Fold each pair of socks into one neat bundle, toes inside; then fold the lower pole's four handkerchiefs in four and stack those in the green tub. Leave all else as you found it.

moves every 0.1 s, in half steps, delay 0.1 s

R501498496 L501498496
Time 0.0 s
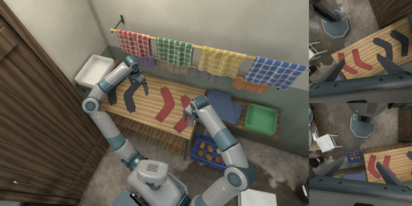C559 R535755353500600500424500565128e568704276 L448759430500600500424500565128e385719380

R499494497 L499492497
R499480497e499484504 L499480497e503482502
R499462497e499466504 L501462496e503464502
R501444496e499450504 L501444496e504448501
R499434494e499446504 L501432496e506442502
R501432496e498444506 L501430496e507440500
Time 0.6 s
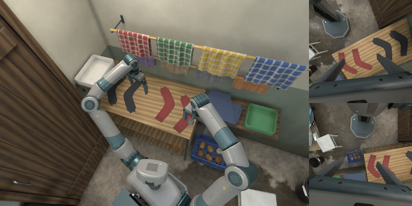C559 R535748353500600500424500565128e567698276 L447754430500600500424500565128e385713379

R501438496e499444504 L501436496e506442502
R501442496e499444504 L499440497e503444502
R501448496e502446504 L499446497e501446503
R499458497e503450502 L499458497e497452505
hold
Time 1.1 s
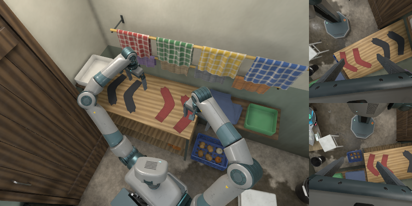C559 R535737353500600500424500565128e567687276 L447741430500600500424500565128e385701379

L501488496
hold
hold
hold
hold
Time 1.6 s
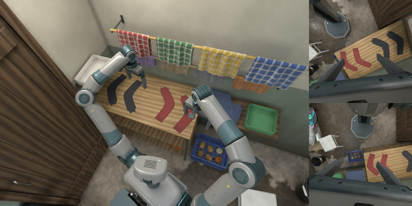C559 R535735353500600500424500565128e568685276 L448740430500600500424500565128e385699380

hold
R498500496502500501500
R494506501501502506500
R488512506500502510500
R482520512500504514500
R473528518501506520500
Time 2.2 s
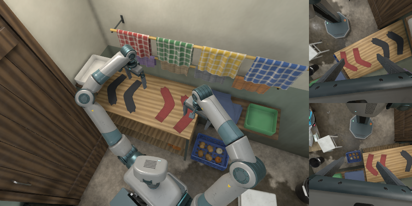C559 R533736354496600500425497566128e569686277 L447739430500600500424500565128e385699380

R464536524502508526500
R455542527500510532500e531528526
R448544530501514537500
R440546534499518543500
R432548538497522547500
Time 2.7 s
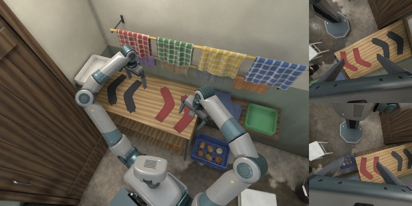C559 R526744360478597501431483571128e574690281 L448740430500600500424500565128e385699380

R427546542495526553500
R423542544492530558500e554566542
R421538547487536564500e556572542
R420532552483540566500
R424526557478546570500
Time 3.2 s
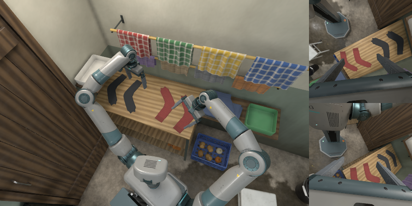C559 R509754370440580504460466585128e585703290 L448740430500600500424500565128e385699379

R429520563473550574500
R440518568466554576500
R455518576459558576500
R470522582452562576500
R487530589445566576500
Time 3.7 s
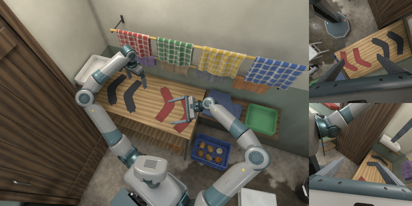C559 R498758383414548515504477597128e595719296 L448739430500600500424500565128e384699379

R504542593439568577500
R520560594432570577500
R537582594424572574500
R552608590415574573500
R565634582403574574500
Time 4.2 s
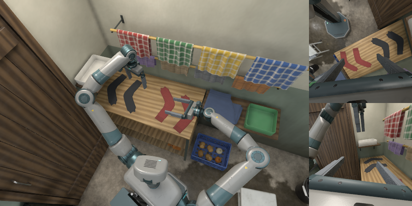C559 R501771404413514548549541577128e607750302 L448740430500600500424500565128e384699379

R572656572390576577500
R577664558382574579500
R575660543383572577500
R569652526387568575500
R562644512392566571500e502542501 Le503500502
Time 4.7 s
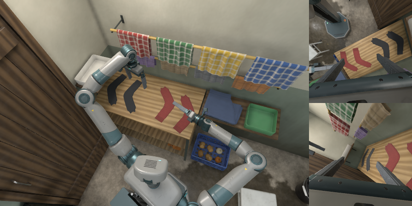C559 R515801416436523573529596496128e611771301 L448739430500600500424500565128e384699379

R559638499396566569500e501530503
R556632490401568565500e497520508
R553630480403570562500e493524510
R547624474407574557500e491524513
R541610470414572547500e487522518
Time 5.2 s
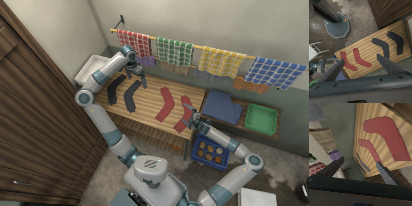C559 R526828415455550574470569435128e611777302 L447739430500600500424500565128e384699379

R532590468423564534500e483520525
R522566469434554522500e477518530 Le505500503
R514546469443544512500e476516532
R509532470449534506500e476512532
R504524466456526501500e472518534
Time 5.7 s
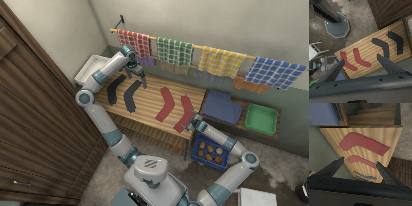C559 R531843409470575559435529430128e607781307 L448739430500600500424500565128e384699379

R500514466458522500500e473516532
R496508463461518500500e475512529
R495506462466516500500e477512526
R495502462468512500500e478510524
R493500464471510499500e481510521
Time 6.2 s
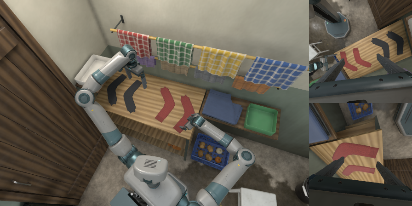C559 R531845403476588541426511434128e603784312 L447740430500600500424500565128e384699379

R493500464476508500500e482510519
R493498468478506500500e483510517
R495498472484504499500e489506512
R496496478486502500500e492506509
R497496483
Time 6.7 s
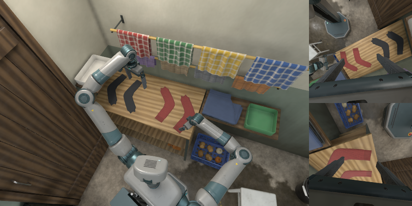C559 R529845397478593528423501436128e600785314 L447740430500600500424500565128e384700379

hold
hold
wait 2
R499498497500502500500
hold
L498498496
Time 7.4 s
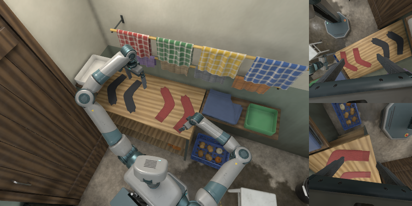C559 R529845396478594526423500436128e600785315 L448739430500600500424500565128e384699379

R499498497500500500500 L494498498501500498500
L488500499499500497500
L482504502499498494500
L474506506497498491500
L465510508496498488500e465526505
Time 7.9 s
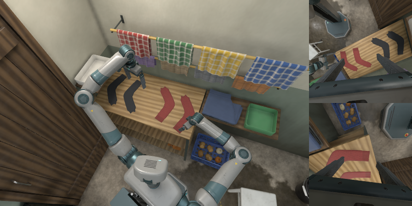C559 R529845396478594526423500436128e600785315 L445740431503600499424503564128e381702380

L459514510496498485500e457532502
L454520510495498482500e450538502
L450526512494498481500e446548504
L448532512493500478500e442558506
L448540515493500475500e439566507
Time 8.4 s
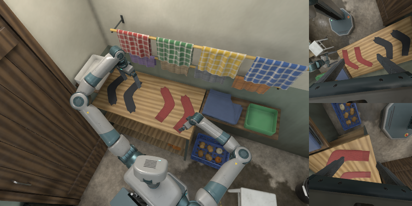C559 R529845396478594526423500436128e600785315 L436745434515599495424515563128e371710380

L448546515492500473500e435576509
L453552516492502473500e436588512
L457560516492504470500e441594515
L464568517491506467500e444604517
L476576517490508466500e452608520
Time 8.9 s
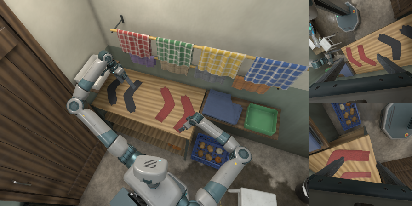C559 R529845396478594526423500436128e600785315 L427754437533594490429531563128e360723381

L489582516491510464500e458618525
L501588516491512464500e468628532
L516594519491512464500e480628535
L532600520491512467500
L548604521493514468500
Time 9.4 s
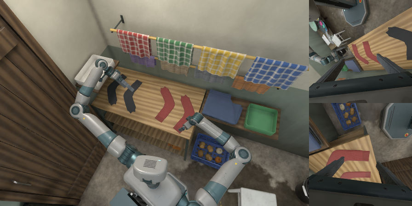C559 R529845396478594526423500436128e600785315 L426774442556580480446554565128e351753387

L567604520494516469500
L584604519496518471500e536636554
L600606518497518473500e553634561
L614610521498516479500e569630565
L630618527500512486500e584622565
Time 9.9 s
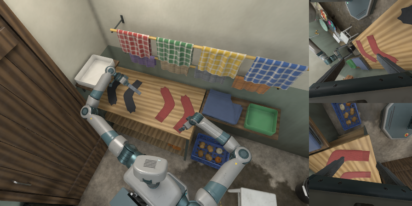C559 R529845396478594526423500437128e600785315 L442796448568567470465565568128e357778397

L643626536505508493500e599608568
L654634541509504501500e608598565
L660638543514502507500e616586561
L665634536518502513500e623572558
L668622532522504513500e627562552
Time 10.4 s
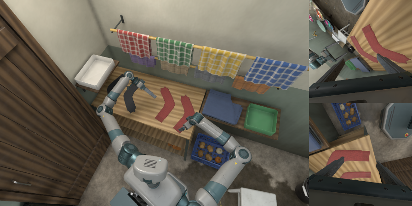C559 R529845396478594526423500437128e600785315 L472823456566569470468562572128e378798410

L669608523525506513500e631548550
L670594518528508512500e633538544
L668580510531510512500e632526538
L664566506534512511500e628514533
L657550502536512511500e624506528
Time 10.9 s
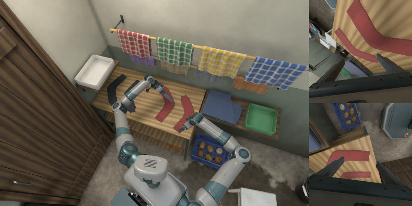C559 R529845396478594526423500437128e600785315 L503841460559578478469547582128e399804418

L649538496536512511500e621500523
L641526493536512508500e614496518
L629516493534514507500e607490514
L619508493534514504500e600486511
L608502492531512504500
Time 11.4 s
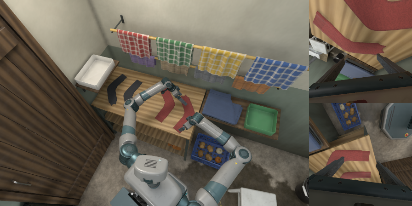C559 R529845396478594526423500437128e600785315 L534848459551585493476523594128e426804423

L596498489529512503500
L584494488527510504500e570486500
L571492489523510502500e560486501
L558490489519508501500e552486499
L546490490514506500500e544490499
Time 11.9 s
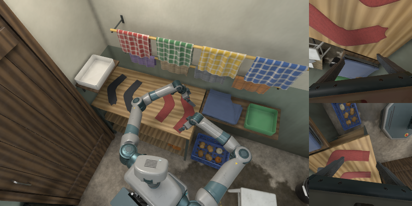C559 R529845396478594526423500436128e600785315 L551848458549587504483505598128e439801423

L532492493512504501500
hold
L509496497
hold
hold
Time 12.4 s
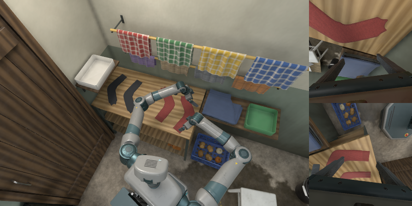C559 R529845396478594526423500436128e600785315 L555847457549587507485500599128e442800423

hold
hold
hold
L499496494
L499494494
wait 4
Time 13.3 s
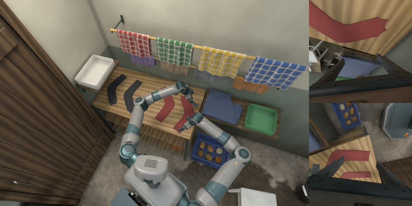C559 R529845396478594526423500436128e600785315 L555847457549587507485500599128e442800423

B501503503
B504513511
B509527523
B513540534
B515549542
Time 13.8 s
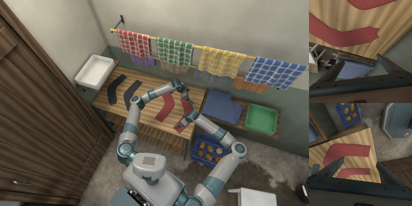C559 R516845409476594525427499432128e591785333 L538847471548587511478500598128e426800431

L493502503 B516553545
B515551543
B513543537
B509530528
B505515515
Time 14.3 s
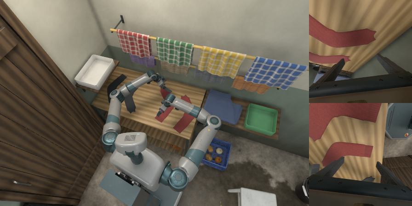C559 R478845437474594520438500422128e565785371 L491848501547587517465501593128e388800445

hold
hold
hold
hold
hold
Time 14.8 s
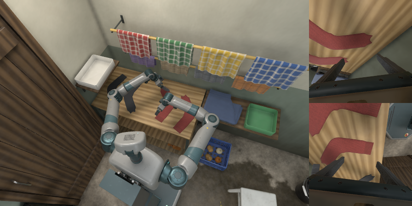C559 R478845437473594521438500421128e564785373 L490847501546587518464500593128e387800445

hold
hold
hold
hold
hold
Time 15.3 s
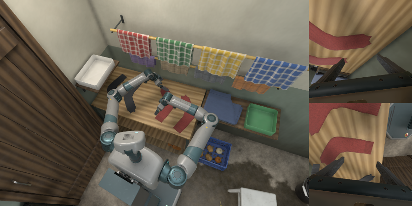C559 R478845437473594521438500421128e564785373 L490847502546587518464500593128e387800445

hold
R499514494500500500488 L500512500500500500488
R497530491500500500471 L501526503500500500471
R494550488 L499544504
R492562487500500500481 L500556507500502500480
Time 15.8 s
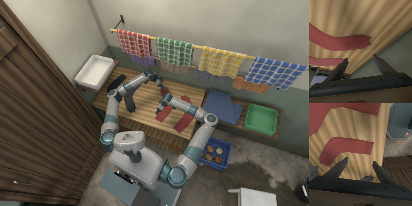C559 R477849437473594521438500421099e564788373 L490851502547587517464501593099e387801444

R490572486 L499564509
R490576486502502501482 L499568509503502499483
R490578486 L498568510
R491576484503502499488 L499568509503502499488
R490568486 L499560509
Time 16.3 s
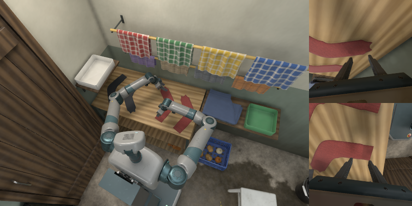C559 R475864434473594521438500422050e563798371 L489864505547587517465500594050e389808443

R492556487 L500550507
R496540492500500500500e494522498 L499536504500500500500
R499524494 L500522500
R501516496 L499514497
R501512496 L501510496
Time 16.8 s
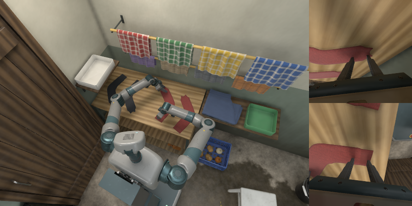C559 R474873433473594521438500422050e562802371 L489872506547586517466500594050e390812442

R499510497 L502508497
R501508498 L502508497
R501506498
hold
L499500497
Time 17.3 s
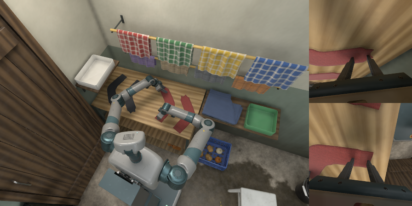C559 R474874433473594521438500422050e562803371 L489874506547586517466500594050e390813441

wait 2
R501502498 L501502498
R501504498500500500494 L501504498500500500493
R502504501 L502504494
R505504503500500500490 L501504491500500500494
R507504505 L502504490
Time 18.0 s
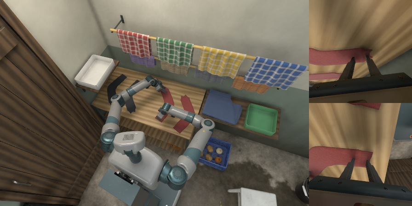C559 R474874433473594521438500422038e562803371 L489874506548586517466500594037e391813441

R508504506500500500493 L502504490499500502494
R510504507 L504504488
R510504507501500498494 L505504486501500503494
R510504507 L505504486
R508504506501500498493 L505504486500500500493
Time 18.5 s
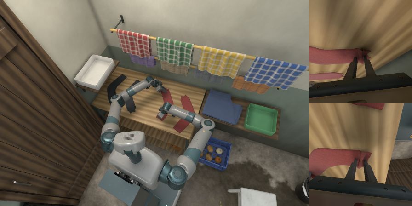C559 R475874434473594521438500422025e562803371 L490874504547586517466500594025e390813441

R508504506 L504504488e503500499
R507504507500500500494 L504504488500500500494e503500499
R509504508 L504504488e504498501
R508504506500500500496 L504504488499500502496
R508504506 L505504486
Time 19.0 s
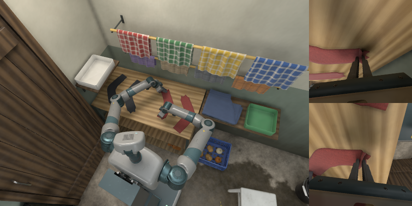C559 R476874436473594521438500422007e562803371 L491874502547586518465500594006e389813441

R508504506500500500497 L504504488
L502504490
R506504502500502500504
hold
R504504498501500498495 L499504494500502500495
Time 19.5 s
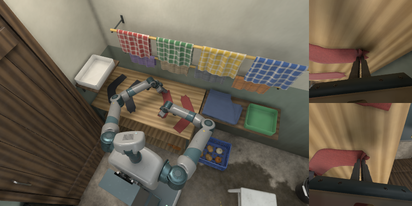C559 R477874437473594521438500422006e562803370 L491874501547586517465500594006e389813441

hold
R503504499 L501504496
R503504499498500499500 L501504496
hold
hold
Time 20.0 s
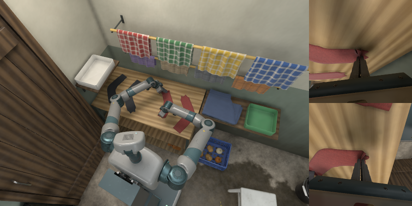C559 R477874437473594521438500422004e562803371 L491874501548586517466500594003e389813441

hold
R504488498 L503488495
R508472496 L506470495
R512454496 L512452496
R515442493 L517436497
R520436492 L523430494
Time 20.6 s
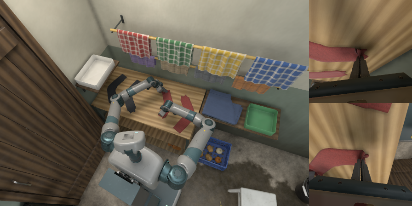C559 R478870437473594521438500422004e563800370 L492870501547586517466500594003e390810442

R525432493 L530426492
R535430492 L540424491
R546428490e536454483 L550424491
R556428490 L560426488
R562430487 L568430486
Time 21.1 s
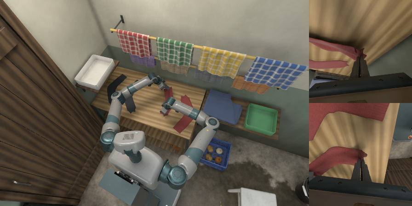C559 R485857436473594521438500422004e570791368 L499856500547586517466500594003e396804444

R570436487 L578434486e578460508
R578442489 L586440489
R587448487 L594446487502500501500
R592454486 L601454485
R596460484 L601466478
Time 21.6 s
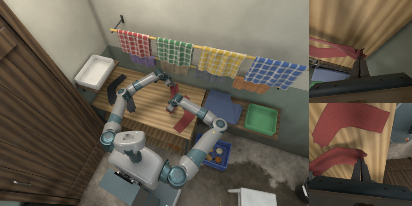C559 R500845434473594521438500422004e580785360 L516844498547587516466500594003e412796445

R595470479 L599476469
R591482471500502500500 L593486460501502498500
R585490462500506500500e552494436 L588490454501506498500
R579496453500508500500 L583496448
R572498445500508500500 L579496443502508501500
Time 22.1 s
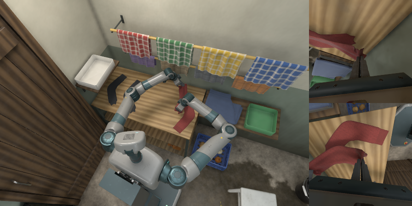C559 R518841430473594522436500423004e590783348 L535840492547587516468500595003e429794442

R566498441500506500500 L575498438e565492477
R561498437498506499500 L570496434500508500500e559492478
R555498436498506499500 L564498432
R550500432498506499500 L557496432499506497500
R542500432500506500500 L551498433501506498500
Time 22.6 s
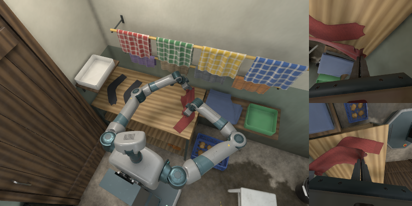C559 R531841418475594523433500426004e599782333 L550840480548587514472500596003e440793438

R538500434500506500500 L546498434500506500500
R533498438500506500500 L541498438500506500500
R526498445 L533498445
R517498461 L522498462
R508498479498502499500
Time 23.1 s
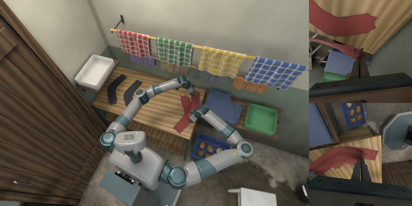C559 R538841407475594524430500428004e604783322 L558840469548587513475500597003e445794436

L501498491500502500500
L498498496
hold
hold
hold
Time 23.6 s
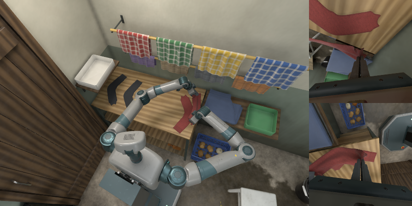C559 R539841404476594524430500429004e605783319 L560840466548587512476500597003e446794435

hold
R495496497 L496496499
L493496500
hold
hold
hold
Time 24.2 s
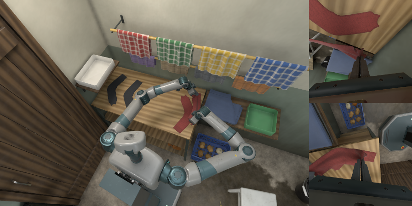C559 R539841404476594524430500429004e605782319 L560840466548587512476500597003e445794435

hold
R492506502 L490506500
R483516503 L484516501
R474526506 L475526505
R468532507e491514523 L471532507
R465536508 L465536508e470522508
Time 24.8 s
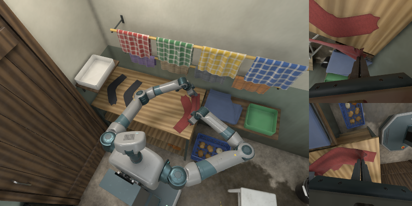C559 R536844405476594524430500429004e604784322 L557844467548587512476500597003e442797436

R461540507 L461538507
R457540509 L457540509
R452542510 L452544510
R452544513 L452546510
R452546510 L453546511
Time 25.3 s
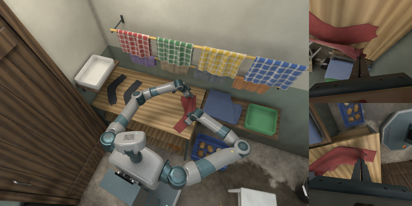C559 R528853407476594524430500429004e601789328 L549852469548587513476500597003e434802439

R457550509 L454550510
R460552509502500501500 L460550509
R467554506 L465554508
R471552507 L472552505
R478552504 L478550504
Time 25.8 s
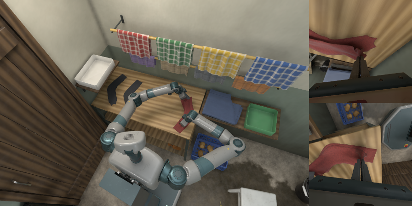C559 R521862408475594524430500429004e598794332 L542862471548587512476500597003e428807439

R483548503 L482548502
R487544501 L486544503
R490538500 L490538500
L493526500
R496512499
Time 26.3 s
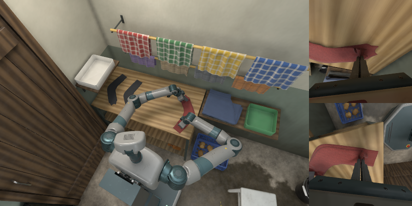C559 R519872409475594524430500428004e596801334 L539872472548587512476500597003e425813438

hold
R498500499
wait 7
R498502499 L497502498
R498506499500500500510 L494506498500500500510
R495506497500500500509 L492506502
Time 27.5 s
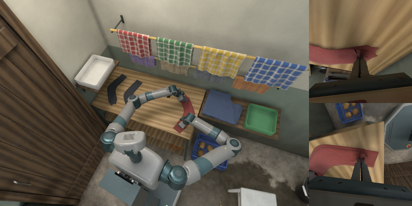C559 R519873409475594524430500429004e595802334 L539873472548587512476500597003e425814437

R493504493500500500511 L491504506500500500515
R490502490 L493500510
R488500489500500500509 L495500511500500500508
R488500489 L495500511
R488500489500500500508 L495500511500500500508
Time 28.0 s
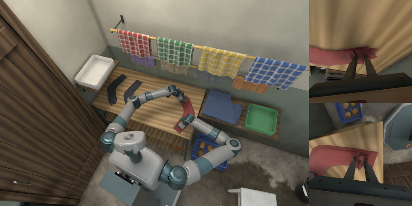C559 R517874408475594524430500429030e595803334 L538873473548587512476500597029e424814437

R490500490 L495498511
R490498490500500500508 L495498511500500500509
R491498489 L496498512
R489498488500500500508 L496500512500500500508
R489500488 L495500511
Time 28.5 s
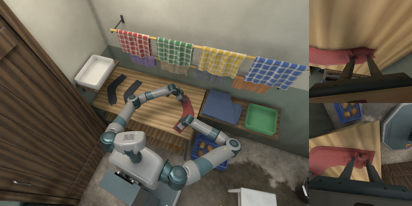C559 R516874406475594524430500429046e595803334 L537873475548587512476500597046e424814438

R490500490 L495498511e504492501
R491500492
hold
R497498498
hold
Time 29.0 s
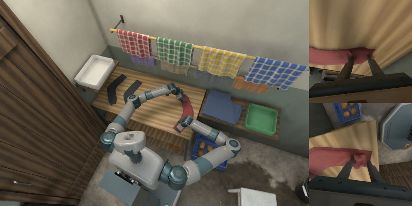C559 R514874405475594524430500429054e595804333 L537873477548587512476500597054e425813438

hold
R498488499
R498478499
R498466499
R498460499e503470509
R498454499e503468509
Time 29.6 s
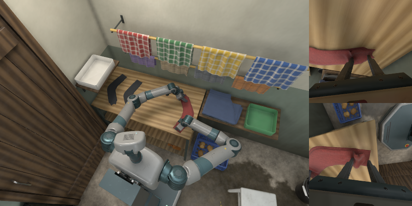C559 R514870405475594524430500429054e595801334 L537873478548587512476500597054e425813438

R498452499
R498456499
R498462499
hold
R498486499
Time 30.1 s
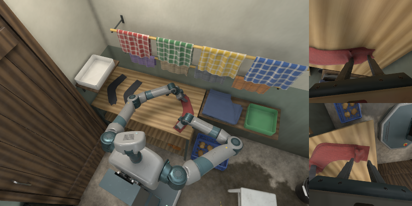C559 R514862405475594524430500429054e596796335 L537873478548587512476500597054e425813438

R498494499
R498496499
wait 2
L498492499
L498484499
L498478499
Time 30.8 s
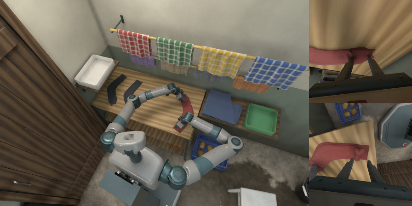C559 R514861405475594524430500429054e596796335 L537873477548587512476500597054e425812438

L498476499500500500497
L497482501497500508500
L498490503494500515500
L500498510488502524500
L500500517488502528495
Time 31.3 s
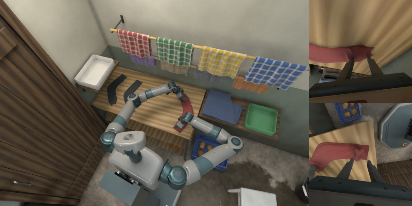C559 R514861405475594524430500429054e596796335 L537870478544589510476501597051e429808438

L502500521487502530500
L501500520487502530500
L498500513489502526500
L497500505491502523500
L494506498
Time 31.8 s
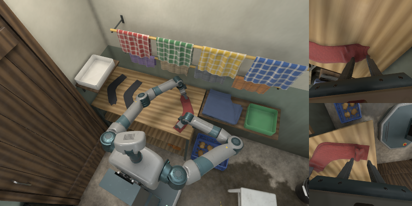C559 R514861405475594524430500429054e596796335 L537871482527596500477506597046e452798431

L493514495497500508497
L492520497501498503497
L495520497
L495516497
L495508497500500500500
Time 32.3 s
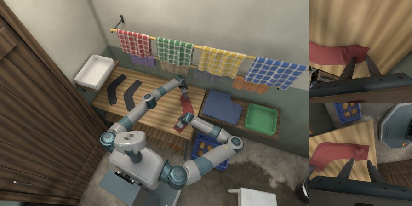C559 R514861405475594524430500429054e596796335 L537874483522598499477506597043e459797426

hold
hold
hold
hold
hold
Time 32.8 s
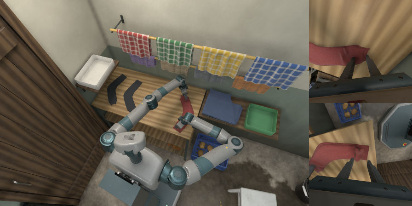C559 R514861405475594524430500429054e596796335 L537875483522598499477506597043e461796425

hold
L494502491500500500495
L495502489500500500490
L496502485
L496502485500500500492
L497502483
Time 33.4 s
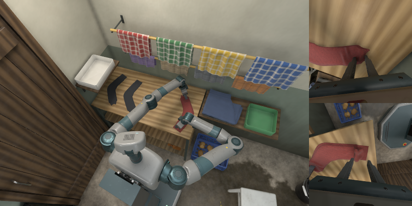C559 R514861405475594524430500429054e596796335 L537875482521598499477506597033e460797426

L496502485500500500494
L496500485
L496502485498500499493
L497500486
L497502486500500500496
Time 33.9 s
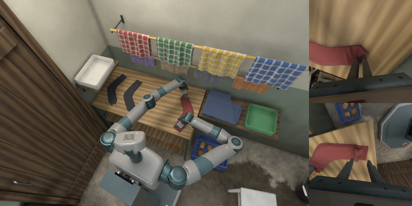C559 R514861405475594524430500429054e596796335 L538875480521598499477506597012e456799428

L499502484
L497502486
hold
hold
hold
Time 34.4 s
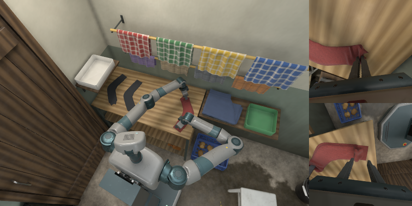C559 R514861405475594524430500429054e596796335 L538874478521598499477506597007e455800429

L495502494498500499495
hold
hold
L496502495
hold
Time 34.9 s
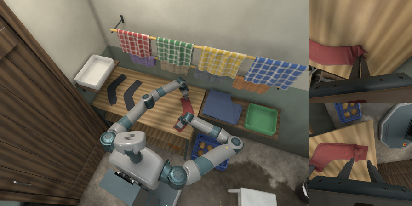C559 R514861405475594524430500429054e596796335 L538874478522598499476507597005e454800429

hold
R512496489 L497490491504502501500
R529494476 L496478485507504500500
R547490464 L495466482510506500500
R558486455 L496458478510506500500
R567486449 L497454476511508498500e468488522
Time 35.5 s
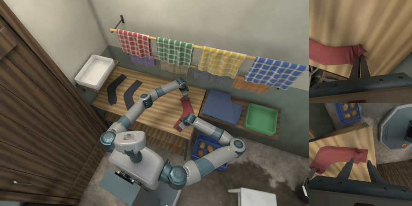C559 R519860401475594524430500429054e599795330 L538872476521598502478503598005e451800431

R573486444 L497454473513508499500e471482521
R580486441 L497454469513508499500
R581484439 L497456466512508501500
R582484438 L497456462512508501500
R579484438498500499500 L497458459514508500500
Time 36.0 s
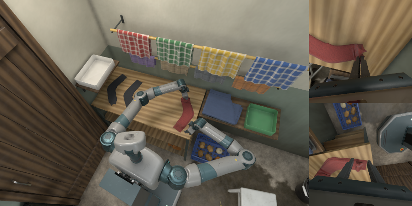C559 R535858390475594525430500429054e606792312 L538863471522597510483494598005e443798436

R576484443 L497460452514508500500
R571486447 L497464449514508500500
R562488453e510480422 L496468446514508500500
R552490461e506480439 L497472444514508500500
R534492472 L498478443514508500500
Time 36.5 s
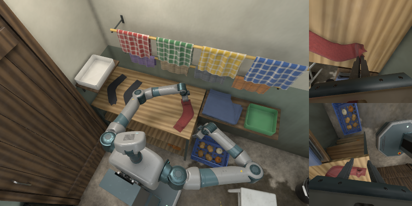C559 R551855379475594524430500429054e610787290 L538855460523595519489483598004e438795438

L497484442514508500500
L497490442514510500500
L498494440514510500500
L498500440516510501500
L499506441517508500500
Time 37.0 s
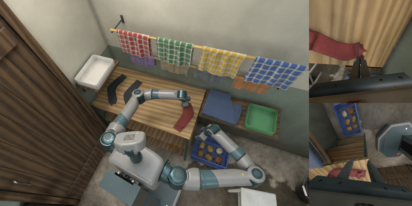C559 R553855377475594524430500429054e611786287 L538853450524593527494474596004e437795439

L498512443517508500500
L499518446514508500500
L497524449514508500500
L497526452514508500500
L498530454514508500500e514514490
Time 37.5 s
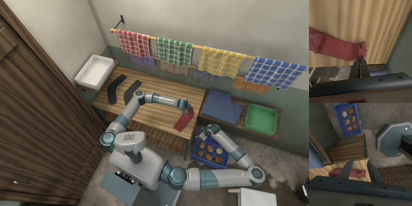C559 R553855377475594524430500429054e611786287 L539857439525590536499463593004e439798438

L500532458514508500500
L498534464514508500500
L497536469512508501500
L497536473512508501500
L497536476512508501500
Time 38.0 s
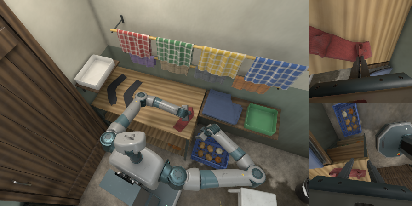C559 R553855377475594524430500429054e611786287 L539864432527586543504455589004e442801436

L498536479513506499500
L499532484513506499500
L498522489
hold
hold
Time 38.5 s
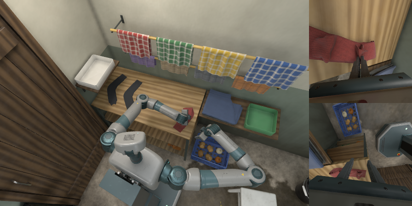C559 R553855377475594524430500429054e611786287 L539870428529583548508448585004e443806433

hold
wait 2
L498496503500500500510
L498494506500500500518
L499492509
L497490508500500500505
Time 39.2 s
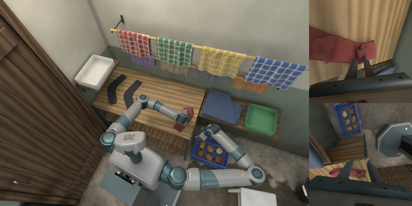C559 R553855377475594524430500429054e611786287 L539870429529583548508448585022e443806434

L492484497
L487476484500500500505
L481466472
L474458467500500500505
L465450470
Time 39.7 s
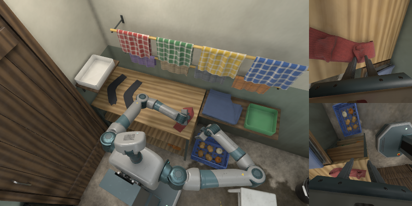C559 R553855377475594524430500429054e611786287 L537867428529583548508448585032e443804434

L454446475498500499504e477472518
L449448486495500497500
L443454497491500496500
L441464508485502494500
L439468514480502494503
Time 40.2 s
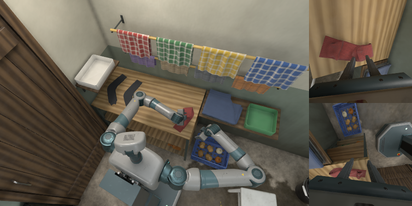C559 R553855377475594524430500429054e611786287 L528857424530584545507450587041e434799439

L434472518476502493500
L429476521474504492500
L425478524475504490500
L422480524475504490504
L421484526475502490500
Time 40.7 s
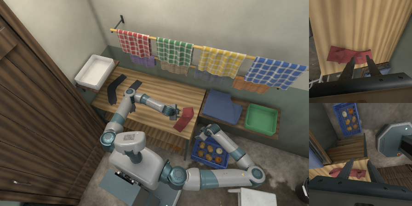C559 R553855377475594524430500429054e611786287 L517852427535588532507463593044e417799444

L420486527477502491500
R498498499 L421490526479502492500e380494504
L424490525481502492500
L431494523483502493500
L439496521485502494503
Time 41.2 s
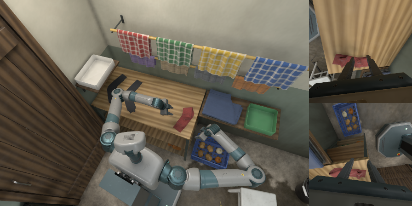C559 R553855377475594524430500429054e611786287 L500850433542589517507479597048e389798445

L458496515
L475498507
hold
hold
hold
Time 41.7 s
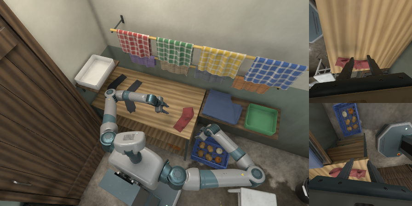C559 R553855377475594524430500429054e611786287 L493850435544589512507484598051e381798445

hold
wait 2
R491498506
R482498512499500497500
R470498523498500496500
R460500533497498493497
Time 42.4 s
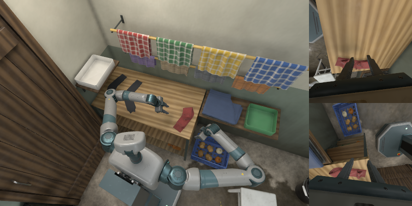C559 R552855378476594524430500429054e611786290 L493850435544589512507484598051e381798445

R449500542496498492500
R441502549494498491500
R433504554494498491500
R427506556492498490496
R426510558494498488500e463504630
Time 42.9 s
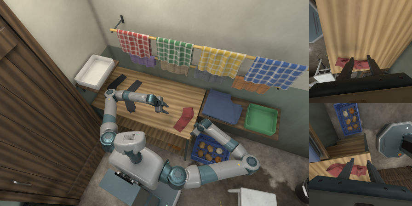C559 R541855387481596520431501428047e607788311 L493850435543589512507484598051e381798445

R425512555494498488497
R427514552494498488500
R428516547492498487500
R433520544492498487500
R437522539492498487496
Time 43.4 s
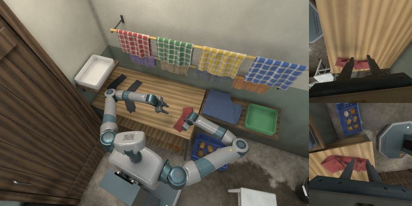C559 R528858397487598515432502427044e600789331 L493850435544589512507484598051e381798445

R442526531494498488500
R447532524
R453542519499498494500
R462554513
R472556505
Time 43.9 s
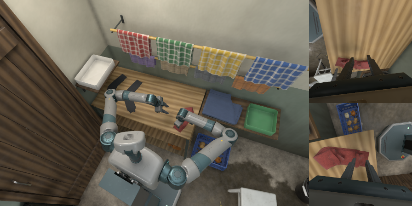C559 R516865404495599510433504426040e588793349 L493850435544589512507484598051e381798445

R480552498
R486540493500500500500
R490528490
R494518491
hold
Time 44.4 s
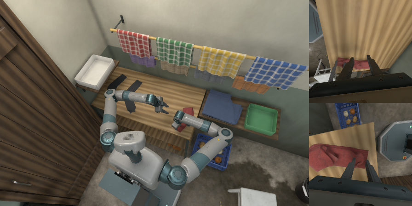C559 R513874404495599510434504425040e586798350 L493850435544589512507484598051e381798445

hold
hold
R498504496504500498500
R498502496506500495493e497498505
R499502497e497496505
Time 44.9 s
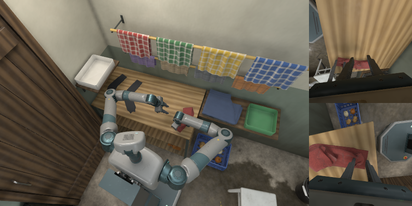C559 R512875404496599512434506426040e586799350 L493850435544589512507484598051e381798445

R503502499502500497494
R505502503
R507502505500500500495
R507502505
R507502505500500500494
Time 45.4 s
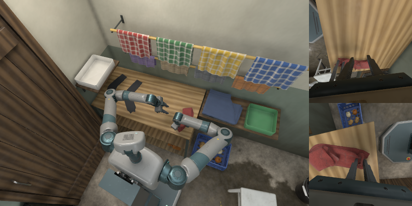C559 R513874404498599514434509426022e585798351 L493850435544589512507484598051e381797445

R507502505
R507502505500500500495
R507502505
R507502505500500500497
R507502505
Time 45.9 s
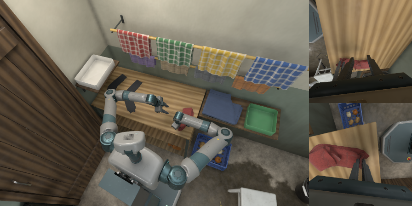C559 R514874406498599514434509426007e586797350 L493850435544589512507484598051e381797445

R507502505500500500497
hold
R504502501500500500503
hold
hold
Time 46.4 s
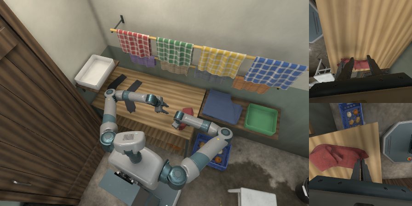C559 R515874407498599514434509426007e586797350 L493850435544589512507484598051e381797445

R499498497500500500497
hold
hold
hold
hold
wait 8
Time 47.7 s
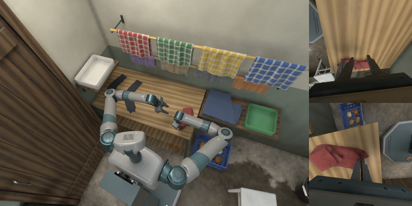C559 R515874407498599514434509426005e586797350 L493850435544589512507484598051e381797445

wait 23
R502492501499498502500
R505484503495494504500
R505474506492492504500
R506466509491490506500
R509462511491490506500
R510460514490490508500
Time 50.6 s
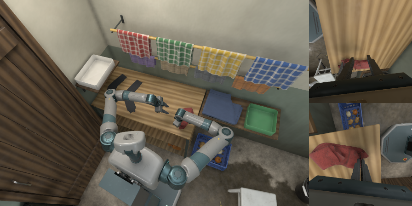C559 R516870408495599509437504422005e586794351 L493850435544589512507484598051e381797445

R513462516490490508500
R515462520488488506500
R517462524488488506500
R518462527487488508500
R519464528487488508500
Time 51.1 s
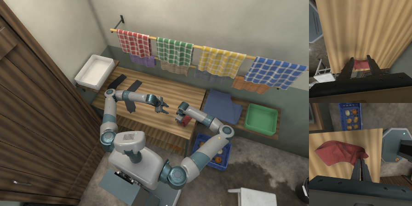C559 R519863412490600501443495418005e586790352 L493850435544589512507484598051e381797445

R523466530487486508500
R523470533487486508500
R525474534487486508500
R524478536489486509500
R525484537487486508500
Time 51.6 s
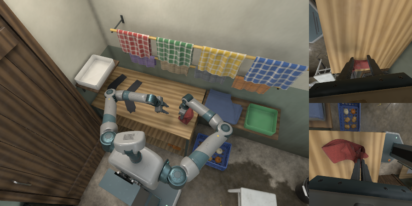C559 R524857420484598489452483414005e582787357 L493850435544589512507484598051e381797445

R525490537487486508500
R524494539487486508500
R524498536488488506500
R522504535488488506500
R522508532488488506500
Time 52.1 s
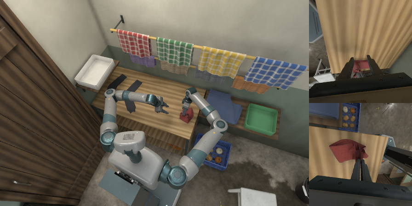C559 R529856428480596479462472412005e576787364 L493850435544589512507484598051e381797445

R520512531487486508500
R519516528490486508500
R516520526490488508500
R516522523491488506500
R514524519489488505500
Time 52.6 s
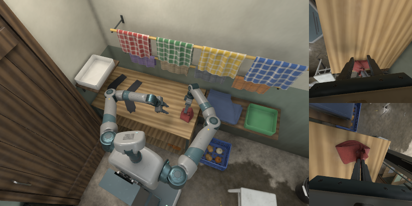C559 R532860434477592469471463412004e565790371 L493850435544589512507484598051e381797445

R510526517489488505500
R508526513489490505500
R508526510491490506500
R507524505491490506500
R504518501
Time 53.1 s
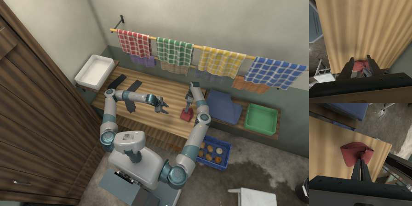C559 R534865437475589461479456413004e554792378 L493850436544589512507484598051e381797445

hold
hold
hold
hold
hold
hold
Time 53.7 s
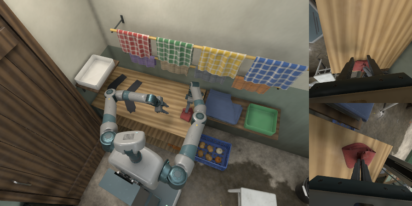C559 R535867438475588459481454413004e547794381 L493850435544589512507484598051e381797445

hold
hold
R501498491
hold
hold
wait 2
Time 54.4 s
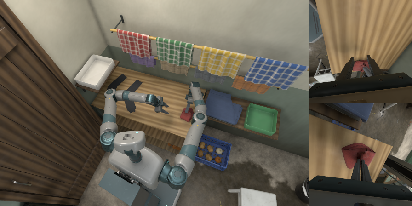C559 R535867437475588459481454413004e548794380 L493850435544589512507484598051e381797445

R500500500507500497500
R501500503515500496500
R504500505521502495500e556492476
R505500506523504494510
R504498508522504496500
R504498512519504496516
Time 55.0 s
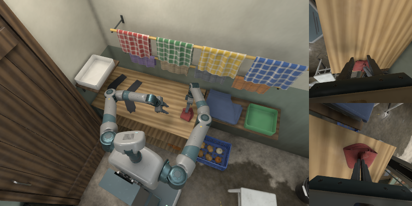C559 R535867439478592467479462410013e557793376 L493850435544589512507484598051e381797445

R501496516517502497500
R503496517517502497515
R503496517517502497500
R506496516515502496500
R505496511511502498500
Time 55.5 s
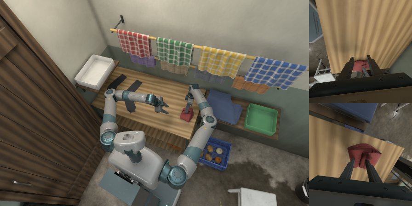C559 R536867442480596480476476406044e564791372 L493850436544589512507484598051e381797445

hold
hold
hold
hold
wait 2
R501498498
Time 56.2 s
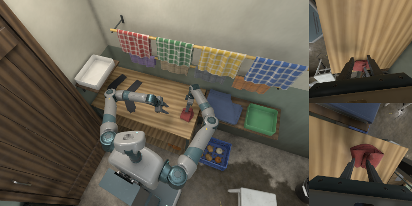C559 R536867444481597484476479405044e565791371 L493850435544589512507484598051e381797445

R501500498
hold
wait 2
R503498507509502497500
R506500519516502494500
R511502527522504493500
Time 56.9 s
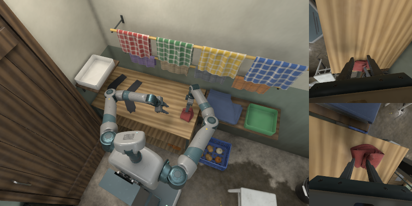C559 R537867445481597486475481405044e566791370 L493850435544589512507484598051e381797445

R512504532522504493500
R510504534521504495500
R510504534518502495500
R510502534515502496500e492496509
R512502532512502496500
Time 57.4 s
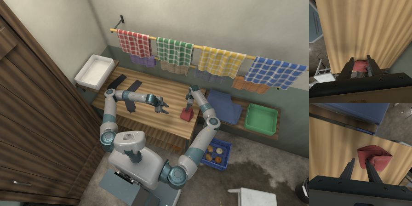C559 R539868451485599498473494404044e568792369 L493850435544589512507484598051e381797445

R510500531
R509498528
R508496527
R506490526
R506476519
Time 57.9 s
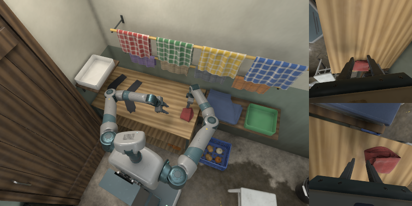C559 R541869457486599503472499404044e565791372 L493850435544589512507484598051e381797445

R505458511
R505442503
R504434498502502501500
R504432491504508505500
R507434483506514509503
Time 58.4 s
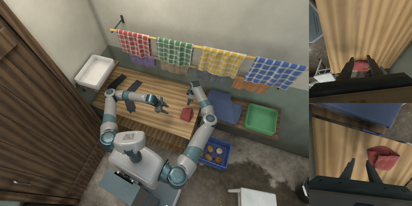C559 R542860460486599504471500404044e564786373 L493850435544589512507484598051e381797445

R514436469505520513500
R520440453507522515500e572482445
R527446436506524516500e585486423
R531450424507524517500e591490415
R535458415506522516500
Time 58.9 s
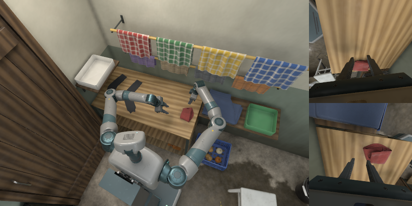C559 R545848453479597511458501409047e580782360 L493850435544589511507484598051e381797445

R537468409506520516503
R536478410505518513500
R532486420504514512500
R521490442502510508500
hold
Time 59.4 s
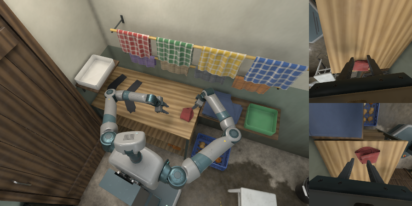C559 R552843437472594518447501415050e595783341 L493850435544589512507484598051e381798445

hold
hold
hold
hold
R491502499499498497500
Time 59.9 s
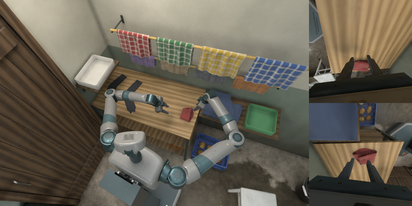C559 R553843434471594519445500416050e596783339 L493850435544589512507484598051e381798445

R481504504497496493496
R468510507495494489500
R459516510493492485493
R450522512491492482500
R445528513489490480496
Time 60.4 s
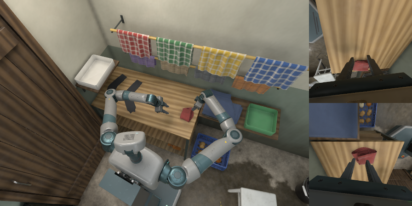C559 R548845435476596515448500415041e593783344 L493850435544589512507484598051e381798445

R445532513489488478500e445490572
R448538512487486476495
R457544509487486474500
R467548506487486474500
R482552502489488478500
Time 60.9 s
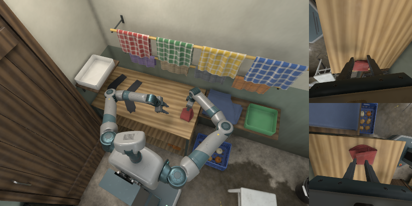C559 R538853438492600504457500410032e581781359 L493850435544589512507484598051e381797445

R490554500493490483500
R497556498495494489500
R499556497499496494497
R499554497
R501550496500500500500
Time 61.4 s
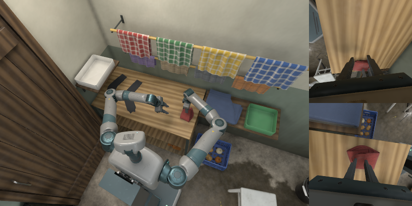C559 R537865438500600500461500408029e576786363 L493850435544589512507484598051e381797445

R499544497
R501532498
R499522497
R499506497
R499482497e499488502
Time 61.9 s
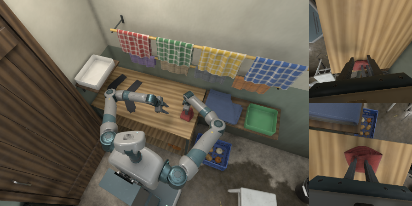C559 R537871438500600500461500408029e575790363 L493850435544589512507484598051e381797445

R499460497e502476501
R501440498e502464504
R499428497502502501505
R499424497504506508500
R501426496508512513504
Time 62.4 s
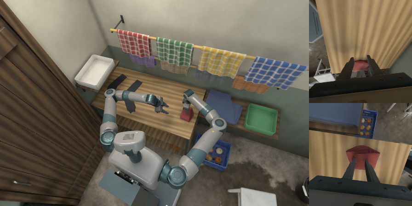C559 R537862438500600501460500408034e576785363 L493850435544589512507484598051e381797445

R502430490512516521500
R505432482515520525505
R511438474517520529500
R516444467517520529504
R521454463515520527500
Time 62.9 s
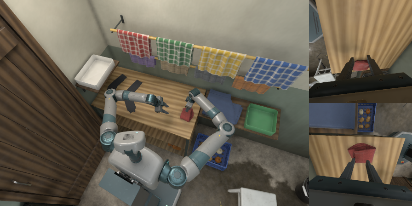C559 R538849436486598510450502414047e585782355 L493850435544589512507484598051e381797445

R520462460513520526503e556508420
R522472462513516524500
R520480465511514520500
R513488475508510513500
hold
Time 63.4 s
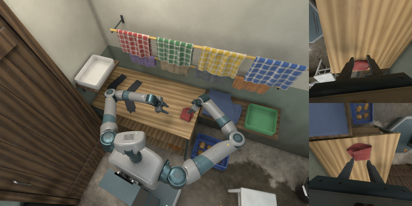C559 R542843428472593522439500421050e597784336 L493850435544589512507484598051e381798445

hold
hold
hold
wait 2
R502498497 L502498497 B500500501
R506498492 L506498495 B500501503
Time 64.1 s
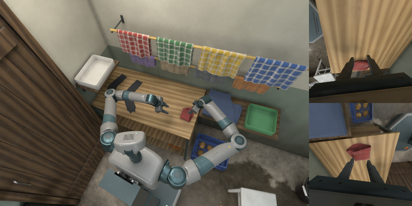C559 R542843428471593523438500422050e598784335 L493850435544589512507484598051e381798445

R511498488500502500500 L510498492500502500500 B501501505
R514498483 L514498490500504500500 B501501506
R521498480500504500500 L521498488 B501502508
R527498475500506500500 L529498483500506500500 B501502510
R529498472500506500500 L531498480500506500500 B501502512
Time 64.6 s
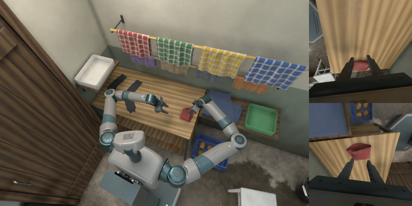C559 R542842429471593523439500421050e599784336 L493850436543589512506484599051e380798444

R533498467500506500500 L536500479500508500500 B501503514
R538498463500508500500 L542498475500508500500 B502504515
R542498461500508500500 L544498475500508500500 B502504517
R547498457500510500500 L548498473500508500500 B502503518
R550498452500510500500e526494442 L553498469501510498500 B502504519
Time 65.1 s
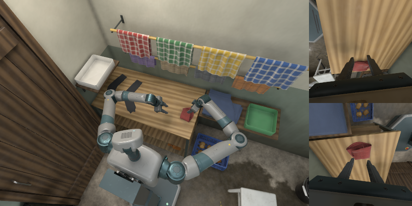C559 R541843429470593523439500421050e600784338 L491850436543589512506484599051e380799443

R554498447500510500500 L558498465501512498500 B502504520
R557498447500510500500 L560498466501512498500 B502504521
R558498445500512500500 L560498466500512500500 B503505522
R560498445498512499500 L564498464500512500500 B503505523
R562498443498512499500 L567498464500512500500 B503505524
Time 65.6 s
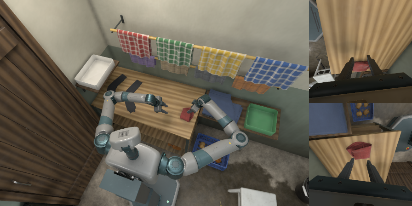C559 R541843430470592523439500421050e601783339 L491850436543589512506484599051e379799442

R563498441498512499500 L568498462500512500500 B502505524
R564498440500514500500 L568496462501512498500 B502505524
R565498438500514500500 L568496462501512498500e569498502 B503505524
R565498438500514500500 L568496462501514498500 B503505524
R564498442500512500500 L567498464500514500500 B502505523
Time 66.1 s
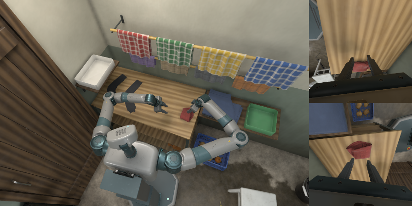C559 R540842430470593523439501420050e601783340 L491850437543589513505484599051e378800440

R563498441500512500500 L566500461500514500500 B502505523
R561496440500512500500 L565498462500512500500 B503505523
R559498443498512499500 L564498464500512500500 B503504523
R557498447498512499500 L562498467501510498500 B502504521
R555498448500510500500 L560498466501510498500 B502504520
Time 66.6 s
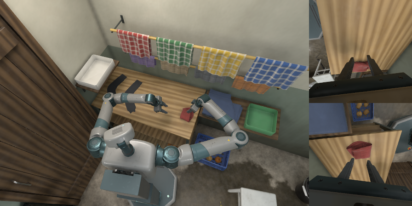C559 R540843430470593523439500420050e601781340 L491850437543590512505484599051e378800436

R553496449500510500500 L556496466501510498500 B502504519
R550496452500510500500 L551498469500510500500 B502504518
R547498457500510500500 L548498473498510499500 B502504517
R543498459500508500500 L544498475500510500500 B502503516
R538498463498508499500 L540498477500508500500 B502503514
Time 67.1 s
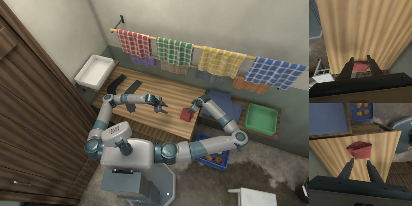C559 R540843430470593523439500420050e600779339 L491850437543589512505484599051e378800433

R534498468 L536498479500506500500 B501503512
R529498472500506500500 L530498482501506498500 B501502510
R524498476 L524498483 B501501508
R519498479500504500500 L521498488501504498500 B501501507
R513498485 L517498490 B500501505
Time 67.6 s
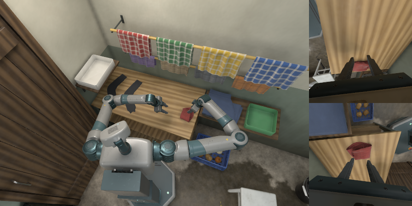C559 R541843429470593523439500420050e599778338 L492850436543589512506484599051e378800432

R508496489 L510498492500502500500 B500501503
R503496492500502500500
hold
hold
hold
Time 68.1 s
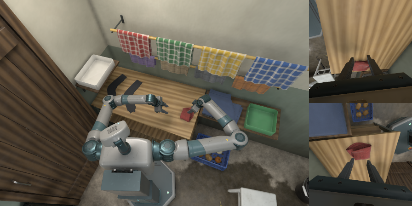C559 R541843429470593523439500421050e599777337 L492850436543589512506484599051e379800431

B501501504
B503502515
B505504528
B507507542
B509509553
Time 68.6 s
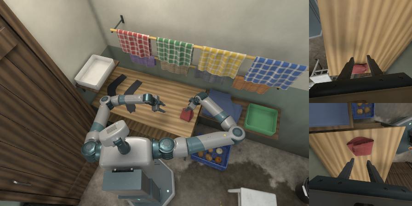C559 R530843439468593521445500416050e594777352 L480850442542589516498484599051e367800429

B511511562
B512512569
B512512573
B512512573
B511512571
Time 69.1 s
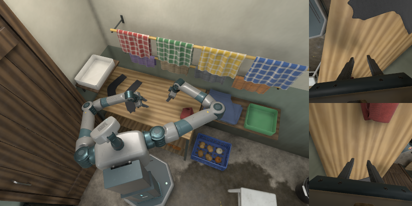C559 R486843466464593512469500405050e571777399 L437850456537589526473484595051e332800414

B511511565
B510509557
B508507546
B505506534
B503503520
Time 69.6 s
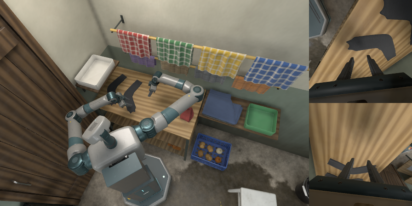C559 R451843478463593505487500401050e549777426 L405850459532589532455484588051e311800400

hold
hold
hold
hold
hold
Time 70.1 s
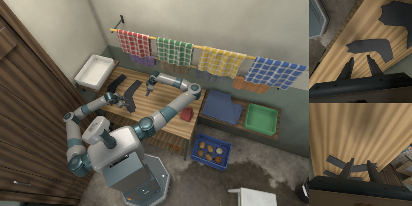C559 R447843479463593504489500401050e544777430 L402850459530589533453484587051e307800396

R490500510502504501500 L497498498501494498500
R484504523502510501500 L498498499502488497500
R475508536502514504500 L497498501502482497500
R468510543502516504497 L493498503503478495500
R463512550502518504500 L489498505503474495500
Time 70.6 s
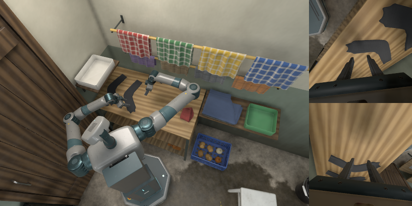C559 R444844483462592506484500401049e542778432 L401850459530589536448484584051e307801396

R460514555504520505500 L488498504503472495500
R456514560504522505500 L487498505503470495500
R454514563504524505500 L484498506505468493500
R452516566505526506500 L480500508505466493500
R448518568504526508497 L476502510503466492500
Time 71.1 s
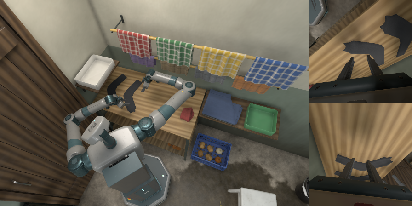C559 R436847495460591513470501405047e535781439 L399850461525587543431484571051e307804395

R445518569504526508500 L472502512503464492500
R444518570505528506500e445518544 L469502513505462493500
R440520573505530506500e438518547 L466504513506460492500
R439520574505530506500 L464504514506460492500
R436520575504530508500 L460506516506460492500
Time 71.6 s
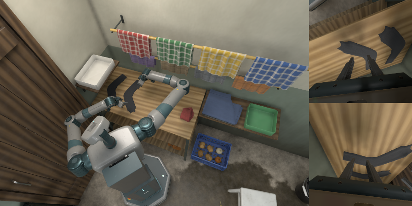C559 R425851509460589523453501412044e525785448 L393851464517584551415487551051e306808393

R436520575504530508497 L459506518506460492500
R434522574506530509500 L456508518506458492500
R434522574507530507500 L453508519506458492500
R433522572507532507500 L449510518506458492500e501520491
R433520572505530506500 L447512520505458493500
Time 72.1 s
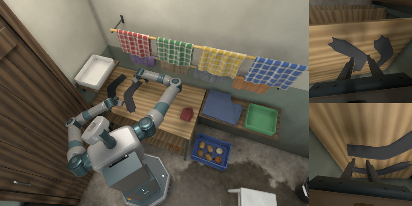C559 R411857526461585535434501425041e509791458 L383853468505582558403491521051e306814391

R430520569504522505500 L446512518505458493500
R432522567e408518534 L447512520506460492500
R432524562 L446514518506460492500
R433522561 L446514518506460492500
R433520558 L447514517505462493500
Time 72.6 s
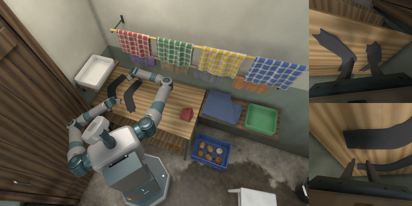C559 R398862540463584539427500432041e491795464 L373856473493580560400496493051e306818389

R434520556 L449514518505464493500
R436518553 L452516520503472495500
R437518549 L454520524502480497500
R439516545 L455528530e495504494
R443516543 L458534536e493502495
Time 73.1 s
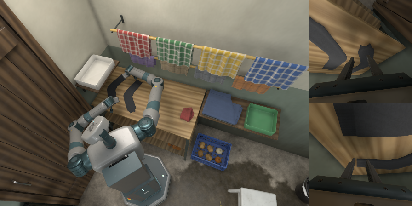C559 R386866550463584539427500432041e476798467 L364860477485579559403500476051e307821387

R447514538 L460538543
R450512536 L462540544
R454510531 L466538542
R460508526 L469532537
R473504515 L479520527
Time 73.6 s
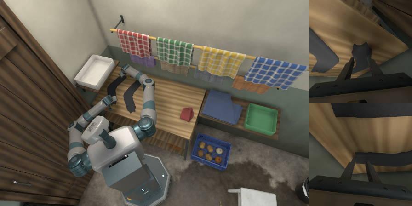C559 R376869559463584539427500431041e458800468 L356868486484579559403500474051e306822387

R485500507 L488510514
hold
hold
hold
hold
hold
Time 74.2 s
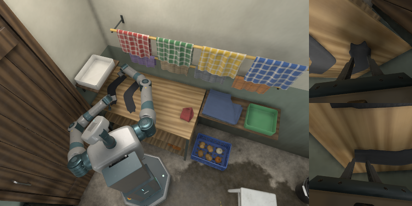C559 R373870561463584540427500432041e451800467 L354870488484579559403500474051e307823387

hold
R496496495 L498496496
hold
hold
R499494494
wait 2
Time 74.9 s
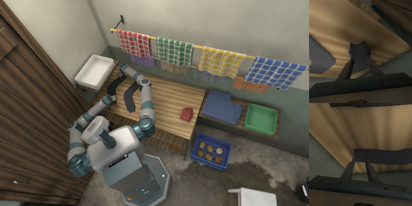C559 R372870560463584540427500432041e450800467 L354870488484579559403500474051e307823386

hold
R501502496 L499504497
R501508496 L501510498
R501514496 L501514498
R501514496 L501516498
R502514497 L501516498
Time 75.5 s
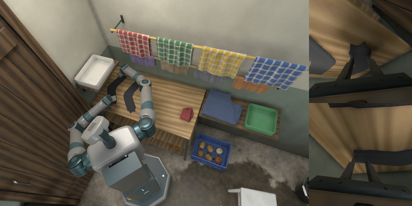C559 R373872560463584540427500432041e450801467 L354872488484579559403500474051e307824386

R502514497 L499516497
hold
R499504497500502500492 L499506497500500500493
R499502494
R496502492500500500490 L499502497500498500492
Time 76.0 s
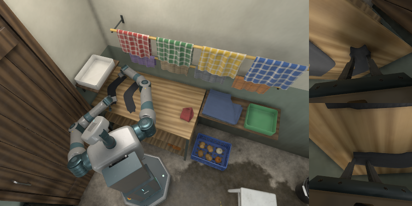C559 R373874560463584540427500432033e449802467 L354874488484579559403500474044e308825386

R494502491500500500495
R492502490500500500490 L499502497500500500493
R492502490
R491502489500500500495 L499502497500500500492
R491502489
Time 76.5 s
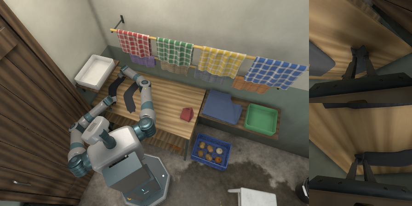C559 R372874560463584540426500432017e449803467 L354874488484579560403500474021e308825386

R494502488500500500495 L498502499500500500493
R494502488
R494502488500500500496 L498502499498500499494
R492502490
R492502490
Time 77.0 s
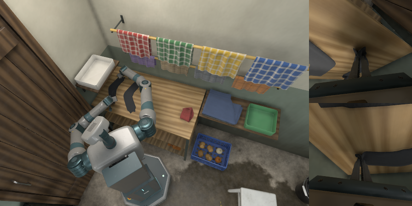C559 R370874558463584541426500432006e450803467 L355874488484579560403500474007e308825386

L498502496500500500500
hold
hold
R499502494498498499495 L498504499500500500495
hold
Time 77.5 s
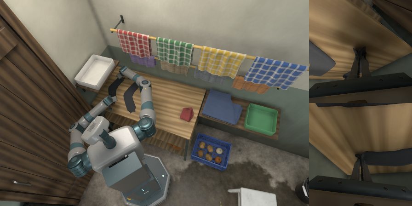C559 R370874558463584541426500432004e450803467 L355874488484579560403500474007e308825386

R499502494
hold
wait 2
R504496491e502494501 L505496493
R511488488 L510488490
R516480487 L517480485e503488509
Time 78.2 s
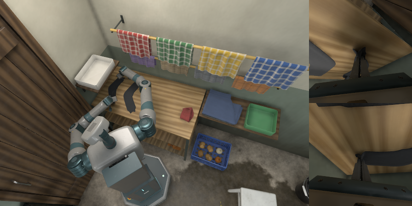C559 R370874557463584540427500432003e451802467 L355874488484579560403500474003e308825386

R520474485 L523470484
R521468483 L527466482
R525470481 L529466479
R529470479 L532462478
R532470478 L535458478
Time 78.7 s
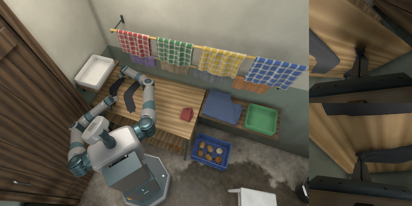C559 R374869555463584540427500432003e460800468 L360868485484579560403500474003e309823388

R535470478 L538454477
R538468477 L540454477
R542470475 L542454475
R543470474 L543458474
R544472472 L545464473
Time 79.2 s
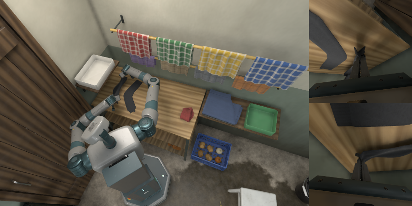C559 R382864551463584540427500432003e472797468 L367860481484579560403500474003e312821391

R547476471 L549472471e528488519
R546482469500498500500 L551480469500496500500
R546486466500496500500e555490492 L554486464500494500500
R543490462500492500500e556488490 L555490463500492500500
R544492458500490500500 L557494459500492500500
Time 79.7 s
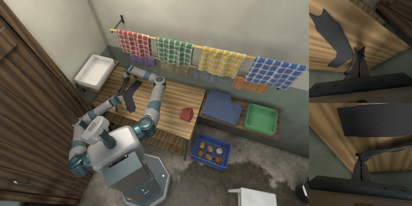C559 R391860545463584540428500431003e484795466 L378855476483579559404500472003e318820394

R544494458500490500500 L557496459500492500500
R545496460500490500500 L556498461500492500500
R546500466 L554502467500492500500
R547504471 L554506472
R549510475 L550516477
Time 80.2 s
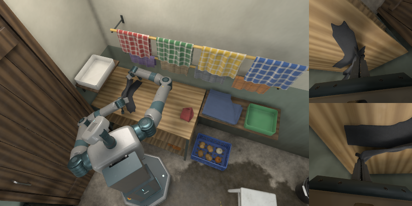C559 R400860538460584538432501427003e496794463 L389855469480579558406500467003e328823396

R548514480 L549526478
R544518482 L544536482
R540522484 L541542482e534520497
R533526484 L535542485e527518497
R527526485 L530540484
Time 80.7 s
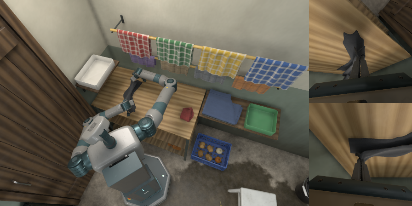C559 R409863535460584537432500426003e504795459 L398862465479579558406500466003e336827396

R521528488 L526538487
R517528490 L520536489
R513528492 L516534491
R510526492 L511530491
R506518495 L507520493
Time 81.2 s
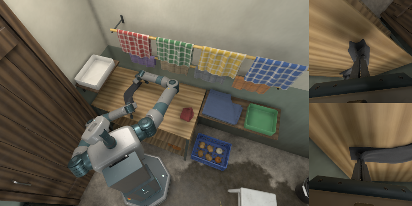C559 R413869533460584537432501426003e506797458 L403869464479579558406500466003e339830395

L503510495
hold
hold
R499498497
hold
hold
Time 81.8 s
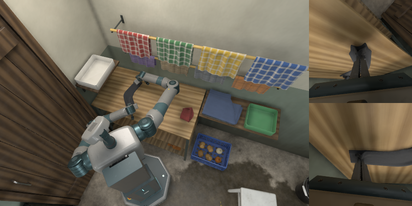C559 R414872533460584537432500426003e507798457 L404872463480579558406500466003e339832394

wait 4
R500502500 L499504497
R500504500500500500510 L498508499500500500510
R502506504 L498510499500500500509
R505502506500500500518 L498506499500500500511
R507500507
R507498507500500500527 L499500497500500500516
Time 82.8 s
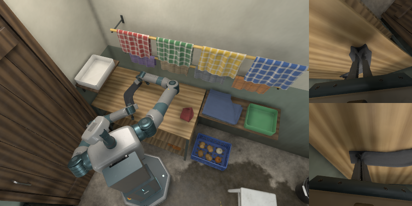C559 R414873534460584537432500426015e506798457 L404873463479579558406500466020e340832393

R507498507
R507496507500500500509 L498498496500500500508
R509496508
R509496508500500500508 L499498497500500500508
R509496508
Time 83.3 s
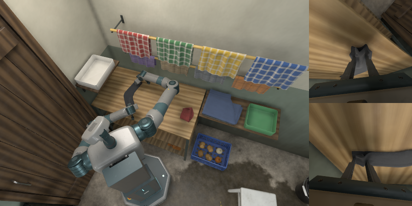C559 R416873536460584537432500426047e506798457 L404873463479579558406500466044e339832393

R507496507500500500509 L499498497500500500508
R507498507
R507498507
hold
hold
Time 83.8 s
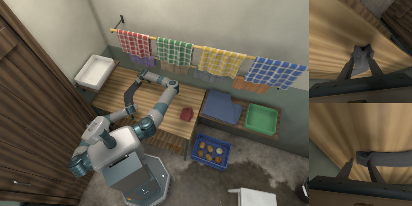C559 R417873538460584537432500426056e506798457 L404873463479579558406500466052e339832393

hold
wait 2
R507492505506504495493 L498484499
R512488511512510489487 L498470499
R516488519515514486500 L498456499
R520490524517514485497e488492506 L499454497e500476514
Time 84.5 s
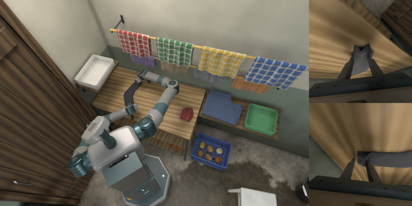C559 R418872539462584539431503428043e506798457 L404872463479579558406500466052e339832394

R520490524516514484500 L494458498
R520488521515512486500 L488466499500502500500
R514480515512510489500 L474472499500504500500
R510474507510508492500 L460474499
R501472491 L440476499500506500500
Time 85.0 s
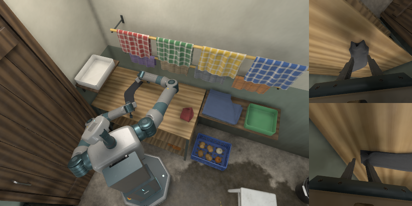C559 R423870544475582551426518436040e505796458 L401864463480579558405500468052e336828395

R495472472501500498500 L427478500
R489472456500498500500 L412482504500506500500e415486482
R486472444499494502503 L403484506e411484477
R485474434496492502500 L399486508502506501500e409482473
R484474428494490501500 L402488512500506500500e411484470
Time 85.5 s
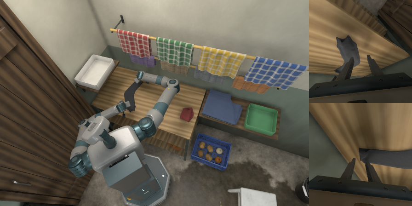C559 R422866539476582553426519436042e508795457 L388861464482579559404500471052e323826393

R485476419494484498500 L406492515e420486471
R488478412491476496500 L414496518500504500500
R490480403489470495500 L419496522
R496478397489466492500 L424498522
R496480390489464492500 L428500523
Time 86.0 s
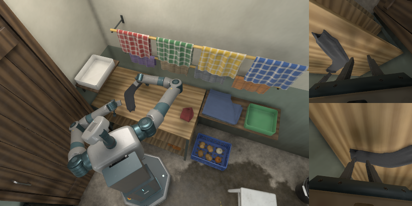C559 R419861523471584546434517427043e514792455 L369859468484579559403500474052e308823387

R498480384487464491500 L431502523
R497484381486464493500 L432502521
R496484383486462493500 L436504522
R491488387486462493500e512482494 L442504521e468488483
R486490390487460491500 L446506518
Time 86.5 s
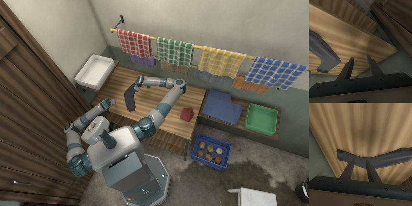C559 R419858499466589529457513411043e521788451 L355860473484579559403500474052e298821382

R479494398488460489500 L451506517
R474500404489460488497 L458506515
R470502411494460488500 L470504508
R469508415495462489500
R470512421496462488500
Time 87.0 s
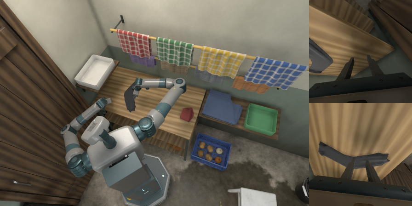C559 R414858480467593514484509402040e518787453 L346862476484579559403500474052e294820379

R470514423496462488500
R471516429496464488500
R472520432498466489500
R476522437497468491500
R475522441498468492500
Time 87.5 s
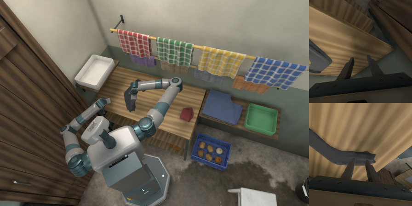C559 R409861467472596505507507401040e512788456 L346862476484579559403500474052e294820379

R479522446498470492500
R478522451498474492500
R481522457498476492500
R483518464499480494500e463504515
R488512475499486494500e475504512
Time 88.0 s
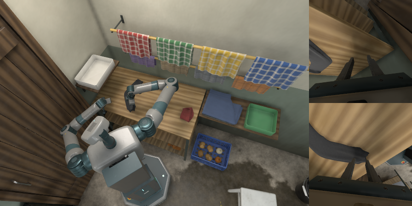C559 R405866457477597499527505404040e504791460 L346862476484579559403500474052e294820379

R493504485499492497500e485502507
R497500493e492498504
Re496498502
hold
hold
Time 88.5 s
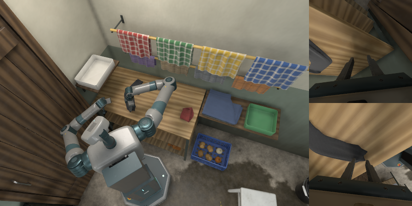C559 R403867454479598497533504406040e501791461 L346862476484579559403500474052e294820379

R498504499
R498512503501502498500
R497518505501504498500
R495522507502504497500
R494524508502504497500
R493526510502504497500
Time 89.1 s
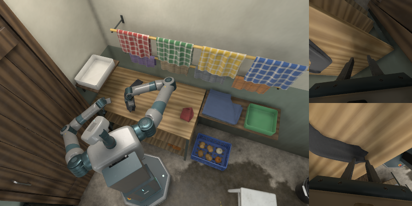C559 R403870455480598498531504405040e500793461 L346862476484579559403500474052e294820379

R496524509501504496500
R497520508
R498512503501502498497
R499504502501502498492
R499500502
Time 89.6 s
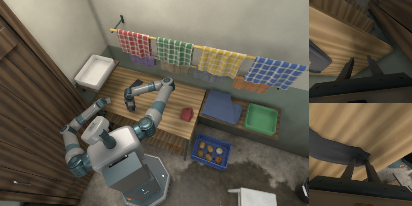C559 R402875457482598498530504405037e498795462 L346862476484579559403500474052e294820379

R498500503500500500495
R497500505
R497500505500500500494
R497500505
R497500505500500500495
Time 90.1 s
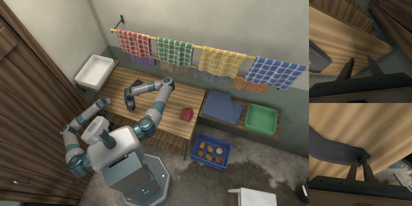C559 R402875458482598499529504404021e497795462 L346862476484579559403500474052e294820379

R497500508
R497500508500500500495
R497500508
R497500505500500500496
R497500505
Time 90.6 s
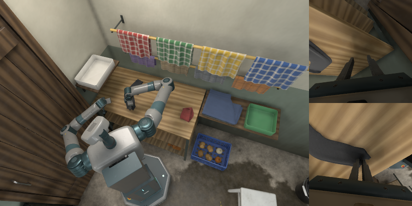C559 R401874460482598499529504404005e497795462 L346862476484579559403500474052e294820379

R497500505
hold
R499500502
hold
R500500500502500501495
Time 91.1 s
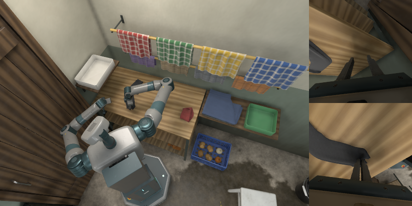C559 R401874461482598499529504404005e496795462 L346862476484579559403500474052e294820379

hold
hold
hold
R499490502497504501500
R499478504496506499500
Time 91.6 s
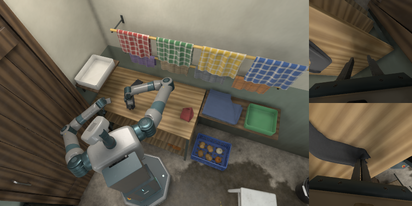C559 R401874461482598499529504404004e497795462 L346862476484579559403500474052e294820379

R499466512494506501500
R498460513493508503500
R497456518493508503500
R498454520493508503500
R497456525492508502500
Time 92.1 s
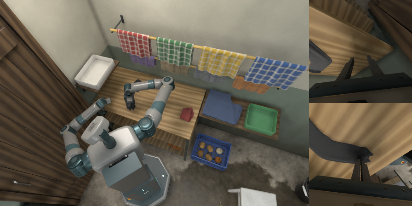C559 R400867465481598495524500403004e498791462 L346862476484579559403500474052e294820379

R496458527492508502500
R497468522
R498480510497504501500
R499492502
R500496500500502500500
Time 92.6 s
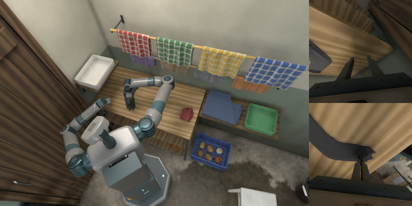C559 R400862469480598492521497402004e498789463 L346862476484579559403500474052e294820379

hold
R499498497
R498496499
R498486510497504501500
R497476525495506504500
R497470537492508504500
R496468541491510503500
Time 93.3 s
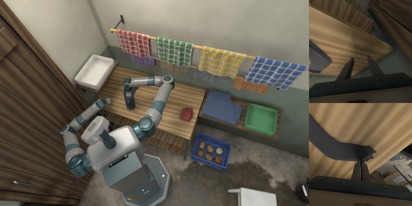C559 R400860471479597491519495402004e498788463 L346862476484579559403500474052e294820379

R495470545491512503500
R495474550492512502500e485488507
R495480553493512503500e483490507
R495486553492510504500
R495494553491510503500
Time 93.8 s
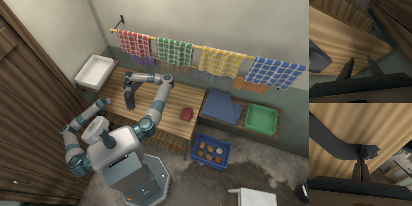C559 R399855480476596487512489401004e496787464 L346862476484579559403500474052e294820379

R495500553491510503500
R495506550491512503500
R496510548492512504500
R495516545493510503500
R496520544493510503500
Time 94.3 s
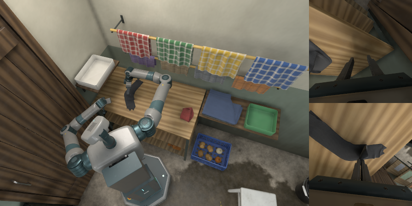C559 R398856492472594481505482402004e492788465 L346862476484579559403500474052e294820379

R497524539492510502500
R497528537492510502500
R496532531492510504500
R496534527493510503500
R497534522493510503500
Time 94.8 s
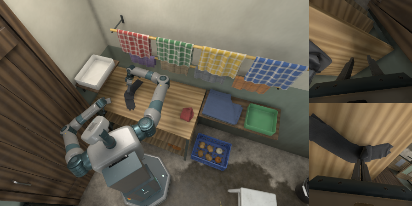C559 R398861499470593478500477403004e488791466 L346862476484579559403500474052e294820379

R499534519493510503500
R499538516493508503500
R499540512494508501500e476520503
R500532507
hold
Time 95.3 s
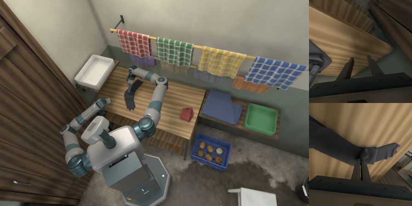C559 R397869504467591475494472404004e484796466 L346862476484579559403500474052e294820379

hold
hold
hold
R501498503506502499510
R502496508511504498522
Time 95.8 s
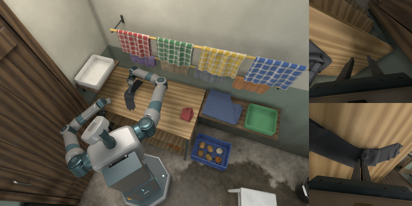C559 R397871504466591475493471404005e484797466 L346862476484579559403500474052e294820379

R501496513516506499500
R500496514518506498512
R501496513519506496500
R503496514519506496500
R502496508514504497500
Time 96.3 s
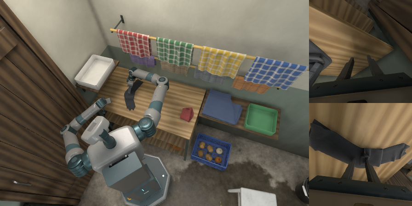C559 R397871507467593486489482402038e487795465 L346862476484579559403500474052e294820379

hold
R499496502
hold
hold
hold
R502498508508502498500
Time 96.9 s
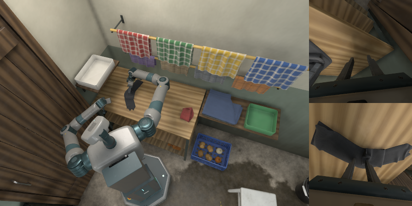C559 R398871508468594491488486402038e488795465 L346862476484579559403500474052e294820379

R504498519514504497500
R507498529517506497500
R508496535517506497500
R508496537514504497500
R507494536513504499500
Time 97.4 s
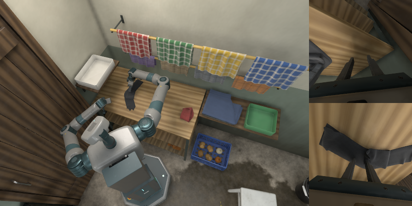C559 R399871514469595501485496401038e489794465 L346862476484579559403500474052e294820379

R506492533511504498500
R505486528511504498500
R504480522511504498500
R504472515509502497500
R502464497507500497500e503478502
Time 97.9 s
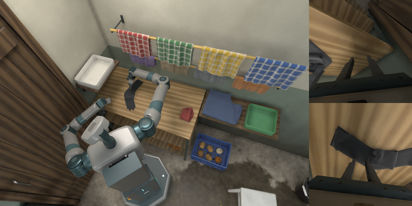C559 R400869520470595509482503402038e489792465 L346862476484579559403500474052e294820379

R502456477502496497500
R502452455501492496500
R501454440499490494500
R499464424499486494500
R500478412497482493500
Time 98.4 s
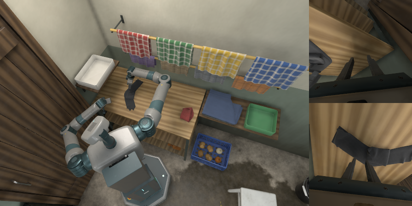C559 R400861512473596508487505401038e492787465 L346862476484579559403500474052e294820379

R501486401497478493500
R500490391496476492500
R502492382495476494500e515490496
R504494379493476493500
R504496379495474494500
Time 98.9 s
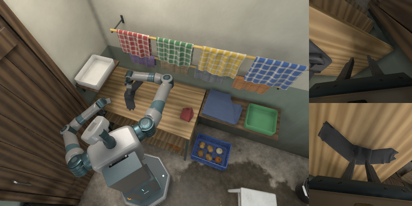C559 R400859494476597503501504400038e496786464 L346862476484579559403500474052e294820379

R503498380495474494500
R503504387495474494500
R503512397496476492500
R501526408497478493500
R501536418499478494500
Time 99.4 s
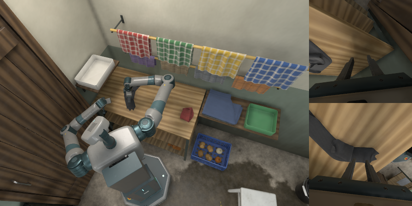C559 R401860472480598497518501402038e498786463 L346862476484579559403500474052e294820379

R501540428501480496500
R501538440499484497500
R500528458499490497500
hold
hold
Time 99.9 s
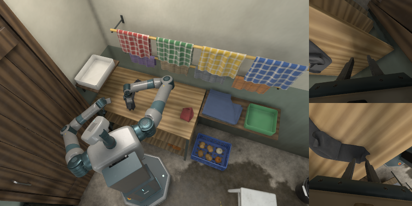C559 R401867460484599495529500404038e497790463 L346862476484579559403500474052e294820379

hold
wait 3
R498504499
R499510502
R498518503
R499522504
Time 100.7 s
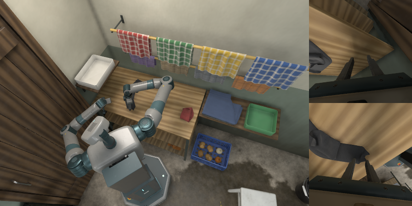C559 R401868460484599495529500404038e496791463 L346862476484579559403500474052e294820379

R499524504
R498524506
R498522506e494506501
R498518503
R499512502
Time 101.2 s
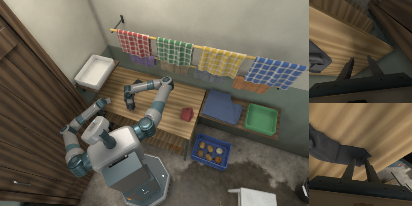C559 R401874461484599494529499404038e496793463 L346862476484579559403500474052e294820379

R500506500502500501496
R499502502
R498502503500500500494
R498500506
R498500506500500500495
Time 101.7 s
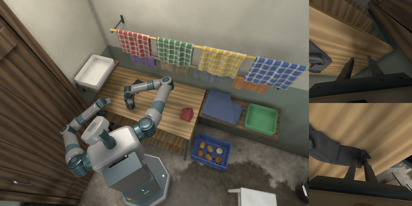C559 R401875462483598495530500404027e495793463 L346862476484579559403500474052e294820379

R498500506
R497500505500500500494
R497500505
R497500505500500500495
R497502508
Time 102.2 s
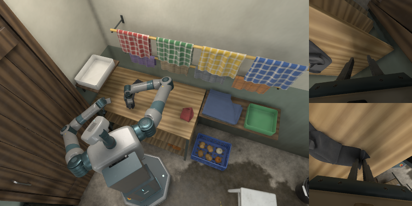C559 R400875463483598495530500404016e495793463 L346862476484579559403500474052e294820379

R497502508500500500497
R497502508
R498500506501500498497
hold
R499502502500500500504
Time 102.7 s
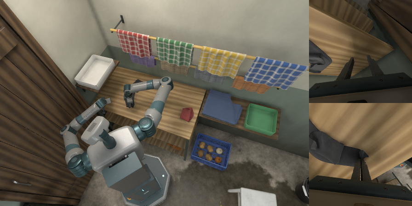C559 R400875465483598495530500404004e494793463 L346862476484579559403500474052e294820379

R498502499500500500500
R499500497500500500495
hold
hold
hold
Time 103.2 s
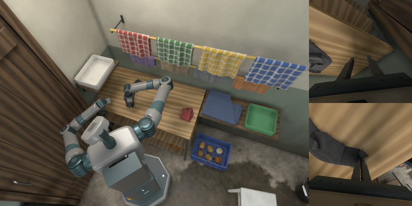C559 R400875466483598495530500404003e494793463 L346862476484579559403500474052e294820379

hold
R499502497
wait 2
R500490500497502501500
R499478504496504502500
R499468509494506501500
R496460512493508503500
R496456517493510503500
R496456519493510503500
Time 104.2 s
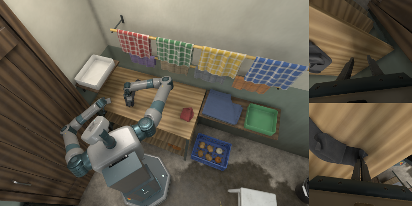C559 R400870468482598492526497404003e495791463 L346862476484579559403500474052e294820379

R497456525493510503500
R498456528492510502500
R497458532491510503500
R495460535491510503500
R495464538492512504500
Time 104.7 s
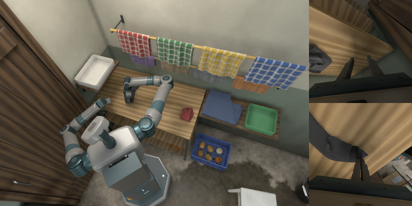C559 R399862473480597488520492402003e495788464 L346862476484579559403500474052e294820379

R494466540492512504500
R495472543492512504500e485486507
R495478545492512502500e483488507
R494484547492512502500
R494490547491512503500
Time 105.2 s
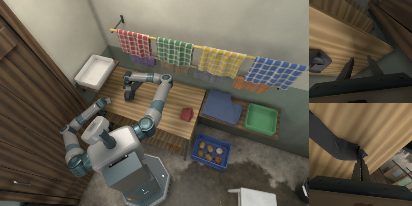C559 R398857482476596484512486402003e494786465 L346862476484579559403500474052e294820379

R494496547492512504500
R495502545492512504500
R495508543492512504500
R496514541493512503500
R495518535493512503500
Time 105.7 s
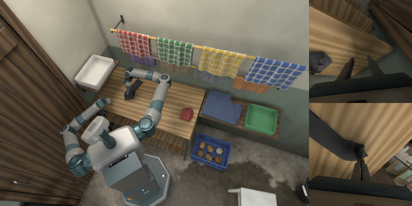C559 R397857492472594480505480402003e490788465 L346862476484579559403500474052e294820379

R497522532493512503500
R497526529493510503500
R497528525492510504500
R497530522493510503500
R497530518493510503500
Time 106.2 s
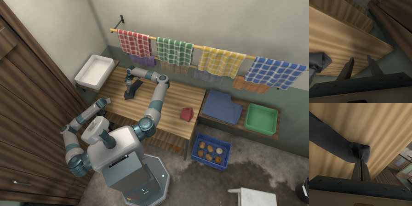C559 R396862498469592477499475403003e487791466 L346862476484579559403500474052e294820379

R497530515493510503500
R499526512495510504500
R500518507496506502500
hold
hold
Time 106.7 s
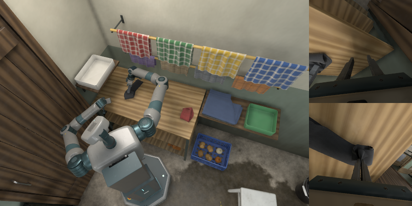C559 R396868501466591475494471405003e486794466 L346862476484579559403500474052e294820379

R499500497
hold
hold
R500498500506502499511
R499498504512504496526
R502498508517506497500
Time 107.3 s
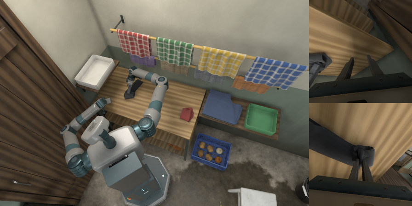C559 R396869502466591477493473404029e486795466 L346862476484579559403500474052e294820379

R500498510519506496515
R500498510519506496500e510486500
R499500512519506496500
R501504516519506496500
R505508521519506496500
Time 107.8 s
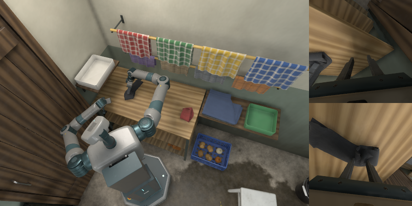C559 R396869505468594490488486402044e489792465 L346862476484579559403500474052e294820379

R506508526518506498500
R507506529517506497500
R506502533514504497500
R507500536511504498500
R507498536510504500500
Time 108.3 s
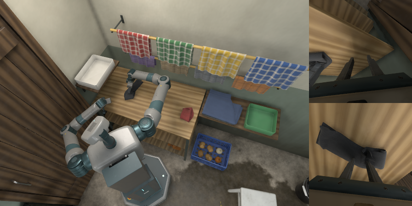C559 R398871511470595502484497401044e490792465 L346862476484579559403500474052e294820379

R506498533508504498500
R506492531508502498500
R505486528508502498500
R505478525508502498500
R505474521508504498500
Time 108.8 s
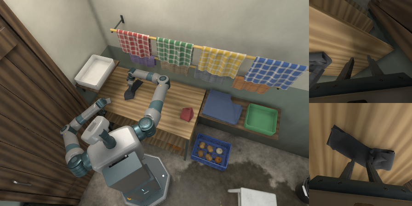C559 R399869518470595507483502402044e489791465 L346862476484579559403500474052e294820379

R506474516508508503500
R508476510505514506500
R511480508506522509500
R515482510505528511497
R520486514505532513500
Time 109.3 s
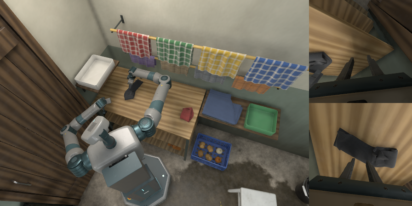C559 R401866521468594514474505404044e492790465 L346862476484579559403500474052e294820379

R528488519504534515500e539498486
R533492523505536518500
R539494527505538518500
R545502534502536518500
R550508540502536518500
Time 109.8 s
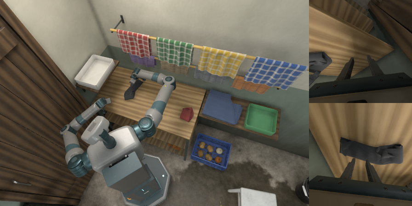C559 R407864526463589526449504414041e502790461 L346862476484579559403500474052e294820379

R555516543500534517500
R555520543501532516500
R554522542501530516500
R547522538501524513500
R533514526502516508500
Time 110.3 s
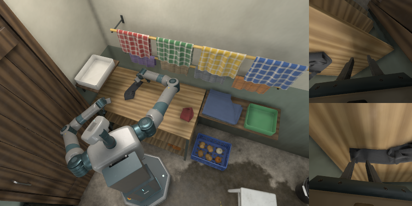C559 R418869535460585534431497427041e509793457 L346862476484579559403500474052e294820379

hold
hold
hold
hold
R499502502
R498508503
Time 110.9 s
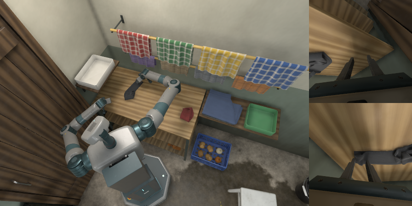C559 R421870537459584536429496430041e510794457 L346862476484579559403500474052e294820379

R497514508
R498516510500498500500
R498516510
R497514508
hold
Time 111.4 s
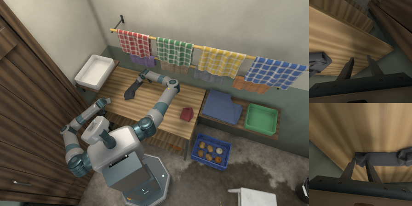C559 R420873539459584536430496429041e507796457 L346862476484579559403500474052e294820379

R497502501500498500494
R498502496
R496502495500500500494
R494502491
R494502491500500500494e491498506
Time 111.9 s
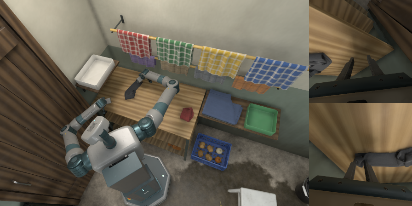C559 R420873539459584536430496429030e507796457 L346862476484579559403500474052e294820379

R492502490
R492500490500500500494
R491502489
R494502488500500500494
R494500488
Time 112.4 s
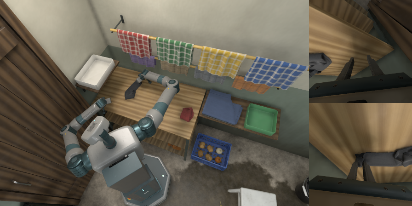C559 R418873538458583536430496429012e507795458 L346862476484579559403500474052e294820379

R494502488498500499496
R494502488
R492502490
R494500491
hold
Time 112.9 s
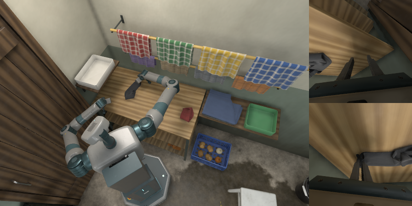C559 R417873537458584536430495429008e507795458 L346862476484579559403500474052e294820379

hold
hold
hold
hold
R499502494
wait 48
R497488491502502497500
R494476488506502495500
R493466485508504491500
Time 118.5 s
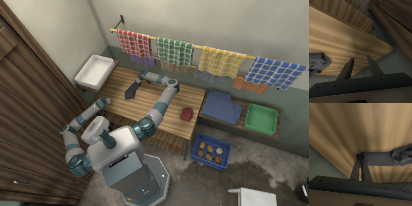C559 R417872536460584537429497429008e507795458 L346862476484579559403500474052e294820379

R491458484510504490500
R488454482510504490500
R486454481510502490500
R484456477508500491500
R479454474507498493500
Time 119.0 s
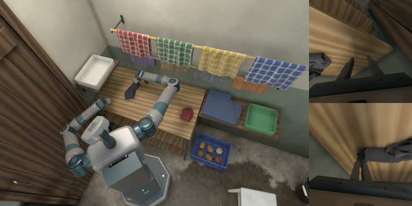C559 R415865533466584542428505431008e507792458 L346862476484579559403500474052e294820379

R476454471506496495500
R473454469506496495500
R471458465506496495500
R467462463506494495500
R468470458506492495500e487488508
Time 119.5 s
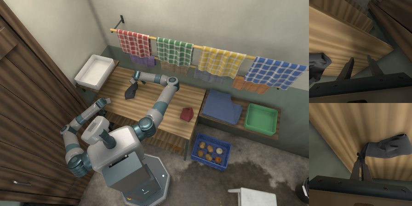C559 R410857528468583545430511429008e507790459 L346862476484579559403500474052e294820379

R469476454508490496500e491490506
R469478449509490494500
R469482447509488494500
R471488443507488493500
R471492443506486495500
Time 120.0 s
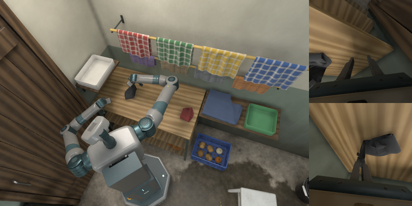C559 R404853519468582548436518426008e506788460 L346862476484579559403500474052e294820379

R474498443508486496500
R477506442508486496500
R479512442508486496500
R483516444508486496500
R483518447508488496500
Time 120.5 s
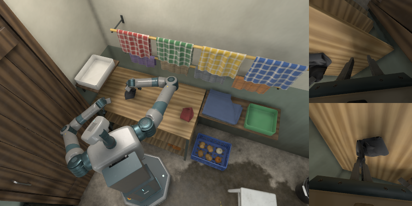C559 R399854507466580549444525421008e505790460 L346862476484579559403500474052e294820379

R485520451507488497500
R486524454507490497500
R489528456506490499500
R490530462504490498500
R493532464504492498500e496514499
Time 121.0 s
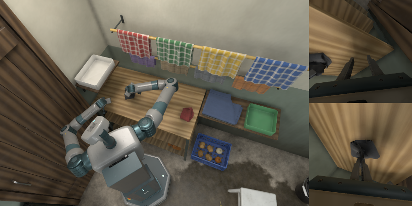C559 R397859499464579550450529418008e505793459 L346862476484579559403500474052e294820379

R493532468504492498500
R494530469504494498500
R496522478503494499500
hold
hold
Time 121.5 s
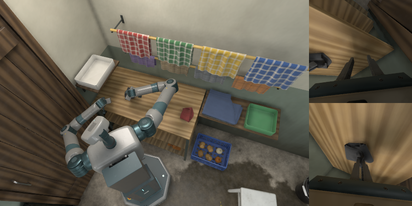C559 R396865494462578550454531417008e504796459 L346862476484579559403500474052e294820379

hold
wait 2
R499498494494496498500
R501500491490490498500
R502500490486486495500
R502500487483486496508
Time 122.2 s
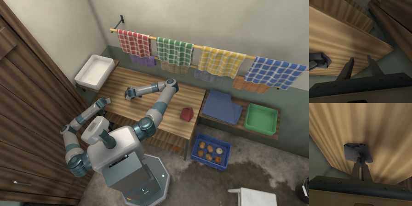C559 R396865493461580546458529414008e505794459 L346862476484579559403500474052e294820379

R499500484482486495500
R497498483482488495516
R495498482483488496500
R494498481483490496515
R494496481483490496500
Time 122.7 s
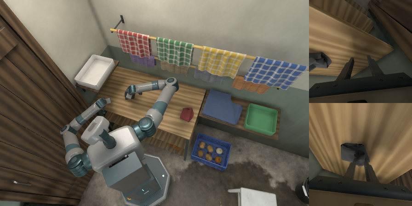C559 R396866491460585534466521408031e505792459 L346862476484579559403500474052e294820379

R492496480485490494500
hold
R497498491494496498500
hold
hold
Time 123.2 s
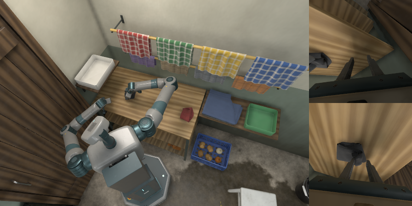C559 R395866488461589524472513405046e503790460 L346862476484579559403500474052e294820379

hold
hold
R500498507496498492500
R500500514490496486500
R499502519486496481500
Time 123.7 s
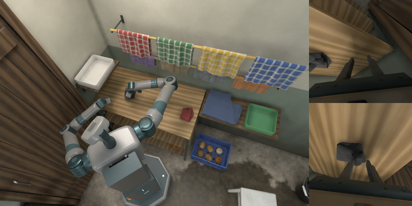C559 R395866488462590522472512405046e503790460 L346862476484579559403500474052e294820379

R501504516484494477500
R500506510483494476500
R500508500483494476500e438486523
R498512489482496477500e439488521
R496512478484496481500
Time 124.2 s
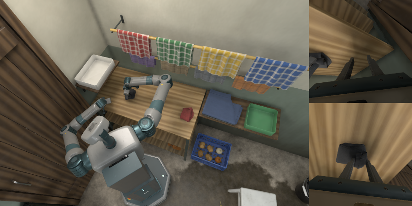C559 R395868491477597509478504403046e491786465 L346862476484579559403500474052e294820379

R494510469488498486500
R492502465
R493498461
R494498459
R494498459
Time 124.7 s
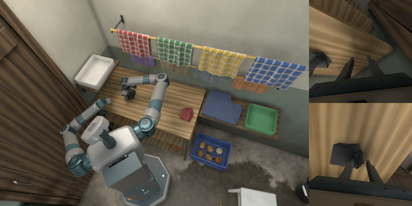C559 R394869485483598504479500402046e487786467 L346862476484579559403500474052e294820379

R492498458
R492496458
R493494461
R493494464
R494492467
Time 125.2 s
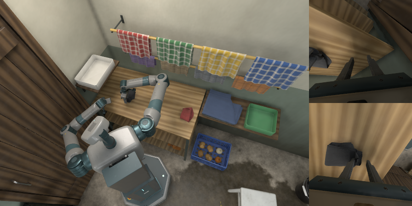C559 R392869477483599504479500402046e487786467 L346862476484579559403500474052e294820379

R495488472
R495480475
R496474481
R498468482
R510462482502500504500
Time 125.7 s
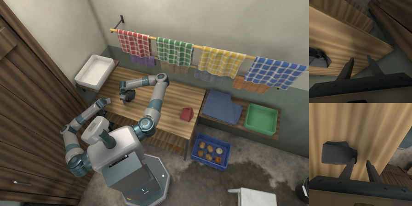C559 R392865473483599504479500402046e487785467 L346862476484579559403500474052e294820379

R524456480503500509503
R539450476503502514500
R551446472505502518500
R562448470504504519500
R569454470505504521500
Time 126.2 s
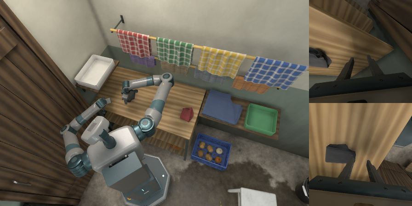C559 R399856469474596507477501403049e501782462 L346862476484579559403500474052e294820379

R578462476504506522500
R584470485505508521500e625488429
R587476497505510521500e621488421
R587480504506510519500e614488416
R582486508505508518500
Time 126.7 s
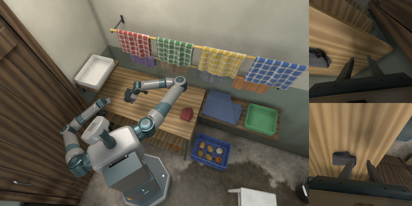C559 R416850467461591512472500404049e526780448 L346862476484579559403500474052e294820379

R571490510503508514500
R549494507
R527496504502502504500
L498498499
hold
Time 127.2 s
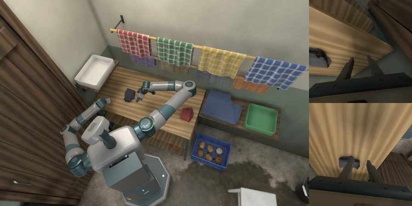C559 R425849468456588514469500405049e536779438 L346862476484579559403500474052e294820379

hold
hold
hold
L513494485500500500497
L527492472500500500494
L541488458
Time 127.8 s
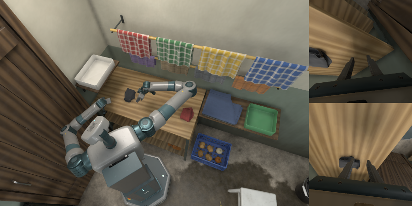C559 R425849468456588515469500405049e537779438 L347861476484579559403500474046e294820379

L549486454
L559484453498506499500e515500513
L567482456497514501497
L573480461494524501500
L577480463491530499500
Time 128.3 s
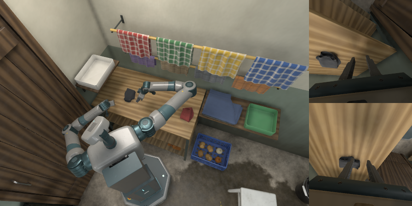C559 R425849468456588515469500405049e537779438 L358859467487579559402500478043e297821381

L577480466491534499500
L574480466491536499500
L568480469491534499500
L561480472491532499497
L553482476491528499500
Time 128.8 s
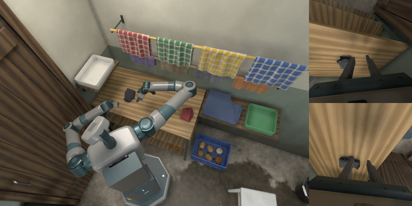C559 R425849468456588515469500405049e537779438 L372855461500583556400499501042e299819384

L544486479493524500500
L530490484496516499500
hold
hold
L499496497500502500500
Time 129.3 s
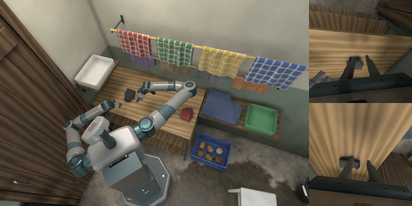C559 R425849468456588515469500405049e537779438 L380853458507585552401500514040e301817386

L499498497
hold
L499498497
B499500495
B496500486
B493499475
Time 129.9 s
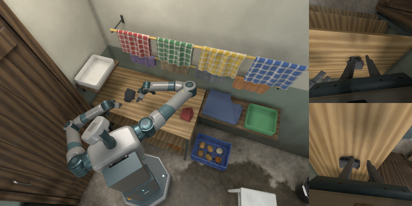C559 R427849468456588515468500405049e540779435 L381853459508585552401500515040e303816388

B490499466
B488499457
B486500448
B484500440
B482500434
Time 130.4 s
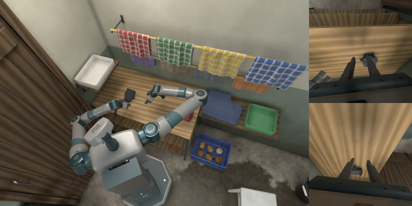C559 R454849459459588522453500412049e562779406 L407853457516585550405500531040e320816401

B481499429
B480499424
B479500422
B478500421
B478499421
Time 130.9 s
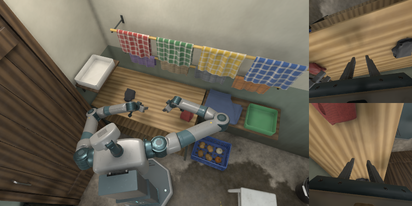C559 R493849437465588532433500426049e582779363 L447853446528585545416500554040e345816413

R497496498 B479499422
B480500425
B481500430
B482500435
B484499441
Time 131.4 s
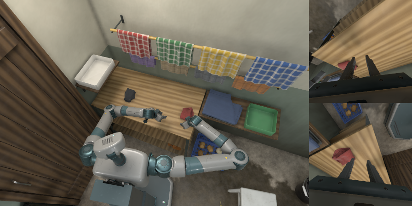C559 R531849396477588541413500450049e593779294 L490853420541585534436500577040e386816419

B486499449
B489499458
B491500467
B494500477
B497500488
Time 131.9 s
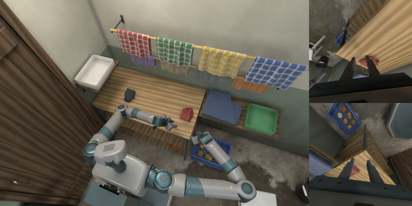C559 R545849372484588544406500465049e591779266 L508853401545585527449500586040e403816418

hold
hold
hold
hold
hold
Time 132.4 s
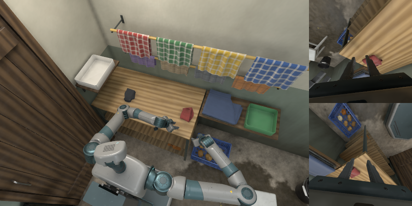C559 R546849369485588544406500467049e590779262 L510853399546585526451500587040e405816418

R502494508503494492500 L486492517507502505500
R507490522506488485500 L474486538512506511500
R510486531508484479500 L464480555517508517500
R511484537509482477497 L459478562521510519500
R511484540509480472500 L459474566524512522500
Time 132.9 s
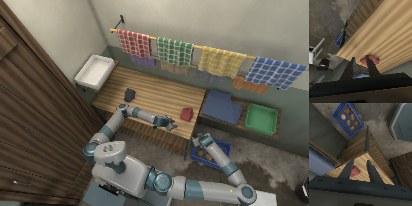C559 R547848372488588545408507462049e590779264 L507852403543586529453493588040e404813419

R509482543511480471500 L458474568524512522500
R507482546511480471500 L455474571526512523500
R506480551511478471500 L456474574526512523500
R506480555512478469500 L457472575527512524500
R504478557512476469497 L456472577527512524497
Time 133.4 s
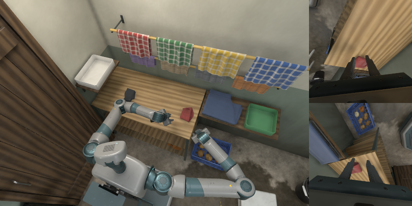C559 R550845382498586551418528449046e591780274 L499847419532585541464470589040e400801425

R502478560513476468500 L458470578529512525500e483442517
R500476563513476468500 L458470578529514525500
R498476567514476466500 L460470579531514526500
R496476568512474465497e497500561 L458470581529514528500
R494476571512474465500e495500563 L461470580529514528500
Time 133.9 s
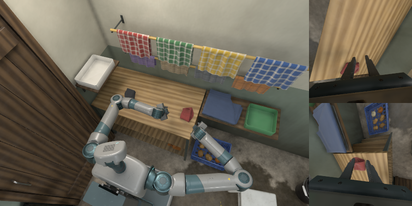C559 R550841394508581558437549440040e591781285 L491841435522580555480448583037e396790428

R492474575512474465500e494500564 L463468581529514528500
R491476576515474464500e492502565 L466470581532514527500
R490474578515472464497 L466468581532514527500
R487472581513472463500 L468468580533514526500
R486472583515474464500 L471468580534514521500
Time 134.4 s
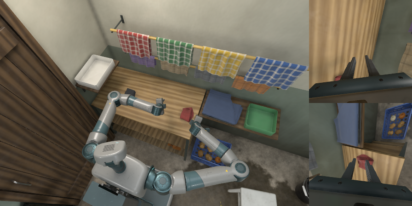C559 R549837408514573567460566436037e590780295 L485836450514572568497431573037e394783429

R484470586518480467500 L476468581535514512500
R482470590523486470500 L480464581538516502500
R474466597530496475500 L480462581539516493500
R464464604536504479500 L481464580540518489500
R453460613543510484500e455550607 L481464580541518487500e442502506
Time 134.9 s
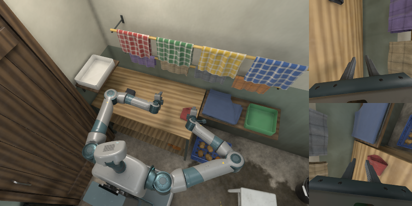C559 R546831428521558579485581444037e585784312 L480829468518552584509414551037e385779430

R445460618545512485500 L485466577541518487500
R439460619545512485500 L490466574540518489500
R439462616545512485500 L492468568540518489500
R444464609545512485500 L497472561540516489500
R452468601544512486500e421562596 L501476554540516489500
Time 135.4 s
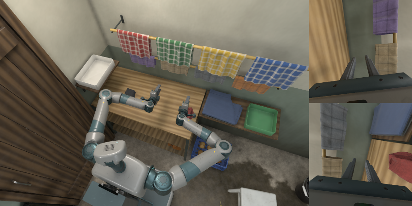C559 R536824451532531590491595470037e573796334 L478823483532526591507403525037e375781431

R463472589544512486500e424560581 L506478548540512489500
R474478577544508486500e434554564 L509480543539508486500
R480480567542506485500 L510484538539506486500
R483484559540502484500 L512484535537504485500
R485484553539500483500 L510486531537502485500e532546493
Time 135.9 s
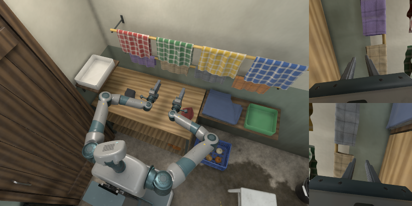C559 R530820469539501592500600499037e560806347 L479820493539498592499400498037e375789430

R486486549539500483500 L509486528535500485500
R488486545537500485500 L509486526535500485500
R490488539536500483500 L508486523535500485500
R493488534535500485500 L508488520532500486500
R494488530532500486500 L506488519531500487500
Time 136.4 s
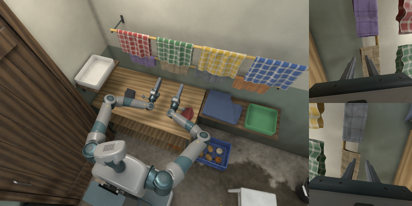C559 R528817478539476589509597523037e551813352 L481817499538475589490403477037e380796429

R497488525531498487500 L506490516530500489500
R501488520528500488500 L506490512527500489500
R499492512520500489500 L505494506520500492500
hold
R500496500504500498500
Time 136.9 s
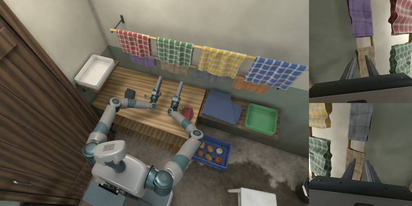C559 R527816484535454582518589542037e541818358 L483816503535454582482411458037e388804426

R499496497
hold
hold
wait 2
R501498496 L499496497
R502498494e498494503 L501496498
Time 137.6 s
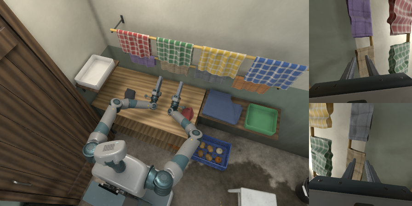C559 R527815484535453581519588543037e541818358 L483816503535453581482412457037e389805426

hold
hold
hold
hold
R503496502 L498496503
R507494507503500499500 L498494510501500498500
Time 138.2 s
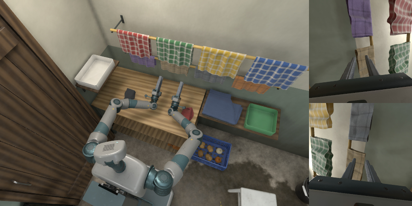C559 R528816483535453581519588543037e541817358 L483816503535453581482412457037e389804426

R511492512504500498500 L499492519
R513490516504500498500 L498490523504500498500
R515488520504500498500 L499490526504500498500
R517488521504500498503 L499488529506500499500e528502495
R517486524506500499500 L503488531504500498500
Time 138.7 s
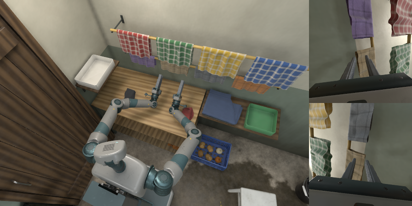C559 R531814487534450580520587545040e539817360 L483814508534451580481413455037e391805425

R516486526506500499500 L504486532506500499503
R517484529506500499500 L504484532505500496500
R517482529505500496500 L507484532504500498500
R514482532 L512484532504500498500
R516484533 L512482535
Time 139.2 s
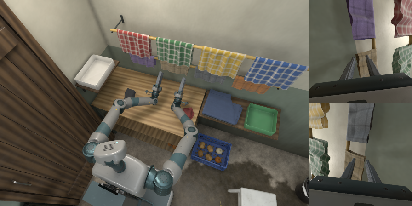C559 R534812494533447578521585549040e533815364 L484812515533447578479415452040e398805424

R513482531 L514482532
R512480525 L511480530
R509476516 L509474518
R504470508 L503470509
R502468501 L501466503
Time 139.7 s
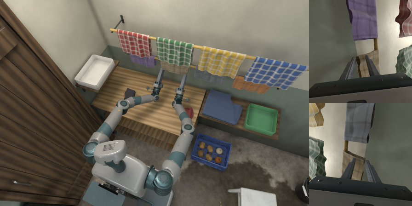C559 R536808499533447578521585549040e528813367 L487808521533447578479415451040e403805422

R499468494 L498468496
R497472491 L496472492
R496476488 L495476489
L497482491
R497488493
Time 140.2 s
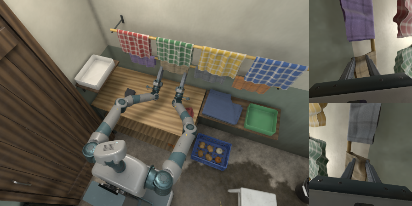C559 R536803498533447578521585549040e532811367 L486803520533447578479415451040e400802424

hold
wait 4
L498496496
L499496494
hold
hold
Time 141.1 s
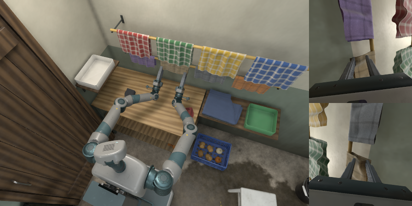C559 R536803498533447578521585549040e532811366 L486803520533447578479415451040e399801425

hold
R497498491 L496498492e504498498
R495498487 L495498487e500496500
R492498480 L491496482
R490498476e511498495 L490496476
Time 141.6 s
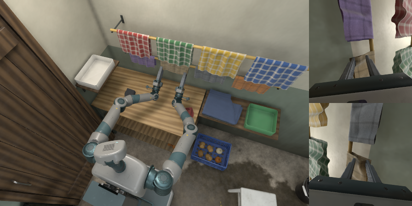C559 R536803497533447578521585549040e533811366 L486803519533447578479415451040e399800425

R488498475 L488496475
R489496473 L488498472
R489496473 L488498472
R489496473 L489496473
R490496476 L492496477
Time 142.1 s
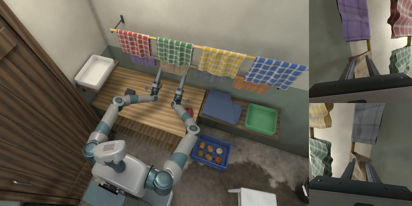C559 R534803493533447578521585549040e538811363 L484803514533447578479415451040e393799426

R492496480 L492496480
R493498485
hold
hold
L498498496
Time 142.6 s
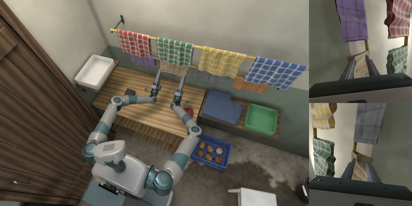C559 R532803490533447578521585549040e540811362 L483803512533447578479415451040e391799427

hold
hold
hold
hold
hold
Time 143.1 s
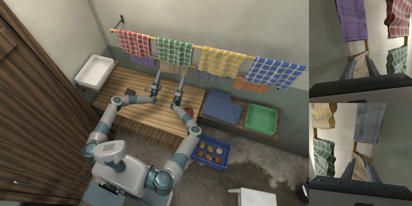C559 R532803490533447578521585549040e540811362 L483803512533447578479415451040e391799427

hold
R502498504 L502500504
R506502512 L506502512
R509506518 L509506518
R510510521 L509510518
R509514518 L506516516
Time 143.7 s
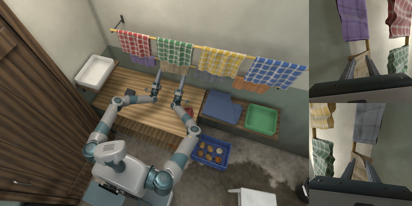C559 R533804492533447578521585549040e537812363 L484804514533447578479415451040e394800426

R505518513 L506520509
R499522509 L508522503
R495524504 L506522499
R493524503 L507522497
R492520502 L506522495
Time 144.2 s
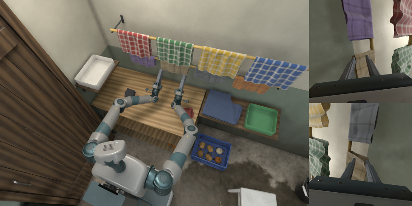C559 R534808495533447578521585549040e532814365 L485808516533447578479415451040e398804424

R493514500
hold
hold
hold
R499498497 L499498497
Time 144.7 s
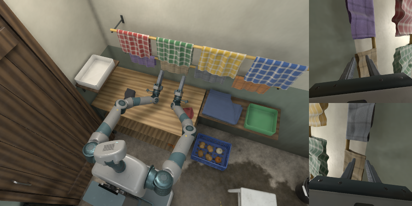C559 R533811495533447578521585549040e531815365 L486811516533447578479415451040e399806423

hold
hold
hold
hold
hold
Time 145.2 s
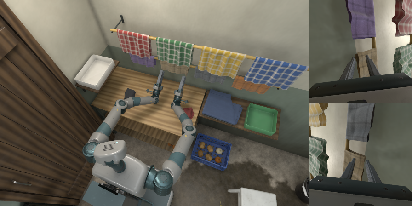C559 R533811495533447578521585549040e530815366 L486811516533447578479415451040e399806423

hold
hold
hold
hold
hold
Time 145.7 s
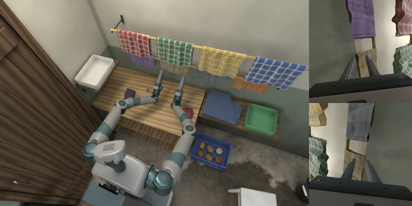C559 R533811495533447578521585549040e530815366 L486811516533447578479415451040e399806423

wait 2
R501490498500500500503 L498490499500500500503
R502484501500500500508 L502484501500500500508
R502476504 L502476504
R504474508500500500504 L504472508500500500504
R505472511 L505472511e520486499
R506472512 L505472513
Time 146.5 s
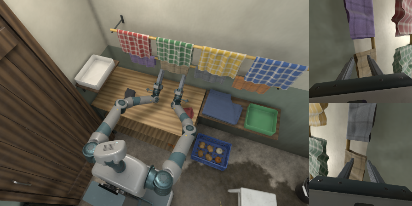C559 R534808496533447578521585549052e531814366 L486808517533447578479415451052e399804424

R507474515 L506476516
R507476517 L507478517
R507480517 L509480516
R507484515 L509484516
R506490509
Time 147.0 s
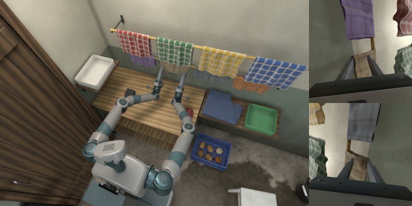C559 R535804500533447578521585549052e528811368 L488804520533447578479415451052e403802424

L502492504
R498492496 L498492496
R497488491 L497488491
R495484487 L495486487
R493484483500500500497 L493484483
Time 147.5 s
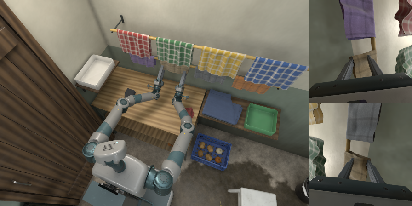C559 R536803502533447578521585549052e528810369 L489803522533447578479415451052e403801423

R492486480502500501508 L491488482
R492490477 L489490478500500500497
R490492476 L490492476
R489492473500500500497e517496493 L488492475
R489492473 L488492475
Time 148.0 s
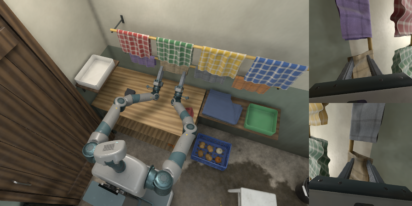C559 R534801498534447578521585549050e532810367 L487801518533447578479415452049e399799425

R489494473 L489492473
R490496476 L490494476
R492498480 L492496480
R495498487
L497498491
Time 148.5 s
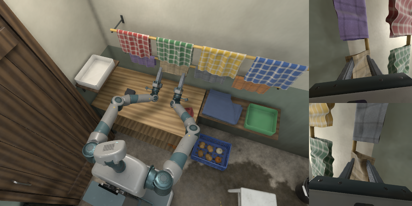C559 R532800494534447578521585549047e537810364 L485800514533447578479415452049e394798427

R499496494
hold
hold
hold
R497496491 L496494492500500500497
R493496485 L494492488
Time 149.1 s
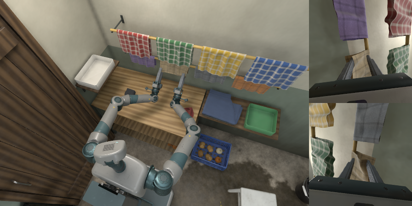C559 R532800493534447578521585549047e538810364 L485800513533447578479415452049e393798427

R492496480 L493490485
R492496477 L493490483
R492498477 L494490481
R492498480500500500491 L493490483500500500492e498494503
R491494482 L493492483
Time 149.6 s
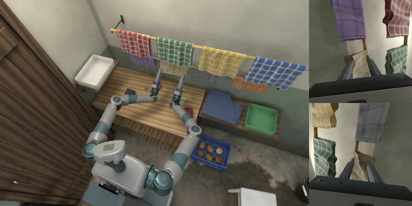C559 R531800490534447578521585549047e540810362 L484799511533447578479415452038e390797427

R494492484497500501492 L493492483499500502492
R493490485496500502500 L494492484496500502500
R495490487496500502493 L493492485496500502492
R496492492496500502500 L495494489496500502500
R499498494496500502492 L497498493496500502493
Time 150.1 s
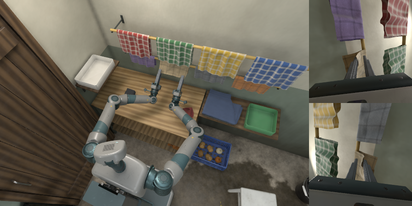C559 R530799487534449579520586547023e543810360 L483798508534449579480414453022e387794428

R501500498 L498500499
R500502500497500501494 L500502500497500501494
R500502500497500501500 L500504500497500501500
R500500500497500501495 L500504500497500501492
R500500500497500501493 L501504498496500502500
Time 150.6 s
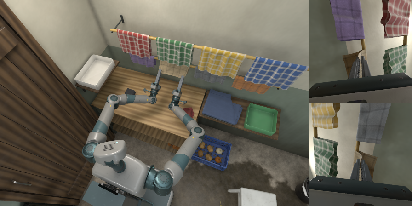C559 R530800487535451580519587545002e544810360 L483799508534451581481413455002e387794428

R500500500497500501500 L501502498
L501500498
hold
R499498497
hold
hold
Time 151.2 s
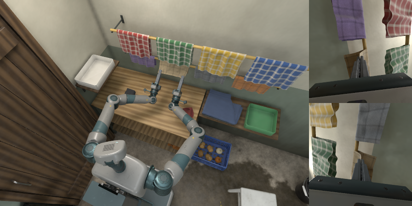C559 R530800488535453581519588543002e544809360 L483800508534453581482412457002e387794428

R496496488496500502500 L495496489496500502500
R493492478489500505500 L489494480491500503500
R489490470485500507500e530486482 L485490473487500505500
R485486465483498507500e534480482 L483488464483502507500
R484488460482500509500e535478481 L481490460482500509500e459464506
R482488459479500510500 L480490459479500510500
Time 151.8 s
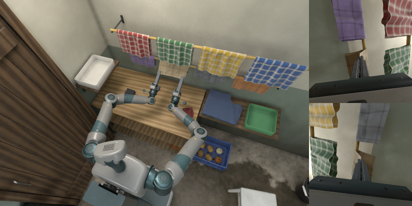C559 R529799484536459584516591537002e548808357 L481799505536459584484409463002e381791430

R484490457476500510500 L478492458476500510500
R480490455476500510500 L478492455476500510500
R480492452475500512500 L476494454475500512500
R478496451472500512500 L475496451473500511500e457458502
R478498451472500512500 L474498450472500512500
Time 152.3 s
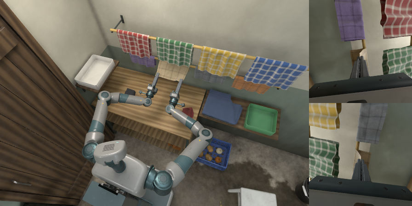C559 R525798476538476589509597522002e555803352 L477798497538476589490403478002e372784431

R475500451469500513500 L474500450469500513500
R475502451469500513500 L474500450468500514500
R473502452468500514500e513466499 L473502452468500514500
R470504452468500514500e505474503 L473502452468500514500e471452497
R468504451466500513500e505464506 L471504451468500514500e471450497
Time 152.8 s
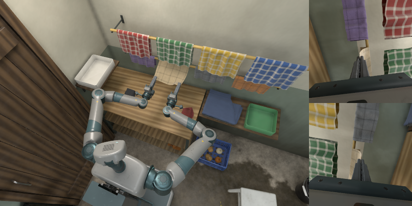C559 R520798466539500592500600500002e560796350 L471798486539500592500400500002e363773431

R468506448466500513500e503466507 L469504449468500514500
R468506448466500513500e498466510 L468506448468500514500
R463510448468500514500e494470513 L466510447468500514500
R461514448469500513500e490478515 L463514448468500514500
R461516448469500513500 L461516448468500514500
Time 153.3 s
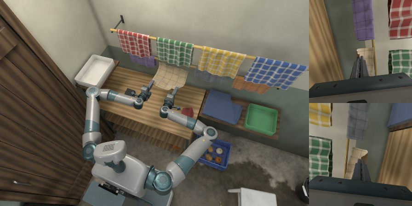C559 R514800456538524589490597478002e560790352 L465800477538524589509403522002e357764429

R459518450469500513500 L459518450469500513500
R461518451469500513500 L462520449469500513500
R463520452472500512500 L464520450472500512500
R467520453476500510500 L467520453475500512500
R470520455479500510500 L470520455479500510500
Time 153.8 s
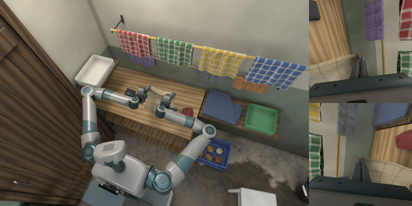C559 R506804446535545582483589459002e557788355 L457804467535544582517410541002e351759428

R475520458482500509500 L472520459482500509500
R476520461483500507500 L476520461483500507500e489486495
R478518465485500507500 L478518465485500507500
R483516469487500505500 L481516467487500505500
R489512478 L487512476
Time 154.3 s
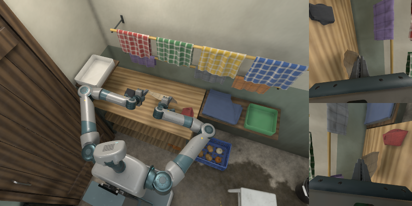C559 R501808439532555577478583449002e556788356 L453808460533555577522416551002e349757427

hold
hold
hold
hold
hold
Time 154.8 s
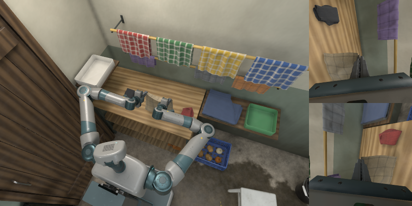C559 R500809437532558575477581446002e555789357 L451809458532558574523419554002e348756426

hold
L501498498
hold
hold
L501498498
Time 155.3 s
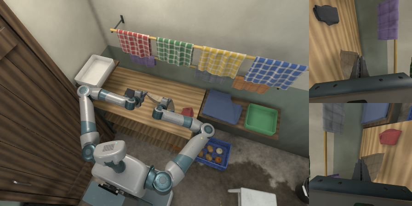C559 R500809437532558575477581446002e555789357 L451809458532558575523419554002e348756426

hold
hold
hold
hold
hold
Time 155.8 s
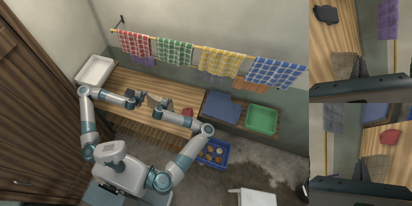C559 R500809437532558575477581446002e555789357 L451809458532558575523419554002e348756426

hold
hold
hold
hold
hold
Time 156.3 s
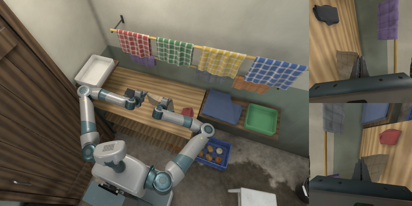C559 R500809437532558575477581446002e555789357 L451809458532558574523419554002e348756426

hold
hold
hold
hold
hold
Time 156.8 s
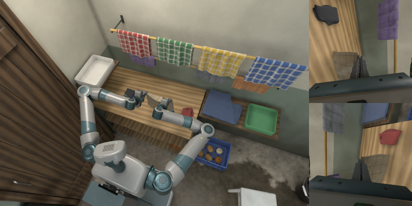C559 R500809437532558575477581446002e555789356 L451809458532558574523419554002e348756426

hold
hold
hold
hold
hold
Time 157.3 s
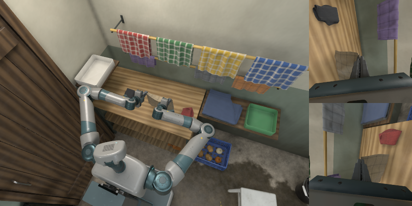C559 R500809437532558575477581446002e555789356 L451809458532558574523419554002e348756426

hold
hold
hold
hold
hold
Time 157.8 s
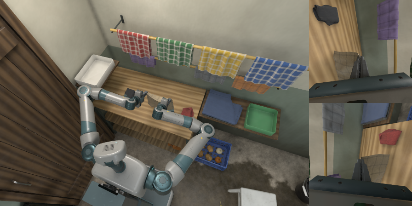C559 R500809437532558575477581446002e555789357 L451809458532558574523419554002e348756426

hold
hold
hold
hold
hold
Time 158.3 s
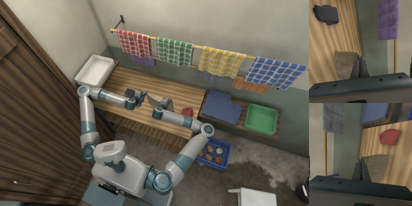C559 R500809437532558575477581446002e555789357 L451809458532558575523419554002e348756426

hold
hold
R500510500497500501500 L501510498499500502500
R500520500 L502520501496500502500
R501530503496500502500 L503530502
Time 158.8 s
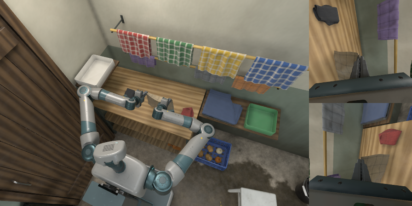C559 R500811437531559574477581445002e555789357 L451811458532559574523419554002e349757427

R504532505496500502500 L504532505493500503500
R506530509496500502500 L506530509
R508526513496500502500 L507526515496500502500
R511524520496500502500 L510524521496500502500
R513522526496500502500e498506499 L512522525
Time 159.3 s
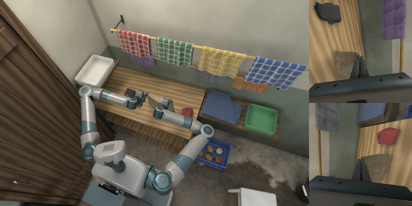C559 R501817440531562573476579443002e555792356 L453817461531562572524421557002e350760427

R514522529e498506499 L512522528
R514524529497500501500e497506501 L512524528497500501500
R512526528e497508501 L512526528
R513528526497500501500 L513528526497500501500
R512530525 L513530526
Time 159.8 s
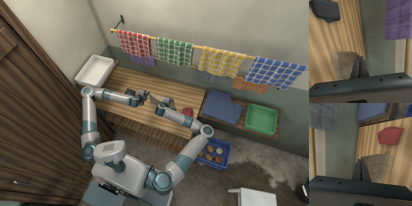C559 R504822446531563571475577442002e555794356 L455822467531563571525423558002e352763428

R513532526499500502500 L513530526497500501500
R512532528499500502500 L512532525
R513534526498500503500 L512534525497500501500
R512534525 L511536527
R512534525497500501500 L512534528499500502500
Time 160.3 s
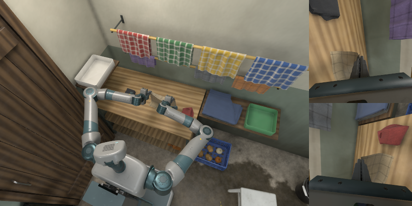C559 R506829452530565570474576440002e554797356 L458829472530565570525424560002e354767429

R514534529497500501500 L514534529498500503500e521514505
R513534531 L516534530e521514505
R516534533497500501500 L516532530497500501500e524514504
R516534533 L516532533497500501500
R516534533497500501500 L516532533497500501500
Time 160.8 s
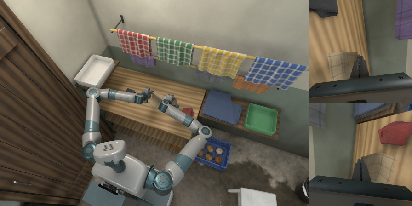C559 R509836458530566569474575439002e552799356 L461836479529566569526425561002e358770430

R514532532498500503500 L514534532
R514534529 L514536529497500501500
R512536525 L512536525
R509540518499498502500 L509540518
R508542513 L505542513499500502500
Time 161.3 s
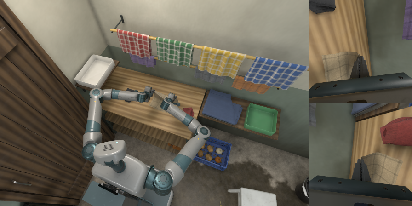C559 R511843464529568568473574438002e551802357 L463843485529568568526426562002e362774430

R502540504 L502540504
R499534494 L499534494
R490526479 L492526477
R486518464 L485518465
R482516456 L481516457
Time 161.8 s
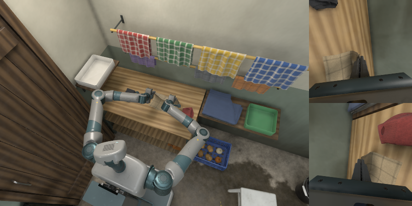C559 R511851464528568568473573438002e550806356 L463851485529568567527427563002e363779431

R482516456 L482516456e487510498
R482518459 L484518457e491508499
R484520460 L484518460
R485522463 L485520463
R486522464e502512494 L485522465
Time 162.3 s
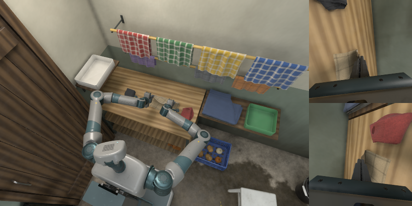C559 R508855455528568568473573438002e552811353 L459855476529568567527427563002e359781430

R487524466 L486524468
R487526469 L487526469
R488528472 L489526470
R489526473 L489526470
R490526476 L489526473
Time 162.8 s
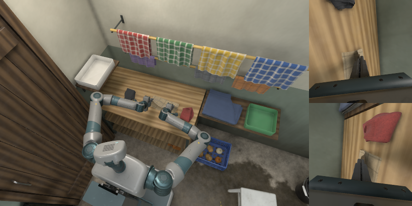C559 R505860449528568568473573438002e552814351 L457860470529568567527427563002e358785429

R490526476 L490526476
R492526477 L490528479
R494524481 L493524483
R495516487 L495516487
hold
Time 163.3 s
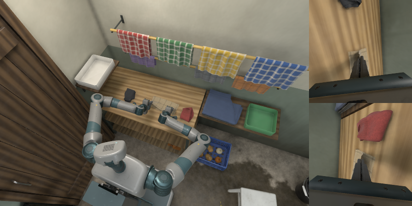C559 R504865446528568568473573438002e552817349 L455865467529568567527427563002e357789429

hold
L499500497
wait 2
R503490502500502500500 L502490504500502500500
R507482507 L504482512
R508474513500504500500 L505474518500502500500
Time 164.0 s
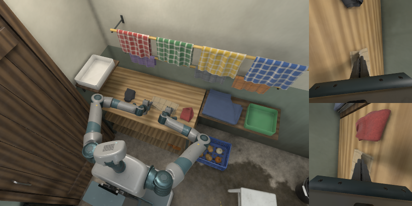C559 R504865446529568568473573438002e552817349 L455866466529568567527427562002e357789429

R510470514 L507472522500502500500e501478503
R510468517500504500500 L507472522500504500500e505472503
R514468519 L508472523e505474503
R512470521500504500500 L510472524500504500500
R514472522 L511474527
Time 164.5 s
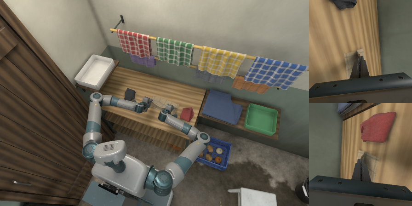C559 R505861449530568567472573438002e552814351 L456861471530568567528427562002e356785429

R515474525500504500500 L513472531500504500500
R516474526 L514474529
R517476529 L514476532
R517476531 L514476532
R518478534 L518476534
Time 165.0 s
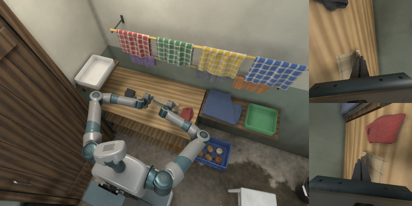C559 R508856454532568566471573439002e551811353 L459857477531568566529427562002e357782430

R518478537 L519476535
R518482537 L520480538
R520488538 L520484538
R520496541 L520490541
R524502543 L522496545
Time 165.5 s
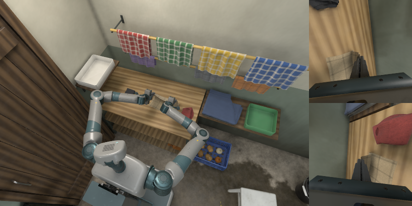C559 R512852463532568566471573439002e549808356 L463853485531568566529427562002e362779430

R524506543 L522504545e535504502
R520508538 L524508543e539504503
R511504520e489494512 L516508530
R500502500 L506504512
R490498476 L495500487
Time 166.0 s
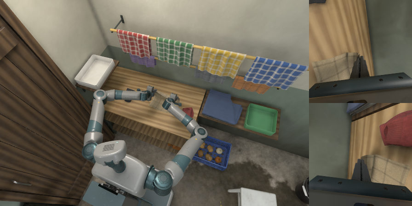C559 R516854470532568566471573439002e547807358 L467854494531568566529427562002e367779431

R482498459 L483498464
R478500451 L477498452
R477500452 L477498450
R479506454 L477504452
R480510455 L479508454
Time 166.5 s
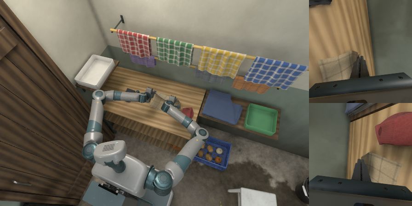C559 R512854463532568567471574439002e549809355 L464854487532568566529427561002e362780430

R481514457 L480514455
R480516459 L481516457
R482518463 L481518460
R483522464 L482520463
R485524465 L483524464
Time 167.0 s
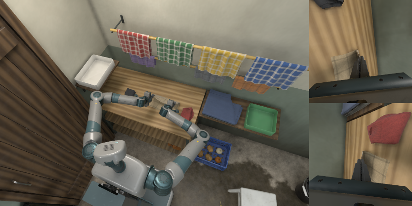C559 R509857455532568566471574439002e550812353 L460857479532568566529427561002e358783430

R486526468 L484526467
R486526471 L484528470
R488530472 L488528472e497518498
R488530475 L489530473e497518498
R490528476 L490528476e497516498
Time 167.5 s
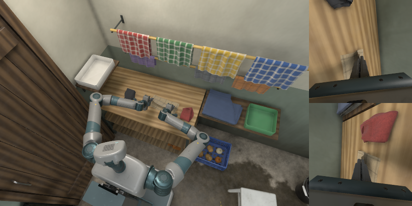C559 R506862450532568566471573439002e550816351 L457862474532568566529427562002e356786429

R492528477 L490528479
R492528480 L490526479
R493526483 L492528480
R493524485 L493526483
R495518487 L496518488
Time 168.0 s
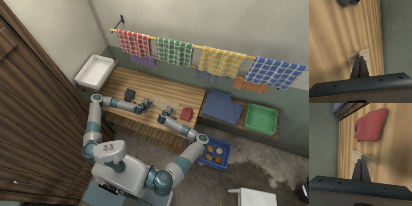C559 R504869445532568566471573439002e550820349 L455869469532568566529427561002e355791428

hold
hold
hold
hold
R502496501500500500510 L500498500500502500510
R502496504500500500514 L501496503500502500514
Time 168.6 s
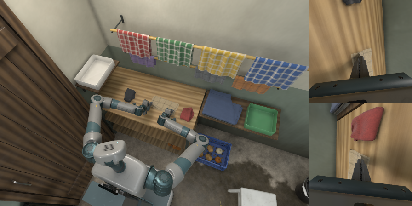C559 R504871444532568566471573439002e550821348 L455871468532568566529427561002e355792428

R504494505 L502494504
Re499492509
R497496493 L497494493
R492496480 L492496480
R486496468 L486496471
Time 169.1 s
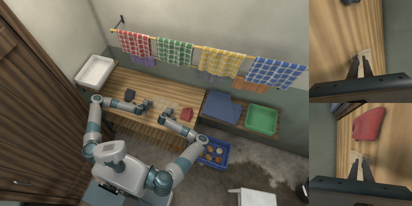C559 R504870445532568566471573439016e550821349 L455870469532568566530427561016e354791428

R482496463500502500506 L482496463500498500506
R481490460 L481490460
R480484459500500500506 L480484459500500500507e487494498
R481476460e504492501 L481476460e486486500
R483468464500500500505 L483468464500500500505
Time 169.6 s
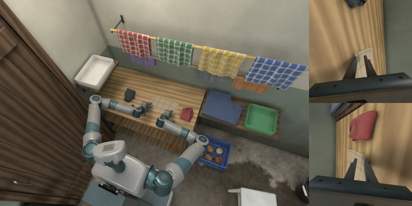C559 R501869438532568566470573439028e550822347 L452869462532568566529427562028e352792428

R487462469 L486462468
R488458472500500500504 L487458474500500500504
R492456477 L490454479
R491454482500500500503 L494454481500500500503
R493456485 L496456485
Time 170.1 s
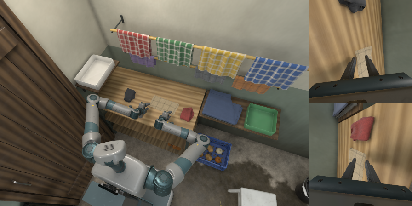C559 R498861432532568566470573439040e552819348 L448861456532568566529427561040e348787427

R495460489 L497460491
R497470493 L497470493
hold
hold
hold
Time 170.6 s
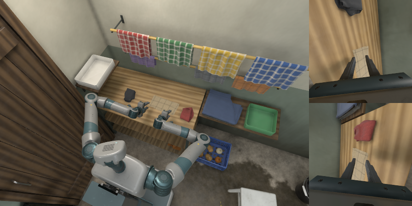C559 R497856431532568566470573439040e552817349 L448856455532568566529427561040e347784427

hold
R506496499496498502500 L499496497497494498500
R510494500493494503500 L502496497492490497500
R516492501489490505500 L503498495489484495500
R517492500488488506503 L505498496487480494503
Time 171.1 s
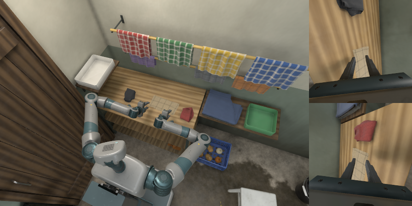C559 R498855431529570565471571436040e553815349 L448855455530570565526429565040e348784428

R520492502485486507500 L505498496486478493500
R520490502484486509500 L506498495483476493500e525498505
R520490502483484510500 L507498493481474492500e530494506
R519490504482482512500 L509498494481472492500e530500506
R521490505482482512500 L512500494480470491500e530502506
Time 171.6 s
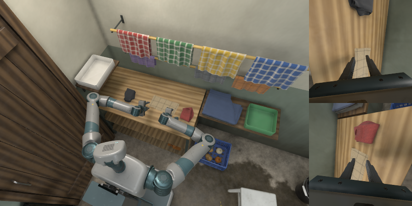C559 R502854432519579559475562426043e559810345 L449855454524576561510436576043e353784429

R521490505480480511500 L513500492478468490500
R520490506479480512500 L515500493478468490500
R520490506479480512503 L516500491478466490503
R516490509478480514500 L517500493476466488500
R515492510478478514500 L520500492476466488500
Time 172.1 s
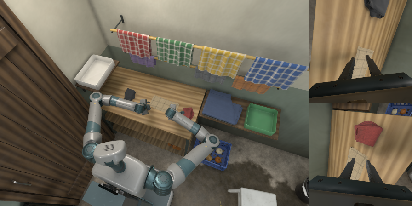C559 R506852433506587550480550416046e563805343 L452856453517582554490447584046e357785429

R511492512479478512500 L522500493476464488500
R510494514479476510500 L525500493476464488500
R507494515478476507500 L525500493479462485500
R507496517479474505500 L526500494480462484500
R506496516479474502500 L528502495483462483500
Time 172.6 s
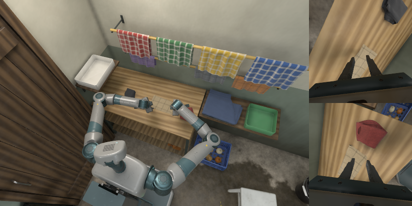C559 R508852437492594534493533406046e563799346 L457856452512589543461464585046e365788430

R506498516480472501503 L531502497485462483503
R507496517480472501500 L534502497487462484500e534516500
R507498517480474501500 L538504497488462482500e537514499
R507498517482474502500 L538506497488464482500e536518498
R507496517483476500500 L540506499488464482500
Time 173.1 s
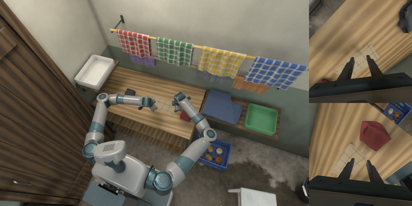C559 R510852441486597518511520403049e558795353 L464857452512592537437478574049e371791430

R507496517483476500500 L539506500489466485500
R506496516483478500500 L540506499489466485500
R506498516484478499500 L539506500490468486500
R507498515486480500500 L539506500490470486500
R505498513486480500500 L536506501492472487500
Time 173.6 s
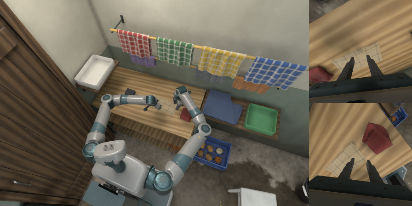C559 R512851444484599504526508404049e549792361 L472859452513593533420491559049e378795429

R505498513488482499500 L533506501492474487500
R505496511488484499500 L532506500492478490500
R503496509491486499500 L527504499494480491500
L520500499
R502498501
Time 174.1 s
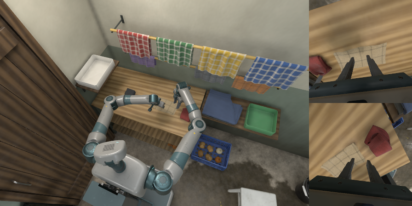C559 R513851447484599494537501407049e541789367 L478860453515594530411499546049e383798428

hold
hold
R499498497500500500500
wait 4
L498498499
hold
hold
L498498496
R500498493 L500498493 B502500501
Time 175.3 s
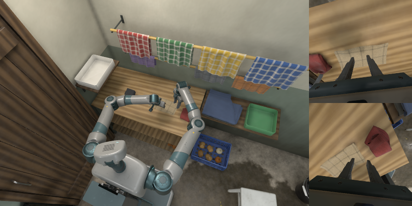C559 R513851447484599494537500407049e541789367 L479860453515594531411500545049e384798428

R502498487 L501498488 B504500502
R504498481500502500500 L504500483 B506500503
R504500473 L504500476500502500500 B508500504
R504498466 L506498470 B510501505
R506498460500502500500e533502477 L507498466500504500500 B511501506
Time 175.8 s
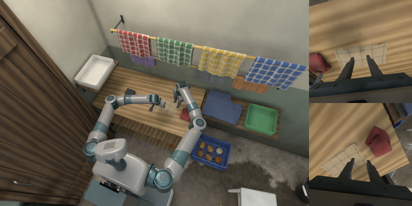C559 R513851448484599494538500407049e545790370 L479860453515594531410500545049e384799431

R505496457500504500500 L507498461 B512500507
R509496452 L508498457500504500500 B514500508
R509498448499504502500 L510498451500504500500e510498500 B515501508
R510500446499504502500 L510500451498504499500e510500500 B515501508
R509498445499506502500 L510498451498506499500 B515501508
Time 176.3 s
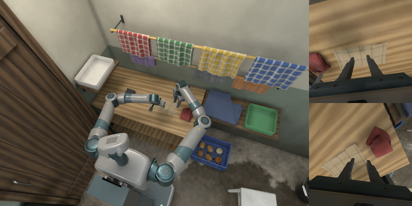C559 R513852449484599494538501407049e554791373 L478861454515594531410500544049e383799437

R508496442 L509498448 B516501509
R508496442498504499500 L509498448500506500500 B516500509
R508498442498504499500 L510500451 B515500508
R509498445 L510498451500504500500 B515501508
R508498447499504502500 L509498452500504500500 B514501508
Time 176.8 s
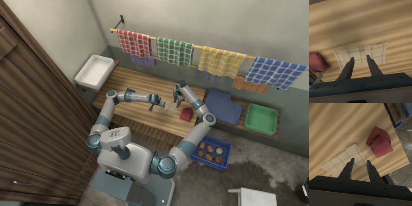C559 R512851449484599494538500407049e563793378 L478860454515594531410500544049e384800443

R506498453499504502500 L507498459500504500500 B513500507
R506498456 L507498461 B511500506
R507498461500504500500 L508496464500504500500 B509501505
R506498467 L506498470 B508501504
R501496474 L502498477 B506500503
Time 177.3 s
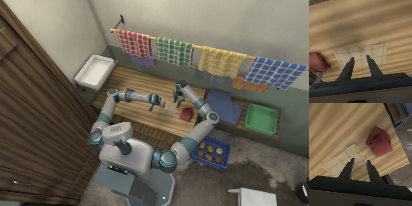C559 R513851448484599494537501407049e568794381 L478860453515594531411500545049e385801447

R501498481 L501498484 B504500503
R502498487
hold
hold
hold
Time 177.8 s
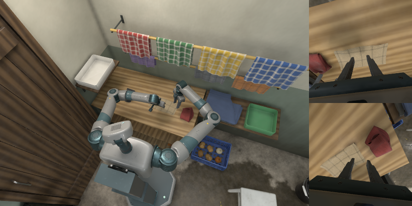C559 R513851447484599494538500407049e570795381 L478860453515594531410500544049e385801448

hold
R489506509500492500500 L498502499
R479512517501484498500 L498506499
R468520529501474498500 L498510499
R460526536501468498500 L498512499
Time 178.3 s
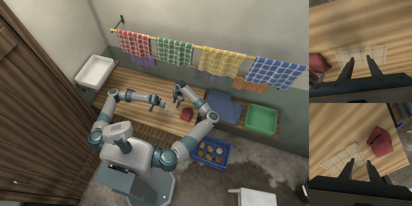C559 R510853450485599493544500410049e567795384 L478861453515594531410500545049e385802448

R453532543501464498500 L498514499
R450536548501460498500 L498516499
R447538551502458497500 L498518499
R446538553504456498500 L498518499
R446538553504456498500 L498518499
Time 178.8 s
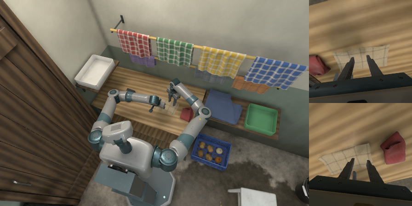C559 R501860459488599489567500426049e554797394 L478865453515594531410500545049e385804447

R447536551504456498500 L498516499
R450534548501458498500 L501516498
R452532545501460498500 L501514498
R458528539504466498500 L499514497
R466524532504470498500 L499510497
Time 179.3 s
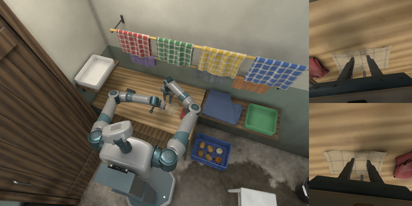C559 R491868469492599487585500448049e538799403 L479868453515594531410500545049e385806446

R478516521 L499506497
hold
R495502504
hold
hold
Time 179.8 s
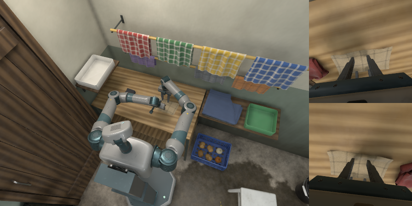C559 R488870472494599488589500455049e533799405 L479869453515594531410500545049e385807446

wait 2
R499504497 L498506499
R501510498 L498512499500502500500
R501518498 L497520501
R499524497 L499524502
R499524497 L500524500
R499522497500502500500 L500520500
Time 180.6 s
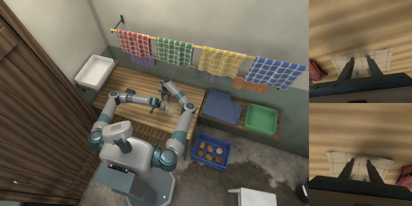C559 R488873472494599488589500455049e532801405 L478873453516594530411500545049e384809446

L498512499
R499506497 L498506499
hold
hold
R499502497500500500494 L499504497500502500494
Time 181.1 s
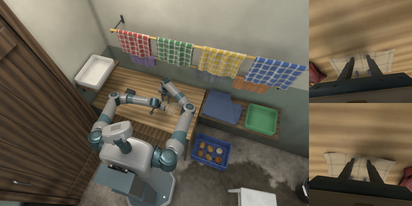C559 R488875472494599488589500454049e532802405 L478874453516594531411500545049e384810445

hold
hold
hold
hold
hold
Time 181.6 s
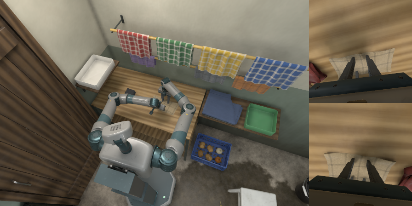C559 R488875472494599488589500454045e532802405 L478874453516594531411500546043e384810445

hold
hold
R499502497500500500493 L498504499500500500493
hold
hold
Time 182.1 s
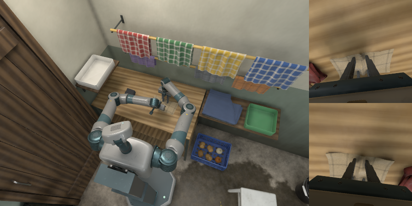C559 R488875472494599488589500454036e532802405 L478874453516594531411500546036e384810445

hold
R499502497500500500493 L499504497499500502493
hold
hold
hold
R501502498499500502493 L499504497500500500493
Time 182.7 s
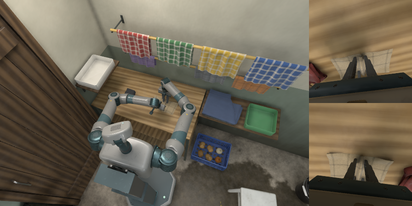C559 R488875472494599488589500454029e532802405 L478874453516594531411500546029e384810445

hold
hold
hold
hold
R499502497500500500492 L498504499500500500493
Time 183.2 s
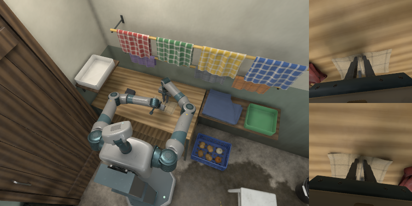C559 R488875472493599488589500454022e532802405 L478874453516594531411500546022e384810445

hold
hold
hold
R499502497500500500495 L498504499500500500494
hold
hold
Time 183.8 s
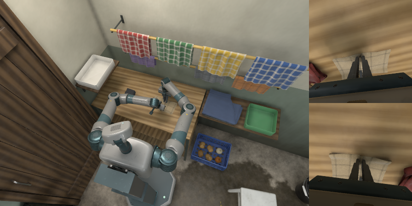C559 R488875472493599488589500454011e532802405 L478874453516594531411500546012e384810445

hold
R499502497500500500494 L499504497500498500494
R499502497500500500494 L499504497500498500494
L499504497499500502495
L499504497499500502495
L499504497500500500495
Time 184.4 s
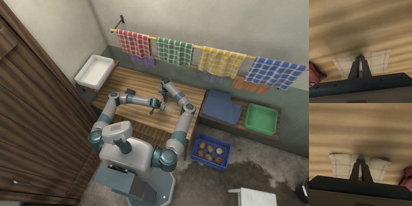C559 R488875472494599488589500454009e532802405 L478874453516594531411500546010e384810445

hold
hold
hold
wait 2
R499488497 L499490497
R499474497 L499476497e500478507
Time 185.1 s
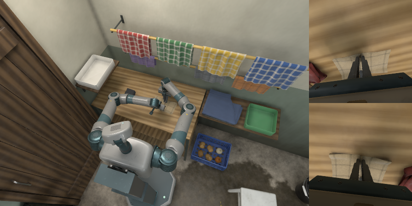C559 R488875472494599488589500454009e532802405 L478874453516594531411500546010e384810445

R501458498 L498458499e502472508
R501446498 L498446499e503468509
R499440497e502464508 L499440497e503468509
R499436497 L499436497
R498430496 L498430496499502502500
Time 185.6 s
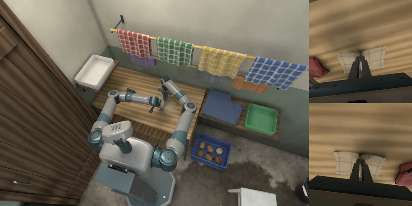C559 R488865472494599488589500454009e534797406 L478865453516594531411500546010e384804447

R497424493500502500500 L496426492
R496420488500504500500 L494420488499504502500
R495418482500506500500 L491418484500506500500
R494424477498512499500 L490424479500512500500
R496428471498518499500 L488430475500518500500
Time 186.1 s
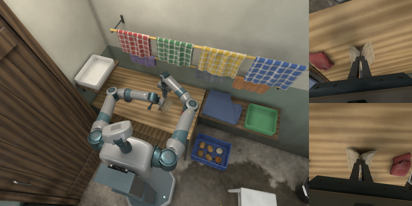C559 R488850470493599489587500451009e537789406 L477850451517594530413500549010e384796449

R500438461498526499500 L487438466499526502500
R504442449500534500500e546480479 L485442458499534502500e475462507
R512448438499540502500 L487450452499538502500e474468506
R516454431499542502500 L489454453500542500500e472470505
R521460432501542503500 L492460463502542501500
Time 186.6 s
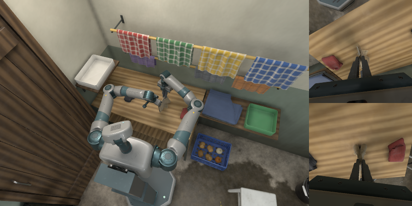C559 R489839461491599490574500433009e547785401 L475839444523594526426500567010e380788450

R523464438503544502500 L498464474503544502500
R523468446507544505500 L503468485507542505500
R523470450509544504500 L508470491509542504500
R524474451511542505500 L512472494514542505500
R525476454513542506500 L515474493515542503500
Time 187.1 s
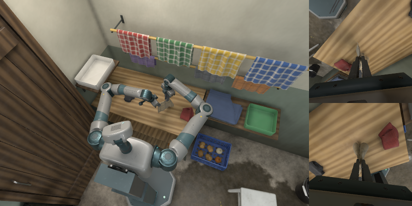C559 R493833450487599499551506414009e560785392 L476832441528593523449494586010e378783451

R526476455513542506500 L518476491515542503500
R527478458514540505500 L521478490514542505500
R527478461514540505500 L521480490514540505500
R529480462512540504500 L523480492514540505500
R531482466511540505500 L524482490514538505500
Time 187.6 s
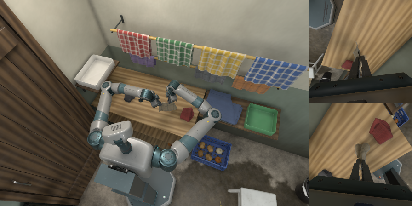C559 R499829442485598513525516404009e571786381 L480828440531592523475484596010e380779451

R532482471511538505500 L526482491514538505500
R533484474511536505500 L526484491512538504500
R536484476512536504500 L526484491513536502500
R535486481513534502500 L526486491513534502500
R536486483513532502500 L527486492514532500500
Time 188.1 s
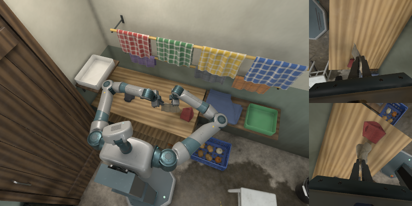C559 R506826437487596525499525403009e579786371 L485825438535591523501475597010e383777451

R538486487513530499500e526492462 L533486498513530499500
R540488489513528499500 L535488505514528497500
R537488489511526498500 L539488510512526496500
R536490491511524498500 L538490512512524496500
R532490493511522498500 L538490512511522498500
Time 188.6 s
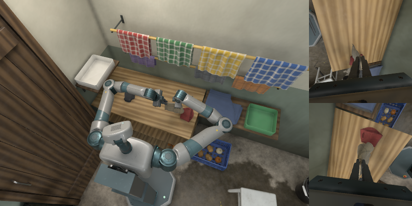C559 R513824435492594534482532407009e583785365 L492824439540589523518468593010e386775451

R531490494509520497500 L534492511511520498500
R519492496507514497500 L524492507
hold
L502496501
hold
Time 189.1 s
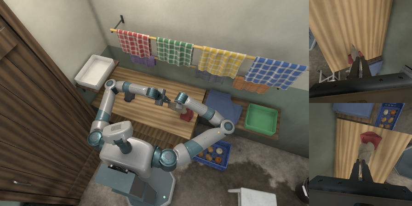C559 R518823435497592539473537411009e586784361 L498822441543587524527463589010e389775451

hold
hold
hold
hold
hold
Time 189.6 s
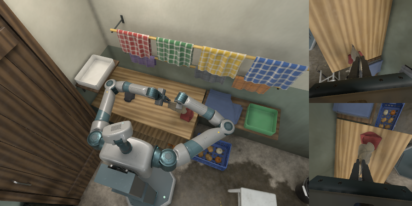C559 R518823435498592539473537411009e586784361 L498822441543587524527462589010e389775451

R496500499 L496498499
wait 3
L497498498
hold
hold
B501498499
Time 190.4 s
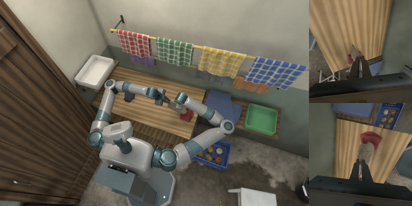C559 R518823435498592539473537411009e586785361 L498823441543587524527462589010e389775451

B502492494
B504482487
B506473481
B507464475
B509456469
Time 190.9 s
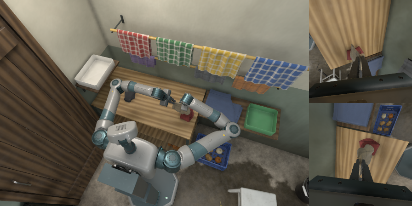C559 R536823429500592539468537413009e600785351 L516822436545587521532463587009e408775452

B510449464
B511444459
B511439456
B512436454
B512433453
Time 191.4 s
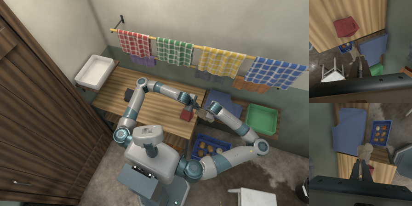C559 R585823406506592539455537419009e636784320 L566823416547587514545463581009e462775449

B512433452
B512434452
B512436453
B512439456
B511444460
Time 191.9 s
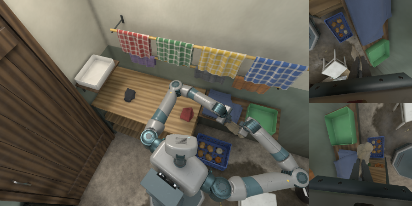C559 R636823371513592537441537428009e670784277 L619823384549587506559463572009e522775435

R494496501 B510449464
B508456468
B507465474
B506473480
B504482487
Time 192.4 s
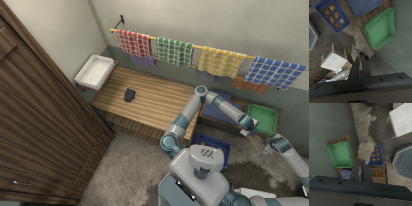C559 R664823345517592536433537436009e687784248 L649822360549587500566462565009e558775421

B502492494
hold
hold
hold
hold
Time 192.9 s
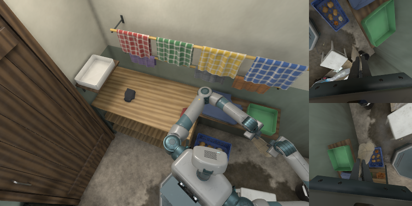C559 R665823343518592535433537436009e689784246 L651822358549587499567462564009e561775420

hold
hold
hold
hold
hold
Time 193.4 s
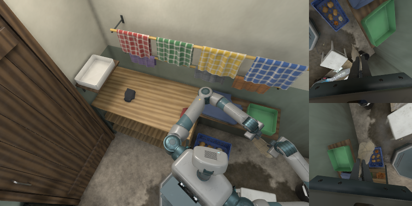C559 R666823343517592535433537436009e689784245 L651823358549587500567462564009e561775420

hold
hold
hold
hold
hold
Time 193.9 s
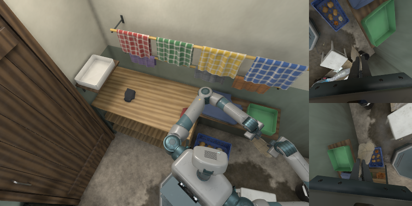C559 R666823343517592535433537436009e689784245 L651823358549587500567462564009e561775420

hold
hold
hold
hold
hold
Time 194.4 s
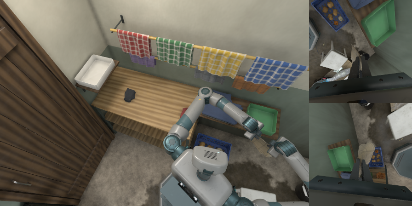C559 R666823343517592535433537436009e689784245 L651823358549587500567462564009e561775420

hold
hold
hold
R504498515501498498500 L504498515501498498500
R512498532504494498500 L511498530504494498500
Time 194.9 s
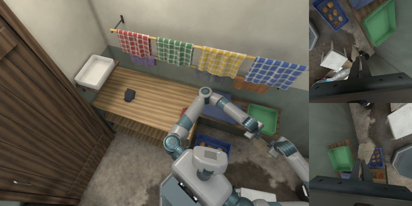C559 R666823343517592536433538436009e689784246 L651822358549587500567462564009e561775420

R520498548505492496500 L517498546505492496500
R525498559506490495500 L520498555506490495500
R528496568507488493500 L524496563507488493500
R530496572508488491500 L525496569508486491500
R533496579510488492500 L527496573508486491500
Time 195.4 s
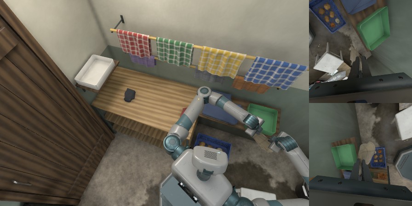C559 R671823353517590539438541433009e689786250 L655823367551586506562458566009e560775421

R535496583511486491500 L531498578510484492500
R538496589511486491500 L532498583510484492500
R541496592511484491500 L533498586511484491500
R541498595511484491500 L535498590511484491500
R542498597511484491500 L534498592511482491500e495500504
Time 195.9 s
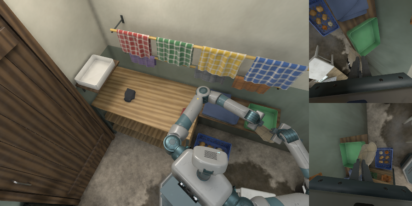C559 R679823372517586548448549430009e687788261 L663823385555582518552450570009e557776422

R544498598512482489500 L535498593511482491500
R544498598514482490500 L535496593512482489500
R545498600514484490500e486506559 L537500594514484490500
R546500602516486491500 L539504595514486490500
R547506604517488490500 L541508595517488490500
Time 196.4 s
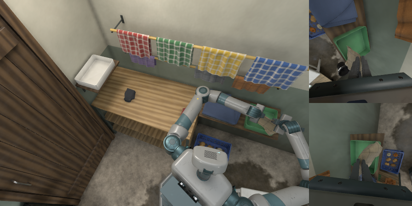C559 R689823392516581556459557429009e685789272 L671823404557576531540442570009e557776422

R549512605517490490500 L543514596517488490500
R549518602517490490500 L544520591516488491500
R548522596517490490500 L540526586516488491500
R542526587516490491500 L536528578516490491500
R537530580516492491500 L531530568516490491500
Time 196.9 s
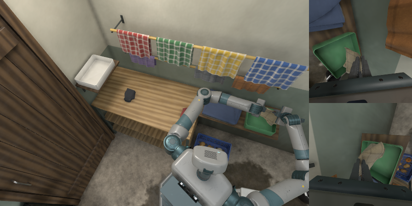C559 R698827412515574566468567433009e680793284 L680827422558569543531432567009e560780421

R529534567515494493500 L525534559512492494500e517526485
R523538558512496494500 L520540548509494494500e514526488
R520544545511496495500 L516544540508498496500
R514550536508498496500 L510550531
R509554528507500497500 L508550523505500496500
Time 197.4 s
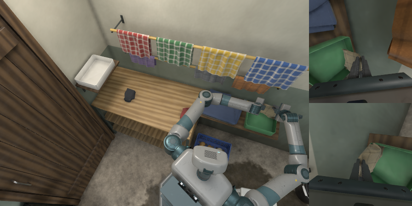C559 R703834423515569571473572436009e676797291 L684835432558565549527427563009e562784419

R507552522505500496500 L506546519504500498500
R505536513 L504532512
hold
hold
hold
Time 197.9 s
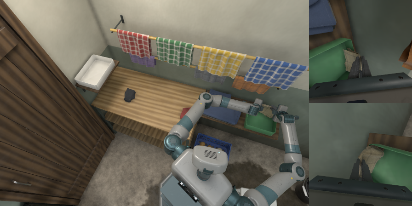C559 R705843427516566573474574438009e673802295 L685842435559563551526426562009e562790418

hold
hold
L498498499
L499498497
R499496497
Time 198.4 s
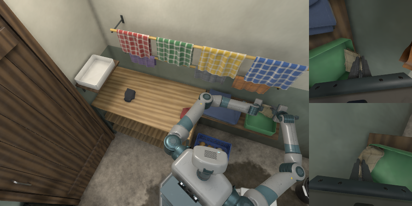C559 R705843427516566573474574438009e673803295 L685842435559563551526426562009e562790418

hold
hold
hold
R499508504 L501508506
R502520508 L502520511
R500530507499500502500 L502528508
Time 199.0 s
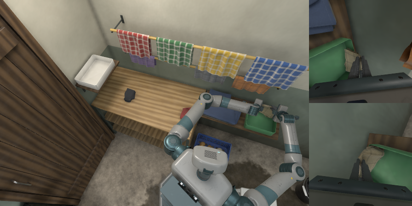C559 R705843427516566573474574438009e673803296 L686843435559563551526426562009e563791417

R497532498496502502500 L497532498497500501500
R490528483493502503500 L491528482493500503500
R484524467491500503500 L484524467491500503500
R479520456489500505500e510500478 L480518459489500505500
R478518451488500506500 L477518452487500505500
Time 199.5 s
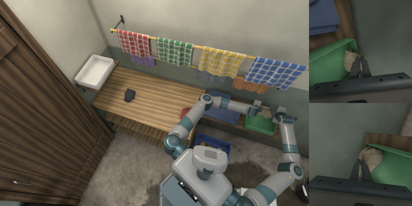C559 R704849425515569571473572436009e673805294 L685849433558565548527428564009e562794417

R478518451487500505500 L477518452487500505500
R477520452487500505500 L477522452487500505500
R477526452487498505500 L477526452487500505500
R477530452485500507500 L479528454485500507500
R479534454485500507500 L479532454485500507500e503510495
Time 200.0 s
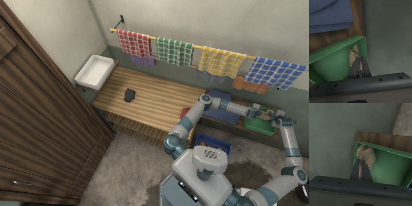C559 R700854416513575564470565430009e676805288 L681854424556572542530435570009e561796417

R479536456484500506500 L481534457485500507500
R480536459485500507500 L481538457485500507500
R481536460485500507500 L481538460485500507500
R483536461485500507500 L482536463485500507500
R482536463487500505500 L483536464487500505500
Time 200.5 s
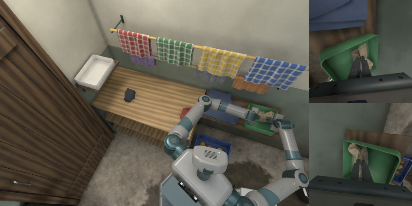C559 R697861408509582557467556424009e676807285 L677861416552578535533444576009e561798417

R482536466487500505500 L484534467487500505500
R484534467487500505500 L484534470487500505500
R486532471487498505500 L485532473488500504500
R488530475489498505500 L485530475489500505500
R490520483 L490520483
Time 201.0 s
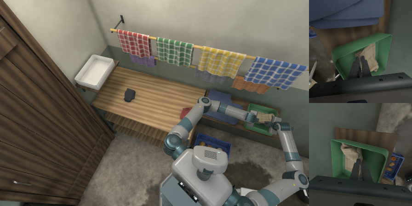C559 R694868402506587550465548420009e676808284 L675868410549582528534452581009e561802416

R494510491496500502500
R496502495
hold
hold
R497496498497500501508 L497498498497500501508
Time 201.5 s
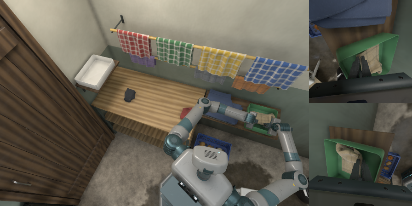C559 R693871400504588547465545418009e676809284 L674871408548584526535455582009e561803416

R498496496494500501510 L496496495494500501510
R496494495492500502506 L496494495491500503509
R496494495491500503505 L496494495491500503505
R496494495491500503500 L496494495489500505500
R495492494491500503500 L496492495491500503500
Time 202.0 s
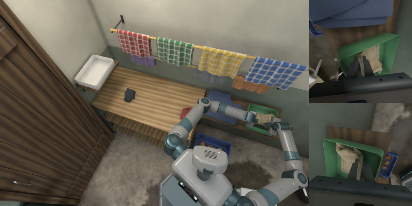C559 R693871399503590543464541416024e676807286 L674870407547586522536459584024e561803416

R493482493492500504500 L496482492492500504500
R492472490493500503503 L494472488493500503503
R493458485 L492460487497500501500
R491450482 L490452483e503474507
R491444482503500499500 L489446480503500499500
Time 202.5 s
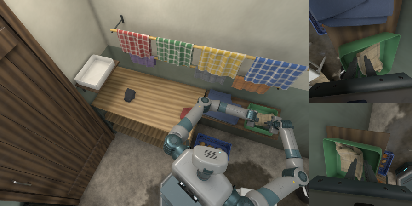C559 R692866397501592539464537414027e677804287 L673866406545587518536464586027e560800417

R489444480504500498504e516478477 L489442480504500498503
R490444479504500498500e517476473 L490442479506500499500
R488444479504500498500 L489444480504500498500
R489448480504500498500 L489450480504500498500
R490456483 L490456483504500498500
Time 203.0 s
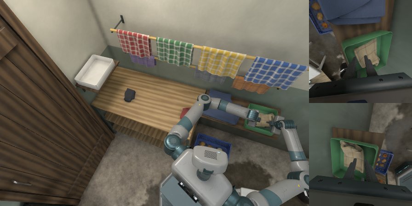C559 R691856394503591541464539415031e680799281 L671855402546586520536461585030e560794418

R492470487503500499500 L492470487
R496482492
hold
hold
hold
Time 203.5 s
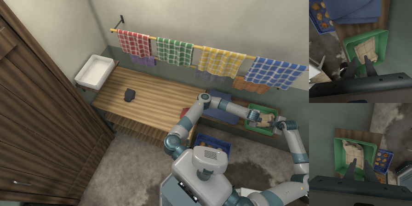C559 R690851392503591542464541416031e681798278 L671851400547586522536459584030e561792419

R496498502499494497500 L488490499498500499503
R495498507497488493500 L478482497497500498500
R492498511494484491500 L469474496494500498500
R491498513494480488500 L463470497492500497500
R490498515492478487500 L461468493492498497500
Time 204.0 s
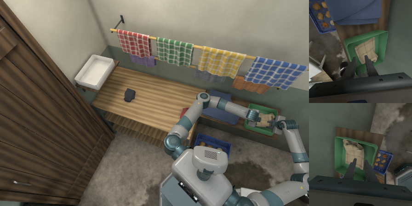C559 R690851393503591541471540413031e681797281 L668848399547586520535461585033e557791421

R493500514492476487503 L459468493491498496503
R491500516493474485500 L456468489491498496500
R490500518491472484500 L454466490491498496500
R492500519490470483500 L450466487489498495500e458488525
R490498522490468483500 L449466486488500496500e457492524
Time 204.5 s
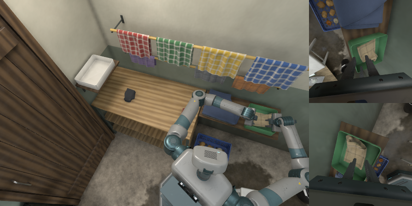C559 R688852396505593537490537408034e679795287 L660842398550585515533465588036e549790426

R490500522491466482500 L450468485486500495500e454492524
R490500522491466482500 L449470482488500496504e456498521
R491502523489466480500 L450472480486498495500
R491500523489464480500 L451474476486498495506
R490502525490464479500 L453476477486498495500
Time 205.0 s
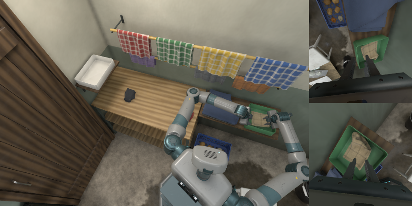C559 R687852401509594532516530406034e675792295 L650836395553585508531472591042e540789431

R491502528492464480503 L455478474486498495500
R491504528495462479500 L456480472486498495500
R491506528498462479500 L458484469487498494503
R491508528499462477500 L461488468487498494500
R492512526500462478500 L464492465487500494503
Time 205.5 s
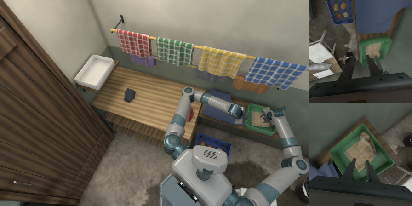C559 R685853407514594530544522413037e672790301 L641832390556583502529479593045e532790433

R492516526500462478500 L467496460486502493500
R489518526499462480500 L468498456482506490500
R491520528499462480500 L468504451484508489500
R491522528499464480503 L468508448484510489505
R492522529501464481500 L469508447485510487500
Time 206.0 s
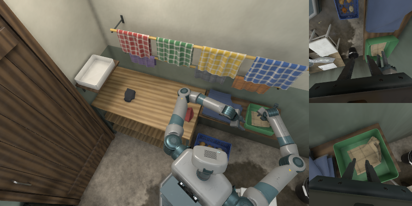C559 R684857412519592534568513428037e670792304 L635832382561579492530487594054e525796434

R491522530501466481500 L469510447485508487500
R494524530501466481500 L472510449485508487500e461534500
R493524531501468481500 L474510453485508490504
R494524533501470484500 L478508458485508490500
R493524534501470488500 L482506463487508491500
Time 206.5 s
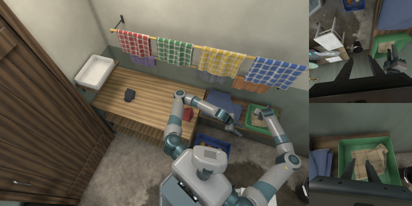C559 R682862419522589539584503445040e667794308 L629835372566572480535494594057e517802434

R497526537502472494500 L486506471488506489500
R499528540502472497500 L490502476490506490503
R500528542501474498500 L494502481490506490500
R501526537500478500500 L496498488490506493500
R499516526 L497500493493504495500
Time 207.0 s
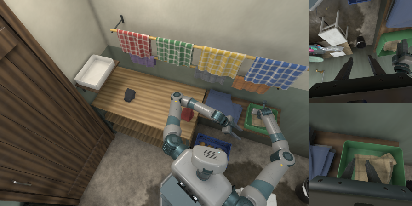C559 R682868427517588543593500463040e661798314 L627836367570566472538499592060e512807434

L499498494
hold
R499498497501498498500
hold
hold
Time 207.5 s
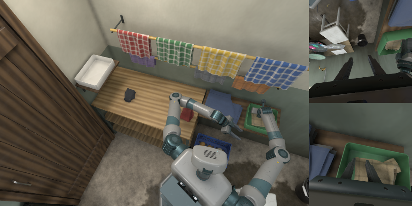C559 R682870430515589544594500467040e659798316 L627836367570564470539500592060e511808434

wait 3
R501496496 L501500496
hold
hold
L501498496
hold
hold
R502502497
R502506497
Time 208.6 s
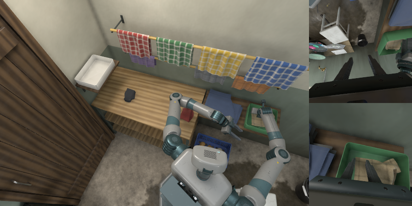C559 R682870430516588544595500467040e659798316 L627836366570564470540500592060e511808434

R504512498
R505514496
R505516496
R505514496
hold
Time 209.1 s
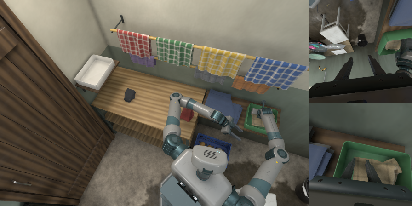C559 R683873430515588544595500467040e658800316 L627836366570564470540500592060e511808434

hold
hold
hold
R498502496500500500492
hold
hold
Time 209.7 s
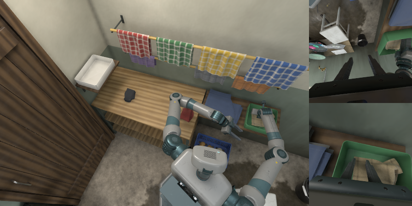C559 R683873430515588544595500468032e658800317 L627836366570564470540500592060e511808434

hold
R501502496500500500493
hold
hold
hold
R499502494500500500493
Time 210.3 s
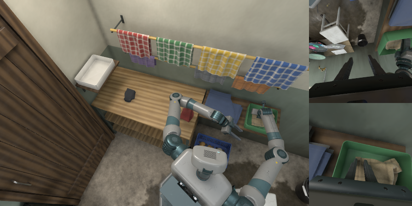C559 R683873430515588545595500468025e658800317 L627836366570564470540500592060e511808434

hold
R499502494500500500493
hold
hold
R499502497498502499497
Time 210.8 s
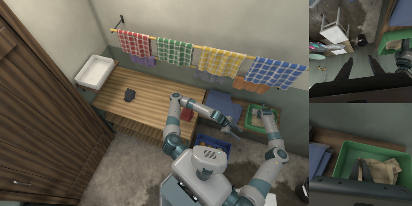C559 R683873430515588545595500468011e658801316 L627836366570564470540500592060e511808434

R499502497498502499497
R498502496498500499497
R499502494500500500500
hold
hold
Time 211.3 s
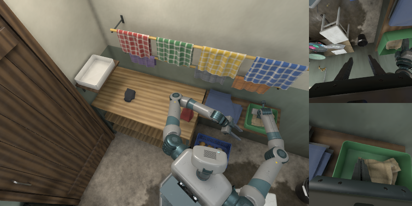C559 R683873430516588544594500467002e658800316 L627836366570564470540500592060e511808434

hold
hold
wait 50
R496490488500502500500
R492476480500504500500e518486488
R492460470500508500500e531472473
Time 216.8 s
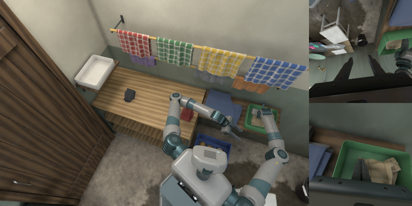C559 R683872429516588544594500466002e660800315 L627836367570564470540500592060e511808434

R489448463500510500500e535468471
R489440456499512502500
R487438452497514505500
R487434449494516508500
R483432447494518513500
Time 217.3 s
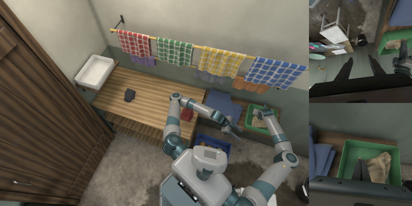C559 R681861421518589542591501458002e668793308 L627836366570564470540500592060e511808434

R484432445494520513500
R484432445493520514500
R487438445492520511500
R487442449492518511500
R489450453493516510500
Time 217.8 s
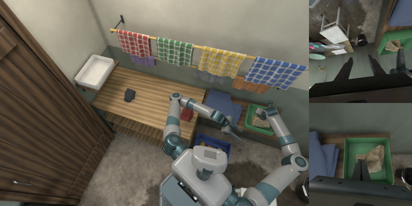C559 R678849411516592536584506446002e673786301 L627836366570564470540500592060e511808434

R490458462493514510500
R494470474
hold
R497492493499502502500
R498496496
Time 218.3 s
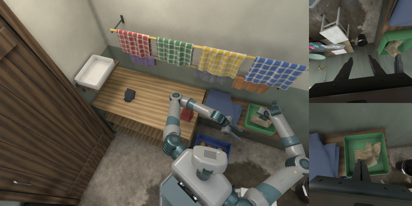C559 R677844406514594532580508441002e674783299 L627836366570564470540500592060e511808434

hold
hold
R499484487501506503500
R500468478501512506500
R500452468500518510500
R499444463500522510500
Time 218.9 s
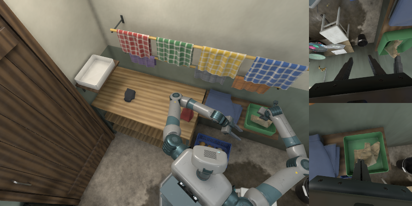C559 R677841404514594532578509438002e675782298 L627836366570564470540500592060e511808434

R500438458499526512500e513466478
R498434454499528512500
R497430452500530514500
R495426448500532514500
R493424447500534517500
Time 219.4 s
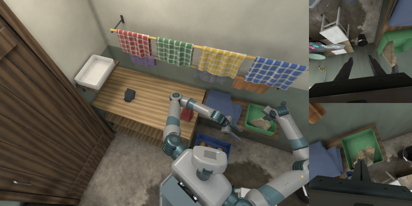C559 R677827395511595529562516423002e679774291 L627836366570564470540500592060e511808434

R493424444500536517500
R490426444503536517500
R490424444505538513500
R489426446508538513500
R490426444510538514500
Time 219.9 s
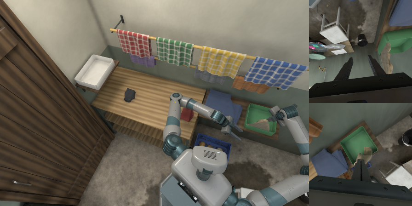C559 R675812385509595530539524411002e682768283 L627836366570564470540500592060e511808434

R489428446510538514500
R490430444510540514500e513474453
R487432445510540514500e511470452
R483434444510540514500
R479438442511538512500
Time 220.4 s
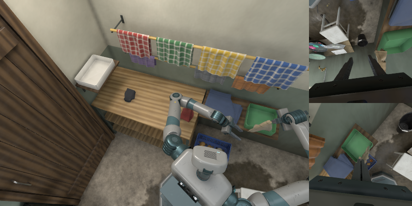C559 R673799374509593534511533406002e685763272 L627836366570564470540500592060e511808434

R478442441509536511500
R476446440510536510500
R476450437511534508500
R472454435513534506500
R472456435511532505500
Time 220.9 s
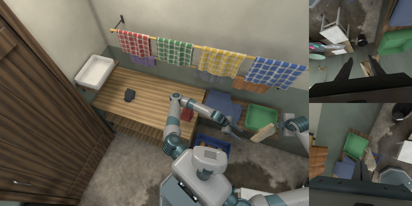C559 R669788362513591539486541410002e687759262 L627836366570564470540500592060e511808434

R471462436511528505500
R471466441509526504500
R473470445508524506500
R475474451507520505500
R483482464505514503500
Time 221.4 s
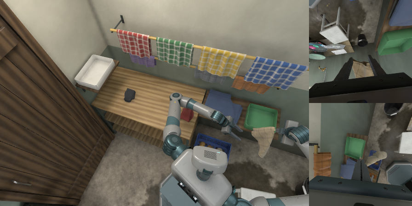C559 R664782351517589543468546417002e687756253 L627836366570564470540500592060e511808434

R489490480502508501500
R494496491
hold
hold
hold
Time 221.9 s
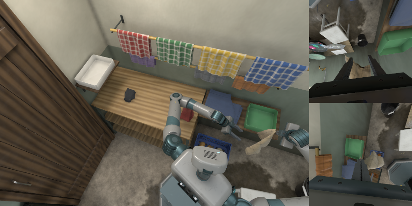C559 R663781348518588543465547419002e687755251 L627836366570564470540500592060e511808434

hold
hold
hold
R496498499
hold
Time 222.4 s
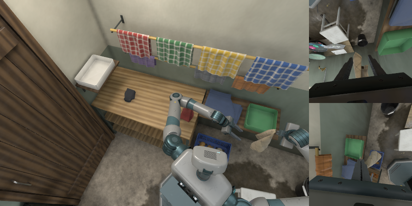C559 R663781348518588543465547419002e687755251 L627836366570564470540500592060e511808434

hold
hold
hold
hold
hold
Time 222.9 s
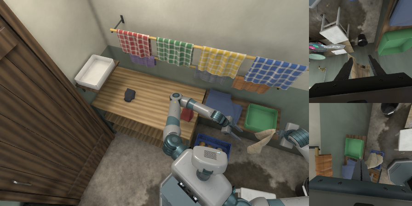C559 R663781348518588543465547419002e687755252 L627836366570564470540500592060e511808434

hold
hold
R498498499
hold
hold
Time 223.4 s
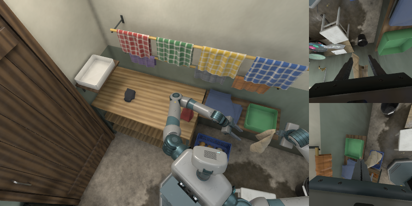C559 R663781348518588543465547419002e687755252 L627836366570564470540500592060e511808434

hold
hold
hold
hold
hold
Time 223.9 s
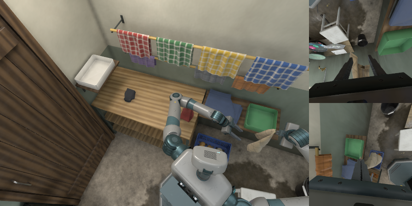C559 R663781348518588543465547419002e687755252 L627836366570564470540500592060e511808434

hold
hold
hold
hold
hold
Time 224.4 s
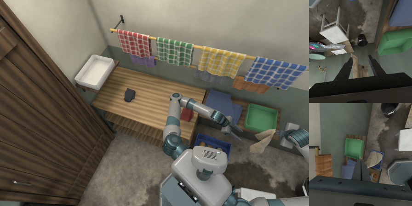C559 R663781348518588543465547419002e687755252 L627836366570564470540500592060e511808434

hold
hold
hold
hold
hold
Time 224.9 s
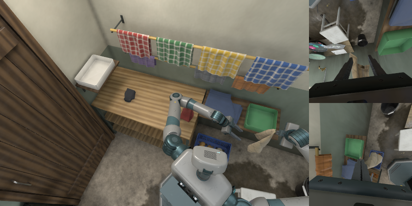C559 R663781348518588543465547419002e687755252 L627836366570564470540500592060e511808434

hold
hold
hold
hold
hold
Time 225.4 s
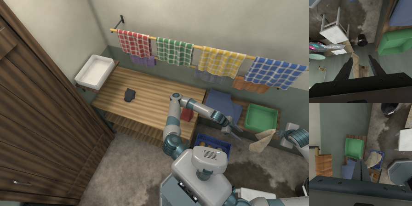C559 R663781348518588543465547419002e687755252 L627836366570564470540500592060e511808434

hold
hold
hold
hold
hold
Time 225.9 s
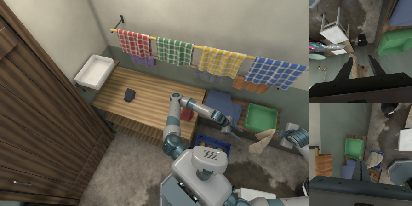C559 R663781348518588543465547419002e687755252 L627836366570564470540500592060e511808434

hold
hold
hold
hold
hold
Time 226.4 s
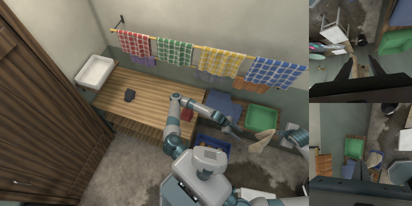C559 R663781348518588543465547419002e687755252 L627836366570564470540500592060e511808434

hold
hold
hold
hold
hold
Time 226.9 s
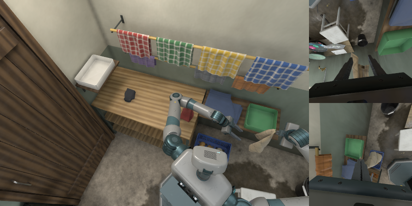C559 R663781348518588543465547419002e687755252 L627836366570564470540500592060e511808434

hold
hold
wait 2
L506492499496504495496
L514484497494510491490
L523476499491516484500
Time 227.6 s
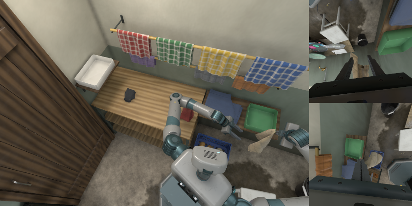C559 R663781348518588543465547419002e687755252 L628835366571562467541501591050e510808434

L530472499486518481493
L534466500484522477500
L537464499483522476493
L539460500484524474500
L540460501484524474494
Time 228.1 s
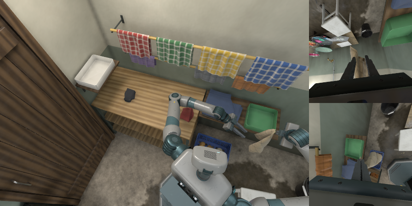C559 R663781348518588543465547419002e687755252 L635829366573548451555502584036e509808434

L538460502484522474500
L536462501484522474496
L532464500487520476500
L526470501488516479500
hold
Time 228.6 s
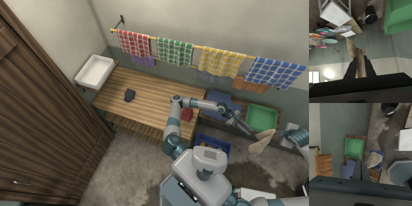C559 R663781348518588543465547419002e687755252 L642822366571531436567501574026e513815431

L507488500
L501494498498502496500
hold
hold
hold
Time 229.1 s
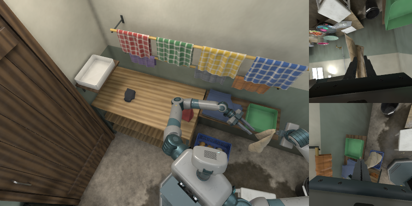C559 R663781348518588543465547419002e687755252 L643821367570527434568500573026e514818429

L501504496
L501510491e508500498
L505516486e509504497
L507516486
L511516484
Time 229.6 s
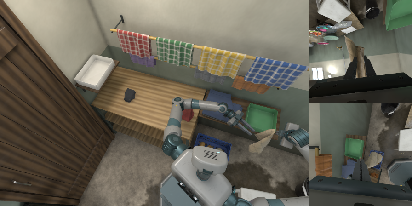C559 R663781348518588543465547419002e687755252 L644823365570527434568500573026e515818429

L514514480
L516512480
L518510478
L520508478
L520506478
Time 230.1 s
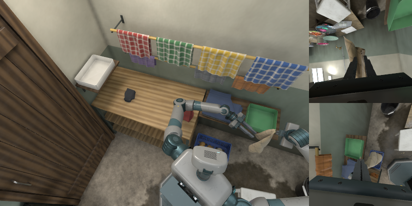C559 R663781348518588543465547419002e687755252 L648826361570527434569500573026e519820428

L519502479
L518500481
L512498486
hold
hold
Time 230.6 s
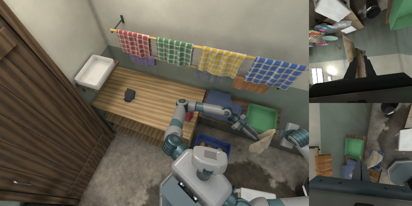C559 R663781348518588543465547419002e687755252 L651827358570527434568500573026e523820427

L499498497500500500474
L498498499
hold
hold
hold
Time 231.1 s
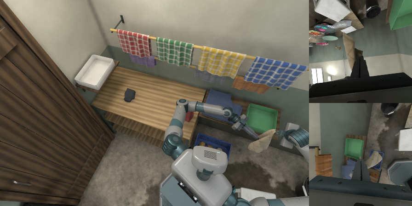C559 R663781348518588543465547419002e687755252 L651827358570527434569500573002e523820427

hold
hold
hold
L497498501
hold
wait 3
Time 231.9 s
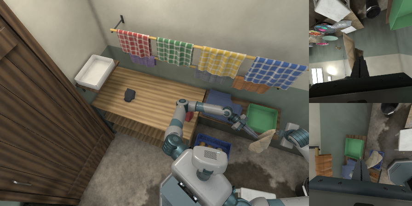C559 R663781348518588543465547419002e687755252 L651827358570527434569500573002e523820427

hold
hold
hold
hold
R498500499 L491494503505496503500
R500504500499502497500 L483490507510494507500
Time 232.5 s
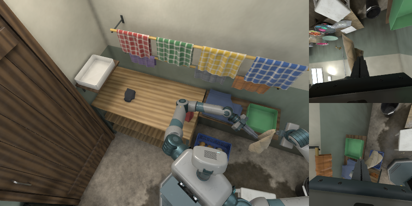C559 R663781348518588543465547419002e687755252 L651827359570528434568500573002e523820427

R502506501499504497500 L476484510513492509500
R502508501499504497500 L471482514514490512500e486428531
R504510501499506497500 L470478516515488513500e486422531
R504510501498506496500 L467478519519486515500e488422528
R504512501498506496500 L466476518521484515500e488428524
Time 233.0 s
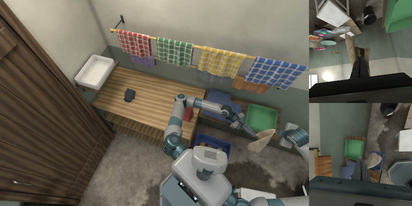C559 R664783349521588542464547420002e687755252 L646823361572539443563498578002e520806433

R504512501498506496500 L465476519523484516500
R506514502498506496500 L465474522525482517500
R506514502498508496500 L464472524523482519500
R506514502499508494500 L464470524525480520500
R507514500499508494500 L464470524525480520500
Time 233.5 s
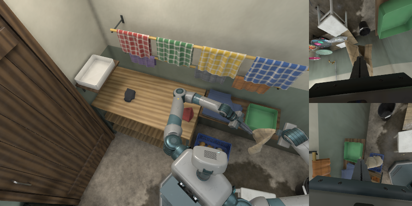C559 R665786349526588539461547420002e687756254 L639818366572556459554492584002e519793436

R507516500499508494500 L465468522528480519500
R506518499498508496500 L467466523528480519500
R504518501498506496500 L470466523528482522500
R504516501498506496500 L470466523528482522500
R504516501496508495500 L471466521530486523500
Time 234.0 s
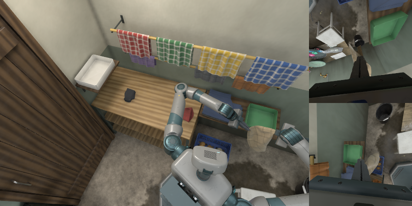C559 R667789350530588537459547422002e687757256 L633812371567571480544483588002e523779437

R504516501496508495500e499498512 L472466519532490524500
R504518501498508496500 L471464521532492524500
R504516501498508496500 L472464519532492524500
R504516501498506496500 L474464521532492524500
R504516501499506494500 L476464520532494524500
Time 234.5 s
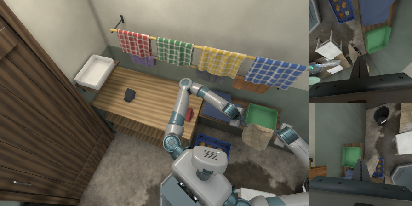C559 R668793350534588534456547423002e687757258 L628806374557582498543472586002e530765435

R504516501499506494500 L476464520530494523500
R503516499498508496500 L477464518530494523500e539420469
R503516499498508496500 L480466518528494522500e540430467
R503514499498506496500 L483466517528494519500e538434466
R502514501498506496500 L484468516526494518500
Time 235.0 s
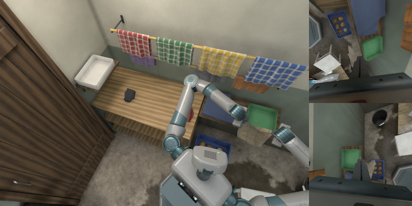C559 R669797350539587530454547425002e687758260 L624799379541589519545462581002e539747428

R502512501498506496500 L485470514526494518500
R500512500e498500510 L488472514523496519500
R500510500498504496500e498492506 L489472512520496516500
R501510498499504497500e496484502 L490474510519496515500
R500506500499504497500e496482502 L492476509516496511500
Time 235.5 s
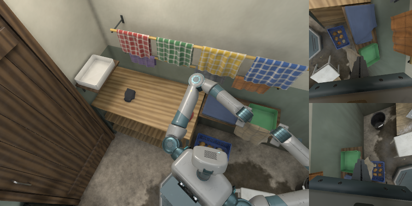C559 R670799351542586528453547426002e686757262 L622794382529589534548455576002e546737421

R498504499e497488501 L494482505
L495490504508498503500
hold
hold
hold
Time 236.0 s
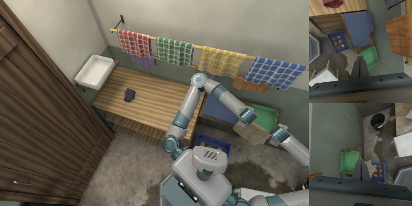C559 R670800351543586527452547426002e686755262 L622792382526588539548453574002e548735419

hold
hold
hold
hold
hold
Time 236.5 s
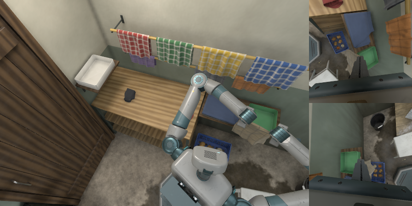C559 R670800351543586527452547426002e686755262 L622792382526588539548453574002e548735419

hold
B498502502
B493507510
B486514522
B479521533
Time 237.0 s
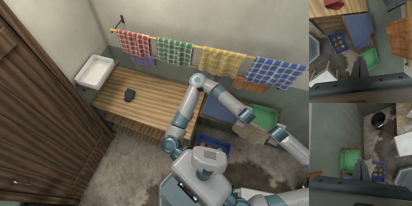C559 R665801355541586529454547425002e682755267 L615792385524588541546453575002e539735420

R486494503 B472528543
B466534553
B460539561
B456542566
B453544570
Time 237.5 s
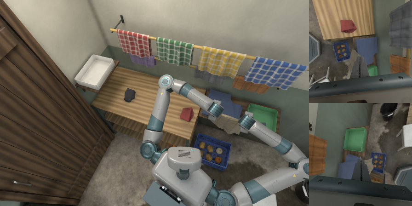C559 R617801381535586537471547417002e654755298 L563792400516588544529453583002e482734418

B452545574
L498498496500500500500 B451545575
B452545573
B454543569
B458540564
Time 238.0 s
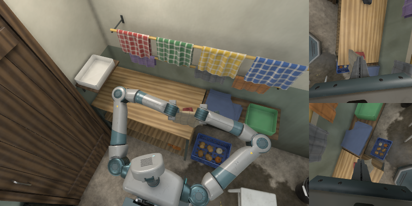C559 R556800397525586544493547412002e617755324 L498792403505588547508453588002e423735402

B462536558
B468531550
B475525540
B482519529
B489512518
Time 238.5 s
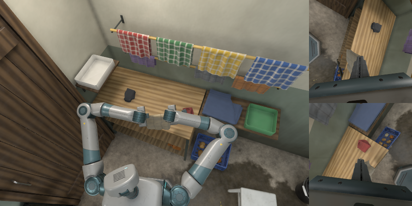C559 R505800399516586548510547412002e575755341 L448792393495588547490453588002e368735374

hold
L506498499
hold
hold
R495494494500500500500
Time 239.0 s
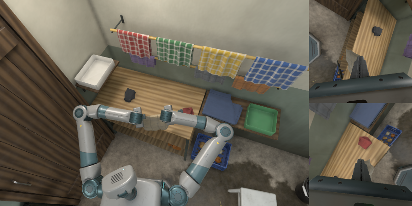C559 R504801400515586548511547412002e573755342 L446792393494588547489453588002e366735372

hold
hold
hold
hold
hold
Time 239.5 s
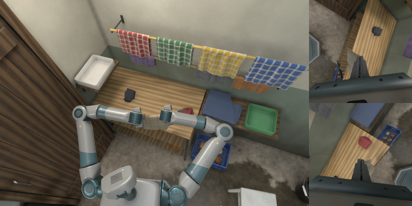C559 R503800399515586548511547412002e573755342 L446792392494588547489453588002e366735372

hold
hold
hold
hold
hold
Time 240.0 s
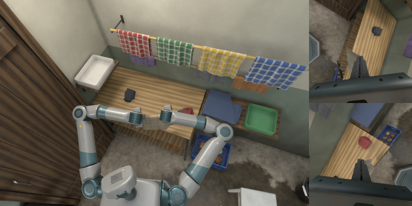C559 R503800399515586548511547412002e573755342 L446792392494588547489453588002e366735372

hold
hold
hold
hold
hold
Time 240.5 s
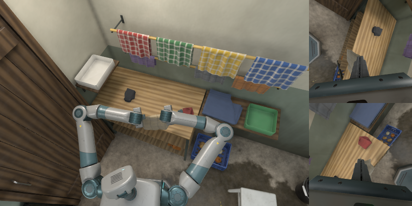C559 R503800399515586548511547412002e573755342 L446792392494588547489453588002e366735372

hold
R504498512500494500500 L508500498499496497500
R509500526500490500500 L517502500497490493500
R516502540498484499500 L528504502495486489500
R519504550499480497500 L533504506494482488500
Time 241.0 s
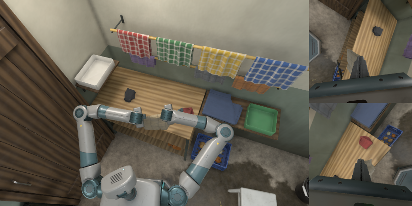C559 R504801403513587548515546413002e574756341 L448792392495589545484454588002e368735373

R520506555499476497500 L537506506495480487500
R519506560499474497500 L538508505493478485500
R520508563499474497500 L541510504494476484500
R520508565499472497500 L543510505493474483500
R519510567499470497500 L543512505493472483500
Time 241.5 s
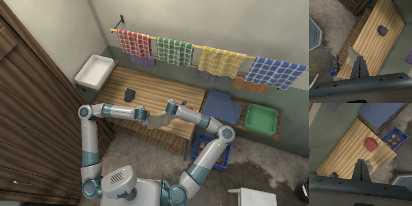C559 R509802415506587549530545416002e576760340 L456794394497591541467461586002e374738375

R518510566499468497500 L543512505491472482500
R516512565499468497500 L543514505492470480500
R514512561499466497500 L542514502492470480500
R511514558499466497500 L539514503492470480500
R508516555499466497500 L537514503492470480500
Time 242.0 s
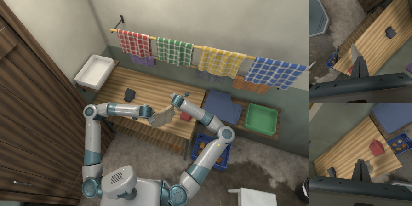C559 R512805428497588547550543424002e576763340 L465797395501594535445471579002e380741377

R503516551499466497500e489516512 L535516502495468479500
R499516550499466497500e485512514 L532518503498468479500
R490516549499466497500 L529518503499468480500
R483518549501466496500 L527520504501468481500
R475520546501466496500 L525518503500470483500e514516505
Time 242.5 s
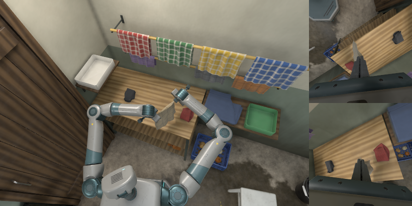C559 R512809439487589544567541438002e573766344 L472801397506594534426482565002e383746378

R472520544501468496500 L523518502500470483500
R469518542501470496500 L520518502500472483500
R468516539502472497500 L518518503500474483500
R463518535502474497500 L516518501499476484500
R467518530501476498500 L512516501499478487500
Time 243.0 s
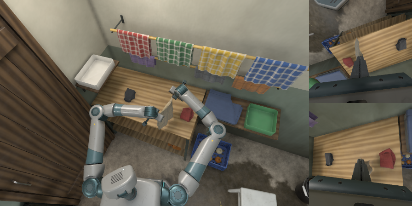C559 R507813446481589541578539452002e567768349 L476805397510593535415490551002e385748379

R467516526501478498500 L510514500501480488500
R471512521501480498500 L508512498500482490500
R478506514 L505508496500488493500
hold
R494500501501498498500
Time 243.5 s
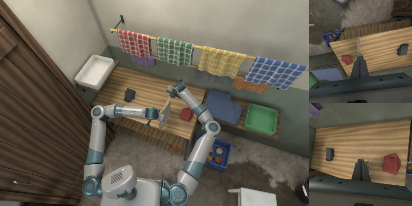C559 R501816452477589538585538463002e560770353 L478808398512593536409496540002e386751379

hold
hold
hold
hold
L497498498
R497508498 L497508498
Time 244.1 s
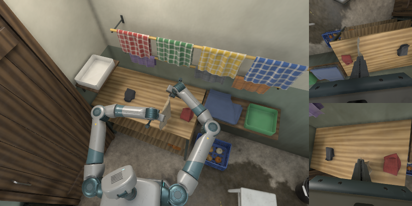C559 R501816452477589538585538463002e560770353 L478808398512593536408496540002e386751379

R496518499 L497518498
R492526502 L490526500502498501500
R484528506 L482528505
R472528509 L470528511502500504500
R462526513 L461528514503500507500
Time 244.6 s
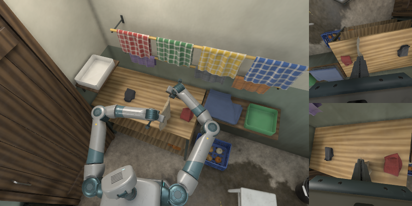C559 R500820452477589538585538463002e559772354 L477812398511592536408496540002e385753380

R456530514 L458530515504500508500
R457534516502500501500 L458534515503500509500
R461538514e465518519 L459538513503500509500e484512501
R463540515 L461540514503500509500
R462542513502500501500 L462540513504498508500
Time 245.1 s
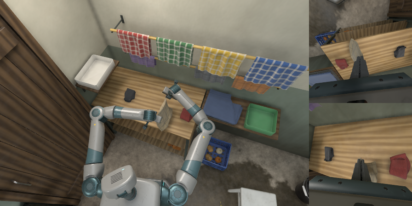C559 R492828455476589538585538463002e552776358 L469819402506592538409489540002e380756380

R461542514 L462542513506498509500
R461542514502500501500 L460542511505500511500
R461542514 L461542514503500509500
R464542514502500501500 L461542514503500507500
R464540514 L462540513503500507500
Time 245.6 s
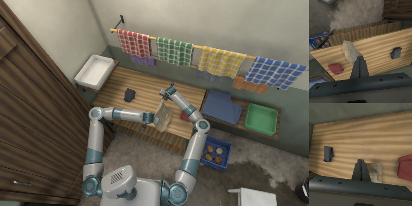C559 R485836459476589538585539464002e546781361 L462828405500591541410483539002e377760381

R465540512502500501500 L465538512503500507500
R465536512 L466536510503500507500
R469534510502500501500 L468534512
R470532511 L469532510504500505500
R474530509502500501500 L472530509
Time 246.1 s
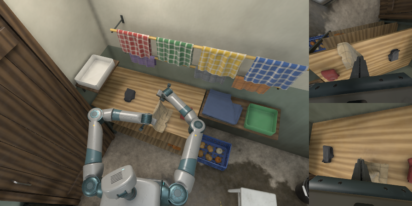C559 R478844461475589539584540464002e540786363 L455836408497591542410478539002e373765381

R475524507 L477526506502500504500
R482516505 L483516503
hold
hold
hold
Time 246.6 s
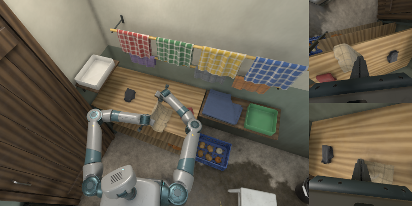C559 R474849463474588539584540464002e536788364 L451840409495590543411476539002e371767381

hold
R507484497 L507488497
R514470497 L515476496
R522454496e510474500 L526464494499500497500e524478500
R528446495 L532456493
R533440494 L537450492499500494500
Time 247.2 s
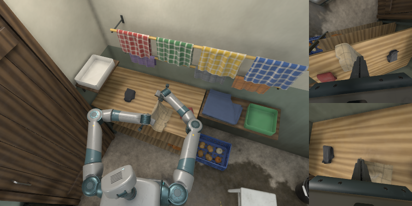C559 R476845463474588539584540464002e539784363 L454837409495590543411477539002e374764381

R537434492 L541446490
R540432489 L545444488496498495500
R545428488499500497500 L547442484496498495500
R549430483 L551440482497500493500
R550430481 L551440479497500493500
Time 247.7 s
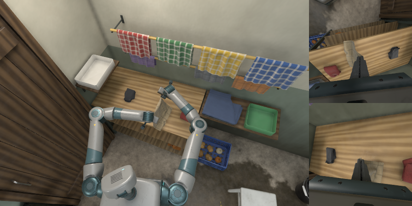C559 R484833462475588539584540464002e544779362 L462828408498591542410480539002e379759381

R553430476 L553440476497500491500
R554432474498500499500e533462484 L554440474497500491500e523488499
R558434472499500497500 L554442474495500489500e533472494
R558438472 L555444473495500489500
R559446471499500497500 L555450473495500489500
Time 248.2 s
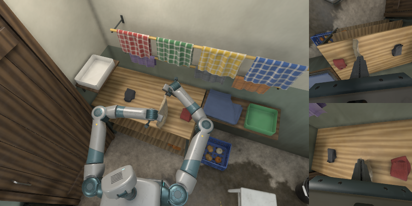C559 R496819457476589539585539464002e554770357 L474815403504592539409487539002e387753380

R559452471 L555456473497500491500
R557460471498500499500 L553464473497500491500
R554466474 L550472477497500491500
R549474475 L545478478
R542482478 L538482480497500493500
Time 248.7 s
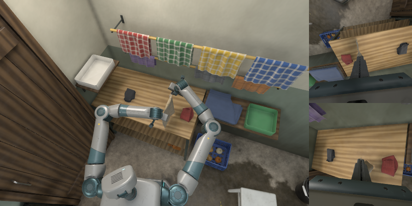C559 R508810452477589539585538463002e562767352 L485807398510593537408494539002e394750379

R527488485 L526488484
L514492490
hold
hold
hold
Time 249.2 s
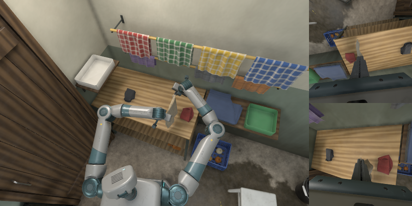C559 R512809450477589538585538463002e565767350 L489806396511593536408496540002e397750378

hold
hold
L497498498
R497496498
hold
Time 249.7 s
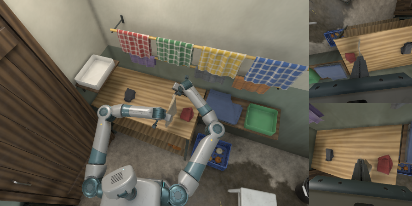C559 R512809450477589538585538463002e565767350 L489806396512593536408496540002e397750378

hold
R497498498 L497498498
R497498498
hold
hold
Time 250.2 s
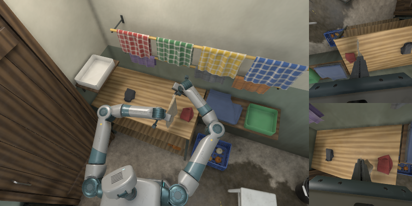C559 R512809450477589538585538463002e565767350 L489806396512593536408496540002e397750378

hold
hold
hold
hold
hold
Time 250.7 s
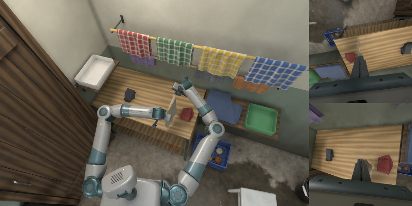C559 R512809450477589538585538463002e565767350 L489806396512593536408496540002e397750378

hold
hold
hold
hold
hold
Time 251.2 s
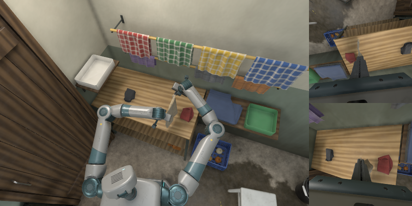C559 R512809450477589538585538463002e565767350 L489806396512593536408496540002e397750378

hold
hold
hold
hold
hold
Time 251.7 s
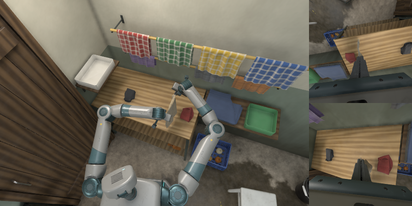C559 R512809450477589538585538463002e565767350 L489806396512593536408496540002e397750378

R497508498 L493506500
R494520498 L487514501
R493532500 L483522503
R490536500 L481522504
R486536503e491512506 L477520506
R485532504e486512510 L473514508e477514506
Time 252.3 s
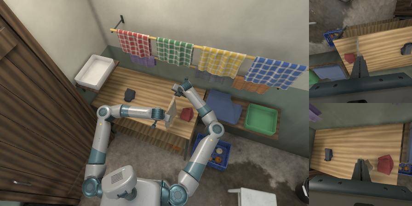C559 R511814451477589538585538463002e565770350 L487809397512593536408496540002e394752379

R482526505 L468512512e472510505
R477518508 L465508512e468504504
R469516510 L459510513
R462514513 L457508516
R454510517 L454506517
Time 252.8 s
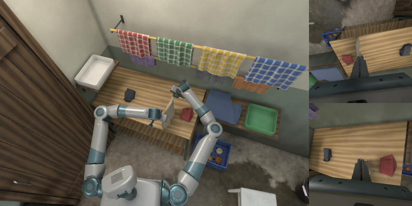C559 R507819452477589538585538463002e562772352 L481812400512593536408496540002e387754380

R450510519 L451506517
R445508520 L453508516
R445508520 L451508517
R446508521 L451510517501500503500
R447510520 L451510517
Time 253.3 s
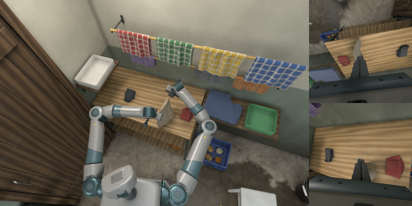C559 R498821456477590538585538463002e555772356 L473814403512593536408496540002e380755380

R447510520 L451510517502500504500
R447512520 L451512517502498504500
R449514521 L451514517502498504500
R450516519 L454516517502500504500
R451518517e446504521 L457520516503500507500e472506498
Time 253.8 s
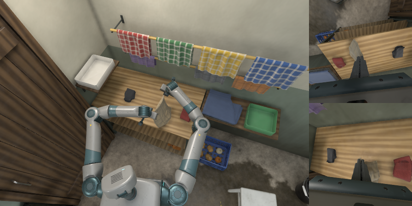C559 R488824460477589538585538463002e546774361 L463816407510593537408494539002e372757380

R455522515 L458524515503500509500
R458526515502500501500 L462528513505500511500
R461530514 L463532511505500511500
R464534514 L465534512505500511500
R464536514502500501500 L466536510505500511500
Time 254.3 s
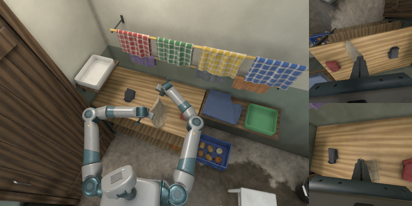C559 R479829464476589538585538463002e536776365 L455822411504592539409487539002e367759379

R465536512 L468534512503500509500
R468536512502500501500 L470532511504498508500
R469532510503500502500 L472530509503498507500
R472532509 L474530509504500505500
R473530508 L475530507504500505500
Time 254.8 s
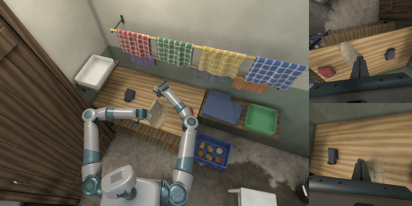C559 R472837467475589539584539464002e529780366 L448830414498591541410481539002e365762380

R475532507 L475530507
R477530508502500501500 L477528506501500506500
R478528507 L479526505501500506500
R481526506 L482524505
R485524504 L485522504502500504500
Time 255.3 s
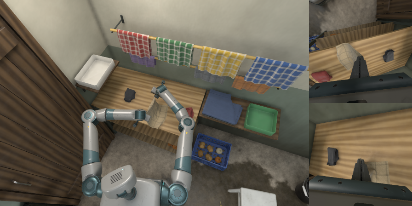C559 R467843469474588539584540464002e524784367 L444836416496590542411477539002e363766379

R489516502 L489516502
hold
hold
hold
hold
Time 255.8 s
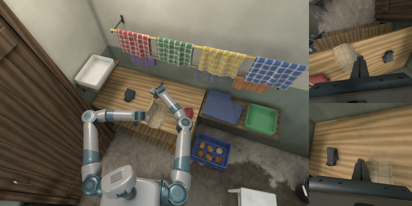C559 R465846470474588539584540464002e522786367 L442838416494590543411476539002e362767379

hold
hold
R501498498
hold
R502498497
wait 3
R492508502 L489512502501498503500
R481520506501500503500 L481526506504498505500e497512501
R474530509 L474538509504500508500e497516501
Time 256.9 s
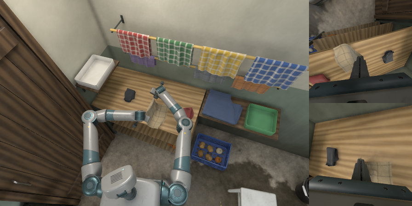C559 R465847470474588539584540464002e521786367 L442839417494590543411476538002e362767379

R474536509 L474542509504500508500
R478536507503500502500 L479542505503500509500
R482534505 L486536503505500511500
R487530501503502502500 L494526501505500511500
R493524500 L502516497505500511500
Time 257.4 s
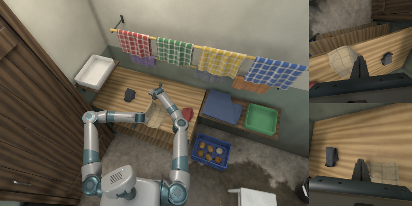C559 R460854473473588540583542464002e514791368 L437848418488588546413469538002e363771380

R498516499502500504500 L518506491
R505508496 L537502482
R520502492502500504500 L550500477502500504500
R536500486e537506496 L560498473
R547498484e550500491 L561502472502500504500
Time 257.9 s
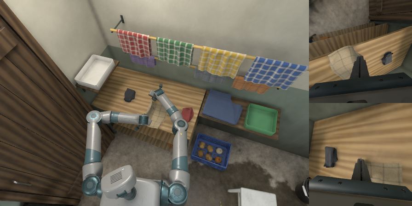C559 R461857473471587541582544465002e518793367 L442849417485587547414465537002e372772381

R553498483502500504500 L558508472502500504500
R550502484 L555516473502500504500
R549508485 L552522475502500504500e569514502
R545512488502500501500 L549526475501500506500
R542516488502500501500 L545528478501500506500
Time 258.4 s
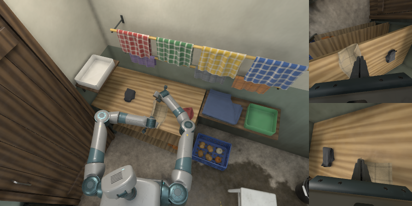C559 R470858470469586541582546465002e529794365 L454852412482586549415462536002e385774382

R542518488503502502500 L543530476502500504500
R537520489 L540534477502500504500
R536522491503502502500 L535536478502500504500
R531524490 L531538480
R532526493502500504500 L530538482501500503500
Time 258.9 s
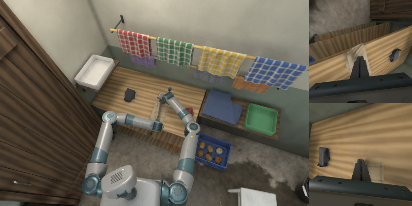C559 R478863467468585542581547465002e537797362 L462859409479584550416458535002e395779381

R526524494 L526538484501500503500
R525524495 L523538484501500503500
R523522494 L520536485
R521522495503502502500 L516534484
R517518497 L514530488499500502500
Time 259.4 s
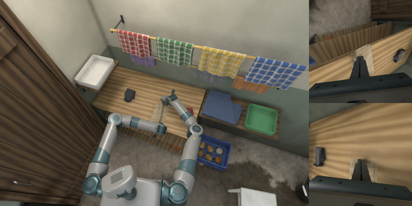C559 R483868466466584542580549466002e540800360 L467866407478583551417457535002e401784380

R513512499 L507520490
L504512491
hold
hold
hold
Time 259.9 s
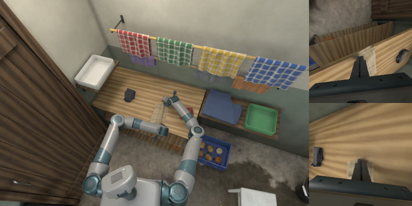C559 R485870465465584542579550466002e542802359 L469870406477583551417456535002e404787380

R499494497 L501498488
R498494492 L503496485e508498498
R499494484 L508496479e511498498
R496494481 L509496477e514498497
R497496476 L512498476499500502500
R499496477 L512500476501500503500
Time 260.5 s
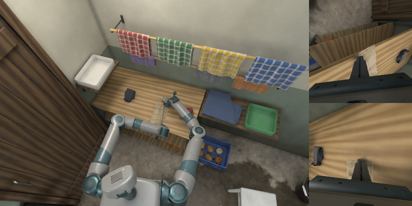C559 R485870463466584543579550466002e545802357 L470870404477583550417456535002e406787379

R500500478502500501500 L512504479502500504500
R501502481502500504500 L512506479502500504500
R503506482504500505500 L511510484502500504500
R502506487504500505500 L509510487
R500504490
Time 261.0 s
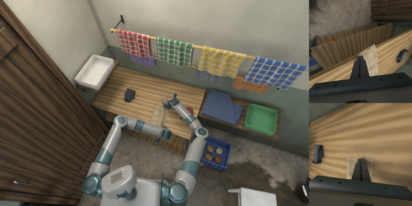C559 R485871459464583544579552466002e550804355 L473871401475582551418454535002e411788378

hold
L499500497
hold
L499498497
hold
hold
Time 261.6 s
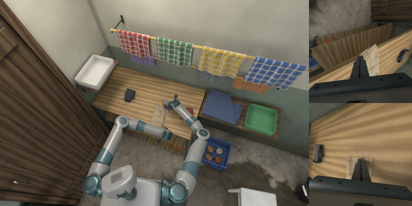C559 R486872458463582544578553467002e550805354 L474872400475582551419453535002e412789378

hold
R496498492 L494498491
R493500485 L491498484
R493500485
hold
hold
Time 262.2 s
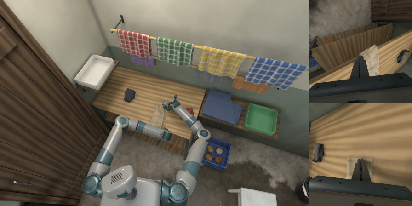C559 R485872457463582544578553467002e552805353 L473872399475582552419453535002e411789378

L498500496
hold
hold
hold
R499496497500500500507 L501496496502500501510
R503494495500500500516 L503494495502500501517
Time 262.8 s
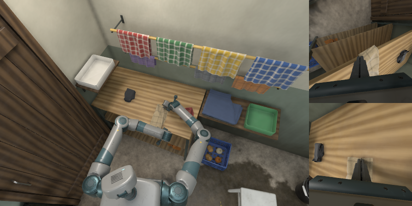C559 R485872457463582544578553467008e552805353 L473872398475582552419453534012e411789378

R506494495 L506494495
R509492494 L509492494500500500500
R518492488 L522492489
R530490484500500500503 L534488482500502500503
R538486480499504502500e532490486 L534486482500506500500
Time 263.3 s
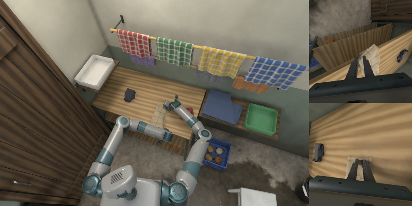C559 R487871456463582544578553467021e553805352 L476871397475582552419453534022e413789377

R539482479499508502500 L525482485500512500500e514488497
R536474476496516502500 L507478490500518500500e491476506
R529468472496520502504 L492472490500526500504
R527458465495526504500 L479466488500530500500
R522452457495528504503 L474462485500534500503
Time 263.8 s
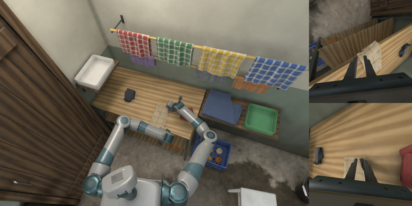C559 R495866451467582546573554458025e563801348 L479867394482582555424453545026e413785378

R519450452492532504500 L468460483500536500500
R512452448492532504500 L462464481500536500500
R502460448494534505500 L460472484502538501500
R497470449497534508504 L459480486503540502503
R486482446500534510500 L457488492507540505500
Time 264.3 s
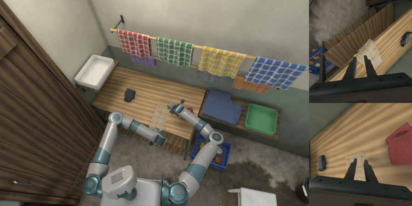C559 R498858441474583550559554440032e570797343 L472861392496581558438452562032e400778381

R483490444505534513500 L453492494511540508500e441470508
R475494438509534516500 L448496498515538510500
R472496432511536515503 L443496502516540511503
R468498427513536516500 L439496504516540511500
R464498422513536516500 L436496504516540511500
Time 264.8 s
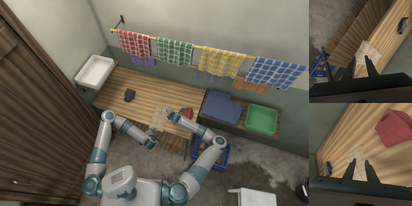C559 R494857429480578560538562432035e575803337 L462860392508575565461442572035e388772382

R464496419514536519500 L436496504516542511500
R465496417514536519503 L439498504516542511503e425472496
R467496418514536519500 L443496504516542511500e421474494
R467498418513536516500 L451496505516542511500e414492491
R469500422513536516500 L459498503515540510500e406514488
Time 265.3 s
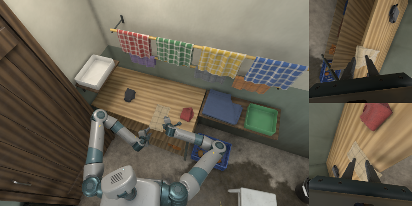C559 R487857413487570571512572431038e574815333 L451859393522569569487432572038e373768381

R468500427513536516503 L467498502518540510504e407526487
R472500435517532514500 L478500504523536506500e413546486
R475502441521528508500 L488502504527532504500
R475510448528522502500 L494506505531526497500e427590479
R473516455531518497504 L499512504533522494503e429606475
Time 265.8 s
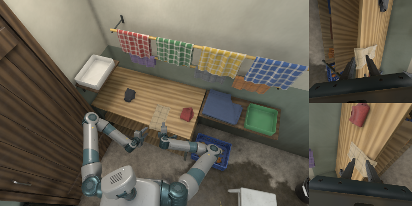C559 R482857401496561579494579439041e568826331 L446860394535561571506423563042e359774379

R470524459532514496500 L498520503535518492500e430622468
R466530464533512494500 L499524504536518491500e434620462
R467536467533512494500 L499530504536516491500e439616458
R466540469532510496503 L501534503535516492503e445612452
R465542473531510494500 L501538503532516493500e446604448
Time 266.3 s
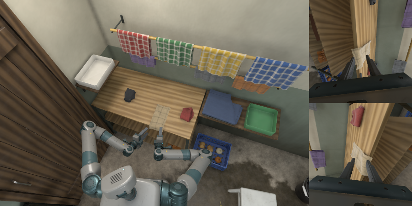C559 R475864393507540591491591460048e555843327 L446865396548540578509409541048e345800371

R466544476528510495500 L503538502529516493500e453594448
R469542478526508494500 L503538502529514493500e466580454
R469540481525508495500 L503536502526514494500e475570458
R474536485522506496500 L503534502523512494500
R477534484519506496503e458540476 L504530501521510495503
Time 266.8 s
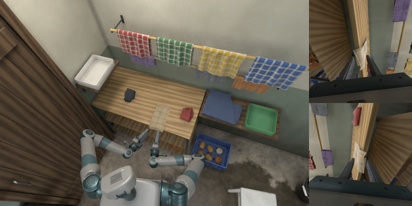C559 R470872390513524596492597477048e546852324 L447872396556524579508403524048e339813364

R484522489514504497500e472530478 L503520499
L501510498508504498500
hold
L501500498
hold
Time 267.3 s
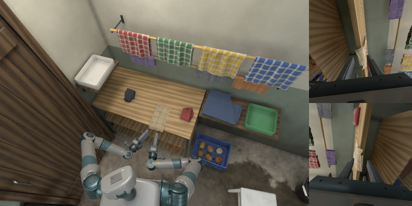C559 R467876388516517597493599484051e541858320 L447876397560517578507402516051e338819361

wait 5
L503498499
hold
hold
hold
R491502506501502498500 L502500504501504498500
R481504516504502498500 L503504509505510496503
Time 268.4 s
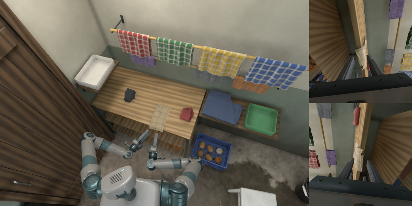C559 R467876388515517597493598484051e541858320 L448876397560517578507402516051e338819361

R472506527507504497500 L504508519506516495500
R469508534508506496503 L503512524509520494500e482504487
R471506538509506497500 L506512526509522494500
R476506542511506495500 L508512527510522492500
R485504543511506495500 L512506528510522492500
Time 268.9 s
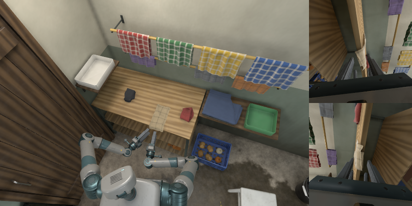C559 R462877395519512597495599489054e532859323 L449878401569510572504401510054e335819359

R495502543509506494500 L514504529509522494500
R504500539508504496500e484490520 L516500530507516497503
R511498537 L516500530
R513498534 L515498527
R516498530 L513498524
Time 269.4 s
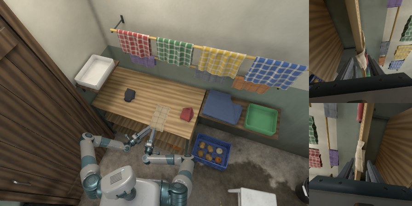C559 R461878403523505597498600495054e528858326 L451879408577505564502400505057e337819360

R512498521
R506496512500500500497 L504496508500500500495
R503488502500500500497 L502488501
R501480498500500500492 L501480498500500500495
R498474492 L498472492e492482504
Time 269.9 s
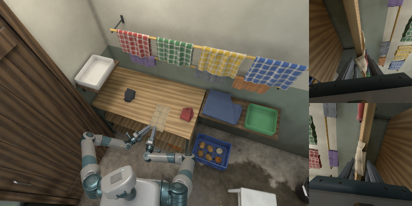C559 R463877407523505597498600495046e529857327 L452878410577505564502400505046e337818361

R496474485500500500494 L495466487500500500494e488478504
R493474483 L494466481
R493474483 L494470484
R496480488 L497478486
R500488493500500500497 L500488493502500501497
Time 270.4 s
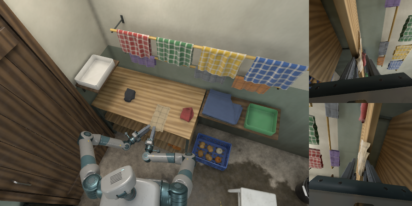C559 R462873405522505597498600495040e530856327 L451873408577505564502400505040e335815361

R503494502 L502494501
R506498509500500500497 L504498508500500500497
R506500512 L508498513
R508500513 L508500513
L506500509
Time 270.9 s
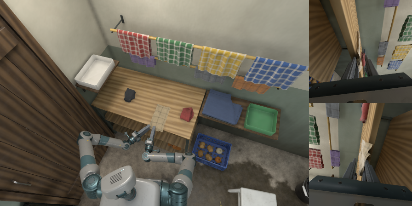C559 R462872405523506597498600495034e530856328 L452872409577505564502400505034e335814362

hold
R502498501 L503498499
hold
hold
R501498498
L501498498502500501490
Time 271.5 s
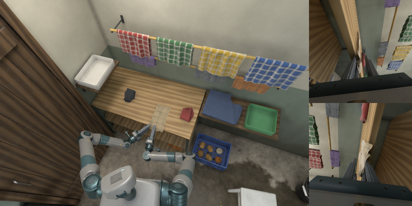C559 R463872407523506597498600495034e530856328 L452872410577505564502400505034e335814362

L501502498
L501508498500500500490
L501512498
L501512498500500500493
R508500496 L501512498
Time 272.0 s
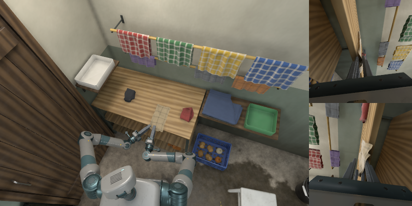C559 R463872407523506597498600495034e530856328 L452874410577505564502400505005e336816362

R513502492 L501510496500500500495
R520504489e514496497 L501508496
R522504489
R525502488 L501502498
R526500487
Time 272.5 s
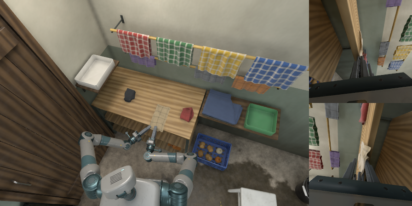C559 R466873405522506597498600495034e533855327 L452875410577505564502400505002e336817361

R529500486
R529498486
R529498486
R528498488
R528496488
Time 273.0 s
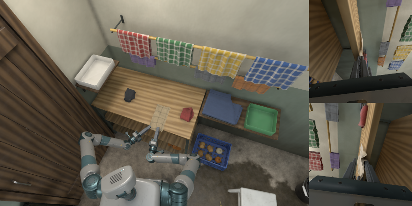C559 R471873403522506597498600495034e538855325 L452876410577505564502400505002e336817361

R525494488
R525492488
R522492489e518494498
Re510494502
hold
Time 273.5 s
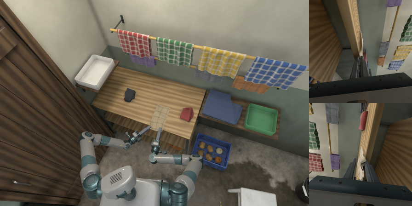C559 R476872401522506597498600495034e543854323 L452876410577505564502400505002e336817361

hold
hold
hold
R505500496502500501494
R509504494502500501485
R510508492
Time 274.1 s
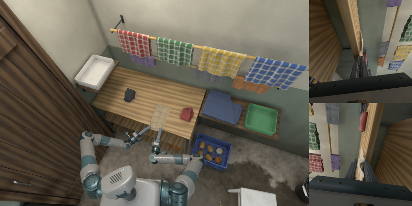C559 R477872401523505597498600495019e544854323 L452876410577505564502400505002e336817361

R510510492500500500490
R506512495
R505512496500500500492
R502512497
R502510497
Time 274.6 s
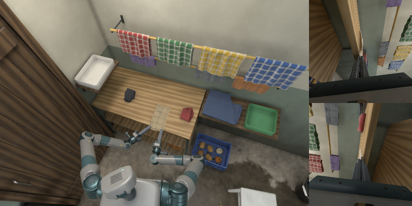C559 R478875400523505597498600495002e545854322 L452876410577505564502400505002e336817361

hold
hold
hold
hold
R497484493494500501500 L499484494496498502500e500484507
R494468488491498503500 L498468492492496504500e490466510
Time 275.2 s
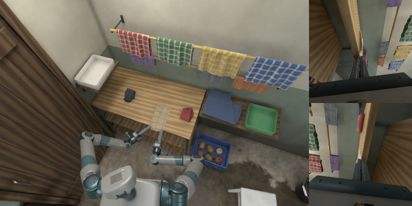C559 R478875400523505597498600495002e545855321 L452876410577505564502400505002e336817361

R495450487485496507500 L498450492487494508500e485448514
R495442489483496507500 L500440493482492509500e484438516
R499434494479494510500 L501432496479492510500e488426521
R500428500477492508500 L504426498476492510500e495414525
R504418508475492512500 L503422502475490512500e503398531
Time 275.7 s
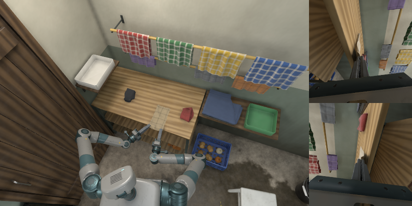C559 R477864398519519596493598482002e549850325 L452864409573517566507402518002e333804365

R505414513475490512500 L507416505474490513500
R509410516472490512500 L507412507471488514500
R511406520472490512500e531430546 L508408510471488514500
R511404520472488512500 L508406510471486514500
R512402521472486512500 L509404511472486512500e540346520
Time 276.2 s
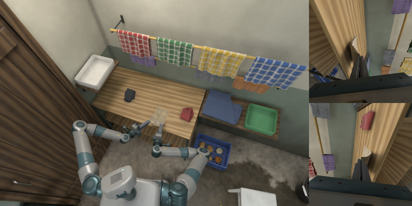C559 R479847402510539592487592463002e554838333 L453847412565536567513408537002e336780371

R518402523473486511500 L515402510473484511500
R522400525475484507500 L518400513473484511500
R524400524475484507500 L521398512474482509500
R526400525475484507500 L522398510474482509500e560348488
R524400522477484506500 L523400506475484507500e559350478
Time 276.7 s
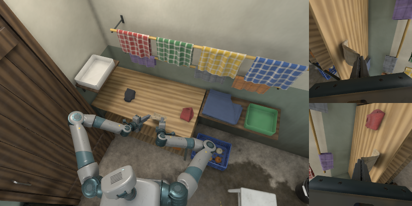C559 R483828408498555584486583446002e562821340 L457827414555551566513417554002e346750372

R525402517477484506500 L522402500477484506500e561354469
R521404512482482505500 L519404494481484504500
R521406508485482504500 L516406491483482503500
R520408506488482504500 L517410490486482503500
R517412504489484502500 L516414487489484502500
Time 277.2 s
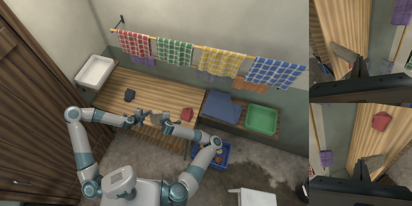C559 R488809411487565575491575434002e569804342 L461809414546562564509425566002e356724365

R518418503490486500500 L516422487490486500500
R514424500492486502500 L514428488492486502500e539426459
R513432499492488502500 L512436489492488502500e536434462
R511440498494490501500 L511444488492490502500
R508458496496492499500 L508460491494492501500
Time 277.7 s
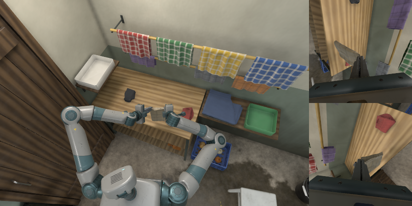C559 R491796411481569570496571429002e571795343 L463796412540566564503429571002e362711358

R504476498
hold
R498496499
hold
hold
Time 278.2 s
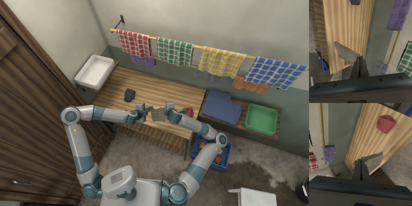C559 R492792411479570568499569428002e572791343 L464792412538567564502431572002e365707355

hold
hold
L497498498
R497500498
L495498497
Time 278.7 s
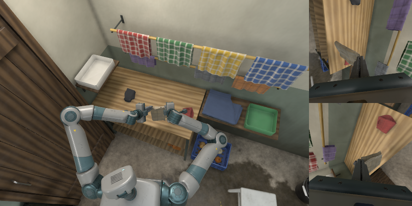C559 R492792411479570568499570428002e572791343 L464792412539567564502431572002e365707355

hold
L497498498
hold
hold
hold
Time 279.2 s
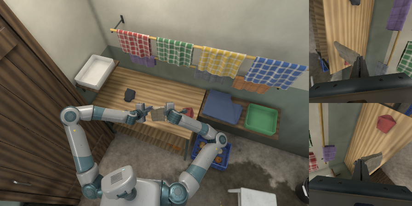C559 R491792411479570568499570428002e572792343 L464792412539567564502431572002e364707355

hold
hold
hold
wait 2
B502498497
B506493489
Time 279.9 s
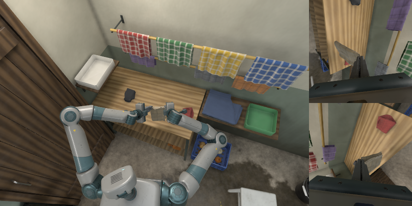C559 R492792411479570568499570428002e573792343 L465792412539567564502430572002e365707355

B513485478
B520477466
B526470455
B530463446
B534457438
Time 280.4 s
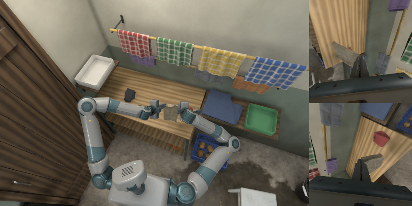C559 R529792413489570570488569429002e599792333 L502792417547567557512431571002e396707375

B538453432
B540450427
B541447424
B541447423
B541448424
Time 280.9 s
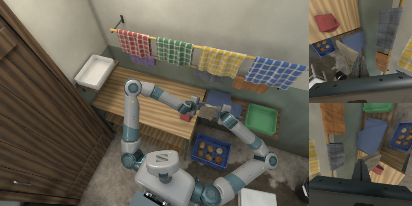C559 R601792399509570571469569435002e647792303 L576792411561567542531431565002e462707399

B539450428
B537454433
B533459440
B529465448
B523472458
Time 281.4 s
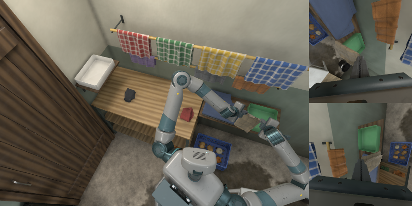C559 R655792373524570567455569443002e676791273 L634792390569567528545431556002e514706405

B517480468
R492494502500502500500 B511487480
hold
R493496503
hold
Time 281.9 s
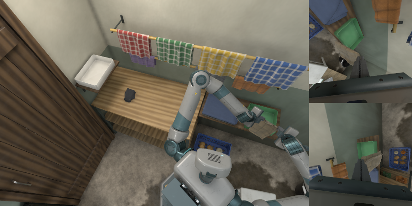C559 R673792361530570565450569448002e687791257 L653792379571567522549431552002e540706404

hold
hold
hold
hold
hold
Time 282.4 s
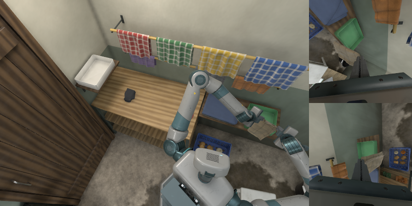C559 R673792361530570565450569448002e687792257 L653792379571567522549431552002e540707404

hold
hold
hold
hold
hold
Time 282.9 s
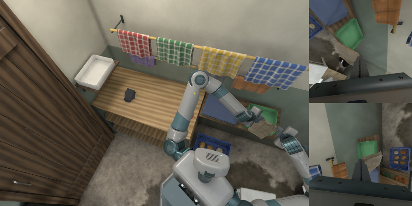C559 R673792361530570565450569448002e687791257 L653792380571567522549431553002e540707404

hold
hold
hold
hold
hold
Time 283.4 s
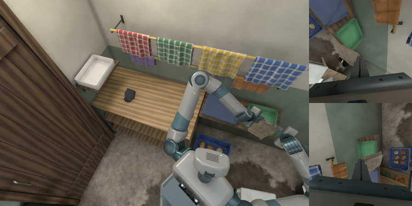C559 R673792361530570565450569448002e687791257 L653792380571567522549431553002e540707404

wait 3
R507504505500494500500 L503506499500494500500
R514512507501486498500 L508514498500486500500
R524518512501480498500 L512522496501480498500
R527522514503478499500 L515524496501476498500
R527522517503476499500 L514524497502472497500
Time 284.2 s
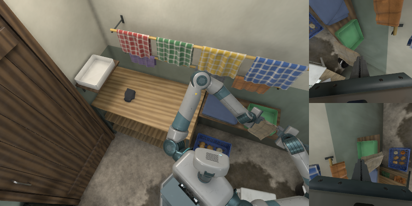C559 R674794362526570566454569445002e687793254 L654794380570567526546431555002e544707402

R526524518503474499500 L512526501503472499500
R526524523504472498500 L509528504503472499500
R524524529502472497500 L510528507501472498500
R523526533501478498500 L511526512501478498500
R524524536501484498500 L514528519501486498500
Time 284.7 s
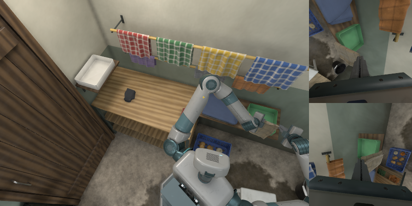C559 R681800367513569571466571438002e687798249 L657800380564566540533430563002e557711396

R521526539 L517526529501492498500e526524501
R521526544501494498500 L520526538500494500500e519526508
R523526548501496498500 L523526548500496500500e515530513
R525524549501496498500 L526528554500496500500e514534519
R525524552500496500500 L526528557501496498500
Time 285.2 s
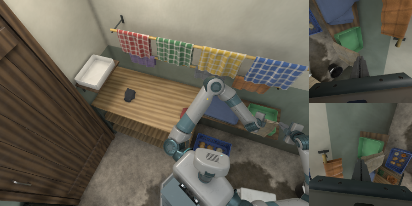C559 R686805375509569572470571436002e685801254 L662806387561566544530429564002e561715397

R522526552500496500500 L523528558501496498500
R522528552501496498500 L522530556e509552533
R520530553 L521530554501498498500e505564542
R521532554504498498500 L520532553502498497500e505564542
R521532554 L520532553
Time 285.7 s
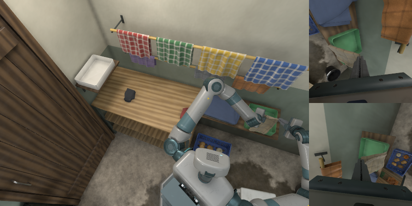C559 R691811386507569572472571435002e684803262 L667812398560565546528429564002e563725403

R522534552504500498500 L518534551504500498500
R521534551 L519534550504500498500e506558531
R519536550504502498500 L517534549504500498500e502570536
R518538551504502498500 L519536550504500498500
R519538550505500496500 L518536551505500496500
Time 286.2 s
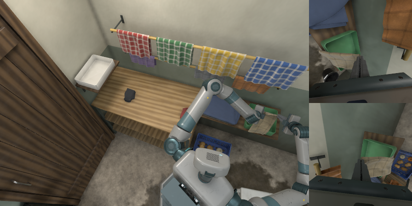C559 R696818396507567574473572437002e681806270 L671820408561564547527427563002e563736409

R519538550505500496500 L519536547
R520538545505500496500 L517538546505500496500
R517538546507500497500 L516538543
R518538544 L516538543504500498500e509558516
R517538546505502496500 L515536545505500496500e505568521
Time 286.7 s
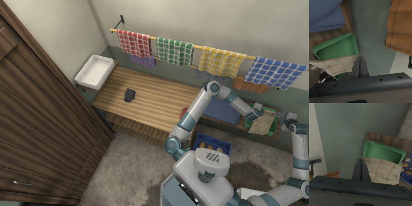C559 R700827406508565576474575439002e678810276 L675827418562561549526425561002e564745413

R518536544505502496500 L516536543507500497500e505566518
R516536543505502496500 L516534543
R516534543507500497500 L516532543507500497500
R518532541507500497500 L516530540505500496500
R516530540507500497500 L514530539505500496500
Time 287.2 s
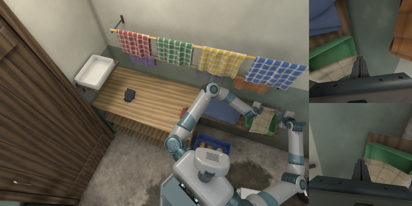C559 R703834415509562578475577441002e675812282 L679834426562559551525423559002e565754415

R516528540505500496500 L514528539505500496500
R514528539505502496500 L514528536507500497500
R514526536505502496500 L513526534
R513524534 L512526532504500498500
R511524530504500498500 L513522531504500498500
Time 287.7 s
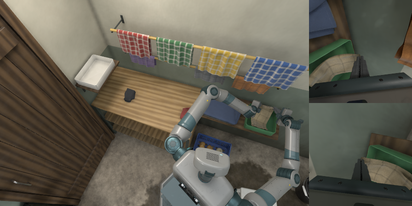C559 R707841424510559580476580444002e669813291 L682841434563556553524420556002e566762415

R511522527 L511522527
R509520526 L509520526504500498500
R506514516 L505514518
R502506508501500498500
hold
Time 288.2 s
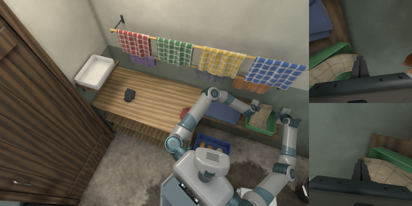C559 R710845429510558581477581445002e666812297 L684846439564555554523419554002e567767415

hold
hold
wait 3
R498498496 L499496497
R499496494 L501496496
hold
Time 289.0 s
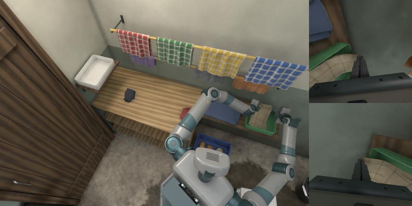C559 R710846429510557581477581446002e666812297 L685846440564554554523419554002e567767415

R498496496
hold
hold
R495512494497500501500 L495512497497500501500
R490528490493500503500 L493528493493500503500
R486536485491500503500 L488536486491500503500
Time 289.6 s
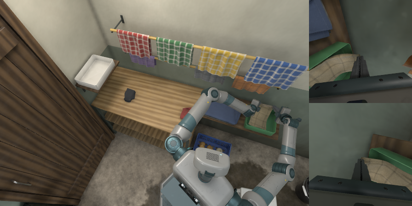C559 R710846429510558581477581446002e666812297 L685846439564555554523419554002e568767415

R485534480489500505500 L485536480489500505500
R480522469487500505500 L480524469485498507500
R476510457483500507500 L477512460483496510500
R470502448480500508500 L474502450481496514500
R468500441479500510500 L469500442480494515500
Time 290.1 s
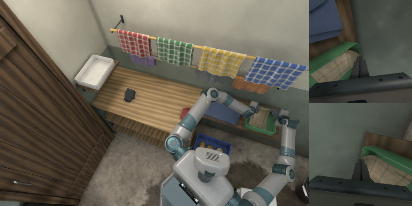C559 R707852424508565575474574438002e668814293 L682852434561562549526426562002e567768416

R467504438476500510500 L467504438480494515500
R467510438476500510500 L467510438479494517500
R467518438475500512500 L467520438479494517500e510488490
R468526441475498512500 L468528441479496517500e512494489
R471532443476498510500 L471534443479496517500
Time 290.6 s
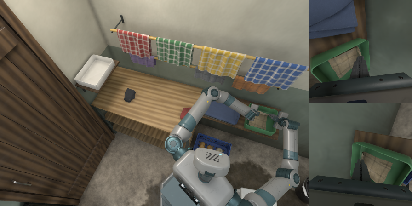C559 R700854412504577564469562428002e671814288 L676854423552575542531438573002e568764414

R476536447479500510500 L475536448481496516500
R479540454482500509500 L479540454483496515500
R480544459483500507500 L481542457485498511500
R483544464485500507500 L482542463489498509500
R484542470488500504500 L483542469490498508500
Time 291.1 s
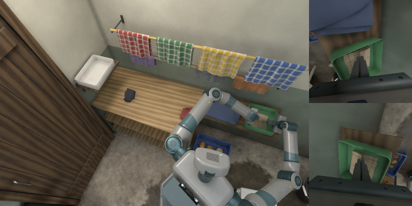C559 R696862402498585553466549420002e672815285 L672862413543584533534451580002e570766413

R487538474491500503500 L487540474493498507500
R489534478493500503500 L489534480494498505500
R493522485 L493524485
R496512492
hold
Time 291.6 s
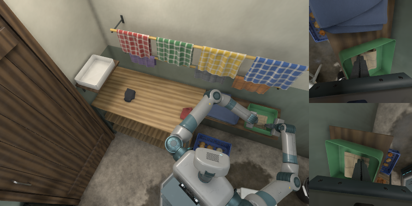C559 R695869398497587549465544418002e671817284 L670870409539587530535456583002e572770412

R497500498
hold
hold
R497498498497500501510 L497498498499500502510
R496498495496500502509 L495498497496500502509
R496496495494500501500 L496498495494500501500
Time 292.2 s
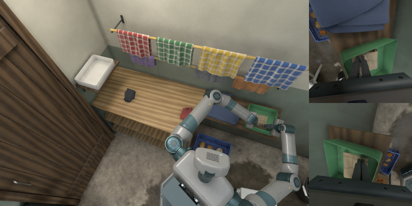C559 R694870398496588548464544418008e671818284 L670870408539587530535456583012e572770412

R496496495493500503505 L496498495493500503505
R496496495 L495498494
R495496494493500503500 L495496494495500504500e502498497
R494486491 L494488491496500502500e502490497
R492476487496500502505 L494476488496500502505
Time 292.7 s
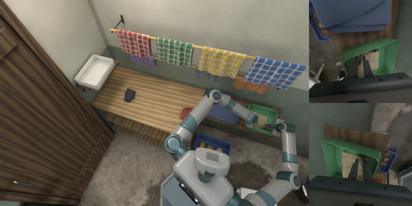C559 R694870397495589544464540416016e671816286 L669870408537589526536460584016e571770412

R491466484 L490464483
R489460480500500500500 L489458480500500500500
R489456478504500498500e518488474 L489454478504500498500
R487452476508500496504 L488450475508500496504
R488448475511500495500 L487446474511500495500
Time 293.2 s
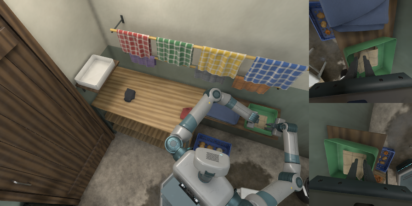C559 R693863394495589544464540416025e674814281 L668863404537589526536460584025e570764412

R488448472511500495500 L485444473512500494500
R486448471512498496500 L485444473513500495500
R483448471513498495505 L482448473513500495505e504460488
R482448470513498495500 L478448472513500495500
R479448471513500495500 L472450473515500493500
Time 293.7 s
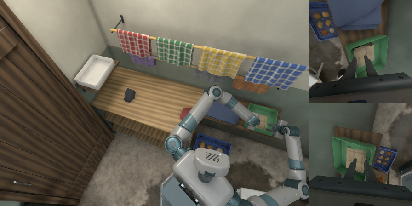C559 R690853388498586552466548419030e678814270 L665853399541585533534452581030e570755411

R478450472513500495500 L467452477515500493500
R477452474513500495504 L462454481513500495504
R474456477513500495500 L460458484513500495500
R474458477513500495500 L460462487512500496500
R475462480512500496500 L462466488511500495500
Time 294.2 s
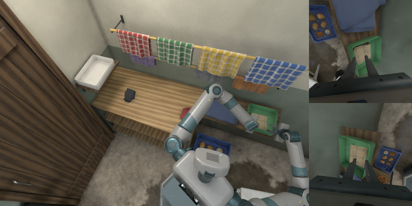C559 R686844383502580559468557424034e680815261 L659844395544580541532443575034e568748411

R478468482511498495500 L465472490509500497500
R482478487 L473480493
R490488493504500498503 L483488496504500498503
hold
hold
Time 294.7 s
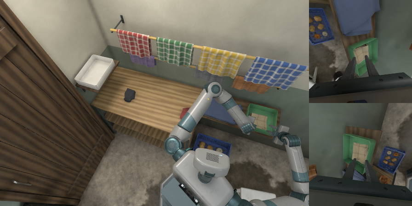C559 R683839380503577564469562427037e680815257 L654839393546576545531439572037e567745411

hold
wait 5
R499498502
hold
hold
hold
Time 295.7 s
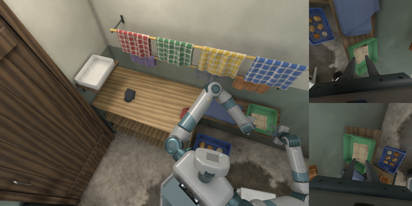C559 R683839380504577564469562428037e680815257 L654839393546576545531438572037e567745411

hold
B497498504
B489494517
B478487535
L493494495500500500500 B468481550
B462477559
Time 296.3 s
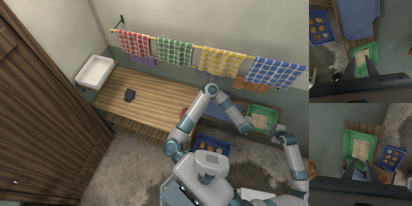C559 R673840385499577564474562425037e679815262 L643840395543576548526439575037e551745404

B460477562
B463478558
B470482548
B480488534
B491495516
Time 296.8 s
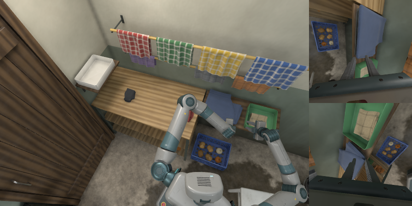C559 R642839390486577563490562422037e673815271 L610839393532576556510438578037e520745386

R498500503
hold
hold
hold
hold
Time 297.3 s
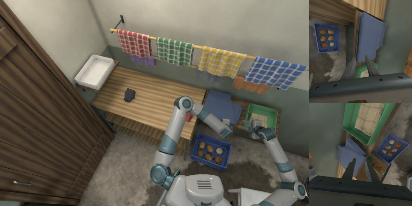C559 R640840391485577562491562422037e673815272 L608840394531577556509439578037e519745386

hold
hold
hold
hold
hold
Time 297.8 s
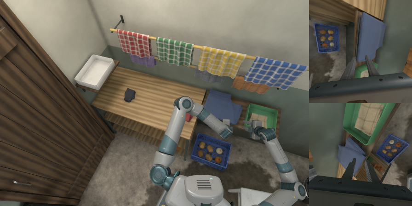C559 R640839391485577562491562422037e673815272 L607839394531577557509439578037e519745386

hold
Le492528511
Le481560523
Le473588532
Le474600531
Le473608528
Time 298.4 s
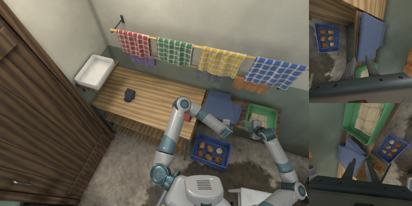C559 R640839391485577562491562422037e673815272 L608839394531577556509439579037e516756390

Le478608521
Le479610517
Le480608511
L497498501e484606506
Le491608499
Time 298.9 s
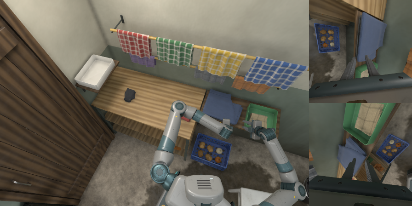C559 R640839391485577562491562422037e673815271 L608839394531577556509439579037e512772393

Le491602496
L497498501
hold
hold
hold
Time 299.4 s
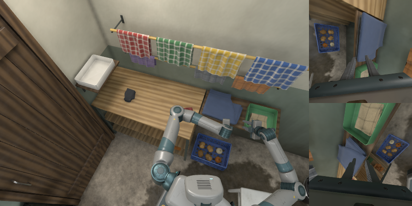C559 R640839391485577562491562422037e673815272 L607839394531577556509439579037e510789392

hold
hold
Re510478500
Re519456496
Re528434495
Re529428493
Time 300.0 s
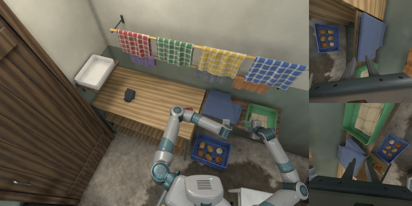C559 R639839391485577562491562422037e675810271 L607839394531577557509439578037e510789392

Re526426494
Re523426494
Re519422501
Re516424501
Re512426504
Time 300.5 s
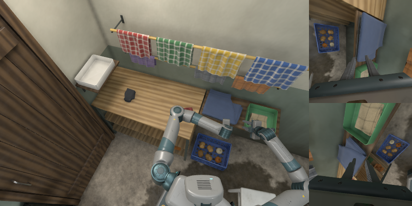C559 R640839391485577562491562422037e680795270 L607839394531577557509439578037e510789392

Re509426504
Re505436506
hold
hold
hold
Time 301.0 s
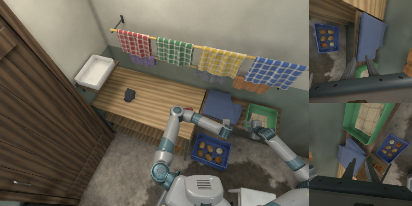C559 R640839391485577562491562422037e682784270 L607839394531577557509439578037e510789392

hold
hold
R504492498505504496500 L497490505506500499500
R508486498512508494500 L498484510514500497500
R516480499517512493500 L499478516521502498500
R518476498521514490500 L499474519526502498500
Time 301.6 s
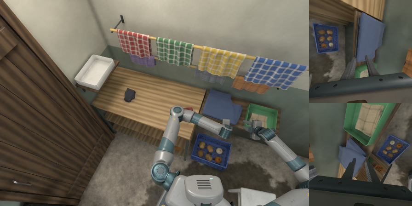C559 R641838391488575565490565424037e683784268 L607838395531574559509435576037e511788392

R522472500524516490500 L498470523528502498500
R523470502527518489500 L498468528531502497500
R525468503528520488500 L500466532534504497500
R528466505531522487500 L500464534534504497500
R530464506533522484500 L503462538537504496500
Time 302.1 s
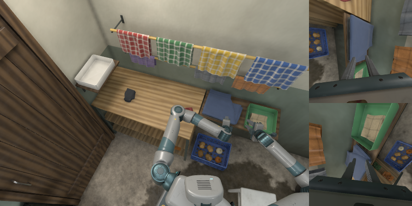C559 R645834391500565576488576436037e684788264 L608833400533562571509423563037e511786392

R530464509535524485500 L505462542539502496503
R529464511536524483500 L506462543541502497500
R529462515537526485503 L510462546542504495500
R527462517539526483500e482560512 L511462547542504495500
R526462518539526483500 L510464548542504495500
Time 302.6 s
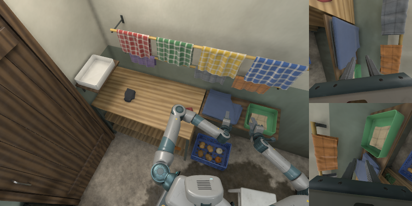C559 R652827393518545587487589457039e683798261 L609826408536540584508409540040e512784392

R523464519539526483500 L512466550543502494500
R520464521539524483500 L513468551543502491500
R518466527541518482500 L517468553542502488500
R518466534544510482500 L517470556542502485500e511512495
R519468543544506482500 L517470556540500484500e517514493
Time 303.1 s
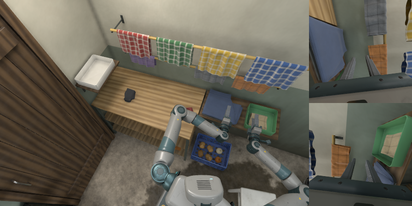C559 R657820398538515591494599486040e677812265 L613819420539510592503400509040e514785392

R519470550543502481503 L519472557539500483503e521518490
R522472556540500481500 L520474555537500485500
R523476562540500481500 L521476558535500485500
R523476565537500482500 L519478557534502487500
R522480566536500483500e447540558 L518480554532502486500
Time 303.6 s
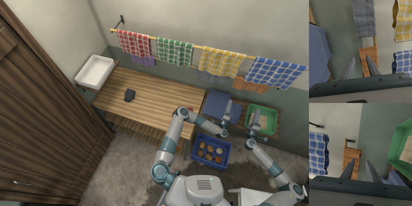C559 R662814409539484591506599515043e669824271 L617814432538481591493402483043e518789390

R522482564533500484500 L519480550531502487500
R519484560529500486500 L519484547528500488500
R516484555526500487500 L516486543524500490500e536526479
R513486548522500489500 L514488536521500490500
R507488532 L507490525
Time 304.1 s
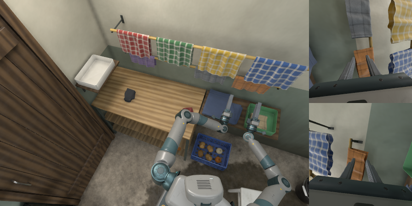C559 R667811422536461585515592536043e659828283 L621811442536461585484408464043e524795386

R501492516508500496500
L499496504503500499500
R498496499 L498496499
hold
hold
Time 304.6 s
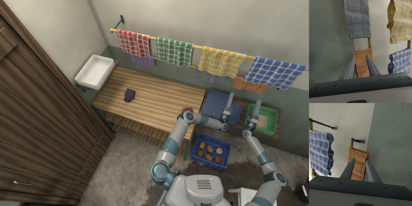C559 R668811425535456583518590540043e657828286 L622811445535456583483410460043e525796386

hold
hold
hold
L496496499
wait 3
R503496507506500499504 L501500506504500498504
R507494515509500497508 L505504513508500496508
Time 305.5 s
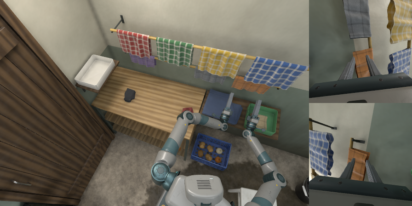C559 R668811425535456582518590541047e657828286 L622810445535456582483410459047e525796386

R510492521513500495500 L508506520513500495500
R512490525513500495500 L509502526515500493500
R512486528512500494500 L509498528513500495500
R511482530 L511492530
R512480532504500498500 L513484531
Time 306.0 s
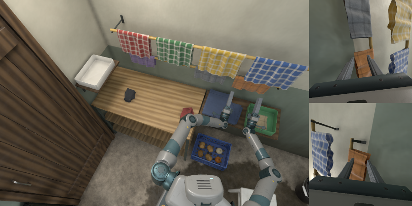C559 R671809431534448578521585548051e651825294 L624811450533447578479415452051e531801381

R510478534 L512480532
R513476534 L512476532
R512476532 L512474532
R513476531500500500500 L512474532
R511474530 L509476528
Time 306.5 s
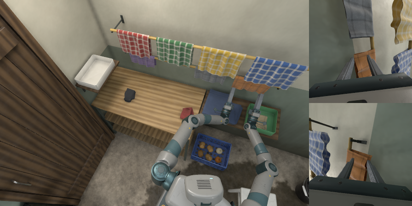C559 R673805437533447578521585549051e648822300 L627808457533447578479415451051e533801380

R512478525 L510478524
R508478520 L508480520
R504484512
L501490506
R496488495 L496488495
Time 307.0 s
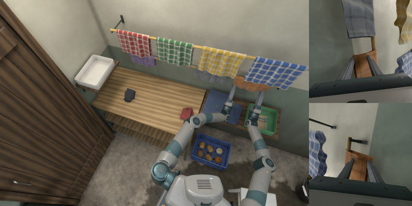C559 R675802442533447578521585549051e643817307 L629804461533447578479415451051e536801378

R493484485 L492482487
R492482477 L489482480e493484510
R488484472500500500497 L487484474500500500497e489482512
R486488468500500500508 L487488469501500498497
R482492466 L484492467
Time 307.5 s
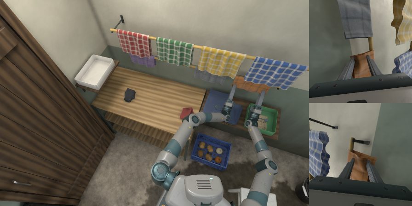C559 R674800439534447578521585548048e647818303 L628802459533447578479415452048e534798380

R485494465 L484492467
R484492467 L483494469
R486492468 L484494470
R484492470501500498497 L485494473500500500497
R486492471501500498497 L488492475
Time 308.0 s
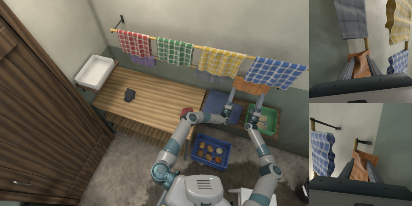C559 R671799433534447578521585548045e653822295 L625801452533447578479415452045e529795384

R488492472500500500493 L488492475500500500493
R487492476 L490492479
R489490480497500501486 L491490482497500501492
R491490484496500502500 L491490484496500502500
R492490487496500502490 L492490487496500502490
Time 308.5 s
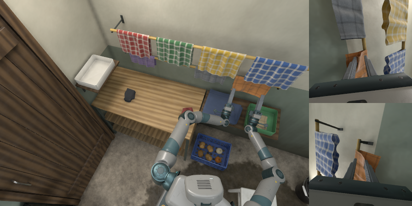C559 R670798429534449579521586547030e656823291 L623800448533448579480414453030e527793385

R494494491496500502500 L494494491496500502500
R496498495496500502490 L498498496496500502490
R498502499496500502500 L500502500496500502500
R500502500496500502490 L499504502496500502495e504494498
R499502502 L499504502496500502495e504496498
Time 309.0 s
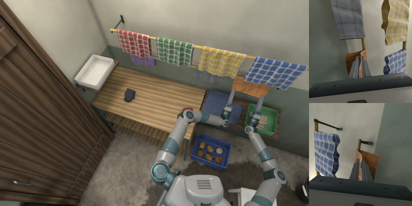C559 R669798428535451580519587545002e657824289 L623800448534451580481413455002e525792386

R499502502497500501500 L499504502
R497502501497500501500 L498502499497500501500
L498500499
hold
hold
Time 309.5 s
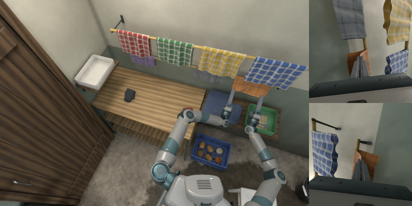C559 R670799428535453581519588543002e657824289 L623801448535453581482412457002e526791386

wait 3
R498496496
hold
hold
R497496498
hold
hold
R495496489496500502500 L492494490496500502500
R492494480489500505500 L488492482491500503500
R488492468484500506500 L483490471485500507500
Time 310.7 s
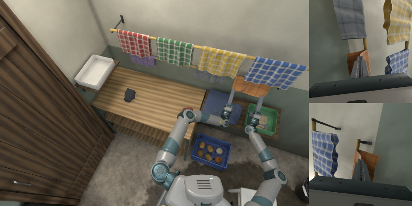C559 R669799428536454581518589542002e658824288 L623801448535454582482411458002e524790387

R486490461481500506500e536488462 L481488465483500507500
R484490457480498508500 L480490459479500510500
R482490456479498510500 L478490458476500510500
R480492455475498512500 L478490455476500510500e474462513
R478492451473500511500 L474492453473500511500
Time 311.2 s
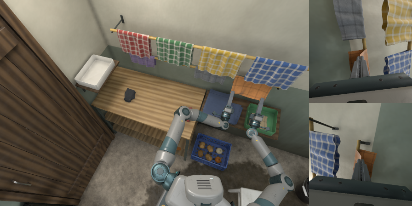C559 R667797420537467587513595530002e666821279 L620799441537468587487405471002e517783391

R476494447470500511500 L474492450472500512500
R477496445469500513500 L470494448469500513500
R476498444465500515500 L470498448468500514500
R474500443465500515500e526456484 L470498445465500515500e475464507
R472502442463500515500e535434478 L468500444465500515500e478464507
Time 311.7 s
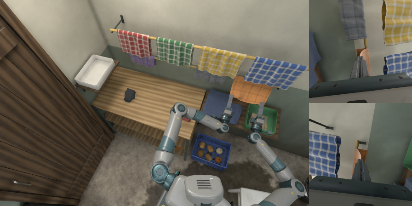C559 R663796410540489591504599510002e674811272 L614799431539490592496401491002e511776393

R472504442463498515500e533428481 L469500442465500515500e482464505
R473502440463498515500 L469502442463500515500
R473504440461500517500 L468502441463500515500
R472500439461500517500 L468500441463500515500
R469498439461500517500 L468498441464500517500
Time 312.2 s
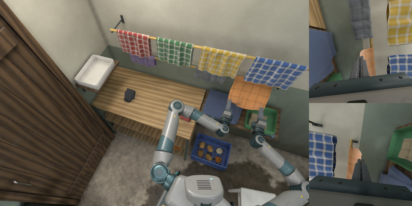C559 R659797399539514591494599488002e679801269 L609799421539514591505401513002e508770394

R468496441463500515500 L468496441464500517500
R468496444463500515500 L468494441465500515500e491466499
R470494445464500514500 L469494442465500515500
R469492447466500513500 L470492445468500514500
R470490448468500514500 L472490449468500514500
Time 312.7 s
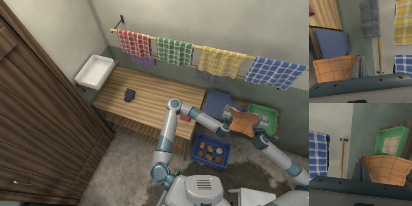C559 R653797388536540584484592463002e682789268 L603799409536540584516408537002e505764394

R471490451469500513500 L473490452471500514500
R470488455472500512500 L475490456472500512500
R472490459473500511500 L475488458475500512500
R476488464476500510500e496460512 L476490464477500508500
R480488469480500508500 L477490470480500508500
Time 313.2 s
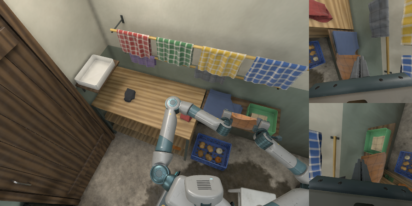C559 R647795378532560573476580445002e682778270 L598797399532561573524420556002e504758393

R486490478487500505500 L483492479
hold
hold
R497498498
hold
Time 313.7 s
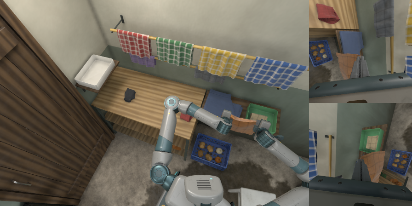C559 R645794375530567568474575439002e682775271 L596796396530567568526425561002e504757393

hold
hold
hold
hold
hold
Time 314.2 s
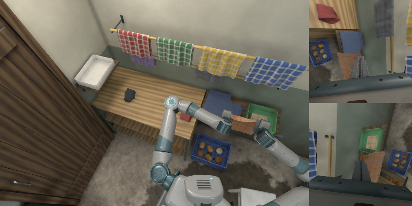C559 R645794375530567568474575439002e682775271 L596796396530567568526425561002e504757393

hold
hold
hold
hold
hold
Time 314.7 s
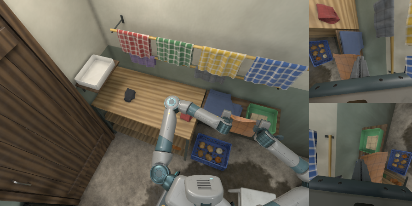C559 R645794375530567568474575439002e682775271 L596796396530567568526425561002e504757393

hold
hold
B499502502
B498509507
B495519514
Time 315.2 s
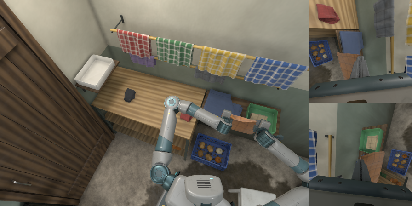C559 R645794375529567569474575439002e680775273 L595796396529567569526425561002e501757394

B492530522
R486494503498500499500 B488540530
B486549536
R494496498 L494498498500500500500 B484555540
B482559544
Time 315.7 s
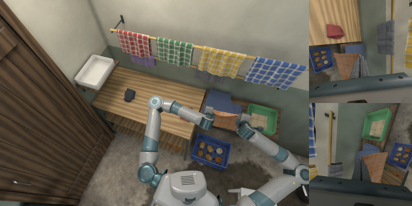C559 R614794390523567571479574436002e660775291 L563796407523567571520425564002e471757396

B481561547
L501496496 B481563548
B481562547
B482559545
B483555542
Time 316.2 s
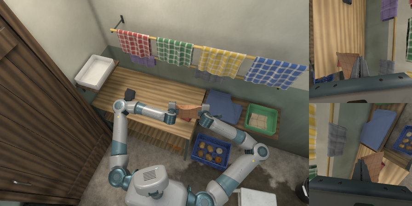C559 R547794412509567574492574433002e607775326 L493796419509567574508426566002e401757389

B486549537
B488540530
B491531523
B494521516
B498510508
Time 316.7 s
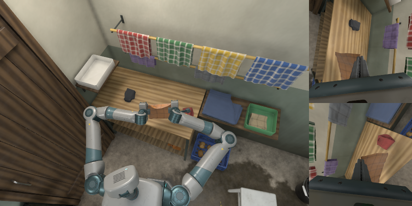C559 R503794419501567574500574433002e577775339 L450796419500567574500426567002e366757380

hold
hold
hold
hold
hold
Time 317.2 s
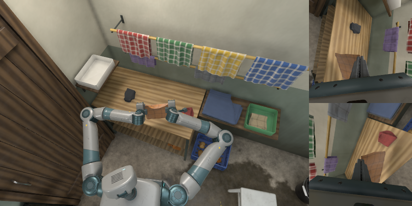C559 R502795420499567574500574433002e576775339 L449796420499567574500426567002e365757380

hold
hold
hold
hold
hold
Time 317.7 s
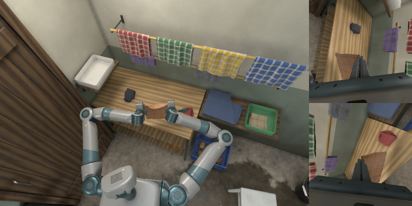C559 R502794420500567574500574433002e576775339 L448796419499567574500426567002e365757380

hold
hold
hold
hold
hold
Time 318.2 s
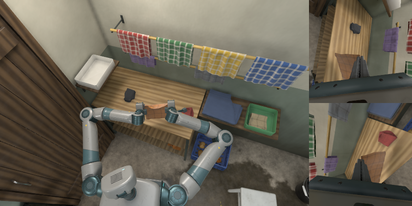C559 R502794420500567574500574433002e576775339 L448796419499567574500426567002e365757380

hold
R501500506497496498500 L499500497495496497500e503496499
R505502513495490497500 L501502496491494496500e504486498
R507506522491486496500 L503504495486490493500e505476496
R509508526489484495500 L506504495482488490500
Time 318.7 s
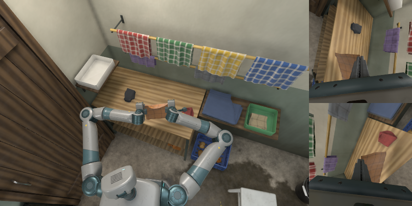C559 R502795421498568573503573432002e577775339 L448797419499569572497428569002e365755380

R511508530487482494500 L508506491479486488500
R513510531486480495500 L510508490476486488500
R512510532485478494500 L514508488475484487500
R513512534485476494500 L516510487475484487500
R512512532483476493500 L519510484473482486500
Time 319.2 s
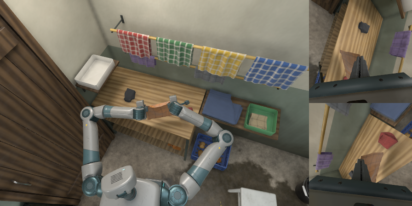C559 R505797427492575565515566426002e576774339 L450798418498579561485439578002e368755380

R513512531484474491500 L521512483471482485500e525496503
R509512528482474490500 L524512480470480484500e522486500
R511512527482472490500 L526510479470480484500e522486500
R508514523482472490500 L529512476467478484500
R508514520484470491500 L532514476468478483500
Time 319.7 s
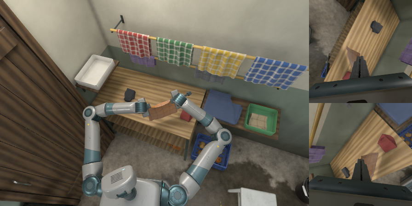C559 R507800433486583554531556423002e574772341 L455801415499589546470456585002e371753380

R506516519488468489500 L534514475473476483500
R506514519491468489500 L534514475477472484500
R503514517494466488500 L537512475483468486500
R503514514495466487500 L539512471489464488500
R503514514496466488500 L542514471492462487500
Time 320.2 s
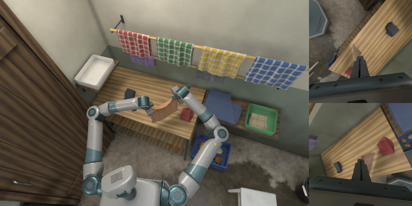C559 R509804438481589542553545428002e569771345 L463804410503596528449477583002e379756382

R503514514495468489500 L546516469495462487500
R501514513495468489500 L547516467496462488500
R500514510494468488500 L548516465496462488500
R500512510494470488500 L550516464495464489500
R498512506495470489500 L551516462495464489500
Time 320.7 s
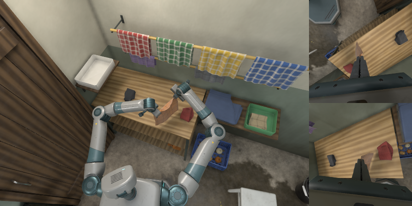C559 R509807441479592534571538441002e564771349 L472807404504597525427485567002e387759382

R498512506495472489500 L549516461495466489500e547510499
R498510503497474491500 L548514463495468489500
R496508502497476491500 L547514464495472489500
R496508499497476491500 L543512466496474492500
R496508499496478492500 L539512469496476492500
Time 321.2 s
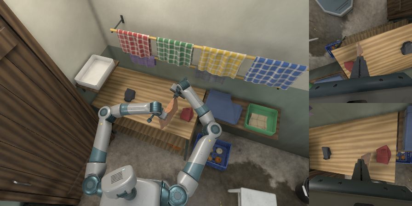C559 R509809442480594528582532453002e561771351 L481811398505597523414492551002e395760382

R496506499497482493500 L534510472497480493500
R496504499498488496500 L524506480499486494500
R497500498
hold
hold
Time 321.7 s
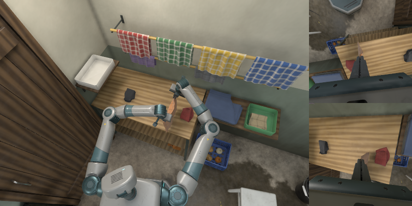C559 R509811443480595524588528462002e558770353 L488813394506597522408496540002e401762381

hold
hold
hold
hold
R497498498 L496498499
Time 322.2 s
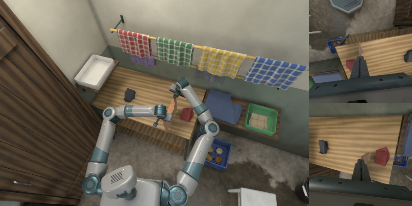C559 R509811443480595524588528462002e558770353 L488813393506597522408496540002e401762381

hold
hold
hold
hold
hold
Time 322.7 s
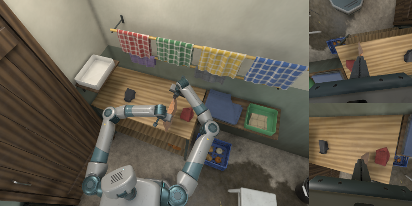C559 R509811443480595524588528462002e558770353 L488813394506597522408496540002e401762381

hold
hold
R455512512 L454514510
R413526527e429508539 L411528523
R375538543502500501500e405510549 L375538540502500504500
R363542551503500502500 L361542549503500509500
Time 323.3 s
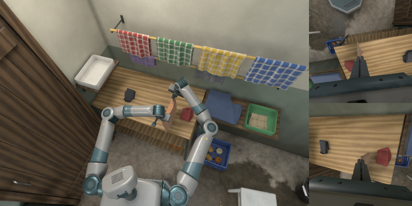C559 R502814445480595523588528462002e550771357 L481815396506597523408496540002e390765383

R365550550504500505500 L367552551505500513500
R376564548504500508500 L378566546506500516500
R389578544506500509500 L389578544506500516500
R399588540506500509500 L399586540506500516500
R416588534506500509500 L416588534506500516500
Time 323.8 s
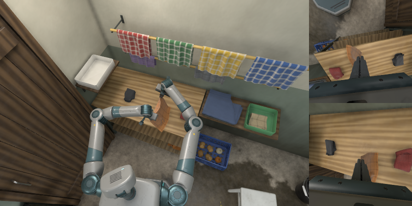C559 R477826456476594525587532462002e530778364 L456828406497597526409487540002e372772383

R433580526506500509500 L433580526507500515500
R453562519506500509500 L453562519507500515500
R470544511 L469542510507500515500
R485522504504500505500 L482522505
hold
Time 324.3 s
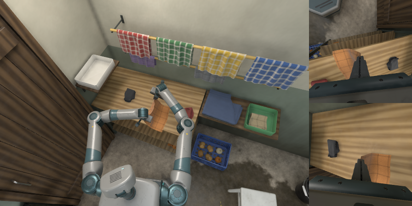C559 R465840461471592527585538463002e523785366 L444842411488595530411476539002e368777382

hold
L498498499502498501500
L501498498
L501498498
hold
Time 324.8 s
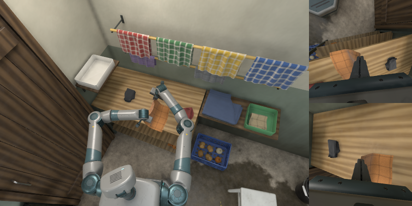C559 R465841461470591528585539464002e523786366 L443842411486594531411474538002e368777382

hold
hold
R501498496 L502498497
hold
R503498495
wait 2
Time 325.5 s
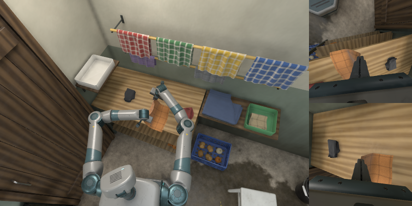C559 R465841461470591528585539464002e523786365 L444843411486594531411474538002e369777382

hold
hold
R493514500501500503500 L499514497501500503500
R487532501 L499532497503500507500
R483546503502500504500 L499546497504500508500
R486548503 L501548498503500509500
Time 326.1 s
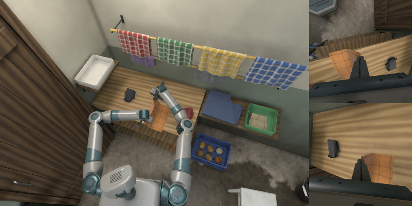C559 R464844461469591528584539464002e522788365 L444845411484594531412472538002e370780382

R492538502504500505500 L501540498505500511500
R498526499504500505500 L505528496505500511500
R516516491504500505500 L517516490
R533506484504500505500 L532506486504500505500
R550500477503500507500 L546502479502500504500
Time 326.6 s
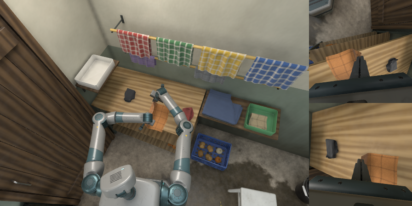C559 R464851461467590530583542464002e525793364 L445852410478592534413466537002e376783383

R561500472503500507500 L559500475502502504500
R564504471 L560504473502500504500
R563510473501498506500 L559510475502500504500e572506499
R559518475 L555516477502500504500e573506497
R556526476 L552522478504500505500e571496496
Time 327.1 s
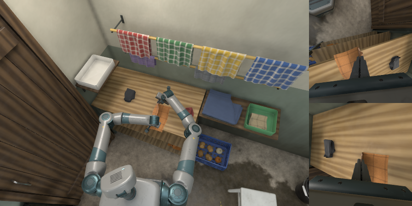C559 R474851457464588531582546465002e537797360 L455853407476591535414463537002e387784383

R552530478501500503500 L549526478504500505500e569488495
R549534478501500503500 L546530479504500505500e566496492
R544538479502500504500 L543534481502500504500e560508491
R540540481 L539536483502500504500
R533542484 L532538486502500504500
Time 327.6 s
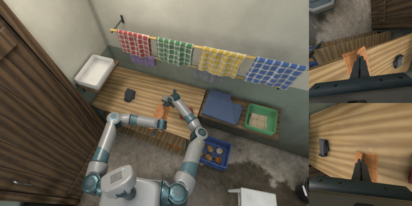C559 R486859453462587531581548466002e548803354 L466860402472589536416459536002e402784381

R527542485501500503500 L528540488
R524542487 L524540487501502503500
R522542489e509520487 L520538489
R517538490502500501500 L517536490502500501500
R513536492502500501500 L513532492502500501500
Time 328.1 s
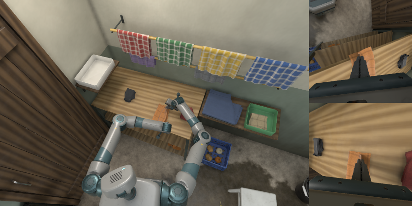C559 R491868451460586532580549466002e551808350 L471868400470588537417457536002e409789379

R507524493 L509522494
hold
R501502498 L499504497
hold
hold
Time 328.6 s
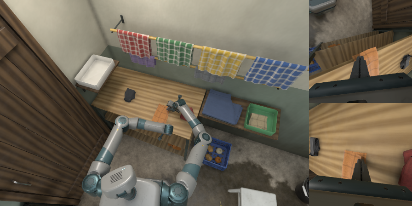C559 R493872450460586532580550466002e552809349 L473872400470588538417456535002e411791378

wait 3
R497496498
R496496499 L496498499
hold
hold
R497498498
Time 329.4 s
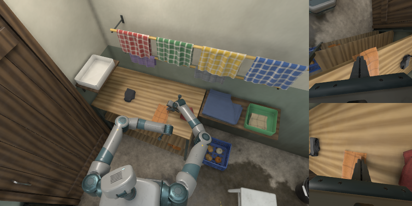C559 R493872450460586532580550466002e552809349 L473872400470588538417456536002e411792378

hold
hold
R502494497500500500532 L502494497500500500532
R507490493 L508490496
R514488490 L516488491
R521488488 L521488488
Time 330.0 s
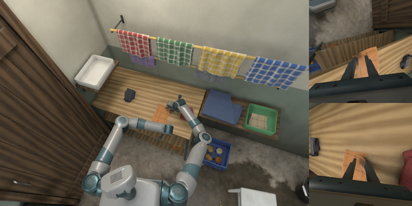C559 R494871450460586532580550466034e553809349 L474871399470588537417456536034e412791378

R527486485 L531486483
R534482482 L537482482
R533478481500504500500 L530478484500504500500
R526476484500508500500 L519476486502510501500
R517472485501514503500 L504474488502518501500e497476505
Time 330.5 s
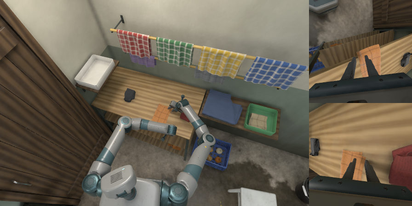C559 R500868447460586533579550464034e559808346 L480868397470587538418456537034e417790377

R509468487501520503500 L494474488502524501500
R503464482499524504500 L484474484502530501500
R500462476499528504500 L478474480502532501500
R494462469498530503500 L471476475501534503500
R493462464498530503503 L467476474501534503500
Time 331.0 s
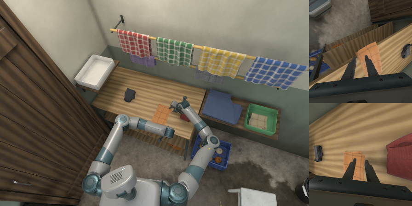C559 R502862443464585539571552452034e565807342 L478863394478587545427455552034e412785379

R489466460499532504500 L465480473501536503500
R488470458499534504500e525494481 L463484477502538504503
R484478457500534507500 L465488483505538503500
R482486456502534508500 L465492490509538504500
R480492452505534511500 L463496497512540504500
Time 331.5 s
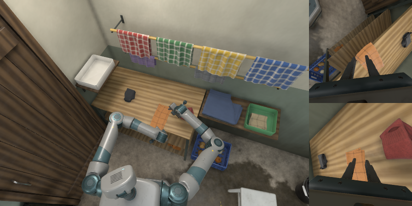C559 R500856436471584545558554438037e570806338 L472860390487585550442452566037e404781381

R476496447509534511503 L460496499515540503500
R474496443511534512500 L454496502516540501500e435478509
R470498438512534514500 L452498503516540501503e435478506
R468498434514534515500 L449498506517542504500
R467498431514536515500 L448498508517542504500
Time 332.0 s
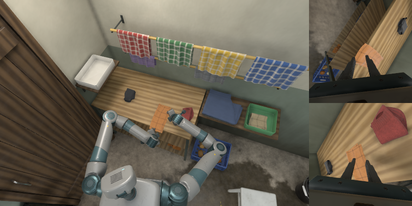C559 R495856424477578558535563430040e574814330 L463860391503579562465443574040e390776383

R467500428514536515500 L448500508517542504500
R465500427512536514503 L451500507518542503500
R467502428512536514500 L454498507518542503500
R469502429514536512500 L458500508518542503503e421482494
R471504433514536512500 L465500505518542503500e422486492
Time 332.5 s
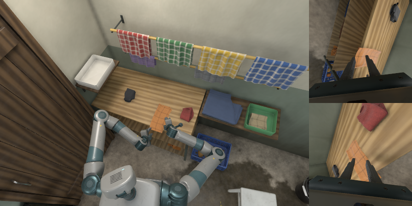C559 R488857410486570570511571431043e572826325 L453860393520571568489433574043e374773383

R473504437515534513500 L473502503518542503500e419504490
R476504444518532510500e474548489 L481500504519538501500e415528485
R478506451521526508504e457566478 L488502504522534500503e415552482
R478508458526520501500e456568472 L494504505527528497500e423576478
R476516461531516497505e456574462 L497508505533522494500e432598475
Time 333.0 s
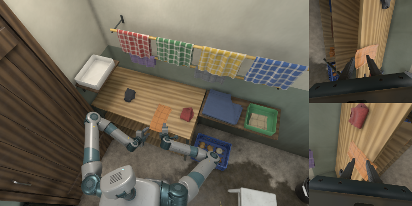C559 R484858400496560580493580440047e564838320 L450861394537562570507424564046e358779380

R475520466533514494500 L499514504536518491500e438608469
R474524467533512494500 L499518504537514492503e445616464
R473528472533510494500 L501524503536514491500e446614458
R475532473533510494503 L499528504536514491500e453610452
R473536476532508493500 L501532503536514491500e460596455
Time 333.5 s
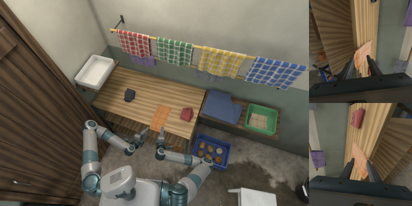C559 R479863394505543590492590458051e558849314 L450864395547544577509411545049e349796375

R474538477529508493500 L501534503533512491503e466586457
R475538480528508495500 L502534501530512492500e477576460
R477538481528508495500 L503534502530512492500e479570461
R477536484525506495500 L503532502527510492500e487560466
R479536485523506494503 L503532502526510494500
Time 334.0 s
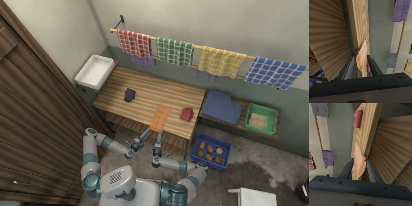C559 R474871390512522597494598479051e548860306 L450872397556522580506403522052e342816365

R482532487521506495500 L503528502523508494500
R484530489518506495500 L503526502521508495500
R489520492514504497500 L503518499
L503508499508504498500
hold
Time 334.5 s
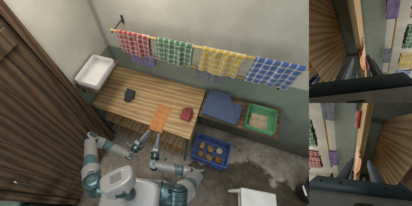C559 R471877389516510598496599491054e542864302 L451877397560510579504401510052e343822362

hold
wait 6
R503498499 L502498497
hold
R503498499
L501498498
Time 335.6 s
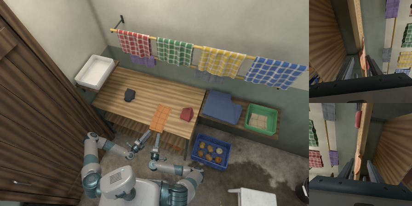C559 R471877389516510598496599491054e542864302 L451877397560510579504401509052e343822362

hold
R501498498
hold
R503498499 L502498501500500500503
R504500508 L504498508501502498500
R509500518504502498503 L510500517504502498500
R514500529505504496500 L515500527507504497500
R517500536507506497500 L518500534507506497500
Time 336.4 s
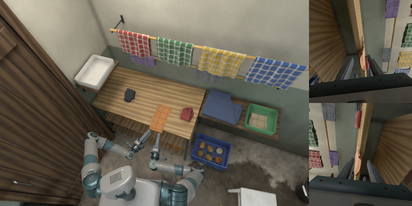C559 R472877390517509598496600492057e542864303 L452877399561509579503400508055e344823362

R519498540507504497500 L519500540e520492514
R520498541 L519498540504504498500e521490515
R520498538503502499500 L518498537
R516496533500502500495 L516496533501500498497
R510490521 L511488522
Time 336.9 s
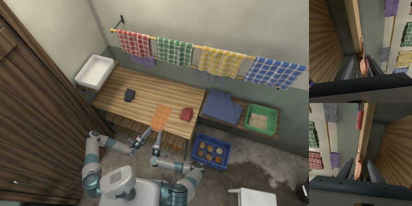C559 R475877398519505598498600495057e542862306 L455877406563505577502400505055e347822364

R505482511500500500493 L505480511500500500494
R499478497 L498476496
R496476488500500500494e504494508 L495476487500500500494
R494476481 L494476481
R494476481 L495476482
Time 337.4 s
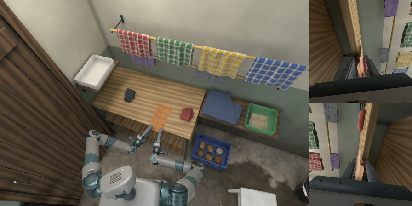C559 R476874400519505598498600495040e543861307 L456874408563505577502400505040e346819365

R496482488 L496482488
L497488493502500501497
R502494501 L501494503
R504496508501500498494 L503498509500500500497
R505498513 L505500513500500500500e511494508
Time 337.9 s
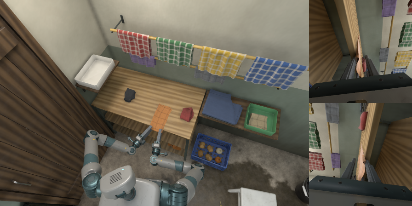C559 R475872398519506598498600495040e543861308 L455872407563505577502400505034e345819365

R507500515 L508500513
hold
R504498505 L504498505
hold
hold
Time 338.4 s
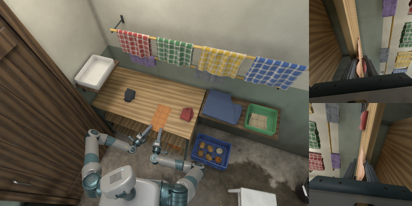C559 R476872401520505598498600495034e543860309 L456872409563505577502400505034e346818366

hold
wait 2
R499504497502500501491 L501502498500500500490
R499508497502500501480 L499508497500500500480
R499512497 L501512496
R499512497500500500494 L501512496500500500493
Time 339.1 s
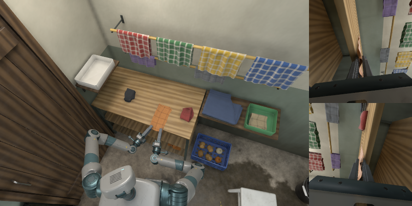C559 R476873401519505598498600496014e543861308 L456873409563505577502400505014e346818366

R501512498 L501512498
R501512498500500500495 L501512498500500500495
R501510498
L499506497
hold
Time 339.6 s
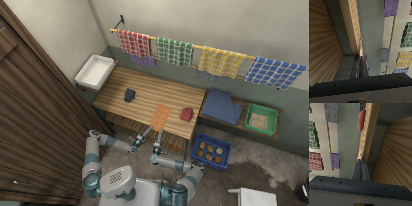C559 R476875401519505598498600496002e543861307 L456875409563505577502400505002e347820365

hold
hold
hold
R498484492494500501500 L497484493496500502500
R496468488489498505500 L496468488492500504500e486466512
R496452485485498507500 L496450488485500507500
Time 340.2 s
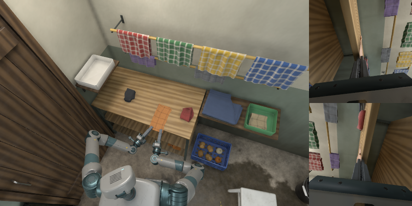C559 R476875400519506598498600494002e543861307 L456875408563506577502400506002e347820365

R496442488483498507500e512482521 L497442491483500507500
R497432493480496508500e514476529 L498434496479498510500
R502426501476496510500e515470537 L500426500477496508500
R504420508475494512500e516464543 L502420504473494511500
R506416512472494512500e516458550 L505416506473494511500
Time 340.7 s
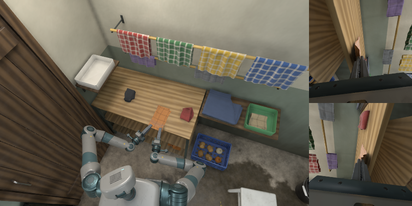C559 R476861399516523596491597479002e546857313 L456861408561521576508403521002e343804370

R509410516472492512500 L506412509470494511500
R509408518470490511500 L508408510469492513500
R511404520470490511500 L508404510469490513500e519364528
R512402521472488509500 L509402511470490511500e527360524
R517400521474486509500e510452548 L512402514472488509500e536362518
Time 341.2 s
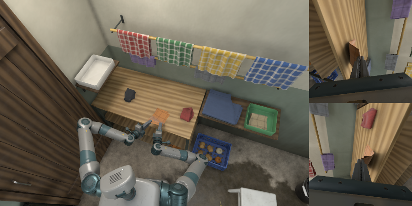C559 R478843404507542590486590459002e549846325 L457843411554541573513410541002e345780376

R520400524475486507500e525420562 L519400515474486509500e542366512
R523400523475484507500e532412559 L522400513474484509500e547370506
R527400524477484506500 L524400512475484507500e549372500
R526402518475484507500 L523400506475484507500
R524402514477484506500 L522402500477484506500
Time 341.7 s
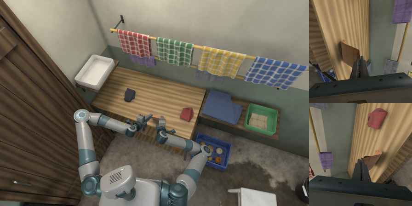C559 R482824409496557582487581443002e555830336 L461824414545556570513419557002e353754377

R522402510481484504500 L518404495479482505500
R519404508483484503500 L516406491483482503500
R515408506486482503500e524418529 L514410490486484503500
R515412503489484502500e537410521 L512414489489484502500
R513418502492484502500e536412515 L512420489490486500500
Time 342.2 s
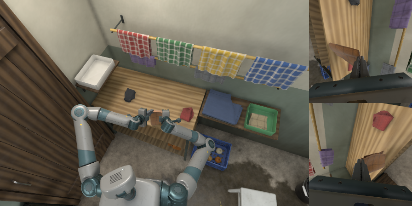C559 R486806411486566574493574433002e559813343 L465806413535565567507426567002e360735374

R514424500492486502500e531424512 L512426489492486502500
R511432498492488502500e529428508 L511432491492488502500
R509440497493488500500e529428503 L508442491492488502500
R507458497e524446500 L506460492
R502476497497496501500
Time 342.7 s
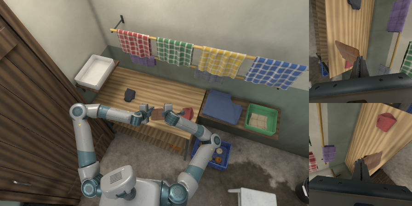C559 R489793411480570569498570429002e565798344 L467793412529569566502430572002e365725370

L499490497
hold
hold
hold
hold
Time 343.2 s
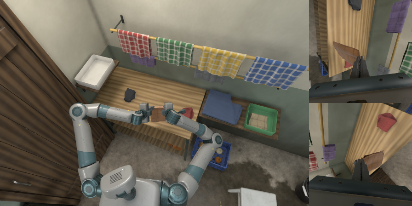C559 R489792411479570568498570428002e566797344 L467792412529569566502431572002e366724370

hold
L497498498
R497498498
hold
L497500498
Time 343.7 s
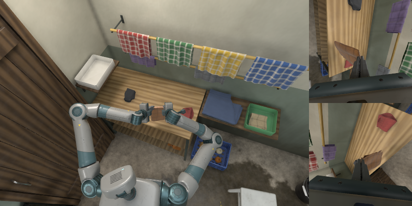C559 R489792411479570568498570428002e566797344 L467792412529569566502431572002e365724370

hold
hold
hold
hold
hold
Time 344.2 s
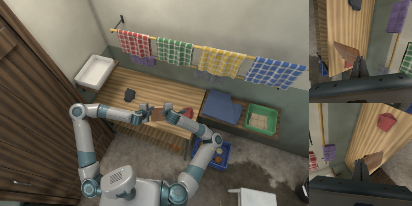C559 R489792411479570568498570428002e566797345 L467792412529569566502431572002e365724370

hold
hold
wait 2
B503497495
B509490486
R503500499 B516482475
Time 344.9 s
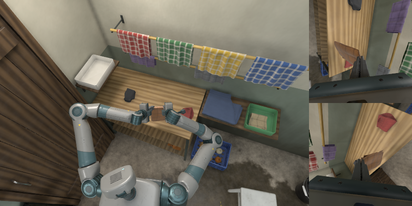C559 R491792411480570569498570428002e570797344 L469792412530569566502431572002e369724372

B523474464
B529467454
B534462446
B537457440
B540453435
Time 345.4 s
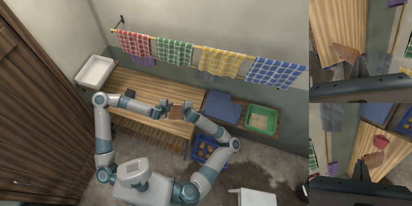C559 R536792413491570571486569430002e605797332 L515792417540569560514431571002e414724396

B542450431
B542449428
B542448428
B542450430
B540453434
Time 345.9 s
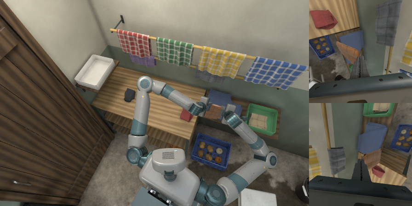C559 R607792400510570571468569436002e653797303 L588792409554569547532431565002e485724416

L494496498 B536457440
B532462447
B528469455
B522476465
B515483475
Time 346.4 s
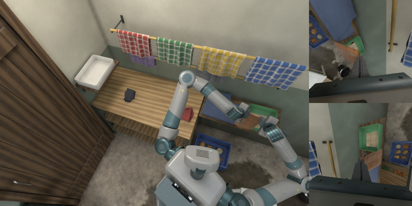C559 R658792376524570567455570444002e680796275 L641792389563570535545431557002e536724418

B509490486
hold
hold
hold
hold
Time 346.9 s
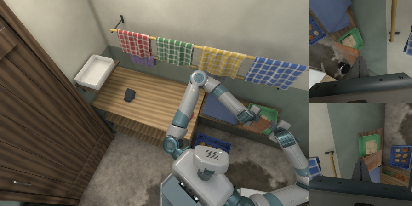C559 R665792372527570566454570445002e683796271 L648792386564569533547431555002e543724417

hold
hold
hold
hold
hold
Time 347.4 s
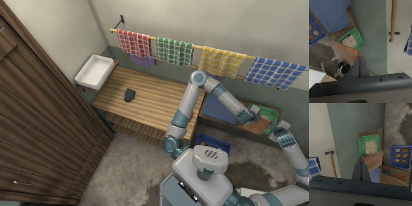C559 R666792371527570566453570445002e684797271 L649792385564569533547431555002e543724417

hold
R508502496500496500500 L507502490500496500500
R518506491500492500500 L514506483500492500500
R531510487501488498500 L523510474501486498500
R535510485501484498500 L528512471503484499500
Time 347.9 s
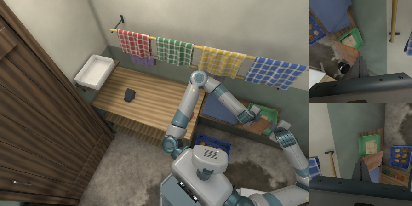C559 R667793371525570567455569444002e684798268 L650793384563569534545431556002e548724415

R539512486503482499500 L529514472503482499500
R538514487503482499500 L529516476503482499500
R536516491503480499500 L528518481501480498500
R532516496501480498500 L525518485501478498500
R526520501501480498500 L521520490501480498500
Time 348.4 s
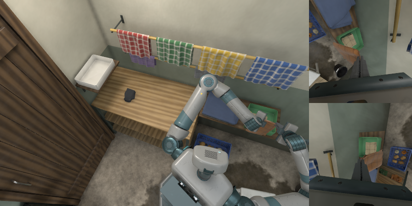C559 R675796369517569570462570440002e685801257 L657796380559569543537430561002e560725407

R523518506501482498500 L515520496501482498500
R520522514501486498500 L514522507501486498500
R517522524500490500500 L515524520
R519524535501494498500 L519526533500494500500e513522502
R522524545500494500500 L522526545500496500500
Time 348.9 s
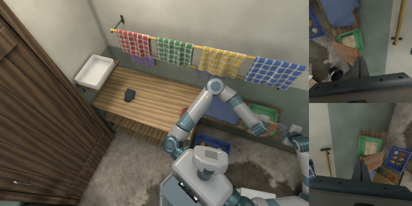C559 R680800370510569572469571436002e685803255 L660800380554568549531429564002e566728403

R527526553 L526528554500496500500
R527526555500496500500 L527530560501496498500
R526528557501496498500 L527530560501496498500
R525530559 L523530558501496498500
R523530555502498497500 L522530556
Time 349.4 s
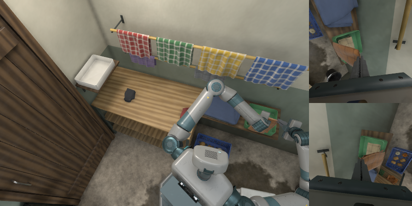C559 R686806382507569572471570435002e683805263 L667807391552568551529429565002e567735406

R521532554 L518530554502498497500e503532514
R520532553504500498500 L520532553e504532512
R520534553504500498500 L520534553504500498500
R520536553504500498500 L518534551504500498500
R520536553504500498500 L518536551
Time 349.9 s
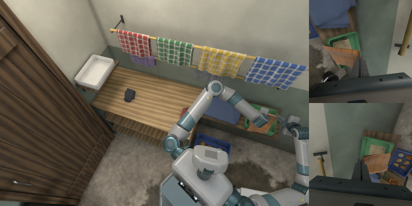C559 R691813393507568573473572436002e680808270 L671814402553567553527428564002e568740409

R521536551504500498500 L518536551504500498500
R519536550505500496500 L519536550504500498500
R519538550 L517538549504500498500
R517538549505502496500 L517538546505500496500
R519538547507502497500 L517538546505500496500
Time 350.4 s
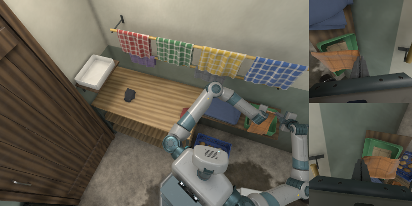C559 R695821403507566575474574438002e677811276 L676822412553565554527426562002e568748411

R517538546 L515538545505500496500e508536503
R516538543507500497500 L516536543505500496500
R516536543 L516536543
R516536543505500496500 L516534543506500499500
R516534543505500496500 L516532543507500497500
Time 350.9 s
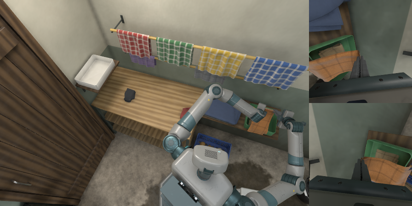C559 R699829412508563577474576441002e674814282 L679830421554562557525424560002e570755411

R516532543505500496500 L515530542
R516530540507500497500 L514528539507500497500
R514528539507502497500 L513528538505500496500
R514526536505502496500 L514526536505500496500
R512524535505502496500 L512526535505500496500
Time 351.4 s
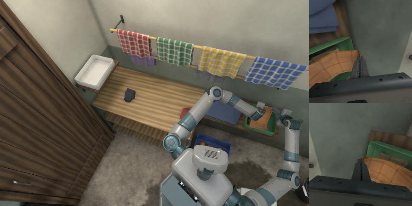C559 R702836420509560579475578443002e671816288 L683836429555560559524421557002e571760411

R512524532 L512524532
R511524530504500498500 L511522530504500498500e510526492
R511522527 L509522526
R510520524 L509518526
R507516522 L507518522503500499500
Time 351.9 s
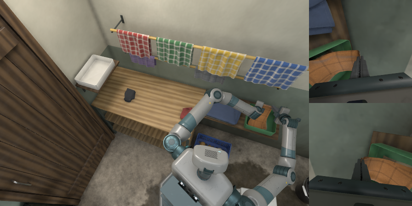C559 R706842427510558581476580445002e667816295 L686841436556557560523420555002e572766411

R504510515501500498500
L500506507
hold
R497498498
hold
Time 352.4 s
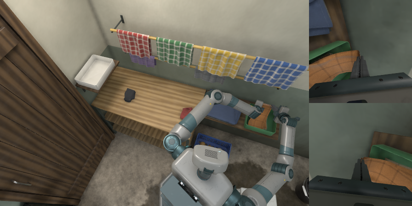C559 R707843430510557581477581446002e666815297 L687844438556557561523419554002e573768410

hold
hold
hold
L498496499
L499496497
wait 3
R495508497 L495508497497500501500
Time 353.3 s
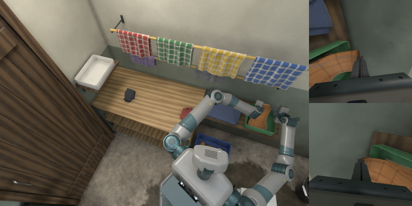C559 R707844430510557581477581446002e666816297 L687844438556557561523419554002e573768410

R492520494496500502500 L492520494494500501500
R488530489493500503500 L489530492493500503500
R486530485491500503500 L486532488492500504500
R484524481489500505500 L484526481489500505500
R483514476487500505500 L481518475487500505500
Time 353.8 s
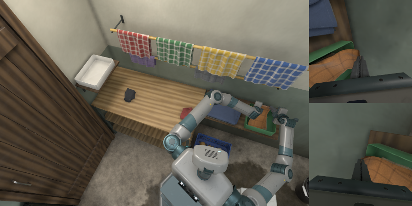C559 R705849428509561579475578442002e666817296 L685849437555560558525422558002e572770411

R480506466484500506500 L478508465485500507500
R475500458484500506500 L475502458484500509500e496486502
R471498451483500507500 L473498452482500509500e499482502
R470500448482500509500 L470500448482498509500e496484502
R469504447479498510500 L470504448480498511500e497484501
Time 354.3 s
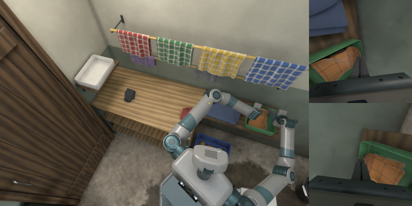C559 R701850421507569572472571435002e668817293 L681850430552568552528429565002e571768412

R469512447479498510500 L468512448480498511500
R470518448479498510500 L469520449478498511500
R472524449479500510500 L471524451479498510500
R475528451479500510500 L474528453479500510500
R478532455480500508500 L477532452482500509500
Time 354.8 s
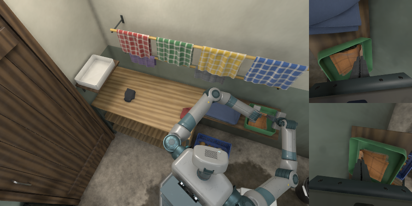C559 R696853411502578562468559426002e670816289 L676853420546578542531441575002e570766413

R478534458481500506500 L479536456483500510500
R480536462484500506500 L480536462484500509500
R484536467487500505500 L484536467487500508500
R486536471489500505500 L486534471489500505500
R488534475491500503500 L488534475492500504500
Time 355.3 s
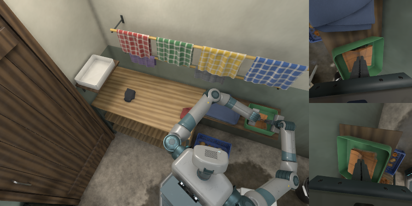C559 R692861403498585552466548420002e671818287 L672861411541585533535452581002e570770413

R489532478492500504500 L489532478493500503500e510520492
R491530482493500503500 L491530482493500503500
R491526484493500503500 L492526487
L494518491
R496508495
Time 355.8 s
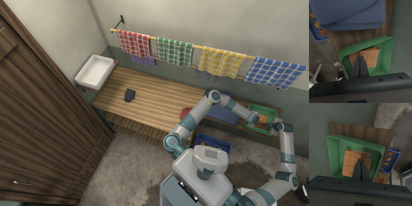C559 R691867399496588548465544417002e670820285 L671868408539587530535456582002e571773413

hold
hold
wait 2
R497498498500500500510 L497498498497500501510
R495498497497500501509 L495498497496500502509
R496496495496500502500 L495498497493500503500
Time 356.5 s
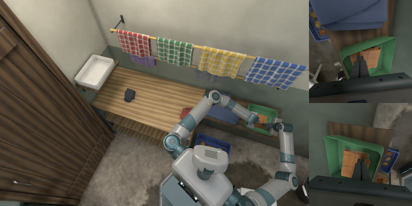C559 R691868399496588548465543417012e670820286 L671868408539587529536456583012e571773413

R496496495493500503505 L495498494493500503505
R496496495
R495496494494500501500 L495496494496500502505
R494490491496500502500 L494488491496500502500
R492480490496500502504 L494478488496500502500
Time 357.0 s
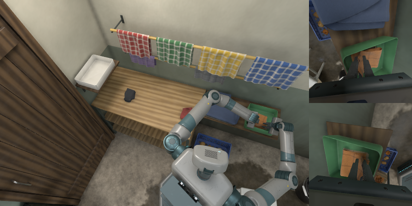C559 R690868398495589544464540416016e670818287 L670868407538589526536460584018e570773413

R492472487 L492470487
R491466484 L490466483497500501504
R491462482501500498500 L489460480501500498500
R489458480504500498504 L489454480507500497500
R488456479507500497500 L489450478509500497500
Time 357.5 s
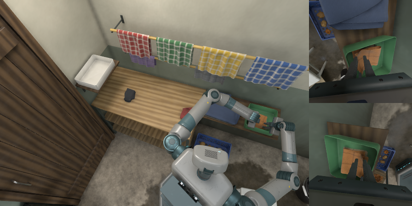C559 R689862396495590544464539415024e672817284 L669862404537589525536461585022e569769414

R487454476509500497500 L487450476511500495504e505464493
R488452475511500495500 L487448474511500495500
R487452474512500496504 L485450473512500494503
R487450474513498495500 L482450473513500495500
R487452474513498495500 L478454475513500495500
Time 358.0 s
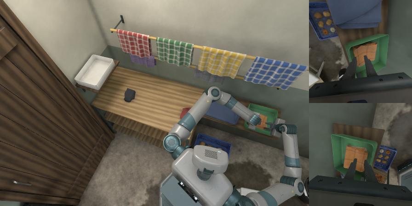C559 R687854391497587549465545418028e674817277 L667853400540586531535454582029e569762413

R487452474513498495500 L473454479513500495500
R486454471513500495505 L467456482513498495504
R486456471513500495500 L463458484513498495500
R488460472513500495500 L459462486512500494500e489468502
R488462475512500496500 L459466489511500495500
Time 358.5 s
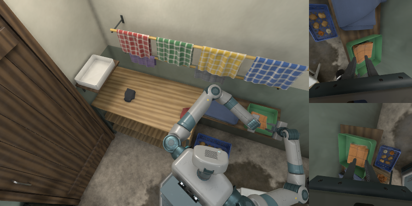C559 R685845385500582558467555423033e677819266 L661844395543581540533445577033e568754413

R490466476511500495503 L460470491511500495503
R489470478509500497500 L461474493509500497500
R489474480508500496500 L466478493507500497500
R492480487 L476484496504500498500
hold
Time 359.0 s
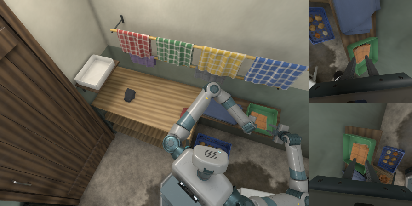C559 R683839381503577563469561427036e678819260 L654839393546577544531439573036e565750414

R497494498
hold
hold
B497502504
B489508515
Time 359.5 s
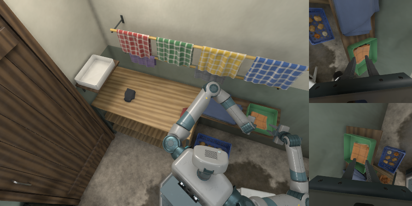C559 R683838381503577564469561427036e678819260 L653838393546577545531439573036e564749414

R493496500 B477515531
B466522545
B457527557
B451531564
B449532568
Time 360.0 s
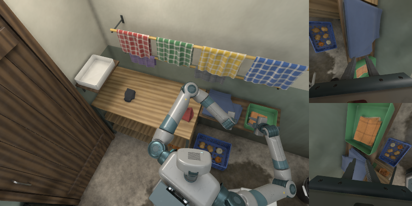C559 R638838402491577563483561423036e656819281 L607838409537577553517439577036e517749413

B451530566
B455527560
B463523550
B473518537
B485510522
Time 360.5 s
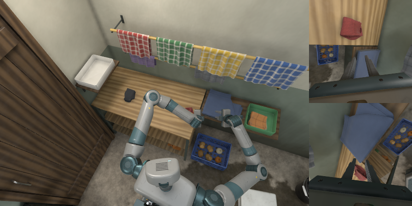C559 R585837415479577560499561421036e627819301 L553838415526576559501439579036e464749401

hold
hold
hold
hold
hold
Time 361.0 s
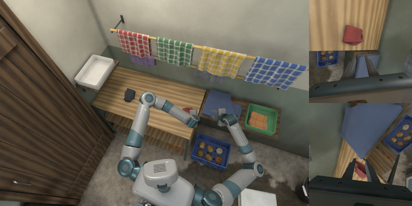C559 R584839416478577560500561421036e626819302 L551839416525577559500439579036e461750400

L492494497
hold
hold
hold
hold
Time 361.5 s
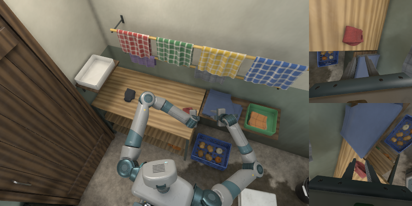C559 R583838416478577560500561421036e626819302 L550838416525577559500439579036e461749400

hold
Le497518505
L498498499e485546514
Le479574520
Le472594522
Le475602519
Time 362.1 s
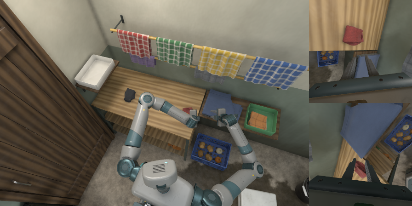C559 R583838416478577560500561421036e626819302 L551838416525577559500439579036e459754402

Le478604514
Re497504505 Le479606510
Le485608504
Le488608499
Le492606494
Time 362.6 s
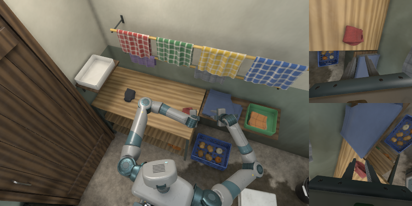C559 R583838416478577560500561421036e626819302 L551838416525577559500439579036e454778405

Le493592493
hold
hold
hold
hold
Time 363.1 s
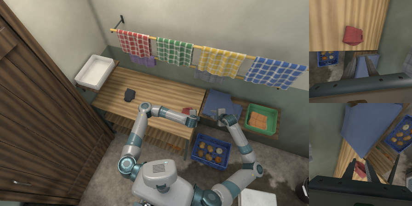C559 R583838416478577560500561421036e626819302 L550838416525577559500439579036e454789404

hold
Re504490501
Re517468497
Re529446493
Re536434491
Re535426495
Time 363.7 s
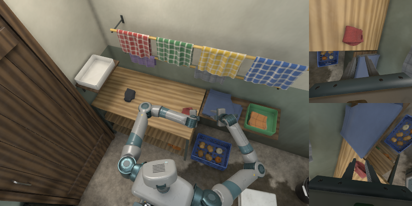C559 R583838416478577560500561421036e629813301 L550838416525577559500439579036e454789404

Re532426496
Re528424498
Re524426497
Re521426498
Re517422504
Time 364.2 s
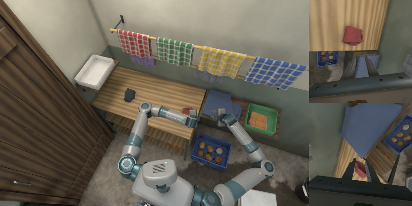C559 R583838416478577560500561421036e634801300 L551838416525577559500439579036e454789404

Re514422505
Re510424507
Re506426509
hold
hold
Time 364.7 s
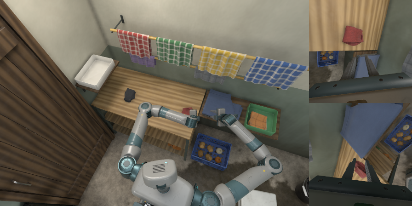C559 R583838416478577560500562421036e638783300 L551838416525577559500439579036e454790404

hold
hold
hold
R497494501504504498500 L490492508506502499500
R495490504511508495500 L481486516511502498500
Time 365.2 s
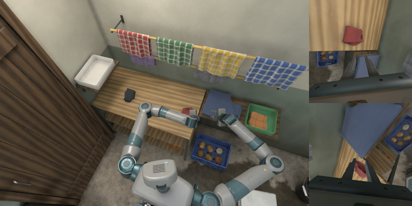C559 R583838416478577560499562421036e638782300 L550838416525576560500438579036e454790404

R494484505515512493500 L476482524517504500500
R493480507517514493500 L472478529520504499500
R494478508520516492500 L469476534524504500500
R495478511523518492500 L468474539526506498500
R494476513526520491500 L468472543527506499500
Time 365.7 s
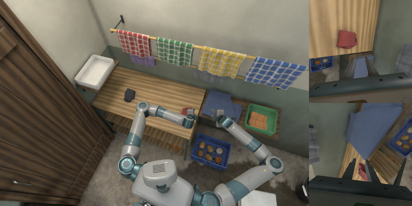C559 R582835417487571569496569428036e638783300 L546835421527568568502429571036e449788405

R495474514526520491500 L468472546530506499503
R497470515527522489500 L469472549532506500500
R499472516530524489500 L470470550533508498500
R499470519530524489500 L472468551534508500500
R500470517532526488503e478540524 L473468552536508498500
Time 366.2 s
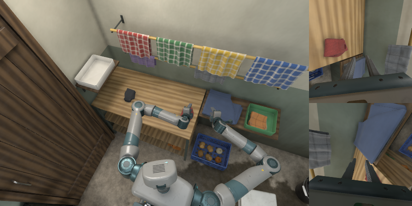C559 R582830421504556583491583444036e636791302 L540829432531551580505415552039e439787406

R502468518532526488500e473544528 L481468552536508498500
R505468518534526487500e469548530 L485470553537508499500
R505470518534526487500e464554534 L492472553537508499500
R509470518534528487500e463552535 L498472552538508497500
R509472518534528487500 L505472549538508497500
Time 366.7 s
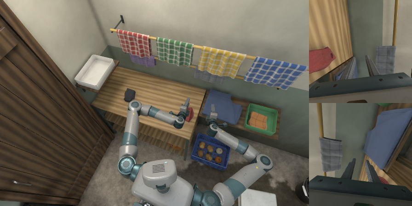C559 R583825425524536590491593466039e631800307 L537823443536529589506405529039e433786406

R511472520535526488500 L511472547538506495503
R511472520536522486500 L517472546537504492500
R512472521536516486503 L519474547537502489500
R515472527537510485500 L520474548536502486500e521528495
R517472536539504483500 L520476548535500485500e523530494
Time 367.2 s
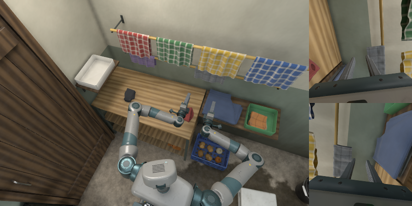C559 R586819430539511592496599490042e624809312 L540818453539504592501400504042e434791406

R520474545539502483500 L520478548535500485500e529530493
R521476551537500485500 L522478549534500487500e532530493
R523476555537500485500 L522478549532502486500e535528492
R523478558535500485500 L520482548531502487500e537526492
R523480558532500486500 L520482545528502488500
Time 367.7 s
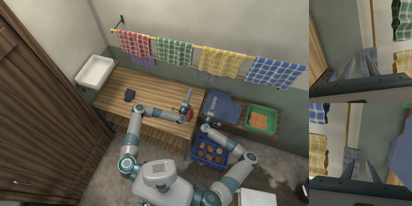C559 R590815439539485591506599513042e620814314 L544815463539482590493402483042e439795405

R524480556530500484500 L519482543528500488500
R523484555529498486500 L518484541525500488500
R521486551525498488500e459508537 L517488539524500490503
R519488547524498490500e457504541 L514488536520500492500
R516486540520500492500 L513490531517500493500
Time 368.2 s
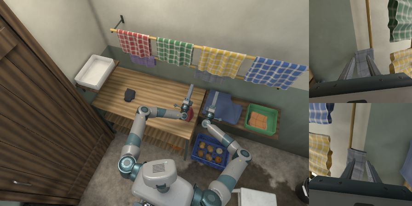C559 R596812452536462585515593535042e611818322 L549812473536461585484408465045e448801402

R511490527515500493500 L508492520
L504496508507500497500
hold
R498496499500500500500
hold
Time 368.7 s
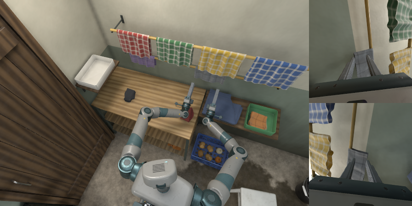C559 R597811455535456583518590541042e608818325 L550811475535456583482410460045e452803401

hold
hold
R499496497
R502496501503500499505 L501496503503500499503
R506494509507500497500 L506498509507500497500
R509494518511500495503 L510498517511500495503
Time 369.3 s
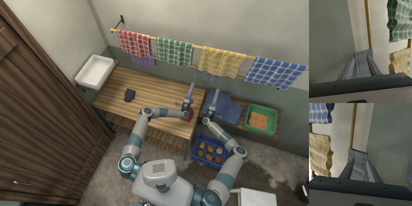C559 R597811456535455582518589541047e607818325 L550811476535455582482411459048e453803401

R512494525513500495500 L514498522515500493500
R512494528512500494500 L515494525515500493500
R513492531511500495500 L513492526
R514488532 L512486528
R513482534 L513480531
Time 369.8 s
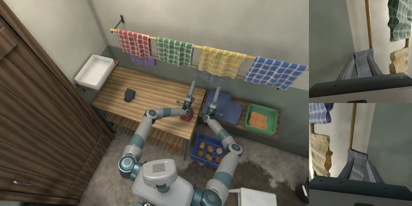C559 R600810461533448579521585548050e601818330 L553811481534447578479415452051e460806398

R513478534 L514476532
R514474532 L514474532
R514474532 L513474531
R514474529 L512476528
R513476526 L509478526
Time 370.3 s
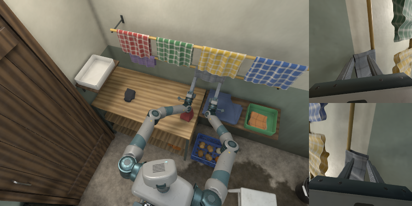C559 R603806469533447578521585549050e595815336 L556806488534447578479415451051e467805396

R510478524500500500500 L508480523
R507482517 L506482516
L503488509
R498490499 L498490499
R495486489 L495486489e502490504
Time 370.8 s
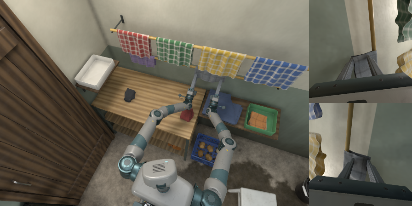C559 R605803473533447578521585549050e592813339 L558804492534447578479415452051e470804395

R493482483 L491482482
R490482476 L490482476
R486486471500500500497 L488486472
R486490468500500500496 L486490468
R484492467 L484492467501500498497
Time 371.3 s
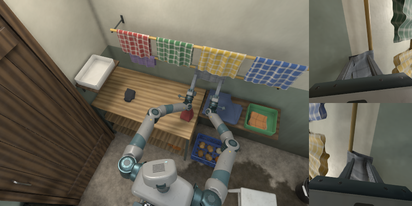C559 R603801470533447578521585548046e596812336 L556801489534448578479415452051e466801398

R485492465e523502484 L482492466
R485492465e520500485 L484494467
R487492466 L486492471
R487492469 L489492473502500501500
R487494469 L488492475
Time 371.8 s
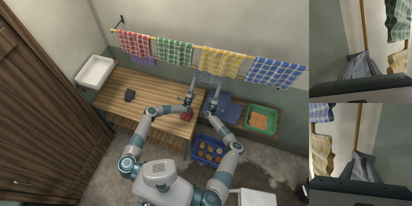C559 R601800463534447578521585548046e602813332 L554801483533447578479415452048e460800400

R488492472500500500492 L489492478500500500490
R489492478 L492492480497500501500
R491490482497500501492 L493490483496500502492
R494490484494500501500 L493490485496500502500
R495492487494500501490 L494492488496500502490
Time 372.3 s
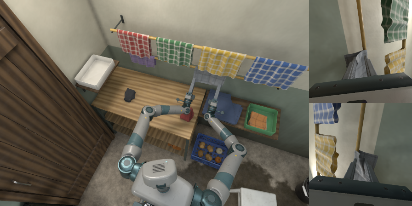C559 R599799459534449579520586547030e607813328 L552799479534449579480414453030e455798402

R496496492496500502500 L496496492496500502500
R499500497496500502490 L497500498496500502490
R500504500496500502500 L500504500
R500504500496500502495 L500504500497500501490
R500504500496500502495 L500504500496500502500
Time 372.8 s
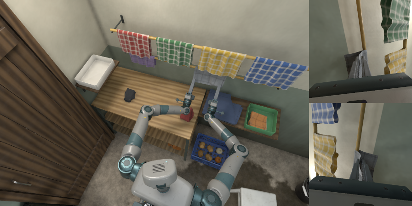C559 R599799458535452580519588544002e608813327 L552800478534451580481413455002e454798402

R500502500 L500502500
L500500500497500501500
hold
hold
hold
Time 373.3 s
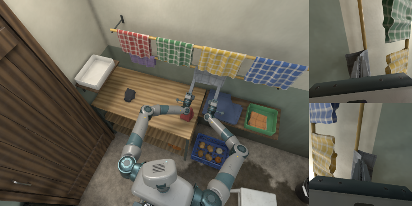C559 R599800459535453581519588543002e608813327 L552800479535453581481412457002e453798402

R495496489496500502500 L494494491496500502500
R491492482491500503500 L490492483492500504500
R488490472487500505500 L485488473487500505500e468472512
R484488467483500507500 L485486465483500507500
R485486463480500508500e535480478 L482484463480500508500
R484486460479500510500e536476476 L481486460479500510500
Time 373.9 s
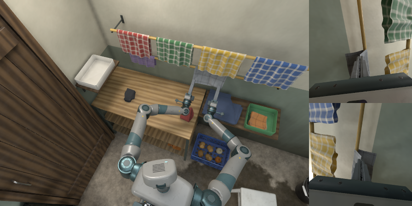C559 R597799455536461584516592536002e613812323 L550799475536461585484408464002e447793404

R485488455478500511500e536472476 L478486458478500511500
R481488453476500510500 L479488454476500510500
R479490449473500511500 L477490450473500511500
R476494447472500512500 L478492448472500512500
R476496444468500514500 L474494446468500514500
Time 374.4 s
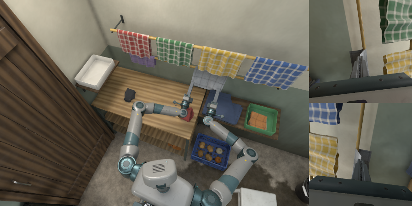C559 R594797447539476589510597522002e619807319 L547797467538476589490403478002e440787406

R474498443465500515500 L474498443465500515500e469452506
R473500440463500515500 L472500442463500515500
R473500437463498515500 L472502439463500515500
R473502437463500515500e518454495 L473502437461500517500
R473502437461500517500e516450499 L471500436461500517500
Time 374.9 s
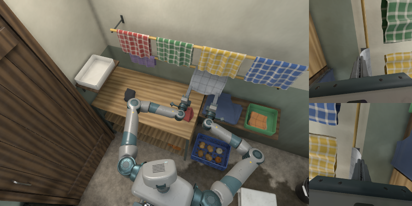C559 R589797434539504592498600496002e625799315 L541797455539504592501400504002e432777407

R473500437461500517500 L471500436461500517500
R473500437461500517500 L471498436461500517500
R471498436463500515500 L473498437463500518500
R472494439463500515500 L475496438464500517500
R472494439464500514500 L475494438465500515500e492452497
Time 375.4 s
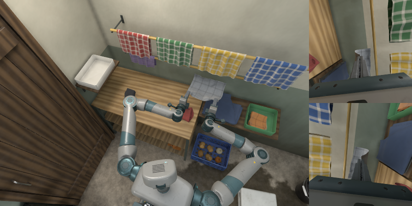C559 R585797423538529588488596473002e627791316 L536797444537529588511404527002e429769407

R473492440465500515500 L475492441465500515500
R476492444468500514500 L476490444468500514500
R478490448469500513500 L476490447468500514500
R480488452472500512500 L478488451472500512500
R480488455473500511500 L480490455473500511500
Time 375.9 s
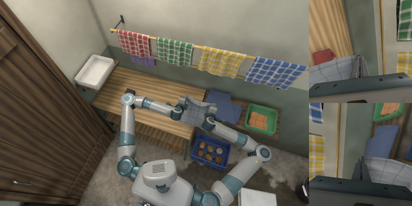C559 R579796411533554577479584450002e627782318 L531796432533554578521416550002e428759406

R481488460476500510500 L481488460476500510500
R482488466480500508500 L485490465479500510500
R488492475487500505500 L490492476
L493494485
R497496493
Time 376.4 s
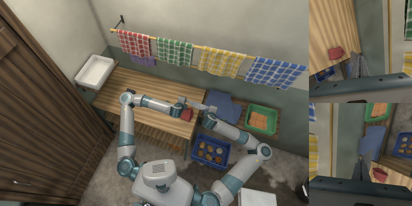C559 R576794405530566569474575439002e626778319 L528795425530566569526425561002e428755405

hold
hold
hold
hold
hold
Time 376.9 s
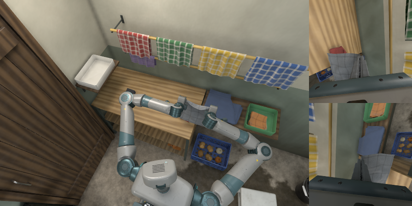C559 R576794404529567569474575439002e626778319 L528794425529567569526425561002e428755405

hold
hold
hold
hold
hold
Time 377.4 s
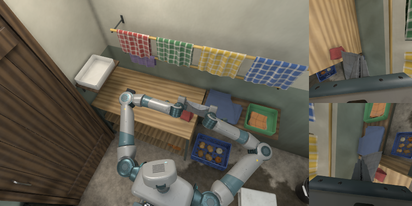C559 R576794404529567569474575439002e626778319 L528794425529566569526425561002e428755405

hold
hold
hold
hold
hold
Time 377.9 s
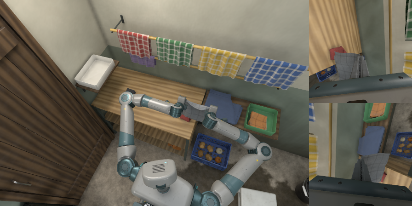C559 R576794404529567569474575439002e626778319 L528794425529566569526425561002e428755405

hold
hold
hold
hold
hold
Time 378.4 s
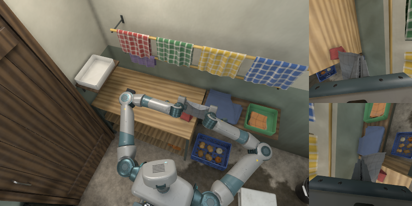C559 R576794404529567569474575439002e626778319 L528794425529567569526425561002e428755405

hold
hold
hold
hold
hold
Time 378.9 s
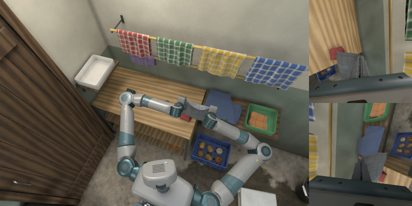C559 R576794404529567569474575439002e626778319 L528794425529566569526425561002e428755405

hold
hold
hold
hold
hold
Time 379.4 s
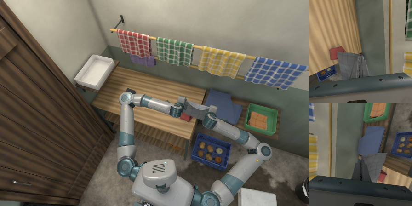C559 R576794404529567569474575439002e626778319 L528794425529566569526425561002e428755405

hold
hold
hold
hold
hold
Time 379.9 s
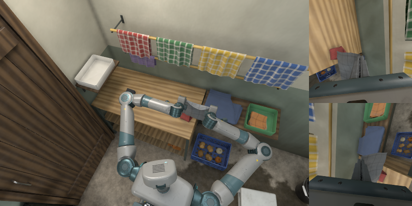C559 R576794404529567569474575439002e626778319 L528794425529566569526425561002e428755405

hold
hold
B499502502
B495509511
L497498498 B488522526
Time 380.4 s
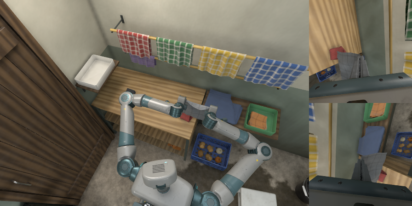C559 R576794405529567569474575439002e625778320 L528794425529567569526425561002e427755405

B480534541
B474543552
B471548558
L499496494498502499500 B471548557
L508498496 B474543552
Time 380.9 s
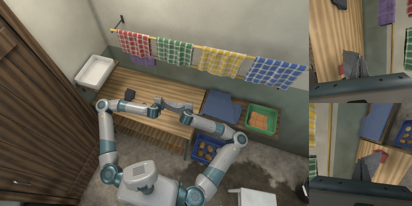C559 R529794414518567573485575435002e592777339 L478794427518566572515425565002e383755391

L511498498499500502500 B480534542
R510502500499500502500 L510500500 B487522528
R512502501 B495509513
hold
hold
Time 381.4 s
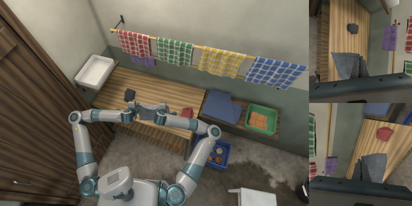C559 R490794416509567574493574434002e564778350 L438794422509567574507426567002e349755375

hold
hold
hold
hold
hold
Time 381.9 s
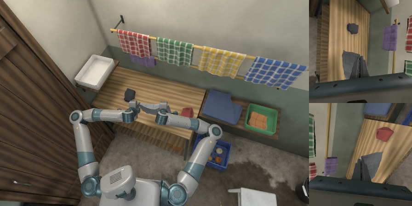C559 R491794417508567574493574433002e563777350 L439794423508567574507426567002e349755375

hold
hold
R505498506498494499500 L505500493495496497500
R512500514494490498500 L510502492491492496500
R520504524492484497500 L518504491485488494500
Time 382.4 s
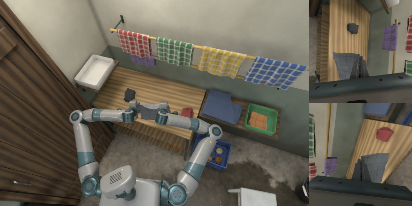C559 R492794417507567574494574433002e565777349 L439795422508568573506427568002e350755375

R525506527490482498500 L526506491483484493500
R527506531488478496500 L528508491480482491500
R529506532486476495500 L530510489478480490500
R529508535486474495500 L532512486475480490500
R529510535486474495500 L534512482474478489500
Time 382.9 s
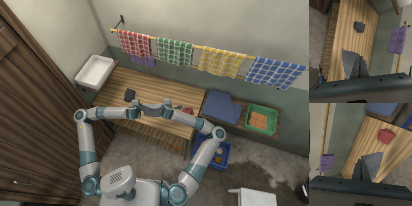C559 R497796424499573568506568427002e570777345 L445797421504577564494436577002e359755378

R530512533485472494500 L537514482474478489500
R529512532485470494500 L539514479472476488500
R530512531485468494500 L540514477470474487500
R527512528483468493500 L540514474470474487500
R523514526483468493500 L541516472470474487500
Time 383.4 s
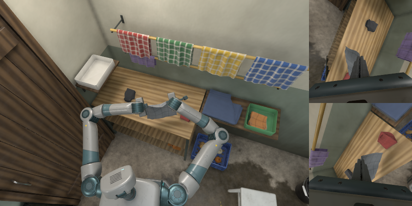C559 R502799430491580559521560423002e572777344 L451799418502586551478451584002e367756379

R520514524483466493500 L541516470470474487500
R517516521486466493500 L540516467470472487500e544498504
R516516519488464489500 L540516467473470486500e540488501
R515518517491464489500 L541514465479466485500e536488501
R513518516494464488500 L542514464486462485500e538500502
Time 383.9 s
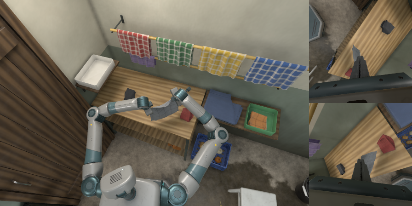C559 R507803436482587546545548425002e570775345 L461803412502595531456473586002e378756381

R510520517494464488500 L543514462490460486500e539510503
R507520515495464487500 L546516462493458485500e542512502
R505520513495466487500 L549516458495460487500
R502520511495466487500 L549516458495460487500
R499518509495468489500 L550516457494462488500
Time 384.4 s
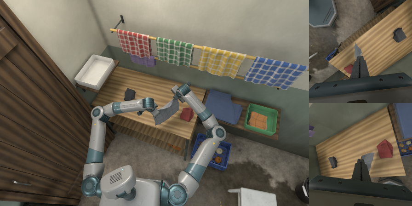C559 R510807439480591537566540437002e566775348 L470807405503597526432483572002e386758381

R498518506495468489500 L549514458494464488500
R498518503495470489500 L547514460495466489500
R494518501495472489500 L546514462495468489500
R493518500495474489500 L545514463497470491500
R492516497497476491500 L542512468497472491500
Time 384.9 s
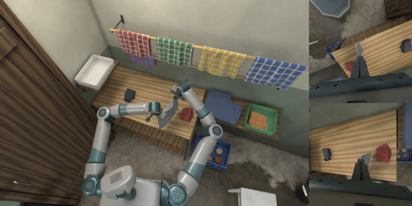C559 R509811441479594529581533451002e562775351 L480810397504597523416491554002e395760381

R492514497496478492500 L538512470496474492500
R492512494497480493500 L533510474497478493500
L523506482
L510502490499492497500
hold
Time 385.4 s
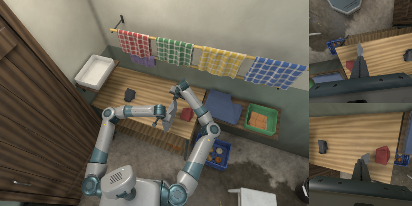C559 R509814441480595524588528462002e560775352 L487812393505597522409496540002e401762380

R497498498
hold
hold
hold
hold
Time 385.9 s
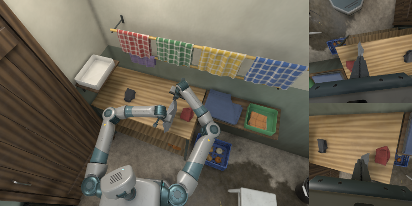C559 R509814441480595524588528462002e560775352 L488812392505597522408496540002e401762380

R497498498 L497498498
R494498498
hold
hold
L497498498
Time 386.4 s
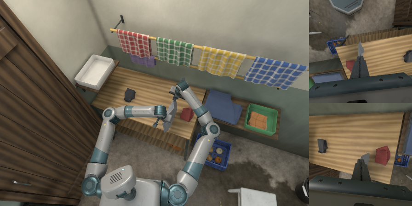C559 R508814441480595524588528462002e560775352 L488812392505597522408496540002e401762380

hold
hold
L497498498
hold
hold
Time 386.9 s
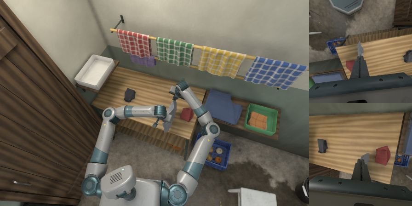C559 R508814441480595524588528462002e560775352 L488812392505597522408496540002e401762380

hold
hold
hold
hold
R457506516 L457508516
R416516534 L416520534
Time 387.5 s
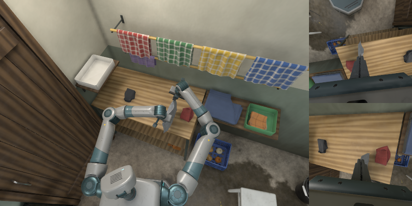C559 R507815441480595524588528462002e559775353 L487813393505597522408496540002e399762381

R378530549501500503500e399504554 L378530549502498504500e390520511
R365538555502500504500 L364538556504498508500
R369550552504500505500 L367550554505498513500
R378562549505500506500 L378564546506500516500
R389576544504500508500 L390578543506500516500
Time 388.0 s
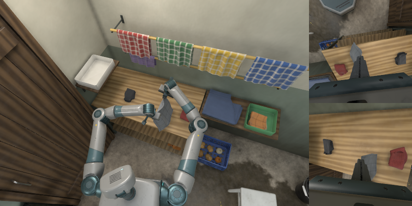C559 R483823452477594524587531462002e539777362 L462822403500597525408490539002e378767382

R399588540504500508500 L399586540506500516500
R416588534506500509500 L413588534506500516500
R431584525506500509500 L430580527507500515500
R454564517506500509500 L451562517507500515500
R470544508504500508500 L469542510507500515500
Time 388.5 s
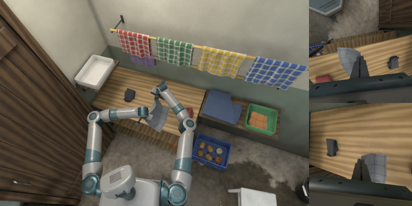C559 R466840459472592526586537463002e525787365 L445838410490595528410479539002e368775381

R485522504 L485522504
L493510500503500507500
L498502499502500504500
hold
hold
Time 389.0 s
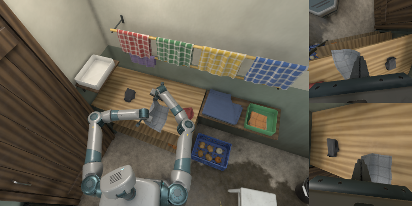C559 R464843459470591528585539464002e524789365 L444841411486594530411474538002e369776381

hold
hold
hold
R502498497
R503498495 L501498498
hold
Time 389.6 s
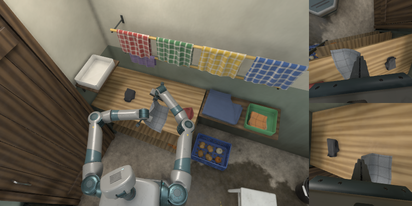C559 R464843460470591528585539464002e524789365 L444841411485594530411474538002e369776381

hold
hold
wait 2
R491512503502500501500 L496516499501500503500
R483528510 L490532500502500504500e503516499
R478542514502500504500 L486546503504500508500e507520500
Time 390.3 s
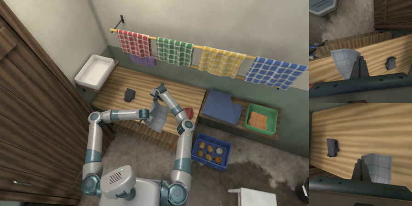C559 R464844460470591528585539464002e524790365 L443842411485594530412473538002e369777381

R480548515 L487550505504500508500e507520500
R486546512502500504500 L491546503506500509500
R490536510 L496536499506500509500
R501524506502500504500 L506522495504500508500
R508514498504502505500 L520512489503500507500
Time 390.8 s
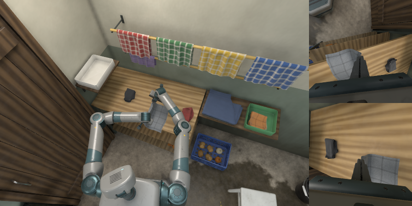C559 R461853463468590528584541464002e518794366 L441851412480592533413467537002e371780381

R528506488504502505500e537512492 L538504480
R546502479504500505500 L554500474502500504500
R559500475504500505500 L562502470504500505500
R561504472501500506500 L562506470503500507500
R558510472501500506500 L558514472
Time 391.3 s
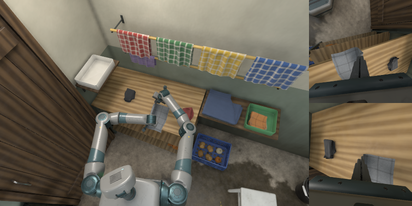C559 R468854461465588531582545465002e527797363 L450853408477591535414464537002e380782382

R554518474 L554522474502500504500
R550522477 L550528477504500505500
R548526477501500503500 L548532477504500505500
R544532479502500504500 L542534478504500505500
R543534481 L538536480504500505500
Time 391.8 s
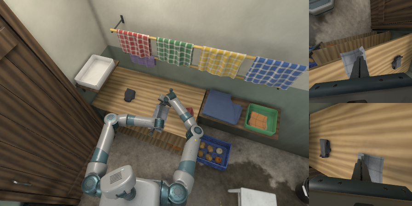C559 R479859456463587531581547465002e541803357 L462859403473589536416460536002e396786381

R534538482 L534540482
R532538486501500503500 L530542484502500504500
R525538485 L525540488e541520490
R522538489501500503500 L521538488e536518491
R517534490 L517538490501500503500e527524489
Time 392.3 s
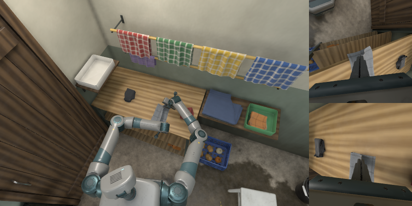C559 R485867454461586532580549465002e545807354 L467866401470588537417457535002e404791379

R514532490502500501500 L514534490e524524490
R509522494502500501500 L507524493
L503512495
hold
hold
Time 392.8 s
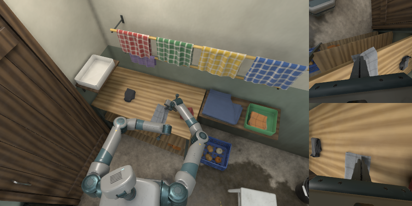C559 R488872453460586532580550466002e547810352 L470872400469588537417456535002e408794378

hold
hold
hold
R497498498
L496498499
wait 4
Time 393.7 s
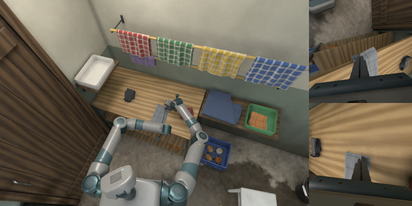C559 R488872453460586532580550466002e547811352 L470872400469588537417456535002e407794378

R502492497500500500532 L502494497500500500532
R506488495 L507490493
R513488492 L514488490
R521488488 L521488488
R527486485 L530486484
R534482482 L537480482
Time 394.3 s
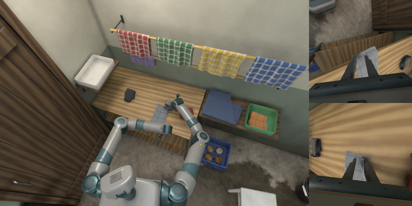C559 R490871452460586532579550466034e550810350 L472871399469588537417456535034e411794377

R534478482500502500500 L533478484502506501500
R529476483500508500500 L521476488502512501500
R521472483499514502500 L505476489502518501500
R515470481501520503500e533490484 L494474488502524501500
R512466476499524504500 L485474487502528501500
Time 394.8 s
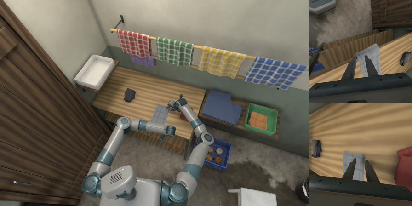C559 R496867449461586534578550463034e556809348 L477867396471587539420455539034e414792376

R508464471499528504500 L478474482502532501500
R504462466499530504500 L472474481502534501500
R500462461499530504500 L469476478501536503503
R495464458497532505500 L466480479501536503500e449474513
R490468454498532506503 L466484479501538503500e450476512
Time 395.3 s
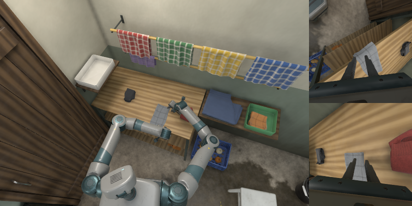C559 R498860444466585540568552449034e564807343 L473862393479586546430454555035e406787379

R488476455500534507500 L466488486505538503500e449478511
R484486453503534507500 L465492490508538503500e447480510
R480492452506534509500 L463496497512538504500e445482508
R476496447509534511503 L458496500515540503500e438480508
R472498442511534512500 L454498502517540504503e437480507
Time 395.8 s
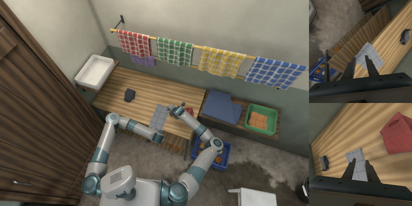C559 R496856434473583550550556434039e570810336 L466860391492584554450449570037e393782382

R470498438512534514500 L452498506518540503500
R468496434512536514500 L449498506518542503500
R467498431514536515500 L449498506518542503500
R467498428514536515500 L449498506517542504500
R468500427514536515504 L451498507517542504500
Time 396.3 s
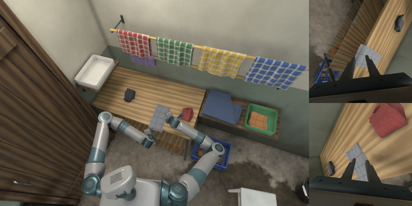C559 R490856421479575562528566430039e572820330 L457860393507576564472440575040e379778382

R468500427512536514500 L455498508517542504500
R469502429512536514500 L459500506516542501503
R470504435512536514500e474548489 L465502505516542501500e419484487
R472506439514534512506e458564483 L472502502518542503500
R476506444518530510500 L482500502520540502500
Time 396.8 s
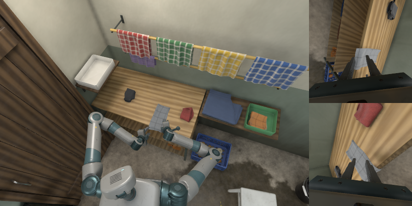C559 R484857408489568573504573432045e567832325 L449861394525569568495431572043e362775380

R477506450523526506500 L489502502522536500504e434520483
R479508456526522501500 L495504504527528497500e432560479
R477514462531518497503 L497508505531522494500e436592473
R475520466532514496500 L499514504535516492500e441612469
R476524468533512494500 L499518504537514492503e447616463
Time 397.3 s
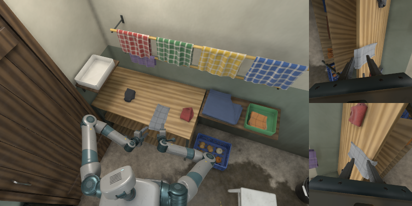C559 R480859399499556583492582444048e559843321 L447861395539559571509421561047e352782377

R475530470533510494500 L499524504538514490500e448616456
R474534475533508494503 L501528503536514491500e448610452
R473536476532508493500 L501532503534512490500e460596455
R474538477529508493500 L501534503533512491500e473580462
R475538480529508493500 L503534502530512492500e477574462
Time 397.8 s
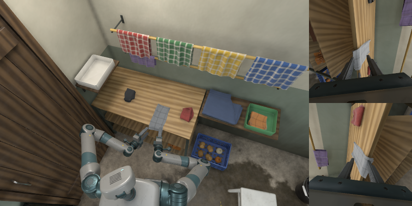C559 R475866394508535594492594466051e550856311 L447867397550536579508407537050e342807368

R477538481526508494500 L503534502530512492503e476576457
R477536484525506495500 L503532502527512492500e481566460
R479534485522506496503 L503532502526510494503
R482532487522506496500 L503528502523510494500
R485530490519506496500 L504526501521508495500
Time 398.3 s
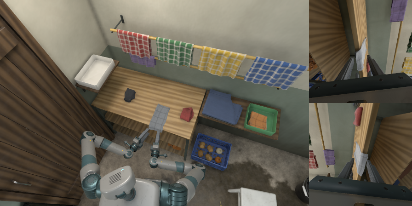C559 R470873391513519597494598482054e544862307 L448873398557519580506402519054e339818362

R489520492 L503518499
hold
L501502498503502499500
hold
hold
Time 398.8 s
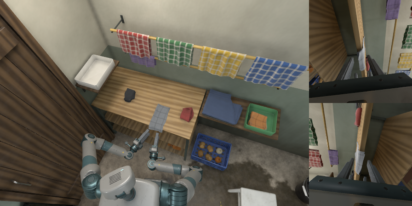C559 R468877390516510598495599490054e540865304 L448877398560510579504401510054e339822359

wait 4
L501498498
R503498499 L504498498
hold
hold
hold
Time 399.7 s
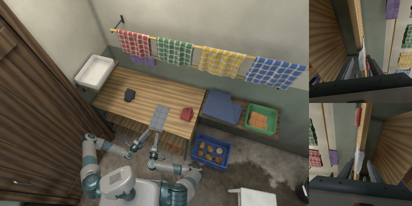C559 R468877390516510598495599490054e540865304 L449877398560510579504401510054e339822359

hold
R505500506503502499500 L507498507503500499500
R510502517504502498503 L513500516504502498500
R517504529507504497500 L521500526507504497500
R518502537508504496500 L524500532507506497500e522498513
R520502541507504497500 L525498537507506497500e526496515
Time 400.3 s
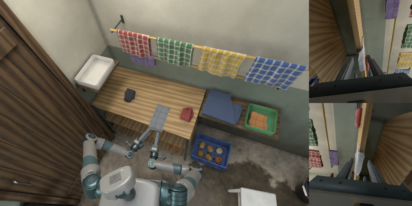C559 R470878393517508598496600493057e540864305 L451877401561508579503400507054e342823360

R520498541504504498500 L523498540e526494515
R520498538 L520498538e521494512
R514496532501502498495 L516496530501500498497e518496510
R510490521 L511488520500500500500
R506482509500500500494 L506482509500500500495
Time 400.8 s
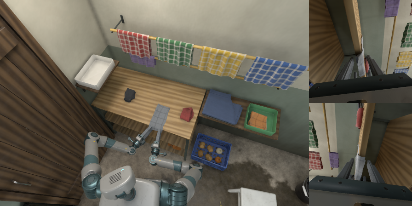C559 R473878400520505598498600495052e540863308 L454877408563505577502400505051e345822362

R499474497 L499476497
R496472488500500500494 L495478487500500500494
R493472483e503496507 L493476483
R493474483 L493476483
R496480488
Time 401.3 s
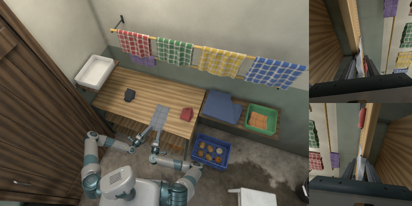C559 R473873400519505598498600495040e541862309 L454873408563505577502400505040e343820363

R499488494502500501497 L497488493502500501497
R502494501 L502494501
R504498508500500500497 L504498508500500500497
R506500512 L508500513
R508500513 L508500513
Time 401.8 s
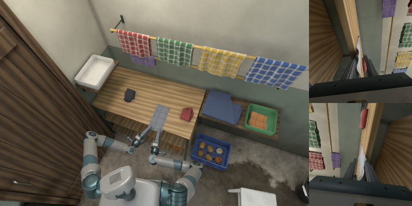C559 R473872400520505598498600495034e541862310 L454872408563505577502400505034e343819363

R506500509 L506498509
L504498505
R502498501
hold
hold
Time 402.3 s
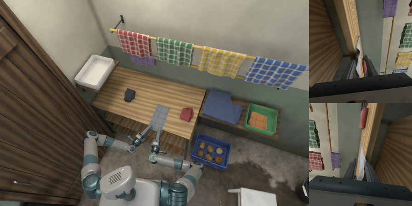C559 R474872402520505598498600495034e541861311 L455872410563505577502400505034e344819363

hold
R499502497500500500490 L499502497500500500490
R499508497500500500480 L499506497500500500480e508502503
R499512497 L499512497
R499514497502500501494 L501512498500500500493
R499512497 L501512498
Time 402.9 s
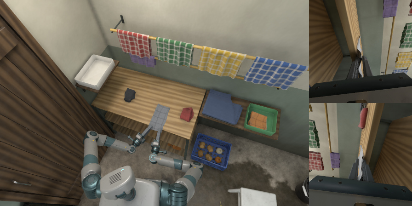C559 R474873402520505598498600495006e541862310 L455873410563505577502400505005e344820364

R499512497500500500494 L501512496500500500495
R499508497 L499510497
L499506497
R501502498
hold
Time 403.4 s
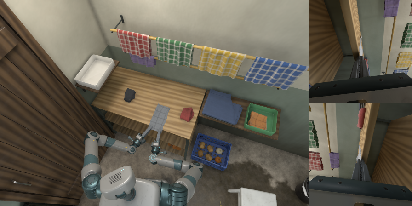C559 R474875402520505598498600495002e541862309 L455875409563505577502400505002e345821363

hold
R497484493496498502500 L500484493496500502500
R496468488492498504500 L498468489492500504500
R495450487485498507500e512486514 L496450488485500507500e481448516
R496442488483498507500e512482521 L495442489483500507500e481434521
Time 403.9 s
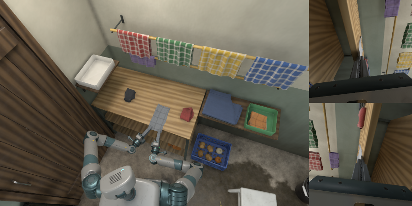C559 R474873401519508598497600492002e541862309 L455873409563508577503400508002e344820363

R499432494479496510500e514476529 L498432496480498508500e485422526
R502426501476496510500e515472535 L500428500476496510500e491416528
R504420508475494512500e515464542 L504420505473494511500e496404531
R506416512473492511500 L504416508472494512500e502392533
R509410516472492512500 L506410509472494512500e509380533
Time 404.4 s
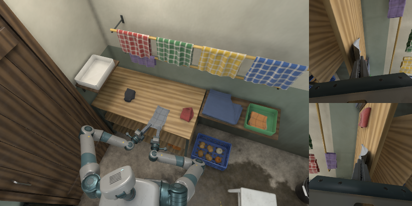C559 R474858401514527595490596475002e545855317 L455858409560526576509404525002e341800370

R509406518470492511500 L508408510469492513500e514370532
R511402520470490511500 L509404511470490511500e524366529
R512402521472488509500 L511402512470488511500
R517400521473486508500 L514400515472488509500
R520400524475484507500 L519398515473486508500
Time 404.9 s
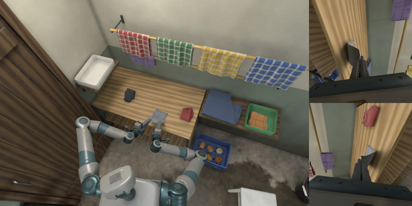C559 R476839406505546589486588455002e548843329 L456839412552545573514411544002e345775375

R523400523475484507500 L522398513474484509500e546366508
R526400523475484507500 L524400512475484507500e550368501
R526400518475484507500 L525400505475484507500
R526402515477484506500 L523402502477484506500
R523404509482484505500 L521404495479484505500
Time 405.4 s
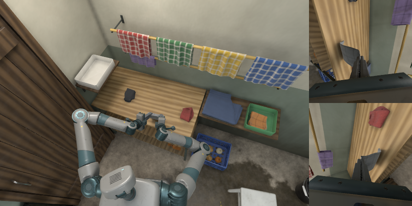C559 R481820411494560580488579440002e553827340 L461820415542559569512421560002e354749375

R523406506486482503500 L518408491483482503500
R522410503487482501500e539410525 L519410486486484503500e541416482
R522412500489484502500e545404519 L519416486489484502500e543424481
R520418499489486502500e550402513 L519420486492486502500e540432481
R519424496492486502500e547408506 L519428486492486502500e537442482
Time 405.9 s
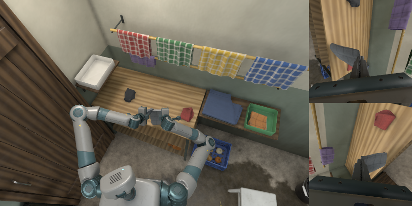C559 R485804412485566573494573432002e558814344 L465804413534566567507427568002e360735372

R518432495492488502500e538422502 L518434488493488500500e533450484
R516442494493490500500 L515444489493488500500e529460486
R509458494494492501500 L510460492
L503478495497496501500
hold
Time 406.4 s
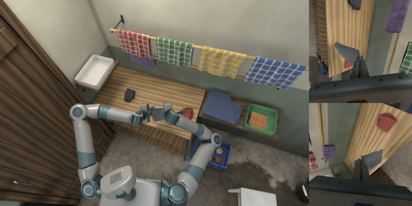C559 R489792411479570568498569428002e565798345 L468792412529569566502430572002e367724368

R498496499
hold
hold
L499498497
hold
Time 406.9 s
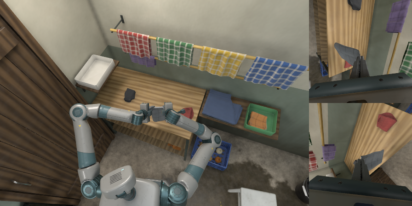C559 R489792411479570568498569428002e565798345 L468792412529569566502431572002e367724368

R497498498
hold
hold
hold
hold
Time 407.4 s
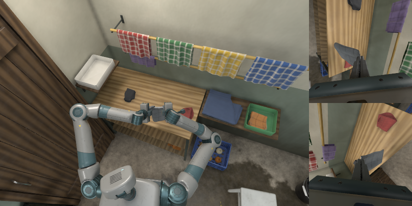C559 R488792411479570568498569428002e565798346 L468792412529569566502431572002e367724368

hold
hold
hold
hold
hold
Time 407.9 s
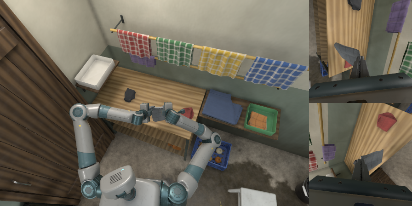C559 R488792411479570568498569428002e565798346 L468792412529569566502431572002e367724368

hold
B502498497
B507493489
B514485477
B521476465
B527469455
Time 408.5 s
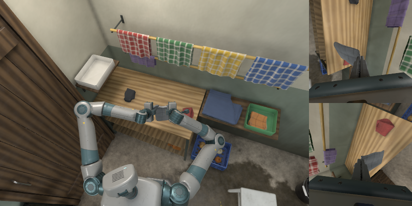C559 R500792412483570569495570428002e571798344 L479792414533569565505430572002e374724374

B532463446
B536457438
B538453432
B540451427
B542449424
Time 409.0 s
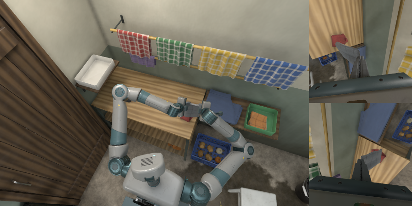C559 R569792408500570571477569432002e622798322 L549792415547569554523431568002e440724404

B543448424
B541449427
B539452430
B537456435
B533461442
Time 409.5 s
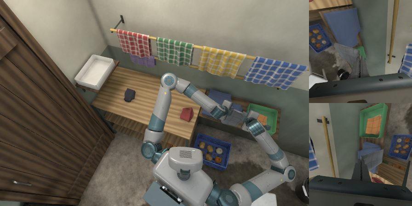C559 R638792384519570569459569441002e665798288 L621792396560569540541431559002e512723415

B528467450
B523474460
B517481471
B510489483
hold
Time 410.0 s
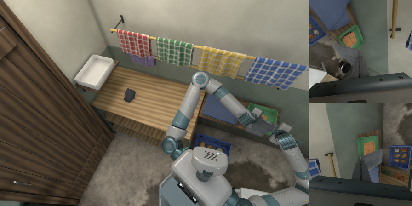C559 R669792366528570565451569447002e682798267 L653793380565569531549431553002e547723414

hold
hold
hold
hold
hold
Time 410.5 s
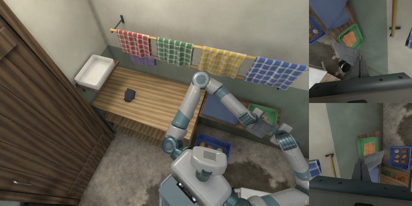C559 R668792366529570565452569447002e682798266 L653792380565569531548431553002e548724414

hold
hold
hold
hold
hold
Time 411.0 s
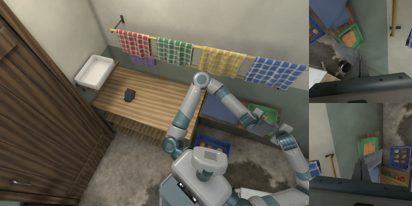C559 R668792366529570565452569447002e682798266 L653792380565569531548431553002e548724414

R507502500500494500500 L507502497500494500500
R517504500500488500500 L513504495501488498500
R527508499501482498500 L519508494501482498500
R533510501503478499500 L523510492501478498500
R535512502503476499500 L523512492501476498500
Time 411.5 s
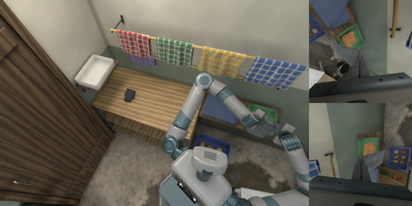C559 R671793367524570567456569443002e683799264 L655793379563569535545430556002e551724411

R534512507503474499500 L521514490501474498500
R531514512504472498500 L516514494503472499500
R526516518502472497500 L512516496503472499500
R524518524501480498500 L512518504501478498500
R523518530501488498500 L514520512501486498500
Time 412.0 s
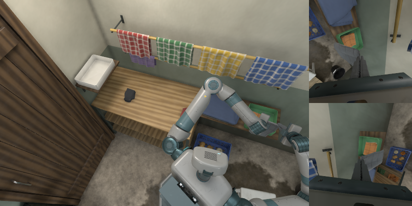C559 R678797369511569571468570437002e683802256 L660797378555568548533429563002e564725402

R521522536501492498500 L516522526501492498500
R521524544501494498500 L520524538500494500500e511524505
R523526548 L523528548500494500500e508528510
R525526552500496500500 L527528555e505530513
R525528552500496500500 L528530558501496498500e506534516
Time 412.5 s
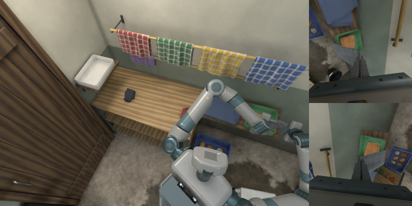C559 R683802377508569572471571436002e682804259 L664802384553568551530429564002e566728402

R523528555500496500500 L525530562499496497500e505536518
R521530554501496498500 L522532559501496498500
R521532554502498497500 L520532555501498498500
R521532554504500498500 L520532553
R521534554 L520534553504500498500
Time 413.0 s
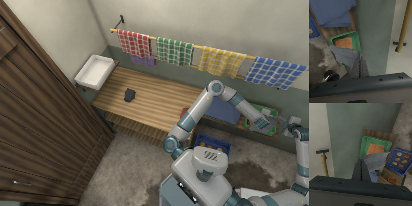C559 R688808387506569572472571435002e680806266 L669809396552568552528429565002e567734405

R520534553504500498500 L520534553
R520536553504500498500 L520536553505500496500
R520536553505500496500 L520536553
R520538553 L518538551505500496500
R519538550505502496500 L519538550e507536507
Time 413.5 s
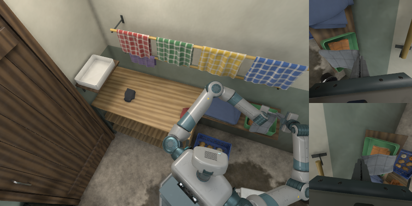C559 R693816398507567574473573437002e677809273 L674816406553566554527427563002e568742408

R517538549505502496500 L517538549504500498500
R519540547505500496500 L517538549505500496500
R517540546505500496500 L517538546505500496500
R518540544507500497500 L517540546505500496500
R517538546 L517538546
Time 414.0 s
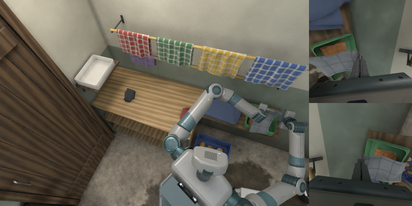C559 R697824408508564576474575439002e674812279 L678824416554563556526425561002e569748410

R518536544507500497500 L516536543507500497500
R518534544 L516532543507500497500
R516532543505502496500 L518532541507500497500
R516530540505502496500 L515530542507500497500e512536496
R514528539506502495500 L516528540e511532495
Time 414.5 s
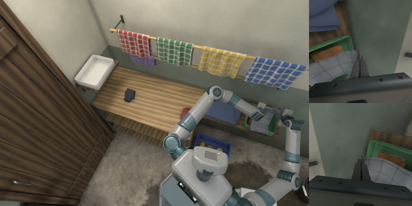C559 R701832418509561578475578442002e670814287 L682832426555560558525422558002e571757410

R515528537507500497500 L513528538505500496500e509534497
R514526536507500497500 L515526535505500496500e512532494
R513524534 L513524534e511534495
R510522531504500498500 L510524531504500498500
R509522528 L509522528
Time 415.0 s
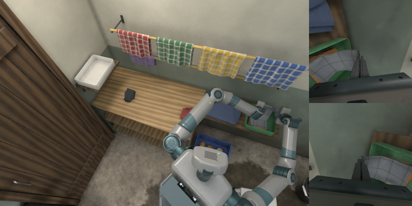C559 R704838425509559580476580445002e667815292 L685838433556558560524420555002e572761410

R509520526502500497500 L508520527
R507518522 L507518522503500499500
R505512513 L504512515
hold
L499500502501500498500
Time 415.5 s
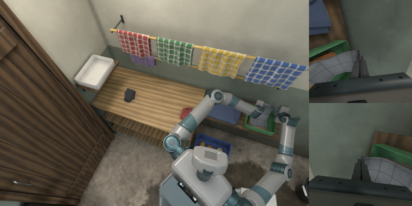C559 R706842430510558581477581445002e664814298 L687842438556557561523419554002e573766410

hold
hold
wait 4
R498494496
hold
hold
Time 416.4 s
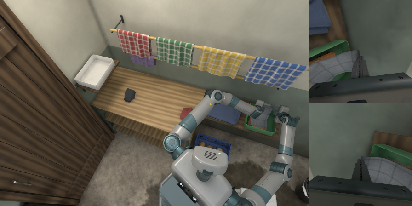C559 R706842430510558581477581445002e663814298 L687842438556556561523419554002e573767410

hold
R497510498499500502500 L497510498497500501500
R495522497496500502500 L495524497493500503500
R492532494492500504500 L492532494491500503500
R490532490489500505500 L490530493489500505500
R484520484487500505500 L486520485487500505500
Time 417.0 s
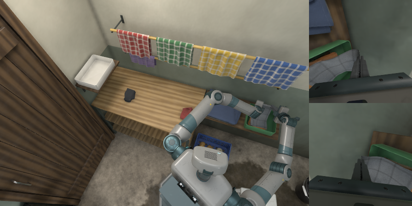C559 R706845429510559580476579444002e663814298 L687845437555559559524421556002e573768410

R481510475484500506500 L481510475485500507500
R477500460481500506500 L476502461482500509500e499486502
R473498447480500508500 L472498449482498509500e497480501
R471502441479500510500 L469500442480498511500e497482501
R468506441479500510500 L468506441479498512500e497486501
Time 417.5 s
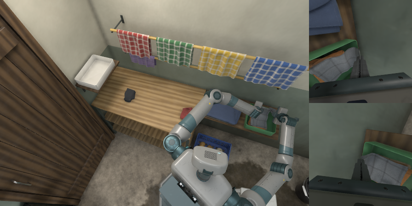C559 R703847424507568573473572436002e665814297 L684848432552567553527428564002e572767411

R469514442479500510500 L468514444478498511500
R470520445476500510500 L470520445478500511500
R472526446476500510500 L473526447478500511500
R475530448479500510500 L474530450480500511500
R477534452480498508500 L477534452480498511500
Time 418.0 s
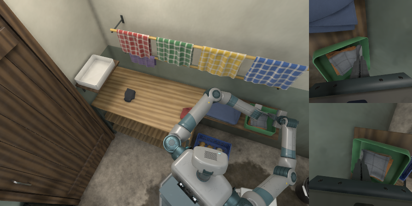C559 R697851413503578562468560426002e667814292 L678851421547578543532440574002e570765412

R479538456482498509500 L479536456483498510500
R482538463483500507500 L482538463484500509500
R484538467487500505500 L484538467487500505500
R486536471489500505500 L486538471489500505500e506520495
R487534474492500504500 L488534475492500504500e510522492
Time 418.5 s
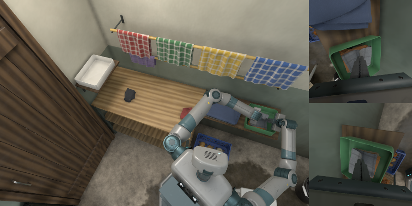C559 R693859404498586552466548419002e668816289 L674859412541585533535452581002e571769412

R489532478493500503500 L488532479493500503500e509520494
R490528483493500503500 L490528483495500504500e506522495
R492518490 L494520488496500502500
L495510494
hold
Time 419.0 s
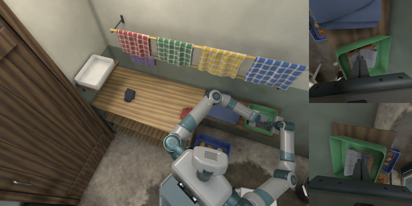C559 R692865401496588548465544417002e668818288 L673865409539587530535456582002e571771411

hold
hold
hold
R498498499500500500510 L498498499498500499510
R498498496497500501509 L498498496497500501509
R496498495496500502500 L496498495496500502500
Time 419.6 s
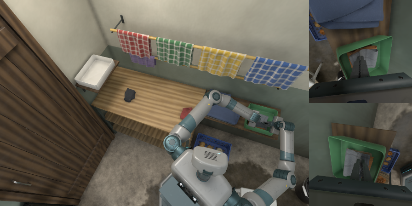C559 R692865401496588548465543417012e668818288 L673865409539587529535457583002e571771411

R495496494493500503504 L495496494493500503514
R496496492493500503500 L495496494493500503500
R496496492494500501503 L495496494493500503516
R496490492496500502500 L496490492
R492482490496500502500 L494480488496500502500
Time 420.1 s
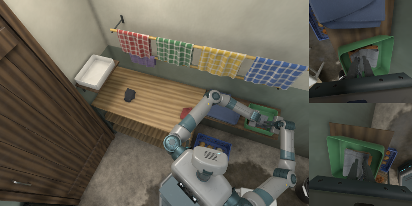C559 R691865399495590544464539415018e668816289 L672865408537589525536461584018e571772412

R492472487 L493470485
R491466484497500501504 L490462483500500500504
R491460482501500498500 L489458480504500498500
R489456480507500497500 L488452479507500497500
R489452478509500497500 L487448476508500496500
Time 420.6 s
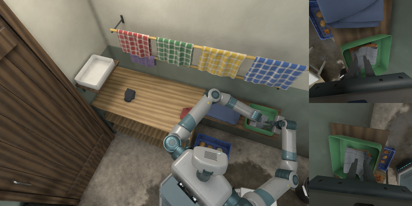C559 R690859397495590544464539416022e670815287 L671858405538589526536460584022e570767412

R488452475511500495504 L487446474511500495505e502458494
R487450474511500495500 L486448471512500494500
R485452473511500495500 L484448470513500495500
R486452471512498496500 L478452472513498495500
R486452471513498495505 L474454475513498495504
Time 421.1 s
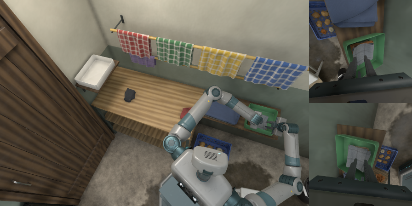C559 R688849391498586551465547419026e673816277 L668848399541585533535452581027e570758412

R484454470513498495500 L469456478513500495500
R483456469513500495500 L462458481513500495500
R483458469513500495500 L458462483511500495500
R484460470513500495504 L454464485511500495504
R486464471511500495500 L453468487511500495500
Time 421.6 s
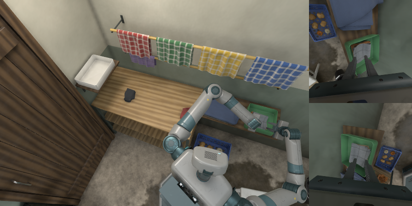C559 R686842386501581558467555423035e675817269 L662841396544581540533445577035e568753412

R486468471511500495500 L455472488509500497500e490474500
R487472474509500497500 L458474490509500497500
R489476478509500497500 L461480493507500497500
R491482484 L473486496
L484492499
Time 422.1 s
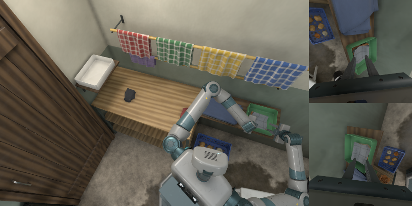C559 R684836380503577564469562428035e676819260 L654836393546577545531439573035e564747413

hold
hold
hold
hold
B499504504
B496513512
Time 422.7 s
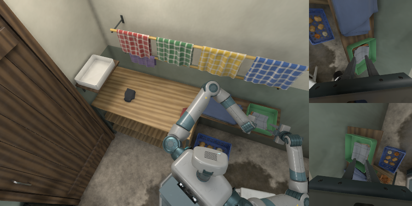C559 R683835381503576564469562428035e676819261 L653836394546577545531439573035e563747414

B493522522
B490531530
L491496503501500498500 B487539538
R494498501498500499500 B484545545
L497498498 B481551551
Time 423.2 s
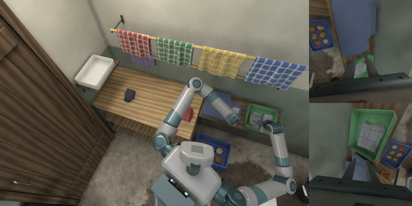C559 R656835405496577564477562425035e665819281 L625836414541577550523439575035e539747423

B479556556
B478560560
B477562563
B476564565
B476564565
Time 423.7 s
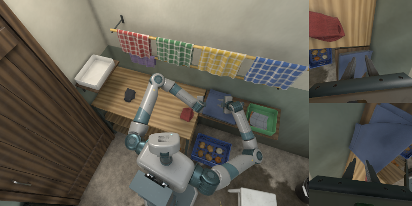C559 R586836448480577561497561421035e621819332 L553836449527576559504438579035e463747436

B477563564
B478560561
B479557557
R502498497 B481552553
B484546547
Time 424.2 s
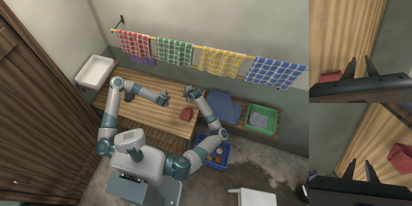C559 R514835470468577555514561422035e575819366 L482836464514576563486438577035e397747432

B487539540
B489532532
B492524523
B495515514
B498506506
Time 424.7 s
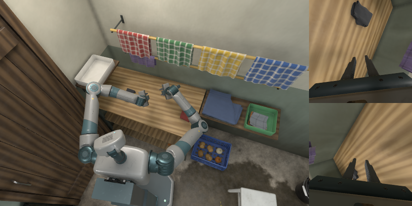C559 R479835475462577551523561424035e552819378 L447836466507576564478438575035e369747425

hold
hold
Le492518504
Le478552511
Le470582516
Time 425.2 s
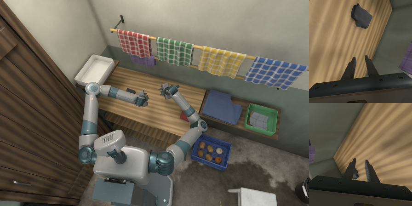C559 R478835475461577551523562425035e550819379 L447836466506576564477438575035e365749425

Le467602516
Le469606513
Le474614509
Re496502502 Le478614504
Le483616500
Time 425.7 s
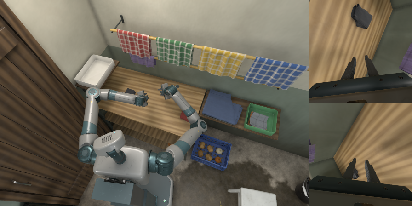C559 R478836475461577551523562425035e550819379 L447836466506577564478439576035e360765427

Le488612496
Le496612492
Le501612488
L498498499e506610485
Le511608481
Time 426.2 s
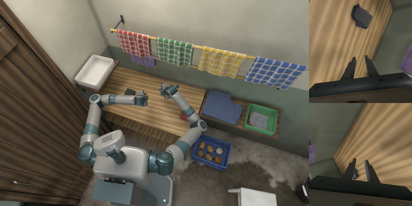C559 R478835475461577551523562425035e550819378 L447836466506577564478439576035e358791426

Le516606477
Le519592477
hold
hold
hold
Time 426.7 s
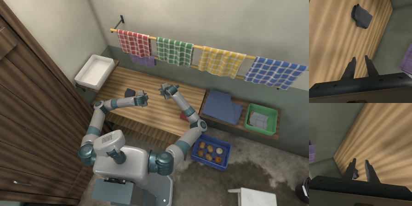C559 R478835475461577551523562425035e550819378 L447836466506577564478439576035e361806422

hold
hold
Re505490503
Re519468504
Re532446503
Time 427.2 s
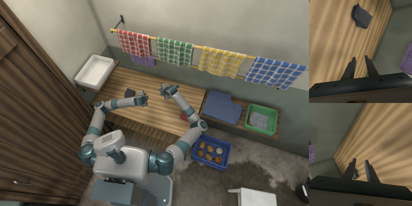C559 R478835475462577551523562425035e550819378 L447836466506576564478438575035e361807422

Re538432502
Re537426503
Re534422504
Re529424503
Re524426504
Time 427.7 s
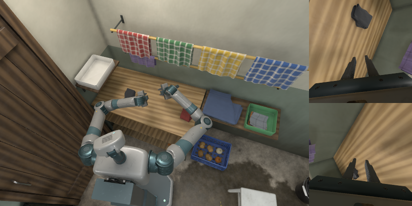C559 R478835475462577551523562425035e558803379 L447836466506576564478438575035e361807422

Re521424505
Re518422505
Re511422508
Re507426507
Re505428506
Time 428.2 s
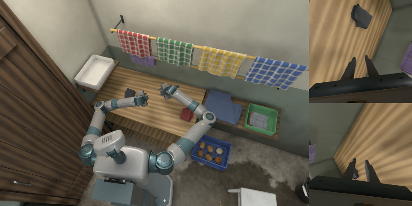C559 R478835475462577551523562425035e562791379 L447836466506576564478438575035e361807422

hold
hold
hold
hold
hold
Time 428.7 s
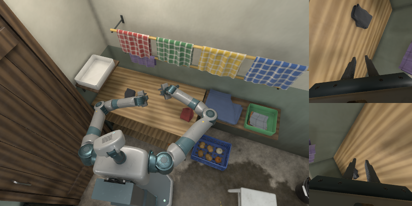C559 R478835475461577551523562424035e563781379 L447836466506576564478438575035e361807422

R498494499506504499500 L488492504506502502500
R499490502511508498500 L480488508510502502500
R498486503516512499500 L471484514517504504500
R497484505518514498503 L469482517519504504500
R495482507523516499500 L466478520523504506500
R495480507523518499500 L461478524524504507500
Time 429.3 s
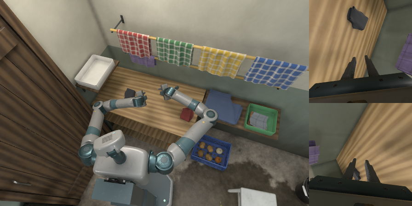C559 R478834476466573560519567429038e564783378 L443833468506570571481431570035e356806422

R494478508526518498500 L460476526527506507500
R495478511527520499500 L458476529529506508503
R492476511530522499500 L458474532530506509500
R491476513533522498500 L456472535532506510500
R491474513533524498500e475544515 L457472538533508508500
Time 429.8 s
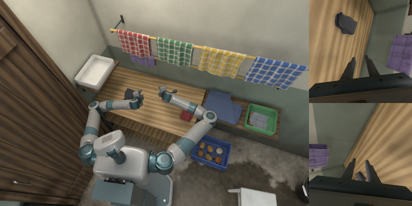C559 R477830478475561576510579440038e563789378 L435829474505556583487418556038e347804421

R490474515533524498500 L455472540535508510500
R487472515534526500500 L456472542535508510500
R484474516536526498500 L456474542535508510500
R486476517536526498500 L458474544536508511500
R486474517536526498500 L458476546538508509503
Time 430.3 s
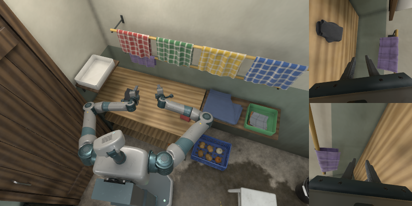C559 R476826481488544589503590456038e558797381 L427824482506538592495408538038e338803419

R484474516537528499500 L460476547538506509500
R484476516537526499503 L460476550537506506500e458504483
R483476517538522497500 L465478554538504502500e467508484
R482476522541516497500 L468478560537504499500e474514485
R478476528541512497500 L474480565538504497500e485518487
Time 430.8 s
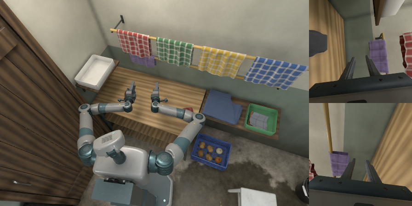C559 R472821486506518598499598482041e545810386 L418820494509512599501401511041e328805415

R477478537542508495500 L477480572537504496500e494518491
R476478544541506494500 L481482577537504496500e505518496
R476480552541504494500 L486480580537504496500
R476480556538502495500 L489482582534504497500
R478482560537502496500e437518524 L492484582532504496503
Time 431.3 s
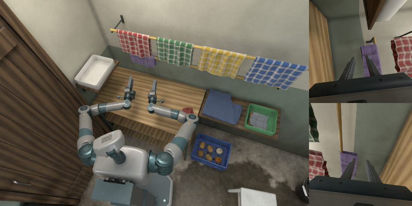C559 R468817495512490599501600510041e534818390 L414816509511486598498401486041e329808414

R478482560535502495500 L495484581529504496500
R478484560532502496503 L497486578529502496500
R478484556529502496500 L496486575527502497500e562512516
R481488552527502497500 L498488569524502497500
R481488548527500497500 L500488563521502498500
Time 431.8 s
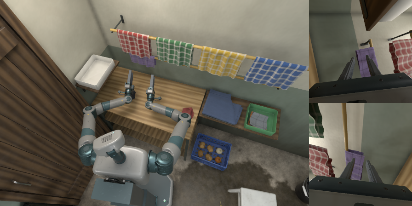C559 R463814507513468594504595532044e521820395 L413814526512466593495406466044e339812416

R484490540522500496500 L500490556518502498500
R489492526516500499500 L501492537513502499500
hold
L502496504503500499500
R501496498
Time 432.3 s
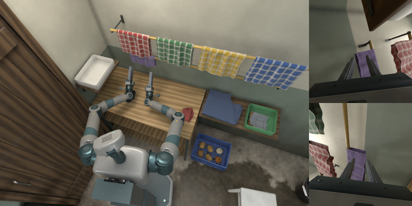C559 R461813514513456589506590544044e512821397 L413813535513456589494410457044e347813418

hold
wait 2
L499496497
R499496497
R498498499 L497494498
hold
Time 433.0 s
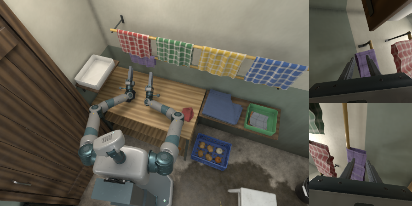C559 R461813514513456589506590543044e512821397 L413813535513456589494410457044e347813418

hold
hold
hold
R501496506503506499503 L502494504503504499503
R501496516507510497506 L504490512508510498506
R502494526509514497500 L507486522511516498500
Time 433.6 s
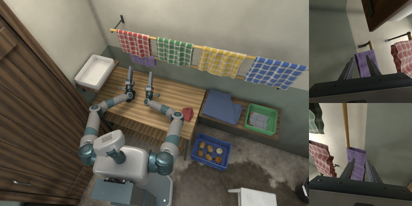C559 R461813515514455588506590544050e509821398 L412812535514456589493410456050e348812418

R506494531511516498500 L508484527511518498500
R507492532511516498500 L511482530511516498500
R512490532508514498500 L516480530508512498500
R516486533506510499500 L516478530506508499500
R518480534503506499503 L517476531
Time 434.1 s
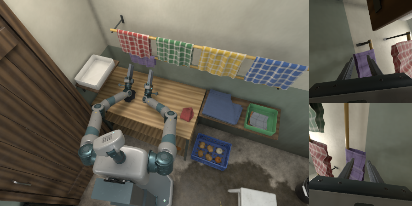C559 R462812522522449583513586549050e495820401 L414810542522449583487414450050e356811420

R519474533502504501500 L516476533500504500500
R517472531500504500500 L516476533
R517474531 L517476531
R516476530 L515478527
R516476526 L513478524
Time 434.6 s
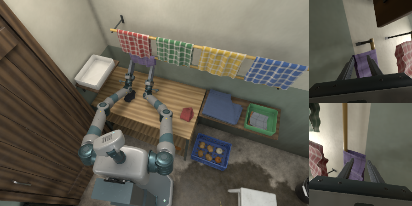C559 R464808529524448582514585550053e489817402 L417806548524448582486414450050e365809421

R512480521 L512478518
R509484511 L508482510
hold
R500486493 L498488492
R496482485500500500497 L496482481
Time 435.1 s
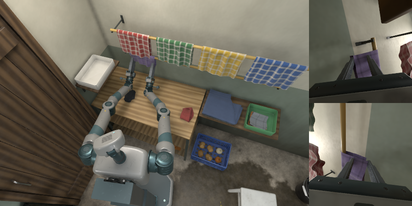C559 R467805533524448582515586550053e485814404 L419803553524448582486414450050e376808422

R493482475500502500500 L492480473500502500500
R491484472500504500497 L488482468500504500497
R488488468500504500500 L488486465500504500496
R488490465500506500500e508502498 L486490464500504500500
R488492465500506500500 L486492464502504501500
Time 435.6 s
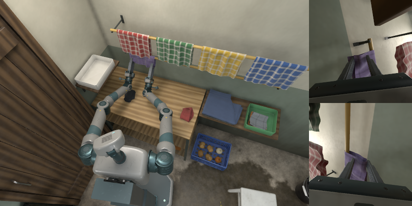C559 R465803530525449582515586549047e490814404 L417801549525449582485414451046e363806422

R488494465500506500500 L486494464502506501500
R487494466502506501500 L487494466
R488494468502508501500 L488492468500506500500
R488494468502508501500 L489492470500506500500
R488492468500508500491 L491490472500508500492e466492496
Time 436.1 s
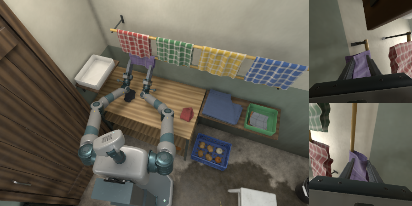C559 R462802523529449581517586548047e493816403 L414800543527449581484414451046e349805421

R491492472500508500500 L491490474e472488498
R493490478500506500492 L493490478499506502489
R495490482499506502500 L495490482
R496490485497504501490 L496490485499504502490
R498494489 L498494489497502501500
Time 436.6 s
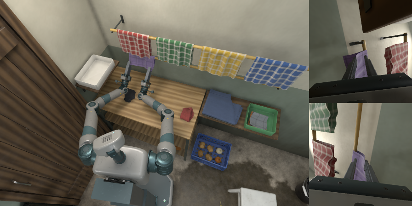C559 R460801519533449580519586547020e493817402 L413799539531450581482414453020e343803420

R502498494497502501490 L500498493497502501490
R502502497496502502500 L504500498496500502500
R503502499496500502490 L502502501496500502490
R503504499496500502500 L502502501496500502500
L503502499
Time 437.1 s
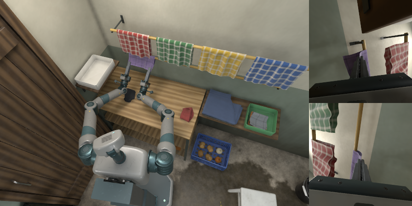C559 R460801518534452581519588544002e493817402 L412799539532452582483412455002e341802420

R504502498
R504500498499500502500 L502500497499500502500
hold
hold
hold
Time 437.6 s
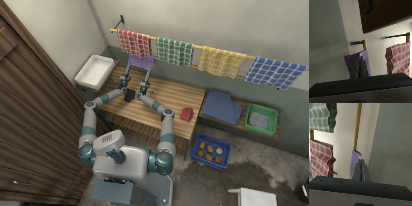C559 R460802519535453581518588543002e493817402 L412800539532453582483412456002e341802420

hold
hold
L505496496
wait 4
R502494494500500500510
R501490491500500500518
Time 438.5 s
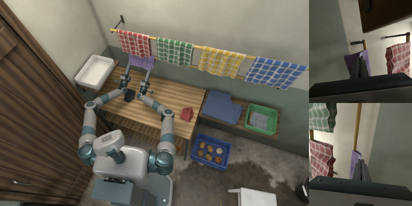C559 R460802519535453581518588543002e493817402 L413800539532453582483412456002e341802420

R501488488
R499486487500500500520
R496488485
R494488481
R493490478
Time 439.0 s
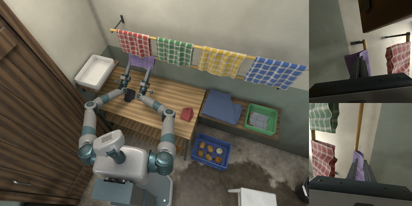C559 R459800517535453581518588543022e495817402 L413800539532453582483412456002e341802420

R493492475
R494492477
R495492479
R497492483
R497494486
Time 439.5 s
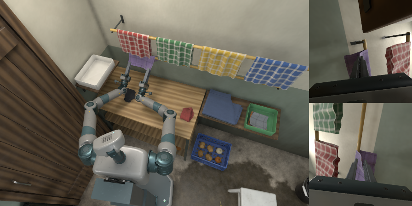C559 R458799513535453581518588543022e497818401 L413800539532453582483412456002e341802420

hold
hold
R501496496
hold
hold
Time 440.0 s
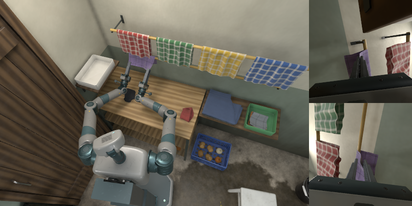C559 R457798512535453581518588543022e497818401 L413800539532453582483412456002e341802420

hold
hold
hold
hold
hold
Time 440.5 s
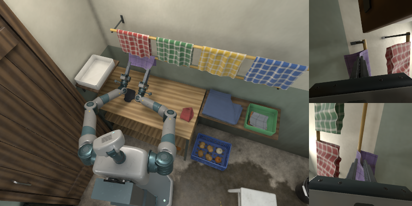C559 R457798512535453581518588543022e497818401 L413800539532453582483412456002e341802420

hold
hold
hold
hold
hold
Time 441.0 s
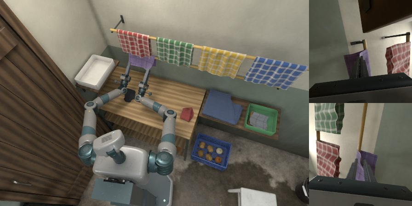C559 R457798512535453581518588543022e497818401 L413800539532453582483412456002e341802420

hold
R501500503500500500497
R502502508500500500490
R500504510
R503506509500500500495
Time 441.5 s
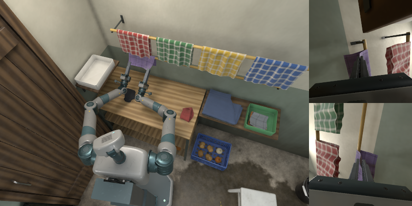C559 R457799513535453581518588543012e497818401 L413800539532453582483412456002e341802420

R503506507
R504508505502500501495
hold
R504504501
R503500499
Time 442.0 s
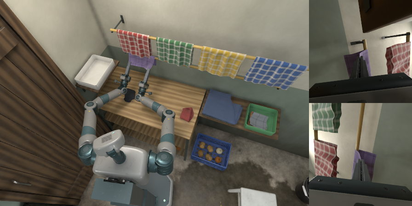C559 R457801515535453581518588544002e494818402 L413800539532453582483412456002e341802420

hold
hold
hold
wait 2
R505496489497498501500e513494502 L502498487497498501500
R510496482494496501500 L500498476
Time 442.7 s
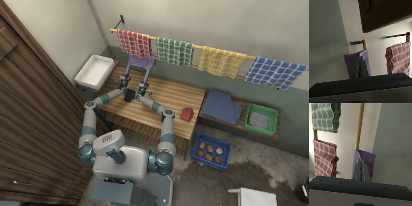C559 R457801515535453581518588543002e494818402 L413800539532453582483412456002e341802420

R513494475493494503500 L500496466494496501500
R513494470493492503500 L499496460493496503500
R516492467493490503500 L501494457493494503500
R517492465493490503500 L500496454492494504500
R518492464491488503500 L503494451492494504500
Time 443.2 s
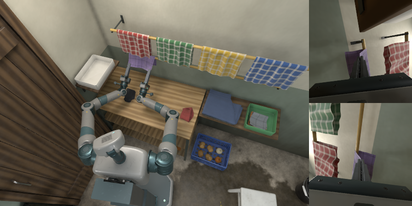C559 R459800510532458585515591540002e506818400 L412800532530457585486410460002e333802418

R519492462489488505500 L504494449491494503500
R523494460487488505500 L506494446488492504500e473486493
R524494458482490505500 L509496445485492504500
R527496458479490505500 L512496445481490506500
R526496455477490506500 L513498443477490506500
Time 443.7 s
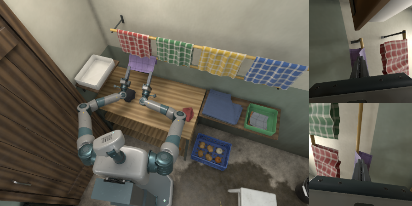C559 R463799503526467591509594532002e519818396 L413799523526465590490406467002e327800416

R526496455475490507500 L517498441474490506500
R528496453474490506500e561480482 L521496439473490508500
R529496452474490506500 L522496437473490508500
R530496453474490506500 L523496438470490508500
R531496451471490507500 L525498437468490507500e512462514
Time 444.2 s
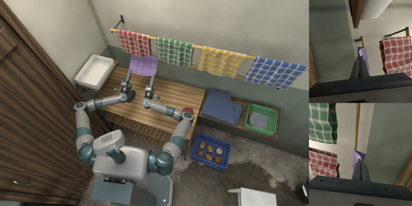C559 R469799495520484597503599515002e533815392 L416799511521483596496401483002e324794416

R531496451469492506500 L525496437468490507500e520458516
R531496451467492506500 L524498434467492506500
R531494451467494506500 L523496436465492508500
R531494451465494505500 L523494436464494507500
R531494451465496505500 L526492435464494507500
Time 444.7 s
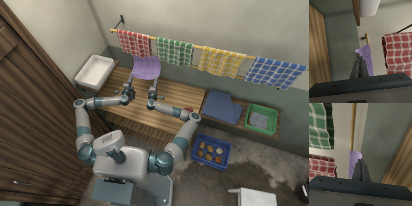C559 R475799486515504599499600496002e542810389 L421799500516503599500400503002e327788418

R531494451465496505500 L526492435465494505500
R531492451465496505500 L525494437465494505500e539456517
R529492452465494505500 L523492438465494505500
R528490453466494503500 L522492437465496505500
R526490452468496504500 L522490437467498506500
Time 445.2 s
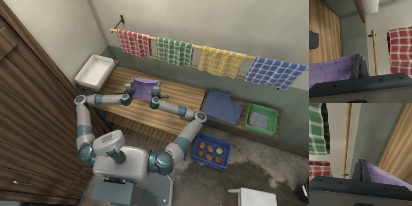C559 R481798476511530595496595470002e551801386 L426797487511530595503404529002e335777422

R523490453468498504500 L521492439468498504500
R521492456469498503500e517456497 L518492442469498503500
R520492458469498503500e517456497 L519492445469498503500
R519490459472498502500 L517492448471498504500
R517490461472500502500 L517490448473498503500
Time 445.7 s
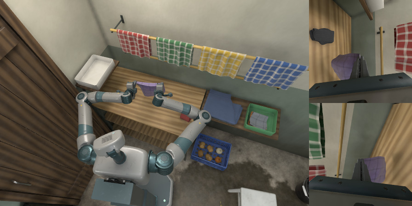C559 R486796468508550586495587451002e556792384 L430796475509550586505413550002e341771424

R515492464474500502500 L514492451476498503500
R516492467476500503500 L514490456476500503500
R512492469479500502500 L513492460479500502500e522472503
R511492471482500502500 L511492464482500502500e519464501
R506492480487500501500 L507494473487500501500
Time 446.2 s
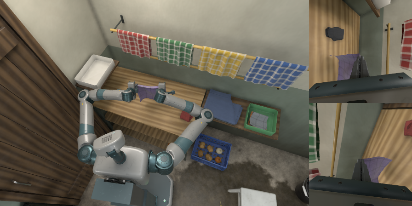C559 R489795461507563577494577437002e557787384 L433795467507563577506423563002e346766425

hold
hold
hold
hold
hold
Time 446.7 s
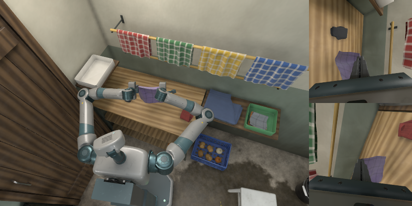C559 R490795460507567574494575434002e557786384 L434794464507567574507426566002e347764425

R498498496
hold
L497498498
R495500497 L496500499
hold
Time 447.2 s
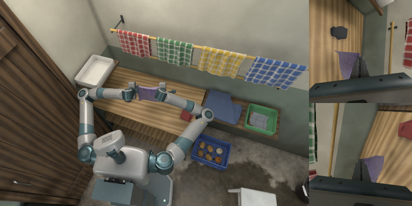C559 R490795459507567574494575434002e557786384 L434794464507567574507425566002e346764425

hold
L498498499
R498498499
hold
hold
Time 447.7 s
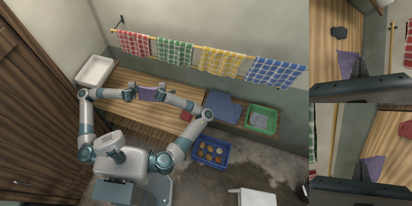C559 R490795459507567574494575434002e557786384 L434795465507567574507425566002e346764425

hold
hold
hold
hold
hold
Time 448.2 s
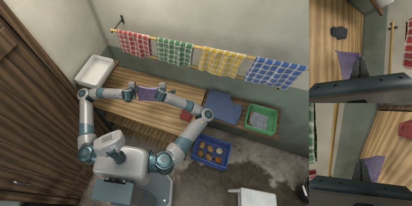C559 R490795460507567574494575434002e557786384 L434794465507567574507425566002e346764425

hold
hold
hold
hold
hold
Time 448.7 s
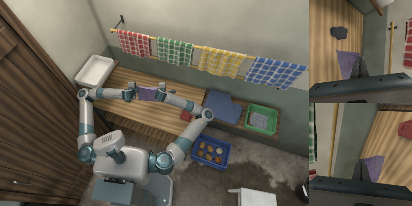C559 R490795460507567574494575434002e557786384 L434794465507567574507425566002e346764425

hold
hold
hold
hold
hold
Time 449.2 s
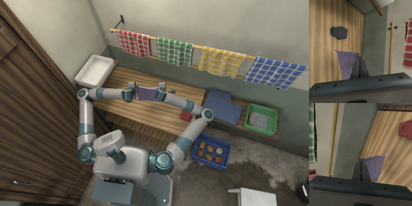C559 R490795460507567574494575434002e557786384 L434794465507567574507425566002e346764425

hold
hold
B499500501
B494498501
B483492501
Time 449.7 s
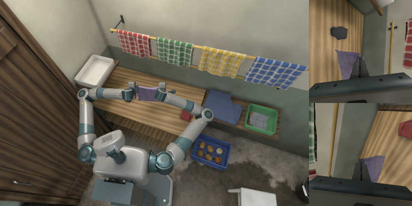C559 R489795459507567574494575434002e557786384 L433795465507567574506426566002e346764424

L500496493500498500500 B470485501
B459479502
B451475502
B448474503
L500500500 B449474503
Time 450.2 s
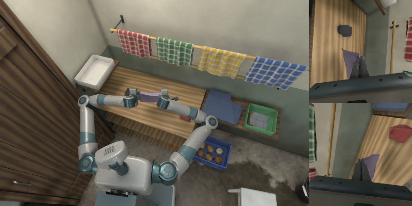C559 R495795441507566574494575434002e563786367 L439794446506567574506426567002e352763406

B453476503
B460479502
B470485501
B482491501
hold
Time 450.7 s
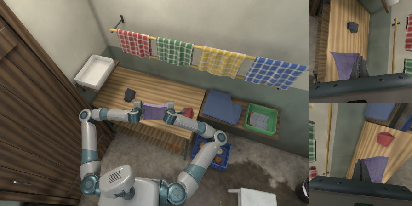C559 R503795415506566575495575434002e571786342 L447794420505567574505425566002e360764379

hold
hold
hold
R501492488500500500500
hold
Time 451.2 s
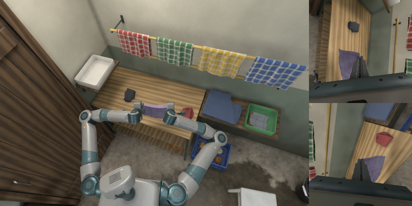C559 R502795417506567574495574433002e571786342 L446795421505567574505426567002e360764379

hold
hold
hold
hold
hold
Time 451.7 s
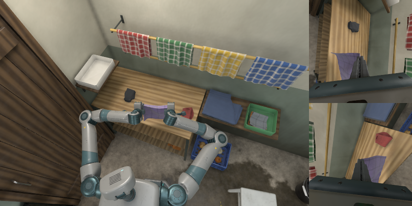C559 R503795416506567574495574433002e571786342 L447795420505567574505426567002e360764378

hold
hold
hold
R502500508497496498500 L499502497494496498500e504496501
R506502519494490498500 L502504497491492496500e507486500
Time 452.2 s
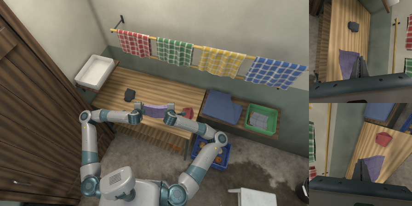C559 R503795416506567574495574433002e571786342 L447795420505567574505426567002e360764379

R509504528491484499500 L506506495486488493500e510476500
R510506534490480498500 L509506494481486492500e516482501
R511506537488478496500 L510508492480484491500e518488503
R511506540486478495500 L514508490478482490500e525484503
R511508540486476495500 L516510487476480488500e523478502
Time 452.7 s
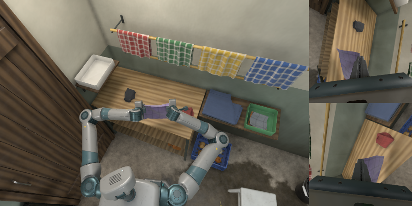C559 R505796421500571570503570429002e573785341 L448796419503574568497432574002e363760379

R513508541486474495500 L519510486475480487500e528482502
R513508541485472494500 L523512484472480488500e534494504
R513510541485470494500 L524514483470478487500e531500504
R513512538483468493500 L528514481469476486500e534496504
R510512534482468495500 L526514479470476484500e530488502
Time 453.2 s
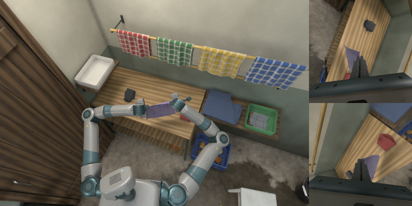C559 R507798430491579561519561423002e572783341 L452799417500584554481447583002e369757379

R511512530482468495500 L530514477470476484500e530490502
R512510525483468493500 L530514475469476486500e529504503
R511510522487466491500 L531514473471474485500
R510512521490464490500 L534516472474470485500
R508514520491464489500 L534516472481466485500
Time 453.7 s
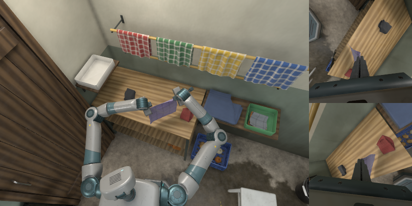C559 R510802437481587546541550424002e568780345 L459802412502594534460470587002e376757380

R508512520494464488500 L535516471488462486500
R504512519495464487500 L538514466492460487500
R502512518495464487500 L541514463494460488500
R500512517494466488500 L545514460494462488500
R499512516494466488500 L546514459494462488500
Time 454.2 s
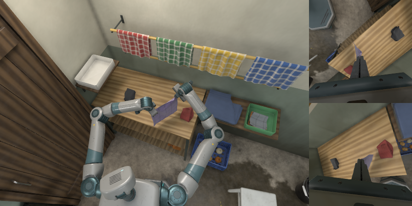C559 R512805441478590536563542434002e563777349 L467806407503596527436482575002e383760381

R495512514494468488500 L549516458495462487500e546512500
R495512511495470489500 L549516458495464487500e543496498
R493510507495470489500 L550514459495466489500e542484495
R492510504495472489500 L549512461495468489500e542486495
R490510500497474491500 L548512463495470489500e539496496
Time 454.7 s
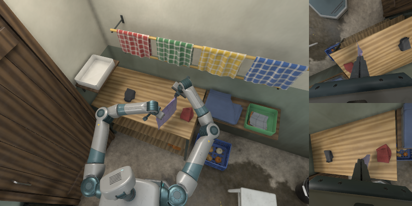C559 R511807444478593528577535447002e558775352 L476809400504597524420489559002e390760380

R491510499496476492500 L544512465497472491500
R490508498496478492500 L541510470496476492500
R490506498497480493500 L535508474497478493500
L525504481
hold
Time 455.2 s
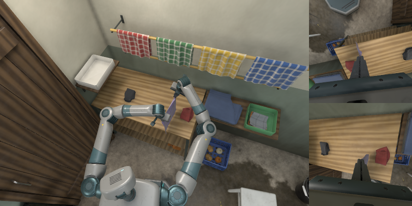C559 R510810444479595522587529460002e553774355 L485811393505597522410495543002e398759380

R497500498498498499500
R497498498
hold
hold
hold
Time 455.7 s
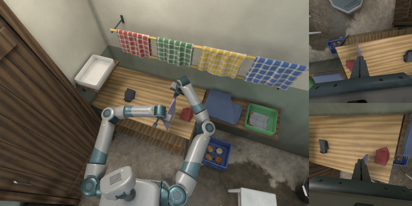C559 R510810444479596520588528462002e552774355 L487812392506597522408496540002e400760379

hold
R499498497
L499498497
R499498497
hold
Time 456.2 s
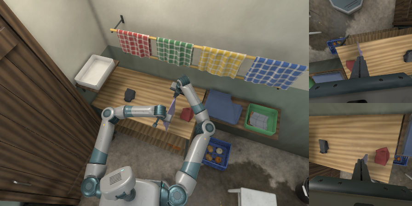C559 R510810444479596520588528462002e552774355 L488812392506597522408496540002e400760379

hold
L497498498
hold
hold
R457508516 L455512515
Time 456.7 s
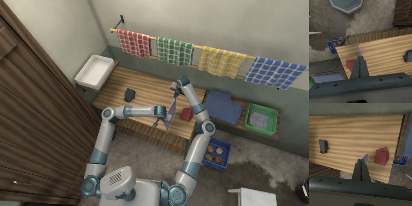C559 R510810444479596520588528462002e553774355 L488812392506597522408496540002e400760379

R416522534 L416524534500498500500
R379534548502498501500 L378536549502498504500
R365540555503498502500 L365542555502498508500
R367550554505500506500 L367554554504500512500
R378562549505500506500 L378564549506500516500e412530500
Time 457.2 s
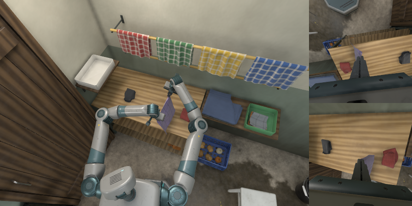C559 R495815451478595520588528462002e539774361 L472817399504597523408495539002e386764381

R390576543506500509500 L390578543506500516500e419534497
R399586540506500509500 L399586540507500517500
R417588532506500509500 L416586534507498515500
R433582526504500508500 L431580525507500515500
R453564516504502508500 L451562517507500515500
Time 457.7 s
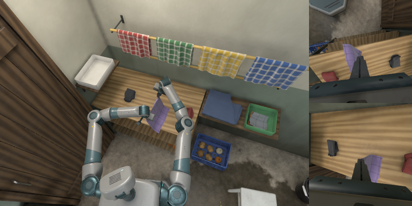C559 R473830460473594522586534463002e520781366 L451832408494596527409484539002e370770381

R469542510505502506500 L468542512507500515500
R484524501504500505500 L484522506506500512500
hold
R498502496 L498502499
R499500497502500501500
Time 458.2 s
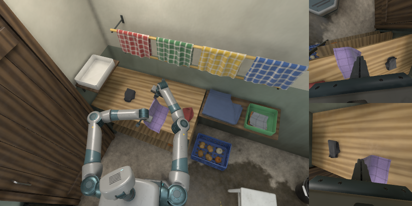C559 R466839463469592524585538464002e515786366 L444841411486594530411475538002e369774380

R499498497
hold
hold
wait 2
R502498494
L501498498
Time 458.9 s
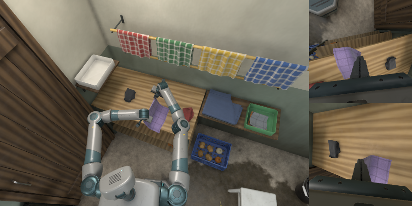C559 R466839463468592525585539464002e515786366 L444841411486594531411474538002e369774381

hold
hold
hold
R493514500 L489514502501500503500
R483530503501500503500 L478530507502500504500
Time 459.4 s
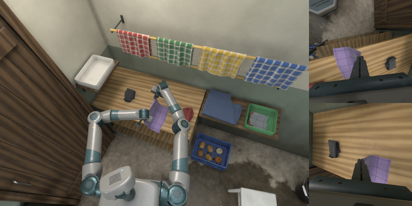C559 R466840463468592525585539464002e516787366 L444842411486594531411474538002e369774381

R479546505 L473546511503500507500
R479550505502500504500 L473550511504500508500
R486544503 L478548507504500508500
R493536500504500505500 L486540503504500508500
R506522492504500505500e515518496 L496528499504500508500
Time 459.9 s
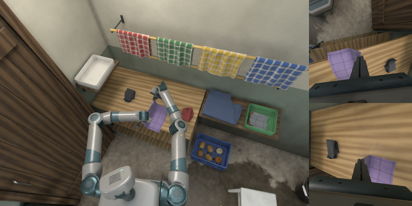C559 R463849465466591525584541464002e511791366 L439851413481593533413469538002e368779380

R522510486504500505500 L506516495504500508500
R543502476504500505500 L526508487
R559500471503500507500 L545502478503500507500e557500506
R566502468503500507500 L558502472e567500505
R566506468 L562502470502500504500
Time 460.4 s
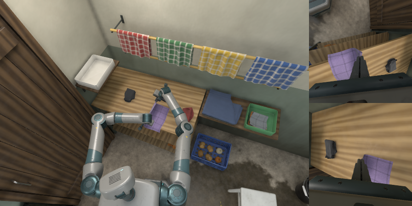C559 R471851462464589528582545465002e525796363 L444854411477591534414464537002e376780381

R561516469501500506500 L559510471502500504500
R557524471 L555518473504500505500
R553530473 L552524475503500507500
R549534475501498503500 L548528477503500507500
R546538476 L545532478
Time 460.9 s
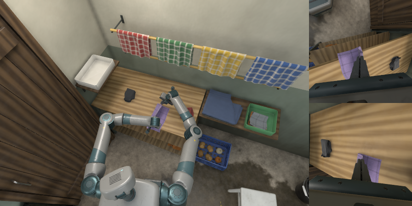C559 R482856456461588528581547465002e538802357 L455857406474590536416461536002e390783381

R542542478502500504500 L541536480504500505500
R535542481502500504500 L535538481
R530544484 L530538484504500505500
R526542487501500503500 L525540485
R521542488 L521540488
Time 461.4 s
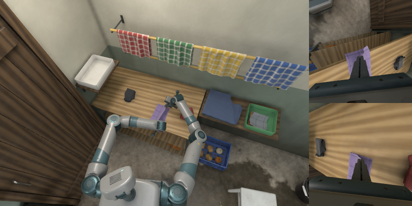C559 R490865453459587529580549466002e544809353 L463865403470588537417457536002e399789379

R518540488502500501500 L517538490502500501500
R514536490502500501500 L514532490e525518493
R507526493 L510522492
R503512495
hold
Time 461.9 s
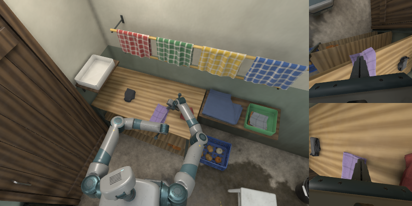C559 R493871452458586529580550466002e546812350 L466871401470588538417456535002e404792378

hold
L497500498
hold
hold
hold
R496498499
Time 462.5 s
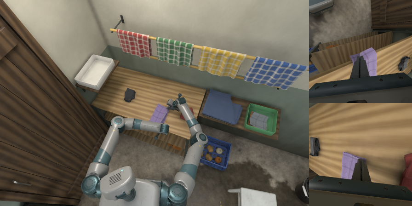C559 R493872452459586529580550466002e546813350 L466872401470588538417457535002e404792378

L496498499
R496496499
hold
hold
hold
R502494497500500500532 L502494497500500500532
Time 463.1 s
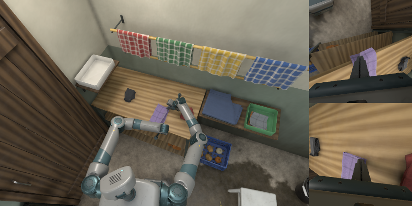C559 R492872452459586529580550466002e545812351 L466872401470588538417457535002e403792378

R506490495 L506490495
R514488490 L516488491
R521488488 L521488488
R529486483e524492490 L531486483
R535482481 L537480482
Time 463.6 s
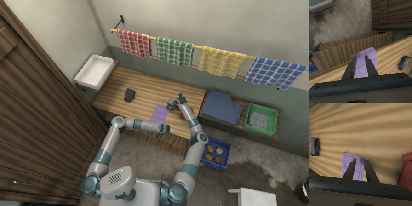C559 R495870451458586529580550466034e549812349 L468870400470588538417456535034e406792377

R531478483500504500500 L531478483502506501500
R522474486500508500500 L521476488502510501500
R511472488501514503500 L505476489502518501500
R498468489501520503500 L496474488502524501500
R493466483501524503500 L489474485501530503500
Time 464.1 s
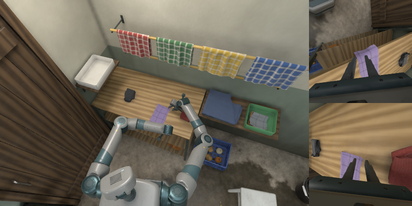C559 R500866448459586531577550462034e555811346 L473866398472587540420456540034e409789377

R486464478499528504500 L482474480501532503500
R484464470499530504500 L476474478501534503500
R479464464499532504503 L474476475502534501503e458470512
R475466458499532504500 L472480478502536501500e453472511
R475470456499534504500 L472484478503538502500
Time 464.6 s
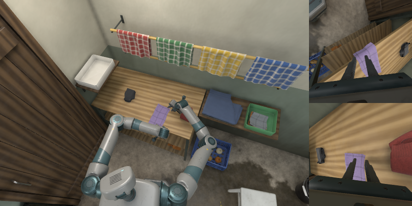C559 R498859444464585539567552447034e561811342 L470862394480586546432454557037e401784380

R476476454501534506500 L470490484505538503500
R476484454503534507504 L471492489509538504500
R474490450506534509500 L467496494512538504500
R473496447509534511500 L462496498514540505500
R472496442511534512500 L457498502515540503503
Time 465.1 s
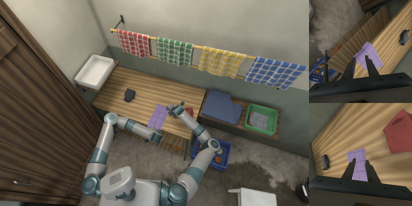C559 R494856436471583547552555435038e565814338 L465860392491584554448450569037e393781381

R470498438512536514500 L453496504517540504500
R468496434514536512503 L449498506518542503500
R467498431514536512500 L448498508518542503500e418478499
R467500428514536512500 L448500508518542503500
R467500428512536514500 L451498507517542504500
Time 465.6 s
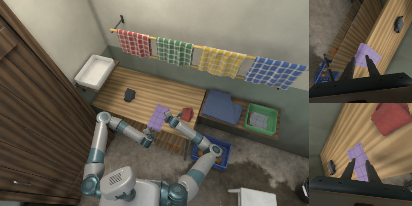C559 R488856422478576562528565430041e567825329 L455860393507576564472440575040e376777381

R469502429514536515500 L454500507517542504503
R470502431515536513503 L457500506517542504500
R472504435514536512500 L462502505518542503500
R473504437514536512500 L471502504518542503500
R476504444516532509500 L479502502519538501500e423512481
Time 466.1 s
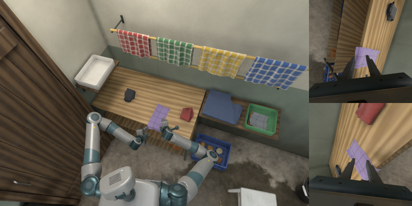C559 R482857409488568573505573432044e561838323 L446860395525569568495430572043e359775379

R477506450520528506503 L489502502522536500504e426536477
R478508458526522501500 L495504504527528497500e431570474
R477514462531518497500 L497508505533522494500e435590472
R477520467535514495500 L498514506536518491500e446596470
R476524468533512494503 L499518504537516492503e452604464
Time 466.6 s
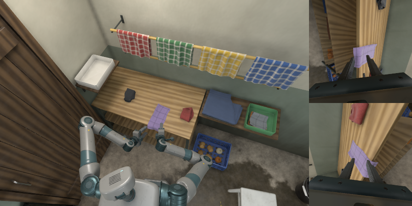C559 R478859400499557582492582443047e554848318 L445861396539558571508421560047e348783375

R475530470533510494500 L501524503536514491500e454608458
R473532472533508494500 L501528503536512491500e456608455
R474536475532508493500 L501530506534512490500e466594457
R474538477531508494500 L502532504533512491500
R475538480529508493500 L503534502530512492500
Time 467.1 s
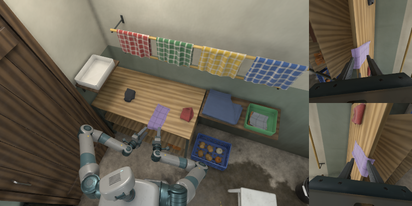C559 R473865395507537593492593464050e547858309 L445866398549537579508408539050e340803368

R477538481526508494503 L504534501529512493503e487566466
R478538482525506495500 L504534501527512492500
R479534485522506496500e468522480 L503532502526510494500
R480532486522506496500e469520486 L503528502523508494500
R484528489519506496500 L504526501521508495500
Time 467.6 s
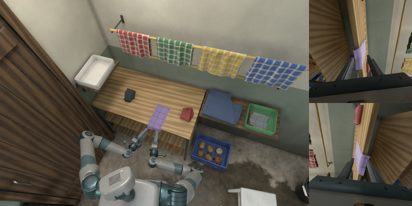C559 R468873392514518598495598483053e539866301 L445874399557517580505402517053e337817360

R489520492 L504518501514506497500
hold
R498502496503500499500
R499500497 L501498498
hold
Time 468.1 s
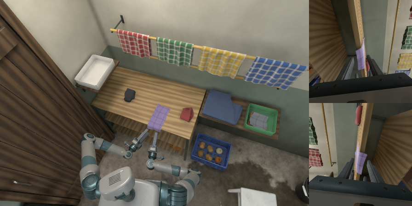C559 R466877391516510598496599490053e536867300 L446877399560510579504401510053e338820359

hold
hold
hold
R503498499 L501498498
R504500501 L503498499
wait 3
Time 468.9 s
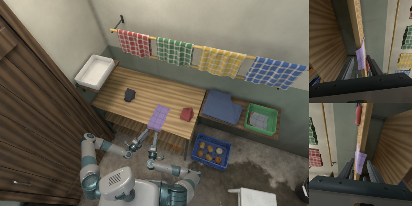C559 R466877391516510598496599490053e537867300 L446877399560510579504401510053e338820359

hold
R503504509501502498505 L505500506503502499503
R507510522504504498509 L509504516504502498500
R511514537508506496500 L514506529505504496500
R515514545508506496500 L517506536508506496500
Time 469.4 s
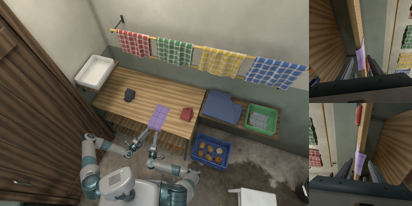C559 R467878393517509598496600492062e536867300 L447877401561509579504400508056e339821360

R519508550507504497500 L519502540
R521502551 L519500540e522496513
R521500546 L518498537503502499500e523492516
R520498541500500500496 L516496533
R515492527 L511494522
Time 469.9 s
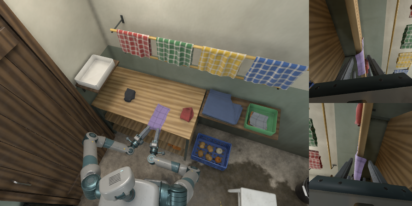C559 R471880404520505598498600495060e535866305 L451878410563505577502400505056e343821362

R506484512500500500492e509488516 L505490511500500500496
R497480493 L502486501
R492478480500500500497 L501484498500500500493
R492478477 L499482494
R492480480500500500497 L497482493500500500490
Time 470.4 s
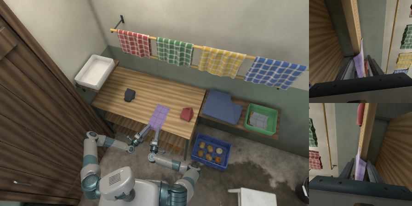C559 R471877404520505598498600495049e536865306 L451876411563505577502400505051e343819362

R494480484 L497482491
R495480487500500500494 L495482489500500500494
R496478488 L495480487
R496478488 L495478487
R498482489 L498482489
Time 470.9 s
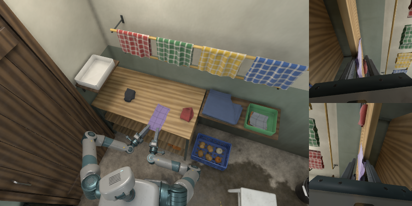C559 R470873401519506598498600495040e536865306 L450873409563505577502400505040e341817362

R499488494500500500497 L500488493500500500497
R503494502 L502494501
R506498509501500498497 L504498508500500500497
R507500515 L506500512e511496508
R507500515 L508500513
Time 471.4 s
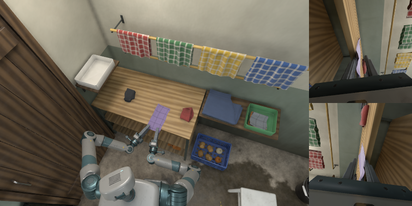C559 R470871401520505598498600495034e536865306 L450871409563505577502400505034e340817362

R506498512
L504498505
hold
hold
hold
R501502498502500501490 L501502498500500500490
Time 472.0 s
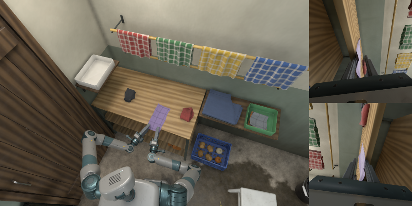C559 R471872403520505598499600495034e536864307 L451872411563505577502400505034e342816363

R499508497502500501480 L501506498500500500480
R499512497 L499510497
R499514497500500500494 L499512497502500501493
R499512497 L499514497
R499512497500500500494 L499514497500500500495
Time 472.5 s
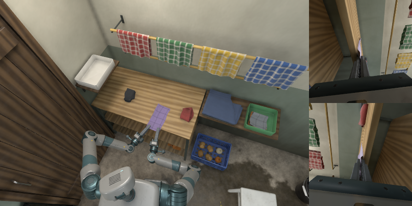C559 R471874403520505598498600496006e536865306 L451874411563505577502400505004e342818363

R499508497
R499506497 L501504498
hold
hold
hold
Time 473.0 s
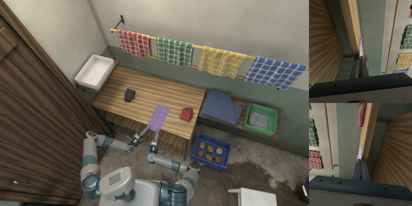C559 R470875403520505598498600496002e536865305 L451875411563505577502400505002e342819362

hold
R500484493493500503500e507492507 L498484492496500502500
R496468488489498505500e509490511 L496468488492500504500
R496450485485498507500e511486515 L496450488485500507500
R496440488483498507500 L497440491483498507500
R499430494479496510500 L499432494479498510500e484422523
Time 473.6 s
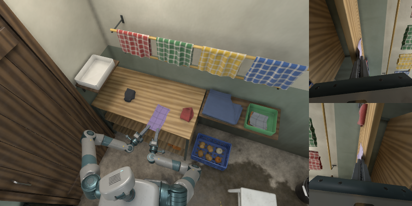C559 R470869401518512598495599488002e537863307 L450869410563512577505401511002e339812364

R501424503476494510500 L501426498476496510500e491410528
R504418508473494511500 L504420505473494511500e497396532
R508414513473492511500 L504414508472494512500e503388531
R509410516472492512500 L506410509470494511500e508376530
R509404518472490512500 L508406510469492513500
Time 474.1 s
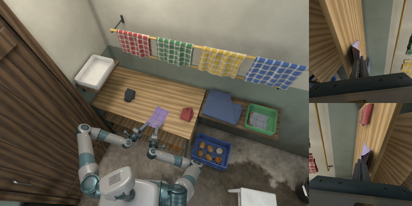C559 R471854403513531594489595470002e539857316 L451854411558530576511405529002e338792370

R511402520470490511500 L509402511469490513500
R512400521472488509500e501460552 L511400512470488511500e530356521
R516398523473486508500e512430574 L515398513472486509500e537358513
R519398525474484509500 L519398515473486508500e546358508
R523398526475484507500 L523398516473484508500
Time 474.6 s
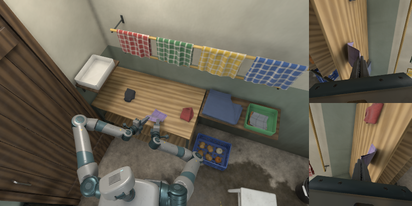C559 R473834408502549587486586452002e541845330 L453834414550548572514414548002e344765373

R527398524475484507500 L525398513475484507500
R526398518477484506500 L525398505475484507500
R528400512478484504500 L524400497478484507500
R527404507481484504500e528416544 L526404491481482504500e551390479
R529408503486484503500e549402534 L526408487484482501500
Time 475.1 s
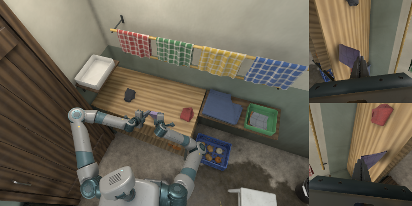C559 R479815413491562578489577437002e545829342 L458814416540561568511423563002e353739371

R530412499489484502500e571388525 L529414483487484501500
R532414496489484502500e582378515 L530418482489486502500
R533422491489484502500e580384504 L531424480491486503500
R531426490491486503500e574394495 L533430481492486502500
R530436489492488502500e566408490 L529438483492488502500
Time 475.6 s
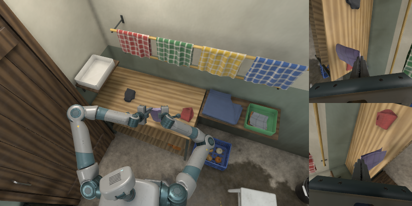C559 R484800413484567572495572431002e556810345 L464800414533567567505428569002e361726368

R527444489493490503500e546430490 L525446485493490500500
R518460491494492501500e526456494 L518464488
Re512482496
hold
hold
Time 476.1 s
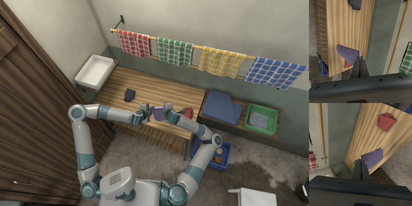C559 R489792411479570568498569428002e565797344 L468792411529569566502431572002e368718365

hold
hold
hold
R497498498 L497498498
R495498497
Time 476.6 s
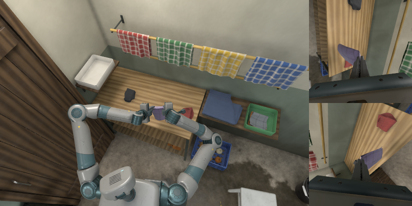C559 R489792411479570568498569428002e566797344 L468792411529569566502431572002e368718365

hold
L497498498
hold
hold
hold
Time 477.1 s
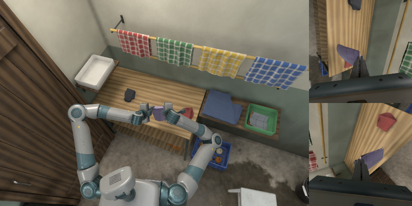C559 R489792411479570568498569428002e565797344 L468792412529569566502431572002e367718365

hold
hold
hold
hold
hold
B502498497
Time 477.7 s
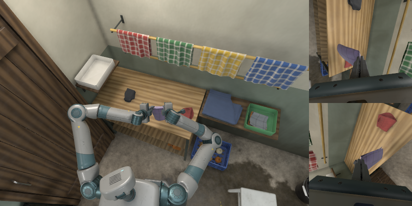C559 R489792411479570568498569428002e565797344 L468792412529569566502431572002e367718365

B506493490
B513486479
B520478468
B526470458
B531464449
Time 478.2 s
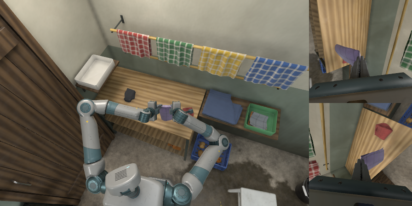C559 R513792413486570570492569428002e584797339 L492792415536569563508431572002e389718378

B536459441
B539454435
B541451431
B542449428
B543448427
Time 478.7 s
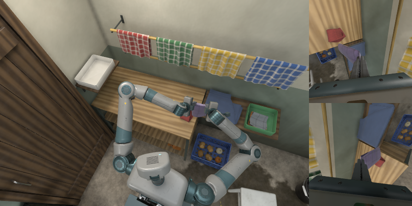C559 R580792407503570571474569433002e630797317 L561792414550569552526431567002e451718403

B542449428
B540451431
B538455435
B535460442
B530465449
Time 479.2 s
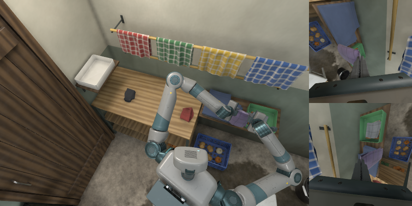C559 R645792382520570568458569441002e670797284 L628792394561569538542431559002e518718412

B525471458
B519478469
B513486480
B506494490
hold
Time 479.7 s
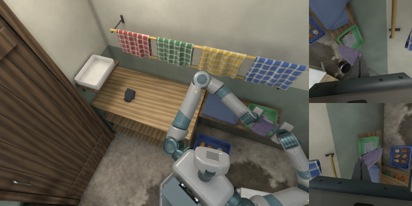C559 R670792368527570566452569446002e684797268 L654792382565569532548431554002e546718411

hold
hold
L502500497
hold
hold
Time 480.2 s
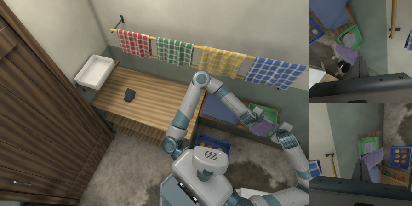C559 R669792368528570565452569446002e684797268 L653792382565569531548431554002e546718411

hold
hold
hold
R498498499 L498498499
R507500497500494500500 L501500491500494500500
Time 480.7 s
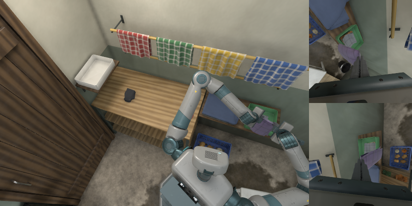C559 R669792368528570566452569446002e684797268 L653792382565569532548431554002e546718411

R513500495500488500500 L504500483501488498500
R520502492501482498500 L509502477501482498500
R524502490503478499500 L513502475503478499500
R525504493504476498500 L514504476503476499500
R523506494503474499500 L514506480503474499500
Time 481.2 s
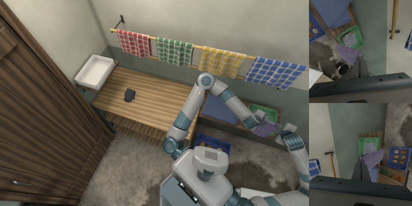C559 R672792367521570568458570442002e685798263 L655792379562569538542430558002e552717407

R520508499503474499500 L512508486501474498500
R517508504503476499500 L510510492501474498500
R515512513501482498500 L510512502501480498500
R514516522501488498500 L511516512501486498500
R519518533501492498500 L516520526
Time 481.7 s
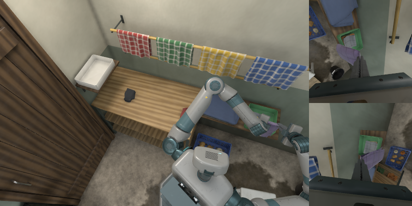C559 R677795368510569572468571437002e685801256 L658795377555568549532429563002e562717398

R520522541 L520524538500494500500e511524508
R525526549501496498500 L523528550e510528514
R526530554500496500500 L526530557500496500500e509532516
R526530557501496498500 L527532560501496498500
R525532559501496498500 L527532560501496498500
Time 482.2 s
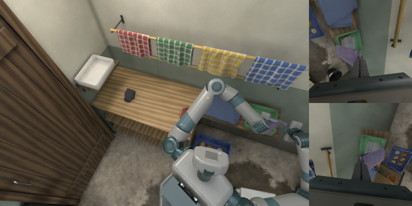C559 R682801378507569572471571435002e683803261 L663801386553568551529429564002e565723400

R523532558 L523532558501496498500
R523532555501498498500 L520532555501498498500
R521532554504500498500 L518532554502498497500
R520532553 L520534553502500497500
R520534553504500498500 L520534553504500498500e507536515
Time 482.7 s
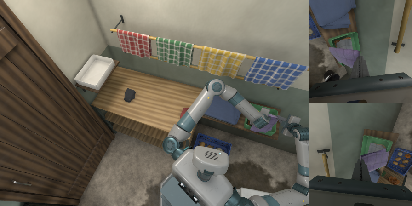C559 R687807388507568573472571436002e682806267 L668807397552567552528429564002e566728403

R520536553504500498500 L520536553504500498500e508534513
R520536553504500498500 L520536553504500498500
R519536550505500496500 L518538551504500498500
R519538550 L519538550505500496500
R517540549505500496500 L517538549505500496500
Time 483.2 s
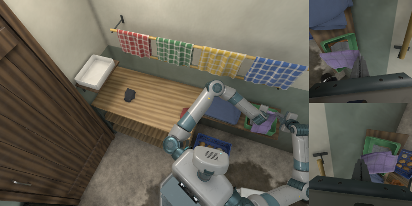C559 R692815400507566575473573438002e678809274 L673816408553565554527426562002e567736407

R519540547505502496500 L517538546505500496500
R517540546505502496500 L517538546505500496500
R518538544505502496500 L517538546
R517536546505500496500 L517538546504500498500
R517536546507500497500 L516536543505500496500e513538502
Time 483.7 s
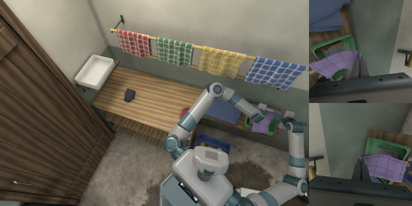C559 R695823408509564576474576440002e676812279 L676823417554563556526424560002e569743408

R516534543507500497500 L516534543507500497500
R515532542507500497500 L516530540507500497500
R516530540507500497500 L516530540507500497500
R516528540505500496500 L514528539
R515528537505500496500 L514528539505500496500
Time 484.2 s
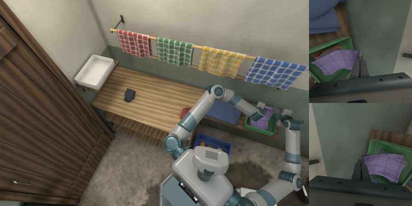C559 R700831418509560579476578443002e672815286 L681831426555560558524422557002e571751409

R514526536505502496500 L512528535505500496500
R512526532 L512524535
R511524530504500498500 L511524530504500498500
R509522528504500498500 L509522528e509542501
R509520526 L509520526504500498500e504548505
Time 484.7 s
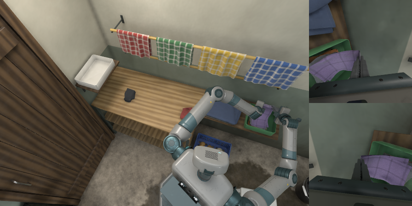C559 R703836425510558581477580445002e668815291 L683836433556557560523420555002e572757410

R507518522 L507518522e504546505
R504512515 L504510515e502536504
hold
hold
L497498501
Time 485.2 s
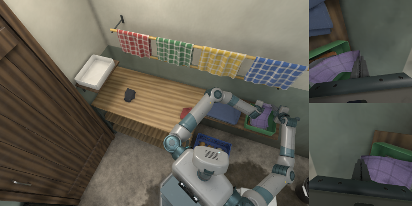C559 R704839428510558581477581446002e667815294 L685839436556556561523419554002e572763411

hold
hold
hold
R499510502499500502500 L501510503497500501500
R499522504496500502500 L502524504496500502500
R501532506493500503500 L502534504492500504500
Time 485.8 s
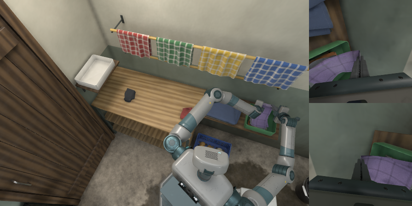C559 R704840428510558581477580445002e667815295 L685840436556557560523419555002e572763411

R501532503491500503500 L501536503489500505500
R498526496488500504500 L496524495487500505500
R493514485487500505500 L491514484487500505500
R486504471484498506500 L484504467485498507500
R480500455480498508500 L480500452482496509500
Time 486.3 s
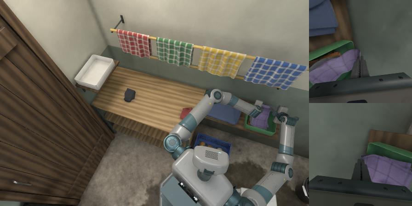C559 R704846427508565576474575439002e666814298 L684846435553564555526426561002e572766411

R476500447477496508500 L476500444480496511500e505480493
R477504442476496510500 L473502440478496511500
R476512444476496510500 L473510440478496511500
R474518446476496510500 L473518440478496511500
R477524450476496510500 L476524444478496511500
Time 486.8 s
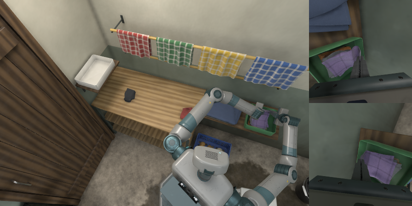C559 R699848417502576565471563428002e669811294 L680847424547575547529437572002e572762411

R478528451477498508500 L478528448479496510500
R479532456480498508500 L478532451479496510500
R481534460480498508500 L479536456482496509500
R482536466483498507500 L480536462484498509500
R484536470487498505500 L482536466487498505500
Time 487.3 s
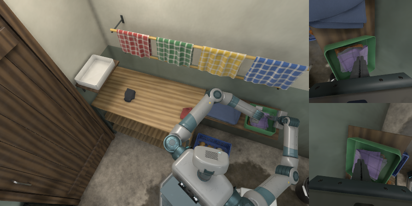C559 R696854408497584554469550419002e669811293 L676854414541583537531449580002e572765411

R485534475489498505500 L484534470489498505500
R489532478491498503500 L487534474491498503500
R491530482 L490530479492498504500e507520493
R491526484494498501500 L491526484493498503500e506520495
R494518488 L492518490e506512495
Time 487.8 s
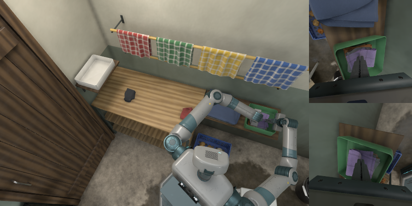C559 R694861405494587549469545416002e669813292 L674860410538587532531455584002e573768411

R495508494497500501500
R497500498
L497500498
hold
hold
hold
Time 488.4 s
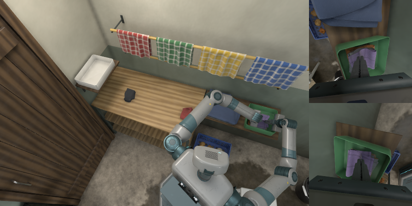C559 R694862404494588548469544416002e669814292 L674862409538587532531456584002e573769410

hold
R498496499
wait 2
R498498496499500502510 L497498498499500502510
R496498495497500501509 L498498496497500501509
R496498495494500501500 L496498495494500501500
R495498494493500503505 L495498494493500503505
R495498494493500503500 L495498494493500503500
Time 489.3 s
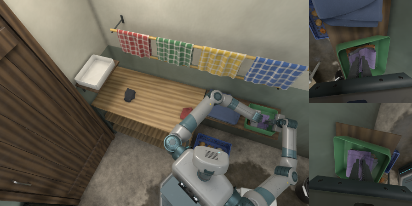C559 R694862403493588546469542415011e669813293 L674862408537588530531458585013e573769410

R495496494 L495496494
R494488491496500502500 L494488491494500501500
R492480487496500502504 L494480488496500502504
R490470483 L490470486
R489466480 L488466482
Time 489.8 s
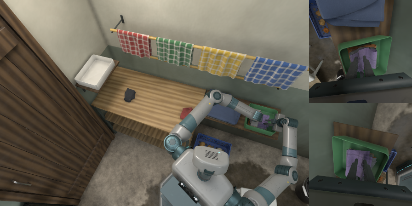C559 R693861402492590543468539414020e669811293 L673861407536589527532461587020e572768411

R489460478501500498500 L488460479501502498500
R490458476505500496504 L489456478505502496504
R488456475508502496500 L490452476509502497500
R486454471509502497500 L488452475512502496503
R486454468512502496500 L487450474513502495500e504462491
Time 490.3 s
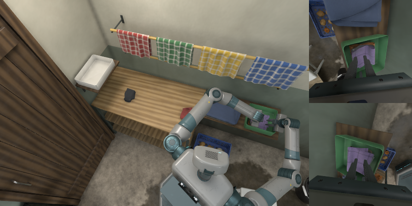C559 R692853397494589545468541415024e673812286 L671853403537588529532459585027e571762411

R482454466512502496506 L483452471513502495504e501460491
R482454463513502495500 L478452472513504495500e496460495
R481452460513504495505 L472454471513504495504e495464497
R481454457513506495500 L462456474513506495500e485464504
R480454455513506495505 L453458477513506495505e480464508
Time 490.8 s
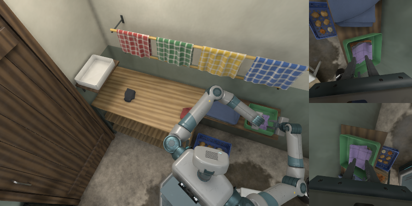C559 R689845391497585553468549419035e676814276 L668845398541584536532450581035e571755410

R479456454513506495500 L446460480513506495500e476462510
R478458451515506496505 L440462481513506495504
R478460451516506494500 L440462481513506495500
R477464450515506493505 L440466481513506495506
R477466450513506495500 L443468480513508495500
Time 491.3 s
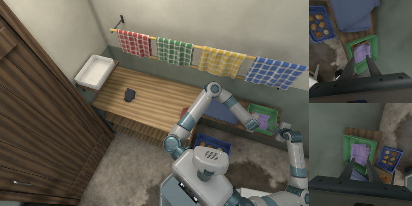C559 R685837382503579561466558426045e678817263 L658837394546579541533442574044e566747412

R477468450512508494505 L443472480512508494505
R475472451511508495500 L445472481512508494500
R475472451511510495505 L447474482512510494505
R475476451511508495500 L448476483511510495500e480480508
R476476454509508494504 L448478483509508494504e481480506
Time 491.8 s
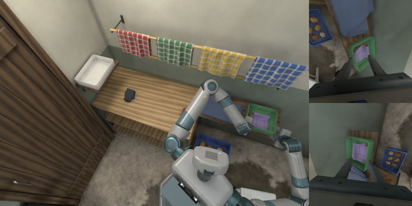C559 R681831372510573567465566433060e678819251 L648831390552573545535434567060e561743414

R478480455509508494500 L450478485509508494500
R478480458509508494503 L451480486508508496503
R477484460508508496500 L455484488508508496500
R477486462508506496503 L456486489508506496503
R480488466507506497500 L461488490508506496500
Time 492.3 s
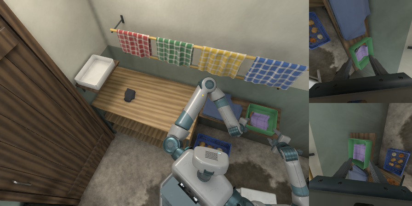C559 R677827362518568571464572441070e678821240 L637827387557567546536428560070e557739416

R483490471505506496500 L465490490507506497500
R486492481504504498500 L476492493
hold
hold
hold
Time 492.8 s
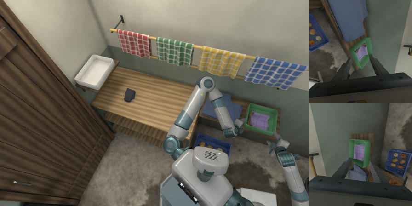C559 R675825358521565573463574444070e677822236 L633826385560565547537426556070e556738416

hold
hold
hold
hold
hold
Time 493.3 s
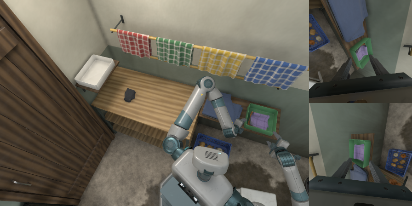C559 R674826358521565573463574444070e677822236 L632826385560565547537426556070e556738416

hold
hold
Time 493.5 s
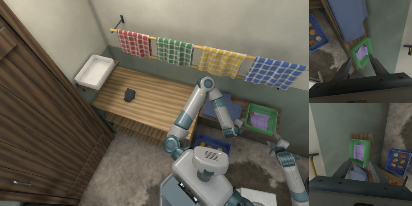C559 R674826358521565573463574444070e677822236 L632826385560565547537426556070e556738416

hold
hold
hold
hold
hold
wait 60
done
